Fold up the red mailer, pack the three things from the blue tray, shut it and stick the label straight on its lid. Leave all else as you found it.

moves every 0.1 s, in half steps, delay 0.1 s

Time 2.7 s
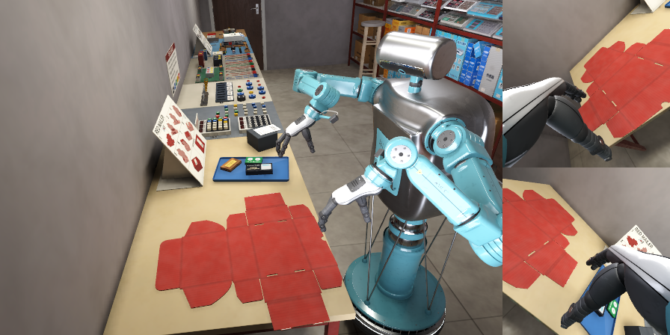C531 R530643510500600500401500488096t515488623i521606624m504606625e547603586 L549640410500600500599500512096t515512623i521394624m504394625e624632380

hold
R500494500 L500494500
R502482501e506480501 L502482501e508476498
R502468501e512462503 L502468501e513456498
R503456499e515448502 L503456499e512446500
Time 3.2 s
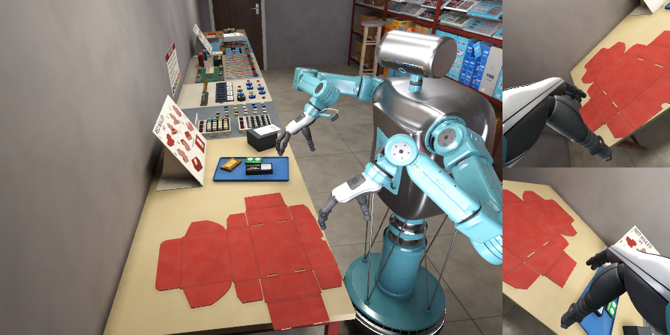C531 R530640510500600500401500488096t515488623i521606624m504606625e548601586 L549637410500600500599500512096t515512623i521394624m504394625e624630380

R502448501e515444502 L502448501e504448500
R500446500e515446502 L500446500e499452502
R500454500499500502500e513454501 L500452500e501458503
R500458500e513454501 L500456500499500502500e502458504
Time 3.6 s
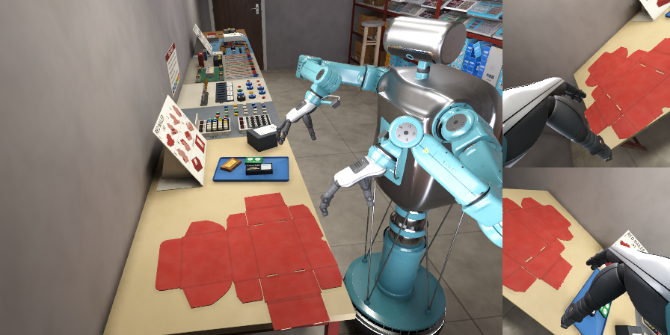C531 R531629510500600500401500488096t515488623i521606624m504606625e551589586 L550626410500600500599500512096t515512623i521394624m504394625e625619380

R500460500500500500500e512454503 L500460500e502460504
R500460500e512456500 L498460499e501462503
R498464499e509462501 L498464499e501464503
R498468499e509466501 L497468501e502466504
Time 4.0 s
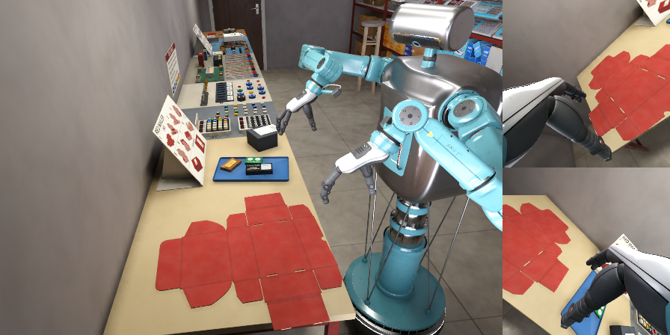C531 R530619510500600500401500488096t515488623i521606624m504606625e554577587 L549616410499600500599501512096t515512623i521394624m504394625e626608381

R500466500e509462501 L499466502e502462504
R499468502e509460501 L500468500501500498500e505462503
R497480501e506470501 L498480499e506470501
hold
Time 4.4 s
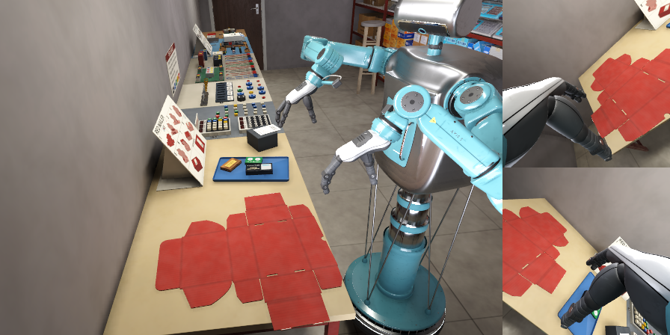C531 R530613510499600500401499488096t515488623i521606624m504606625e556571587 L549610410500600500599500512096t515512623i521394624m504394625e626602382

hold
hold
hold
hold
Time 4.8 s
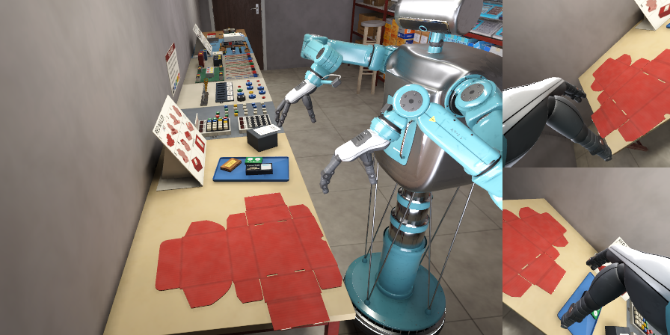C531 R530613510500600500401500488096t515488623i521606624m504606625e556570587 L549610410500600500599500512096t515512623i521394624m504394625e627600382

hold
Li499500500m500510500
Li497500500m500534493
Li495500500m501555471
Li495500500m502549457
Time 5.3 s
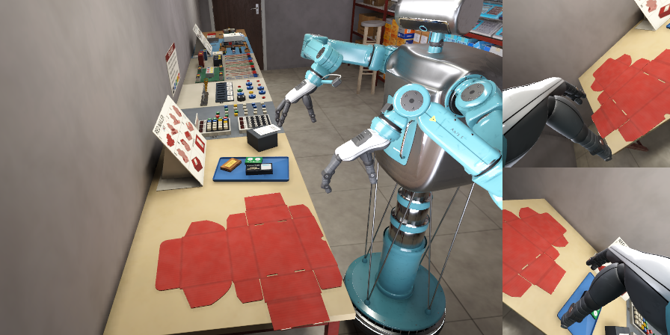C531 R530613510500600500401500488096t515488623i521606624m504606625e556570587 L549610410500600500599500512096t515512623i520394624m504408625e627600382

Lm502527462
hold
Lm500503492
Lm500500495
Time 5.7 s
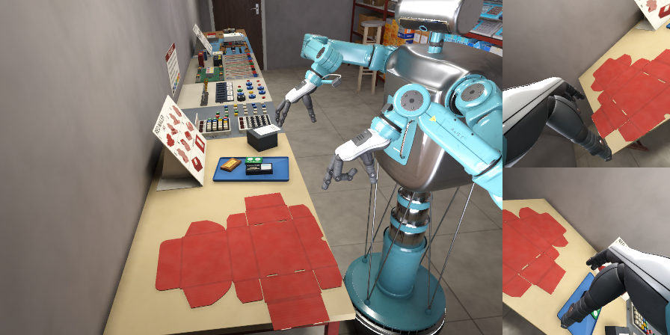C531 R530613510500600500401500488096t515488623i521606624m504606625e556570587 L549610410500600500599500512071t515512623i515395624m506456580e627600382

Lm500499496
hold
Rm500498500 Lm500500499
Ri498500500m500481499
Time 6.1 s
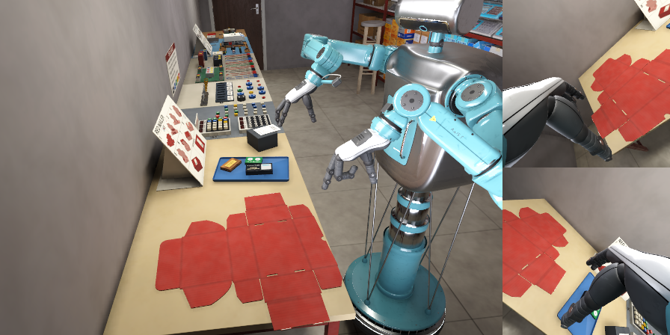C531 R530613510500600500401500488096t515488623i521606624m504606625e556570587 L549610410500600500599500512072t515512623i515395624m506456575e627600382

Ri496500500m500456485
Ri495500500m501445462
Rm502459456
Ri498500500m502482469
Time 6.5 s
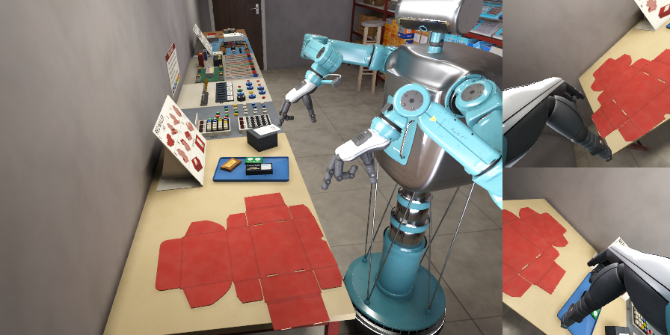C531 R530613510500600500401500488076t515488623i517605624m505553600e556570587 L549610410500600500599500512072t515512623i515395624m506456575e627600382

Rm501496487
Rm500499493
Rm500500495
hold
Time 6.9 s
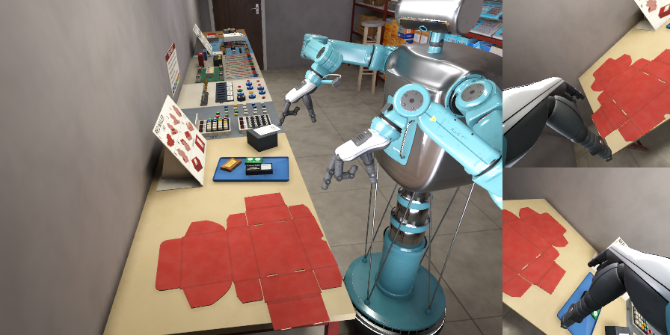C531 R530613510500600500401500488072t515488623i516605624m506544575e556570587 L549610410500600500599500512072t515512623i515395624m506456575e627600382

hold
R501502498499500497500
R504506493496502495500
R511514485488504488500
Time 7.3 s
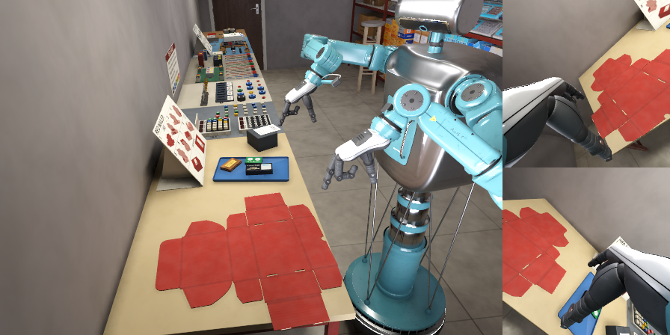C531 R530613510501600499401501488072t515488623i516605624m506544574e556570587 L549610410500600500599500512072t515512623i515395624m506456575e627600382

R518524473482508480500e497518498
R526532464474512469500e496524495
R533536455468516460500e496530495
R539538444461522452500e495542493
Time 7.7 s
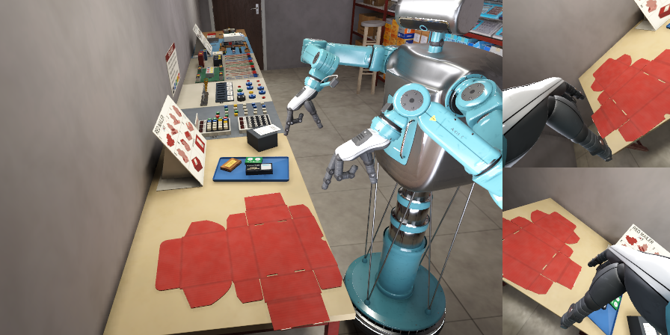C531 R535619503518597483402517494072t515488623i516605624m506544574e555573586 L549610410500600500599500512072t515512623i515395624m506456575e627600382

R546534434455530442500e496552495
R551530428452538432500e498560496
R549518424449546421500e501566498
R541508422449552410500e505572496
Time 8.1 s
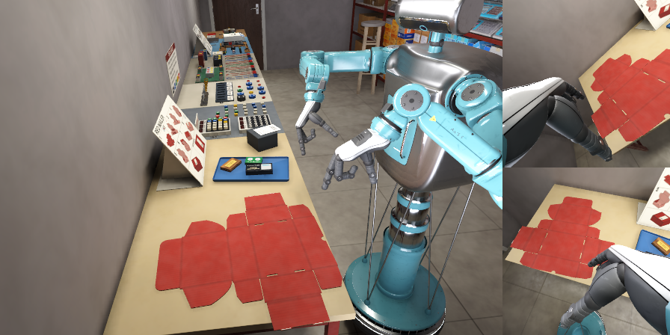C531 R548624484550562440424565504072t515488623i516605624m506544574e554588584 L549610410500600500599500512072t515512623i515395624m506456575e627600382

R528496421449560396500e508578493
R507488425452570384500e514584492
R481484433455576372500e522590494
R459478448453574362500e530590497
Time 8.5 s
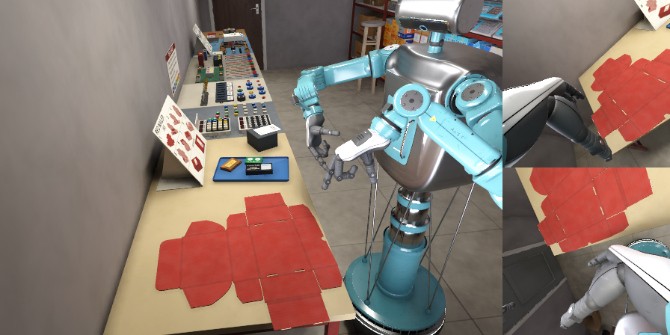C531 R550620468539501408488599496072t515488623i516606624m506544574e556600583 L549610410500600500599500512072t515512623i515395624m506456575e627600382

R446458466447566365500e532584500
R442426489440554384500e534572506
R445394514434544406500e531556511
R446374540434540427500e528544516
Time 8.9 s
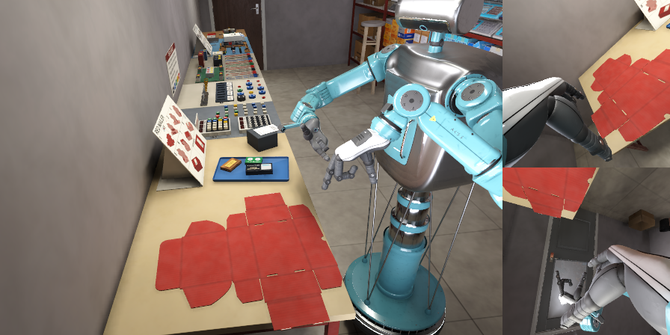C531 R536606463473454415559562448072t515488623i516606624m506544574e562618582 L549610410500600500599500512072t515512623i515395624m506456575e627600382

R445378563440540437500e527540518
R445400579447538439500e527538518
R448430585457534438500e529536517
R455460585467530437500
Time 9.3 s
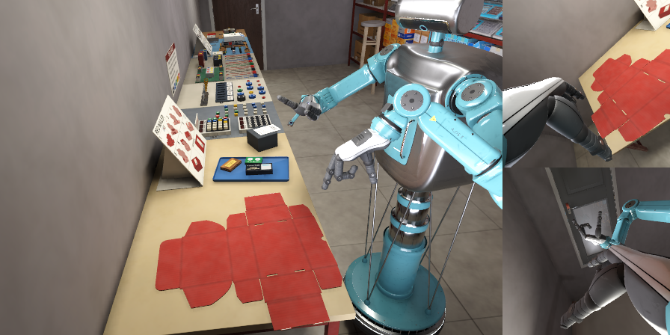C531 R522583478428451451555502417072t515488623i516606624m506544574e568625586 L549610410500600500599500512072t515512623i515395624m506456575e627600382

R462496584479524430500e533536519
R473532577489516428500e534534522
R483564569500510428500e533528526
R487598566508506426500e535524535
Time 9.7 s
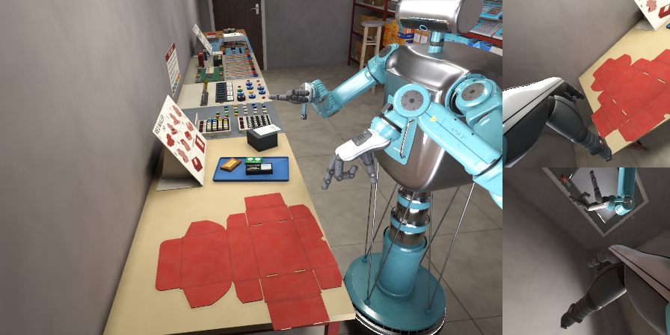C531 R514587496406489469533468411072t515488623i516606624m506544574e574632591 L549610410500600500599500512072t515512623i515395624m506456575e627600382

R490624568510504423500e535518543
R497640572512502419500e536512549
R509640575514502420500e535506551
R524630574514502425500e535502548
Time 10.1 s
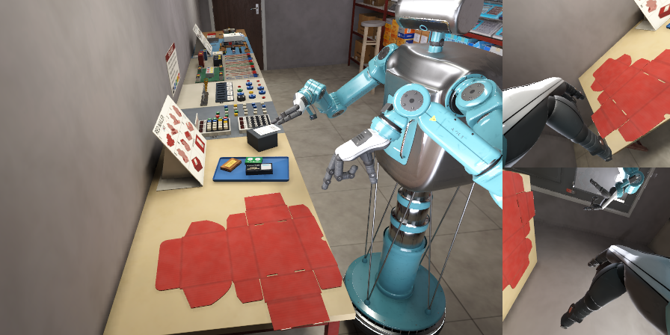C531 R514616512415545473510463408072t515488623i516606624m506544574e582636600 L549610410500600500599500512072t515512623i515395624m506456574e627600382

R539614572512500428500e533500547
R550596569509498433500e530498543
R555578565508496440500e528494539
R557562557506496446500e524492535
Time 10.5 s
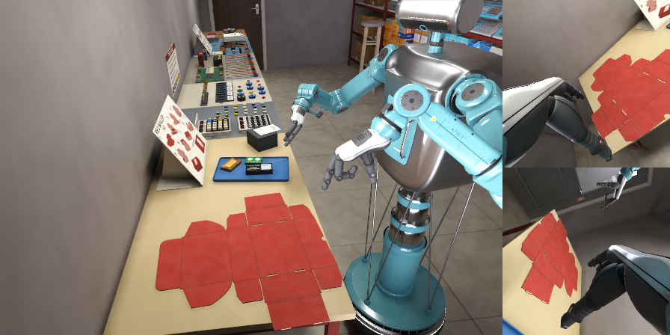C531 R524641527449583477493469405072t515488623i516606624m506544574e590636610 L549610410500600500599500512072t515512623i515395624m506456575e627600382

R555546548507496453500e521492531
R552534542505496459500e518492524
R546524536504496465500e516492521
R539518532503496471500e512492519
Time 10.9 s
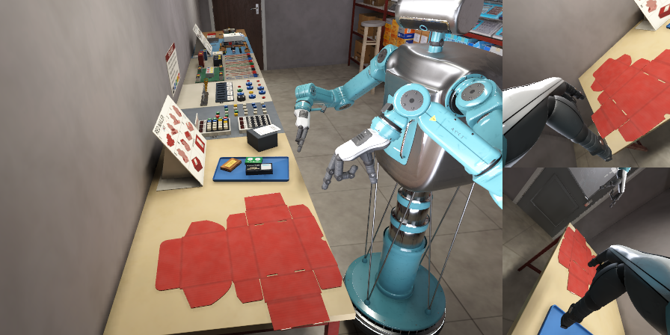C531 R537651537480596479487476404072t515488623i516606624m506544574e595635617 L549610410500600500599500512072t515512623i515395624m506456575e627600382

R532512525502496476500e510494515
R522506518501496482500
R515502511502498489500
R507502504500500496500
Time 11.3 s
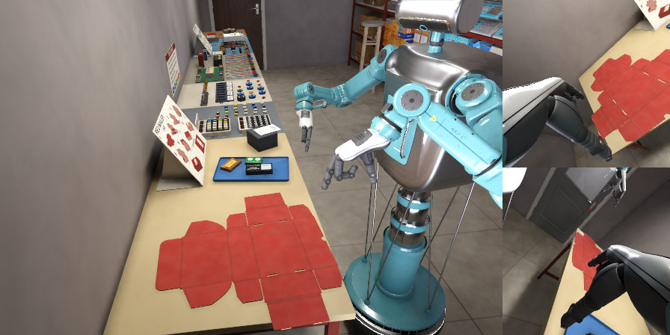C531 R544653542496598479486479403072t515488623i516606624m506544574e597633620 L549610410500600500599500512072t515512623i515395624m506456575e627600382

hold
R500500500
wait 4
L499502502500502500500t500498501i500502501
L502510508502510501500
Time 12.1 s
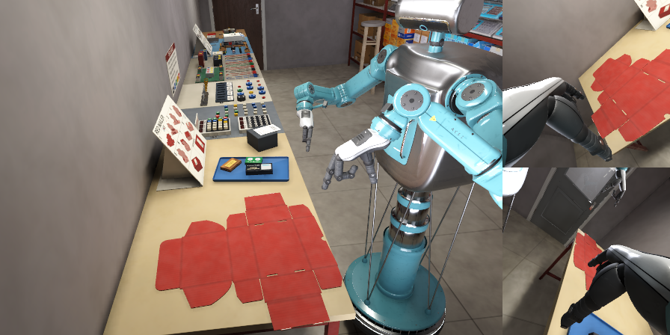C531 R545654543497598479486479403072t515488623i516606624m506544574e598633621 L549610410500600500599500512072t515512623i515395624m506456575e627600382

L504520516502518504500t500498501i500504502
L506530522501526505500t500496501i500502501
L506536525501530505500t500486503i500511503m500500498
L507538527502532504500t500496500i500503500m501500500
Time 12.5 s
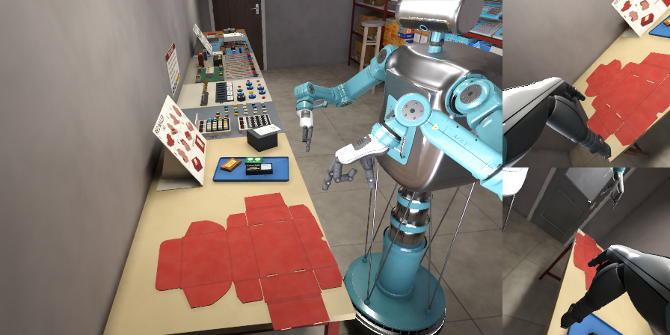C531 R545653543497598479486479403072t515488623i516606624m506544574e598633621 L550615414497600501600503497065t516508624i515398625m506456574e631600381

L506538529504532505500t500494502i500508502m500500499
L506538529504534505500t500503499i500496499m500500501
L507538527504534505500t500499499i500497498
L507538527504532505500
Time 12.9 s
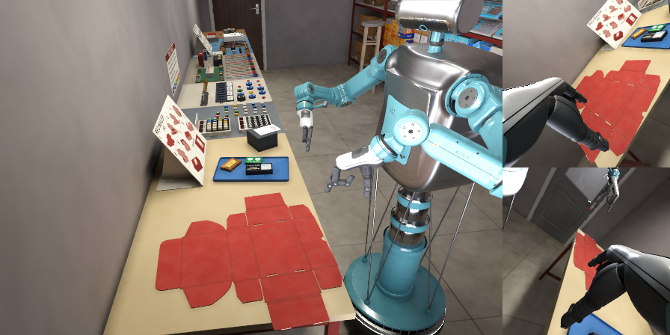C531 R545653543497598479486479403072t515488623i516606624m506544574e598633621 L551623420495600505596506472057t516502625i515404627m506456574e637602381

L506538529503532506500t500498499i500501499
L506540529501532505500t500496500i500504500
L506540529502532504500t500495499i500506500
L506538529502534504500t500494497
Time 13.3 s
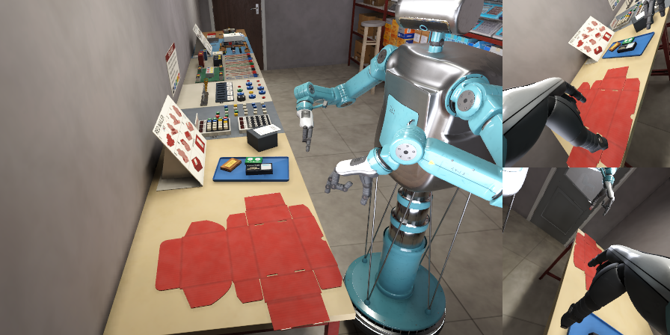C531 R545653543497598479486479403072t515488623i516606624m506544574e598633621 L553633427492599509585511448051t516498624i515407625m506456574e639607382

L506538529504534505500t500495495i500505497
L507538527504534505500t500496494i500505493
L507540527502532504500t500494500i500507500m500500499
L506538529501532505500t500484499i501517497m500500497
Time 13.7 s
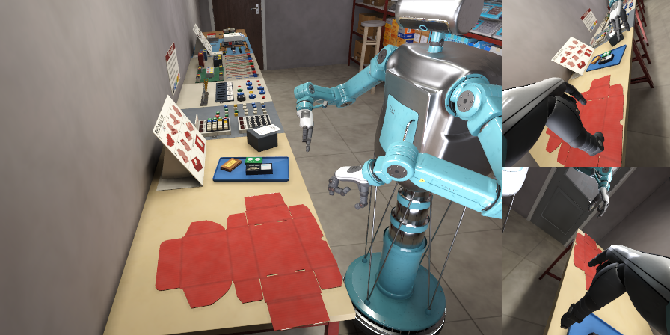C531 R545653543497598479486479403072t515488623i516606624m506544574e598633621 L554640433492599513570515431042t516492619i515414621m506456574e638612384

L506538529503534506500t500498494i500503493m500500501
L506538529504534505500t499503493i499498492m500500501
L506538529502532504500t499505493i499494493
L505536526502530504500t500499493i500500493
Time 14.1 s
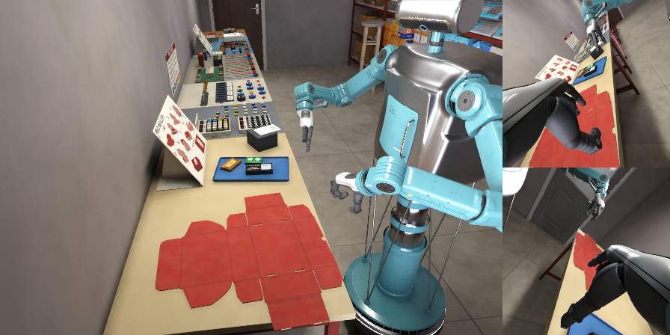C531 R545653543497598479486479403072t515488623i516606624m506544574e598633621 L556648439492598517551519416035t515488614i515419615m506456574e636619388

L504532521502528504500t501496493i501503493
L504518514501516503500t500495498i500504500m500500499
L501506505t500491497i501508499m500500497
Lt500499500i500501499m500500501
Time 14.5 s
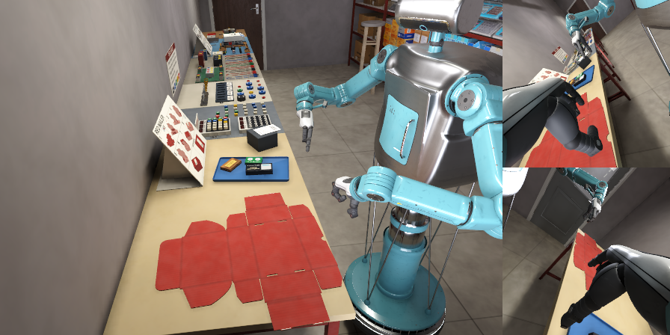C531 R545654543497598479486479403072t515488623i516606624m506544574e598633621 L556653443492598519536521409029t516484608i516422610m506456574e633624391

L500500500500500500500t500498499i500503497m500500499
Lt500502499i500498499m500500502
Lt500503499i500497499
Lm500500501 B505505500
B513513501
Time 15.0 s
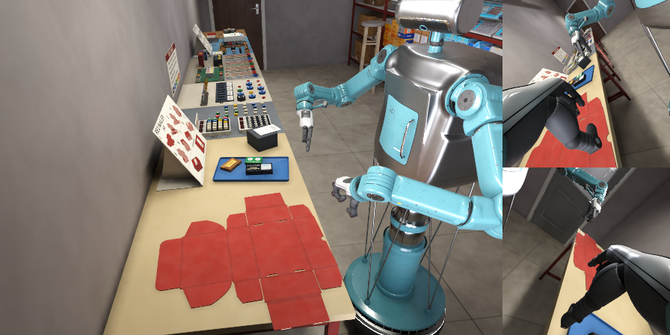C531 R545654543497598479486479403072t515488623i516606624m506544574e598633621 L557654443492598519536521409026t516482607i516424608m506457574e633624391

L496502495 B523522502
B531530503
B537537503
B541541504
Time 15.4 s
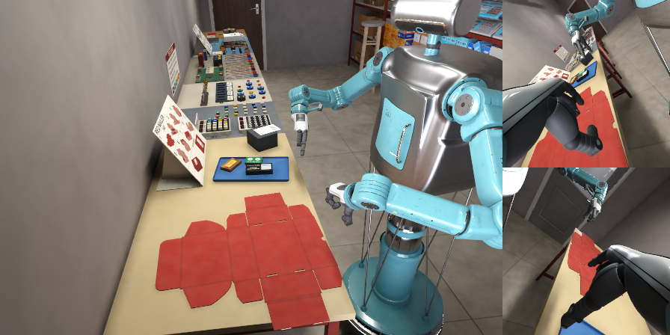C531 R537653532497598479486479403072t515488623i516606624m506544574e589633611 L549653433492598519537521409029t516484607i516422607m506456574e625624381

B543543504
B543543504
B541540503
B537536503
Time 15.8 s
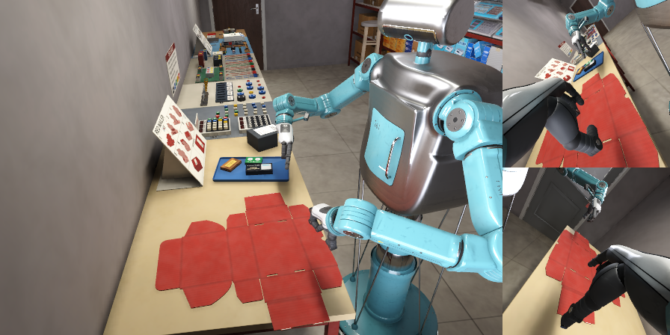C531 R520654510497598479487479403072t515488623i516606624m506544574e571633589 L533654411492598519538521410029t516484607i516422607m506456574e611624360

B531530503
B523523502
B514515501
hold
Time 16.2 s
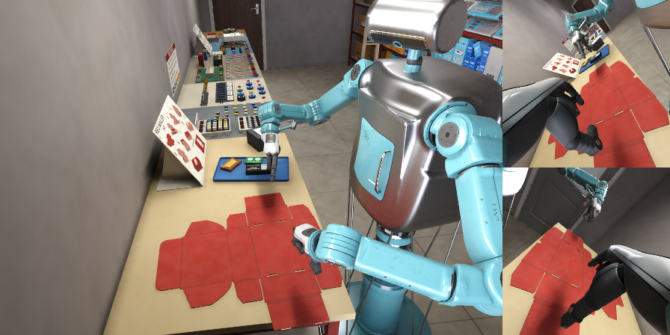C531 R507654493498598480488479403072t515488623i516606624m506544574e558633573 L521654394492598519539521410029t516484607i516422607m506456574e599624344

hold
hold
hold
hold
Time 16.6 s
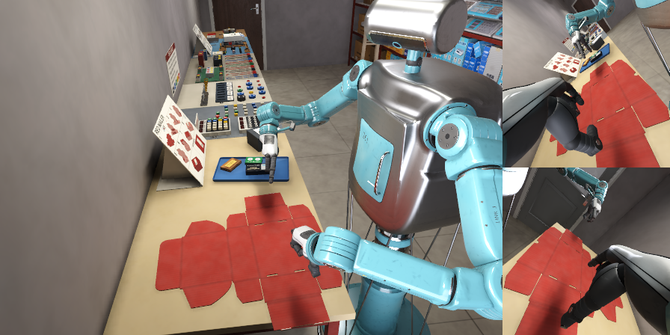C531 R507653492497598479488479403072t515488623i516606624m506544574e557633571 L521653393491598519539521410029t516484607i516422607m506456574e598624342

hold
hold
E498500
E482501
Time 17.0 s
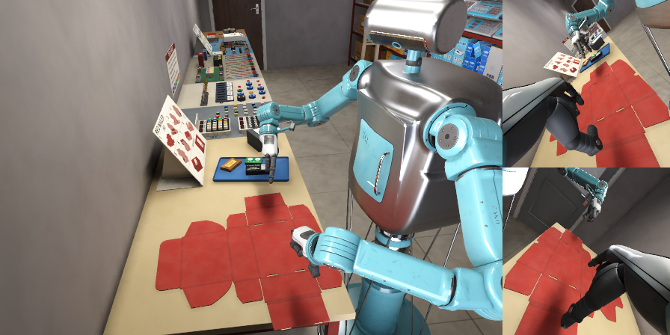C531 R507653492497598479488479403072t515488623i516606624m506544574e557633571 L521653393492598519539521410029t516484607i516422607m506456574e598624342

E453502
E420502
E395503
E385503
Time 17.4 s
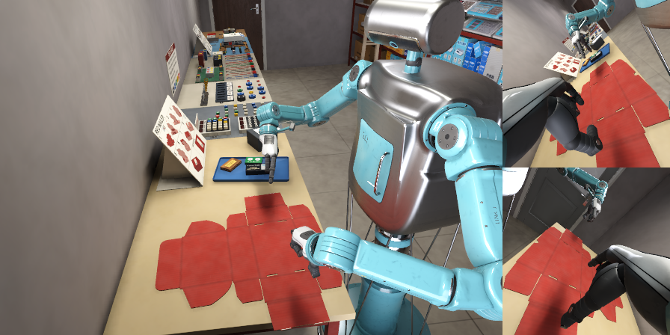C531 R507654492498598479488479403072t515488623i516606624m506544574e557633571 L521653393492598519539521410029t516484607i516422607m506456574e598624342

E394503
E420503
hold
hold
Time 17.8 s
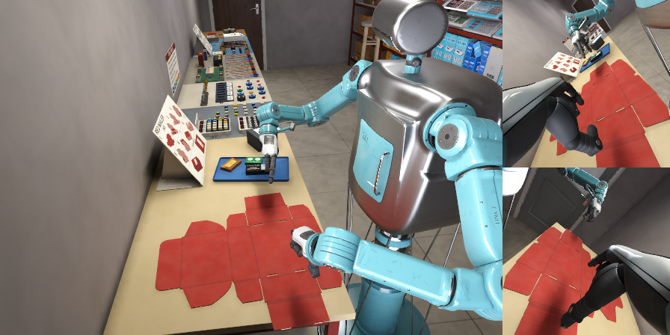C531 R507654492498598479488479403072t515488623i516606624m506544574e557633571 L521653393492598519539521410029t516484607i516422607m506456574e598624342

hold
hold
hold
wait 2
R504508499t500501500i500499500 L505508503
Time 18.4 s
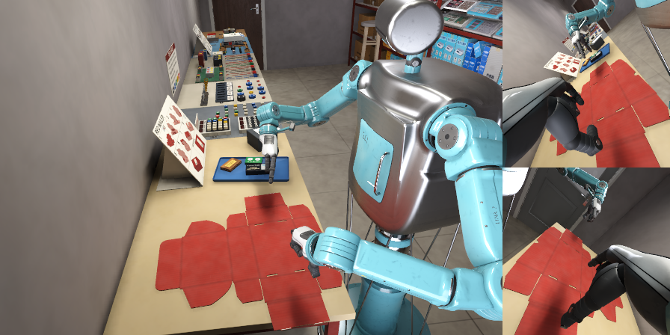C531 R507654492498598479488479403072t515488623i516606624m506544574e557633571 L521653393492598519539521410029t516484607i516422607m506456574e598624342

R510516499t500507502i500493502m500500499 L509516505
R516522498t500502500i500499500m500499500 L513522506
R518524497t500505501i500495501 L515524508
R518530497t500505501i500494501 L518530512
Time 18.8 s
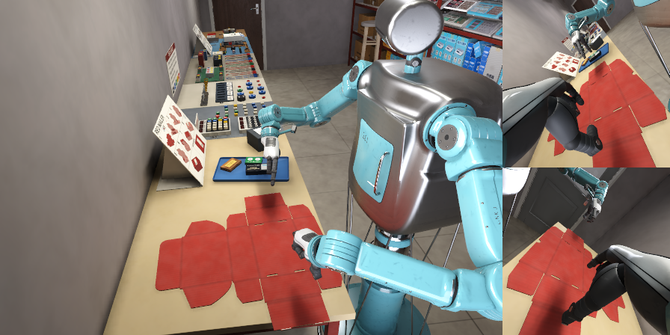C531 R509656491498598479488479403065t515492624i516601625m506544574e559634572 L522656393492598519539521410029t516484607i516422607m506456574e600625343

R522534497t500504501i500495501 L520534511
R526538496t500505501i500495501m500501500 L522538513
R528542496t500512502i500488502m500500498 L524542515
R530546496t500503499i499497499m500501500 L527546516
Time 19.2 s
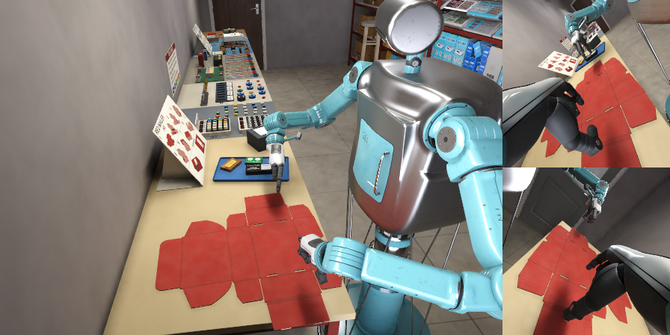C531 R513664491497598479488479403058t515496625i516596626m506543574e564636573 L527664396491598519539521410029t516484607i516422607m506456574e605626343

R530548496t500500499 L529548516
R530548496t500497498i500503498m500500501 L529548516
R528544496t500502499i500497496 L526546514
R526540496t500504499i500496497 L522540513
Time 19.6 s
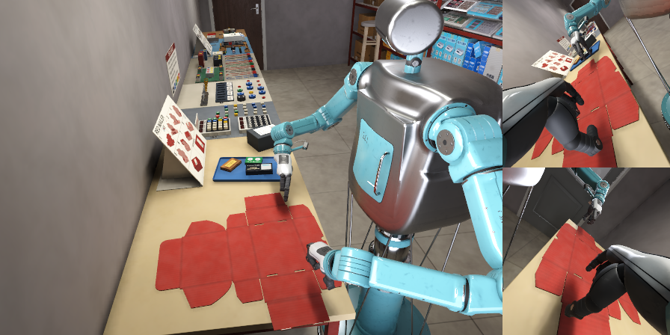C531 R519674490497598479488479403053t515500625i515592625m506544574e571638573 L533674399491598519539521410029t516484607i516422607m506456574e610629345

R522536497t500506495i500495494 L520536511
R516532498t500507497i500497500 L516532510
R510528497t500512500i500490500m500500498 L509530507
R506528497t500500499i500497494m500500501 L505528503
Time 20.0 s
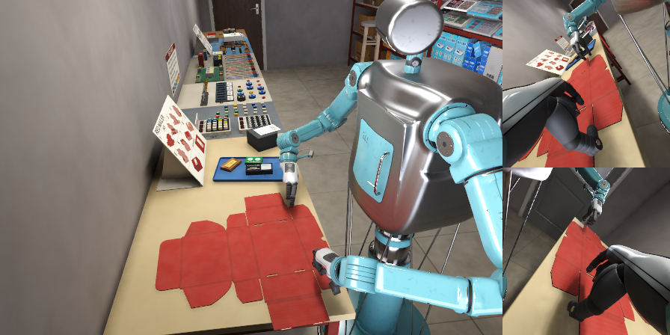C531 R524682489497598479488479403042t516507621i515586620m506543574e576640573 L537682402491598519539521410029t516484607i516422607m506456574e614631347

R504526497t500500493i500499492m500500501 L503526504
R504526499i500502492m500500501 L501522504
R502528498t500500492i500498493 L498518502
R502524498t502503493i501496494 L498514500
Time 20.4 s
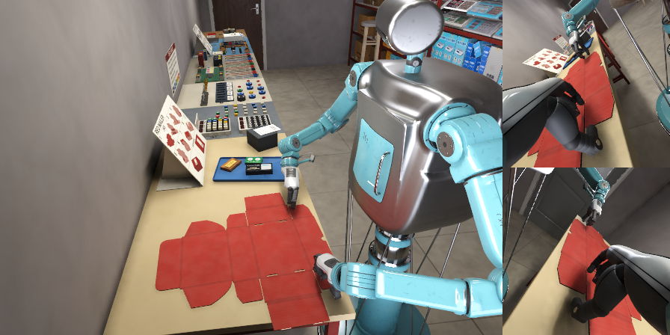C531 R525686489497598480488480403036t514511615i515582614m506543575e577641572 L538687403492598519539521410029t516484607i516422607m506456574e614633349

R502520498t502504496i500498499 L500510500
R501514496t502506499i501495499m500500498 L500508500
Rt501509499i501491496m500500497
Rt502509499m500500497
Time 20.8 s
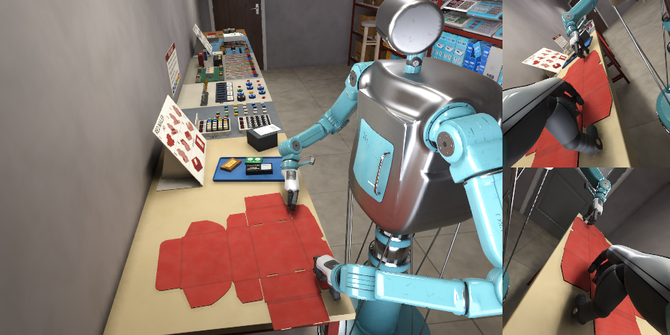C531 R525688488497598480488480403029t514516608i516577610m506544574e577642571 L538689403491598519539521410029t516483607i516422607m506456574e614634349

Rt502498499i500504499m500500502
Rt502493500i499507502
Rt501492500m500500502
Rt501492501 Lt500502500
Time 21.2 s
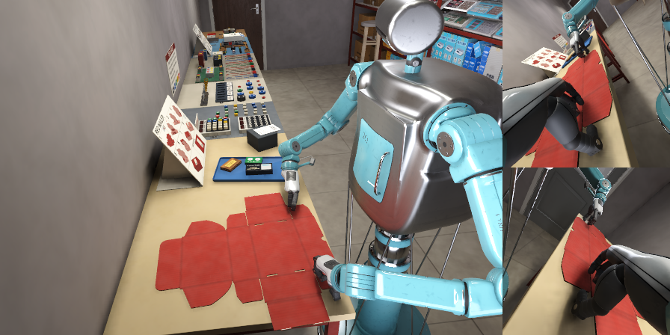C531 R525689488497598480488479403024t515521606i516575607m506543574e577642571 L538689403491598518539520410029t516483607i516422607m506456574e614634349

R502506498t501493500 L499506504t500502501
R501504492t501493500 L497506510
R502502488 L496504517
R502502484 L497502519
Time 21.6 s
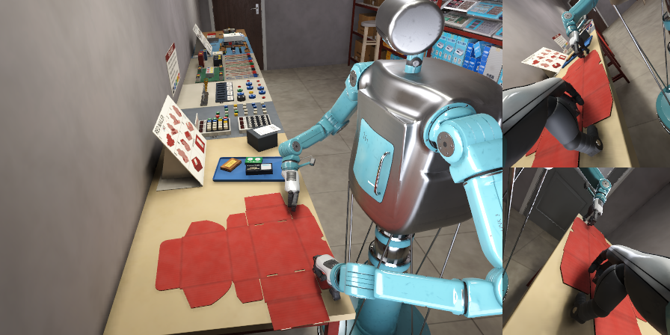C531 R525688487497598480488480403030t515515607i516577608m506543574e577642570 L537688403491598518539520410030t516484607i516422607m506456574e614634350

R504496483 L498496516
R503486490t502499499 L499484510
R503472490 L499470510
R504460485t502502498 L498460514t501498499
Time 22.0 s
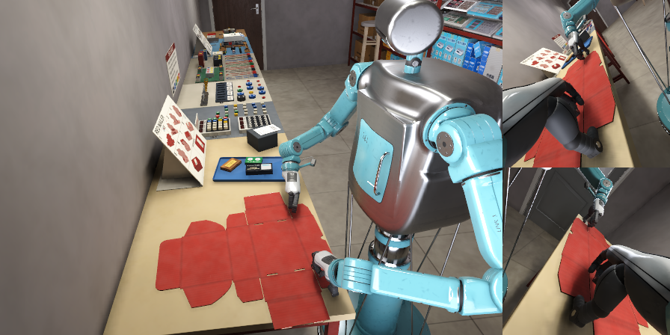C531 R525687485497598480488480403034t516511608i516577608m506543574e576643569 L537687406492598518539520410032t515486608i516422607m506456574e613634350

R504454475t501503498e490506487 L496456525
R505454465t501504498 L495456537t502496498
R507460450t501505497 L493462550t501495497
R509474440496500499500t500506497 L491476560504500499500t502494498
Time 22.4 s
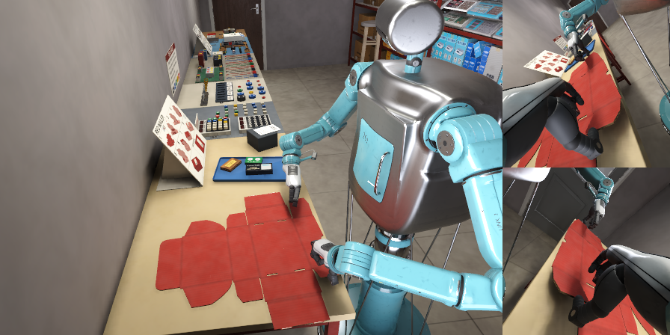C531 R526678481497598480489480403034t517511608i516577608m506543574e574643568 L536678409491598518538520410033t515488608i516422607m506456574e611633349

R511494434492500499500t500506497 L491494566508500501500
R510514432486500500500 L492514568515500504500
R507534438482500501500 L491534562519500505500
R504528447478500501500t499498500 L491546552519500505500t501505501
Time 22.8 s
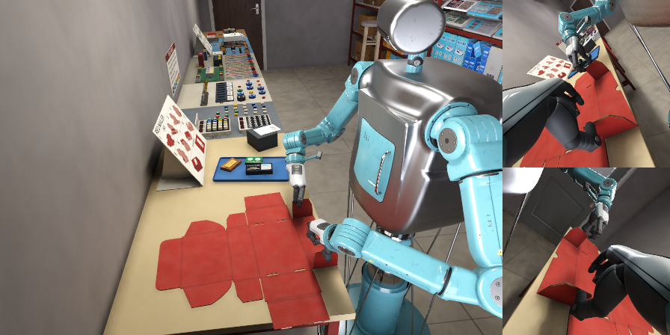C531 R528675467497597475489475404026t517519606i516577608m506543574e572649558 L535674423490597523538525411025t517479605i516422607m506456574e607640355

R508532460482500503500t499498500 L496536543517500508500t500503500
R508540473486500502500t499497500 L498540529513500506500t500503500
R504540483490500501500 L498540516509500505500t499503500
R501532492t500497500 L499532508t499503500
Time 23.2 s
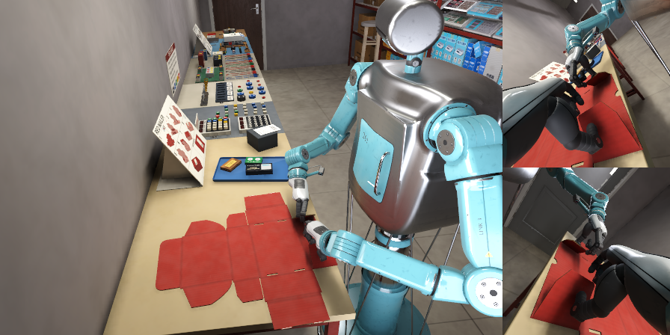C531 R529681460496593465489465407027t516518606i516577608m506543574e575651555 L533681431486593533537536414028t517482606i516422607m506456574e609644360

R500520498 L500520502t499502500
hold
Lt500502500
Rt500498500
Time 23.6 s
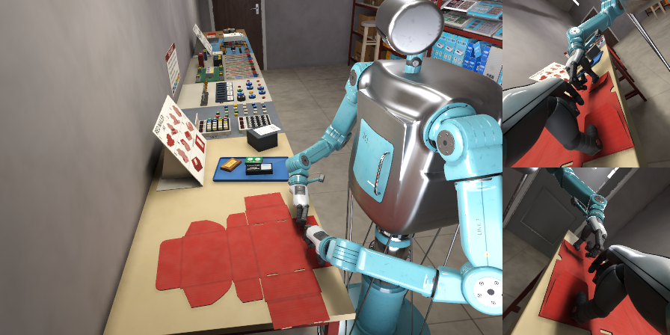C531 R529685459495593463489462408029t516517607i516577608m506543574e576652554 L533685432485593534536537415029t516483607i516422607m506456574e609645362

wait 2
L498502500
R498498502502500500500t501498500 L500498498500500498500t500503500
R497488508504500499500 L501488492498500498500
R496470515508500499500e495496505 L500470484493500497500
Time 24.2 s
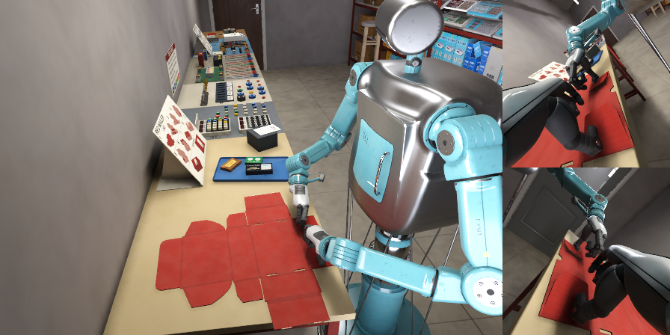C531 R529685459496593464489463408030t516516607i516577608m506543574e576652554 L533685432486593534537536414030t516485607i516422607m506456574e609645362

R496460527510500499500 L502460473491500495500
R494458541508500499500 L506460461493500497500
R484466545 L499468454496500499500t500499499
R471478539502500500500t500501500 L485478454e495484480
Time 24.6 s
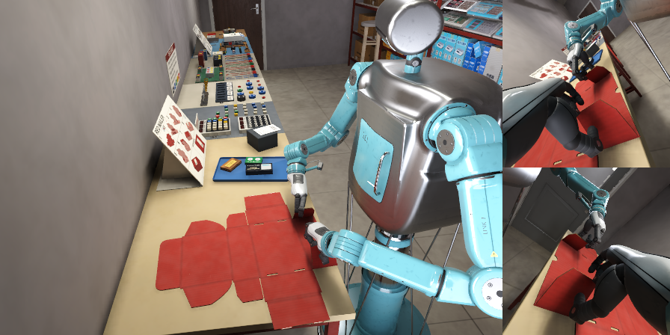C531 R528677466496595469489469406030t517515607i516577608m506543574e574649558 L534677425488595529538531413031t516485607i516422607m506456574e609640356

R452490529504500499500 L463490455498500498500
R430500522506500499500t499501500 L441498456495500497500
R412504521506500499500 L425502454493500497500
R402504522506500499500 L414504452493500497500
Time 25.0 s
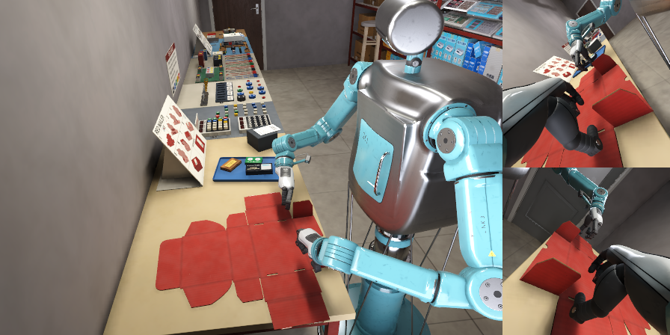C531 R516675472497596472489472405029t516516607i516577608m506543574e568646560 L525675415489596526538528412030t516484607i516422607m506456574e604638353

R396504521508500499500 L407504447492500497500
R392504522508500499500 L405504445492500497500
R394508519508500499500 L406508449493500497500
R400516519 L408516453496498499500
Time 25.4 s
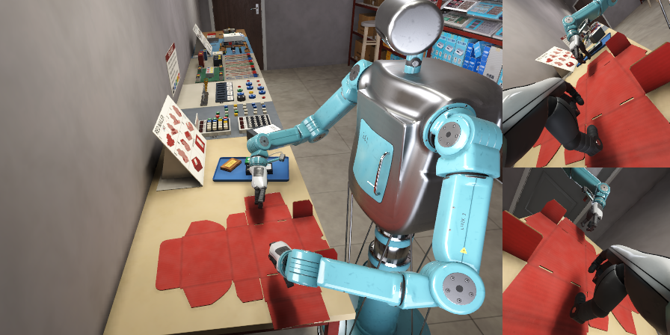C531 R494676478498597477489477403029t516516607i516577608m506543574e553642555 L505676404491597521538523410029t516484607i516422607m506456574e587637357

R409524513504502501500 L417522459496498501500
R423526509 L428526466
R442530506 L446532476
R462538502 L466538487
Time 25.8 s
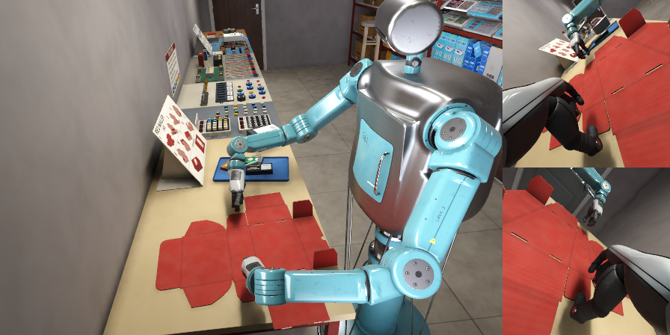C531 R475681480498598479489479403029t516516607i516577608m506543574e541637545 L487681396492598520538522410029t516484607i516422607m506456574e569634364

R480538499 L481536495
R493530497 L492530499
R500520498 L498522500
R502510500
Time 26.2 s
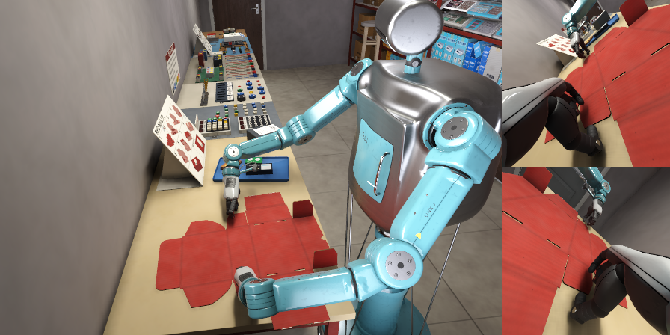C531 R471688480498598479488479403029t516516607i516577608m506543574e537636539 L484688395492598519539521410029t516484607i516422607m506456574e563632369

hold
hold
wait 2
R501502494t501499500 L499502508t500501500
R500502488 L498502516
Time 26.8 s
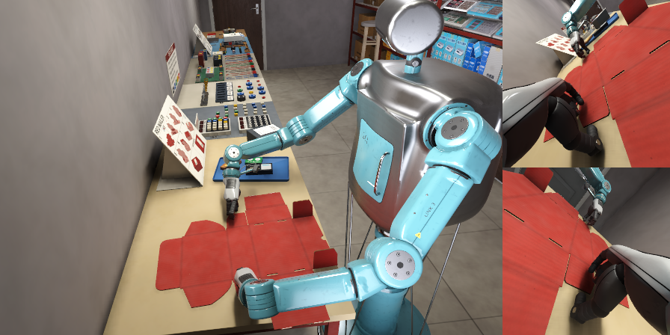C531 R472689480498598480488479403029t515517607i516577608m506543574e537636539 L484689395491598519539521410029t516484607i516422607m506456574e563632369

R501502482500498500500 L499502520
R502500484 L499500518
R502490488 L498490512
R503478490 L498478512t500499500
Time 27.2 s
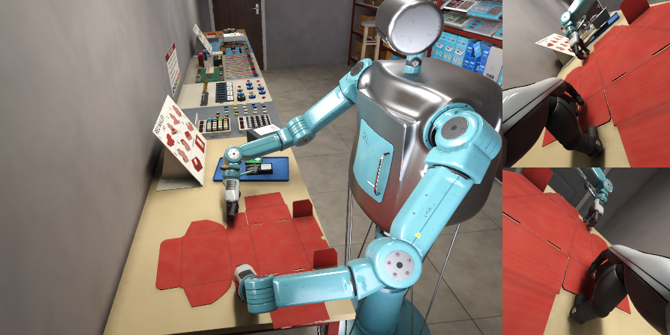C531 R472688478498598480489480403030t516515607i516577608m506543574e537636537 L484688398491598519539520410031t516485607i516422607m506456574e563633370

R502464486t501502499 L498466516
R503458479 L497458521
R505454467t501504498 L495456533t502496498
R506456455 L492458544
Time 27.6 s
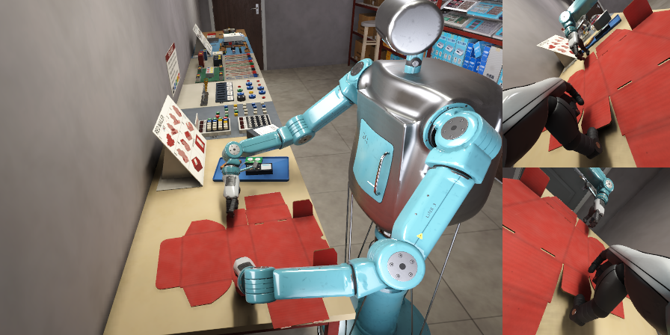C531 R472682476498598481489480403032t516513608i516577608m506543574e537635539 L483682399491598518539520410032t515487608i516422607m506456574e564633368

R508466442496500499500t501505498 L492468556
R511484434494500499500 L491486566506500499500t502496498
R512504432490500499500 L490506568510500501500t501497499
R511524434486500500500 L489524564515500504500
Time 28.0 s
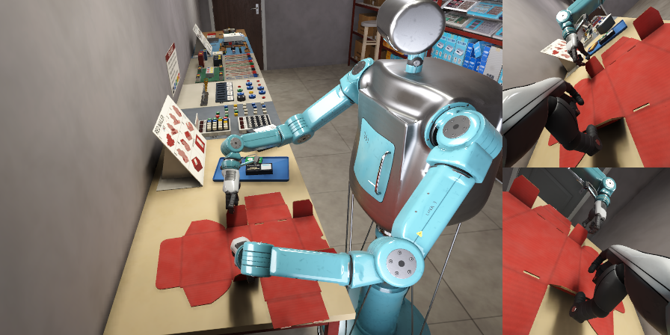C531 R473672467497598479489479403027t517518606i516577608m506543574e535633536 L482672409491598519539521410028t515482606i516422607m506456574e562632369

R508542442482500501500t500497501 L490542556517500506500t501503501
R506554455482500501500t499493502 L492554546517500506500t500508502
R505538463482500503500t499496501 L495538535517500508500t500505501
R507538477486500502500t499497501 L501540524511500506500t500504501
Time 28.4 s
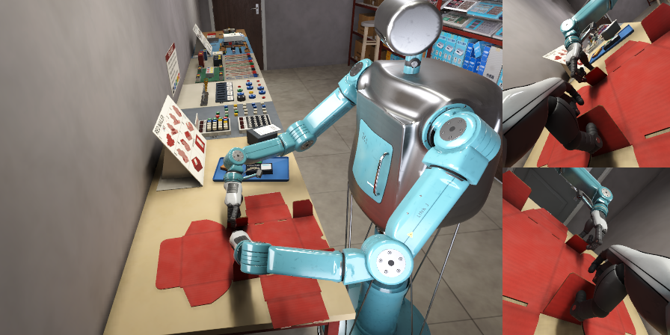C531 R475678454497595469489468406027t517518606i516577608m506543574e537638529 L480678421488595529538532413027t517482606i516422607m506456574e562637376

R504536487 L500538512507500503500
R499528496t500498500 L497528505
R500514500 L498514500
R500504500
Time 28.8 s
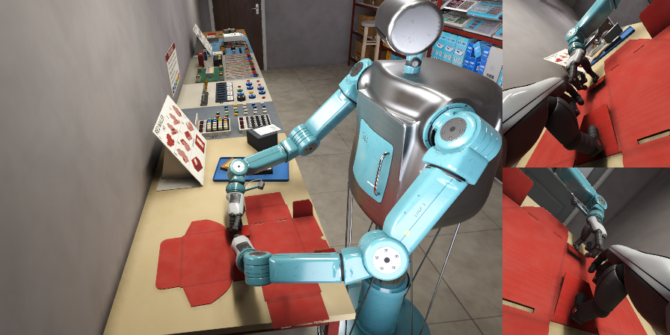C531 R476685451496593463489463408029t516516607i516577608m506543574e539639524 L480685425485593535537538415030t517485607i516422607m506456574e562639381

Lt499501500
hold
Lt499500500
hold
R498502502 L500502500
R499496504502500500500t501499500 L500496498498500498500
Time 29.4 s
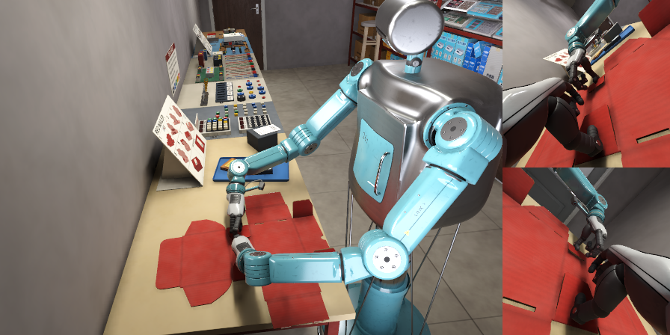C531 R476685451496593463489463408030t515516607i516577608m506543574e539639524 L480685425485593534537537415030t516485607i516422607m506456574e562639381

R497480510506500499500 L501482490493500497500
R497464519510500499500 L501464480492500497500
R495458533508500499500 L505458465493500497500
R492460546506500499500t500500499 L510460454495500497500
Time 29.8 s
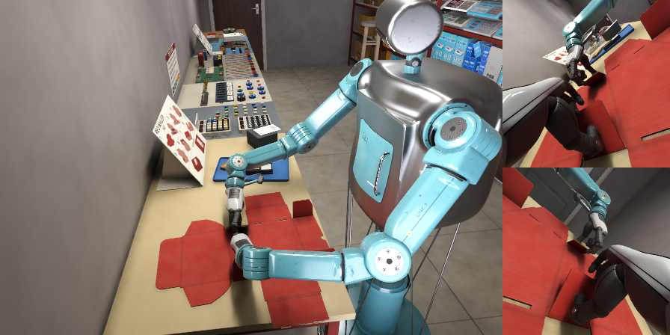C531 R475680454496595468489468406030t516515607i516577608m506543574e538638527 L480680421487594530538533413030t516485607i516422607m506456574e562638378

R503468550506500499500t500501500 L520468455495500497500t500499500
R519474548506500499500 L533474463493500497500
R539480547510500499500 L552480468489500496500e541496450
R552484551512500498500 L566484466487500496500
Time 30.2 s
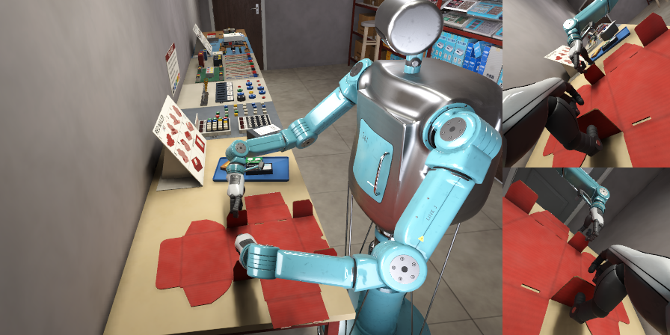C531 R478674465496596472489472405029t516516607i516577608m506543574e539638536 L486674412489596525539528412029t516484607i516422607m506456574e566636370

R550498567510498499500 L568498452491500495500
R540512583508498499500 L565510434495502495500
R532522594504500497500 L559522421
R526528597 L556530415
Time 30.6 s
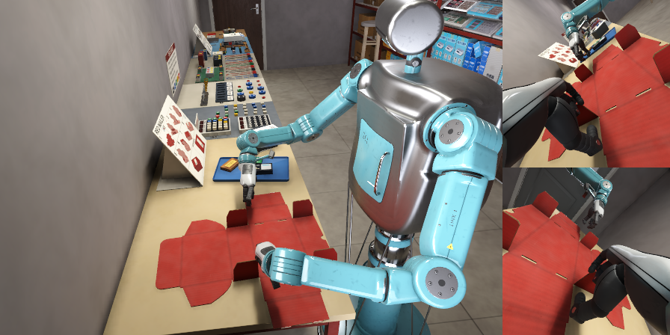C531 R489675483497598479489479403029t516516607i516577608m506543574e549639555 L501675397492598519539521410029t516484607i516422607m506456574e582635356

R522530594 L551530418500500500500
R519528586 L545528423
R517526574 L537526436
R513526559 L531524449
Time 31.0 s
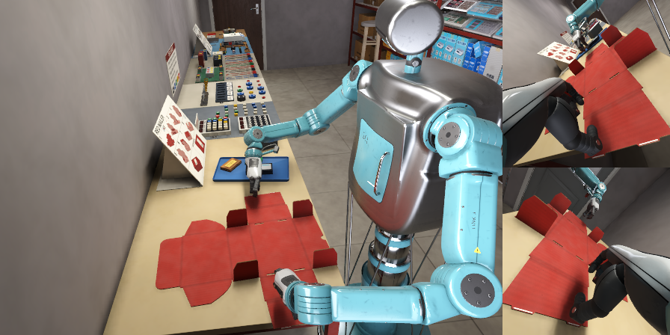C531 R493680500498598479489479403029t516516607i516577608m506543574e556638564 L510680382491598519539521410029t516484607i516422607m506456574e590633351

R507528537 L521528467
R505530520 L512532482
R503530508 L503530495
R502526500 L500526500
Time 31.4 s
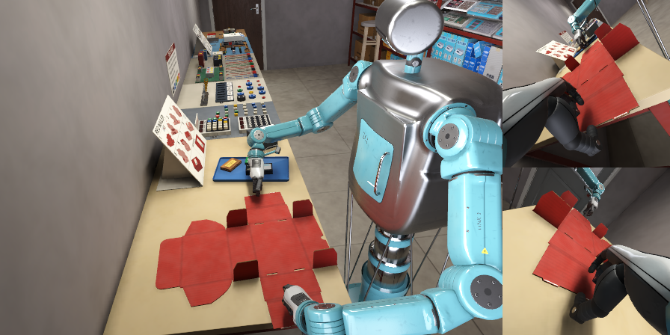C531 R495686507498598479489479403029t516516607i516577608m506543574e560638567 L514686376492598519539521410029t516484607i516422607m506456574e594633350

R500516498 L500516502
hold
hold
hold
R503502493500496500500t499500500 L499500508500504500500
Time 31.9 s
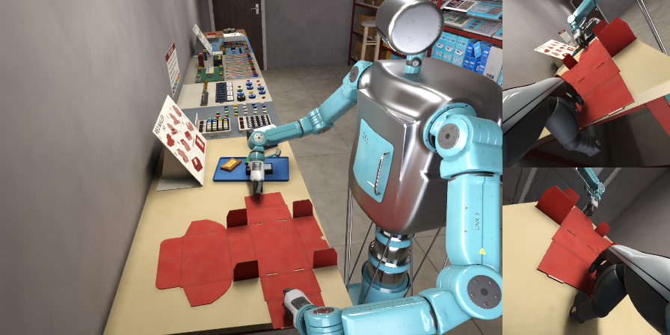C531 R495688507498598479489479403029t516516607i516577608m506543574e561639566 L514689377492598519539521410029t516484607i516422607m506456574e593634352

R504502489500492500500 L498500514500508500500
R506502487500490500500 L499500518500510500500
R506500487500490500500 L498498516500510500500
R506494489500492500500 L500492514500508500500
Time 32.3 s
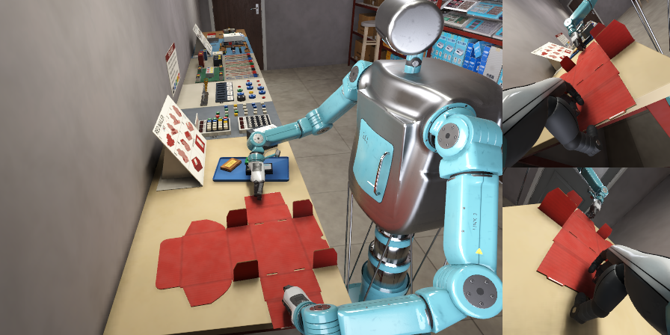C531 R496689505499598480494480402029t515516607i516577608m506543574e559639565 L514689380493598519534521408029t516484607i516422607m506456574e591635352

R505486491 L500484512
R503474490t501501499 L500474512502502500500t501499499
R502466488 L498468514
R503458479t501503498 L497460521t501497498
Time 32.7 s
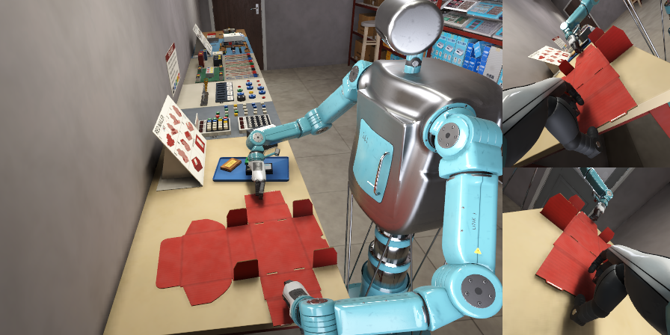C531 R496686504499598480497480402032t515514608i516577608m506543574e559639566 L514686381493598519531520407032t515486608i516422607m506456574e591634352

R504452469 L496454531t501496498
R506454457t501504498 L494454541t501496498
R509460450 L493462550502500500500t501495498
R508472446t501505498 L491474552
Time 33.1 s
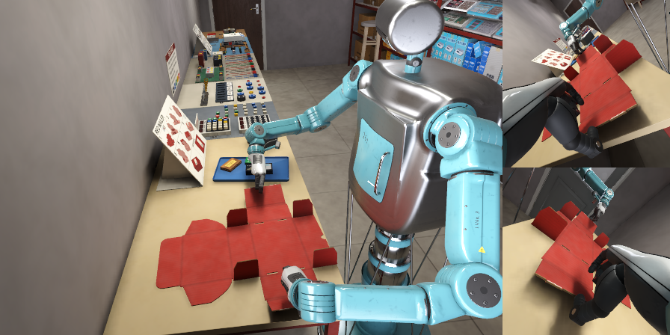C531 R497676500499598481497481402031t516514607i516577608m506543574e557637566 L514676385493598519531520407031t516486607i516422607m506456574e591632350

R509484448t500503498 L493486550
R507496463 L495496535
R503502481 L497502519
R501504492t500498500 Lt500501500
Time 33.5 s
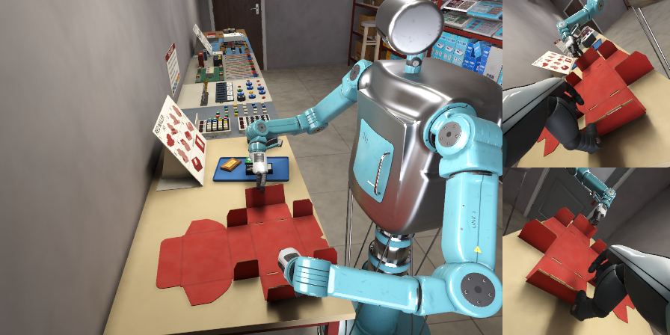C531 R498670492499598480497480402026t517519606i516577608m506543574e554637564 L512671394494598519531520407027t516481606i516422607m506456574e589632351

R499506496 Lt500502500
R499508506t500497501 L501504492
R498512516t499496501 L501508482t500502500
R496520531496500499500 L503512467502500500500
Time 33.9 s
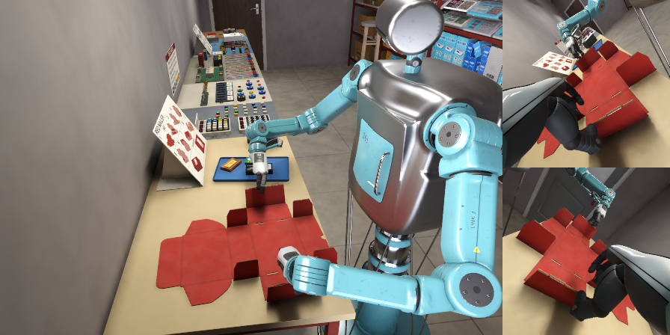C531 R498670491499598480497480402027t517519606i516577608m506543574e554637564 L512671394493598520531521407028t516482606i516422607m506456574e589633351

R494526541492498499500 L506518457504500501500t500502500
R493530548486498500500t500498500 L507524450513500504500
R493528550480500499500 L509526448519500507500
R493528548476502499500t500499500 L510526454523500509500t499501500
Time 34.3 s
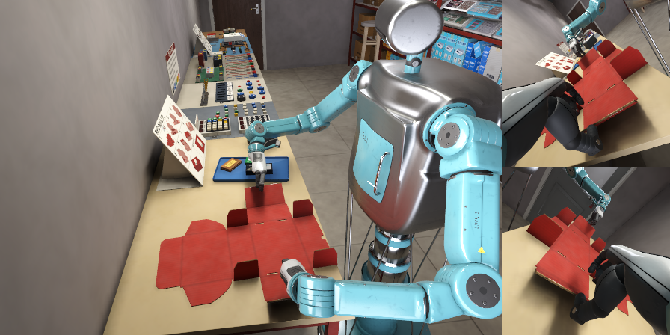C531 R497675499499597475498475403030t516515607i516577608m506543574e558637567 L513675386492597524530526408029t516484607i516422607m506456574e592632350

R495530537474500502500t500501500 L507530465523500509500
R498530512478500501500 L502532488519500507500t499500500
R501526490484500500500 L497528508515500504500
R504514475490500499500 L496514525508500503500t501500500
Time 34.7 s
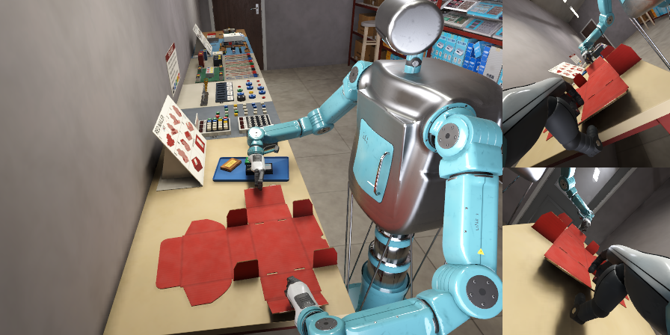C531 R496680506499591457497457410030t516516607i516577608m506543574e561640566 L515680379486590540528543414030t515484607i516422607m506456574e592635353

R505498467 L495498533
R505478467 L495478535
R505464467504500501500 L495464533498500498500
R505460467506500501500 L495460533496500499500e506488487
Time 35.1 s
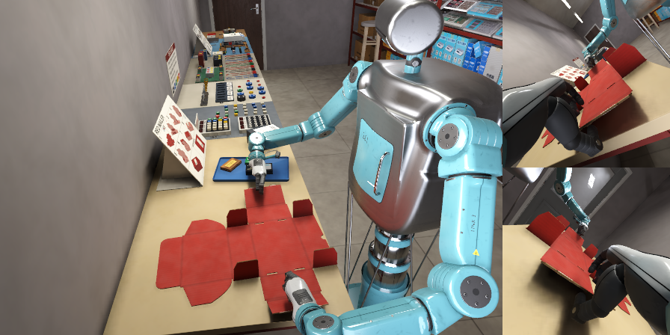C531 R497680500499588453497453412029t516516607i516577608m506543574e562642563 L513680386485589544528546416030t516484607i516422607m506456574e592638355

R507460463506500499500 L495460537493500497500e504488487
R506462459510500499500 L494460541492500497500t500499500
R506464457512500500500 L492464544489500496500t499499500
R506464457512500500500 L492464542487500496500
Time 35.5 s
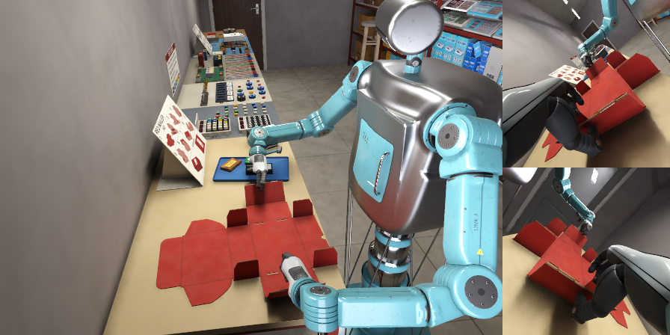C531 R498672492499591459497459409029t516516607i516577608m506543574e560641563 L513672393487591539529541413030t516484607i516422607m506456574e593635353

R506464461512500500500 L494464539490500497500
R505468465510500501500t501500499 L495468535492500497500
R504474469508500499500 L494474529493500497500t500499499
R503484481504500499500 L497484519496500499500
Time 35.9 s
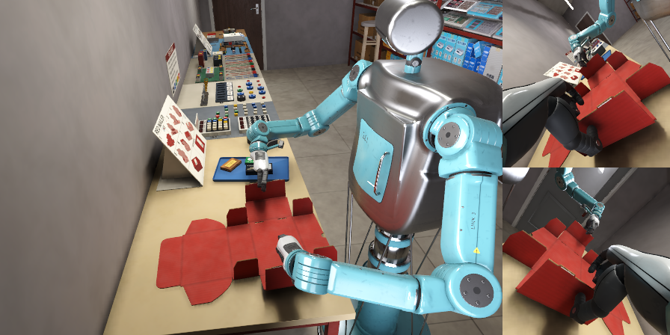C531 R499665484499595467497467406030t516516607i516577608m506543574e555639562 L511664401490594531530533410030t515484607i516422607m506456574e590634352

hold
hold
R500502502 L500502498
R496506515498500500500t499500500 L502508486502500500500
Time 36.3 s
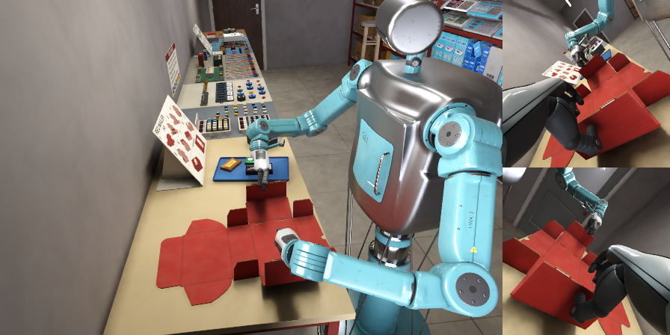C531 R500662482499595469497469405029t517516607i516577608m506543574e553639561 L511662404490595529530531410029t516483607i516422607m506456574e588633352

R494514529496500501500 L504514471504500501500t501500500
R492522544494500499500 L508520454506500501500t501501500
R494528553492500499500 L510528446506500501500
R492532558492500501500 L510534444508500503500
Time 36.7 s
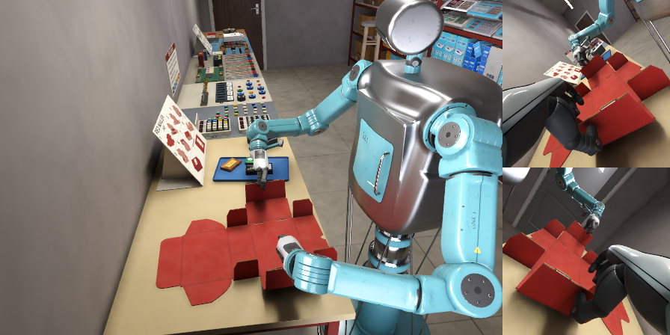C531 R499665487499594466497466406029t516516607i516577608m506543574e556639563 L512665398490594532530534411029t516483607i516422607m506456574e590633351

R492534556492500501500 L508534446509500505500
R491522552 L507520450504500501500
R492502546502500500500 L508500454498500498500
R495476537512500498500 L507476463487500496500
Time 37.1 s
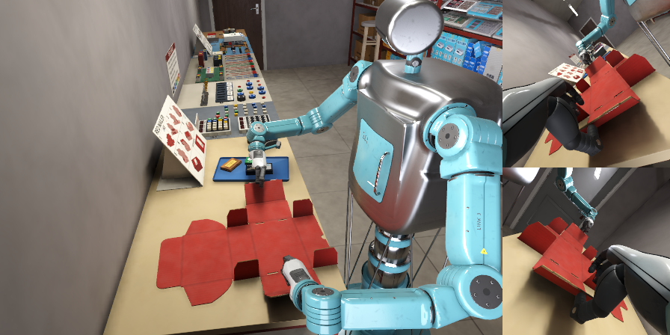C531 R497671499499592461497461408029t516516607i516577608m506543574e560638567 L513671387488592537529539413029t516484607i516422607m506456574e593633351

R498456529518500499500 L508456471481500495500
R502444516522500501500 L508444485479500493500
R508440501524500499500 L508442499480498491500
R509454478518500499500 L512464510496490488500
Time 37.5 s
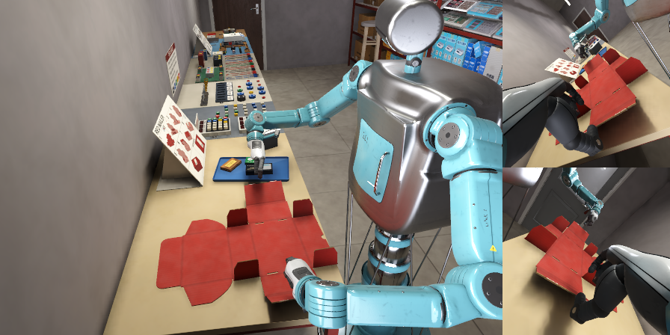C531 R497663505499596472497472404029t516516607i516577608m506543574e558633572 L515663380491596526530528409029t516484607i516422607m506456574e594627346

R508472458510498501500 L517490518514482488500
R511478440506496499500 L519504519524478486500
R514478427506494499500 L519506521527478488500
R514480415506494501500 L517506522527478488500e536508501
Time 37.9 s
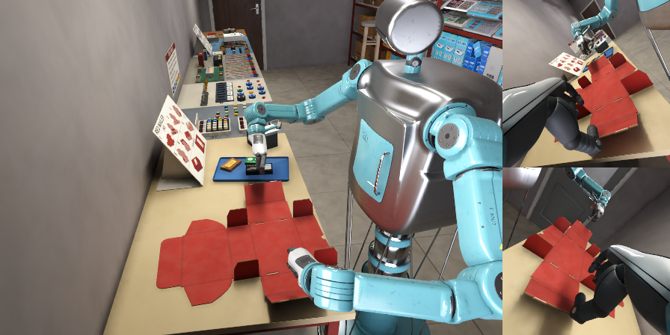C531 R499656498500598482498482402029t516516607i516577608m506543574e552630570 L519659383497595531543529414029t516484607i516422607m506456574e598626344

R514486405508494501500 L517506522524478486500
R516498401508494501500 L519506521524478486500
R516510399508494501500 L519508521527478488500
R516516401508494501500 L519506521527478488500
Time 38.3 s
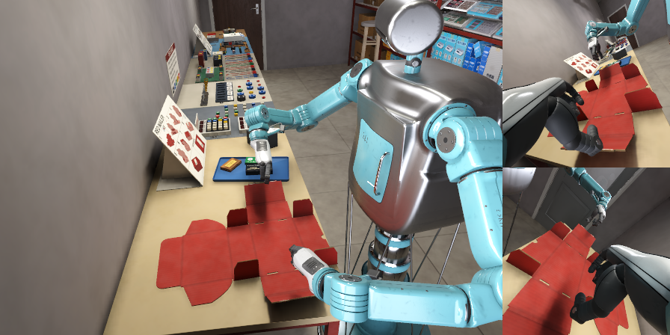C531 R502653478500599488503488401029t516516607i516577608m506543574e543632557 L523660388500588547559538429029t516484607i516422607m506456574e605628344

R516518401508494501500 L519506521525478488500
R514520405508494501500 L519508521525478488500
R515518411506496501500 L521508521524478486500
R513516423506496501500 L522508523524476486500
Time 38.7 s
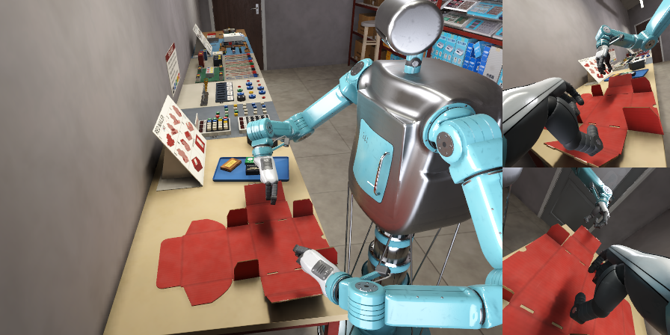C531 R505657457500600495508495400029t516516607i516577608m506543574e536634540 L527661394498578563573544448029t516484607i516422607m506456574e614631347

R511514436504496501500 L520506523527476488500
R507510450504498499500 L520508523527478488500
R507508463502498500500 L522508523525478488500
R503504479 L522506523524478486500
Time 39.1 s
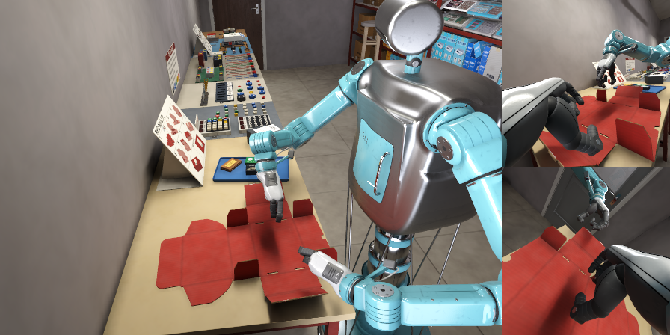C531 R507660443500600499510499401029t516516607i516577608m506543574e533633527 L531662399493565576585544470029t516484607i516422607m506456574e624634352

L522508523524478486500
R500500500 L520508523525478488500
R500500500500500500500 L522508523525478488500
L522508523525478488500
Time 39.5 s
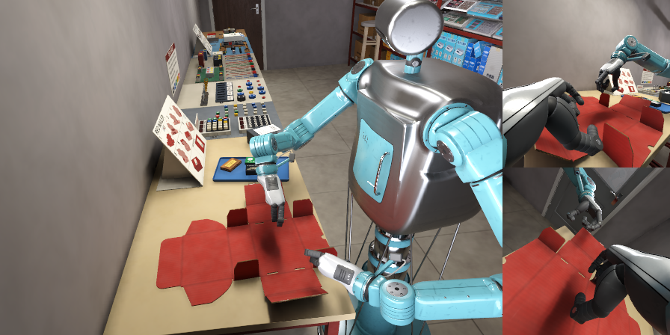C531 R507661440500600500511500401029t516516607i516577608m506543574e533633524 L535663404485551585592538493029t516484607i516422607m506456574e634636359

L522506525527478488500
L522506525526478486500e542502538
L520506523522480487500e538498537
L512506514513488492500e524500525
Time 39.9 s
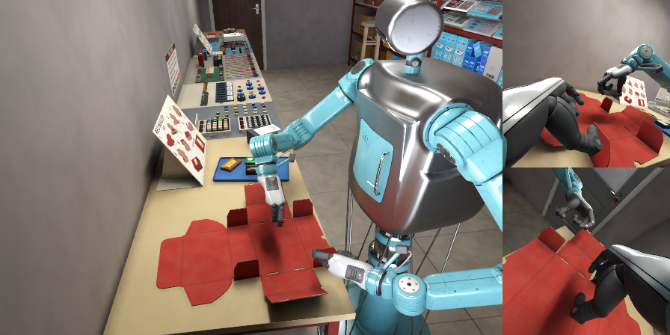C531 R507661440500600500511500401029t516516607i516577608m506543574e533633524 L540664410475536590595528515029t516484607i516422607m506456574e643638367

L505502505506496499500e510500511
hold
L500500500500500500500
L500500500
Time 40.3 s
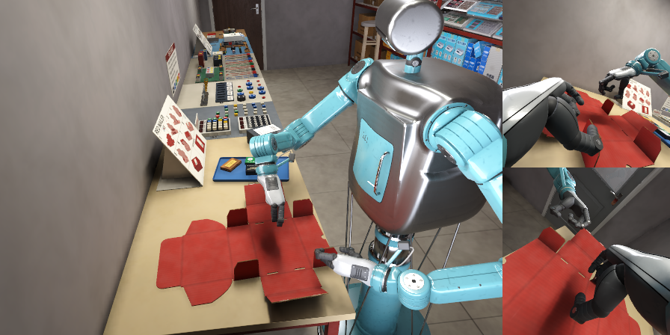C531 R507660440500600500511500401029t516516607i516577608m506543574e533633524 L541664411470531590594524522029t516484607i516422607m506456574e646638371

Li500500501
Lt500502504i500497506m500500504
Lt503509512i500488514m499499520
Lt500518516i502479516m498478542
Lt499523512i504478510m498445545
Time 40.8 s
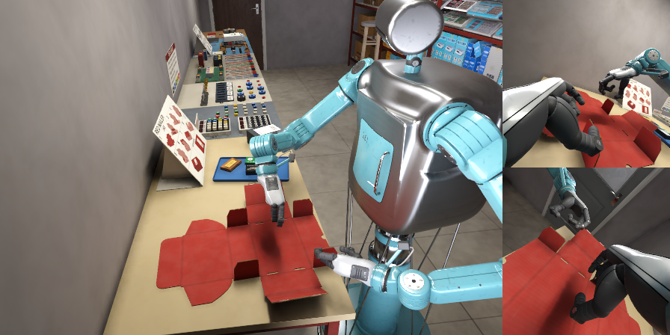C531 R507661440500600500511500401029t516516607i516577608m506543574e533633524 L541664411470531590594524523035t517487612i516417615m506457581e646638370

Lt498519505i505487503m499446529
Li504495500m500463508
Lt499504499i502499500m500482500
Lm500491499
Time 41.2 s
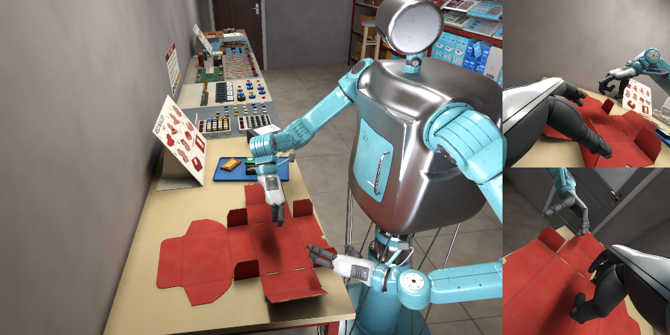C531 R507661440500600500511500401029t516516607i516577608m506543574e533633524 L541664411470531590594524522096t516511624i521395624m504403626e646638370

hold
Rt501498503i500503505m500500504
Rt504492512i500512514m499501520
Rt500482516i502522516m498522542
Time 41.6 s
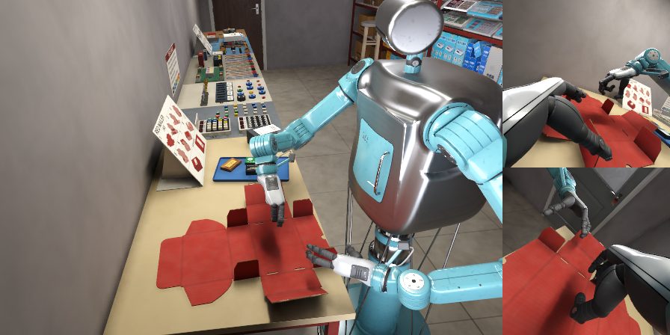C531 R507661440500600500511500401030t516516608i516578609m506543575e533633524 L541664411470531590594524522096t516512623i521394624m504394625e646638370

Rt499477512i504523509m498555544
Rt498481505i505514503m499554529
Rm500537508
Rt499496499i502501500m500518500
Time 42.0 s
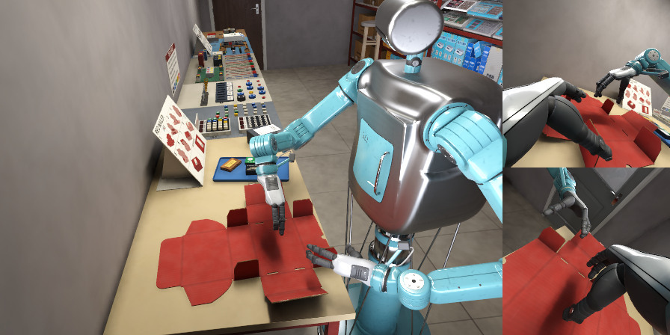C531 R507661440500600500511500401089t516492624i519605624m504588625e533633524 L541664411470531590594524522096t516512623i521394624m504394625e646638370

hold
Rm500505500
Rm500502500
hold
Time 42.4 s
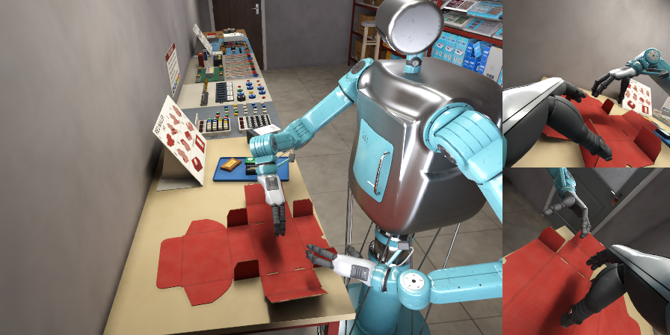C531 R507661440500600500511500401096t515488623i521605624m504606625e533633524 L541664411470531590594524522096t516512623i521394624m504394625e646638370

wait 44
R502520500 L498512516
R502540500 L497526533
R502558502 L494538539
R502568502 L491544536
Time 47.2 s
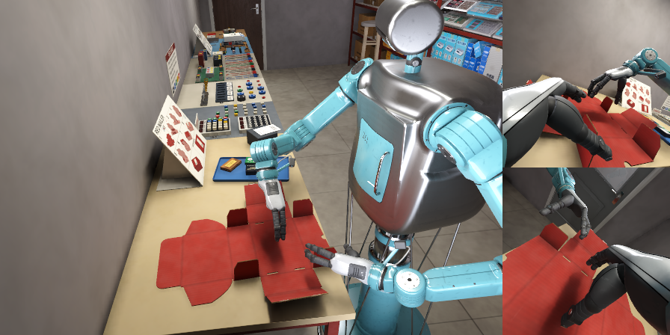C531 R508666440500600500511500401096t515488623i521605624m504606625e534634525 L541668416470531590594524523096t516512623i521394624m504394625e646640373

R504574501 L490542526
R502572502 L492534513
R502560500 L495520505
R500548500
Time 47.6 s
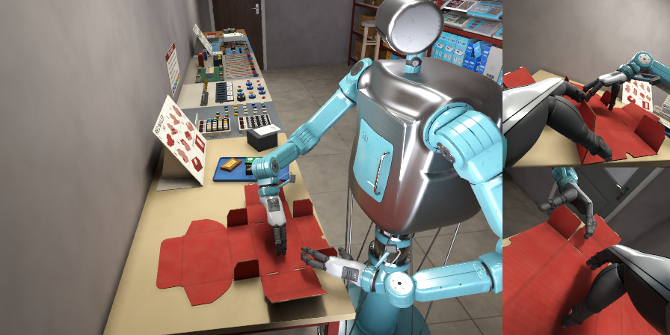C531 R508681441501600500511500401096t515488623i521605624m504606625e539639525 L539676421470531590594524523096t516512623i521394624m504394625e643645380

R500534500
R500522502
R501522504
hold
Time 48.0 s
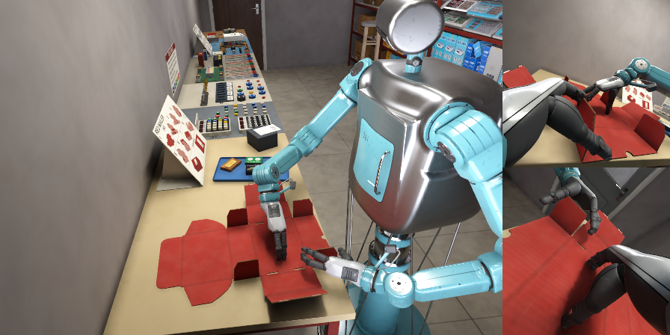C531 R508686440500600497511497401096t515488623i521605624m505605624e541640525 L539676421470531590594524522096t516512623i521394624m504394625e642645380

Rm499502501
hold
hold
Rm498503501
hold
Rm498504502
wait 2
R500522502508500499500t500501499
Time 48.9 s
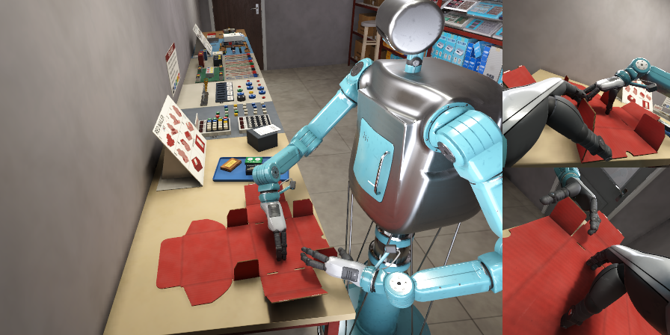C531 R508685440500600496511496401096t515488623i521605624m505605626e541640525 L539676421470531590594524522096t516512623i521394624m504394625e642645380

Rt500502499m498505500
hold
Rt500505501
Rt500506502m497505500
Rm497505500
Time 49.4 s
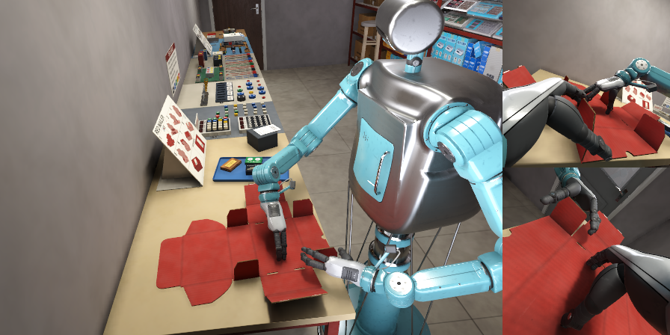C531 R508685440500600497511497401096t516488622i521605624m505606626e541640525 L539676421470531590594524522096t516512623i521394624m504394625e642645380

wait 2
Rm497505500
hold
Rm497505500
Rt499505501
hold
L489500496
L475496496502502500500
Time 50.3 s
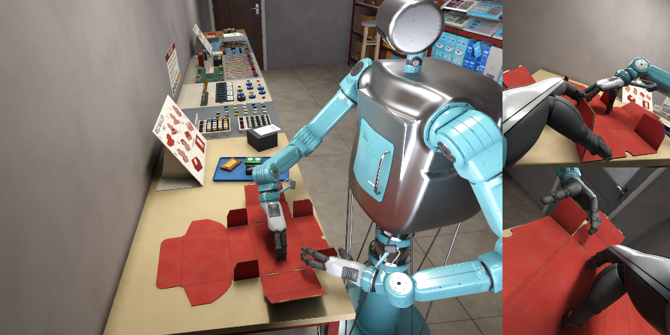C531 R508685440500600497512497401096t515489622i521605624m504607625e541640525 L539676421470531590594524522096t516512623i521394624m504394625e642645380

Rt500504501 L465486495506506499500
L461474494510508499500
L455468494514510500500
L449468495514512500500t498496501
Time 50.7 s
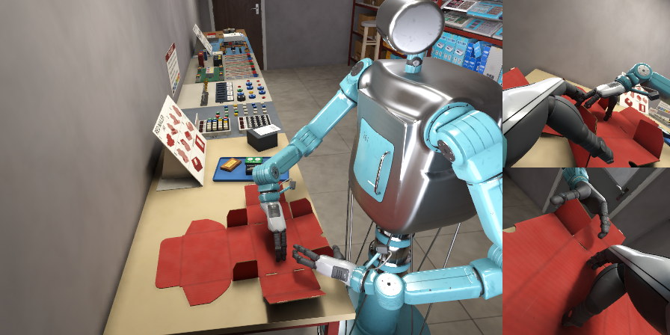C531 R508685440499600497511498401096t515490622i521605624m502608625e541640524 L532672420475527593595523519096t516516622i521394624m504394625e636647376

Rm501502500 L442472492512512498500t498494502e435508471
Rt501503501 L438482489510506497500e436508475
Rm502501501 L437492487508502497500t497492502e440510489
L440502489506502499500t495492502e443510498
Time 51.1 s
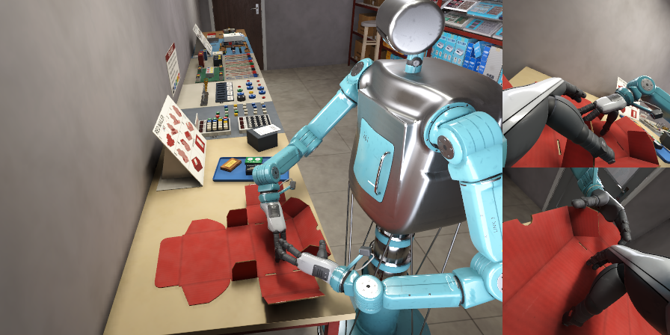C531 R508685440499600498511498401096t515490623i521605624m501608625e540640524 L521666419482519596597520515096t519516622i521394624m504394625e624648371

Rm503500501 L444508490504500499500t494493502
Rt501503501 L446516490t492494501
Rm503499501 L456516492500500498500t491496501
Rm503499501 L469514496t490497500
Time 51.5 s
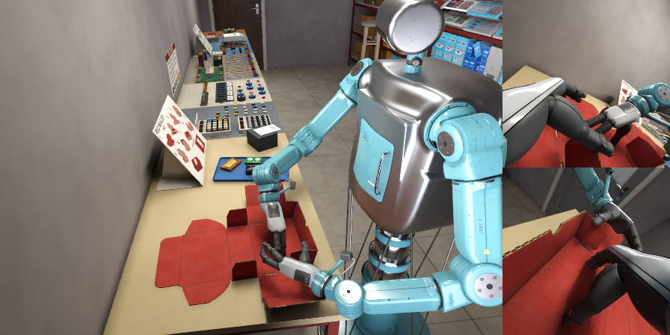C531 R508685440499600498511498401096t515490623i521605624m503608625e541640524 L510667417482517597597518515096t520509624i521394624m504394625e612650371

Rt501502500 L483510496t490500499
Rm503498501 Lt491501499
L508504501
Rm503497501 L521500505t492503498
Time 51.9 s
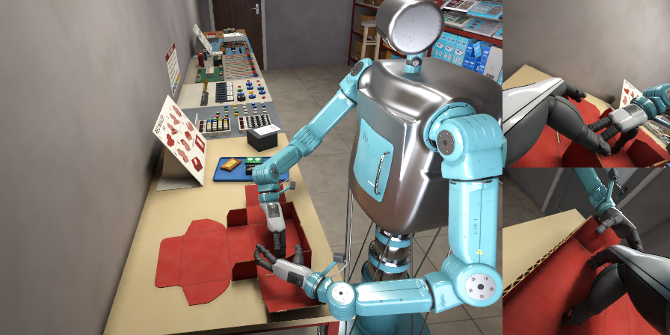C531 R507685440499600498510498401096t516490623i521605624m503608625e541640524 L507668417483517597598517514096t515508624i521394624m504394625e608650371

L536494509499500504500
L546492513t493504497
Rm503496501 L553496515497498505500t493505497
L555502514497498505500t492504497
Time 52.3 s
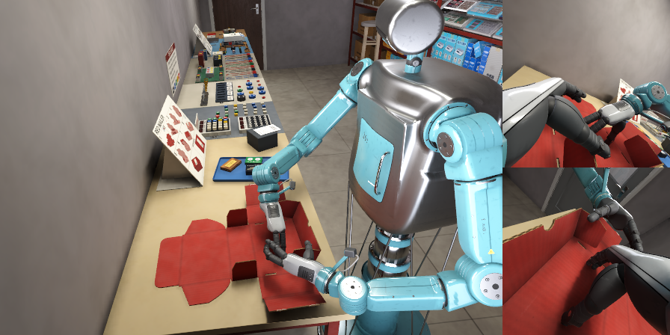C531 R507685440499600498510498401096t516490622i521605624m504608625e540640524 L515665419482518597597518514096t514510623i521394624m504394625e615650370

L546496513
Rm503495502 L536482513498500502500t496500499
L521470507500500498500t499499500e523480474
L504464499503500493500t506498502i500501500m500501500
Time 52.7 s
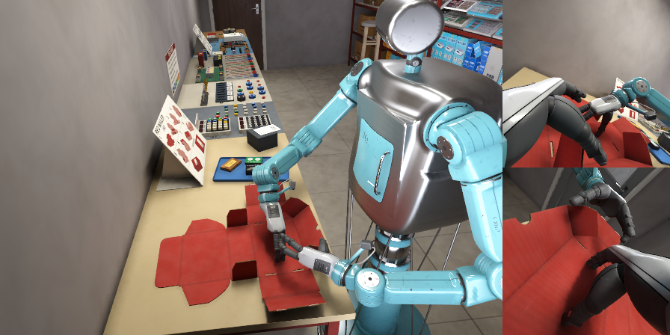C531 R507685440499600498510498401096t516490622i521605624m504608625e540640524 L525663422481520596597520515096t507513621i521394624m504394625e625648370

Rt500503500m503494502 L481468493506500485500t507497503
L461478485507498477500t506489505i500506502m500505501
L451482481506498471500t503497502i500505501m500504500
Rt499503501m503493502 L444484478508498469500t501496501i500505501m500505500
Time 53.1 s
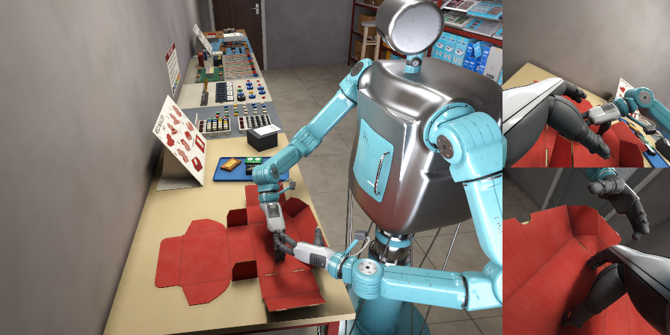C531 R507685440499600498510498401096t516490622i521605624m504608625e540640524 L520657420483518597599506516095t514507624i521398625m504397626e621642360

L442486476507498467500t500497500i500502500m500504500
Rm503492502 L440486478507496467500t500496500i500499499m500505500
L437490483505494467500i500501498m500505500
Rm503493503 L434498487505492467500t500498499i500502498m500505500e417444470
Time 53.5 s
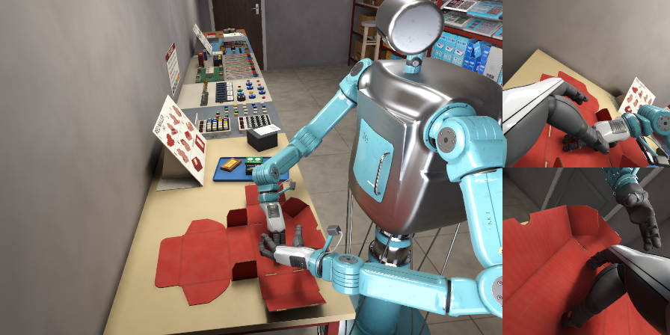C531 R507685440499600497510497401096t516489622i521605624m504607625e541640524 L507653416486517597597481517084t515503626i521406627m504403625e605631347

L428506492505488467500t500499499i500503498m500505500
Rm503492502 L423512499504486469500t500497500i500500499m500505500
L420516504504486469500t500495500i500504500m500505500
L420518506502484471500m500505500
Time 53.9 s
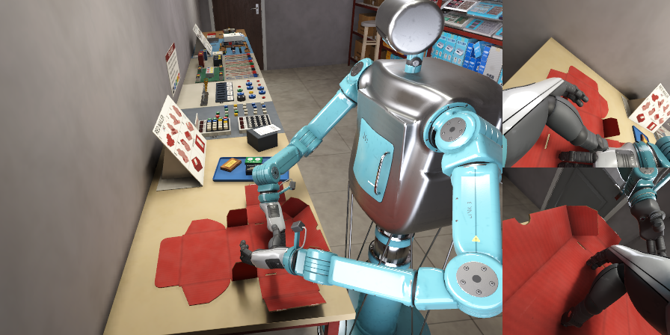C531 R507685440499600497510497401096t516489622i521605624m504607626e541640524 L492655415482518597588459524077t515501625i521408625m504409625e587621343

Rt499504501 L430524506502486473500t500496500i500504500m500505500
L444528504501488478500t500496500i500504500m500504500
L462538503500492486500t500496500i500504500m500504500
Rt498504500m504492502 L478546501501494492500t500495500i500504500m500504500
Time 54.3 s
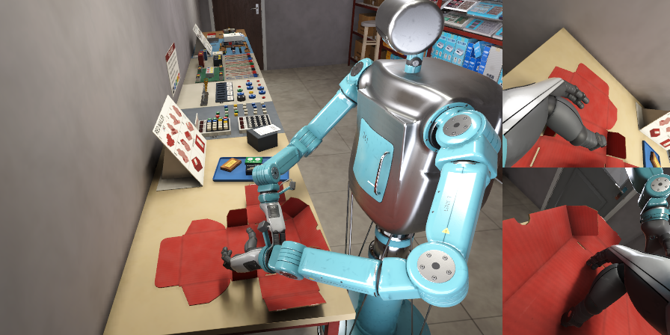C531 R507685440499600497510497401096t516489622i521605624m504607625e541640524 L478660417477520595577444531066t515495625i521413626m504414625e573620349

L492550499t500491500i500504500m500505500
L498546500t500496500i500504500m500504500
Rm503491502 L506536501t500496500i500504500m500503500
Rt498503501 L514522502t500497500i500502500
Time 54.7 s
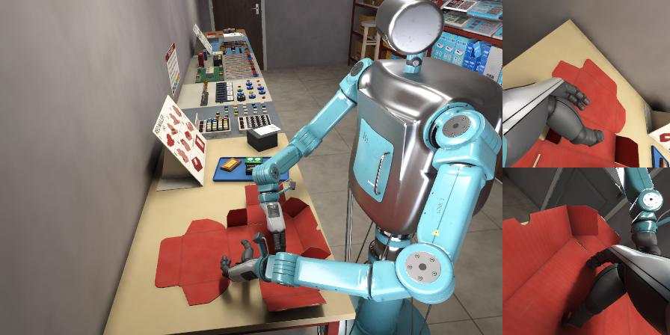C531 R507685440499600497510497401096t515490622i521605624m506607625e541640524 L477670417476521595575442532055t515489625i521418626m504420625e571625354

L522504501500500502500t500490499i500506499m500504499
Rt499503501m501493502 L529488502501502508500t500498500i500501500m500501500
Rm500493502 L535478505500504512500e527488474
Rm500494502 L543472506500506516500e532486471
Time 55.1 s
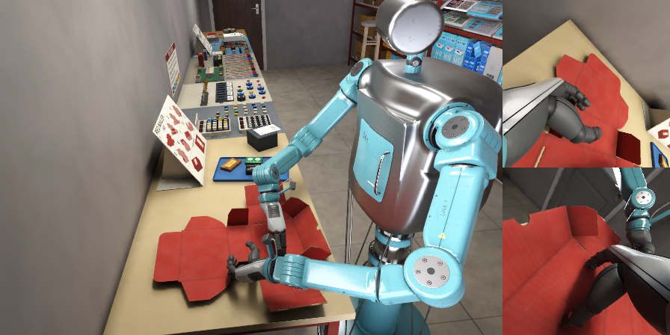C531 R508685439499600497511497401096t515489622i521605624m507605625e541640524 L481669417475519595577445531047t515483624i521422625m505419625e575625352

Rm499494502 L551472507500506516500
L555476506502506516500m498504500
Rm498495502 L560486507500510516500m498505500
L562496507500512514500m498506499
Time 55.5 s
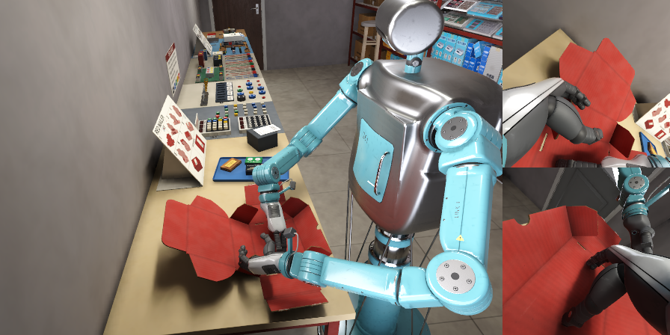C531 R508685440499600497511497401096t515489622i521605624m507605625e541640524 L491663419477516596586456528051t515485625i521421626m505417626e582623346

Rm497495501 L560506509500512512500m498506499
L558512508498512512500m498506499
Rt501503500 L554518508497512510500
Rt501503501m498495502 L550524507499512508500m497503500
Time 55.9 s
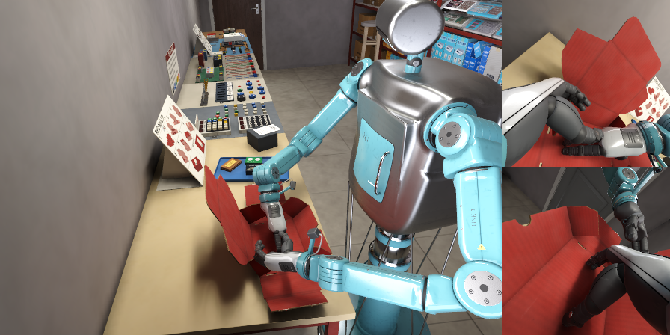C531 R508685440500600497512497401096t514490622i521605624m505605625e541640524 L503662420484517597593468521048t515485625i521421626m505422625e595629346

L541526506501510506500m497501500
Rt502503501m498496502 L535524503501508504500m497499500
L523520503500506502500m497497500
Rm497496502 Lm497497501
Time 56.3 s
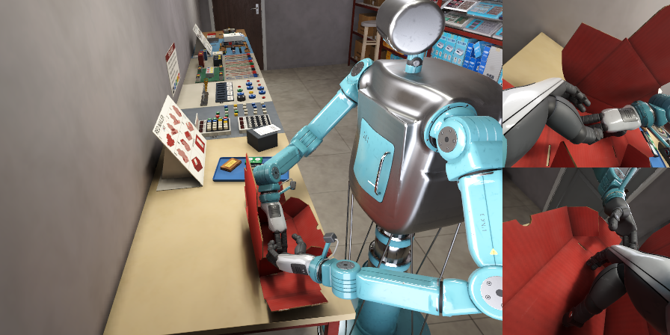C531 R508685440499600497512497401096t514490622i521605624m505605625e541640524 L512665421489517598596476515048t515485625i521421626m505424625e604634350

L506516501m496498501
R499522506t503503501m497496502
Lm496499500
Rm497497501
Lm496500499
Rt504502500
hold
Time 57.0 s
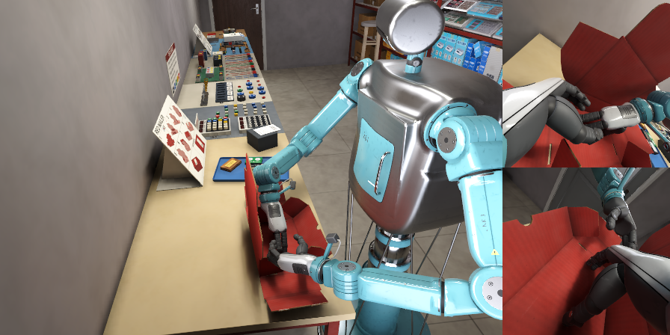C531 R508685440499600497512497401096t514490622i521605624m504606625e541640524 L512665421489518598596478515049t515485625i521421626m505421625e605635351

Lm495500500
Rt504502501
Rt504502501
Rt505502501
Rm498498502
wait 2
Rm497498501
hold
R499518506
R501502508
R502482512505502495500 Lm495500501
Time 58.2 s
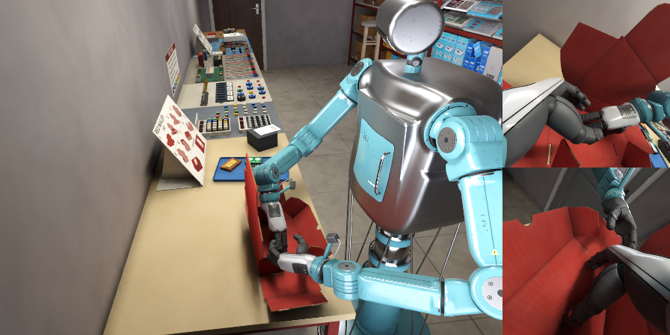C531 R508685440500600497513497401096t516491623i521605624m504606625e540640524 L512665421489518598596478515049t515485625i521421626m504421625e605635351

R502452514503502493500t500499500
R506430513499500494500t497497500m502500499
R520430515499500494500t496496500m502502499 Lm495499500
R539440517499500492500m502502499
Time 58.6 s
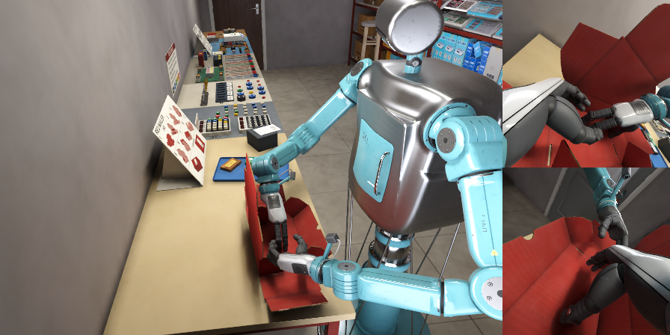C531 R510676443503600498512498401096t518490623i521605624m502604626e539639527 L512665421489518598596478515049t515485625i521421626m504421626e605635351

R563460517499498492500
R582480518499498492500
R593494517499498492500 Lm495499499
R597500516497498490500
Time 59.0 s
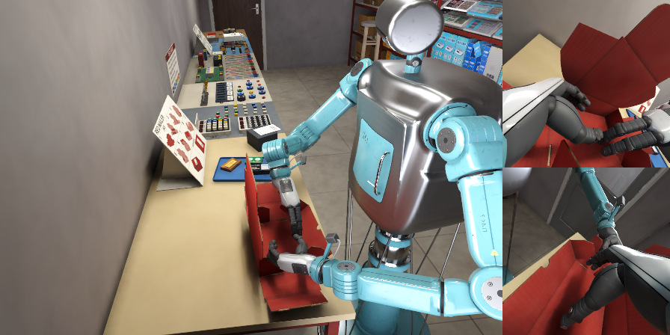C531 R523667447508600497512496401096t515487623i521605624m504606625e541640534 L512665421489518598596478515049t515485625i521421626m504421626e605635351

R591502515
R579504513499498494500 Lm495498500
R560514509499498494500
R541528506499500494500
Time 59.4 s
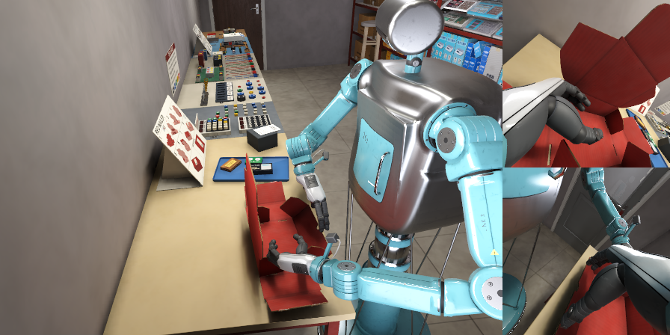C531 R543667450512599495513494401096t515488623i521605624m504606625e549645540 L512665421489518598596478515049t515485625i521421626m504421625e605635351

R522544501
R508552497
R497548496 L504516499
R492536497
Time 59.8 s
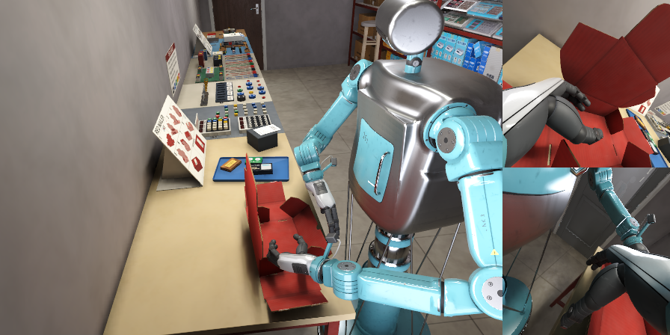C531 R549675450515599495513493401096t515488623i521605624m504606625e555648542 L512665421489518598596478515049t515485625i521421626m504421625e605635351

R481514495
R471494492
R461478494 Lm496498500
R456472492
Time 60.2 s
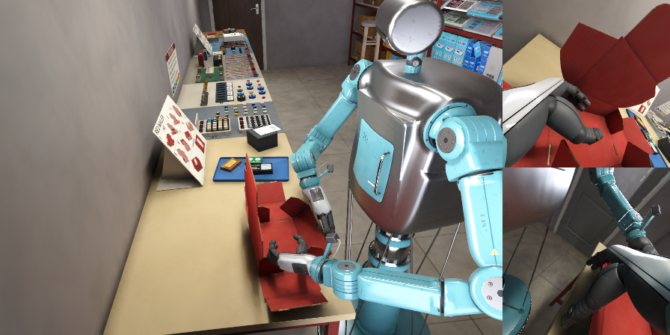C531 R545679449515599495513493401096t515488623i521605624m504606625e554648541 L512665421489518598596478515049t515485625i521421626m504421625e605635351

R450472493
R450478491
R454484492
R461490494 L504518499503500493500
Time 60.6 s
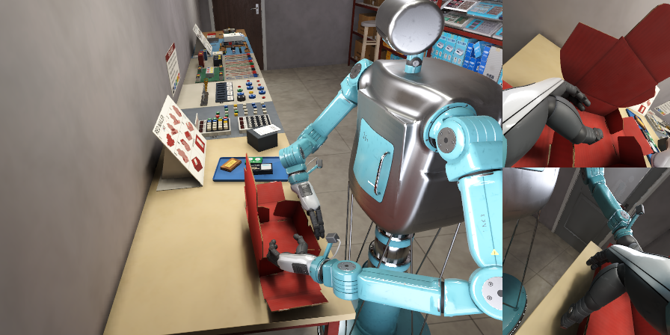C531 R536673448515599495514493401096t515488623i521605624m505606625e548644538 L512665421489518598596478515049t515485625i521421626m504421625e605635351

R475496496m498501500 L506522501501500506500
L507528503499500520500
L508530503498500527500
L506530501498500529500
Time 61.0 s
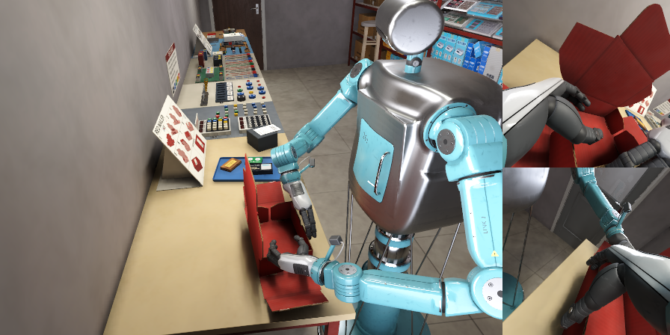C531 R531672447515599495514493401096t515487623i521605624m505606626e545643536 L512666421488518597598488515050t515485625i521421626m504421625e609640356

L506528501498500529500
R500500500t500503501i500498501m499498500 L506528501498500527500
R513494506498502500500t500504501i500496502m499499500 L504522501500500514500
R524488515496504501500t500509502i500490502m500497500 L501518504m498501501
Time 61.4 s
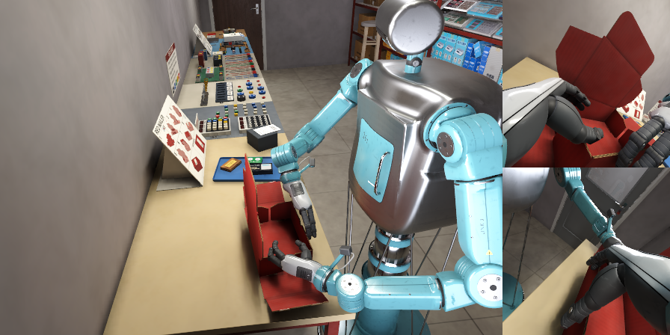C531 R531671448515599495513493401096t515489623i521605624m504605626e546643537 L513669422483518597598515515049t520484625i521421626m502419625e614651372

R528486526496504501500t500519504i499484503m500493501 Lt493502500m498502501
R522488537494504501500t500521503i499483501m500491500 Lt492502499
R510494553492504501500t500498499i500507498m500498500 Lt491502499m499503500
R500498567492506501500t500492497i501512496m500497499 Lt490502499
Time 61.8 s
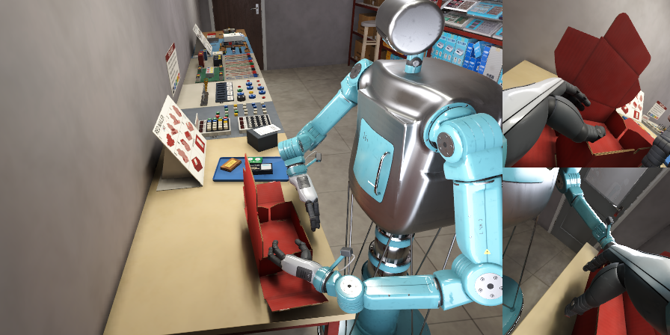C531 R536669453513599491511490401073t515505627i520587629m504599626e549644544 L513669422483518597598515515050t521485625i521421626m502419626e614650371

R491500578492506503500t500491497i501508497 Lt489502499
R488502587490506503500t500502500i500499500m500497500 Lt488502499m499502499
R487504591490506501500t500519501i500487501m500492500 Lt488503499m500502499
R487504593490506501500t500504500i500496500m500495500e551462586 L504518501t487503499m500502499
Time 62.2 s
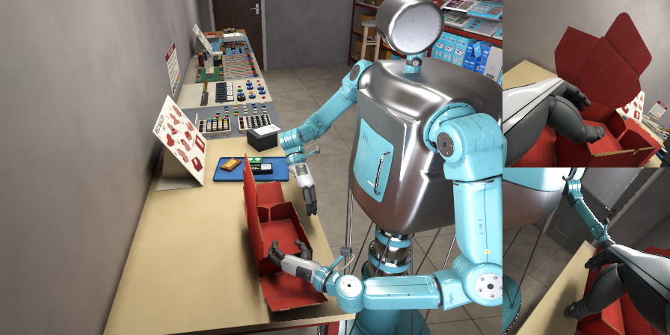C531 R535668469510598484507483402081t516499625i521596625m504596625e557640562 L513669422483518597598514515049t519484624i521421626m503420626e614650371

R487502593490506501500m500496500
R487502591490508503500t500497499i500500499m500496500 Lt486504499
R487502591492508503500t500503500m500498500 Lt486504499
R487504593492506503500t500514499i500491500m500495499 Lt486504499
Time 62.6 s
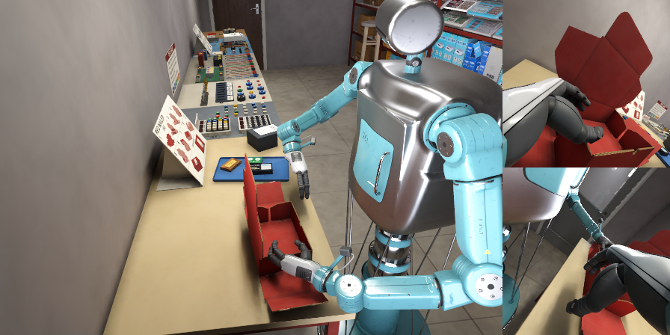C531 R533669489507597476502475403070t515505625i521590626m504590625e569630580 L513669422483518597598513515048t518484624i521421626m504421625e614650371

R487504593490506501500t500502500i500496500m500496500 Lt486504499
R487502591490506501500t500504500i500495500 Lt485504498m499500500
R482504583490506503500t500513498i500489499m500492499
R474508572490506503500t500503500i500495500m500496500
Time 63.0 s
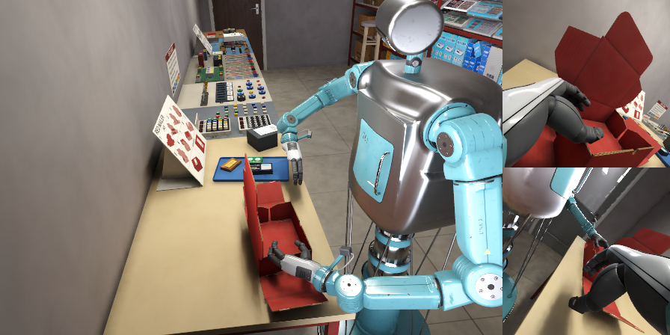C531 R530669509504595469498469405057t515512625i521584625m504585625e578616592 L513669422483518597598513515049t517485625i521421626m504421625e614650370

R466512556490506503500m500496500
R457516541492506503500t500501500i500498500 Lt485505498
R447520524492506503500t500501500i500498500 Lt485506498m500500501
R435524511492506501500t500504500i500496500m500496500
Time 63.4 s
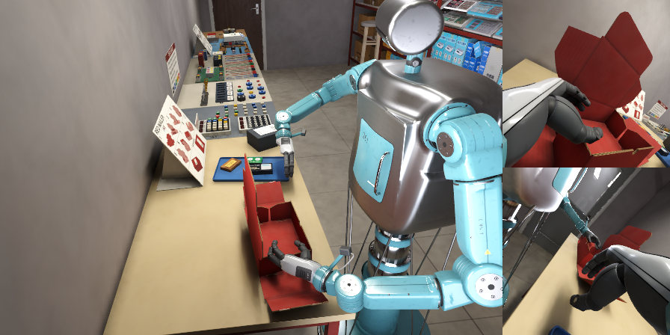C531 R523671522500592462494462408046t515517624i521578625m504579625e581615593 L513669422483518597598513515048t516484624i521421626m504421625e614650370

R430526502492506501500i500497500m500496500
R429528496492506503500t500504500i500496500m500496500 Lt485506498
R436524489494506503500i500497500m500496500
R445520484496504503500m500496500 Lt485507498m499501499
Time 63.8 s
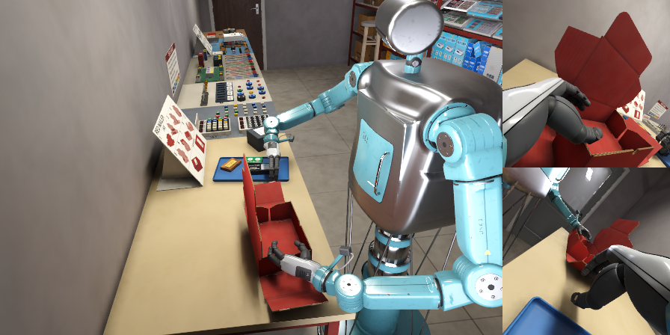C531 R509676523497589455491455411038t515521624i521573625m504575625e575627585 L513669422483518597598513515049t515485624i521421626m504420626e614650370

R456516476t500505499i500497500m500499500
R466512473500502500500t499500500i500499500m500499500 Lm499502499
R481506483t500503500i500498500m500499500
R493502493t500498500i500501500
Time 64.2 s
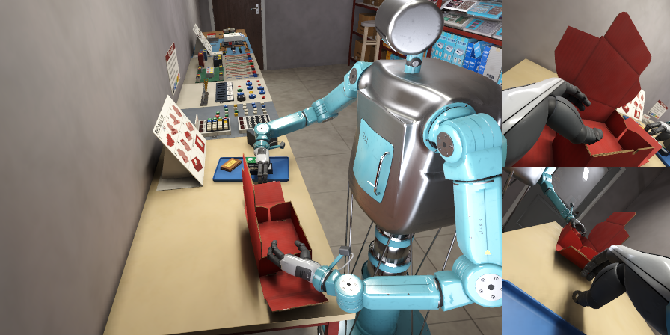C531 R499680518495588454490453412031t515525624i521570625m504573625e567633577 L513669422483518597598513515050t515486625i521421626m504421625e614650370

hold
Rt500498500 Lt486506497
R500500498
R502500484496500501500
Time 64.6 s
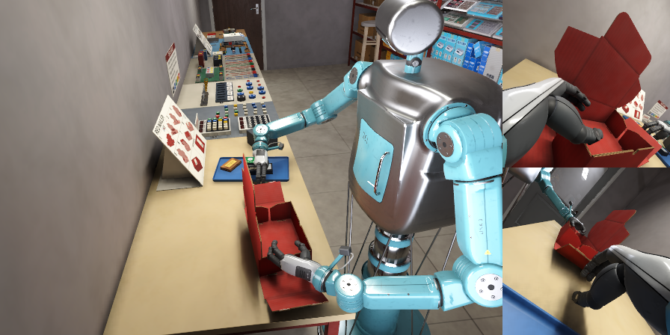C531 R498680518495589454489454412033t515523624i521571625m504571625e566633577 L513669422483518597598513515049t515486624i521421626m504421625e614650370

R501498465490498501500t500498500i500502500m500502500
R502490457482492501500 Lt492505499i500501500
R502482457478488501500t500497500i500503500m500503500 Lt498498500i500503500m500501500
R500476460474486500500t500496500i500504500m500504500 Lt500493500i500506499m500503500
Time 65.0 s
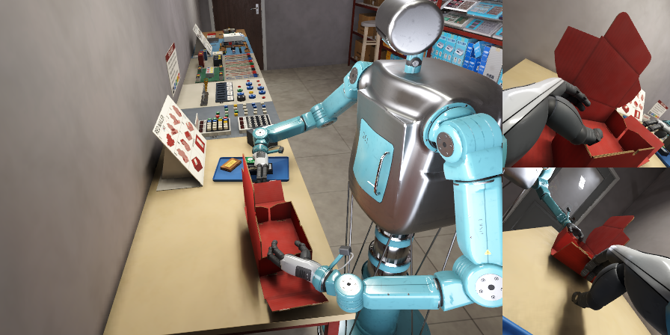C531 R499679510496584445493445417036t515521624i521572625m504573625e566636573 L513669422483519597598512514049t516485624i521421626m504421625e614650370

R500474460470484500500i500503500m500504500 L505518503503500504500i500504500m500502500
R500474458470482500500t500495500i500504500m500507500 Lt496498500i500501500
R502474455470482500500t500497500i500502500m500506501 L502514502t495502500i500498500m499501500
R503478451471484498500t500494500i500505500m500509501e472510458 Lt494503500m499500500
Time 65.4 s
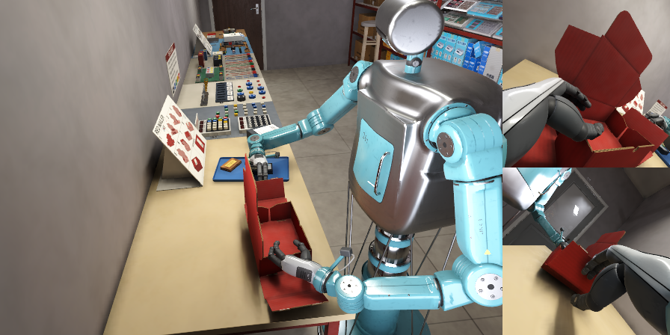C531 R499672501503570429503428430045t515517624i521577625m504578625e561640565 L513670422483518597598514514041t521479624i521425625m505421625e614650371

R504484445475486498500t500497500i500503500m500506501 Lt494504500i500498500
R505486437482488499500t500495500i500506500m500508500 Li500498500
R508490432490492497500
R510494430502496500500 Lt494504500
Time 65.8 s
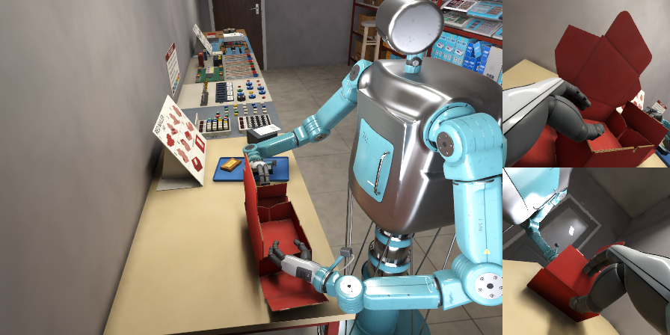C531 R500668488512557418508418444056t515512624i521582625m504585625e555642556 L513670422483518597598514514044t521481624i521423625m505421625e614650371

R512494428514498502500t500497500i500502500m500503500 Li500499500
R510496430527500504500
R507500436533500505500i500501500e487490508
R503502451537500507500i500501500m500498500
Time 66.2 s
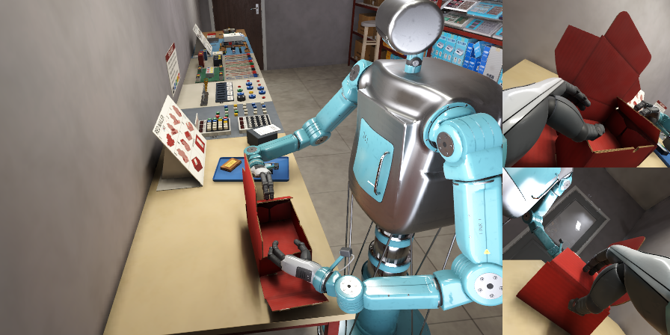C531 R503667473512567427510426434062t515509624i521584625m504589625e555644552 L513670422483518597598514514045t522481624i521422625m505420625e614650371

R501506467537500507500t500502500i500499500
R501508480538502509500i500498500m500495500
R502510486536502511500t501504500i500497500m500499500
R501512490535502515500t501513500i500492500m500496500
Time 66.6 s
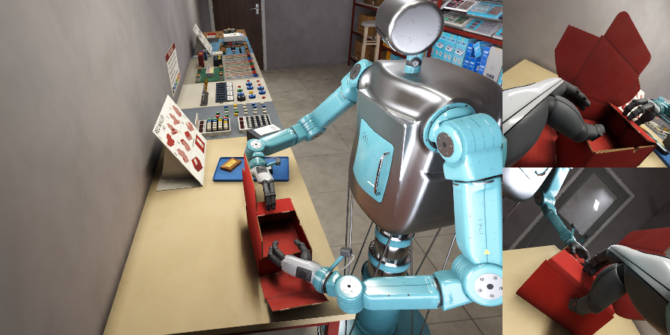C531 R503669468507585448514448416059t515510624i521583625m504586625e550640555 L513670422483518597598514514045t522482624i521422625m505420625e614650371

R501514494531502522500t501516499i500490500m500496500
R501514494530502524500t500508500i500495500m500498500
R499516494528504526500i500495500m500497500
R499520494524504529500
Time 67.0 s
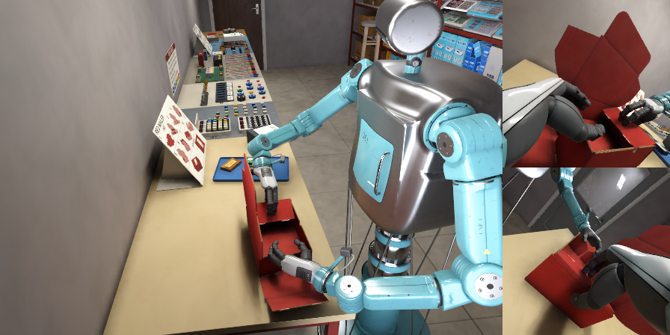C531 R503672467492595470518471406046t516520624i521578625m504583625e546636557 L513670422483518597598514514046t522482624i521422625m505420625e614650371

R499524496523506531500t499503500i500494500m500496500
R500524498521506531500t500504499
R500524500517506532500t500505499i500496499m500496499
R498524502513506531500t500506499i500497499
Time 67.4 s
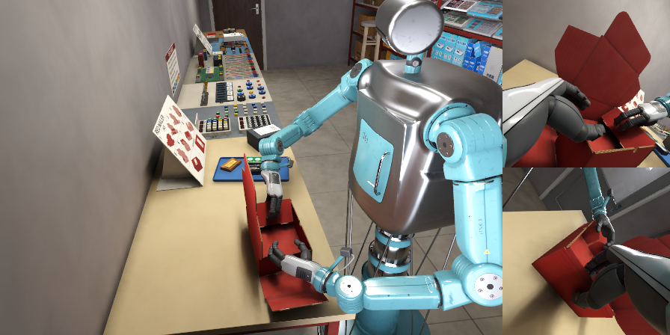C531 R502676467470594486518491402039t515522624i521573625m504579625e547636557 L513670422483518597598514514046t522482624i521422625m505420625e614650371

R498522502508506527500i500496500m500497500
R498518502503504524500t501505499i500496500m500498500
R499516504501502520500t501506499i500495499m500497500
R497514507500500516500t501507499i500494499m500497500
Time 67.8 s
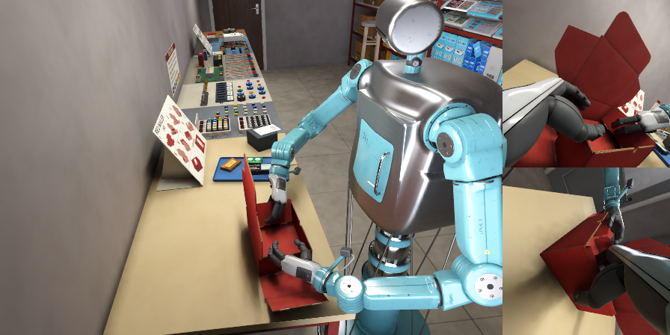C531 R502679468452587492515499401032t515526623i521570625m504575625e551639558 L513670422483518597598514514046t522482624i521422625m505420625e614650371

R497512507500500514500t501507499i500494499m500497500
R497512507500500512500t501508499i500492499m500497500
R495510509499500510500t501508498i499491498m500497499
R495510509499500510500t501509498i499490498m500497499
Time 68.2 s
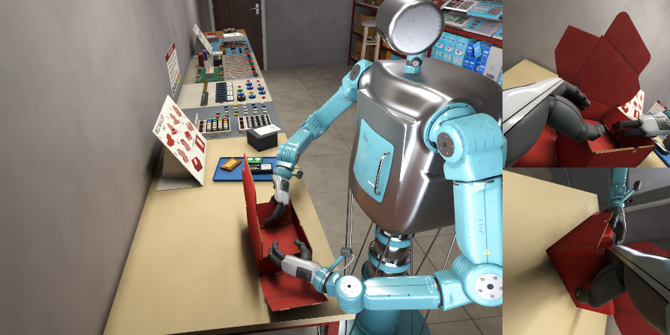C531 R502680469443582491516500401025t515530623i521569625m504572625e555641560 L513670422483518597598514514046t522482624i521422625m505420625e614650371

R493510509499500510500t501509498i499489498m500497500
R493510509499500508500t502509498i500488498m500497500
R491510509501500508500t502510498i500487497m500497500
Rt503511497i500486496m500497499
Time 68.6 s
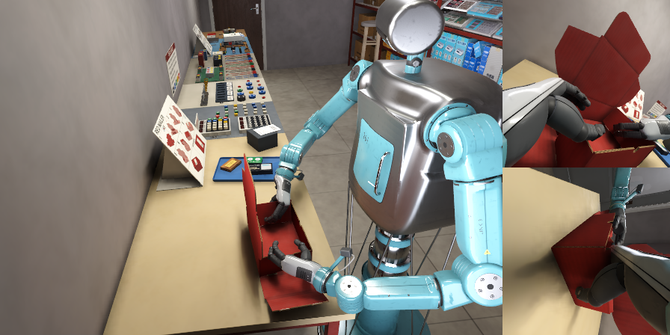C531 R502681469438577489516499401019t514533622i521568625m504568624e558641561 L513670422483518597598514514046t522482624i521422625m505420625e614650371

Rt503511497i499485496m500497499
Rt503512497i499484496m500497500
Rt503513496m500497499
R492514503t503515495i499483495m500496499
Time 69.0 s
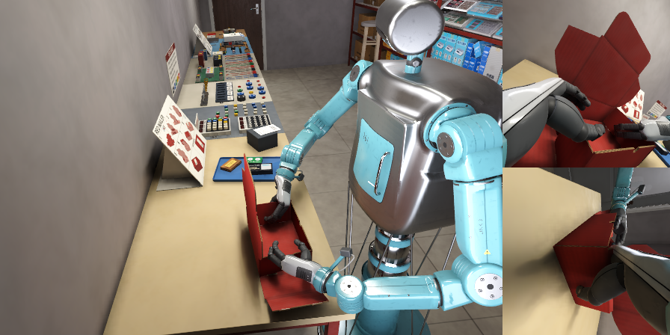C531 R502681470437577489516500401015t514535622i521565625m504565624e559641562 L513670422483518597598514514046t522482624i521422625m505420625e614650371

R492522503t504516495i499482494m500495499
R492526503t504517494i499483494
R494530503t505518494i499485495
Rt504521492m500498499
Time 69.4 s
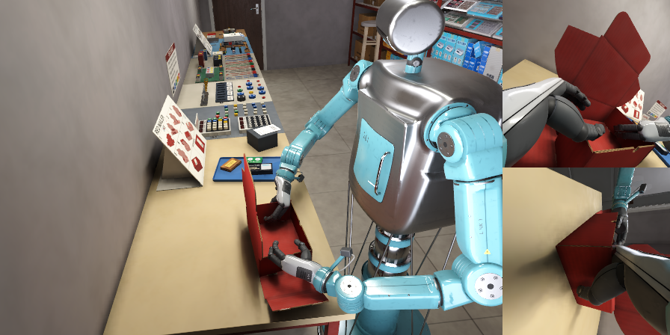C531 R501682470436576489516499401009t513536622i521559623m504561623e559642562 L513670422483518597598514514045t522482624i521422625m505420625e614650371

Rt505522491m500498499
Ri499488495
Rt506523490i499487495m500498500
R494526501t506524490
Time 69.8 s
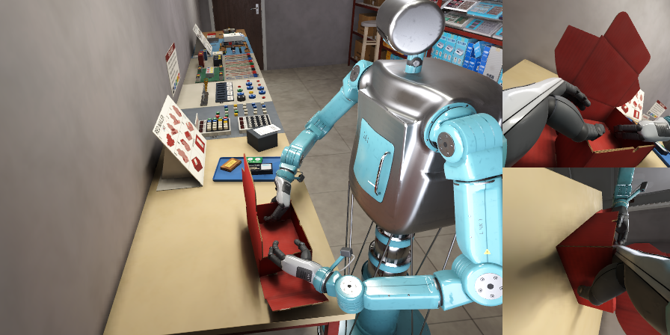C531 R501682470437577491515500401006t512537622i520558623m504559622e559642561 L513670422483518597598514514045t522481624i521422625m505420625e614650371

R494530501t505518493i500490496m500500501
R492536501t505513496i501494498m500502501
R492540503t505510497i501497499m500504501
R494544503500498502500t504508498i500499500m500504501
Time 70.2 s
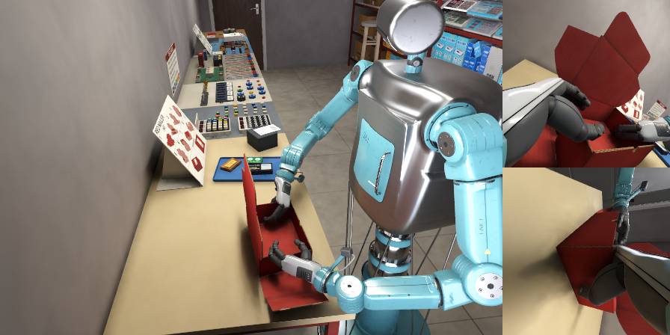C531 R501683470437577491514500401006t512536622i521555623m504560623e559642561 L514670422483518597598514514045t522481624i521422625m505420625e614650371

Rt504506499i500501501m500503501
Rt504506499i500502501m500502501
Rt504506499
R493538507t504505498i500502500m500501500
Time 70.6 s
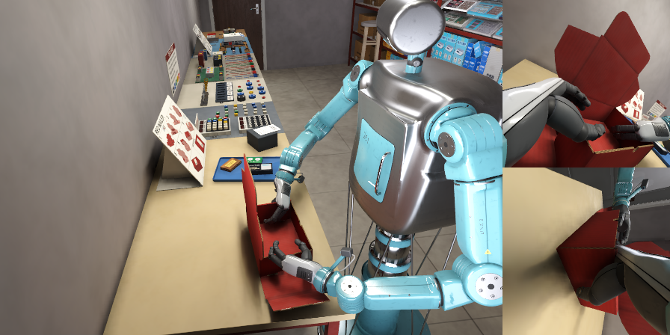C531 R501684469439579491514500401012t512533623i521557624m504564624e558642560 L514670422483518597598514514046t522482624i521422625m505420625e614650371

Rt504505499m500501500
Rm500501500
Rt503504499i500501501
hold
R495538509t502505499
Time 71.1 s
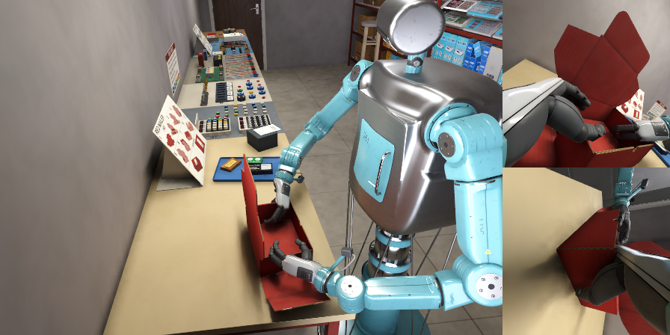C531 R501684469439579491514500401014t513533624i521559624m504565624e558642560 L514670422483518597598514514046t522483624i521422625m505421625e614650371

R495540509i500499500
R495542509m500499500
hold
R496502501500500500500 L496502501500500500500
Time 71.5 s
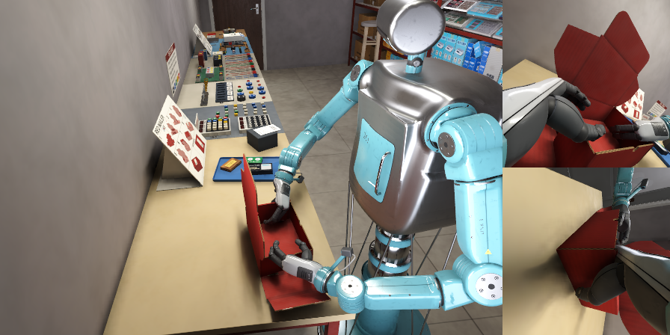C531 R501684469440579491514500401014t513533624i521558624m504565624e558642560 L514670422483518597598514514046t522483624i521422625m505421625e614650371

hold
Rt502505499
Ri500499500
hold
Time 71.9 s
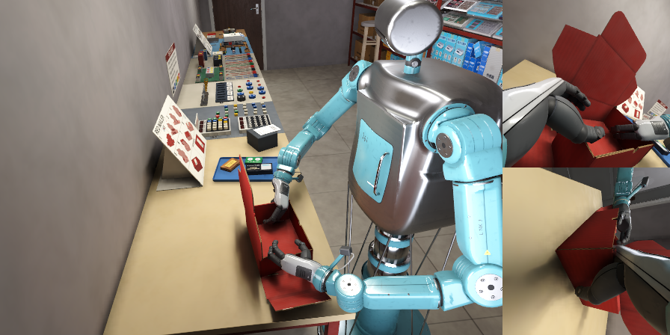C531 R501684469441580492514500401012t515534624i521559625m504564624e557642560 L513669422483519597598514514048t519485624i521422625m505421625e614650370

Rt500505499
hold
R500504498t500515495i500492497m500496499 L500508500
R498500498t502526489i499484493m500492497 L500512500
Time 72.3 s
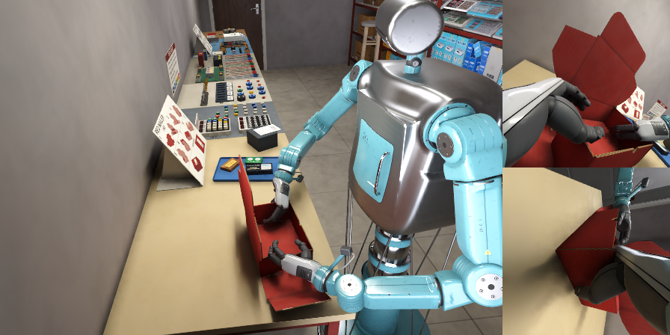C531 R501684469440580491514500401013t515534624i521559625m504564624e557642560 L513669422483519597598514514048t519484624i521422625m505421625e614650371

Rt503534484i499481491m500490496 L500514500
R500500498t503533484
Rt503533483i500483492
hold
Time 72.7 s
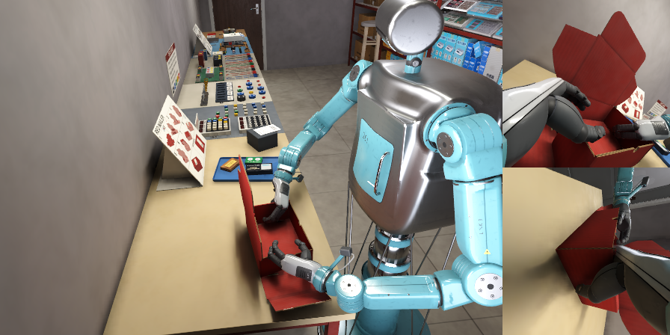C531 R501684470440580492513501401004t515537623i520555623m504557622e557642560 L513669422483519597598514514048t520484624i521422625m505421625e614650371

Rm501496499
R501500496
Rm500495498
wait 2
R499506496
R497512496
R497516496
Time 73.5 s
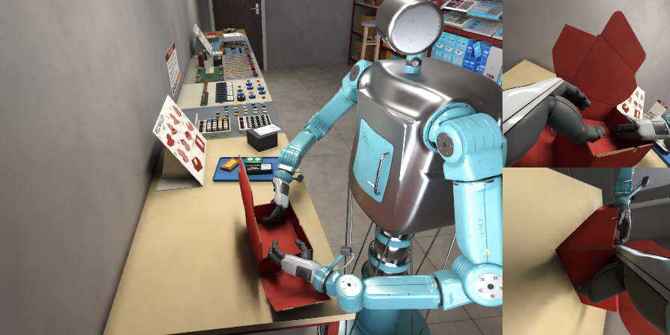C531 R501683470440580492513500401003t516537623i522555623m504556622e558642560 L513669422483519597598514514048t520484624i521422625m505421625e614650371

R495522497
R495522497
hold
hold
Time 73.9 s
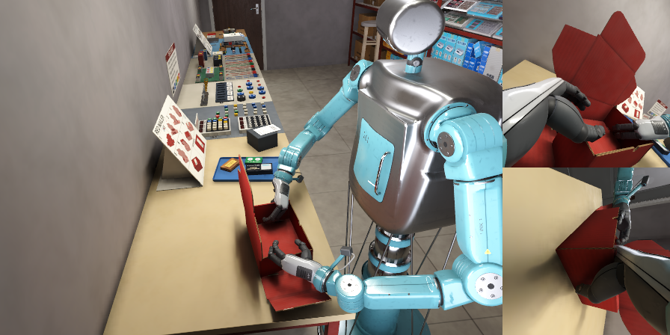C531 R501684469440580492513500401003t515536623i522554623m504556622e557642559 L513669422483519597598514514047t521483624i521422625m505420625e614650371

R495526497t503527488i498487495m500498500
R495532497t502520492i498492497m500501501
R496536499t502516494i499495498m500502501
R496540499t502514496i500497499m500503501
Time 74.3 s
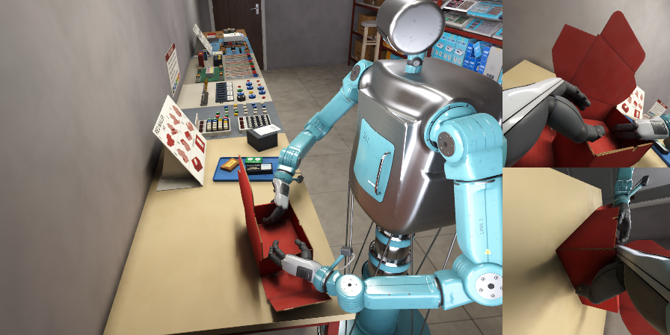C531 R501684469440580492513500401005t515535624i520554623m504556623e557642559 L514669422483519597598514514047t521483624i521422625m505420625e614650371

Rt502512497i500499500m500503501
Rt502511497m500503501
Rt502510497i500501500
R494536503
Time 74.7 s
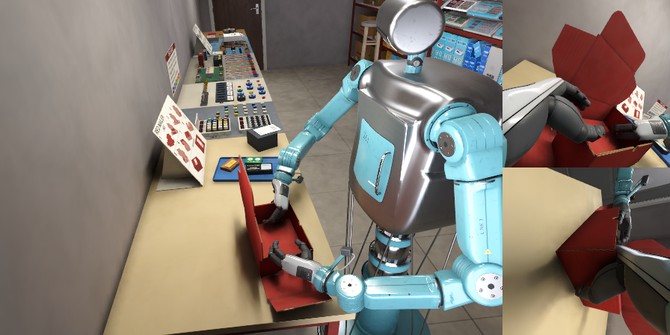C531 R501685469442581492513500401009t513533624i520553623m504560624e557642559 L514669422483519597598514514047t521483624i521422625m505420625e614650371

R494534503t503513497i501500500
R492522503498494512500t504524491i500493497m500496498
R491510505497490519500t506535484i499485493m501492497
R491502505495490521500t505536482i499484492
R491494505495490521500t504536482i499484492m500495498
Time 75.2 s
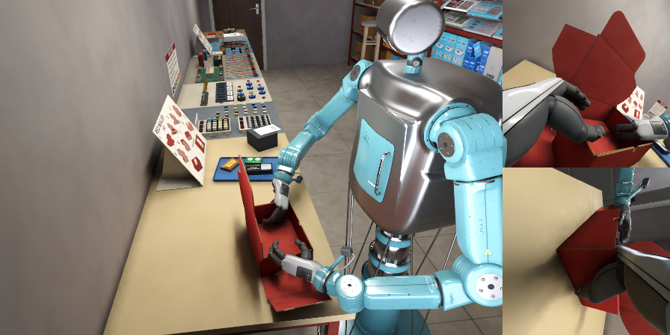C531 R500684469439579491516500401005t516534624i521553623m504557622e557642560 L513669422483519597598514514047t521484624i521422625m505420625e614650371

R492494503492490517500
R492498503492492513500i502483492
Rt499536482
R496500503
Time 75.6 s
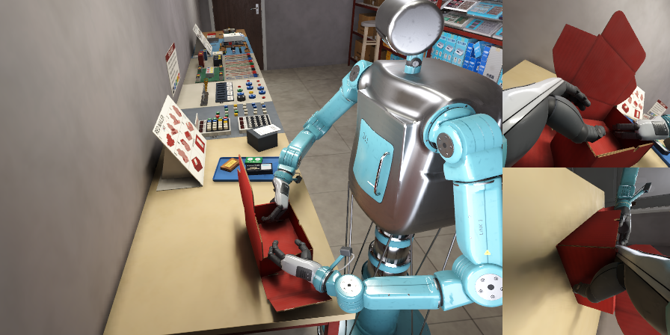C531 R499683469435575490518502402004t520535624i522553623m504554622e557641561 L513669422483519597598514514048t521484624i521422625m506421625e614650371

hold
hold
R494506503t498535482
R495514505
R495520505
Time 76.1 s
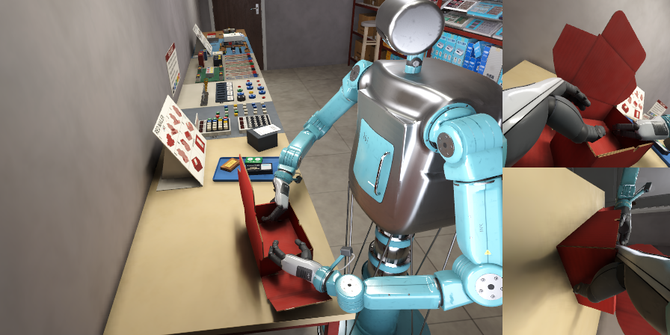C531 R499683469435575490517502402004t519535624i518553623m504554622e557641561 L513669422483519597598515514048t521484624i521422625m506421625e614650371

R493526507
Rt501536482i502484492
hold
hold
R495530509t500531486i501487494m500499500
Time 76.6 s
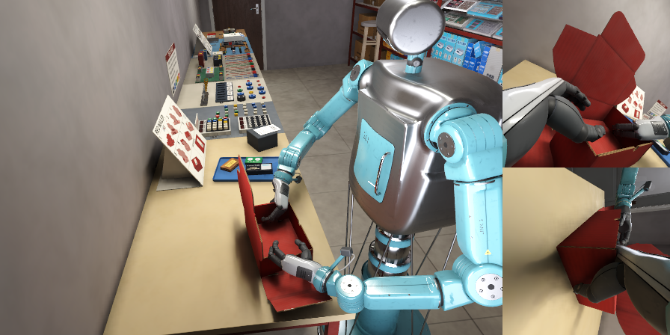C531 R499683469436576490517501401003t519535624i519553623m504554622e557641560 L513669422483519597598514514047t521483624i521422625m505421625e614650371

R493534509t500527488i501490495m501500500
R494540511t499524490i500492496m500501500
R494544513t498522492i499493497m500502501
Rt498521492i499494498
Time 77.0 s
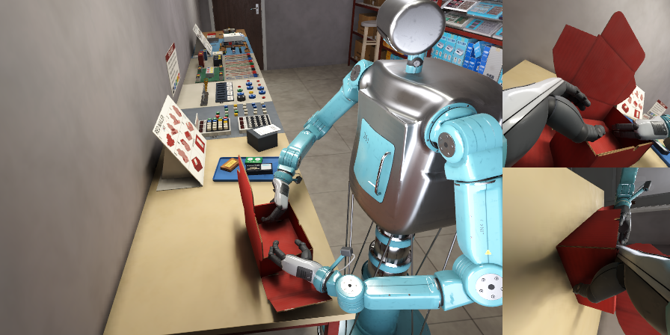C531 R499683469435576490517501401004t519534624i521553623m504555622e557641560 L514669422483519597598514514047t521483624i521422625m505421625e614650371

R494544513t498520493i500495498m500502501
Rt498519493
Ri500496498
R494542513t498514495i500497499
R496532511497492510500t499505499i500499500
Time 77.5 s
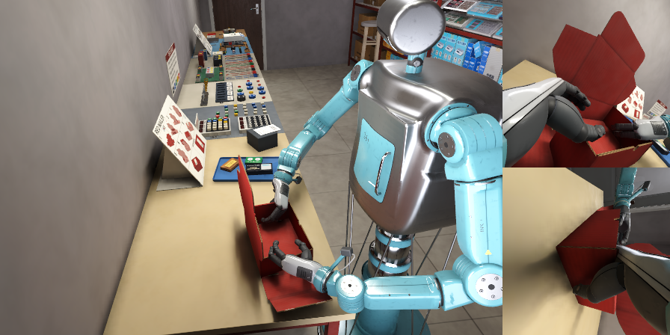C531 R499683469436576489517500401006t519533625i521553623m504557623e557641560 L514669422483519597598514514047t521483624i521422625m505421625e614650371

R495518509497492508500t500499500i500501500m500501500
R495506507495492507500t500498500i500501500m500502500 L498508500502500498500
R497496505t500498500i500502500m500503500 L498506500501500496500
R497496505495496507500m500501500 L500506500503500495500
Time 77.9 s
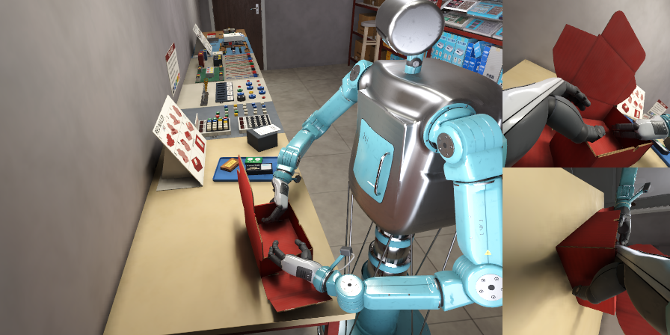C531 R499683469437577489519501402011t519531625i521555624m504559623e556641561 L513669422483519597598513514047t520484624i521422625m505421625e614650371

Rt500499500m500499500 L500504500503500495500
R498500502
Ri500498499
hold
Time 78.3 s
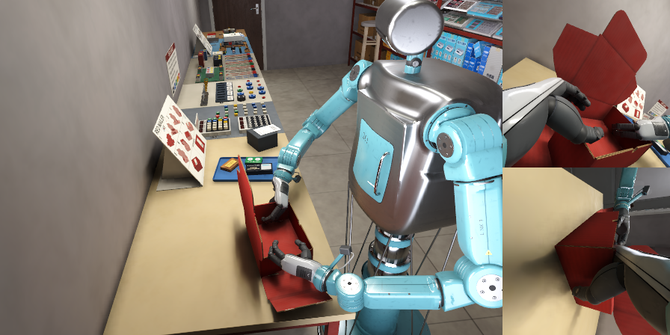C531 R499682469435575487519500402013t519530625i521557624m504558623e557640562 L513669422484518597598511515048t517485624i521422625m505421625e614650370

L500506500502500498500
Ri499498499
Ri499498498
Ri499497498
L502508500
hold
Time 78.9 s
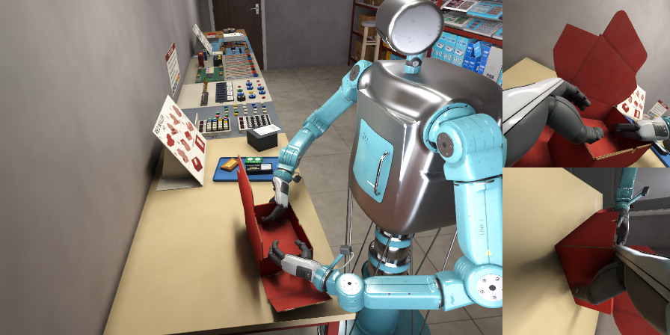C531 R499682469435575487520500402012t519530625i520557623m504558623e557640562 L513669422483518597598511515048t517485624i521422625m505421625e614650370

L504508501500500500500
Ri501497500 L506510501
hold
hold
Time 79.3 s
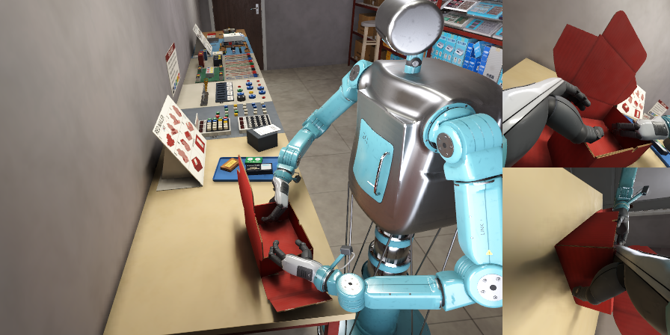C531 R499682469435575487520500402012t519530625i520556623m504558623e557640562 L514669422483519597598512515047t518484624i521422625m505420625e615650370

hold
hold
L505508503502500500500
R499504504i500499500 L507508503
R497504507500502502500 L507508503
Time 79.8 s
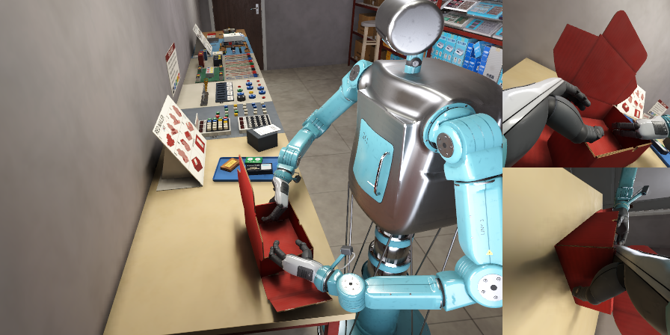C531 R499682469435575487520500402011t519530625i521555623m504558623e557640562 L514669422483519597598512515047t518484624i521422625m505420625e615650370

R495504507499504504500
R495506507i499499499
hold
hold
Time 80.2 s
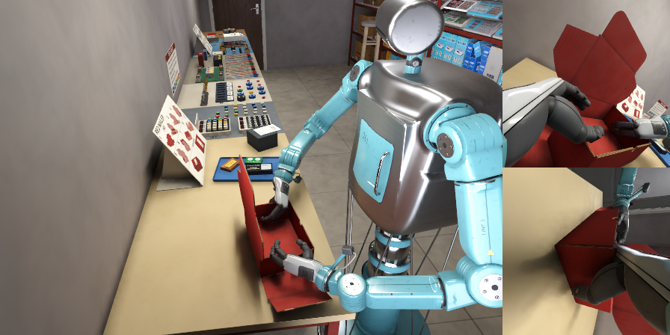C531 R499682469434574487518499402012t519530625i521556623m504558623e558641562 L515669422483519597598512515047t519483624i521422625m505420625e615650370

Rt496504500i500506502m500502503
R497506507500500502500t496507499i501506502m500500502
Rt497507500i501505502m500498502
R497506505t499502500m499500500
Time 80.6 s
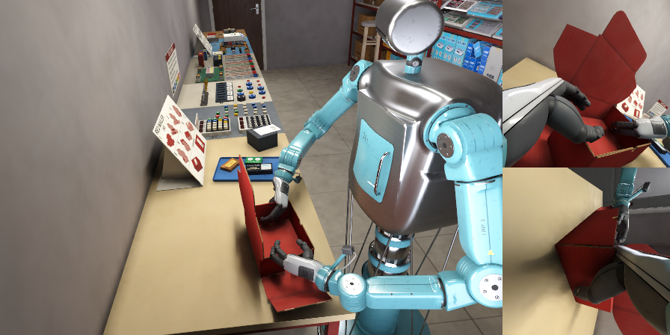C531 R499682469434574488517499402012t516533625i520561625m504560625e558641562 L515669422483519597598512515047t519483624i521422625m505420625e615650370

Rt501513496i500492498m500496498
Rt503527488i499483493m501491495
Rt505535482i499478490m501488494
Ri499484492
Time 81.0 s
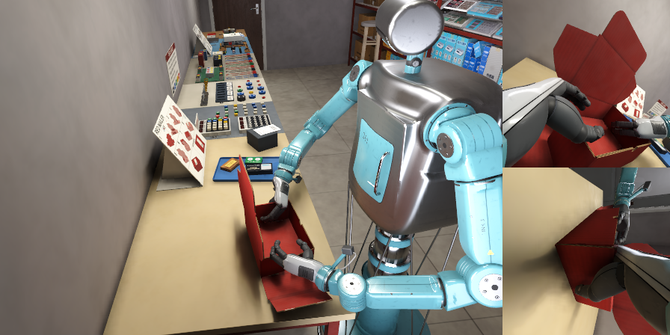C531 R499682470434574489517500401005t516537624i521556624m504557624e558641561 L515669422483519597598512515047t519483624i521422625m505420625e615650370

Rt504534482m500490495
Ri496484493
hold
hold
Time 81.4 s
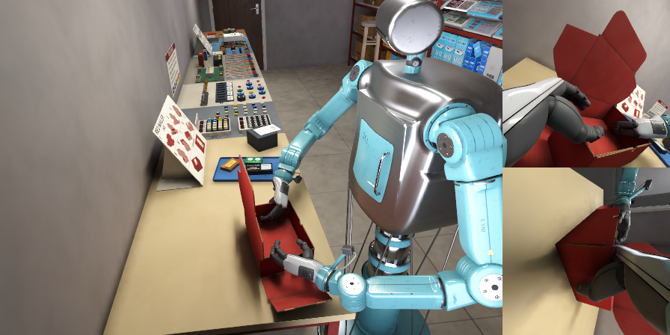C531 R499682470434574489516500401003t515538624i520556624m504556624e558641561 L515669422483519597598512515047t519483624i521422625m505420625e615650370

R498512502
R498518502
R498526502
R499530504i500483491
R497530505
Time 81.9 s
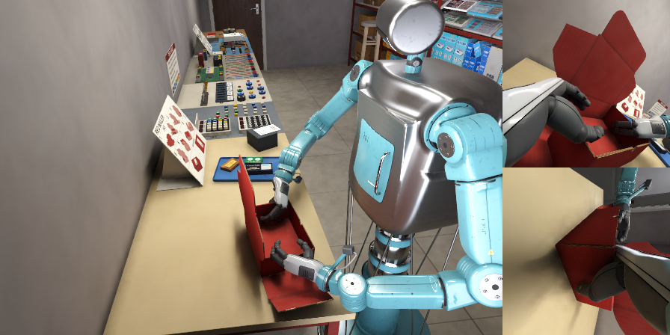C531 R499682470434574489516500401003t515537624i520555624m504556624e558641561 L515669422483519597598512515047t519483624i521422625m505420625e615650370

hold
R499532506i493487493m501491496
hold
hold
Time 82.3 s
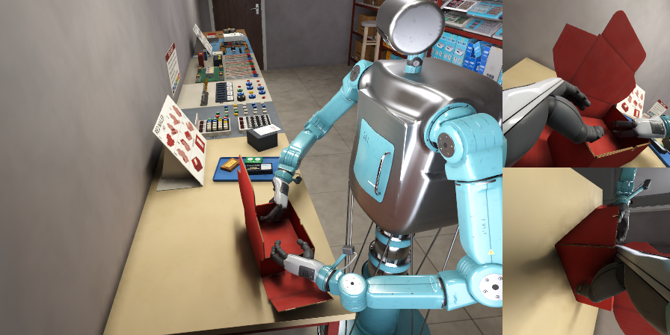C531 R499682469434574488516499401003t515536624i527554623m504555623e558641561 L515669422483519597598512515047t519483624i521422625m505420625e615650370

Ri495485493
Rt505532484i496486493m500492496
R497534505t504526489i498490496m500494498
R495538505t504522491i500492497m501495498
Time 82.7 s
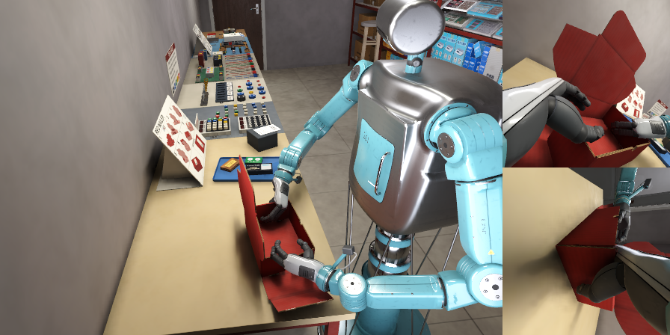C531 R499683470435575489516500401003t513537624i520555623m504556624e558641561 L515669422483519597598512515047t519483624i521422625m505420625e615650370

R495542507t504519493i500494498m501496499
R495546507t504517494i499495498m501497499
R495546507t504516495i500496499
Rt504515495i500497499m500498499
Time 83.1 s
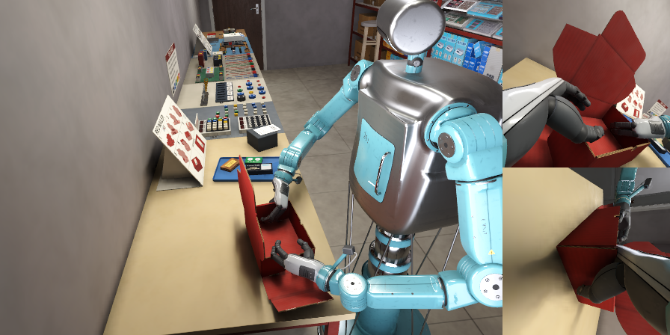C531 R499683469435575489516499401004t512536624i521555623m504556624e558641561 L515669422483519597598512515047t519483624i521422625m505420625e615650370

Rt505514496
Rt505514496i500498499
Rt505513496
hold
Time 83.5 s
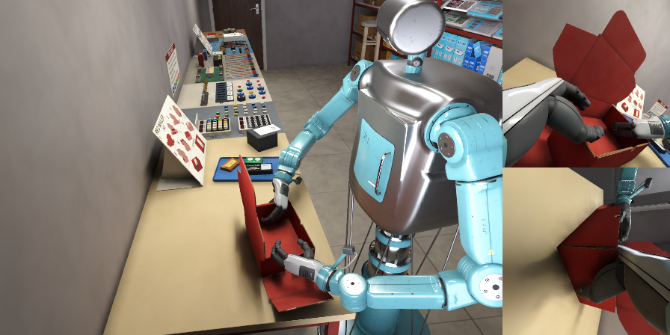C531 R499684469436576489516499401005t511535624i521555623m504556624e558641560 L515669422483518597598512515047t519484624i521422625m505421625e615650370

R495540509t502507498i500499500m500499500
R497536508t500501500i500500501m500500501
R497534508t500499500i500501500m500501500
R497530510t501499500i500502500m500502500
R497526510t501501500i500500499m500501500
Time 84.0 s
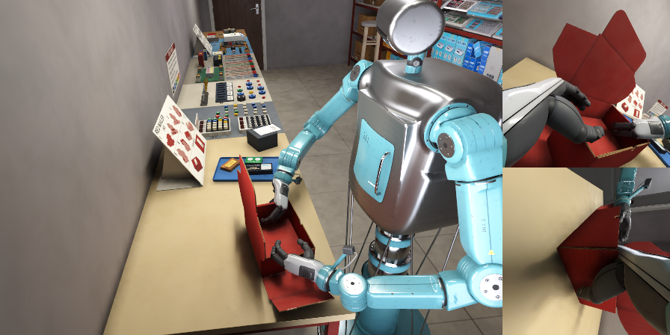C531 R499684469436576489517499401007t510533624i521555624m504556625e557641561 L515669422483518597598512515047t519484624i521422625m505421625e615650370

R499522510499498508500t501501500i500501500m500501500
R503510510500498502500t501496500i500505501m500506500 L498506502502494500500
R510490511503496493500t503489499i500513501m500512500 L497500507502484500500
R518466512502494484500t503495499i500507501m500506500 L497488507500482500500
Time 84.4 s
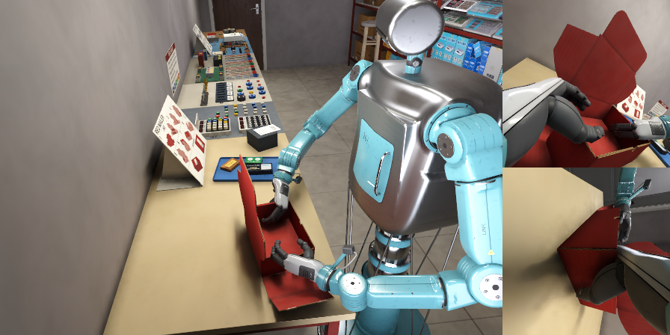C531 R500684470438578489517500401011t511532625i521557623m504559624e557641561 L515669422482518597598512516047t519484624i521422625m505421625e616650370

R523442509502494475500t503494500i500510501m500508501 L498470502
R524436501506494469500t502498501m500504501 L501462490496500503500t499500500i500501500m500501500
R521440489507496465500t501493501i500511501m500509501 L502466473489508508500
R515450476509498462500t501496500i500506500m500505500 L506476455481514511500
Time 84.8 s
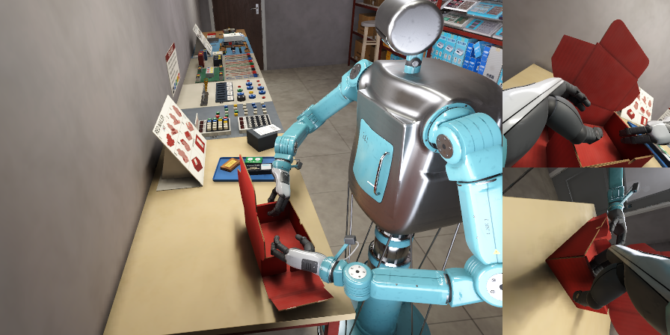C531 R505674471453588490521500402031t514524624i521569625m504569625e550634564 L514664422475520595596512523047t516484624i521422625m504422625e619648368

R508462460509500462500t500493500i500508500m500507500 L508488444476518514500
R502474447507502465500t500497500i500502500m500502500 L509496438474520516500e491476467
R502482441507502465500t500494500i500506500m500506500 L509496436472520516500
R500494445507502467500i500503500m500504500 L509496436470520516500t500498500
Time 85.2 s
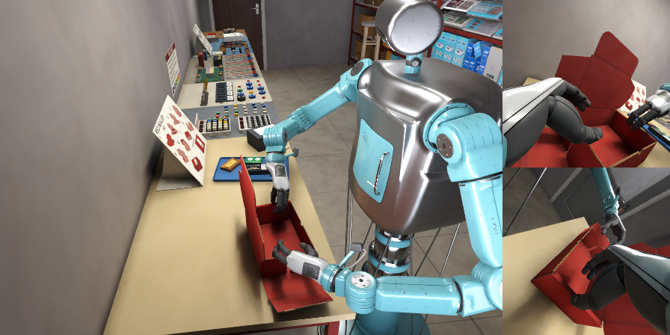C531 R508666464479598495520499402046t515516625i521578625m504576625e539632553 L516661411484533593597525508047t515484624i521423625m505422625e617643360

R500516458506502475500t500494500i500505500m500506500 L509498436470520516500t500493499i500504500m500502500
R498540474504502485500t500497500m500503500 L511498436472520516500t500498500i500501500m499500500
R496560488501502494500t500495500i500504500m500505500 L511498438472520516500t500493499i500505500m500503500
R495570495i500503500m500504500 L511496438472520516500t500502500i500499500m500501500
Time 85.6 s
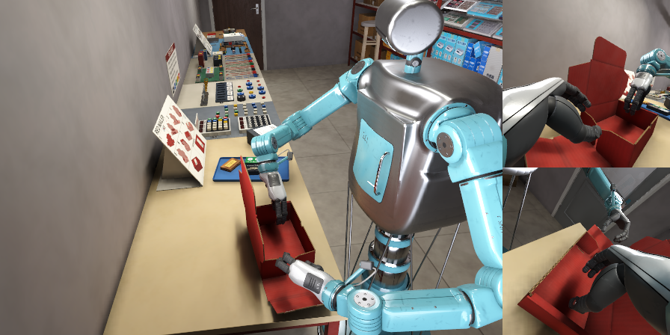C531 R509669454498600500519500402056t515511625i521583625m504582625e534632540 L518661397491551585592536487041t516480624i521425625m504423625e614638354

R494570499t500495500i500505500m500505500 L509496438470520516500i500499500
R496560499m500504500 L509498440470520516500t499502500i501500500m500501500
R496546499t500495500i500505500m500505500 L511498440472520514500i500501500
R498534500t500495500i500504500m500505500 L512502444472520514500e484472476
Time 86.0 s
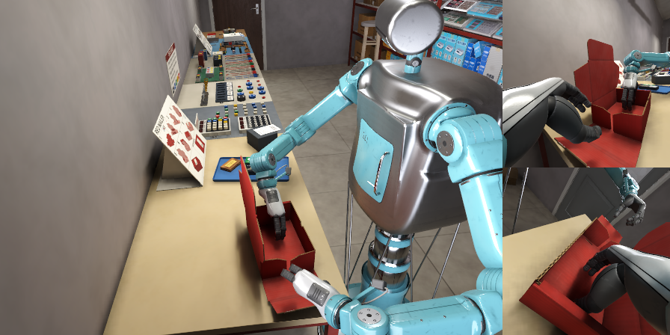C531 R508683454499600499519500402066t515506625i521588625m504587625e537636538 L521661383496568573584543465041t515481624i521425625m504425625e611633348

R500524500t500495500i500505500m500505500 L511508448470520516500e487474478
R499526504t500496500m500505500 L508518456470520516500
R499526506t500496499m500507500 L507528467470520514500
Rm500507501 L507536477472520514500t500497500i500503500m500503500
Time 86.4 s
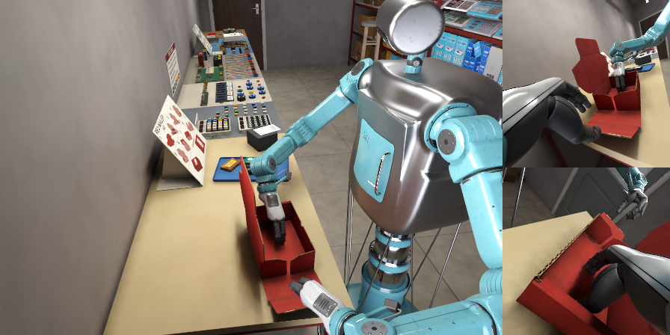C531 R507685453498600499518500402073t516502625i522592625m504589625e538636537 L523663371496582558571543445040t515481624i521426625m504426625e608628344

Rt499496500m500506501 L506546487472520516500t501493500i500505500m500502500
Rt498496500 L505556495470520516500t500499500i500501500
Rt498495500i499501500m499506501 L506562501470520514500t500497500i500502500m500501500
L505556503474518514500t500493499i500505499m500503500
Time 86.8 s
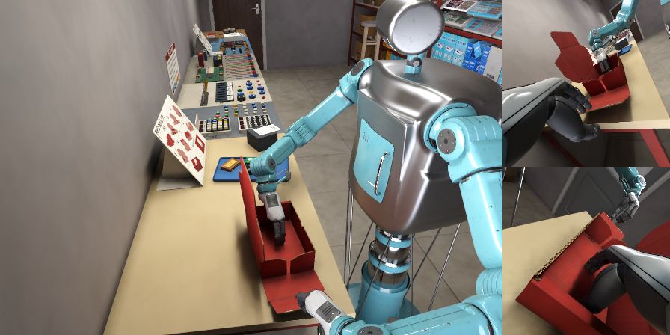C531 R507685453498600499518500402075t516502624i521593625m505592625e538637537 L525673367493592540557536426033t515477624i521429625m504428625e607628345

L502548502477516511500t500500501i500501500m500500501
Rt498495500m499507501 L502534502485510508500t500496500i500503500m500502500
Rt497494499 L500516502t500504501i500497501m500498501
hold
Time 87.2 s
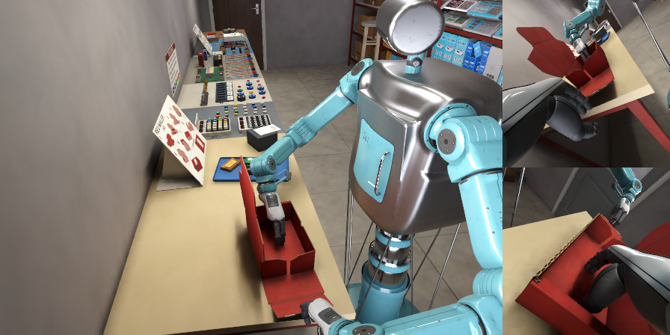C531 R507685452498600499518500402076t516501625i521594625m504592625e538637537 L526683366487596525545528415028t515474624i521431625m504431625e607630346

Rm499507501 Lm500496501
Lm500495501
Rt497494499m499508501 L496508501507502503500
L493518493520502509500m500495501
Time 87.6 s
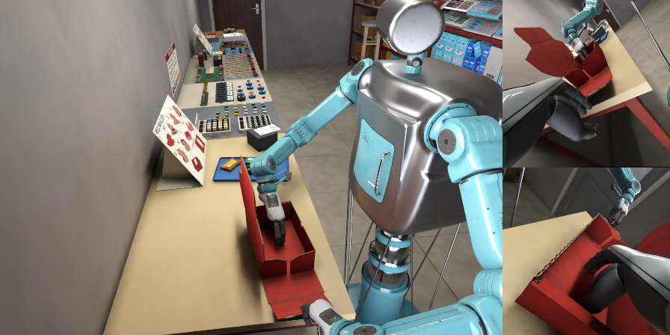C531 R507685452498600499518499402077t516501624i521594625m504592625e538637537 L526683366487596525545528415031t515477625i521430626m504432625e607631346

Rm500508501 L490524487530502514500m500495501
Rm500508501 L490524487535502515500m500496501
L491522493535502517500m500501500
L493522505533500517500
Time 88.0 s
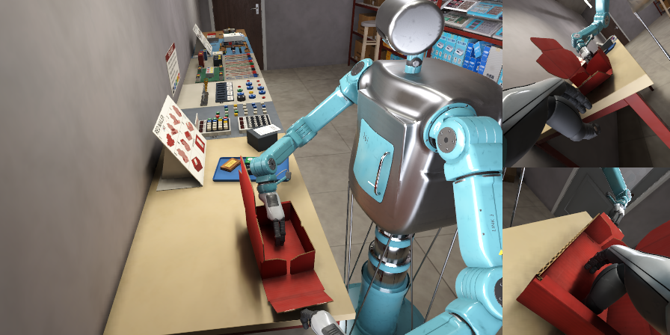C531 R507685453498600498518499402081t514498624i521594625m504594625e538637537 L525687365479588543539548422034t515477625i521429626m504426626e601636351

L492514517529502516500
Rt499498500 L492502525524504511500
Rt499499500 L488488532517506506500m500501500
L489474534508508503500
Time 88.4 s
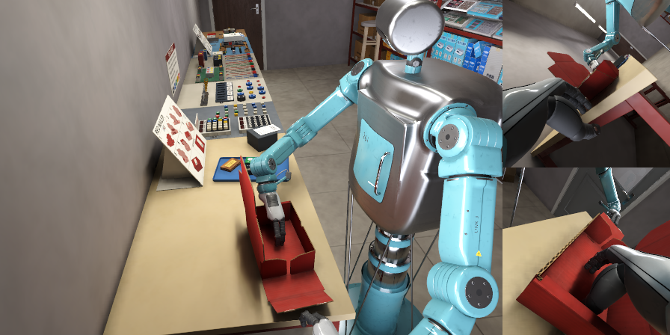C531 R507685453498600498518499402081t514498624i521594625m504594625e538637537 L523689368470573562531568434033t515477625i521429626m504428626e592639357

L488464532507508503500t500503500i500497500m500498500
Rt499500500 L488460532507508503500
L489458534506510501500t500504500i500496500m500495500
Rt499501500 L489458534506512501500t500504500i500497500m500495499
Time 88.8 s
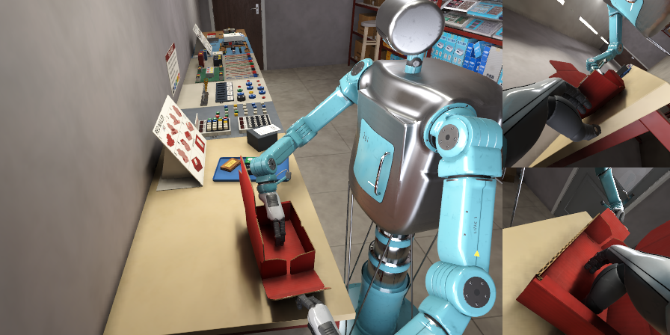C531 R507685453498600498518499402080t514498624i521594625m504594625e538637537 L521682376472568568526573437037t515479625i521427626m504427626e593641358

Rm499507502 L487462534508514503500t500504500i500497500m500494499e488496500
Rt500501501 L485466537508514503500t500505500i500496500m500493500
Rt500502501 L484472541512514502500m500494500
L481478551517514504500t500505500i500495500m501492500
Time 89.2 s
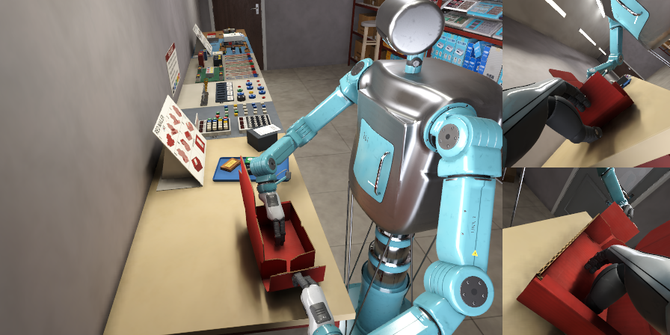C531 R507685453498600498518498402080t515498624i521594625m504594625e538637537 L520673384478564573519577438046t515484625i521423626m504422625e592641359

Rt500501500i500499500m499504500 L480486557515512504500m500496500
Rt500506501i500496501m500499500 L481492563508508503500i500495500m500500501
Rt501512501i500492501m500497500 L483494567500504500500t500504500i500493500m500499501
Rt501515501i500492501m500495500 L482494569488500498500i500493499m500499500
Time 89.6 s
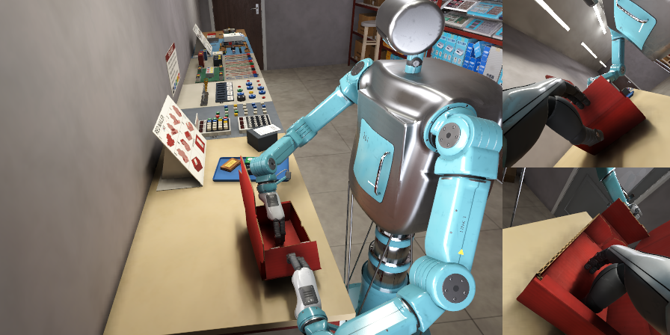C531 R507685453498600499519499402079t515498625i521592626m504593625e538637537 L516668398484556581511583445056t515488625i521418626m504416625e587644365

L482498569477500495500i500497500
L483500561469500492500
L485502549464500491500i500502500e502490484
Rt500509500i500495500m500499500 L487504532462498491500
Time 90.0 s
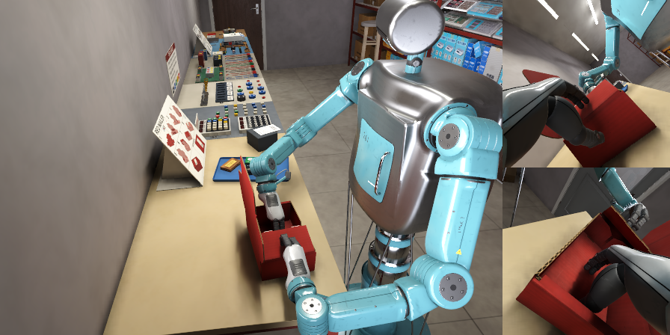C531 R507685453498600499518499402074t515501625i521591626m504590625e538636537 L513668410486568572513573433062t515491625i521413626m504414625e588645366

Rt500506500i500497500m500501500 L491510520463498493500i500499500
Rt500503500i500499500m500502500 L494512513463500497500t501494500i500503500m500502500
Rt500502500m500503500 L495512509464500501500t501493500m500503500
Rt500501500i501500500 L497512507462498505500
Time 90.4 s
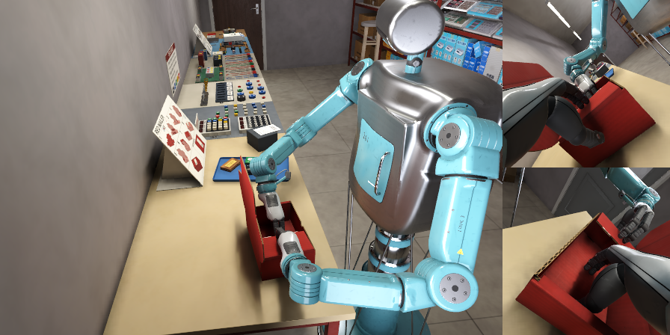C531 R507685453498600499518500402072t516503625i521591626m504589625e538636537 L512670415489586550516551416061t515490625i521414625m504415625e587642362

Rt499500500 L497514505463496509500t500495499i500504500m500504500
Rt499499500i500501500 L497518505466496513500t500495499i500505500m500504500
L499520504466496517500t500495499i500505500m500504500
Rm500502500 L499520504468494519500t500496500i500505500m500504500
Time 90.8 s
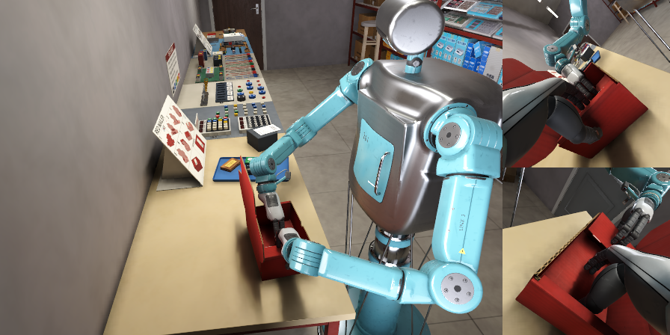C531 R507685453498600499518499402073t516503624i521591626m504591625e538636537 L511673415481595525516528405048t516482624i521419625m504419625e588640359

L498522502471494520500t500496500i500504500m500504500
Rt500498500 L498524500473494522500t500496500i500504500
L500524498477494524500t500496500i500504500m500503500
L500524498481494523500t500496500i500504500m500503500
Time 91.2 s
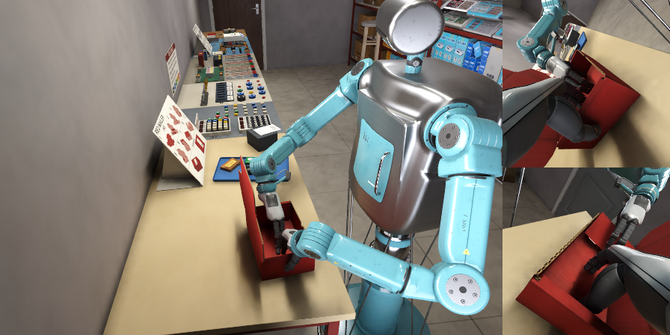C531 R507685453498600499518499402073t516503624i521591626m504592625e538636537 L511677415466594503517509402040t516479624i521423625m504424625e591640358

L497520496485496520500t500496500i500504500m500503500
L497516496490498518500t500496500i500505500m500503500
L499514494494498515500t500496499i500505499m500503499
L499512494496500515500t500495499i500506499m500504500
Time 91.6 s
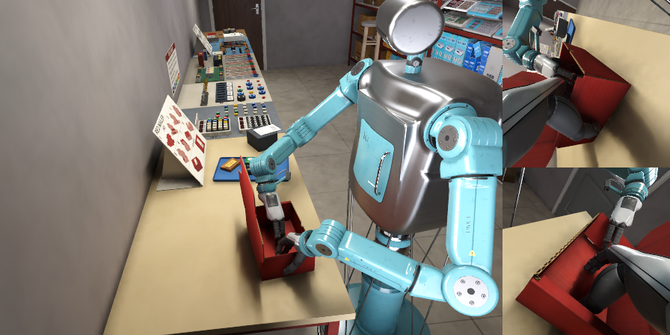C531 R507685453498600499518499402074t516503624i521591626m504593625e538636537 L511681414452587492519501402032t516474624i521426625m504427625e597642359

L499510492496500513500t500494499i500506499
L499508492496500511500i500506499m500503500
L497508492497500510500t501494499i500508499m500503499
L497508490497500508500t501493499i500509499m500504499
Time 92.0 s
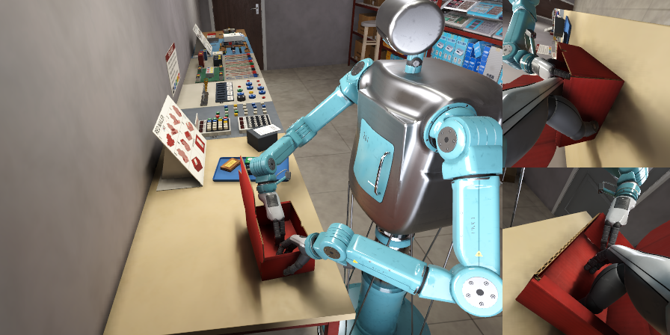C531 R507685453498600499518499402074t516503624i521591626m504593625e538636537 L511681413443581489519501402026t515470623i521428625m504430625e602642358

L496508488497498508500t501492498i500510499m500504499
L496508488497498507500t501492498i499511498m500505499
L497506490497500505500t501491498i499512498m500506499
L495506491498500502500t502491497i499512497
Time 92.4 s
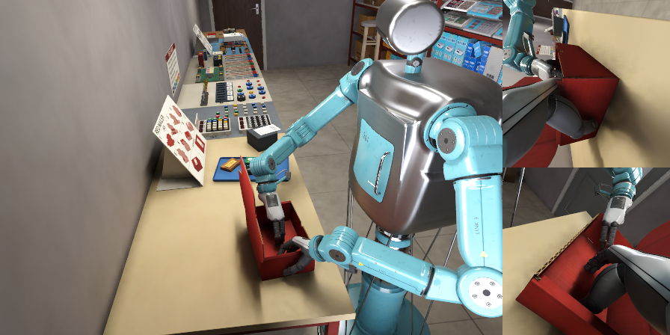C531 R507685453498600499518499402074t515503624i521591626m504593625e538636537 L511682413438577488520501402020t515467623i521431625m504433625e604642358

Lt502490497i499512497m500506498
Lt502489497i499513497m500507498
Lt502488497
Lt503487496i500514496m500507498
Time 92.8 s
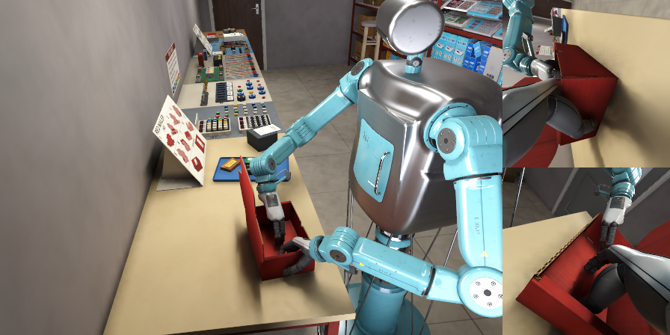C531 R507685453498600499518499402074t515503624i521591626m504593625e538636537 L511682412437577488519501402017t515465623i521433625m504434625e605642358

Lt503485495i500515495m500508497
Li499515495
Lt503484494i499515495m500508497
Lt503483494i499516495
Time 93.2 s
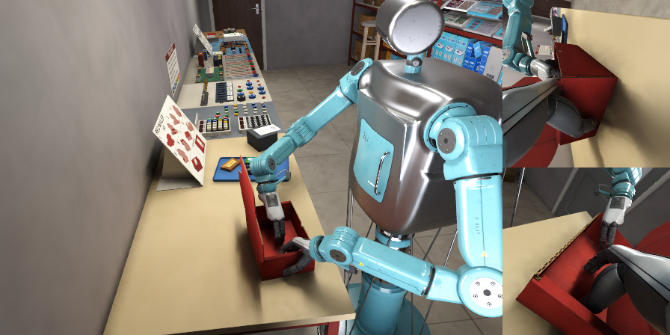C531 R507685453498600499518499402074t515503624i521591626m504593625e538636537 L511682412437577488520500402014t515465623i522434625m504436625e605642358

Lt504482493i499516495m500508497
hold
Lt504480492i498517494m501509497
hold
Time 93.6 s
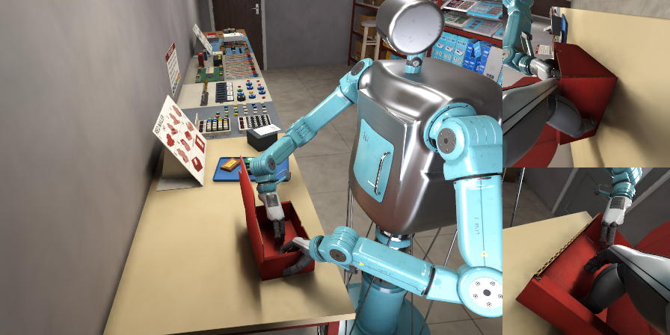C531 R507685453498600499518499402074t515503624i521591626m504593625e538636537 L511682412438577487520500402013t515464622i522435625m504437624e605642358

L495506495t504478491i499519493m500510496
L495510495500500502500t504477491m500510496
L493514495t505476490i499519493m500510496
L493516495500500502500t505475489
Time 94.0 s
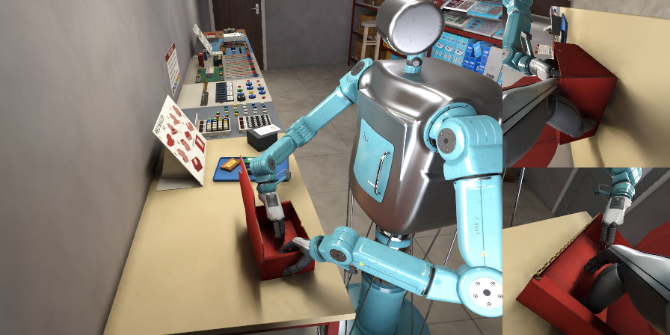C531 R507685453498600499518499402074t515503624i520591626m504593625e538636537 L511682412437577487521500402010t515463622i521438624m504438624e605643359

L493518495t505474489i499518493m500510496
L493520495503500504500t506473488
L493524495t505472487i499518492
L493526495501502504500
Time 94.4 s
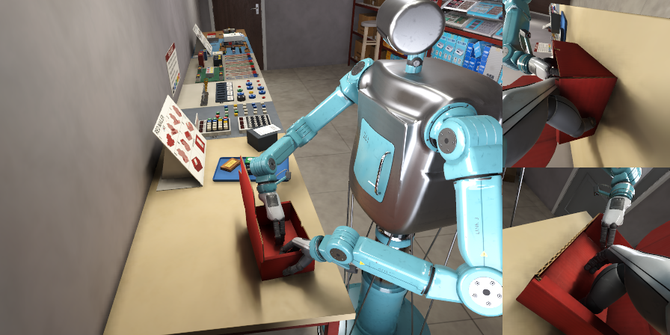C531 R507685453498600499518499402074t515503624i520591626m504593625e538636537 L511683412438577486522500403007t514463622i521440624m504440624e605643359

Lt505471486i499518492
hold
hold
hold
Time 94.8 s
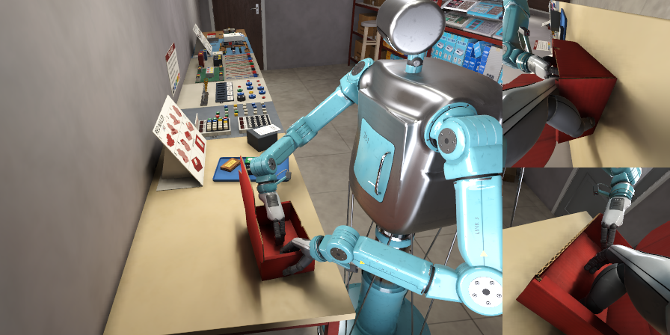C531 R507685453498600499518499402074t515503624i520591626m504593625e538636536 L511683412439577484524499403004t513461622i519443623m504442624e605644360

hold
L493530497501506508500t505478491i501511496m501504498
L493536497501504508500t504483493i501508497m501503498
L493542497501504508500t504486495i501505498m500501499
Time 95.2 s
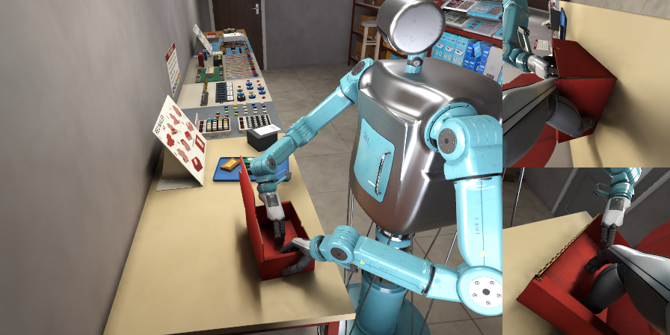C531 R507685453498600499518499402074t515503624i520591626m504593625e538636537 L511683412438577484525499403004t513462622i520443623m504442624e606644360

L493546497501504508500t503489496i500504498
Lt503490497i500502499m499500500
Lt503491497
L495540495t504491498i500501500m500499500
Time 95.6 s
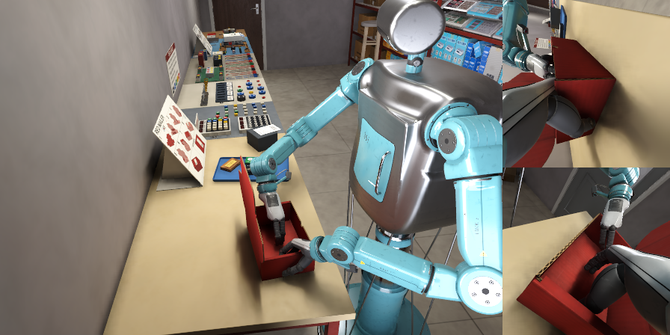C531 R507685453498600499518499402074t515503624i520591626m504593625e538636536 L511684412438577483526500403006t513464622i521444623m504442623e606645362

Lt504492498
Lt503494498i499500500
L497536494t501497499i500500499
L497532494t500500499i500499500
L497530494t500501500m500499500
L499526494
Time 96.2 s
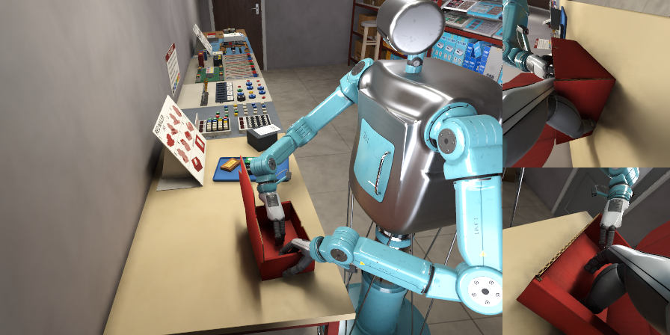C531 R507685453498600499518499402074t515503624i520591626m504593625e538637537 L511684412438577484525500403008t512466623i521443623m504441623e606645361

L501522494i500498500m500498500
L503514493499504504500t500502500i500497500m500497500
L510494497502504498500t502508500i500491501m500492501
L516470498504506489500t502506501i500494502m500495502
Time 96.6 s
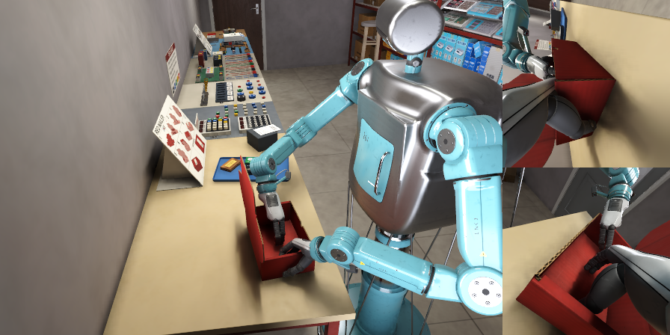C531 R507685453498600499518499402074t515503624i520591626m504593625e538637537 L511684412439578485524500403012t512467623i521441623m504439623e606644361

L523440503507506481500t502509501i500490501m500491501e484476474
L525424504508506475500t501504501i500495501m500496501e472476474
L520428499514502472500t501507501i500492501m500492501e470476476
L513440490520494471500i500494501
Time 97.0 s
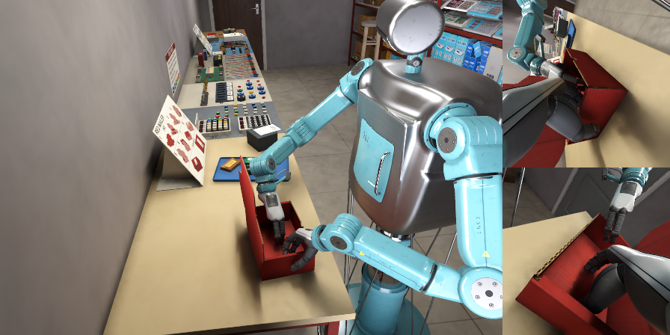C531 R507685453498600499518499402074t516503624i521591626m504593625e538636537 L517673413450586490521501402030t514476624i521431625m504430625e602640356

L504454483524488472500m500496500
L497466480527484476500t500502500
L491476477527482478500
L490480475527482480500
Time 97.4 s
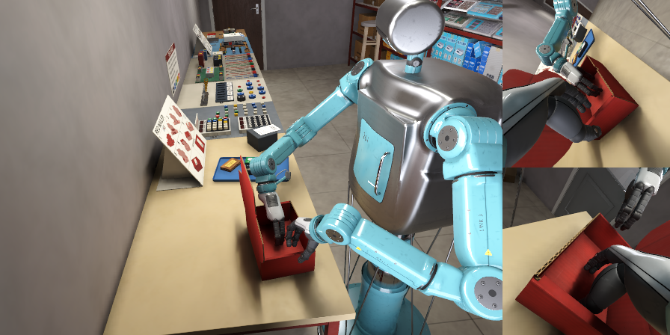C531 R507685453498600499518499402074t516503624i521591626m504593625e538636537 L519663410468595502530512405040t515481625i521425626m504425625e599636352

L488482473528480482500
L488484473528480482500
L490486473528480482500
L490486473528480482500
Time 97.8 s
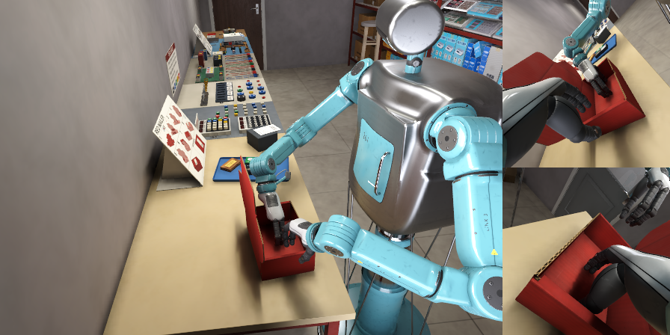C531 R507685453498600499518499402074t516503624i521591626m504593625e538636537 L518658405481596518545525414041t515481624i521425626m504425625e599634350

L488486473528480482500
L488486475527480480500
L488488475527480480500
L486490476528480482500t500497500i500503500m500503500
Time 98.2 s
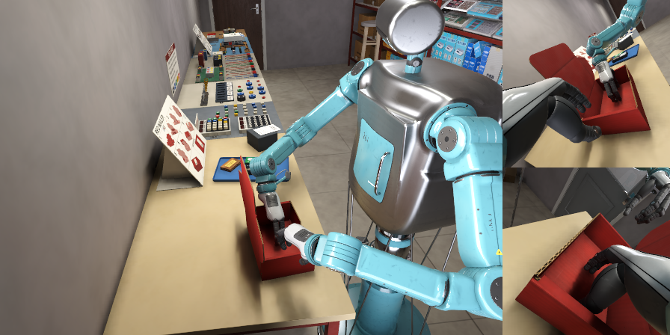C531 R507685453498600499518499402074t516503624i521591626m504593625e538636537 L516654400491593536561534429041t515481624i521425626m504425625e601634350

L484492476528480482500t501495499m500501499
L482494476528480482500t500499500i500501500m500501500
L483496478528480482500t500501500
L481496479526480482500
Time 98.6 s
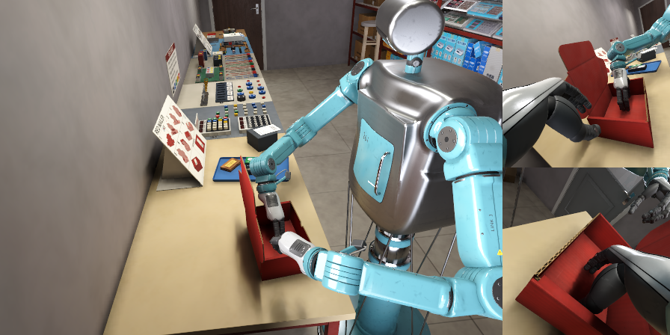C531 R507685453498600499518499402074t516503624i521591626m504593625e538636537 L513652395497583556578537449036t515478624i521427626m504426625e601636351

L479498481526480482500
L477500481528480482500
L477502481528480482500
L475504481528480482500
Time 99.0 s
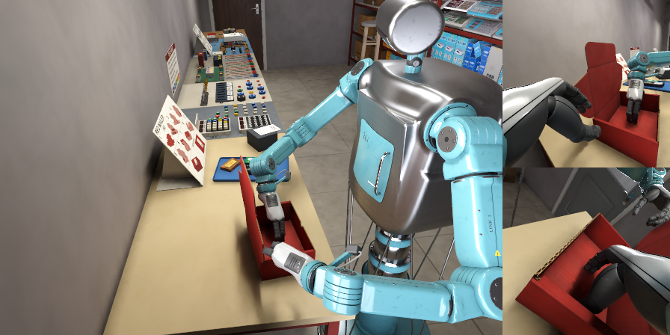C531 R507685453498600499518499402074t516503624i521591626m504593625e538636537 L510651392498572569587535466038t515480624i521427626m504426625e601637352

L473506484527480480500
L474508486527480480500
L474508486528480482500
L473508484528480482500
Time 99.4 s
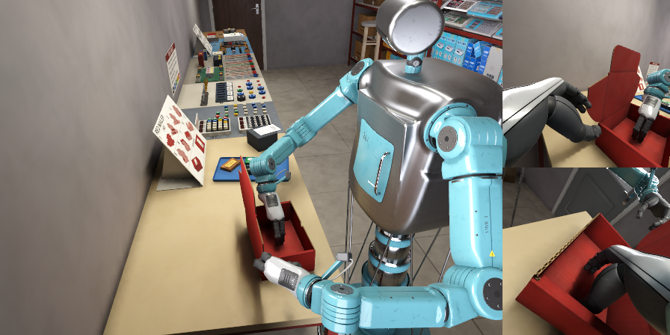C531 R507685453498600499518499402074t516503624i521591626m504593625e538636537 L505651389496556582596526486038t515480624i521427626m504426625e599639355

L474508486526480482500
L472508486526480482500i500501500
L470508486528480482500t500496499i500504499m500501499
L464508487528480482500t501494499i500505499m500502499
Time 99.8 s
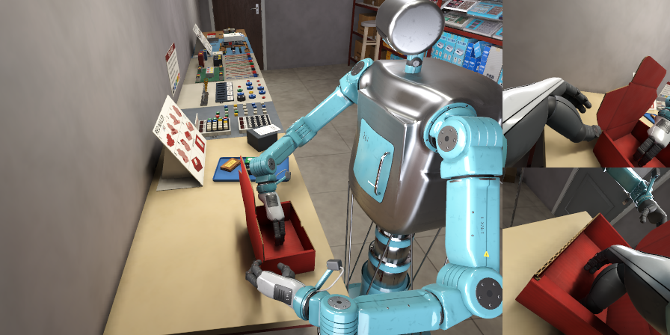C531 R507685453498600499518499402074t516503624i521591626m504593625e538636537 L499651386490540591599514505038t515480624i521427626m504426625e597641357

L452508491520484485500t500496500i500502500m500501500
L443506498515488490500t500502500i500497500m500498500
L447502514507494495500t500507501i500494501m500497501
L462502528
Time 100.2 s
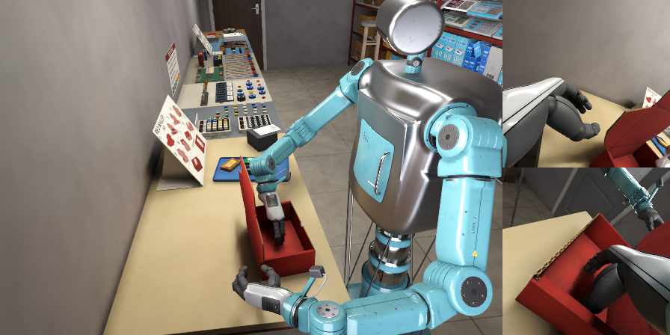C531 R507685453498600499518499402074t516503624i521591626m504593625e538636537 L489652385482526595598501518032t515476624i521430625m504427625e591641360

L481502533i500497500
L496502531m500499500
L516502524
L531502518
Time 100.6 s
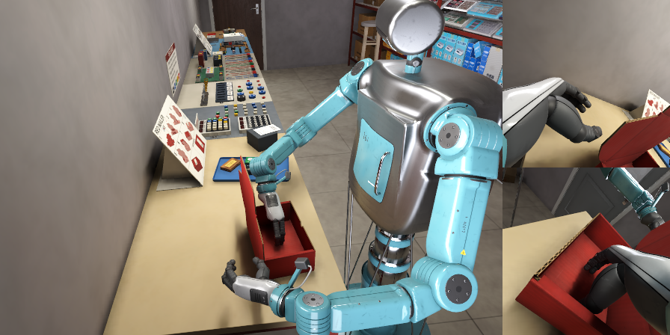C531 R507685453498600499518499402074t516503624i521591626m504593625e538636537 L485652391482525595598500518042t515482625i521425625m504425625e588642363

L540500514
L543500518t500503500i500497500m500498500
L540498526t500505500m500497500
L531496536t500504500m500498500
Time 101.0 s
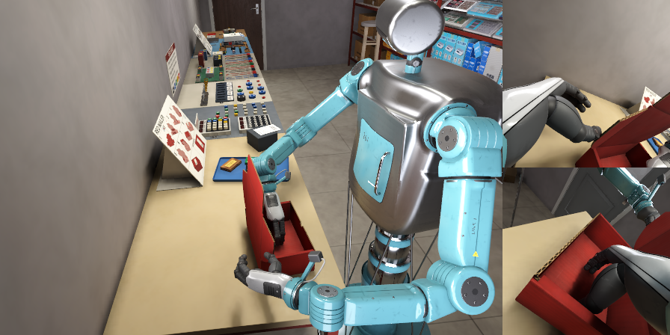C531 R507685453498600499518499402074t516503624i521591626m504593625e538636537 L493652395482526595598500519042t515481624i521424625m504424625e597644362

L520488542t500508500i500497500m500497500
L511482545t501508500
L501480546t502509500
L494482545t502502500i500503500m500503500
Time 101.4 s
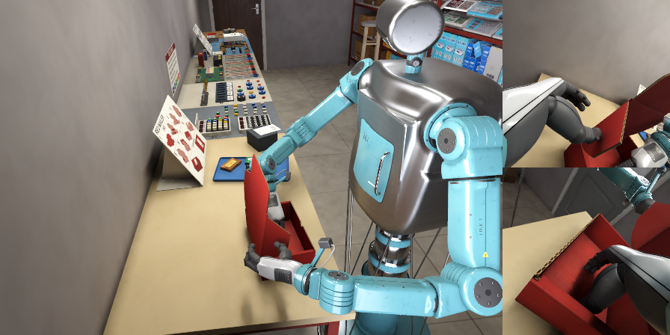C531 R507685453498600499519499402074t516503624i521590626m504593625e538636537 L498649402482526595598500519049t513484624i521420625m504420625e602645362

L490482542t502494500m500502500
L487484536t502486499i500507499m500504499
L488488528t503478496i500512498m500506498
L489490520t503478495i500513497m500508498
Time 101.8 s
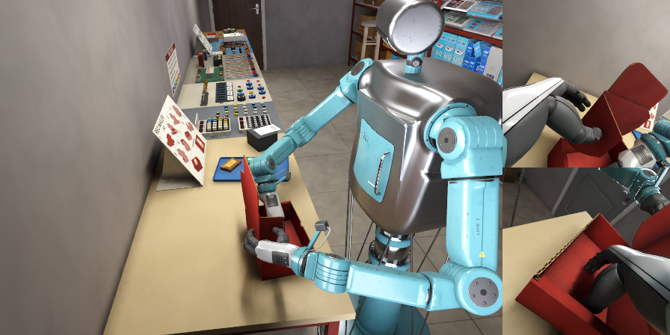C531 R507685453498600499518499402074t516503624i521591626m504593625e538636537 L497646411482526595598500518043t514481624i521424625m504423625e601645362

L490490516t503477493i500515497m500509498
L490490514t501489498i500508499m500504500
L490492512t501491498i500510498m500506500
L489492510t502492498i500511497m500506499
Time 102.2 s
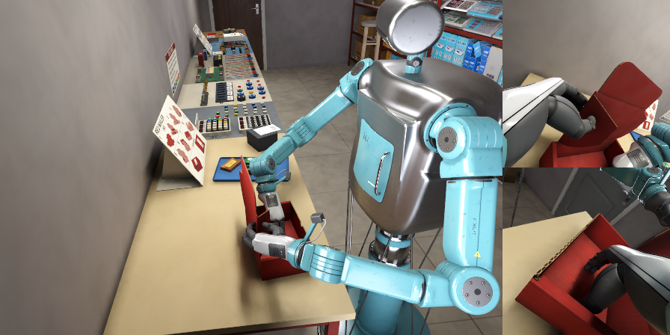C531 R507685453498600499518499402074t516503624i521590626m504593625e538636537 L496643414482525595598500519013t515461620i521435623m504432623e598645362

L491492507t503490497i500512497m500507499
L491492505t503488496i500511497m500505499
L492494503t503487495i499510497m500505499
L492496501t504486495i499510497m501504500
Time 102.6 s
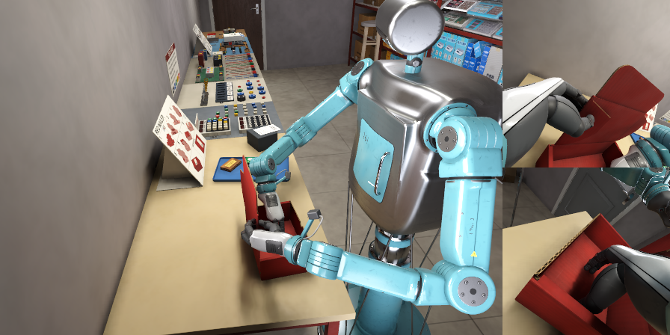C531 R507685453498600499518499402074t516502624i520590626m504593625e538636537 L494642416482526595598500519002t514458620i521442622m504439622e597645363

L492496499t504485494i499512496m501505499
L492498499t505483493i500514495m500505499
L492498501t505482492i500515494m500507498
L492498501
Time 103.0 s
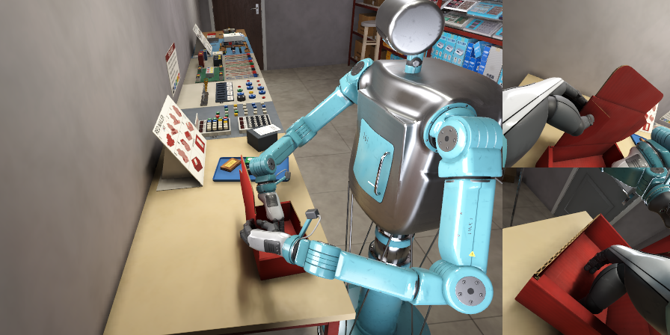C531 R507685453498600499518499402074t516502624i520590626m504593625e538636537 L493642416482525595598500519001t514457621i520442623m504441623e595645363

Lt505481492
Li500515494
L498498500
Lt505480491i499516494m500508497
hold
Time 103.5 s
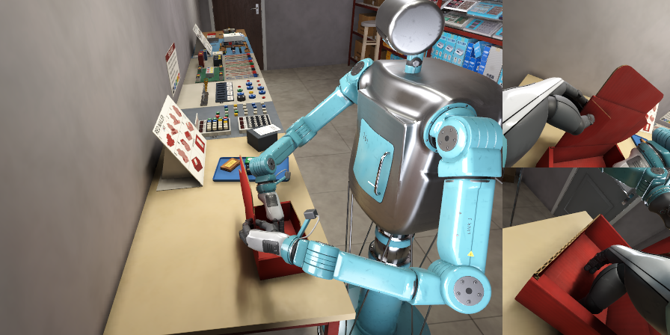C531 R507685453498600499518499402074t516502624i520590626m504593625e538636537 L492642415482525595598500519000t515457621i521443624m504442624e595645363

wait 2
R505508507i501503500 L498500502
R505486509t499498501i501504500m500502501 L498502502
R507458507t499495500i502505500m500504501 L498504500
R505430503t499494500i501506500m500505500 Lt504485494i500512495m501506497
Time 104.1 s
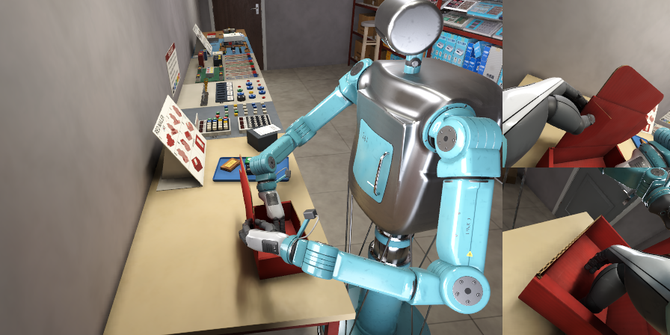C531 R508683454499600499518500402078t515500625i521593626m504594625e538636538 L492642416482525595598500519000t515458622i520443624m504442624e595645363

R501418508 Lt503488495i500510496m501505497
R498416516t500497500 L500504500t503487495
R493432537500502500500
R490452556
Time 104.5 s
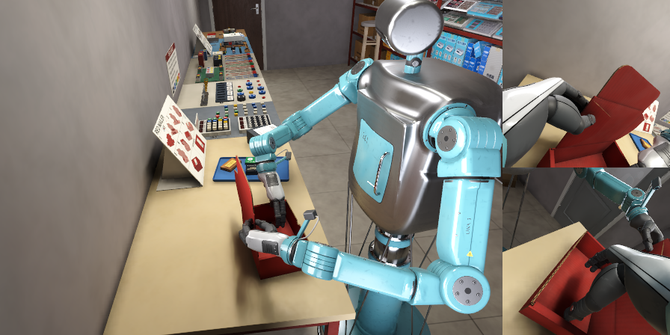C531 R508666457498600499518499402088t515496625i521599626m504598625e534631541 L492642416482525595598500519001t515459622i521443624m505443623e595645363

R483474577500504500500
R477490592500506502500t500502500i500498500m500498500
R474498601500506502500 Lt503484494i499512496m500506497
R475500603500506502500t500511501i500493501m500496500 Lt503482492i499513495m500507497
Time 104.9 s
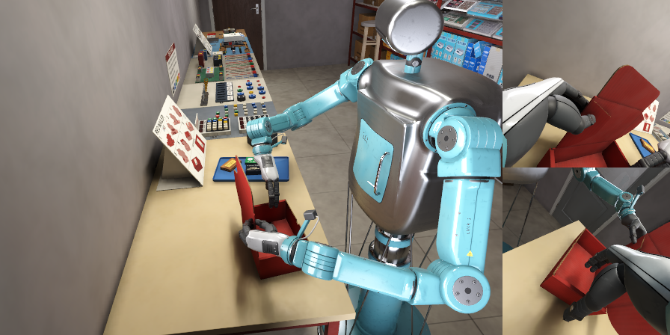C531 R504661474497600499515500401086t515496625i521597626m504598625e536628554 L492642416482525595598500519001t516458622i521443624m505443623e595645363

R477500604500506502500t500501500i499500500m500499500 Lt503479490i499515494m500508496
R479502606500506502500t500507500i500496500m500497500 Lt504478489i500516493m500509496
R483504606500506502500t500498499i500501499m500499500 Li500517493
R489506605500508502500t500501500i500499500m500498500
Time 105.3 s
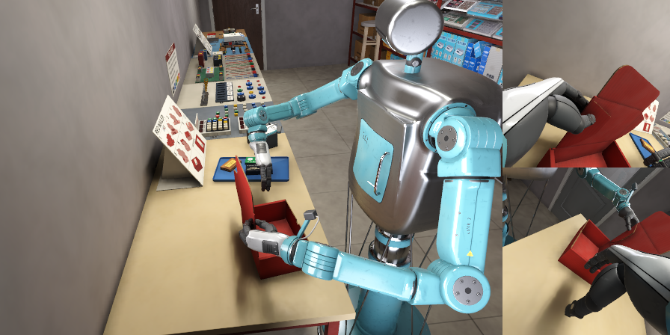C531 R499661497495600499510499401077t515502625i521593626m504595625e544623570 L492642416482525595598500519000t516458622i522443624m505443623e595645363

R495508606501508504500t500497499i500501499m500500501 Lt502480491i498514494m500508496
R499510607501506504500t500500499i500498500m500498500 Lt501486494i498510496m500506497
R503512607500506502500t500503500 Lt502483493i498512495m500507497
R505514606500506502500t500501500i500499500 Lt503480491i498514494m500508496
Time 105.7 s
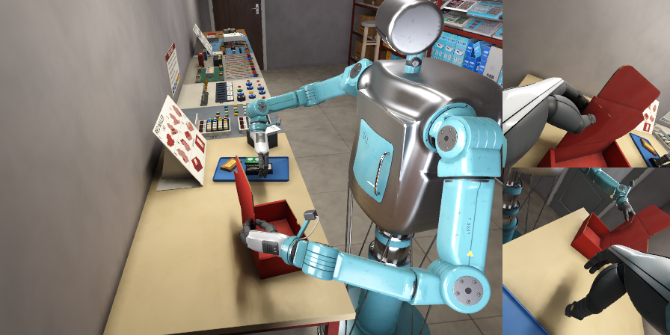C531 R499662520493600499505499400077t515501624i521593625m504593625e555616583 L492642416482525595598500519000t516458622i522443624m505443624e595645363

R507514602500506502500t500499500 Lt503477489i498516493m500509495
R508514596500506502500t500501500i500498500m500497500 Li499516493
R506512584500506502500t500504500m500499500 Li500517493m500510495
R506510570t500502500i500498500m500498500
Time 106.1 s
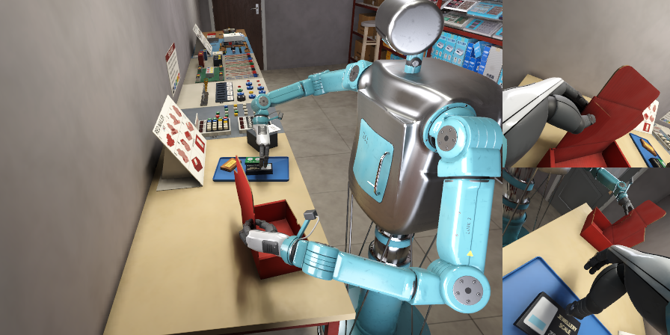C531 R501665542491600499501499400074t515502624i521591625m504591625e565607592 L492642416482525595598500519000t516458622i520443624m504443623e595645363

R504508556502502500500
R504506542502502500500
R501504522500502500500
hold
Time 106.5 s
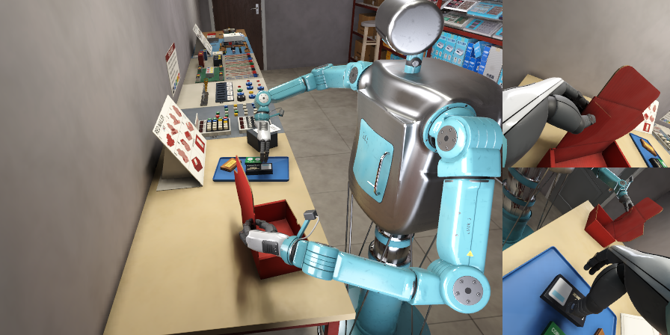C531 R502667553491600499499499400071t515504624i521590625m504590625e569602595 L492642416482525595598500519000t516458623i521444624m504443623e595645363

R500500500
hold
R500502500
R498518500
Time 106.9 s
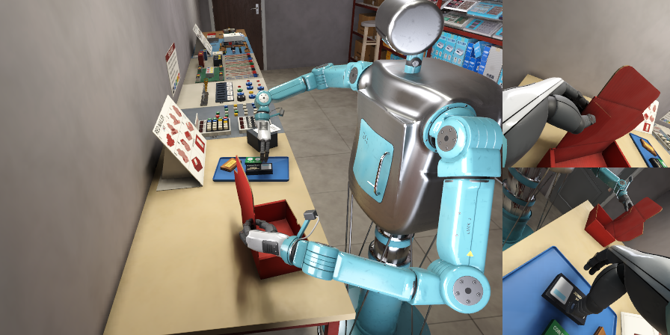C531 R502667553490600499498499400071t515504624i521590625m504590625e569602595 L492642416482525595598500519000t516458623i521444624m504443623e595645363

R496536503502500500500
R496548503
R496552503
R498550502
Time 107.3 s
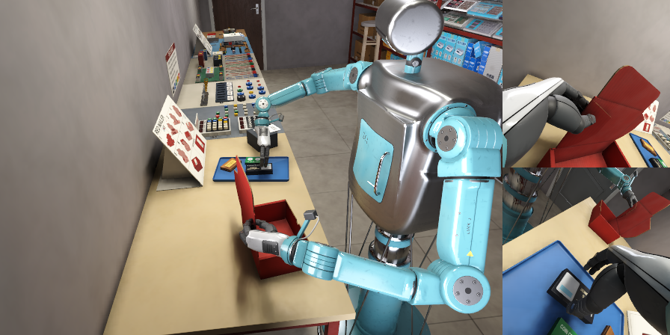C531 R501675553491600500498500400071t515504624i521590625m504590625e568606593 L492642416482525595598500519000t516458623i521444624m504444623e595645363

R498544502
R498536500502500500500
R500526500
R500512500
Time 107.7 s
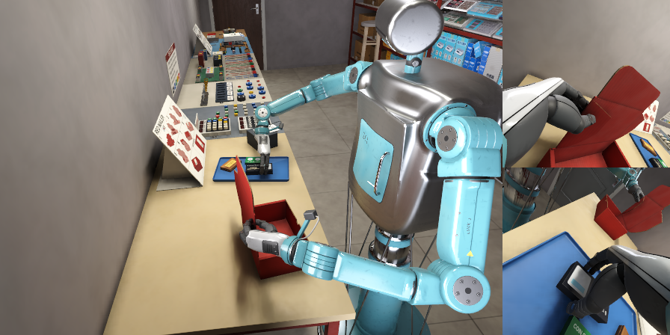C531 R501683554491600500499500400071t515504624i521590625m504590625e567612591 L492642416482525595598500519000t516458623i521444624m504444623e595645363

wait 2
Rt500503500i500497500m500497500
Rt500505500i500495500m500495500 Lt502477489i499516493m501510495
Rt500505500i500495500m500495500
Rt500505500i500495500m500495500
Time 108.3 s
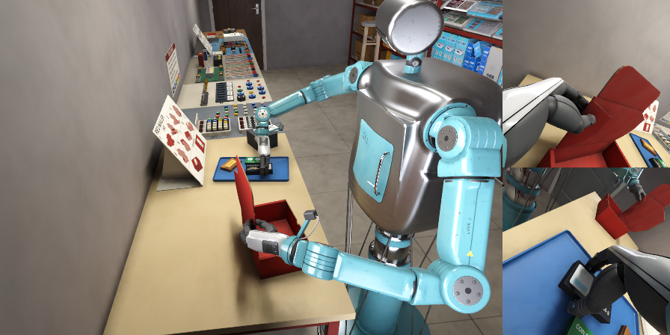C531 R501684554491600501498501400066t515506624i521587625m504587625e567613590 L492642416482525595598500519000t515458623i520444624m504444623e595645363

Rt500505500i500495500m500495500
Rt500505500i500495500m500495500
Rt500504500i500495500m500495500
Rt500503500i500498500m500499500
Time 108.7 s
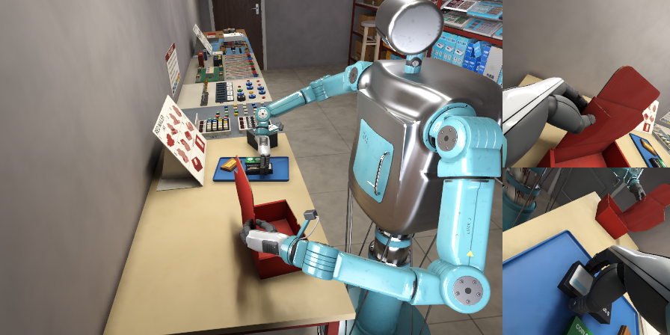C531 R501684554491600501498501400055t515511624i521581625m504581625e567613590 L492642416482525595598500519000t515458623i519444624m504443623e595645363

Rt500508500i500496500m500499500
Rt501514498i500493499m500497499
hold
Rt501514498i500491499m500495499
Rm500494499
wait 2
R500480500
R500458498
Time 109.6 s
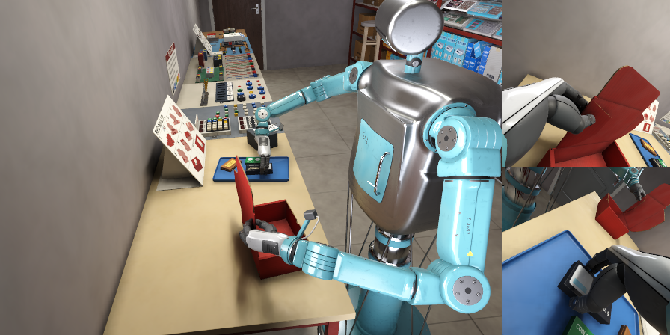C531 R501684554491600501498500400053t516513624i521581625m504582625e567613590 L492642416482525595598500519000t515458623i519444624m504443623e595645363

R498442488500498500500 Lm501511494
R497436476
R491444455500496500500
R488458433e476504489
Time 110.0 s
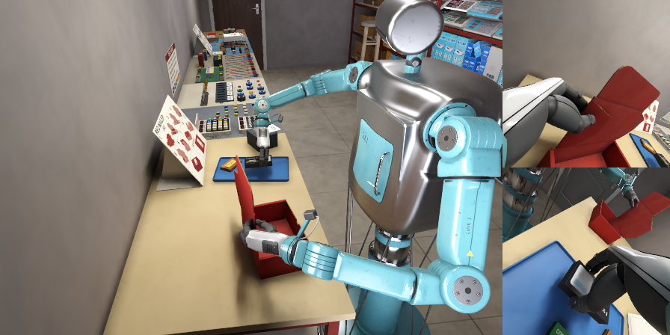C531 R500672550491600501499501400053t516513624i521581625m504581625e568608593 L492642416482525595598500519000t515458623i519444624m504444623e595645363

R487468413498494500500e467520479
R486472403498492500500e459532470
R485474397500492500500 Lt502478490
R485474395500492500500
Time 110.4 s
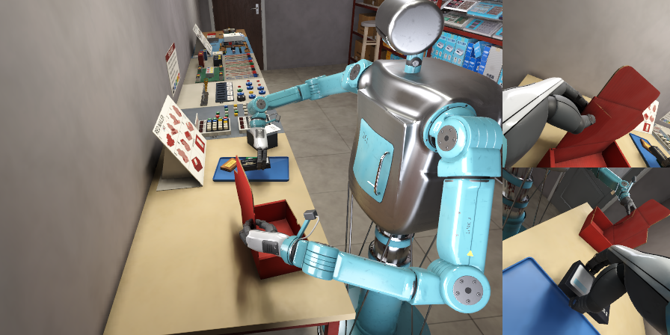C531 R497665531491600500504500400053t516513624i521581625m504582625e561611589 L492642416482525595598500519000t515458623i519444624m504444623e595645363

R489476395498492500500
R493478394498492500500
R501480395500494500500
R509484394500492500500
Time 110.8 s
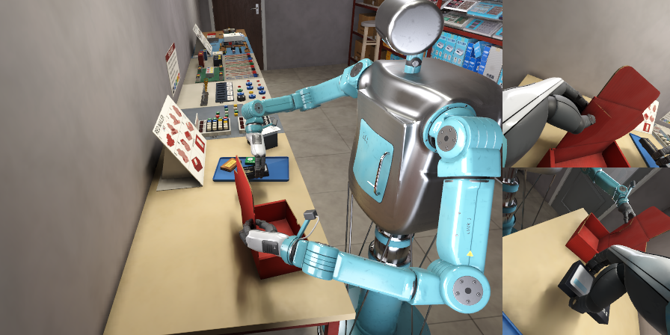C531 R495660508491600499510500401053t516513624i521581625m504582625e550619578 L492642416482525595598500519000t515459623i519444624m504444623e595645363

R517490394498492500500
R523494396498492500500
R527496395498492502500
R531498396500492502500
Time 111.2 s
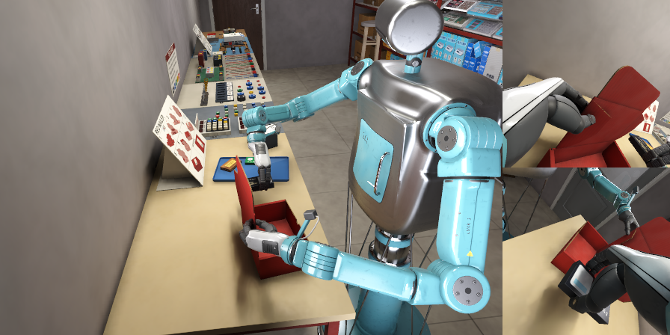C531 R499658486491600499516500401053t516513624i521581625m504582625e541624565 L492642416482525595598500519000t515459623i519444624m504444623e595645363

R532500400500494500500
R531500405498494500500
R528504415498494500500
R524510430500494500500
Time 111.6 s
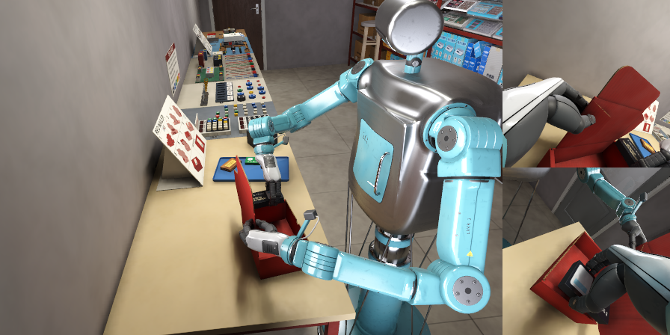C531 R505658464491600498521500402053t516513624i521581625m504582625e535628550 L492642416482525595598500519000t515459623i519444624m504444623e595645363

R517524451
R510540470
R504558487
R501570496498498500500
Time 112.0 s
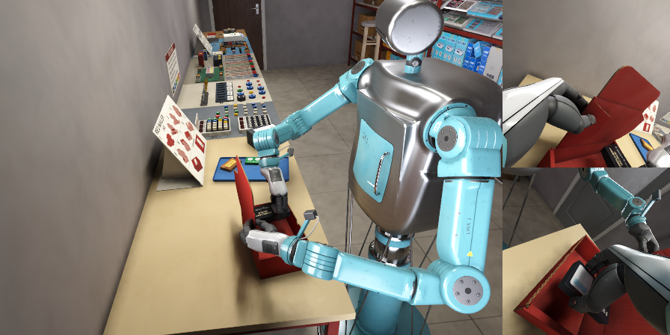C531 R508665455491600499523501403053t516513624i521581625m504582625e534631541 L492642416482525595598500519000t515459623i519444624m504444623e595645363

R500570500
R500562502
R500548500
R500538500
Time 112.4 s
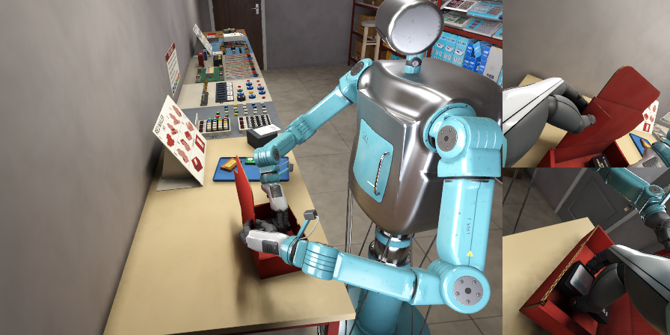C531 R509679455491600498524500403053t516513624i521581625m504582625e538636540 L492642416482525595598500519000t515459623i519444624m504444623e595645363

R498528500
R500520500 Lt501478490i501515494m501512493
R500512500
hold
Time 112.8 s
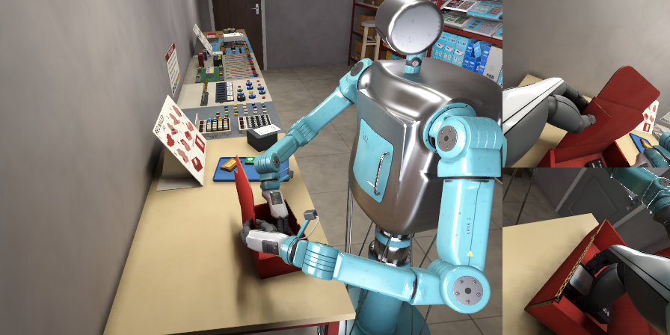C531 R509685454491600498524500403053t516513624i521581625m504581625e540638540 L492642416482525595598500519000t515459623i521444625m505444623e595645363

Li498513495
hold
R500500500
R500500500500500500500t499513499
hold
hold
Li499514494
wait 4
Rt500506500i500496500m500498500
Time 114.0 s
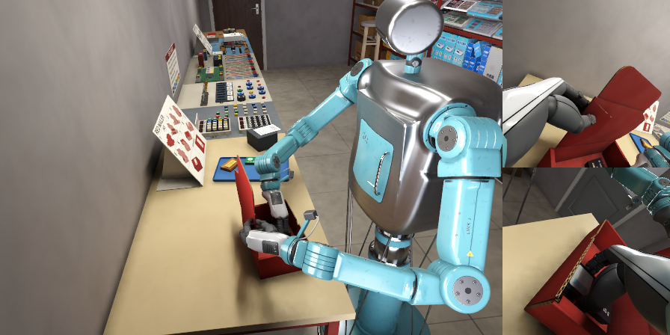C531 R509685454491600498524500403056t515511624i521582625m504582625e540638540 L492642416482525595598500519000t516459623i522444625m506444623e595645363

Rt500499500i500501500m500501500
hold
Rt500499500i500502500m500502500
Rt500498500i500502500m500502500
Rt500497500i500503500m500503500
Rt500495500i500505500m500504500
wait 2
Rm500501500
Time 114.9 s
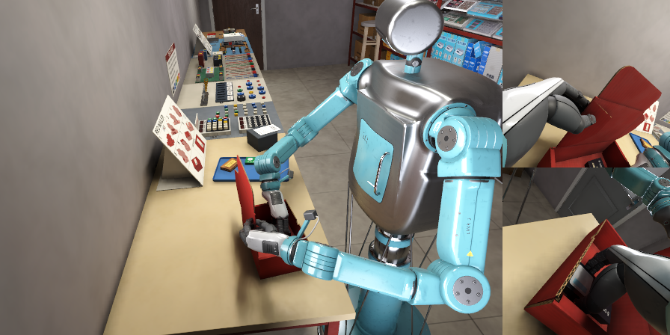C531 R508685454491600498524500403066t515506624i521588625m504587625e540638540 L492642416482525595598500519000t516459623i522444625m506444623e595645363

R500490500
R500472502502500500500 Lt502477490i498513494m499512492
R501452504
R503438504
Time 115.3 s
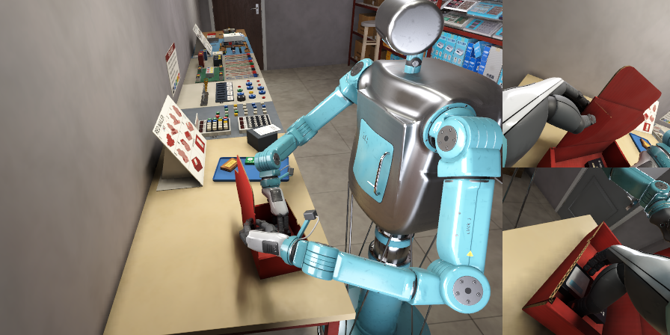C531 R509681455491600498524501403067t515506624i521588625m504588625e539637540 L492642416482525595598500519000t515459623i521444625m504444623e595645363

R499428508500504498500 Lt502477489i499514494m501511493
R497426519500510498500
R491436534500520500500
R483456551500528500500
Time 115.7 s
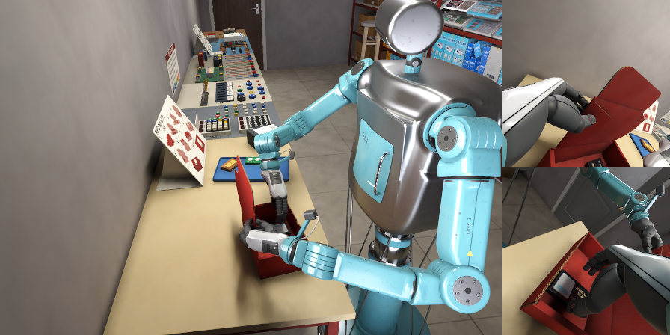C531 R508665458491600498518500402067t515506624i521588625m504588625e536633543 L492642416482525595598500518000t515459623i521444625m502444623e595645363

R478476560500534500500
R477490562500538500500
R477498562500538500500
R477500564500538500500
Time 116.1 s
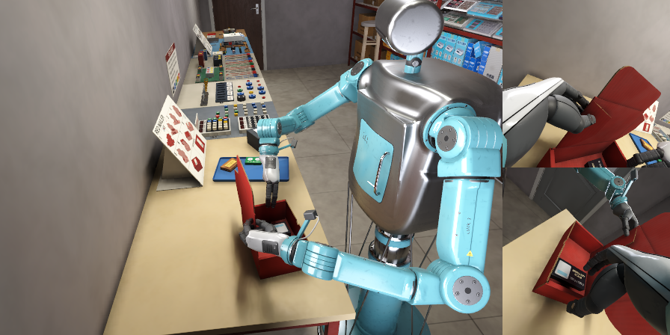C531 R504660471491600501492500400067t515506624i521588625m504588625e539631554 L492642416482525595598500518000t515459623i521444625m502444623e595645363

R475498564500538500500
R475498562500536500500
R477500562500536500500
R477500562500538500500
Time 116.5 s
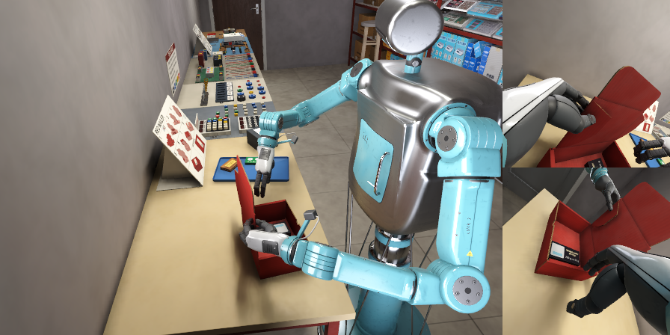C531 R499660485491600503465500406067t515506624i521588625m504588625e545629564 L492642416482525595598500518000t515459623i521444625m502444622e595645363

R475500562502538500500t500497500i500503500m500503500
R475500562502538500500t499500500i499500500m500501500
R475500562500538500500t500499500i500501500m500501500
R475502562500538500500
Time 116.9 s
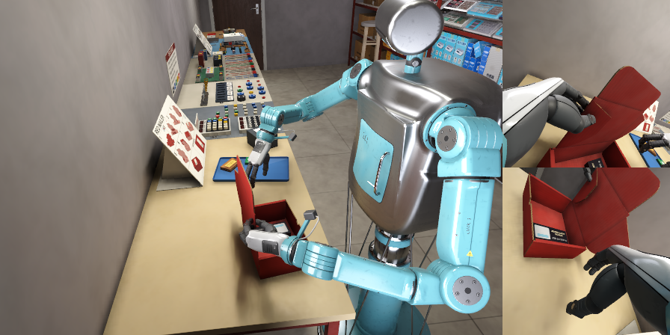C531 R494660498493600505440500420070t515504624i521589625m504589625e551627572 L492642416482525595598500518000t515459623i521444625m502444622e595645363

R475504562500536500500
R475504562500536500500 Lt501477489m502511494
R475502562502538500500
R474504560502538500500
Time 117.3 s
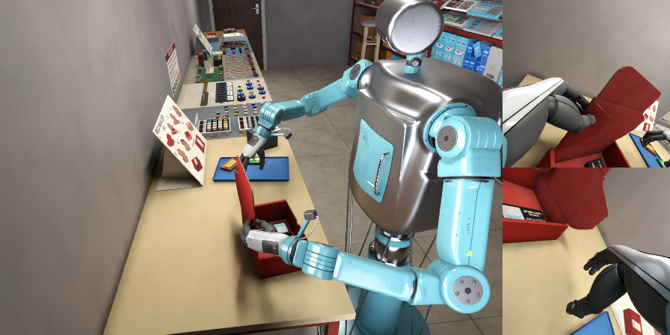C531 R489661512495600507420500440070t515504624i521589625m504589625e556625578 L492642416482525595598500519000t515459623i521444625m502444623e595645363

R472506561500538500500
R473506563500538500500
R473506563502536502500
R472504561500536502500
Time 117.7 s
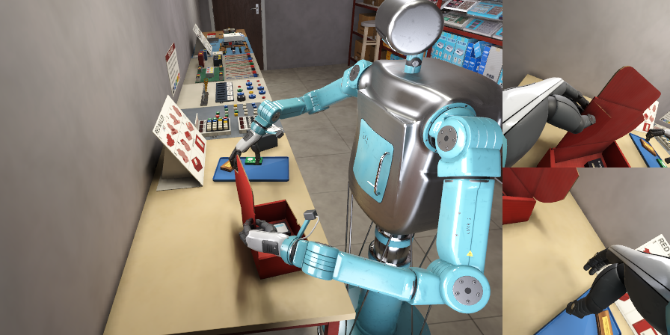C531 R483662526497600508406500465070t515504624i521589625m504589625e559623581 L492642416482525595598500519000t515459623i521444625m502444623e595645363

R472504561500538500500
R473506563500538500500
R472506561500538500500
R472506561502538500500
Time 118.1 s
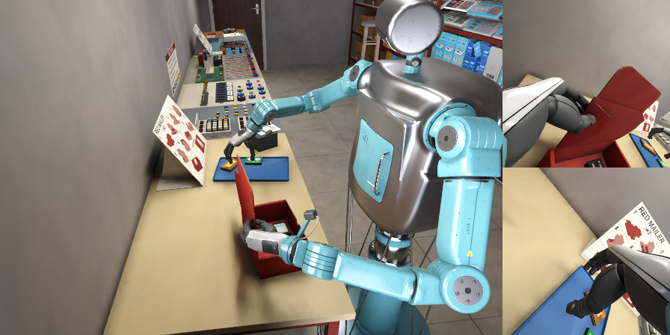C531 R478663539499600508400500492070t515504624i521589625m504589625e560623581 L492642416482525595598500519000t515459623i521444625m502444623e595645363

R472506561502538500500
R473506563500536502500
R473506563500536502500
R472506561502538500500
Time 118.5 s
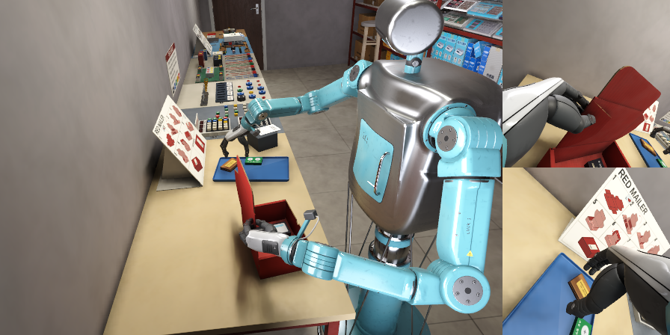C531 R472664553501600508402500520070t515504624i521589625m504589625e559624580 L492642416482525595598500519000t515459623i521444625m502444623e595645363

R474504558502536500500
R476504556500534500500
R479504548500530502500t500499500i500501500m500502500
R483504537500524500500
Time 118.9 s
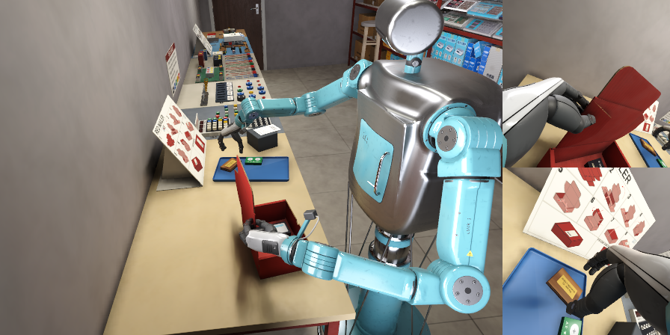C531 R467665565504600507411500545070t515504624i521589625m504589625e555625578 L492642416482525595598500519000t515459623i521444625m502444623e595645363

R487502524502514500500i500501500
R496502511t500499500
hold
R500500500500500500500
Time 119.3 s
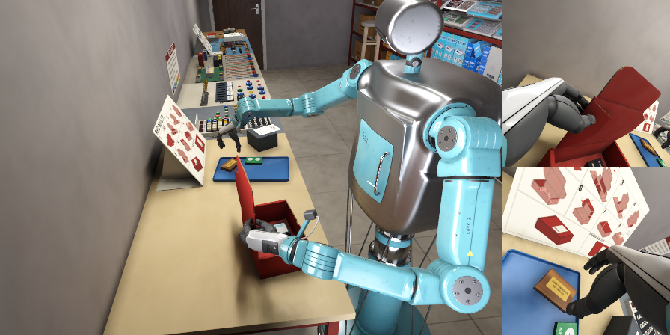C531 R465666570505600508415500553072t515503624i521590625m504591625e553625576 L492642416482525595598500519000t515459623i521444625m502444623e595645363

hold
Lt500477490
hold
R500504498t500502500i500498500m500497500
R497520496t500504500i500497500m500498500
R497538494t500502500i500498500m500498500
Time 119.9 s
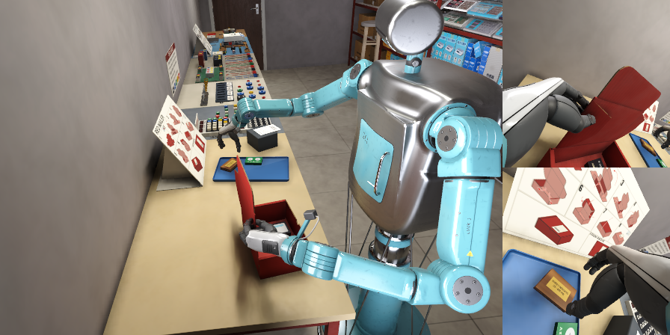C531 R465666569505600508415500553071t515504624i521589625m504590625e553625576 L492642416482525595598500519000t515459623i521444625m502444623e595645363

R497552494500502500500t500505500i500497500m500498500
R497556494t500499500i500501500m500499500
R497554496t500499500i500501500
R499546496i500501500
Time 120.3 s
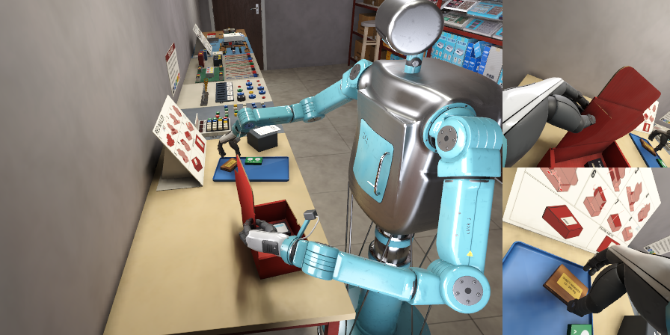C531 R464677568505600508416500554066t515507624i521588625m504588625e553629573 L492642416482525595598500519000t515459623i521444625m502444623e595645363

R500536498
R500526500
R500514500
hold
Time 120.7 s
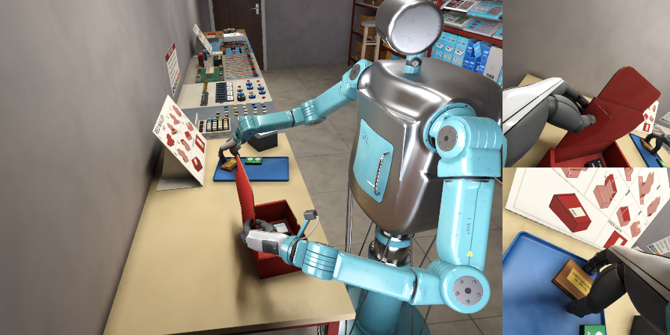C531 R464684568505600508416500554068t515505624i521588625m504588625e554631570 L492642416482525595598500519000t515459623i521444625m502444623e595645363

hold
Rt500503500i500497500m500497500
Rt500505500i500495500m500495500
Rt500505500i500495500m500495500
Rt500505500i500495500m500495500
Rt500504500i500495500m500495500
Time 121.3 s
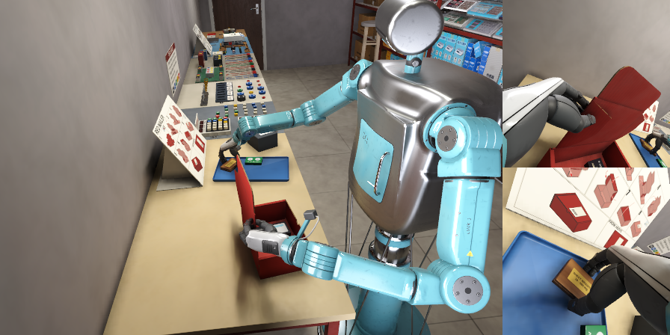C531 R464684568505600508416500554059t515509624i521584625m504584625e554632570 L492642416482525595598500519000t515459623i521444625m502444623e595645363

Rt500504500i500495500m500495500
Rt500504500i500495500m500495500
Rt500501500i500499500m499500500
Rt500506500i500497500m500499500
Rt500511499i500495499m500498499
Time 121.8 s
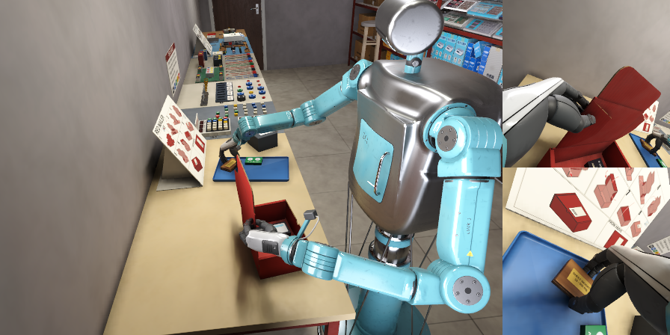C531 R464684568505600508416500554053t515511625i521579625m504579626e554632570 L492642416482525595598500519000t515459623i521444625m502444623e595645363

Rt501514498i500492499m500496499
hold
Rt501514498i500490499m500494499 Lt500477488m503512493
hold
hold
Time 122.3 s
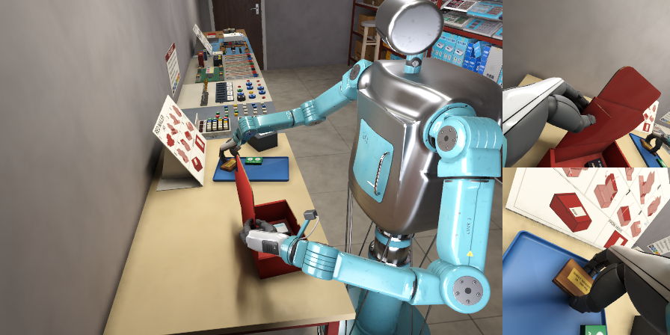C531 R464684568505600508416500554050t515514624i521579625m504579625e554632570 L492642416482525595598500518000t515459623i521444625m505444623e595645363

R500480500i499491499 Lm499511494
R500458498e498482516
R503442490500494500500
R509440478500488500500
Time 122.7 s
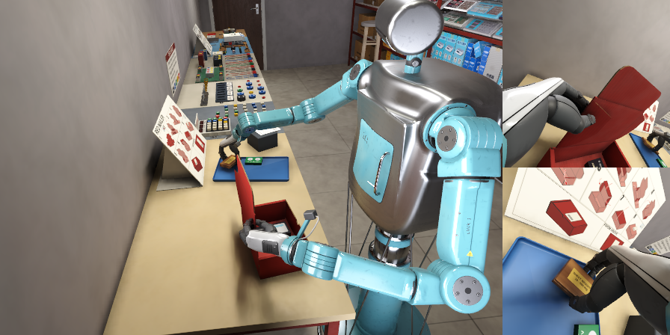C531 R464678568505600508415500553050t515514624i521579625m504579625e554630572 L492642416482525595598500519000t515459623i521444625m504444623e595645363

R520450457500478500500
R528464439500470500500
R532476431500464500500
R534484428500462498500
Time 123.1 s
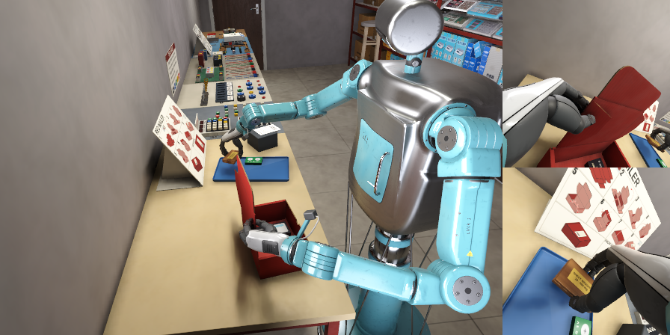C531 R470668556502600509406499534050t515514624i521579625m504579625e557627577 L492642416482525595598500519000t515459623i521444625m504444623e595645363

R534488426500462498500
R532486427500462498500
R532486429498462500500
R534488428498462500500
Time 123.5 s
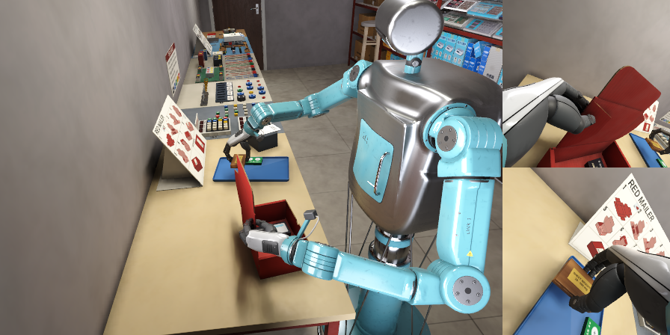C531 R476665542500600510400499509050t515514624i521579625m504579625e558627578 L492642416482525595598500519000t515459623i521444625m504444623e595645363

R534488426500460498500
R532486427500460498500
R534486426500462500500
R534486428500462500500
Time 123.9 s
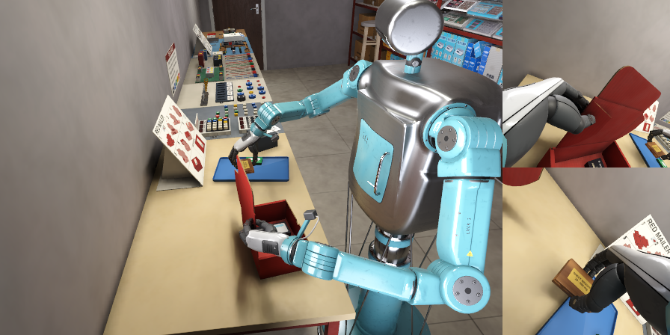C531 R483663526498600509402500480050t515514624i521579625m504579625e559627578 L492642416482525595598500519000t515459623i521444625m504444623e595645363

R532488427500462498500
R530490427498462498500t500513499
R528492425498462498500
R526492426500462500500
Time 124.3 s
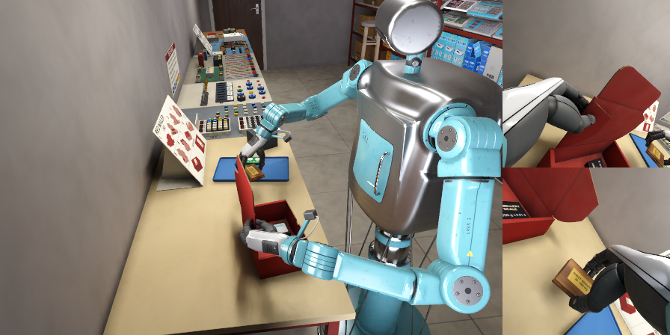C531 R490660510496600508412500453050t515513624i521578625m504579625e556628575 L492642416482525595598500519000t515459623i521444625m504444623e595645363

R525492424500462500500
R523494424500462500500
R521496424500462500500
R519498422500462498500
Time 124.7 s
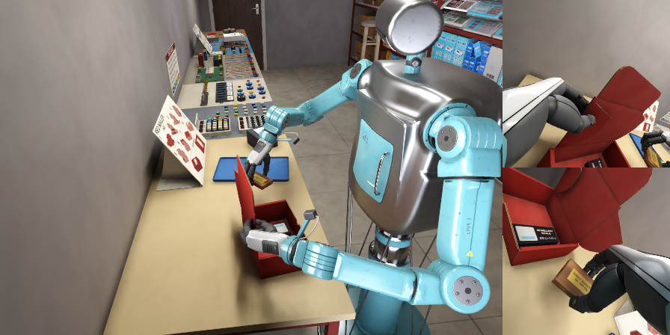C531 R495659493493600507429500430050t515513624i521578625m504579625e550630568 L492642416482525595598500519000t515459623i521444625m504444623e595645363

R517500423500462498500
R517500421498462500500
R519500420498462500500
R517500421500462500500
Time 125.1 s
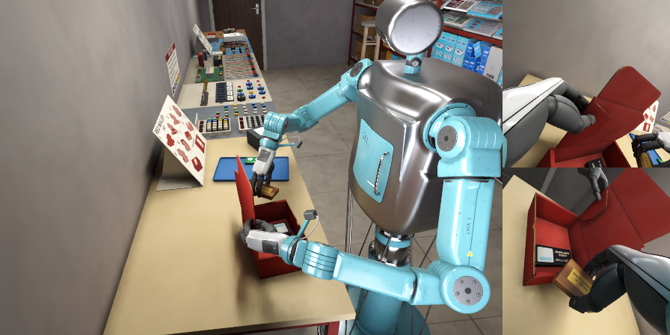C531 R499659474492600504455500411050t515513624i521578625m504579625e542633556 L492642416482525595598500519000t515459623i521444625m504444623e595645363

R515500421500462500500
R517500423500462500500
R517500423498462498500
R517500421498462498500
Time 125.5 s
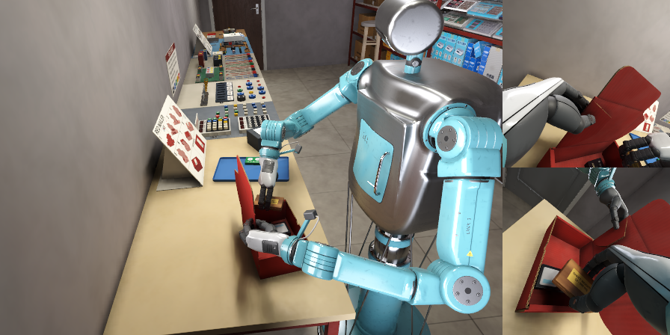C531 R502659459491600503479501402050t515513624i521578625m504579625e536632546 L492642416482525595598500519000t515459623i521444625m504444623e595645363

R517500421500462500500 Lt501477490m501512494
R517500423500462500500
R516504427500464500500
R513510435500468500500
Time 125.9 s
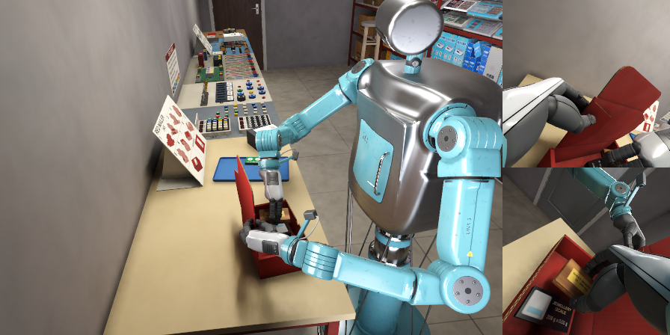C531 R506659442491600500507501400050t515513624i521578625m504579625e531630531 L492642416482525595598500519000t515459623i521444625m505444623e595645363

R509522452498478500500
R506538469498486500500
R504554485
R501566496500498500500
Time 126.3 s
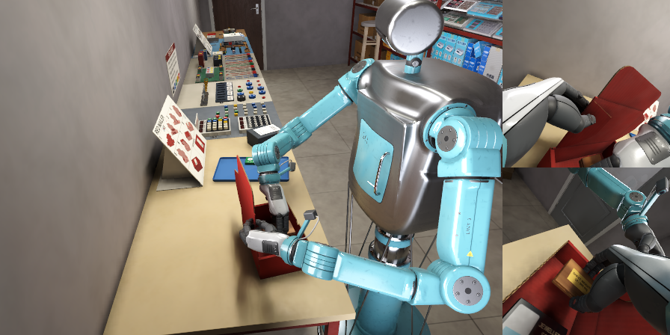C531 R507665432491600498523500403050t515513624i521578625m504579625e530629521 L492642416482525595598500519000t515459623i521444625m505444623e595645363

R500570500
R500564500
R500550500
R500538500
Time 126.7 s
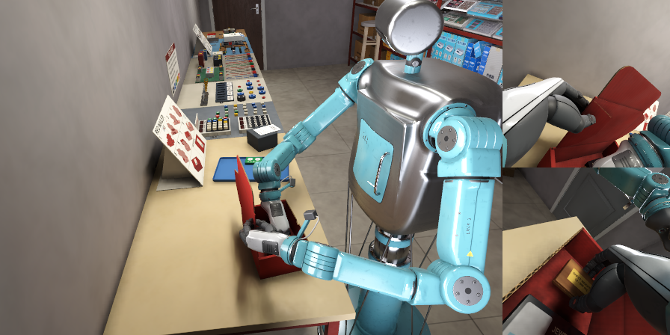C531 R508679432492600499523500403050t515513624i521578625m504579625e534634520 L492642416482525595598500519000t515459623i521444625m505444623e595645363

R498528500
R498522502
R500512500
R500504500
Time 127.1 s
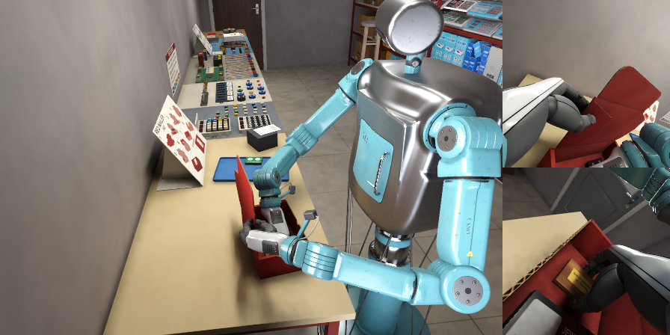C531 R507685432491600498523500403050t515513624i521578625m504578625e536636519 L492642416482525595598500519000t515459623i521444625m505444623e595645363

hold
hold
R500500500 Lt501476489
hold
Rt500515498
hold
R500500500
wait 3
Rt500510499i500494499m500497499
Rt500503500i500498500m500499500
Rt500499500i500501500m500501500
Rt500499500i500501500m500501500
Rt500498500i500502500m500502500
Rt500498500i500502500m500503500
Rt500494500i500507500m500506500
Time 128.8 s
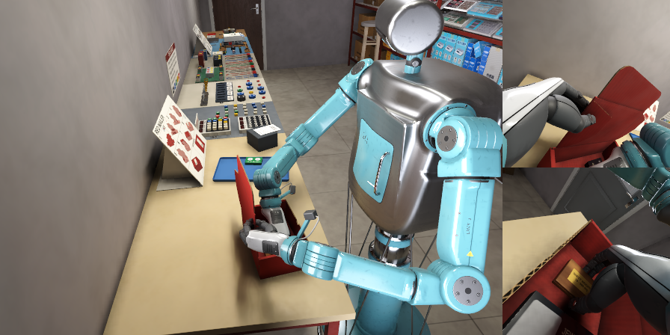C531 R508684432491600498523500403055t514510624i521580625m504581625e536636519 L492642416482525595598500519000t515459623i521444625m505444623e595645363

Rt500495500i500507500m500506500
Rt501497500 Lt502476488
hold
R500496500
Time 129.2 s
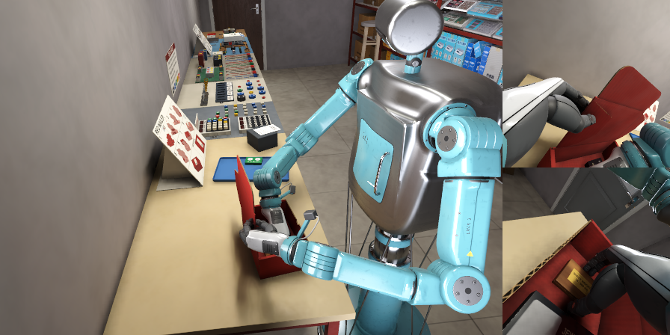C531 R508684432491600498523500403066t515506625i521587625m504587625e536636519 L492642416482525595598500519000t515459623i521444625m505444623e595645363

R500482502
R500466502
R500448502
R501434504t500498500i500502500m500503500
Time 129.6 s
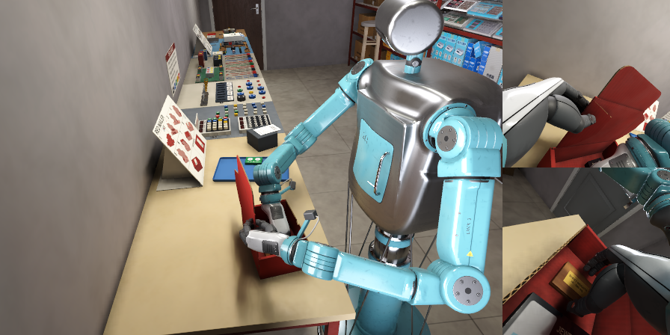C531 R508679433491600498523500403066t515506625i521587625m504587625e535635520 L492642416482525595598500519000t516459623i521444625m505444623e595645363

R500426514500504500500
R498430527500508500500
R490446546500518500500
R485466565500526500500
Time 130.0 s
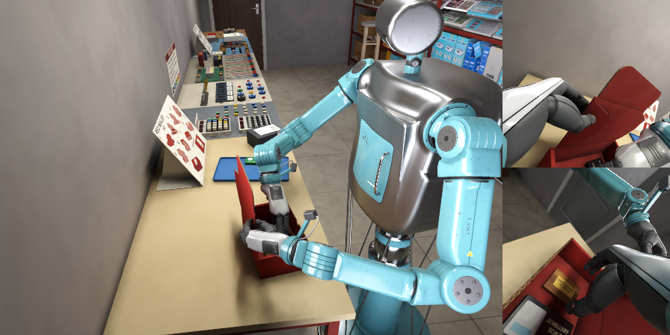C531 R507664437491600498518500402070t515504625i521589625m504590625e531631524 L492642416482525595598500519000t516459623i521444625m505444623e595645363

R482482582500532498500
R479492590502536498500t500498500i500503500m500502500
R479498592502536500500
R477500590500536500500t500498500 L500502500
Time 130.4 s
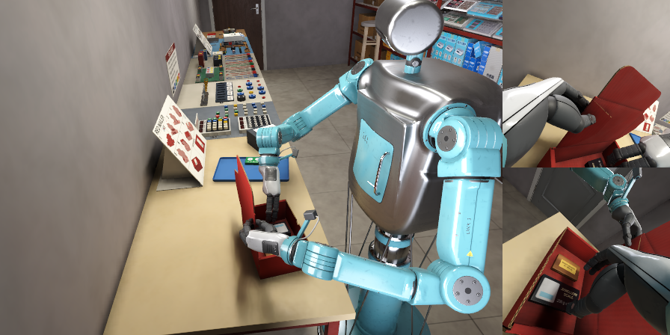C531 R503660455491600501493500400072t515503625i521591625m504591625e534632539 L492642416482525595598500519000t516459623i521444625m505444623e595645363

R477500590500536500500
R479498590500538500500
R479498592500538500500
R479500592502536500500t500497500i500502500m500503500
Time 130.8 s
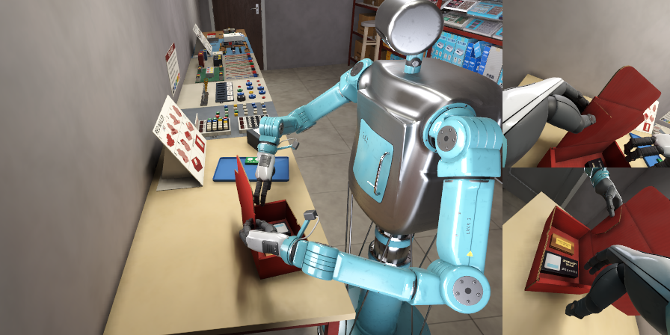C531 R499660474492600503466500406074t515502625i521592625m504591625e541632555 L492642416482525595598500518000t516459623i521444625m505444623e595645363

R479500590502536500500
R479500590500536500500
R481500592500536500500
R483502593500538500500
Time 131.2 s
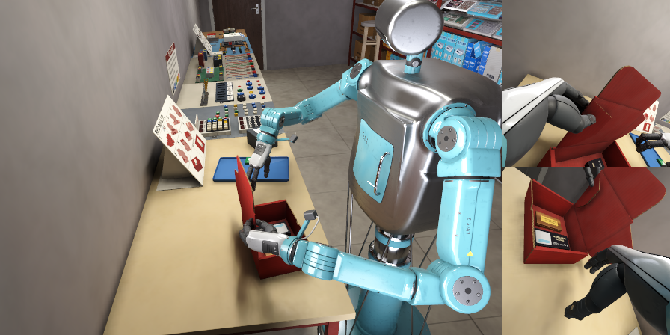C531 R495660495493600505442500419079t515499625i521594625m504594625e549629569 L492642416482525595598500519000t516459623i521444625m505444623e595645363

R485504591500538500500
R489504593502536500500t500498500i500503500m500502500
R491506592502536500500
R491506592500536500500
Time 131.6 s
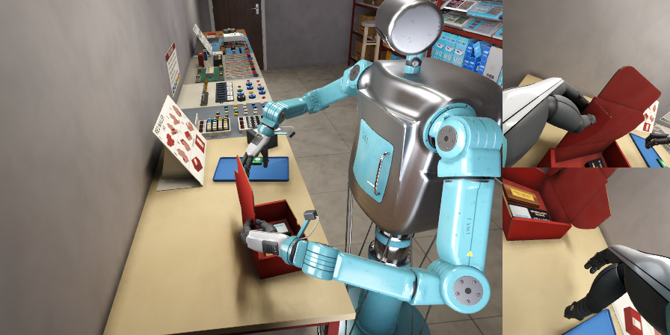C531 R492660515494600507422500438082t515498625i521595625m504595625e558623581 L492642416482525595598500519000t516459623i521444625m505444623e595645363

R493508594500538500500
R495508594502538500500
R495508594502536500500
R493508594500536500500t500498500i500502500m500503500
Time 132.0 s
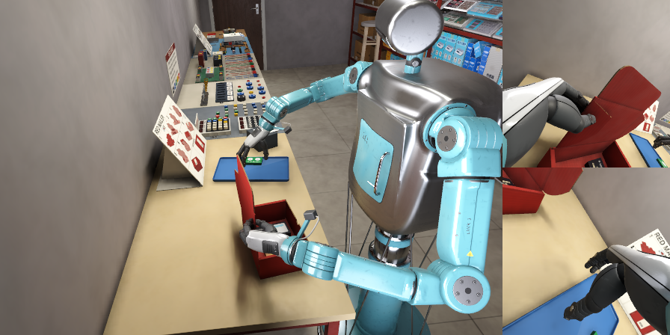C531 R491662535497600508408500462084t515497625i521596625m504596625e567614590 L492642416482525595598500519000t516459623i521444625m505444623e595645363

R493508594500538500500
R495508594502538500500t500497500i500503500m501504500
R495508590502536500500t500497500i500503500
R496508583500532502500t500499500i500501500m500501500
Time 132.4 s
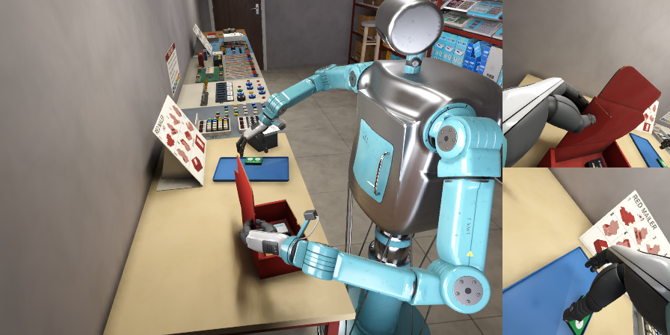C531 R490664558500600509400500492091t515494624i521600625m504600625e574601596 L492642416482525595598500519000t516459623i521444625m505444623e595645363

R497506573500528500500
R497506561500524500500t501500500i499500500m500501500
R497504547500518500500t500499500i500501500
R499502535502514500500
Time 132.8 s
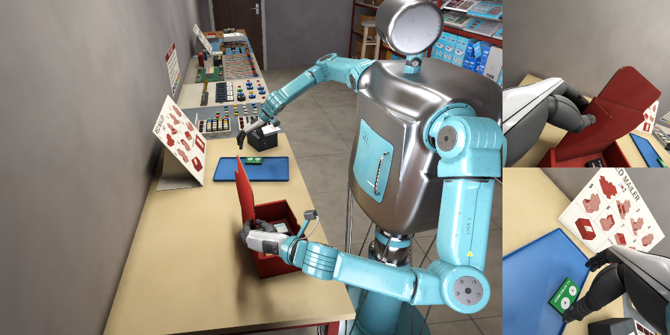C531 R490665570500600508400500509092t515493624i521601625m504600625e574593598 L492642416482525595598500519000t516459623i521444625m505444623e595645363

R499502518
hold
R500500500
R500500500500500500500
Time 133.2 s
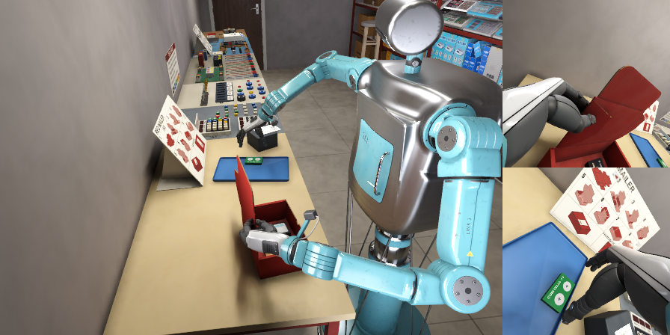C531 R490665574501600509401500513093t515493624i521601625m504601625e574591598 L492642416482525595598500519000t516459623i521444625m505444623e595645363

hold
R500504500
R500520500
R500538500
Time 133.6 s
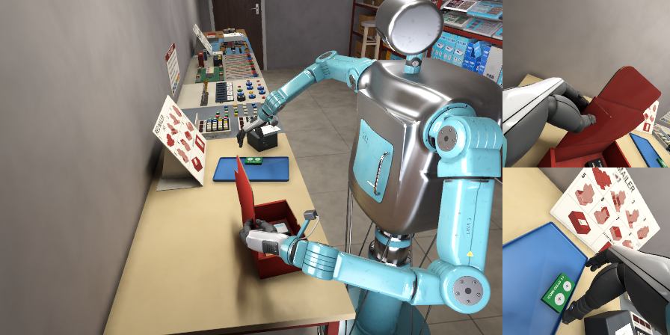C531 R490666574501600509401500513093t515493625i521601625m504601625e574591598 L492642416482525595598500519000t516459623i521444625m505444623e595645363

R500552500500502500500
R500556500
R500554500
R498546500 Lt503476489i499513495m499512493
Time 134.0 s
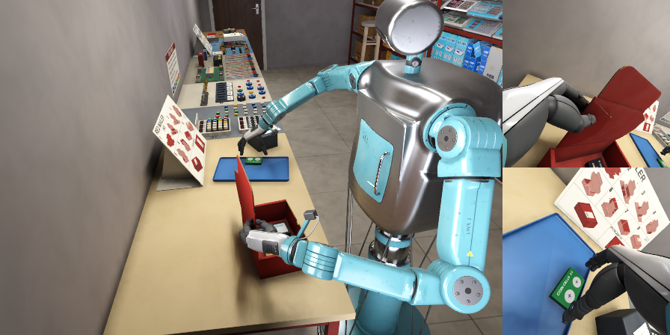C531 R490678574501600509401500514093t515493625i521601625m504601625e577607595 L492642416482525595598500519000t516459623i521444625m505444623e595645363

R500536500
R500526500
Li500514494m502511494
hold
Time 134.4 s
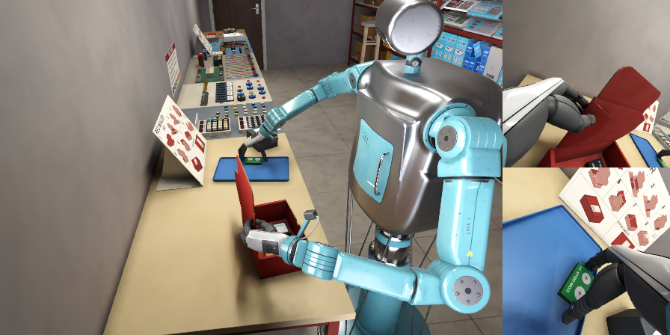C531 R490684574501600509401500514093t515493625i521601625m504601625e577611594 L492642416482525595598500519000t515459623i521444625m502444623e595645363

R500500500i500499500m500499500
Rt500504500i500495500m500495500 Li498512494m501511493
hold
Ri500496500m500495500
Rt500503500i500496500m500495500
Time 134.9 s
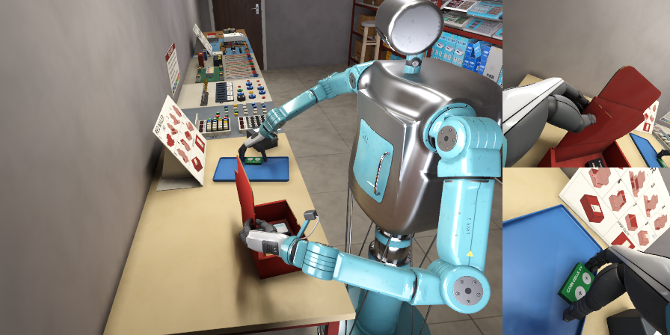C531 R490684574501600509401500514086t515496625i521597626m504597625e577612594 L492642416482525595598500519000t516458623i522443624m504444623e595645363

Rt500504500i500496500m500495500
Ri500496500m500495500
Rt500503500i500496500m500495500
Rt500503500i500496500m500495500
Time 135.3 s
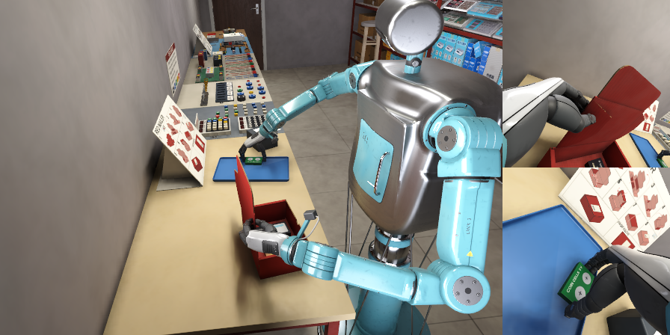C531 R490684574501600509401500514076t515500625i521592626m504591625e577612594 L492642416482525595598500518000t516458623i521443624m504443623e595645363

Rt500503500i500496500m500495500
Rt500498500i500496500m500501500
Rt500502500i500499500m500499500
Rt500508501i500497500m500498500
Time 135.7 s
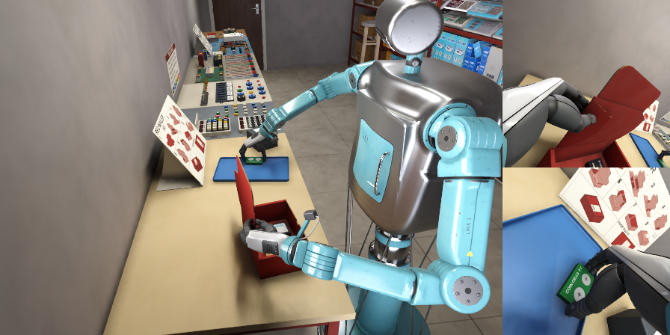C531 R490684574501600509401500514073t515500625i521588625m504588625e577612594 L492642416482525595598500518000t516458623i521443624m504443623e595645363

Rt500515500i500494500m500496499
Ri500493500m500495499
Rt500513500i500492500
Ri500491500m500494500
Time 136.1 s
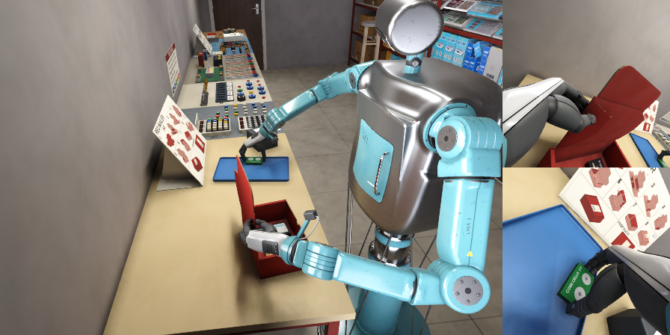C531 R490684574501600509401500514070t515503625i521588625m504588625e577612594 L492642416482525595598500518000t516458623i521443624m504443623e595645363

hold
hold
R500480498 Lt502477489i499514495
R500460498
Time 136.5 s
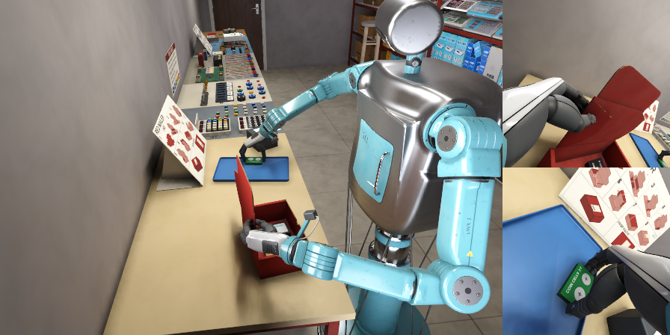C531 R490683574501600509401500514069t515503625i521587625m504588625e577611594 L492642416482525595598500518000t516458623i521443625m504443623e595645363

R501444492500496500500
R501440478500490500500
R502450455500480500500
R503464437500470500500
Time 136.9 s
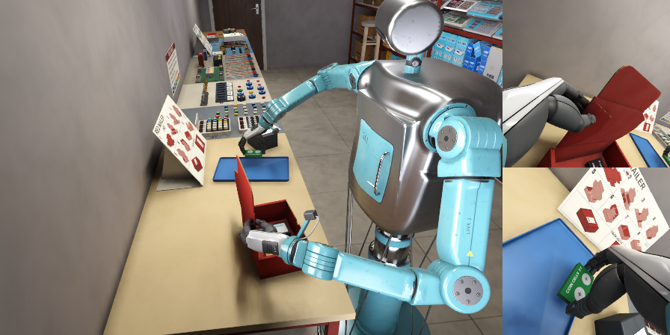C531 R490672570500600509400500509069t515503625i521587625m504588625e576603596 L492642416482525595598500519000t516458623i522443625m504443623e595645363

R505476424500466500500
R505482421500464498500
R504486419500462498500
R504486419500462500500
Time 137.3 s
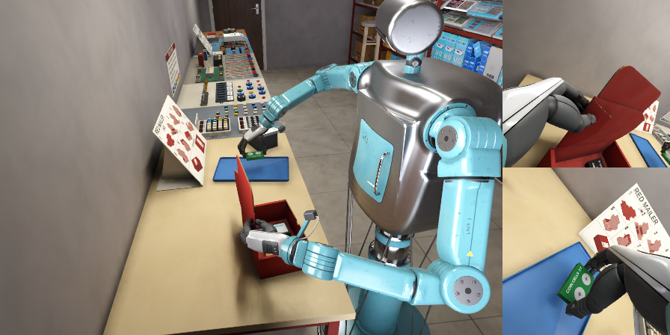C531 R491667554499600510401500483069t515503625i521587625m504588625e574603596 L492642416482525595598500519000t516458623i522443625m504443623e595645363

R504486417498462500500
R504488419498462500500
R504488419500462500500t501513500
R504486419500462500500
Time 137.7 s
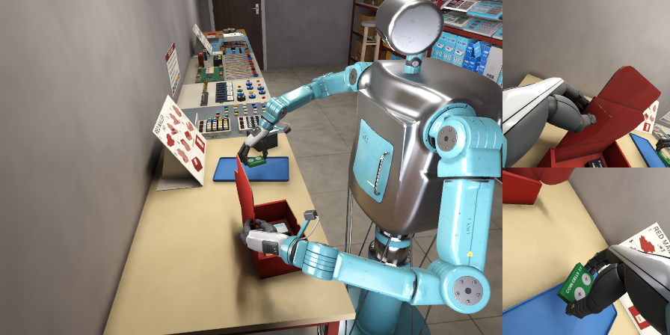C531 R492664536496600509410500456069t515503625i521587625m504588625e570611592 L492642416482525595598500519000t516458623i522443625m504443623e595645363

R504486419500462498500
R507486420500464498500
R507488420498464500500
R506490418498462500500
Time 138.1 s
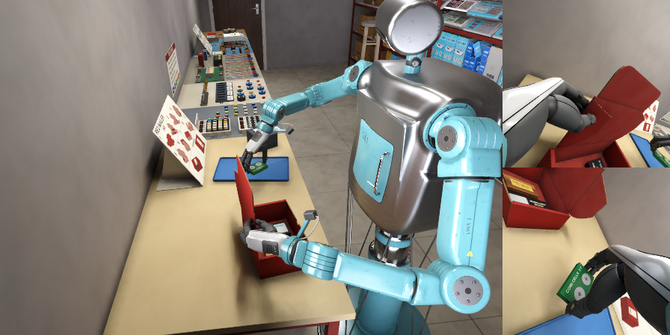C531 R492661519494600507426501433069t515503624i521587625m504587625e562618586 L492642416482525595598500519000t516458623i522443625m504443623e595645363

R508492418500462500500
R509492420500464500500
R511494420500464498500
R513494419500462498500
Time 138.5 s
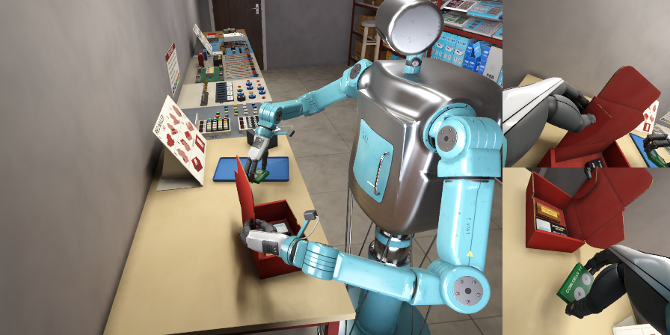C531 R494659501492600505447500415069t516503624i521587625m504587625e553624577 L492642416482525595598500519000t516458623i522443625m504443623e595645363

R513496419498462500500
R513498421498464500500
R515500421500464500500
R516500419500462500500
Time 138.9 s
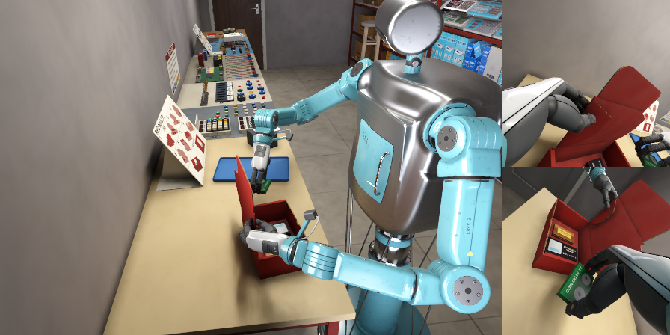C531 R497658484491600503473500404069t516503624i521587625m504587625e544628565 L492642416482525595598500519000t516458623i522443625m504443623e595645363

R516500419500462500500
R516500419500464500500
R515500421498464500500
R513502425498466500500
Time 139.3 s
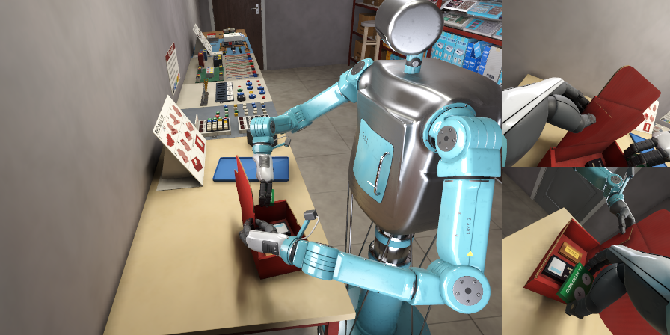C531 R500659466491600501501501400069t516503624i521587625m504587625e536629551 L492642416482525595598500519000t516458623i522443625m504443623e595645363

R513512437500470500500
R509522452500478500500
R506536471500488500500
R502550488500494500500
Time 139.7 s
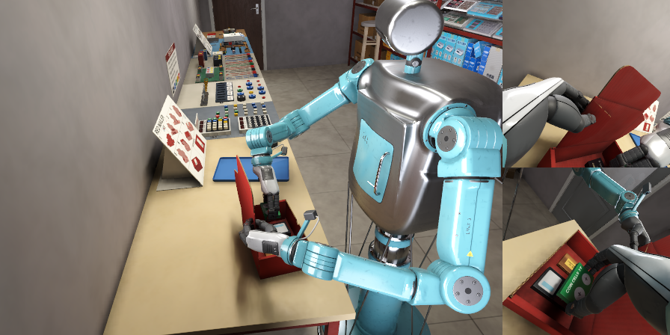C531 R502662453491600499521501402069t516503624i521587625m504587625e531629539 L492642416482525595598500519000t516458623i522443625m504443623e595645363

R499558496
R500558500
R502548500
R500536500
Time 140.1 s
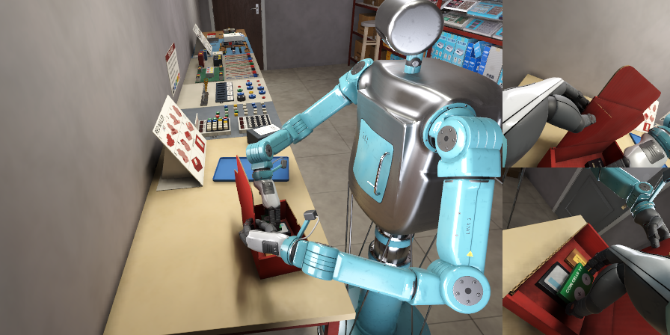C531 R503674452491600499522501403069t516503624i521587625m504587625e534633537 L492642416482525595598500519000t516458623i522443625m504443623e595645363

R498526500
R500520500
R500512500
Lt501477489i498514494m501512494
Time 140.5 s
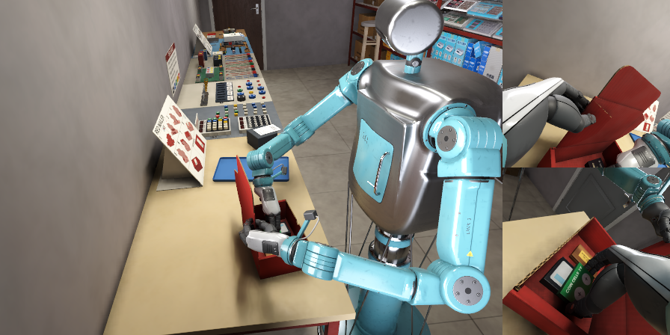C531 R503679452491600498522500402069t515503624i521587625m504587625e536635536 L492642416482525595598500519000t516458623i522443625m504443623e595645363

hold
hold
R500500500500500500500
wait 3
Rt500508501i500495500m500497500
Rt500501500i500499500m500499500
Rt500499500i500501500m500501500
Rt500499500i500502500m500502500
Rt500499500i500502500m500502500
Rt500498500i500503500m500503500
Rt500493500i500509500m500509500
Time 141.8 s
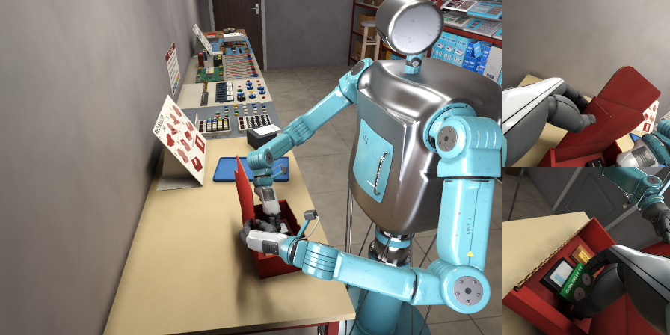C531 R503679452491600498522500403074t515500624i521589625m504589625e536635536 L492642416482525595598500519000t515458623i521443625m505443623e595645363

Rt500494500
Rt500498500m500506500
hold
R500494500
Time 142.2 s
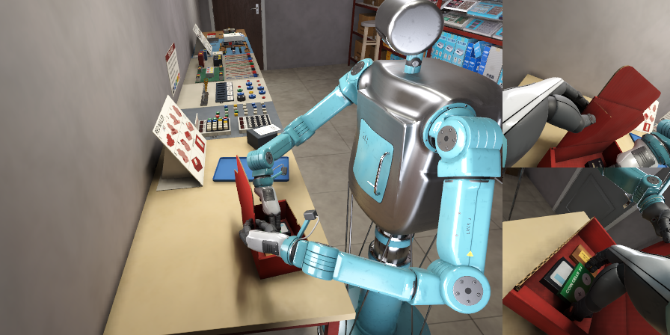C531 R503679452491600498522500403089t515494624i521598625m504598625e536635536 L492642416482525595598500519000t515458623i521443625m505443623e595645363

R500478502
R501458504500498500500t500502500i500499500
R501440506t500506501i500496501m500498500
R499424508500494498500t500501500i500499500m500499500
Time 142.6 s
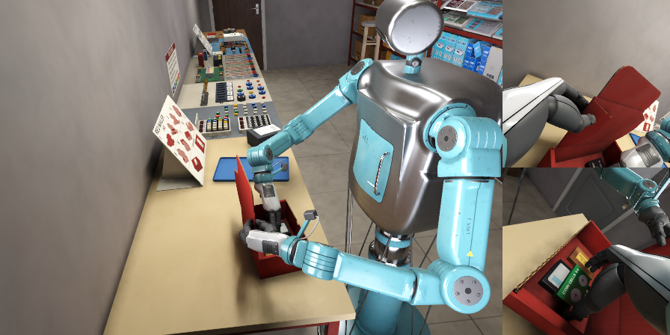C531 R503674453491600498523500403087t515496624i521598625m504598625e535633537 L492642416482525595598500519000t515458623i521443625m505443623e595645363

R496412517497484496500
R492406525494476499500t500499500
R488412532492470497500t500504500i500498500m500498500
R485420535492464497500t499500500i500499500m499500500
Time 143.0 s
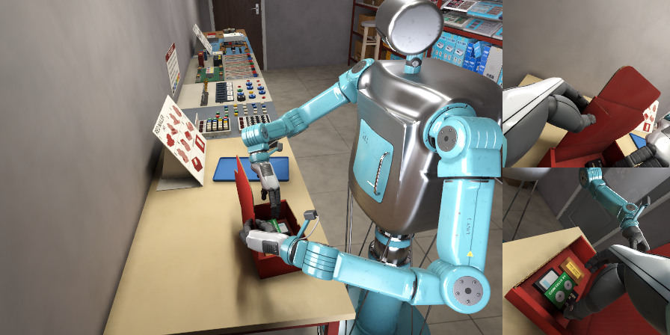C531 R502654457492599494536497407084t515498625i521597625m504597625e528625540 L492642416482525595598500519000t515458623i520443625m505443623e595645363

R483426535492462497500t500505501i500497501m500498500
R483430535492464497500t500498500i500501500m500500499
R481432533492464497500t500503500i500498500m500499500
R472440528493464497500t500507500i500495500m500497500
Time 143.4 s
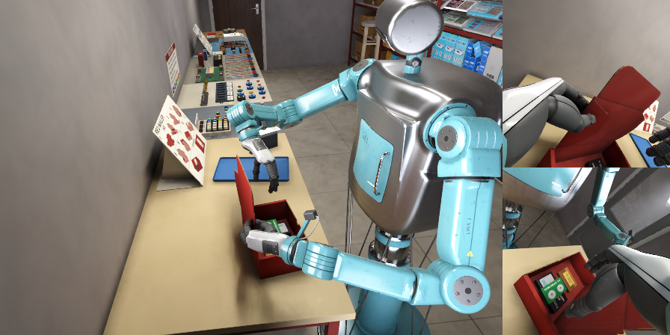C531 R499640463496599486557491418079t515501625i521595626m504596625e525618540 L492642416482525595598500519000t515458623i520443625m505443623e595645363

R458454520493464497500t500513501i500492501m500496501
R447470512493466497500t500499499i500499499m500497500
R438482507493468497500t500497499i500501499e474430445
R442494502494474499500t500493499i500503499e478428443
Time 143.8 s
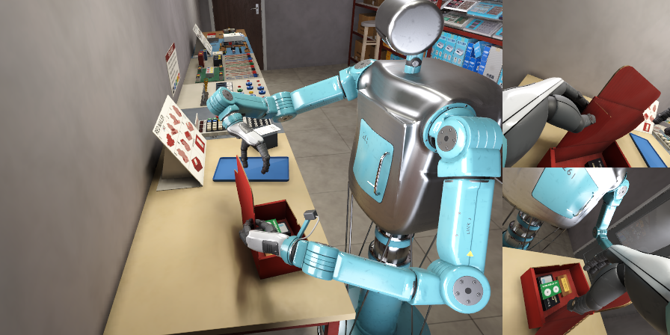C531 R491629468503598480576485437067t515508626i521589626m504592626e519608533 L492642416482525595598500519000t515458623i520443625m505443623e595645363

R454508501496482501500i500502500e488446447
R472524500498490500500t500501500i500498500e495470464
R486540502498498500500t500506500i500495500m500498500e499494490
R494548503498508500500t500503500i500496500m500496500e502516516
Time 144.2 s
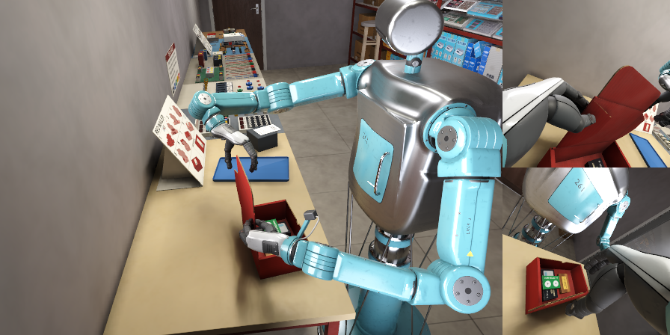C531 R482630468508597477585481450074t515502625i521591625m504592625e516596522 L492642416482525595598500519000t515458623i520443625m505443623e595645363

R498546502496518501500m500498500
R500536500496520501500t500506500i500495500m500497500
R500518500498512500500t500499500i500499500m500499500
Rt500504500i500497500m500498500
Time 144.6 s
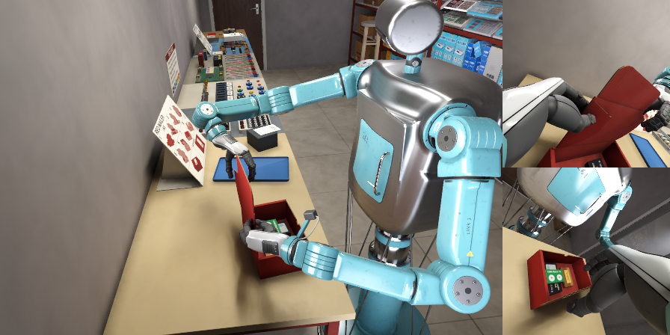C531 R481639469505596474579480442066t515507625i521586625m504589625e517601527 L492642416482525595598500519000t515458623i520443625m505443623e595645363

Rt500498500i500502500
hold
R498500500498506498500
R498500498495520495500
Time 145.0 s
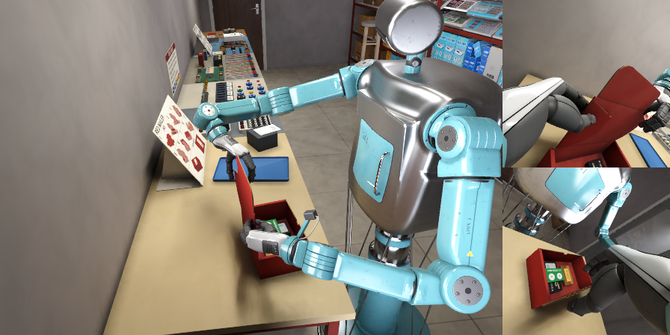C531 R481640469505596474578480441064t515507625i521586625m504587625e517602528 L492642416482525595598500519000t515458623i520443625m505443623e595645363

R497500496495532495500i500499500
R500500498495534495500t500505500i500496500m500498500
R502498498493534495500t500499500i500499500m500499500
R504498497491536495500t500504500i500497500m500498500
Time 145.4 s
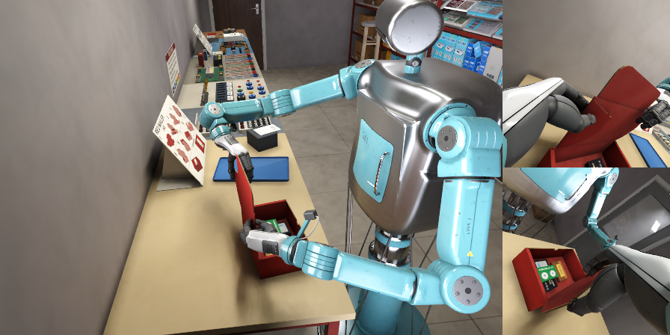C531 R481640468501595469560474424061t515509625i521584625m504586625e520608538 L492642416482525595598500519000t515458623i520443625m505443623e595645363

R506498499492536497500t500509500i500494500m500496500
R508500501493536497500t501513499i500491500m500495500e525520559
R508500501494536499500m500495500
R510500499492536499500t501506500i500498500
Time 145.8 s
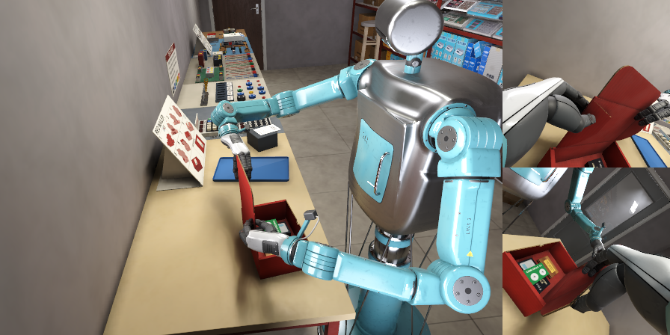C531 R482639468494593465537469412050t514516624i521576625m505584626e525613550 L492642416482525595598500519000t515458623i520443625m505443623e595645363

R512498496492536499500t501504500i500499500m499494500
R512498496492536499500t502503500i500501500m499495499
R512500496492538499500t503507499i500496499m499493499
R512500496492538499500
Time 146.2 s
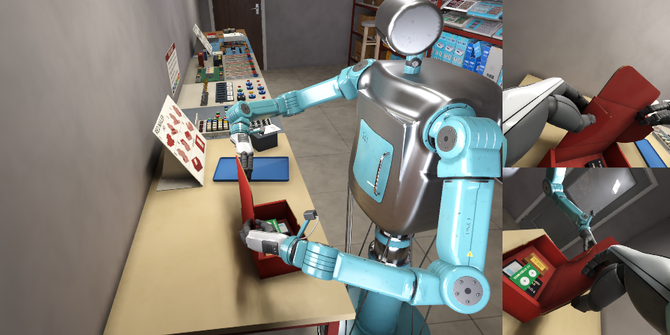C531 R484639467486592463516465408047t513516624i521576625m505581625e530616557 L492642416482525595598500519000t515458623i520443625m505443623e595645363

R513502494492536499500t503509499i500495499m499494499 L502502502500500502500
R515502492492536499500t503511498i500495499m499495499 L504502501498500502500
R519504491492534501500t503512498i500494499m499494499 L506504501499500504500
R521506491491532505500t503511499i500495500m499495500 L510504503497500508500
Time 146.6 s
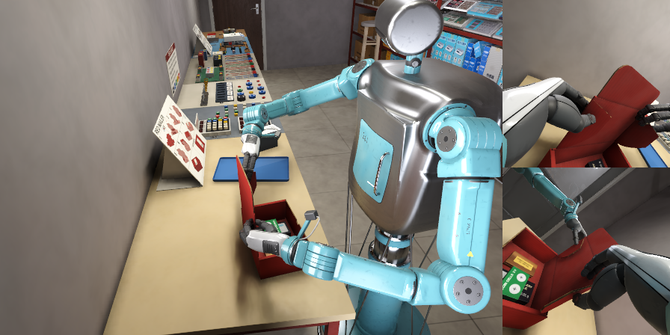C531 R487639466475589463492460409035t513522623i521570624m505575624e535617565 L492642416481525595598502519000t515458623i520443625m505443623e595645363

R525508490490528512500t502509499i500496500m499496500 L517506504496500513500
R531512489489520520500t502508499i500496500m500496500 L523508507495500521500
R537516493488510528500t502508499i500496500m500496500 L530512510494500527500
R540520496490502532500t502505499i500498500 L532514510492500531500
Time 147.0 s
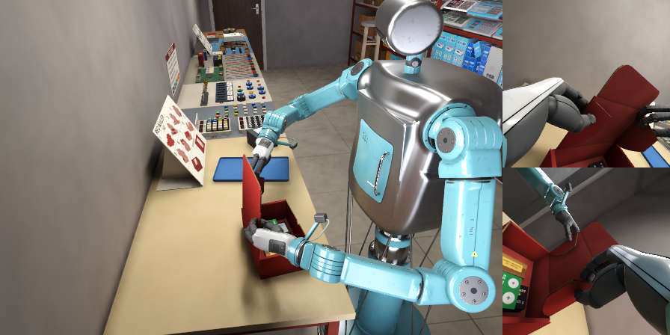C531 R492641464458582461482451415023t514529623i521564624m504569624e543624568 L496643416478525594597515519000t516458623i520443625m505444623e599647365

R538522500493498533500t502503500 L534516509490500530500
R537526503495496535500t502493501i500507501m500503501 L532518510492500527500
R533528503497494537500t502489502i500510502m500506501 L532522510495500521500
R531532506499492536500t502489501 L530524510496500515500
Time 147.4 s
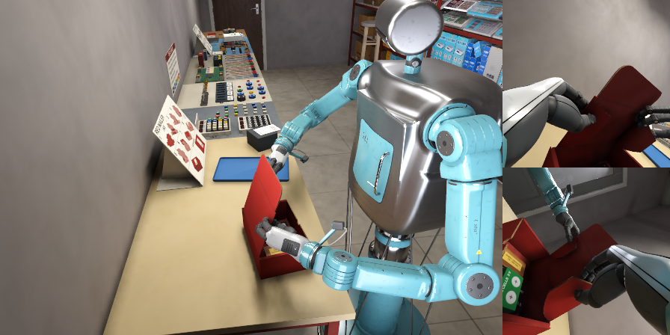C531 R500645464440567456497444417027t514526624i521566624m504569625e555633570 L503645418472525593591536518000t516458623i521443625m505443623e608652373

R527534506499492535500t502492500 L527526508
R525536506497494535500t502495500i500503500m500503500 L525528508
R525524506498494531500 L519526507
R526498510502496516500t502500500 L509518505
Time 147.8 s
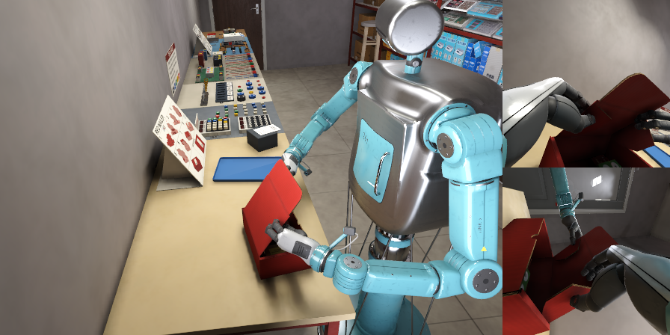C531 R506651465427549452516444419044t515515625i521573626m504574625e567638572 L509648419471524593589541517001t514459623i521445624m505441624e614654378

R521478517t502502500 Li500511495m500515492
R511478531503498495500t501504500
R498484545505498491500t499504500
R488490556504500487500t499504500 Lt503476488i499509496
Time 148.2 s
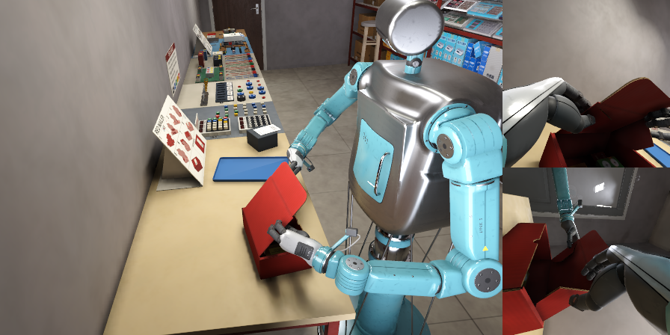C531 R510647472427549452519447417043t516517625i521574626m504575625e570631580 L510649420471524592589542517001t514459623i522445624m506441623e616654379

R484490555506498483500
R483486537509494480500 L498508502
R485484522511492478500i500499500
R488486514511492480500t500503500i500498500m500499500
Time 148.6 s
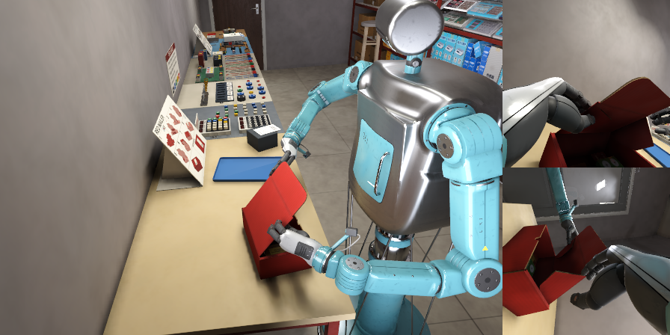C531 R508645480435559452515449415040t516519625i521574626m505575625e565619587 L510649420471524592589542517001t514459623i522445624m506441623e616654379

R491486507512492482500t500507499i500495499m500498500
R492486503510492484500t499502500i500498500m500499500e458434500
R492488501510492484500t499499500i500501500m500499500e463438497 Lt504476488
R494488499510492484500i500502500e463438493 L498510502
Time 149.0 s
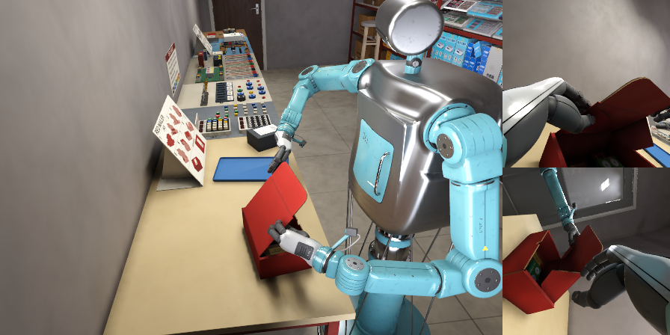C531 R507642482446571454514454412034t515523624i521571625m505573625e555603589 L510649420471524592589542517001t514459623i522445624m506441623e616654379

R494488499508494487500e464436491 L502512502
R494490499508494487500e470438486 L505514503
R492490501508496489500e474446486 L503514504
R490490501508494489500t500501500e487478492 L503514504
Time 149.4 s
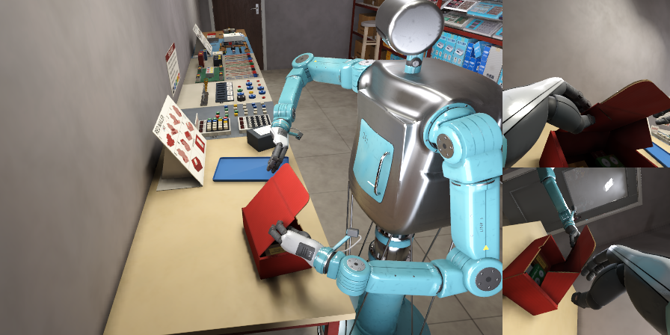C531 R506640482455578457514458410037t515521625i521573625m505573625e548589587 L511650420471524592589542517001t514459623i522445624m506440623e617654380

R490488501512490482500t500503500 L505518503t505476488
R492482497514488474500t501507499i500497500m500498500 L509522505501500496500
R489476494518486471500t500502500i500499500m500499500 L511526504501500494500
R491474491518486471500t500506499i500496500m500498500 L511526506t507475488i499507497m498517492
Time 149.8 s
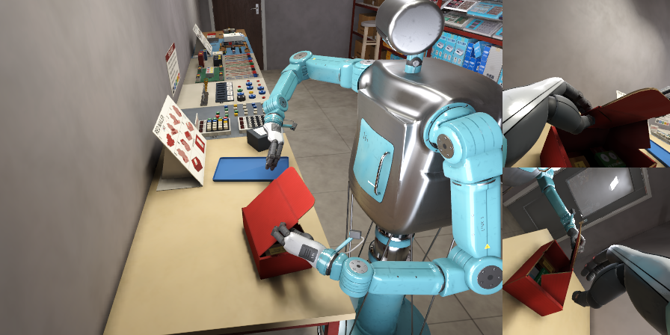C531 R505637482471588462514465408032t515525624i521571625m505572625e544586585 L513652420471524593589541518001t513460623i522447624m507440623e618654381

R495474482518486471500t499500500i500498500m500498500 L507522505t508474488i499505498
R504476471516486473500t500501500i500499500m500499500
R515480453513490480500t500506499i500497499m500498499 Lt513473487i500502500m500517493
R529486437506494487500t501500500i500499500m499500500e461474453
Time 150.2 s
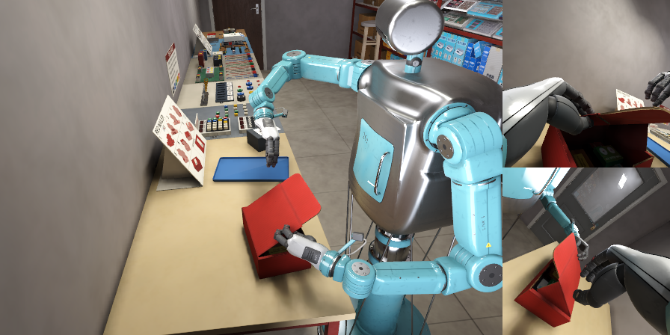C531 R507631476494596472518474405027t515528624i521569625m505570625e533582574 L514654421471524593589541518002t509461623i521449623m504438624e620654383

R540490426503496493500t500503500i500497500m500498500
R546488416501496496500t500498501i500500501 Lt514472486
R549490408501496494500t500501500m500499500e459466429
R547494406501498494500t500506499i500496499m500498500
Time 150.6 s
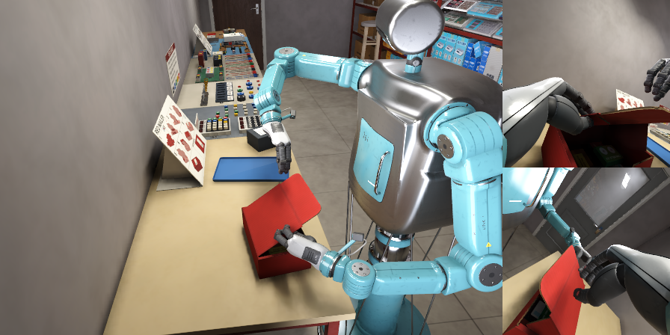C531 R515629461499597474520475405024t515529624i521567625m504568625e527577565 L514654421471524593589541518002t509461623i521449623m504438624e620654383

R541504409501498496500t500501500i500497500m500496500 Lt515472486
R534514414499496496500t500502500i500498500m500499500
R526518426499496496500t500499501m500499501e478492418
R519520439499498496500t500499500m500501500 Lt516472486e500500488
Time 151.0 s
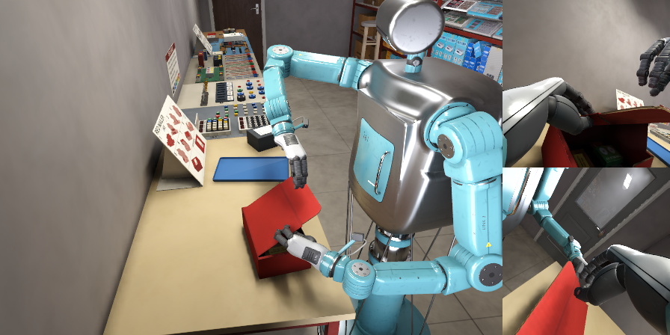C531 R524631440504597475522475406019t515531624i521565625m504566625e518571542 L514654421471524593589541518002t510461623i521449623m504438624e620654384

R513518452t500504499i500496499m500498499
R509516464500500498500t500501500i500498500m500497500
R503506479t500502500i500499500m500499500
R501504492t500505499i500497499m500498500 Lt517472486
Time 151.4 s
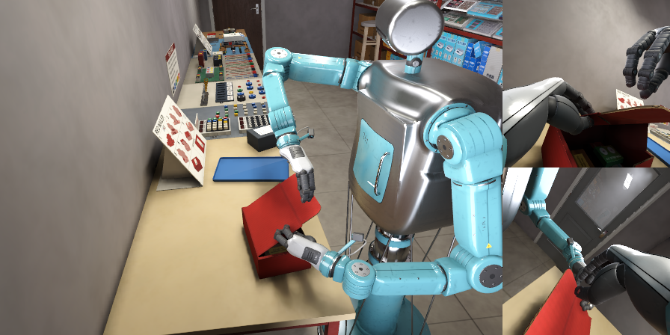C531 R527634432505597475522475406015t515533624i521562625m504564625e516571534 L514654421471524593589541518002t510461623i521449623m505438624e620654383

Rt500499500i500499500m500498500
Rt500501500i500499500m500499500
Rt500504499i500497500m500498500
Rt500497501i500501501m500499501 Lt518472485
hold
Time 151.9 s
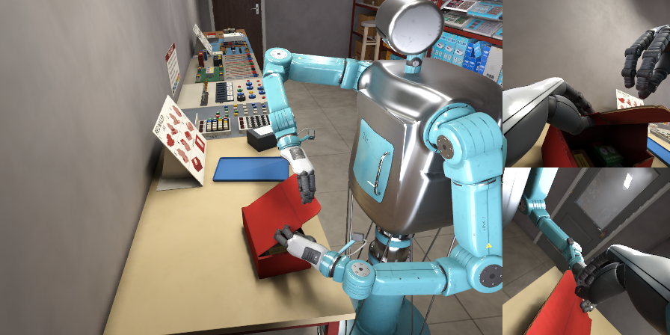C531 R527634431505597475521475406011t516535623i521560625m504563625e516571533 L514654421471524593589542518002t511461623i521449623m505438624e620654383

hold
R496500501i500501500
Rm500500499
hold
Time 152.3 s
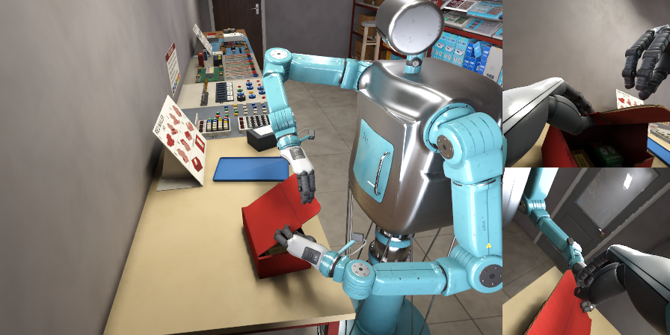C531 R527634431505597475522475406015t515532624i521562626m504562626e516571533 L514654421470524593589542518002t511461623i521449623m505438624e620654383

hold
R506510501
R513522504 Lt518471485i499501499
R517526504499502504500
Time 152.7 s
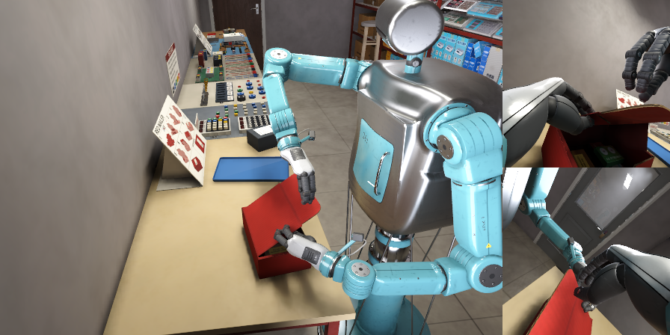C531 R527636431505597475521475406015t515531625i521562626m504562625e516571533 L514654421470524593589542518002t511461623i521449623m505438624e620654383

R518526501499502506500e509444466
R520524501499500508500e524406432
R519526503497500510500e544384401
R513526506498500512500e548408400
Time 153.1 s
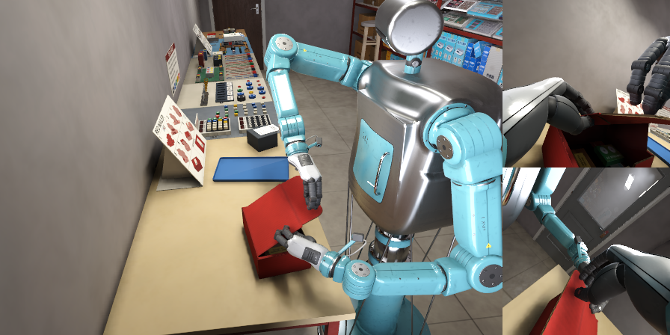C531 R531641432500597474522474406016t513531624i521562626m504562625e518560525 L514655421471524592589542518003t511461623i521448623m505438625e620654383

R511530506498502512500e535454422
R509532505498500514500t503499500e520486445
R507536503498500514500e510502456
R504536501498500512500t504497501e503514465
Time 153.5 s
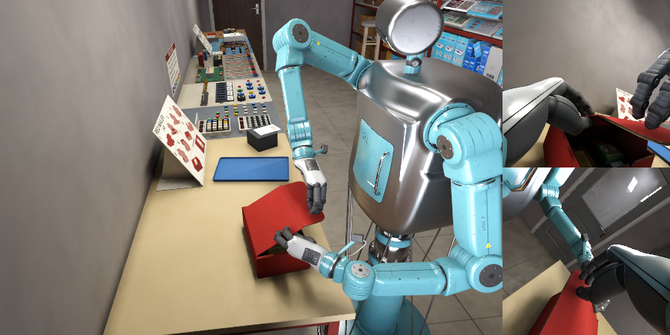C531 R533646433490595472525475406013t513534623i521562626m504562625e526547509 L514656421471524592589541518003t510461623i521449623m505438625e620654383

R502536500496500513500t504496502e498522470
R500536500496500515500t504495502e493526479
R500534500498500514500t504494502e490530485
R496534499498500512500e486536490
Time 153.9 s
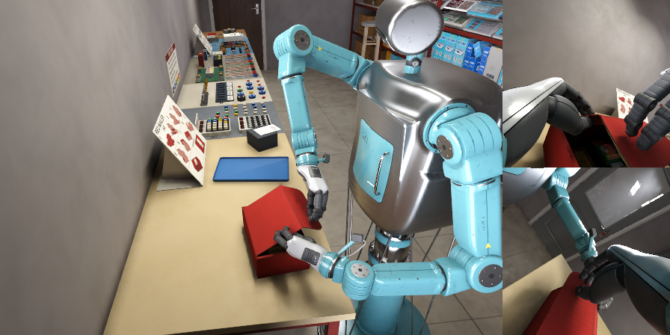C531 R532652433479593469527475407012t515535624i521562626m504562625e526549503 L514655421471524593589541518003t510461623i521449623m505438625e620654383

R490534497498500512500t503493501e483538496
R488532498498500512500t501493501e480542505
R485530496498500512500e482542505
R481526495496498513500t498495501e483538509
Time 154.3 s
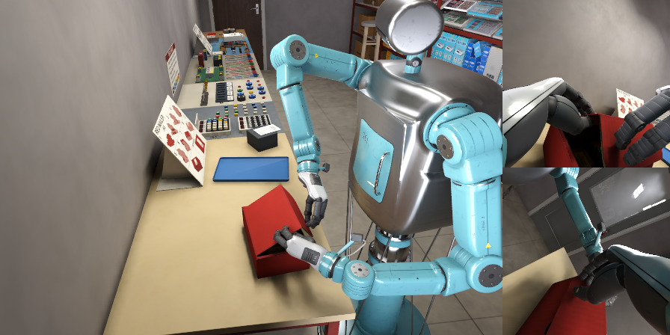C531 R530658432470590468529476407017t518530625i521562626m504562625e523556502 L514655421471524593589541518003t510461623i521448623m505437625e620654383

R477522493496500513500t498499500e482536515
R475520494498500512500t498503500e486532512 L502504502
R479516495499500510500m499501502e489526510 L504508501498502498500
R492516497e491522507 L508518503497502507500
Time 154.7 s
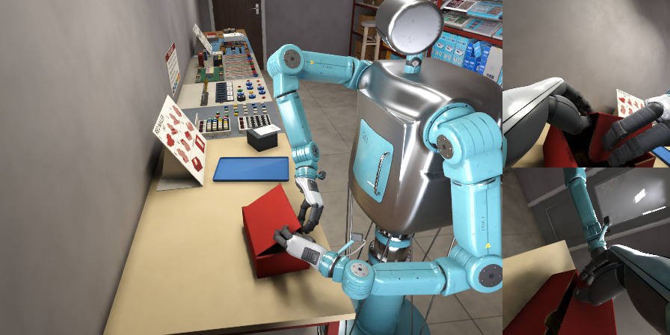C531 R526662431462586466532478408018t516529625i521562626m505562624e520563504 L514655421470524592589542518003t511460623i521448623m505437625e620654383

R504514499e493520505 L513526504496500513500
R512514500t499501499e492522503 L515532504496500513500
R514512500m500502501e495520505 L513532504495502509500e506504513
R508506501m500501500 L508524503496502503500e502504512
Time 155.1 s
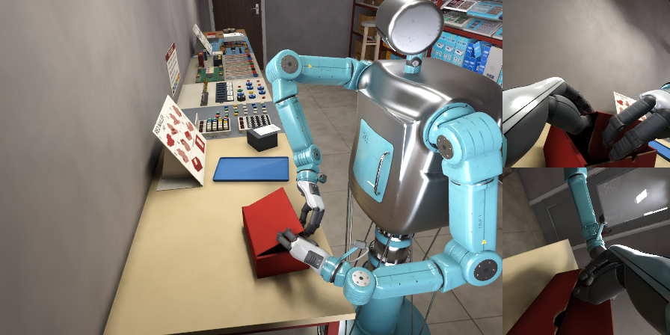C531 R527665432461586466533478408016t515531625i521562626m504562626e519567504 L516658421467522592583552517003t511459623i521447624m505436625e621656389

R502502500m500501500 L505516503e503502508
Le504500499
Rt503500501
R500498498 Lt519470483i500506498m500521490
R502480500501502496500m499500500e501486510 Lt520468481i500508497m500522489
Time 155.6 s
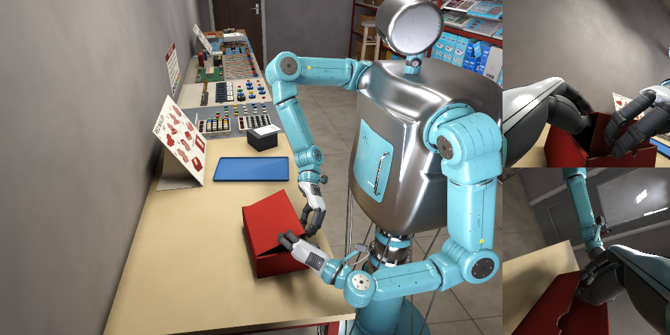C531 R528665432461586466532478408016t513531624i521562626m504563626e519568505 L516659421467522592582555516003t511459623i521447624m505435625e620657391

R506460501505504491500t503501500m499500499e503470520
R503448504506504489500e506456525 Lt519468480m499523489
R493446507506504489500t500500499
R478458515506504487500t499500500 L502512502499500494500
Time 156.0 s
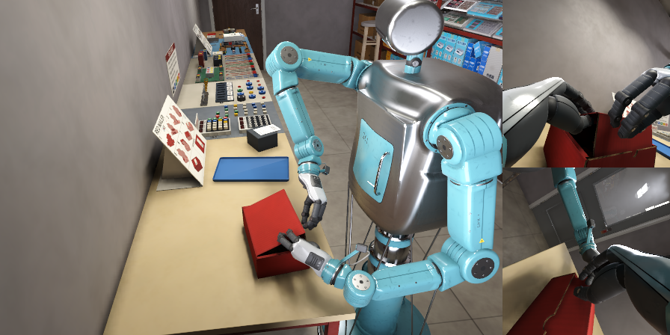C531 R529657432466589470529479407015t516532625i521562626m503562625e519562508 L517659422467522592582555516002t510459623i521449623m502435625e620657391

R461474526508504487500m501500500 Lt522466480i499503499m504521491
R448482530508504487500
R444486530508504487500 Lt514474488i499503499m501516494
R451494527507502491500t496496500 Lt503492497i500503498m498507497
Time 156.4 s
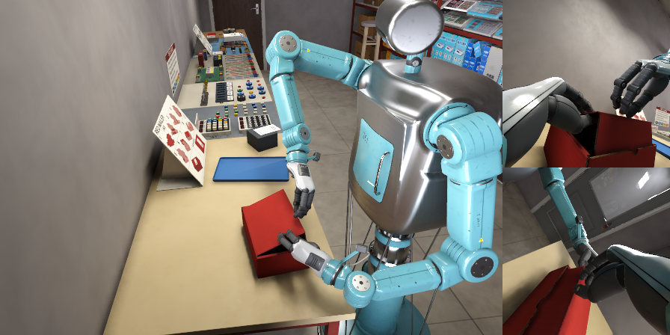C531 R519651439475594477524483404014t516533624i521562626m504563625e519556521 L516660421467522592582555517003t512458623i521447624m505434626e620656392

R468504519503502493500 Lt497501500i500502499m498500500
R483516509501502496500 Lt499502500i500501499m499499500
R492522503e495514497 L499506496t500502500i500499500m499498500
R498516500 L503502481t501502500i500499500m499498500
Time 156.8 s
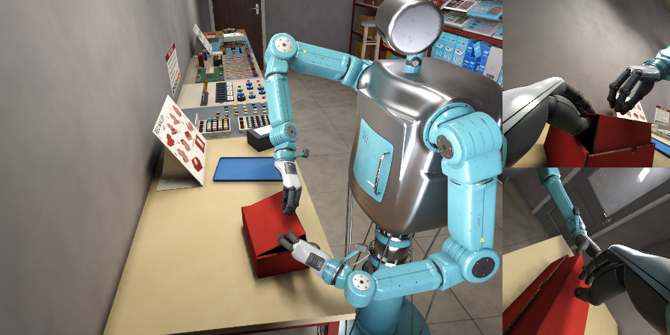C531 R515653442478595478522483404016t515531624i521562626m504563625e518559526 L517660422467523592583554516007t508462623i521447623m504433626e621656392

R500506500t500501500 L507498463t502506500i500494500m498496499
L510496444498500500500t505508500i500491500m499497499
R502504500 L511494436496502501500t507508500i500490501m500497499
R504514501 L504490443484506504500t505505501i500494502m501500500
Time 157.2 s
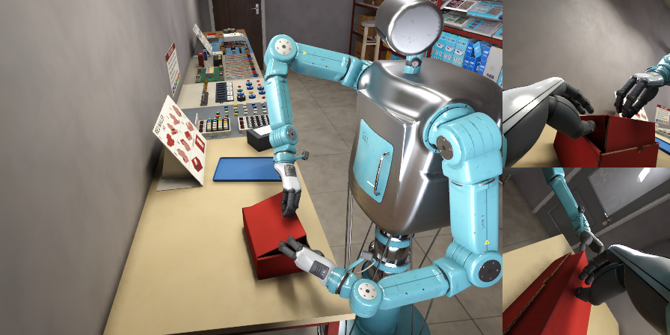C531 R515654442478595478522483404016t515532624i521562626m504563625e518560525 L518660413468524592583553515020t511469623i521439624m502428625e621656388

R508524503 L496488456475512508500t503501501m502503500
R510530503 L489486469469514511500m501505501
R510528501t502499501 L489488477469514511500t500498500i500502500m501502500
R508526501 L489488483469514511500t500497500i500503500m500505500
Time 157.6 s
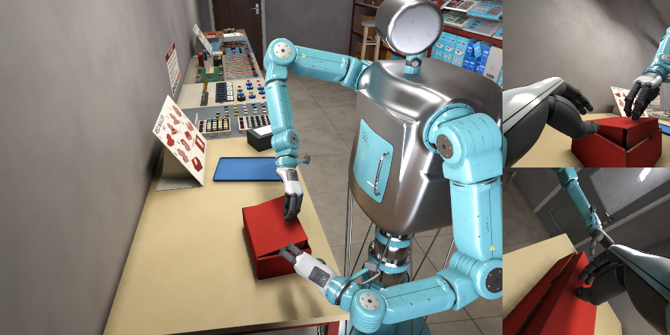C531 R516659442478595479522484404015t513532624i521562626m504563625e517562523 L517658404473539588580560498023t515472624i521435626m504431625e618653377

R506522501t503499501 L488488488469514511500t500499500i500502500m500501500
R504514501 L488488490467514511500t501493498i499505498m500503499
L489488492467514511500t500500501i500499500m500503500e476478459
L489488492469514511500t500496499i500502499m500502499e474476461
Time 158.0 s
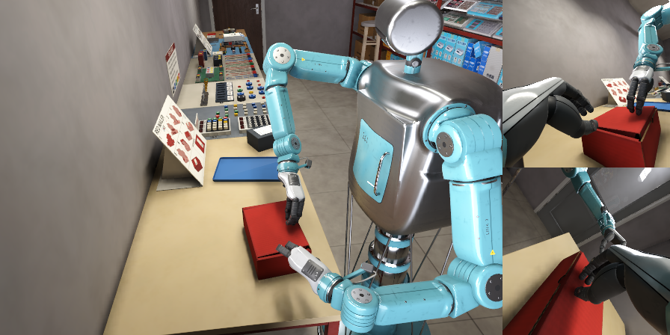C531 R517662442478595479522484404015t515532625i521562626m504563625e517565522 L515656401479557579574563475015t515467623i521440625m504434625e612650369

Rt502498500 L488488490469514511500t500493498i500504499m500503499
L488488490469514511500t500502500i500498500m500501500
L487490492469512511500
L489490492469512511500i500496501
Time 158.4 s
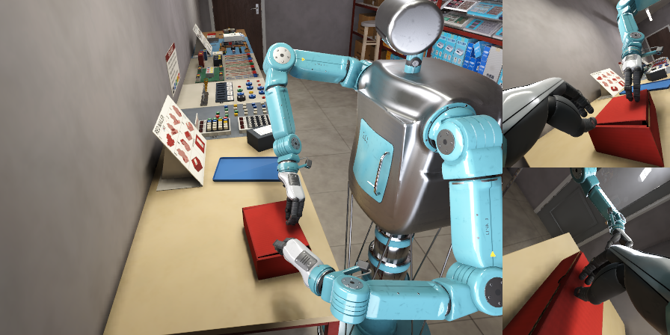C531 R518662442478595479522484404016t515532624i521562626m504563625e517565522 L513654398481572566565560453012t515465623i521439624m504437624e606645361

L489488492469514511500
L489488492469514511500
L489490494469514511500t500499500i500501500m500501500
L489490494469514511500t500497500
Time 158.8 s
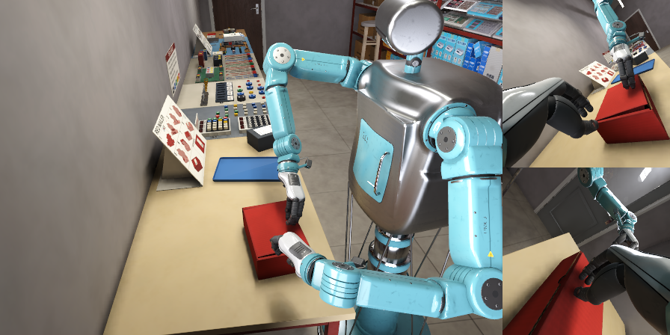C531 R518662442478595479522484404016t515531624i521562626m504563625e517565522 L510652396480584550554552434017t515469624i521437625m504437625e600640356

L491492493471512508500t500499500
L493494495480508505500t500497499i500502500
Lt500501500i500500501
hold
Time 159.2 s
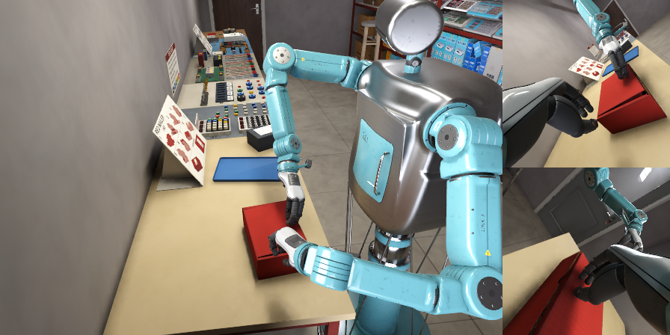C531 R518662442478595479522484404016t516531624i521562626m504563625e517565522 L508651394479591536546542422014t515467624i521438625m504438625e595636353

Rt501499500
R500502500
R500506500 Li500500499
R500510500
R502512500
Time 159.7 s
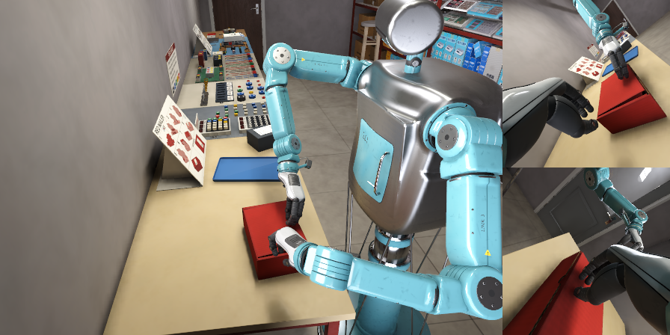C531 R518663442478595479522484404016t516531624i521562626m504563625e517566522 L508651394479591537546542422015t515468624i521438626m504438625e595636353

R502512500t500499500
R502512500
R500512502
R500510502t501500501
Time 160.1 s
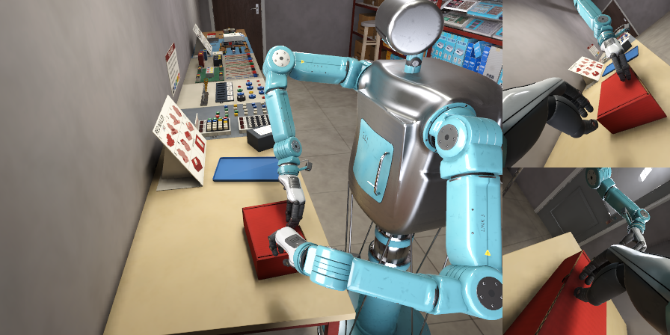C531 R518665442478595479522484404016t515531624i521562626m504563625e516568521 L508651394479591537547542422015t515468624i521438625m504438625e595636353

R500512500t501500501
R502516500
R498500498
hold
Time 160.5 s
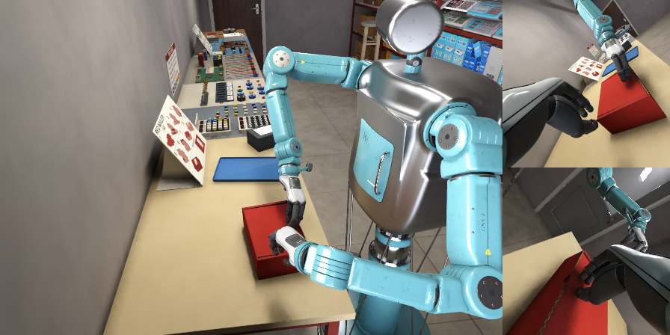C531 R518666443477595479522484404015t513532624i521562626m504563625e516568521 L509651395479591537546542422015t515468624i521438625m504438625e595636353

Rt503498501
hold
hold
Rt502499500
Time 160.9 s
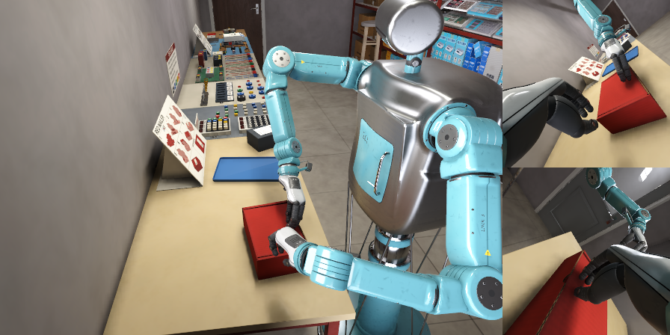C531 R518665442478595479522484404016t515532625i521562626m504563625e516568521 L508651394479591537547542422015t515468624i521438625m504438625e595636353

hold
R499488504498502500500
R497468510496506501500
R491452523492510501500t499500500
R483450539488514502500
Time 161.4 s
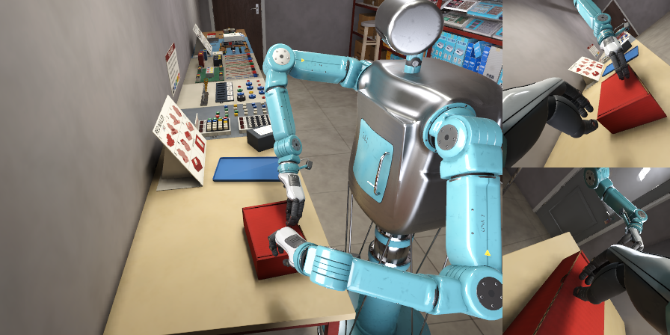C531 R518662443477595478521482404016t517531625i521562626m504563625e517565522 L508651394479591537547542422015t515468624i521438625m504438625e595636353

R470462555486516502500
R457480569486516500500
R449490580486516500500
R444496587486518502500
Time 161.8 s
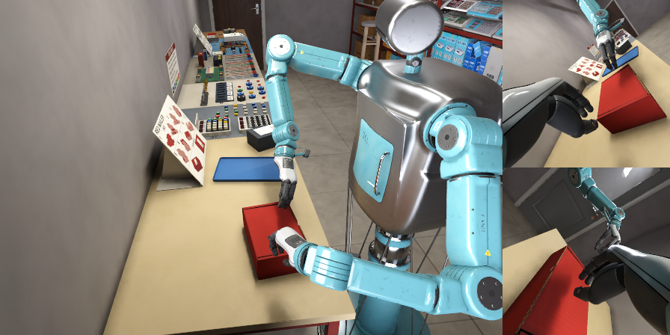C531 R512654454473592472510473404016t516531625i521562626m504563625e519563540 L508651394479591537546542422015t515468624i521438625m504438625e595636353

R444496589486518502500e546564635 Le502500500
R446498589486518502500t500499500i500501500m500501501
R451498580486516502500
R463500566490514501500i500501500m500501500
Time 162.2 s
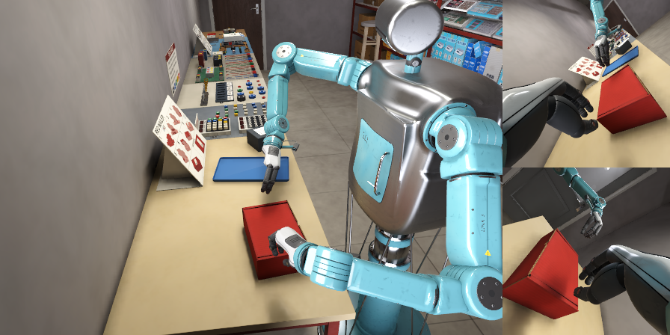C531 R500653473468588466498463407016t516531625i521562626m504563625e528576568 L508651394479591537547542422015t515468624i521438625m504438625e595636353

R470500557492512501500i500501500
R474498556490512501500
R475500566490512501500
R480500570490514501500
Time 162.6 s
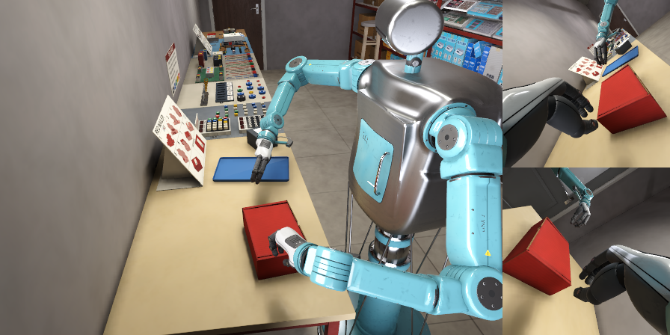C531 R493653486464586463490457410018t515530625i521564626m504564625e544594583 L508651394479591537547542422015t515468624i521438625m504438625e595636352

R483498567488514504500
R488498572486514504500
R493502580486516502500
R501502575488514502500
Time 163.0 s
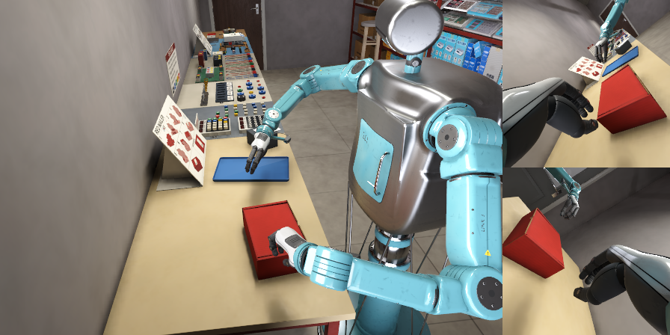C531 R489652502459582460482449416018t515530625i521564626m504564625e559603591 L508651394479591537546542422015t515468624i521438625m504438625e595636353

R505502562490512503500e547494519
R508502553492510503500e542498514
R507502551492510501500e546506511
R512502553492510501500e554516508
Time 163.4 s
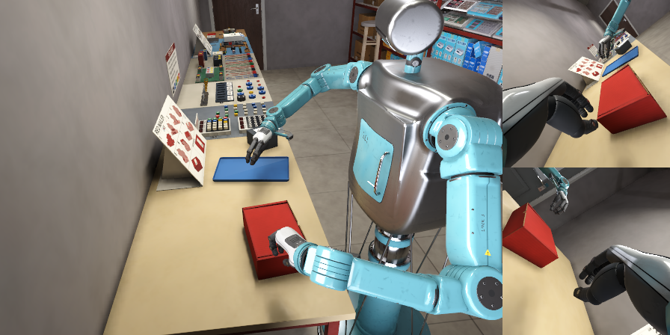C531 R490652516454578458475443422018t515530625i521564626m504564625e570604595 L508651394479591537546542422015t515468624i521438625m504438625e595636353

R516502556492512501500e559520506
R521504558492512501500e563520503
R523504561490512501500e566524498
R529504577488514502500e585538490
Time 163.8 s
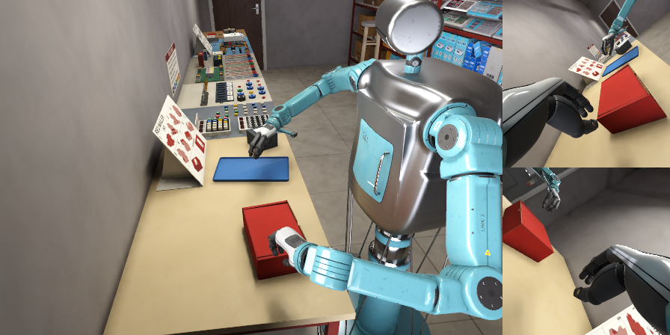C531 R493653528450575457470438428018t515530625i521564626m504564625e583607596 L508651394479591537546542422015t515468624i521438625m504438625e595636353

R536506594486518502500t500498500i500502500m500502500e600550477
R541506601486518502500e598556466
R541504601486518502500i500501500e584558455
R541506599486518502500e569556449
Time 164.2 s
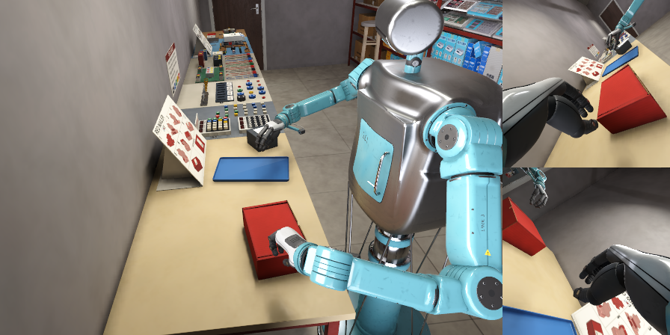C531 R501653547443570456463431438021t515529625i521565626m504565625e602617591 L508651394479591537546542422015t515468624i521438625m504438625e595636353

R540506597486518502500t500498500i500502500m500502500e551554448
R538506597484518502500e535554448
R538506597484518502500t500499500i500501500m500501500e520548455
R538506596484518502500m500499500e507538463
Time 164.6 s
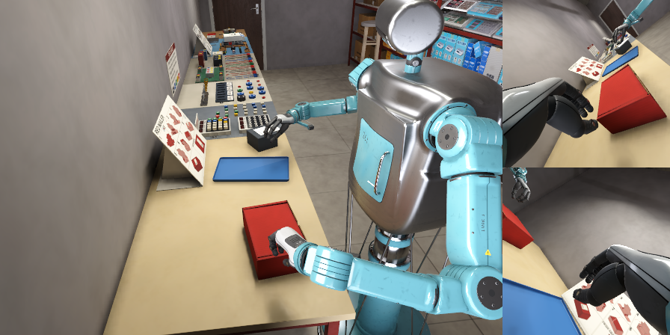C531 R510654568436564457456424451024t515527625i521567626m504567625e614628581 L508651394479591537547542422015t515468624i521438625m504438625e595636353

R538504596486518502500i500499500m500499500e499526476
R536504596486518502500e490520485
R533504590486518502500e483514494
R530504581486516502500e482504503
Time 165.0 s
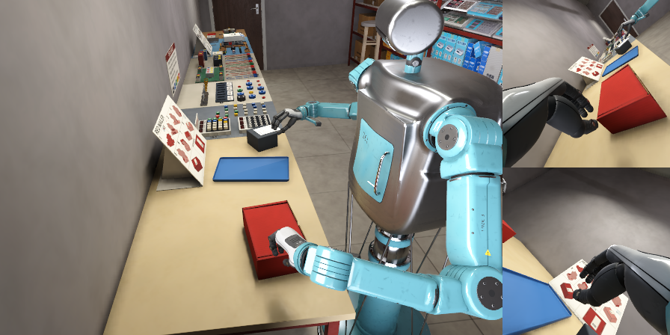C531 R519655589430559460452419466024t515527625i521566626m504566625e615634575 L508651394479591537547542422015t515468624i521438625m504438625e595636353

R524504569490512501500e479504505
R518502552492510501500e478506503
R514502538494508501500t500499500i500501500m500501500e484502504
R513502532496506501500
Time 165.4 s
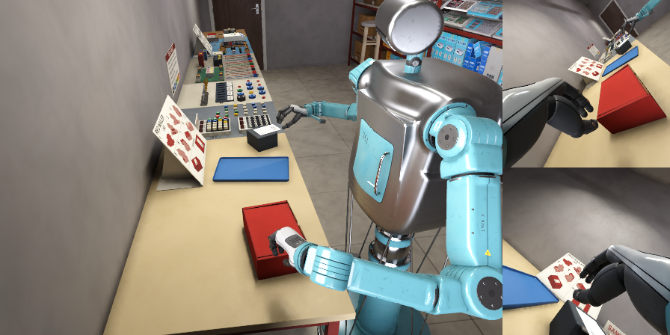C531 R525656604425555462450416477024t515527625i521566626m504566625e611636575 L508651394479591537547542422015t515468624i521438625m504438625e595636353

R510500529496506501500
R505500518
hold
hold
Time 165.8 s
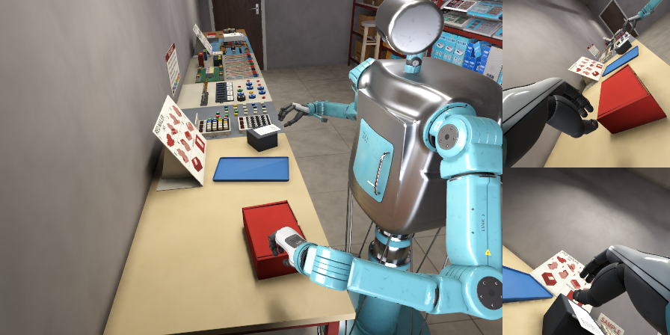C531 R528656610423553463450415482026t515526625i521567626m504567625e609635577 L508651394479591537547542422015t515468624i521438625m504438625e595636353

R500500498
hold
B499498500
B495489503
B490475507
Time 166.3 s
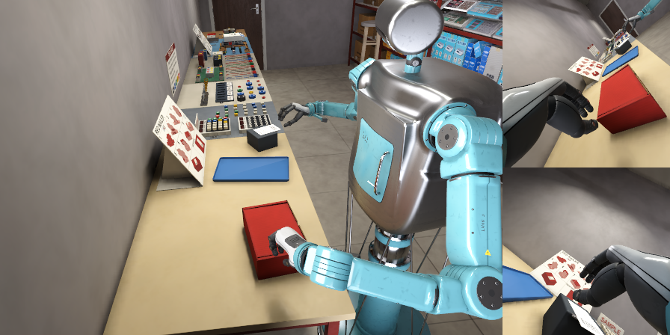C531 R527656610424553464450415482026t515526625i521567626m504567625e609635577 L508651394479591537547542422015t515468624i521438625m504438625e595636353

B484462510
B481456511
B482457511
B486464510
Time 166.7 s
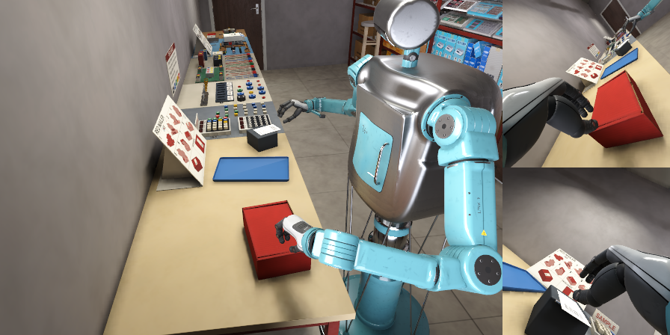C531 R528657626425553461451415480026t515526625i521567626m504567625e610635597 L516651410478591536549542424015t515468624i521438625m504438625e605636373

B491477506
hold
hold
hold
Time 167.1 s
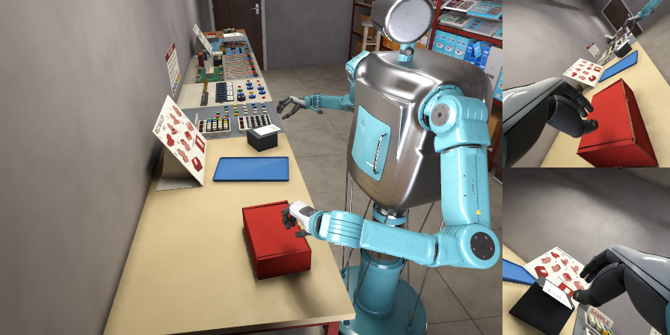C531 R527657634425553460451415480026t515526625i521567626m504567625e610635604 L518651418477591535550542424015t515468624i521438625m504438625e607636380

hold
hold
hold
hold
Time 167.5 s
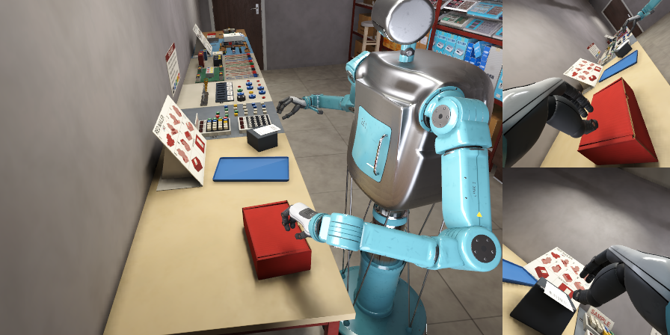C531 R527656633425553460451415480026t515526625i521567626m504567625e610635603 L518651417477591536550542424015t515468624i521438625m504438625e607636379

hold
hold
R498516498
R495534494
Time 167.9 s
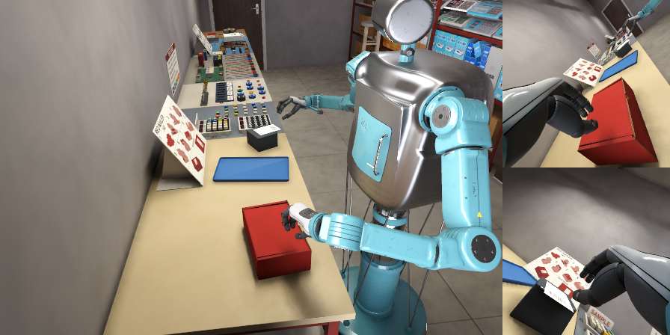C531 R527656633425553460451415479026t515526625i521567626m504567625e610635603 L518651416477591536550542424015t515468624i521438625m504438625e607636379

R493546493
R491548493
R487540489
R481528488
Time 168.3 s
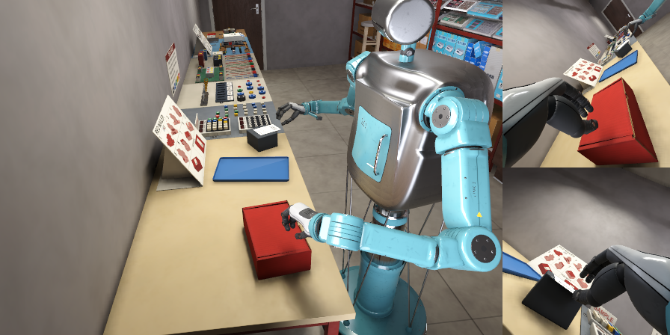C531 R526665631425553460451415480026t515526625i521567626m504567625e605637602 L518651416477591536550542424015t515468624i521438625m504438625e607636379

R477518486
R475510486
R477506488
R481502490
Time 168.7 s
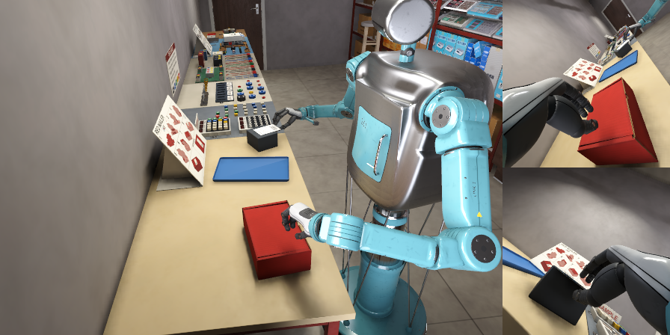C531 R521670629425553460451415479026t515526625i521567626m504567625e601639601 L518651416477591536550542424015t515468624i521438625m504438625e607636379

R489500495
hold
hold
Rt500507500i500494500m500495500
hold
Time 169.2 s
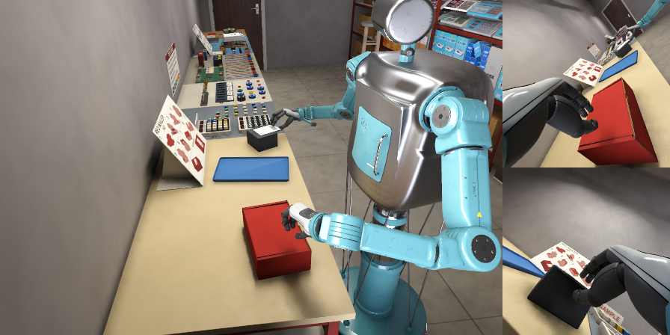C531 R519670627425553460451415479026t515526625i521567626m504567625e600640600 L518651416477591536550542424015t515468624i521438625m504438625e607636379

Ri500494500m500495500
Rt500506500i500494500m500495500
Rt500505500i500494500m500495500
Rt500506500i500494500m500495500
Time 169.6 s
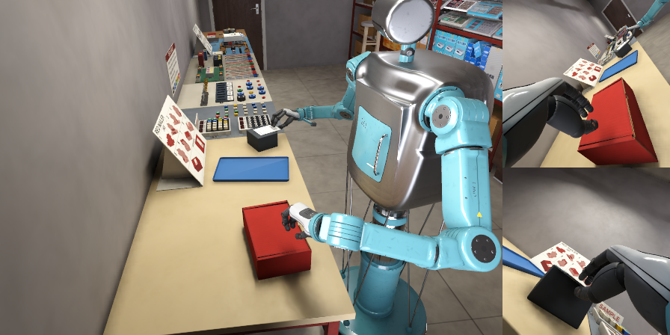C531 R519670627425553460451415479012t515533625i521560626m504561625e600639600 L518651416477591536550542424015t515468624i521438625m504438625e607636379

Rt500506500i500493500m500495500
Rt500506500m500495500
Rt500501499i500498499m500494500
Rt500507498i499494498m500498499
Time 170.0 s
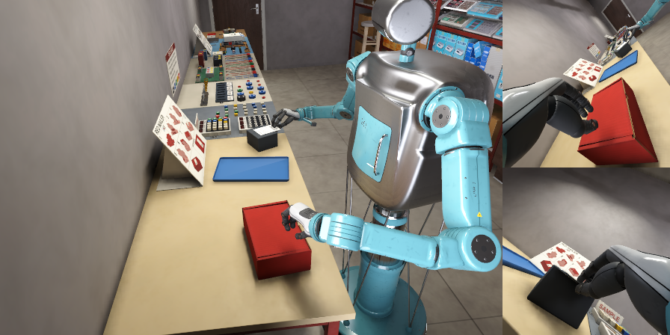C531 R519670627425553460451415479002t515538626i521554627m504556626e600639601 L518651416477591536550542424015t515468624i521438625m504438625e607636379

Rt501513496i499492497m500497498
Rt502518494i499491496m500497497
hold
R502500500m500496498
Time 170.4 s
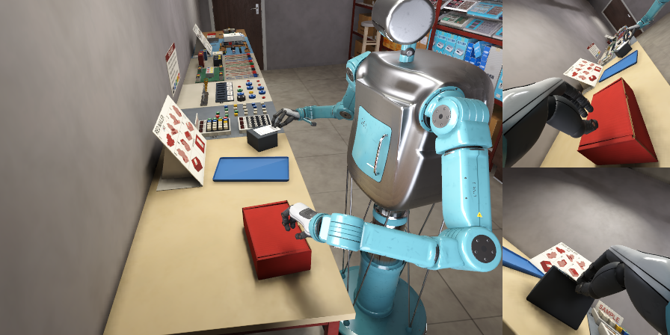C531 R519669627425553460451415479000t515538625i521552626m504555625e600639601 L518651416477591536550542424015t515468624i521438625m504438625e607636379

R506494503
R511490505
R515486507
R519480510
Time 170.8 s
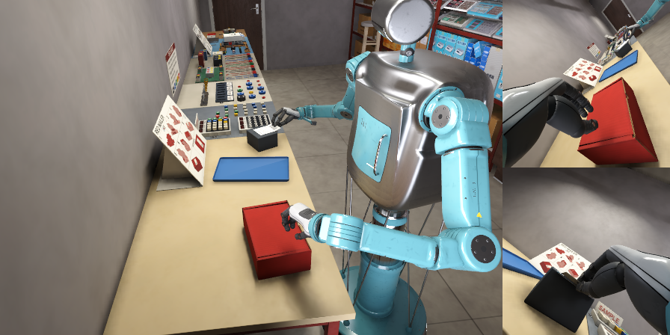C531 R519668627425553460451415479000t515541624i521552626m504554625e601639600 L518651416477591536550542425015t515468624i521438625m504438625e607636379

R519474510e525488508
R517470510
R519464510
R519460510
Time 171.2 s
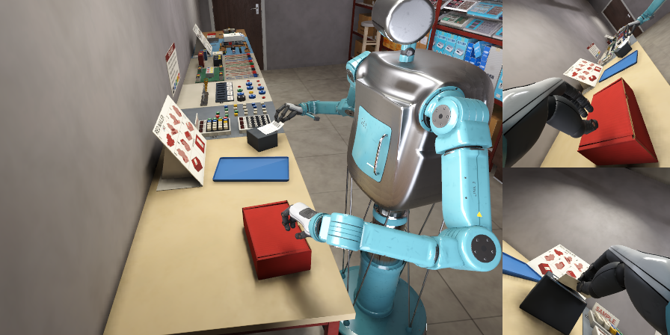C531 R523663630425553460451415479000t515541625i521550625m504554625e606637602 L518651417477591536550542424015t515468624i521438625m504438625e607636379

R519460510
R517460508
R515454507
R506452497500502502500
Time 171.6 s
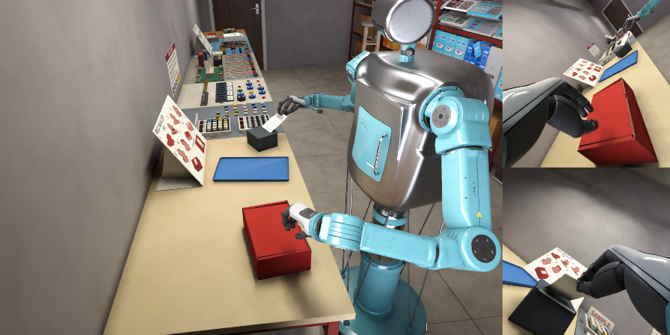C531 R527654632425553460451416479000t515541625i521550625m504554625e612635603 L518651416477591536550542424015t515468624i521438625m504438625e607636379

R496458482498504502500e529498491
R484470461e530504483
R472480438500504500500e526514473
R462488421500504502500e523522464
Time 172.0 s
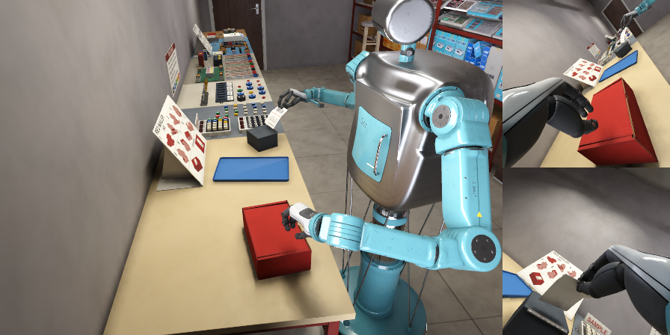C531 R526645628424553461451415481000t515541625i521550625m504554625e618634601 L518651417477591536550542424015t515468624i521438625m504438625e607636379

R457492410498504502500
R454494404498504502500
R452492404500504502500
R454490404500504502500e506516475
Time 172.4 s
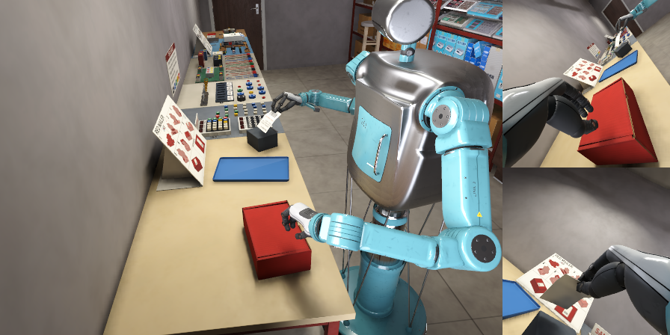C531 R517643610423552464451415483000t515541625i521550625m504554625e621639593 L518651416477591536550542424015t515468624i521438625m504438625e607636379

R454492404500504502500
R454492404500504500500
R452492404498504500500
R454492404498504502500e484508500
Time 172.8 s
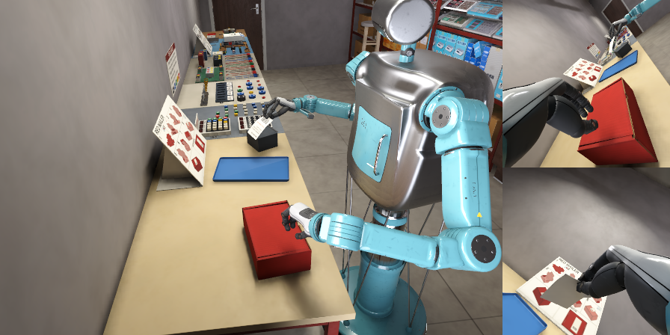C531 R507641589421552466451415484000t515541625i521550625m504554625e621643588 L518651416477591536550542424015t515468624i521438625m504438625e607636379

R454492404500504502500e477502512
R452492404500504500500e465492530
R450492402500504500500e447476557
R452490402500504502500e419448592
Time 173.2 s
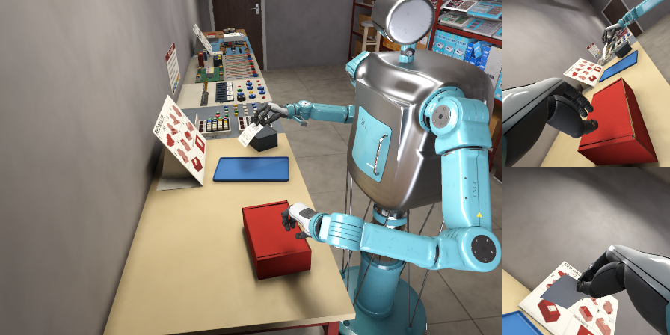C531 R496639568420551469451414486000t515541625i521550625m504554625e616643591 L518651416477591536550542424015t515468624i521438625m504438625e607636379

R456490402e391438593
R460496403500504500500
R464498403500506500500
R472498400
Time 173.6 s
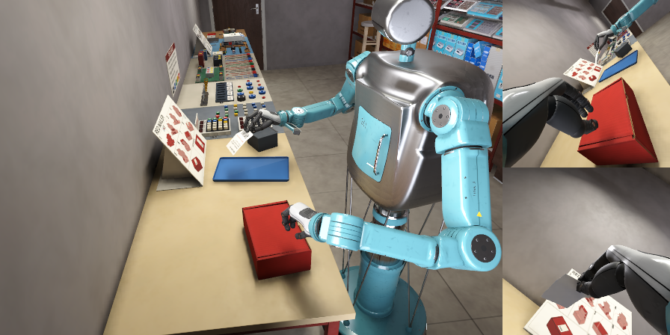C531 R486637547418549471452413488000t515541625i521550625m504554625e596634607 L518651417477591536550542424015t515468624i521438625m504438625e607636379

R478498398500504500500
R486496395500504500500e443552427
R495496390500504500500e455552414
R505498391e465548409
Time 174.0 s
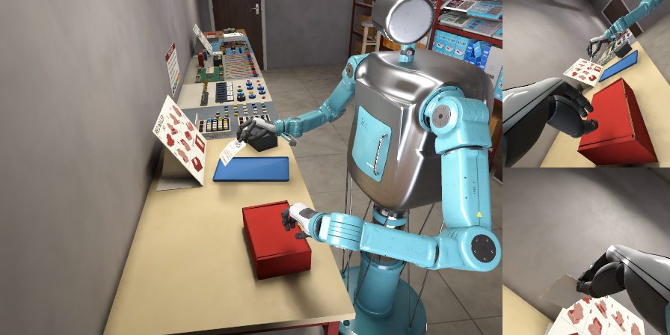C531 R481636525417549474452413490000t515541625i521550625m504554625e579642596 L518651417477591535550542424015t515468624i521438625m504438625e607636379

R511498392500504500500
R516500394500504500500
R522502393500504502500
R528506397t501514495i500495498
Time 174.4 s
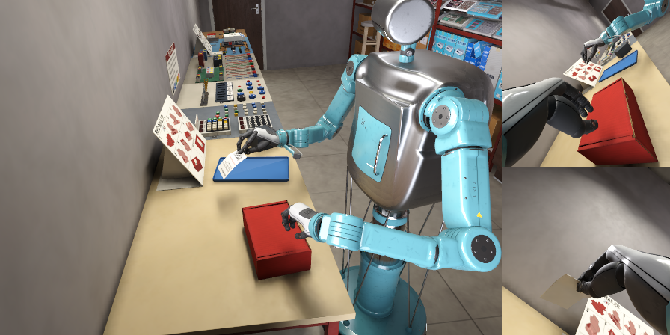C531 R482636502416549477451413492000t515541625i521550625m504554625e573652575 L518651417477591536550542424015t515468624i521438625m504438625e607636379

R534508400498504502500
R541512402498504500500e502510417
R547516403500504500500e501504426
R549518409
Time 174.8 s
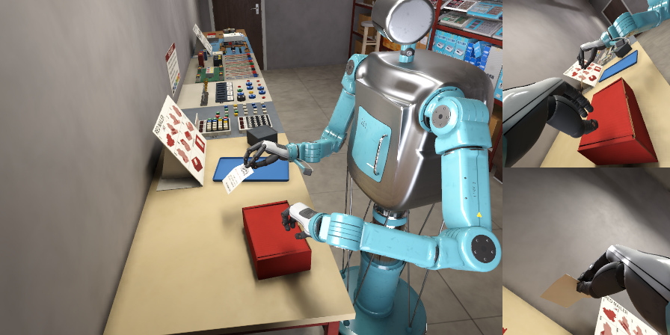C531 R489638480415548479452412494000t515541625i521550625m504554625e573656555 L518651416477591536550542424015t515468624i521438625m504438625e607636379

R551520411500504500500
R548518417e511496431
R543516427500502500500e489488447
R535514442498502500500e476484460
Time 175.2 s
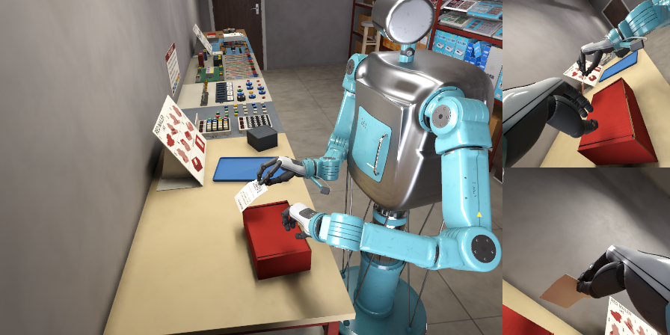C531 R500641460414548482453412495000t515541625i521550625m504554625e576656539 L518651416477591536550542424015t515468624i521438625m504438625e607636379

R528512455498502500500e477486466
R521508466e483488474
R514506475e488490479
R508504483500500500500e493494487
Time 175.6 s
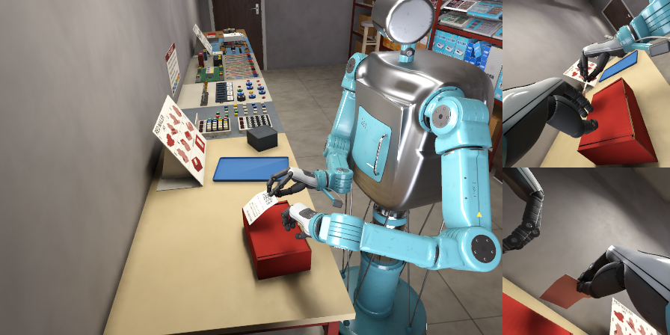C531 R506644450413547483453412496000t515541625i521550625m504554625e571653531 L518651416477591536550542424015t515468624i521438625m504438625e607636379

Re495498494
hold
hold
hold
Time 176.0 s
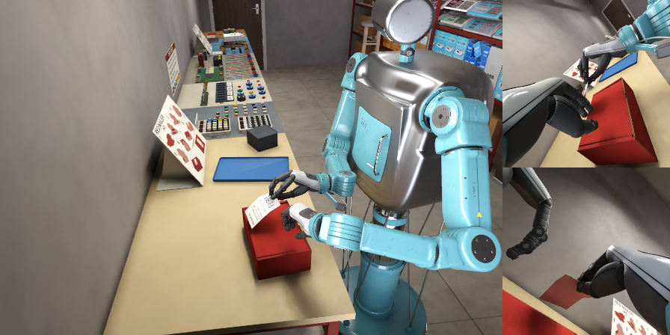C531 R507644448413547483453412496000t515541625i521550625m504554625e570652530 L518651416477591536550542424015t515468624i521438625m504438625e607636379

R506510501 L487502509
R510520501e496500504 L474504521500502500500
R510526503t502515495m501496498e490498505 L463506530
R508524503e490498505 L453506535500502500500
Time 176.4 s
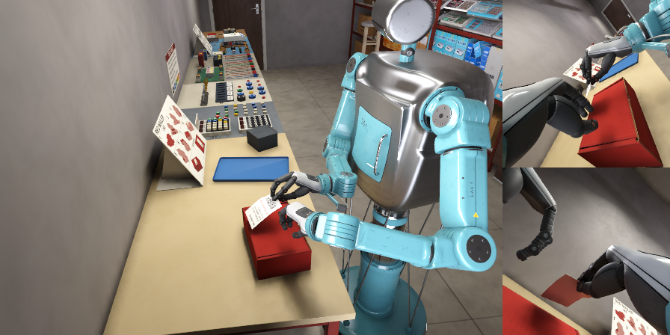C531 R508646448413547483453412496000t515541625i521550625m504554625e570652530 L516651419477591536550542424015t515468624i521438625m504438625e604636380

R512524503e494500503 L444508542500502500500
R516522502e496500502 L438510548500504502500
R517522504e496500502 L439510550
R516520502e496498502 L444510548498502500500
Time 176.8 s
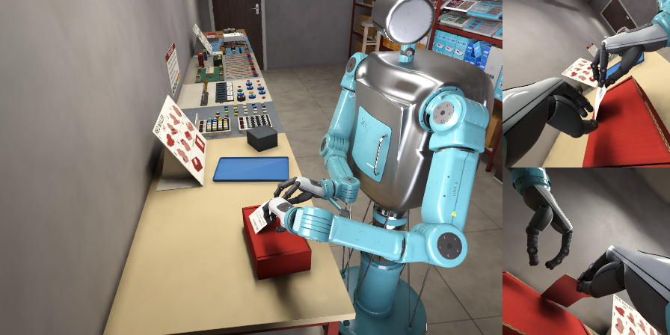C531 R511652448413547483453412496000t515541625i521550625m505554625e569652531 L504653428478590537548543423015t515468624i521438625m504438625e592637386

R514520503e496498500 L458514546498502500500
R512520503e496500500 L472516543
L483516536
R502504500 L491512527
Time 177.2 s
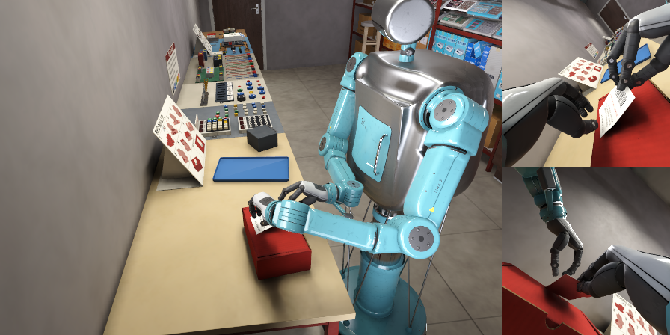C531 R514656449413547483453412496000t515541625i521550625m505554625e568652532 L495656438479591536546542422015t515468624i521438625m504438625e582638393

L497508514
hold
hold
hold
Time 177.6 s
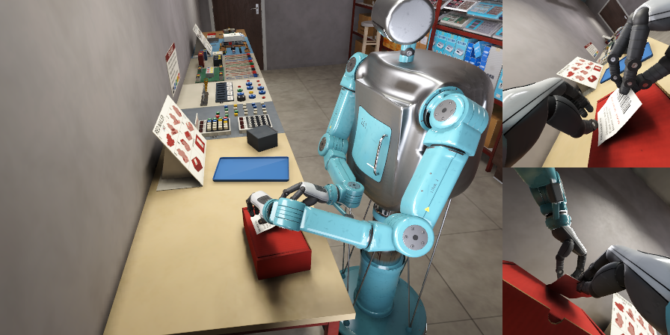C531 R514657449413547483453412496000t515541625i521550625m505554625e568652532 L494658441478591536547542422015t515468624i521438625m504438625e581639395

R500500502496504498500 L499500506
R500502504492508497500e497494488 L497500512
R500502504488510497500 L496502517
R498504504488510499500e494494484 L496502519
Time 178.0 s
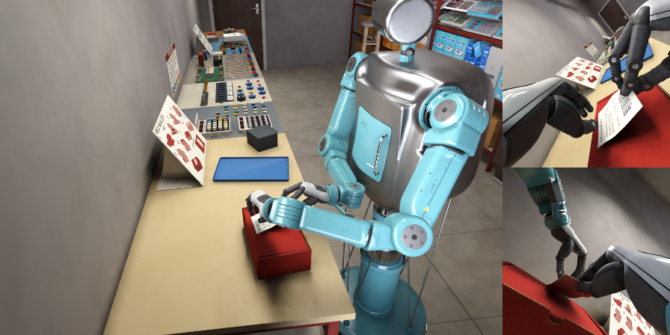C531 R514657449413547484452412502000t515541625i521550625m505554625e568651531 L493658443478591536547542422015t515468624i521438625m504438625e581639396

R500510502492506499500t503515494 L496502519
R500514502496504498500e493494493 L495500515
R502518502e493494495 L497500512
R502520500e493496495 L499502510
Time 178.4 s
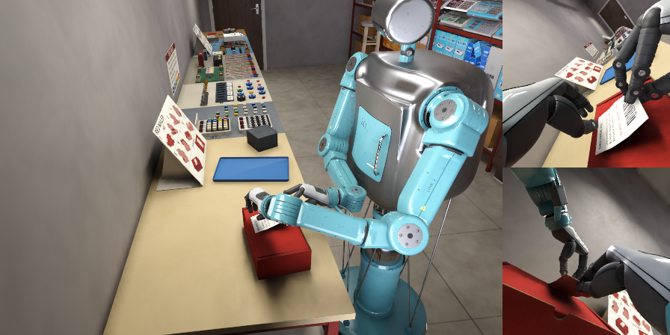C531 R514659450413547485451413509000t515541625i521550625m505554625e567650528 L492658447478591536546542422015t515468624i521438625m504438625e580639398

R502522500e500498496 L499510506
R502520500 L500518502
R502512500 L502524500
L500526500
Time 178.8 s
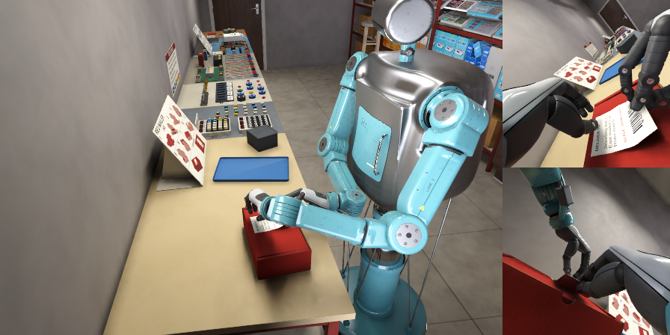C531 R515663450413547486451413509000t515541624i521550625m505554625e567650527 L492661448478591536547542422015t515468624i521438625m504438625e580640399

L500524500
L500522500
hold
R500502500 L500512502
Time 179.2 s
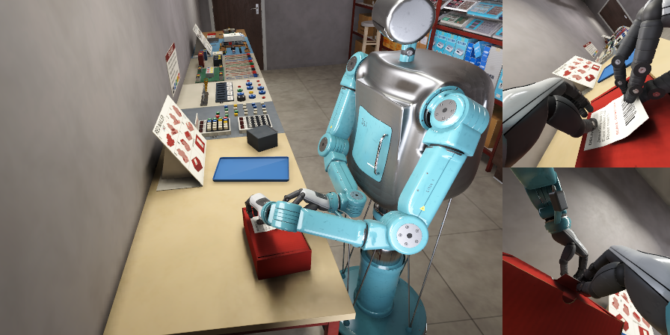C531 R515663450413547485451413509000t515541624i521550625m505554625e567650527 L492664447478591536546542422012t516465623i521438625m504438625e581641400

L500492504t499505502
L504474504t499506502
L521470506
L541480508t500501500
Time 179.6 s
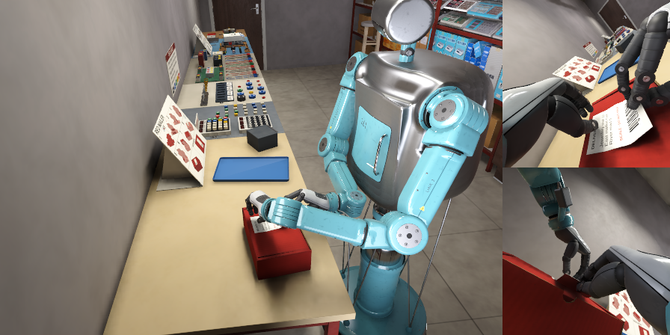C531 R515664450413547485451413509000t515541624i521550625m505554625e567650527 L493661448478591536547542422017t515469625i521438625m504438625e581641399

L547498509t500499500
L539510506
L520518504
L506522501
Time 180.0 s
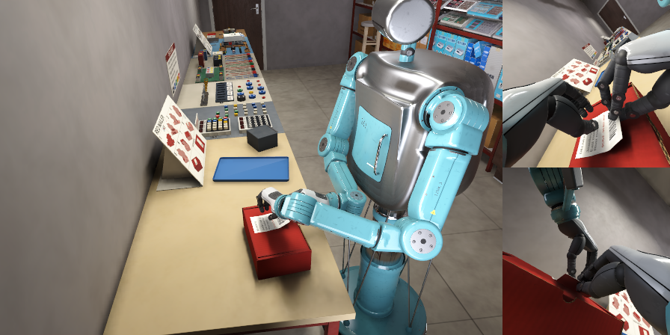C531 R515664450413547485451413509000t515541624i521550625m505554625e567650527 L502662450478591536547542422016t515469625i521438625m504438625e589643396

L500526502
L500524500
hold
Rt502512496i500497499m500497498 L500516502
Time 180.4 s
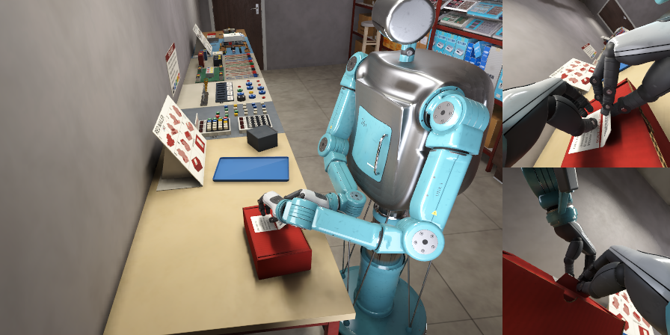C531 R515664450413547486451413509000t515541625i521550625m505554625e567650527 L502665449478591536547542422012t516465624i521438625m504438625e589644397

R500492498t501504499i500499500m500499500 Lt499506501
R498490498t500499500i500501500m500501500
Rt500499500i500501501m500501500 Lt499508502
R502496500t500499500i500502501m500502500 Lt499509502
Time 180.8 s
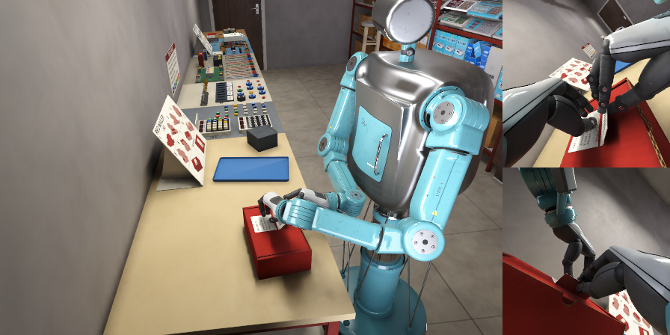C531 R514663450413547486451413509000t514538625i521550626m505554625e567650527 L502665449478591536547542422011t516464623i521438625m504438625e589644397

R508496501t501499499i500504501m500503500 Lt499510502
R514498503t501496499i500508501m500506500 Lt499511502
R520496502t501494498i500514501m500508500 Lt499511503
R524496502i500511500m500505500 L500512502t497512503
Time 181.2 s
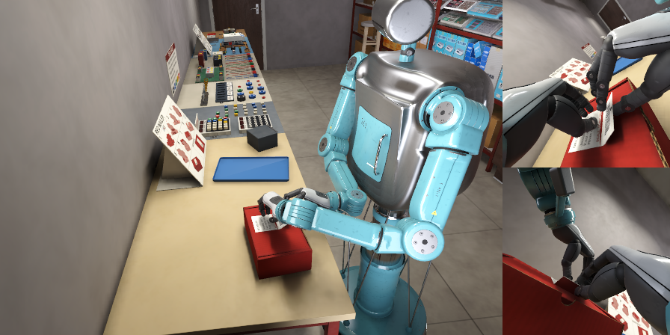C531 R516663451413547486451413509010t514532625i521556627m505559625e567650528 L502665450478591536547542422012t518465623i521438625m504438625e589644397

R522496502i500504499 Lt495512503
R522496502 Lt492512503
Rt501503499 Lt491513502
Lt489514502
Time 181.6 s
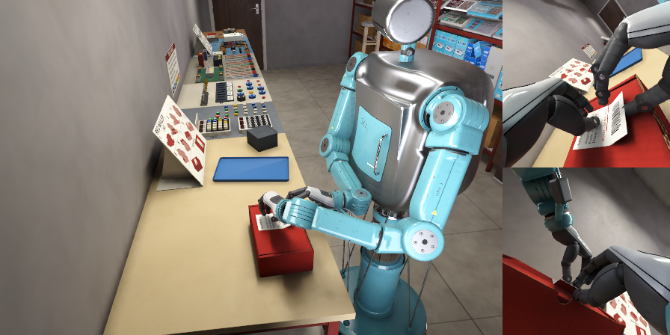C531 R519663451413547486452413509021t515527624i521562626m505563625e569651528 L502665450479591537547542422013t521465624i521438625m504438625e589644397

Rt500505499 Lt488514502
Rt500505499 Lt488514502
R506498499t500505499 Lt487515502
R512498499 L494516497t487515502
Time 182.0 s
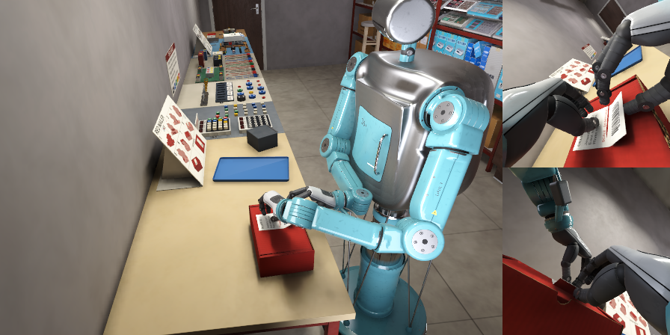C531 R520662451413547486452413509018t516529624i521562626m505563625e569651528 L503664450479591537547542422013t519466624i521438625m504438625e589644397

R518498500t500504499 L491516495t487516502
R522498500t500503500 L489516495
R514502503t499500501 L489516495t488517501
L489518495
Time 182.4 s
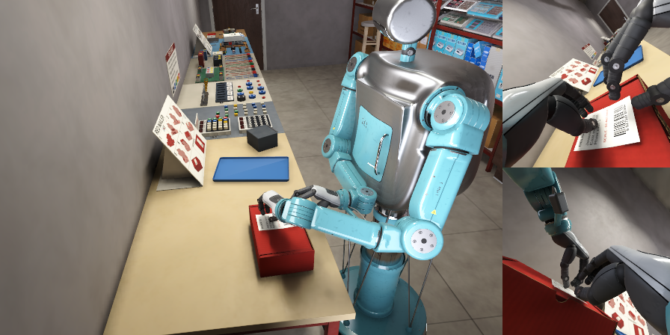C531 R524662452413547485451413509015t516533624i521562626m505563625e571651529 L502664450478590537547543422014t515467624i521438625m504438625e589644397

R500502500 Lt489517501
Rt500499500
Lt490517501
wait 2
R496502496 Lt491517501
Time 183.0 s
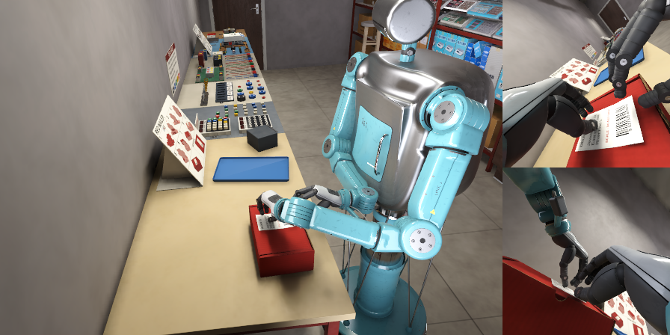C531 R524662452413547485451413509016t515531624i521562626m505563625e571652529 L501664450478590537547543422015t514468624i521438625m504438625e588644397

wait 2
R496502498
hold
R498502498 Lt491517501
R498500504502498500500t500498500i500502499m499502500
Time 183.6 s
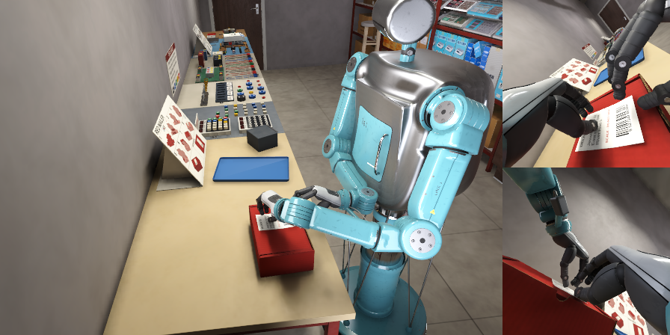C531 R524662452413547485451413509016t515531624i521562626m505563625e571652529 L501664450478590537547543422015t514468624i521438625m504438625e588644397

R498498516502496498500e484502524
R495494527504496498500t500495500i500505500m500504500 Lt492517502
R493492533504496498500
R494492537506494495500t500495500i500505500m500505500 L498508496498504500500
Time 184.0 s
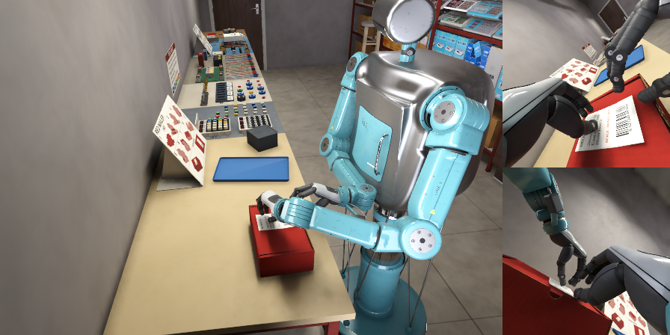C531 R524661456414548484450413506023t515528624i521566625m504566625e568652535 L501664450478590537547543422016t515468624i521438625m504438625e588644397

R492490541506492495500 L498488498498510500500
R488488545506492495500t500496500i500504500m500505500 L516476502500512500500t494515501
R485484550506492495500t500496500i500504500 L551478509t498508500
R483480550506492495500t500495500i500505500m500505500e470488565 L571492511t505491499
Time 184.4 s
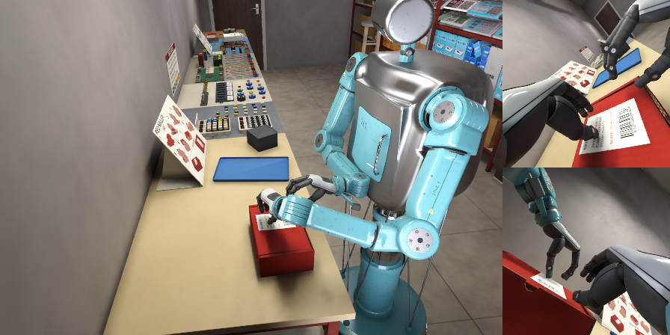C531 R522659463417552482447415500031t515524624i521570625m504570625e565653545 L502661450480591537542542420029t508482626i521438625m504438625e587642396

R477478551507490493500 L569506509t507486499
R470478547507490493500t500495500i500504500m500504500 L547516505t506487499
R470480545508492495500i500504500m500504500 L520522504
R472478543506492495500t501495500i500505500m500504500 L504524502
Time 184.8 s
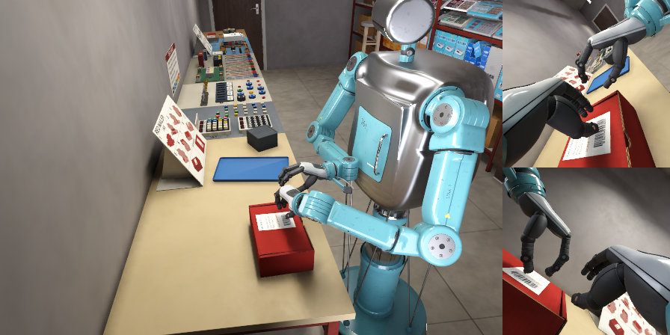C531 R518655474421557478443418492041t515519624i521575625m504575625e560650560 L516662452480591538542542420019t513472625i521438625m504438625e598645393

R474480541506492495500t501496500m500504500 L500524500t501499500
R477482536506492495500t500495500i500504500m500504500 L500520500
R479484532506494495500t500496500i500504500m500504500
R481486528504494496500t500496500i500504500m500504500e481476536 L498502502
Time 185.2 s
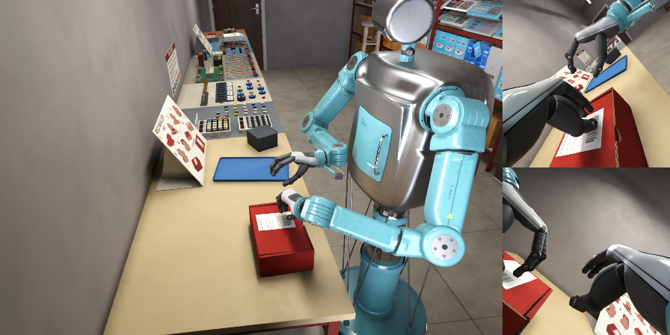C531 R513650483424561476441421485051t515514624i521580625m504580625e555645571 L516665452480590538542543420012t515465623i521438625m504438625e600645393

R482488524502496498500t500496500i500504500m500504500e483476532 L498482504t500505501
R484490522502496498500t500496500i500504500m500504500 L498460496t501506501
R490490517504496498500t500495500i500504500m500504500 L500444484t500502500
R493494513t500496500i500504500m500504500 L499448468t500502500i500498500m500498500
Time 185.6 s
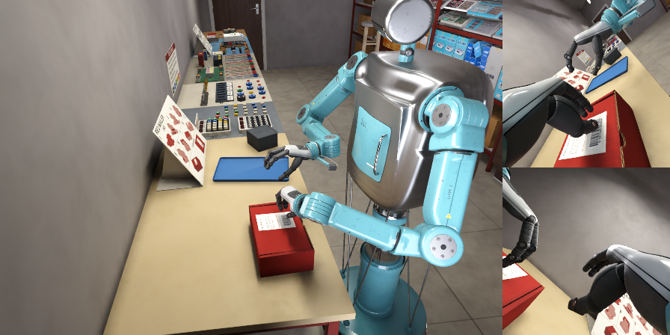C531 R509648488427563475440422481061t515509624i522585625m504585625e552639579 L516661452481591538542542420016t515469624i521438625m504438625e598644392

R493496511t500495500i500504500m500505500 L497460452
R495496507500498500500 L498472436t500503500i500496500m500496500
R498498502 L498482422t500503500
L498488414t500505500i500495500m500495500
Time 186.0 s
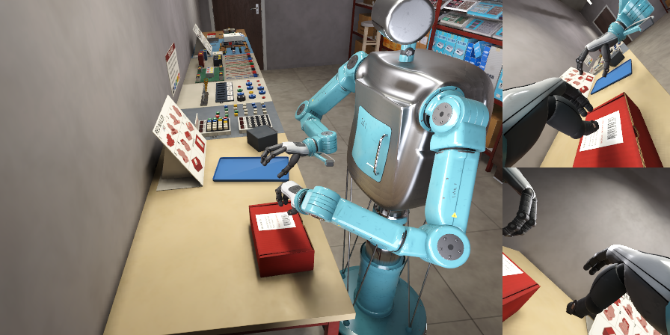C531 R508647491428564474440423479071t515504624i522590625m504590625e552637582 L516652442481591538542542420021t515471624i521435625m504435625e598640386

L497488410
L497488412t500505500i500495500m500495500
L496488416
L497490424t500505500i500495500m500495500
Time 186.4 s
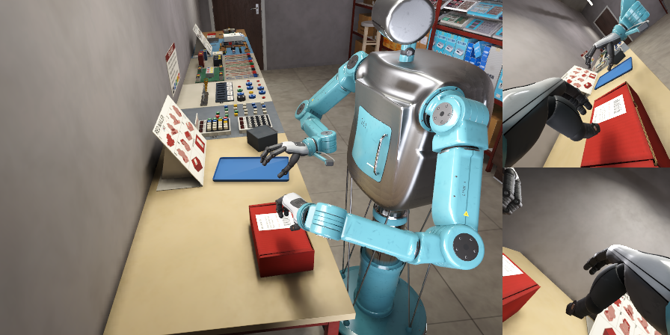C531 R508647491428564474440423479072t515503624i522590625m504591625e552637582 L515649423481590538542543420031t515476624i521430625m504430625e599635380

L498492434
L499492446t500505500i500495500m500495500
L498494460t500504500
L499496470t500505500i500496500m500496500
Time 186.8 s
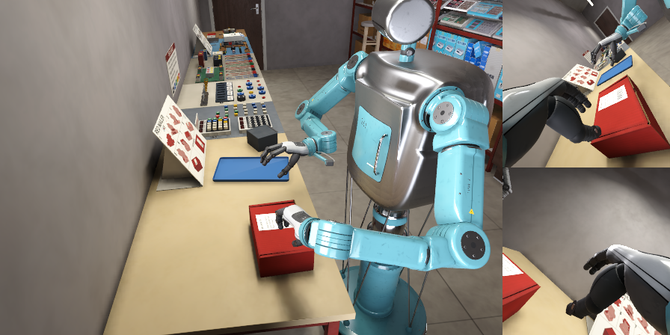C531 R508647491428564474440423479072t515503624i522590625m504591625e552637582 L514647409480590538542543420041t515481624i521425625m504425625e599631376

L500496476t500504500i500496500m500496500
L500498484
hold
hold
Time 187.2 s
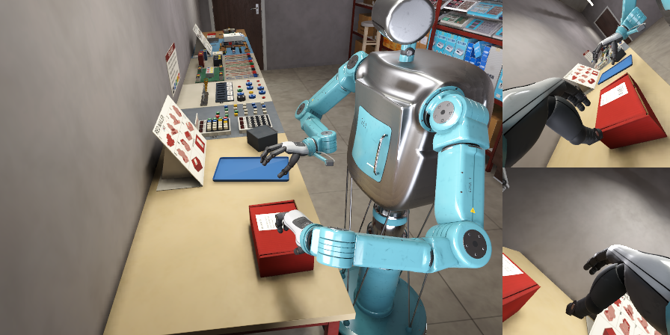C531 R508647491428564474440423479072t515503624i522590625m504591625e552637582 L514646403481590538541543420051t515486624i521420625m504420625e598629375

hold
hold
hold
R502498502
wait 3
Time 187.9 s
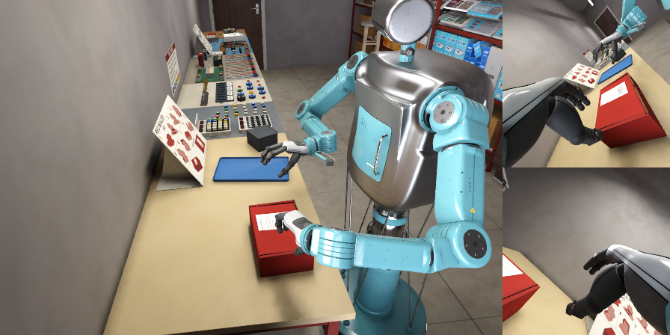C531 R508646491428564474440423479072t515503624i522590625m504591625e552637582 L514646403481591538542542420051t515486624i521420625m504420625e598629375

hold
hold
hold
hold
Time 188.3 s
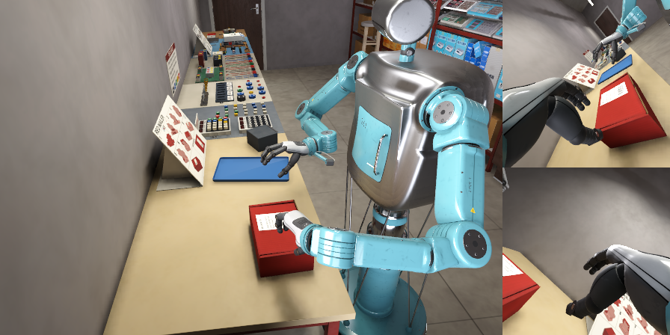C531 R508646491428564474440423479072t515503624i522590625m504591625e552637582 L514646403481591538542542420051t515486624i521420625m504420625e598629375

hold
hold
hold
hold
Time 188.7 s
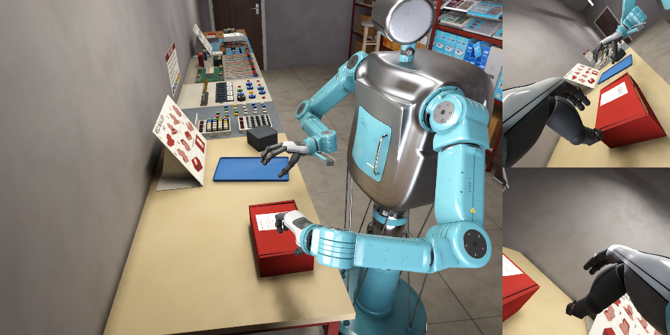C531 R508646491428564474440423479072t515503624i522590625m504591625e552637582 L514646403481591538542542420051t515486624i521420625m504420625e598629375

done
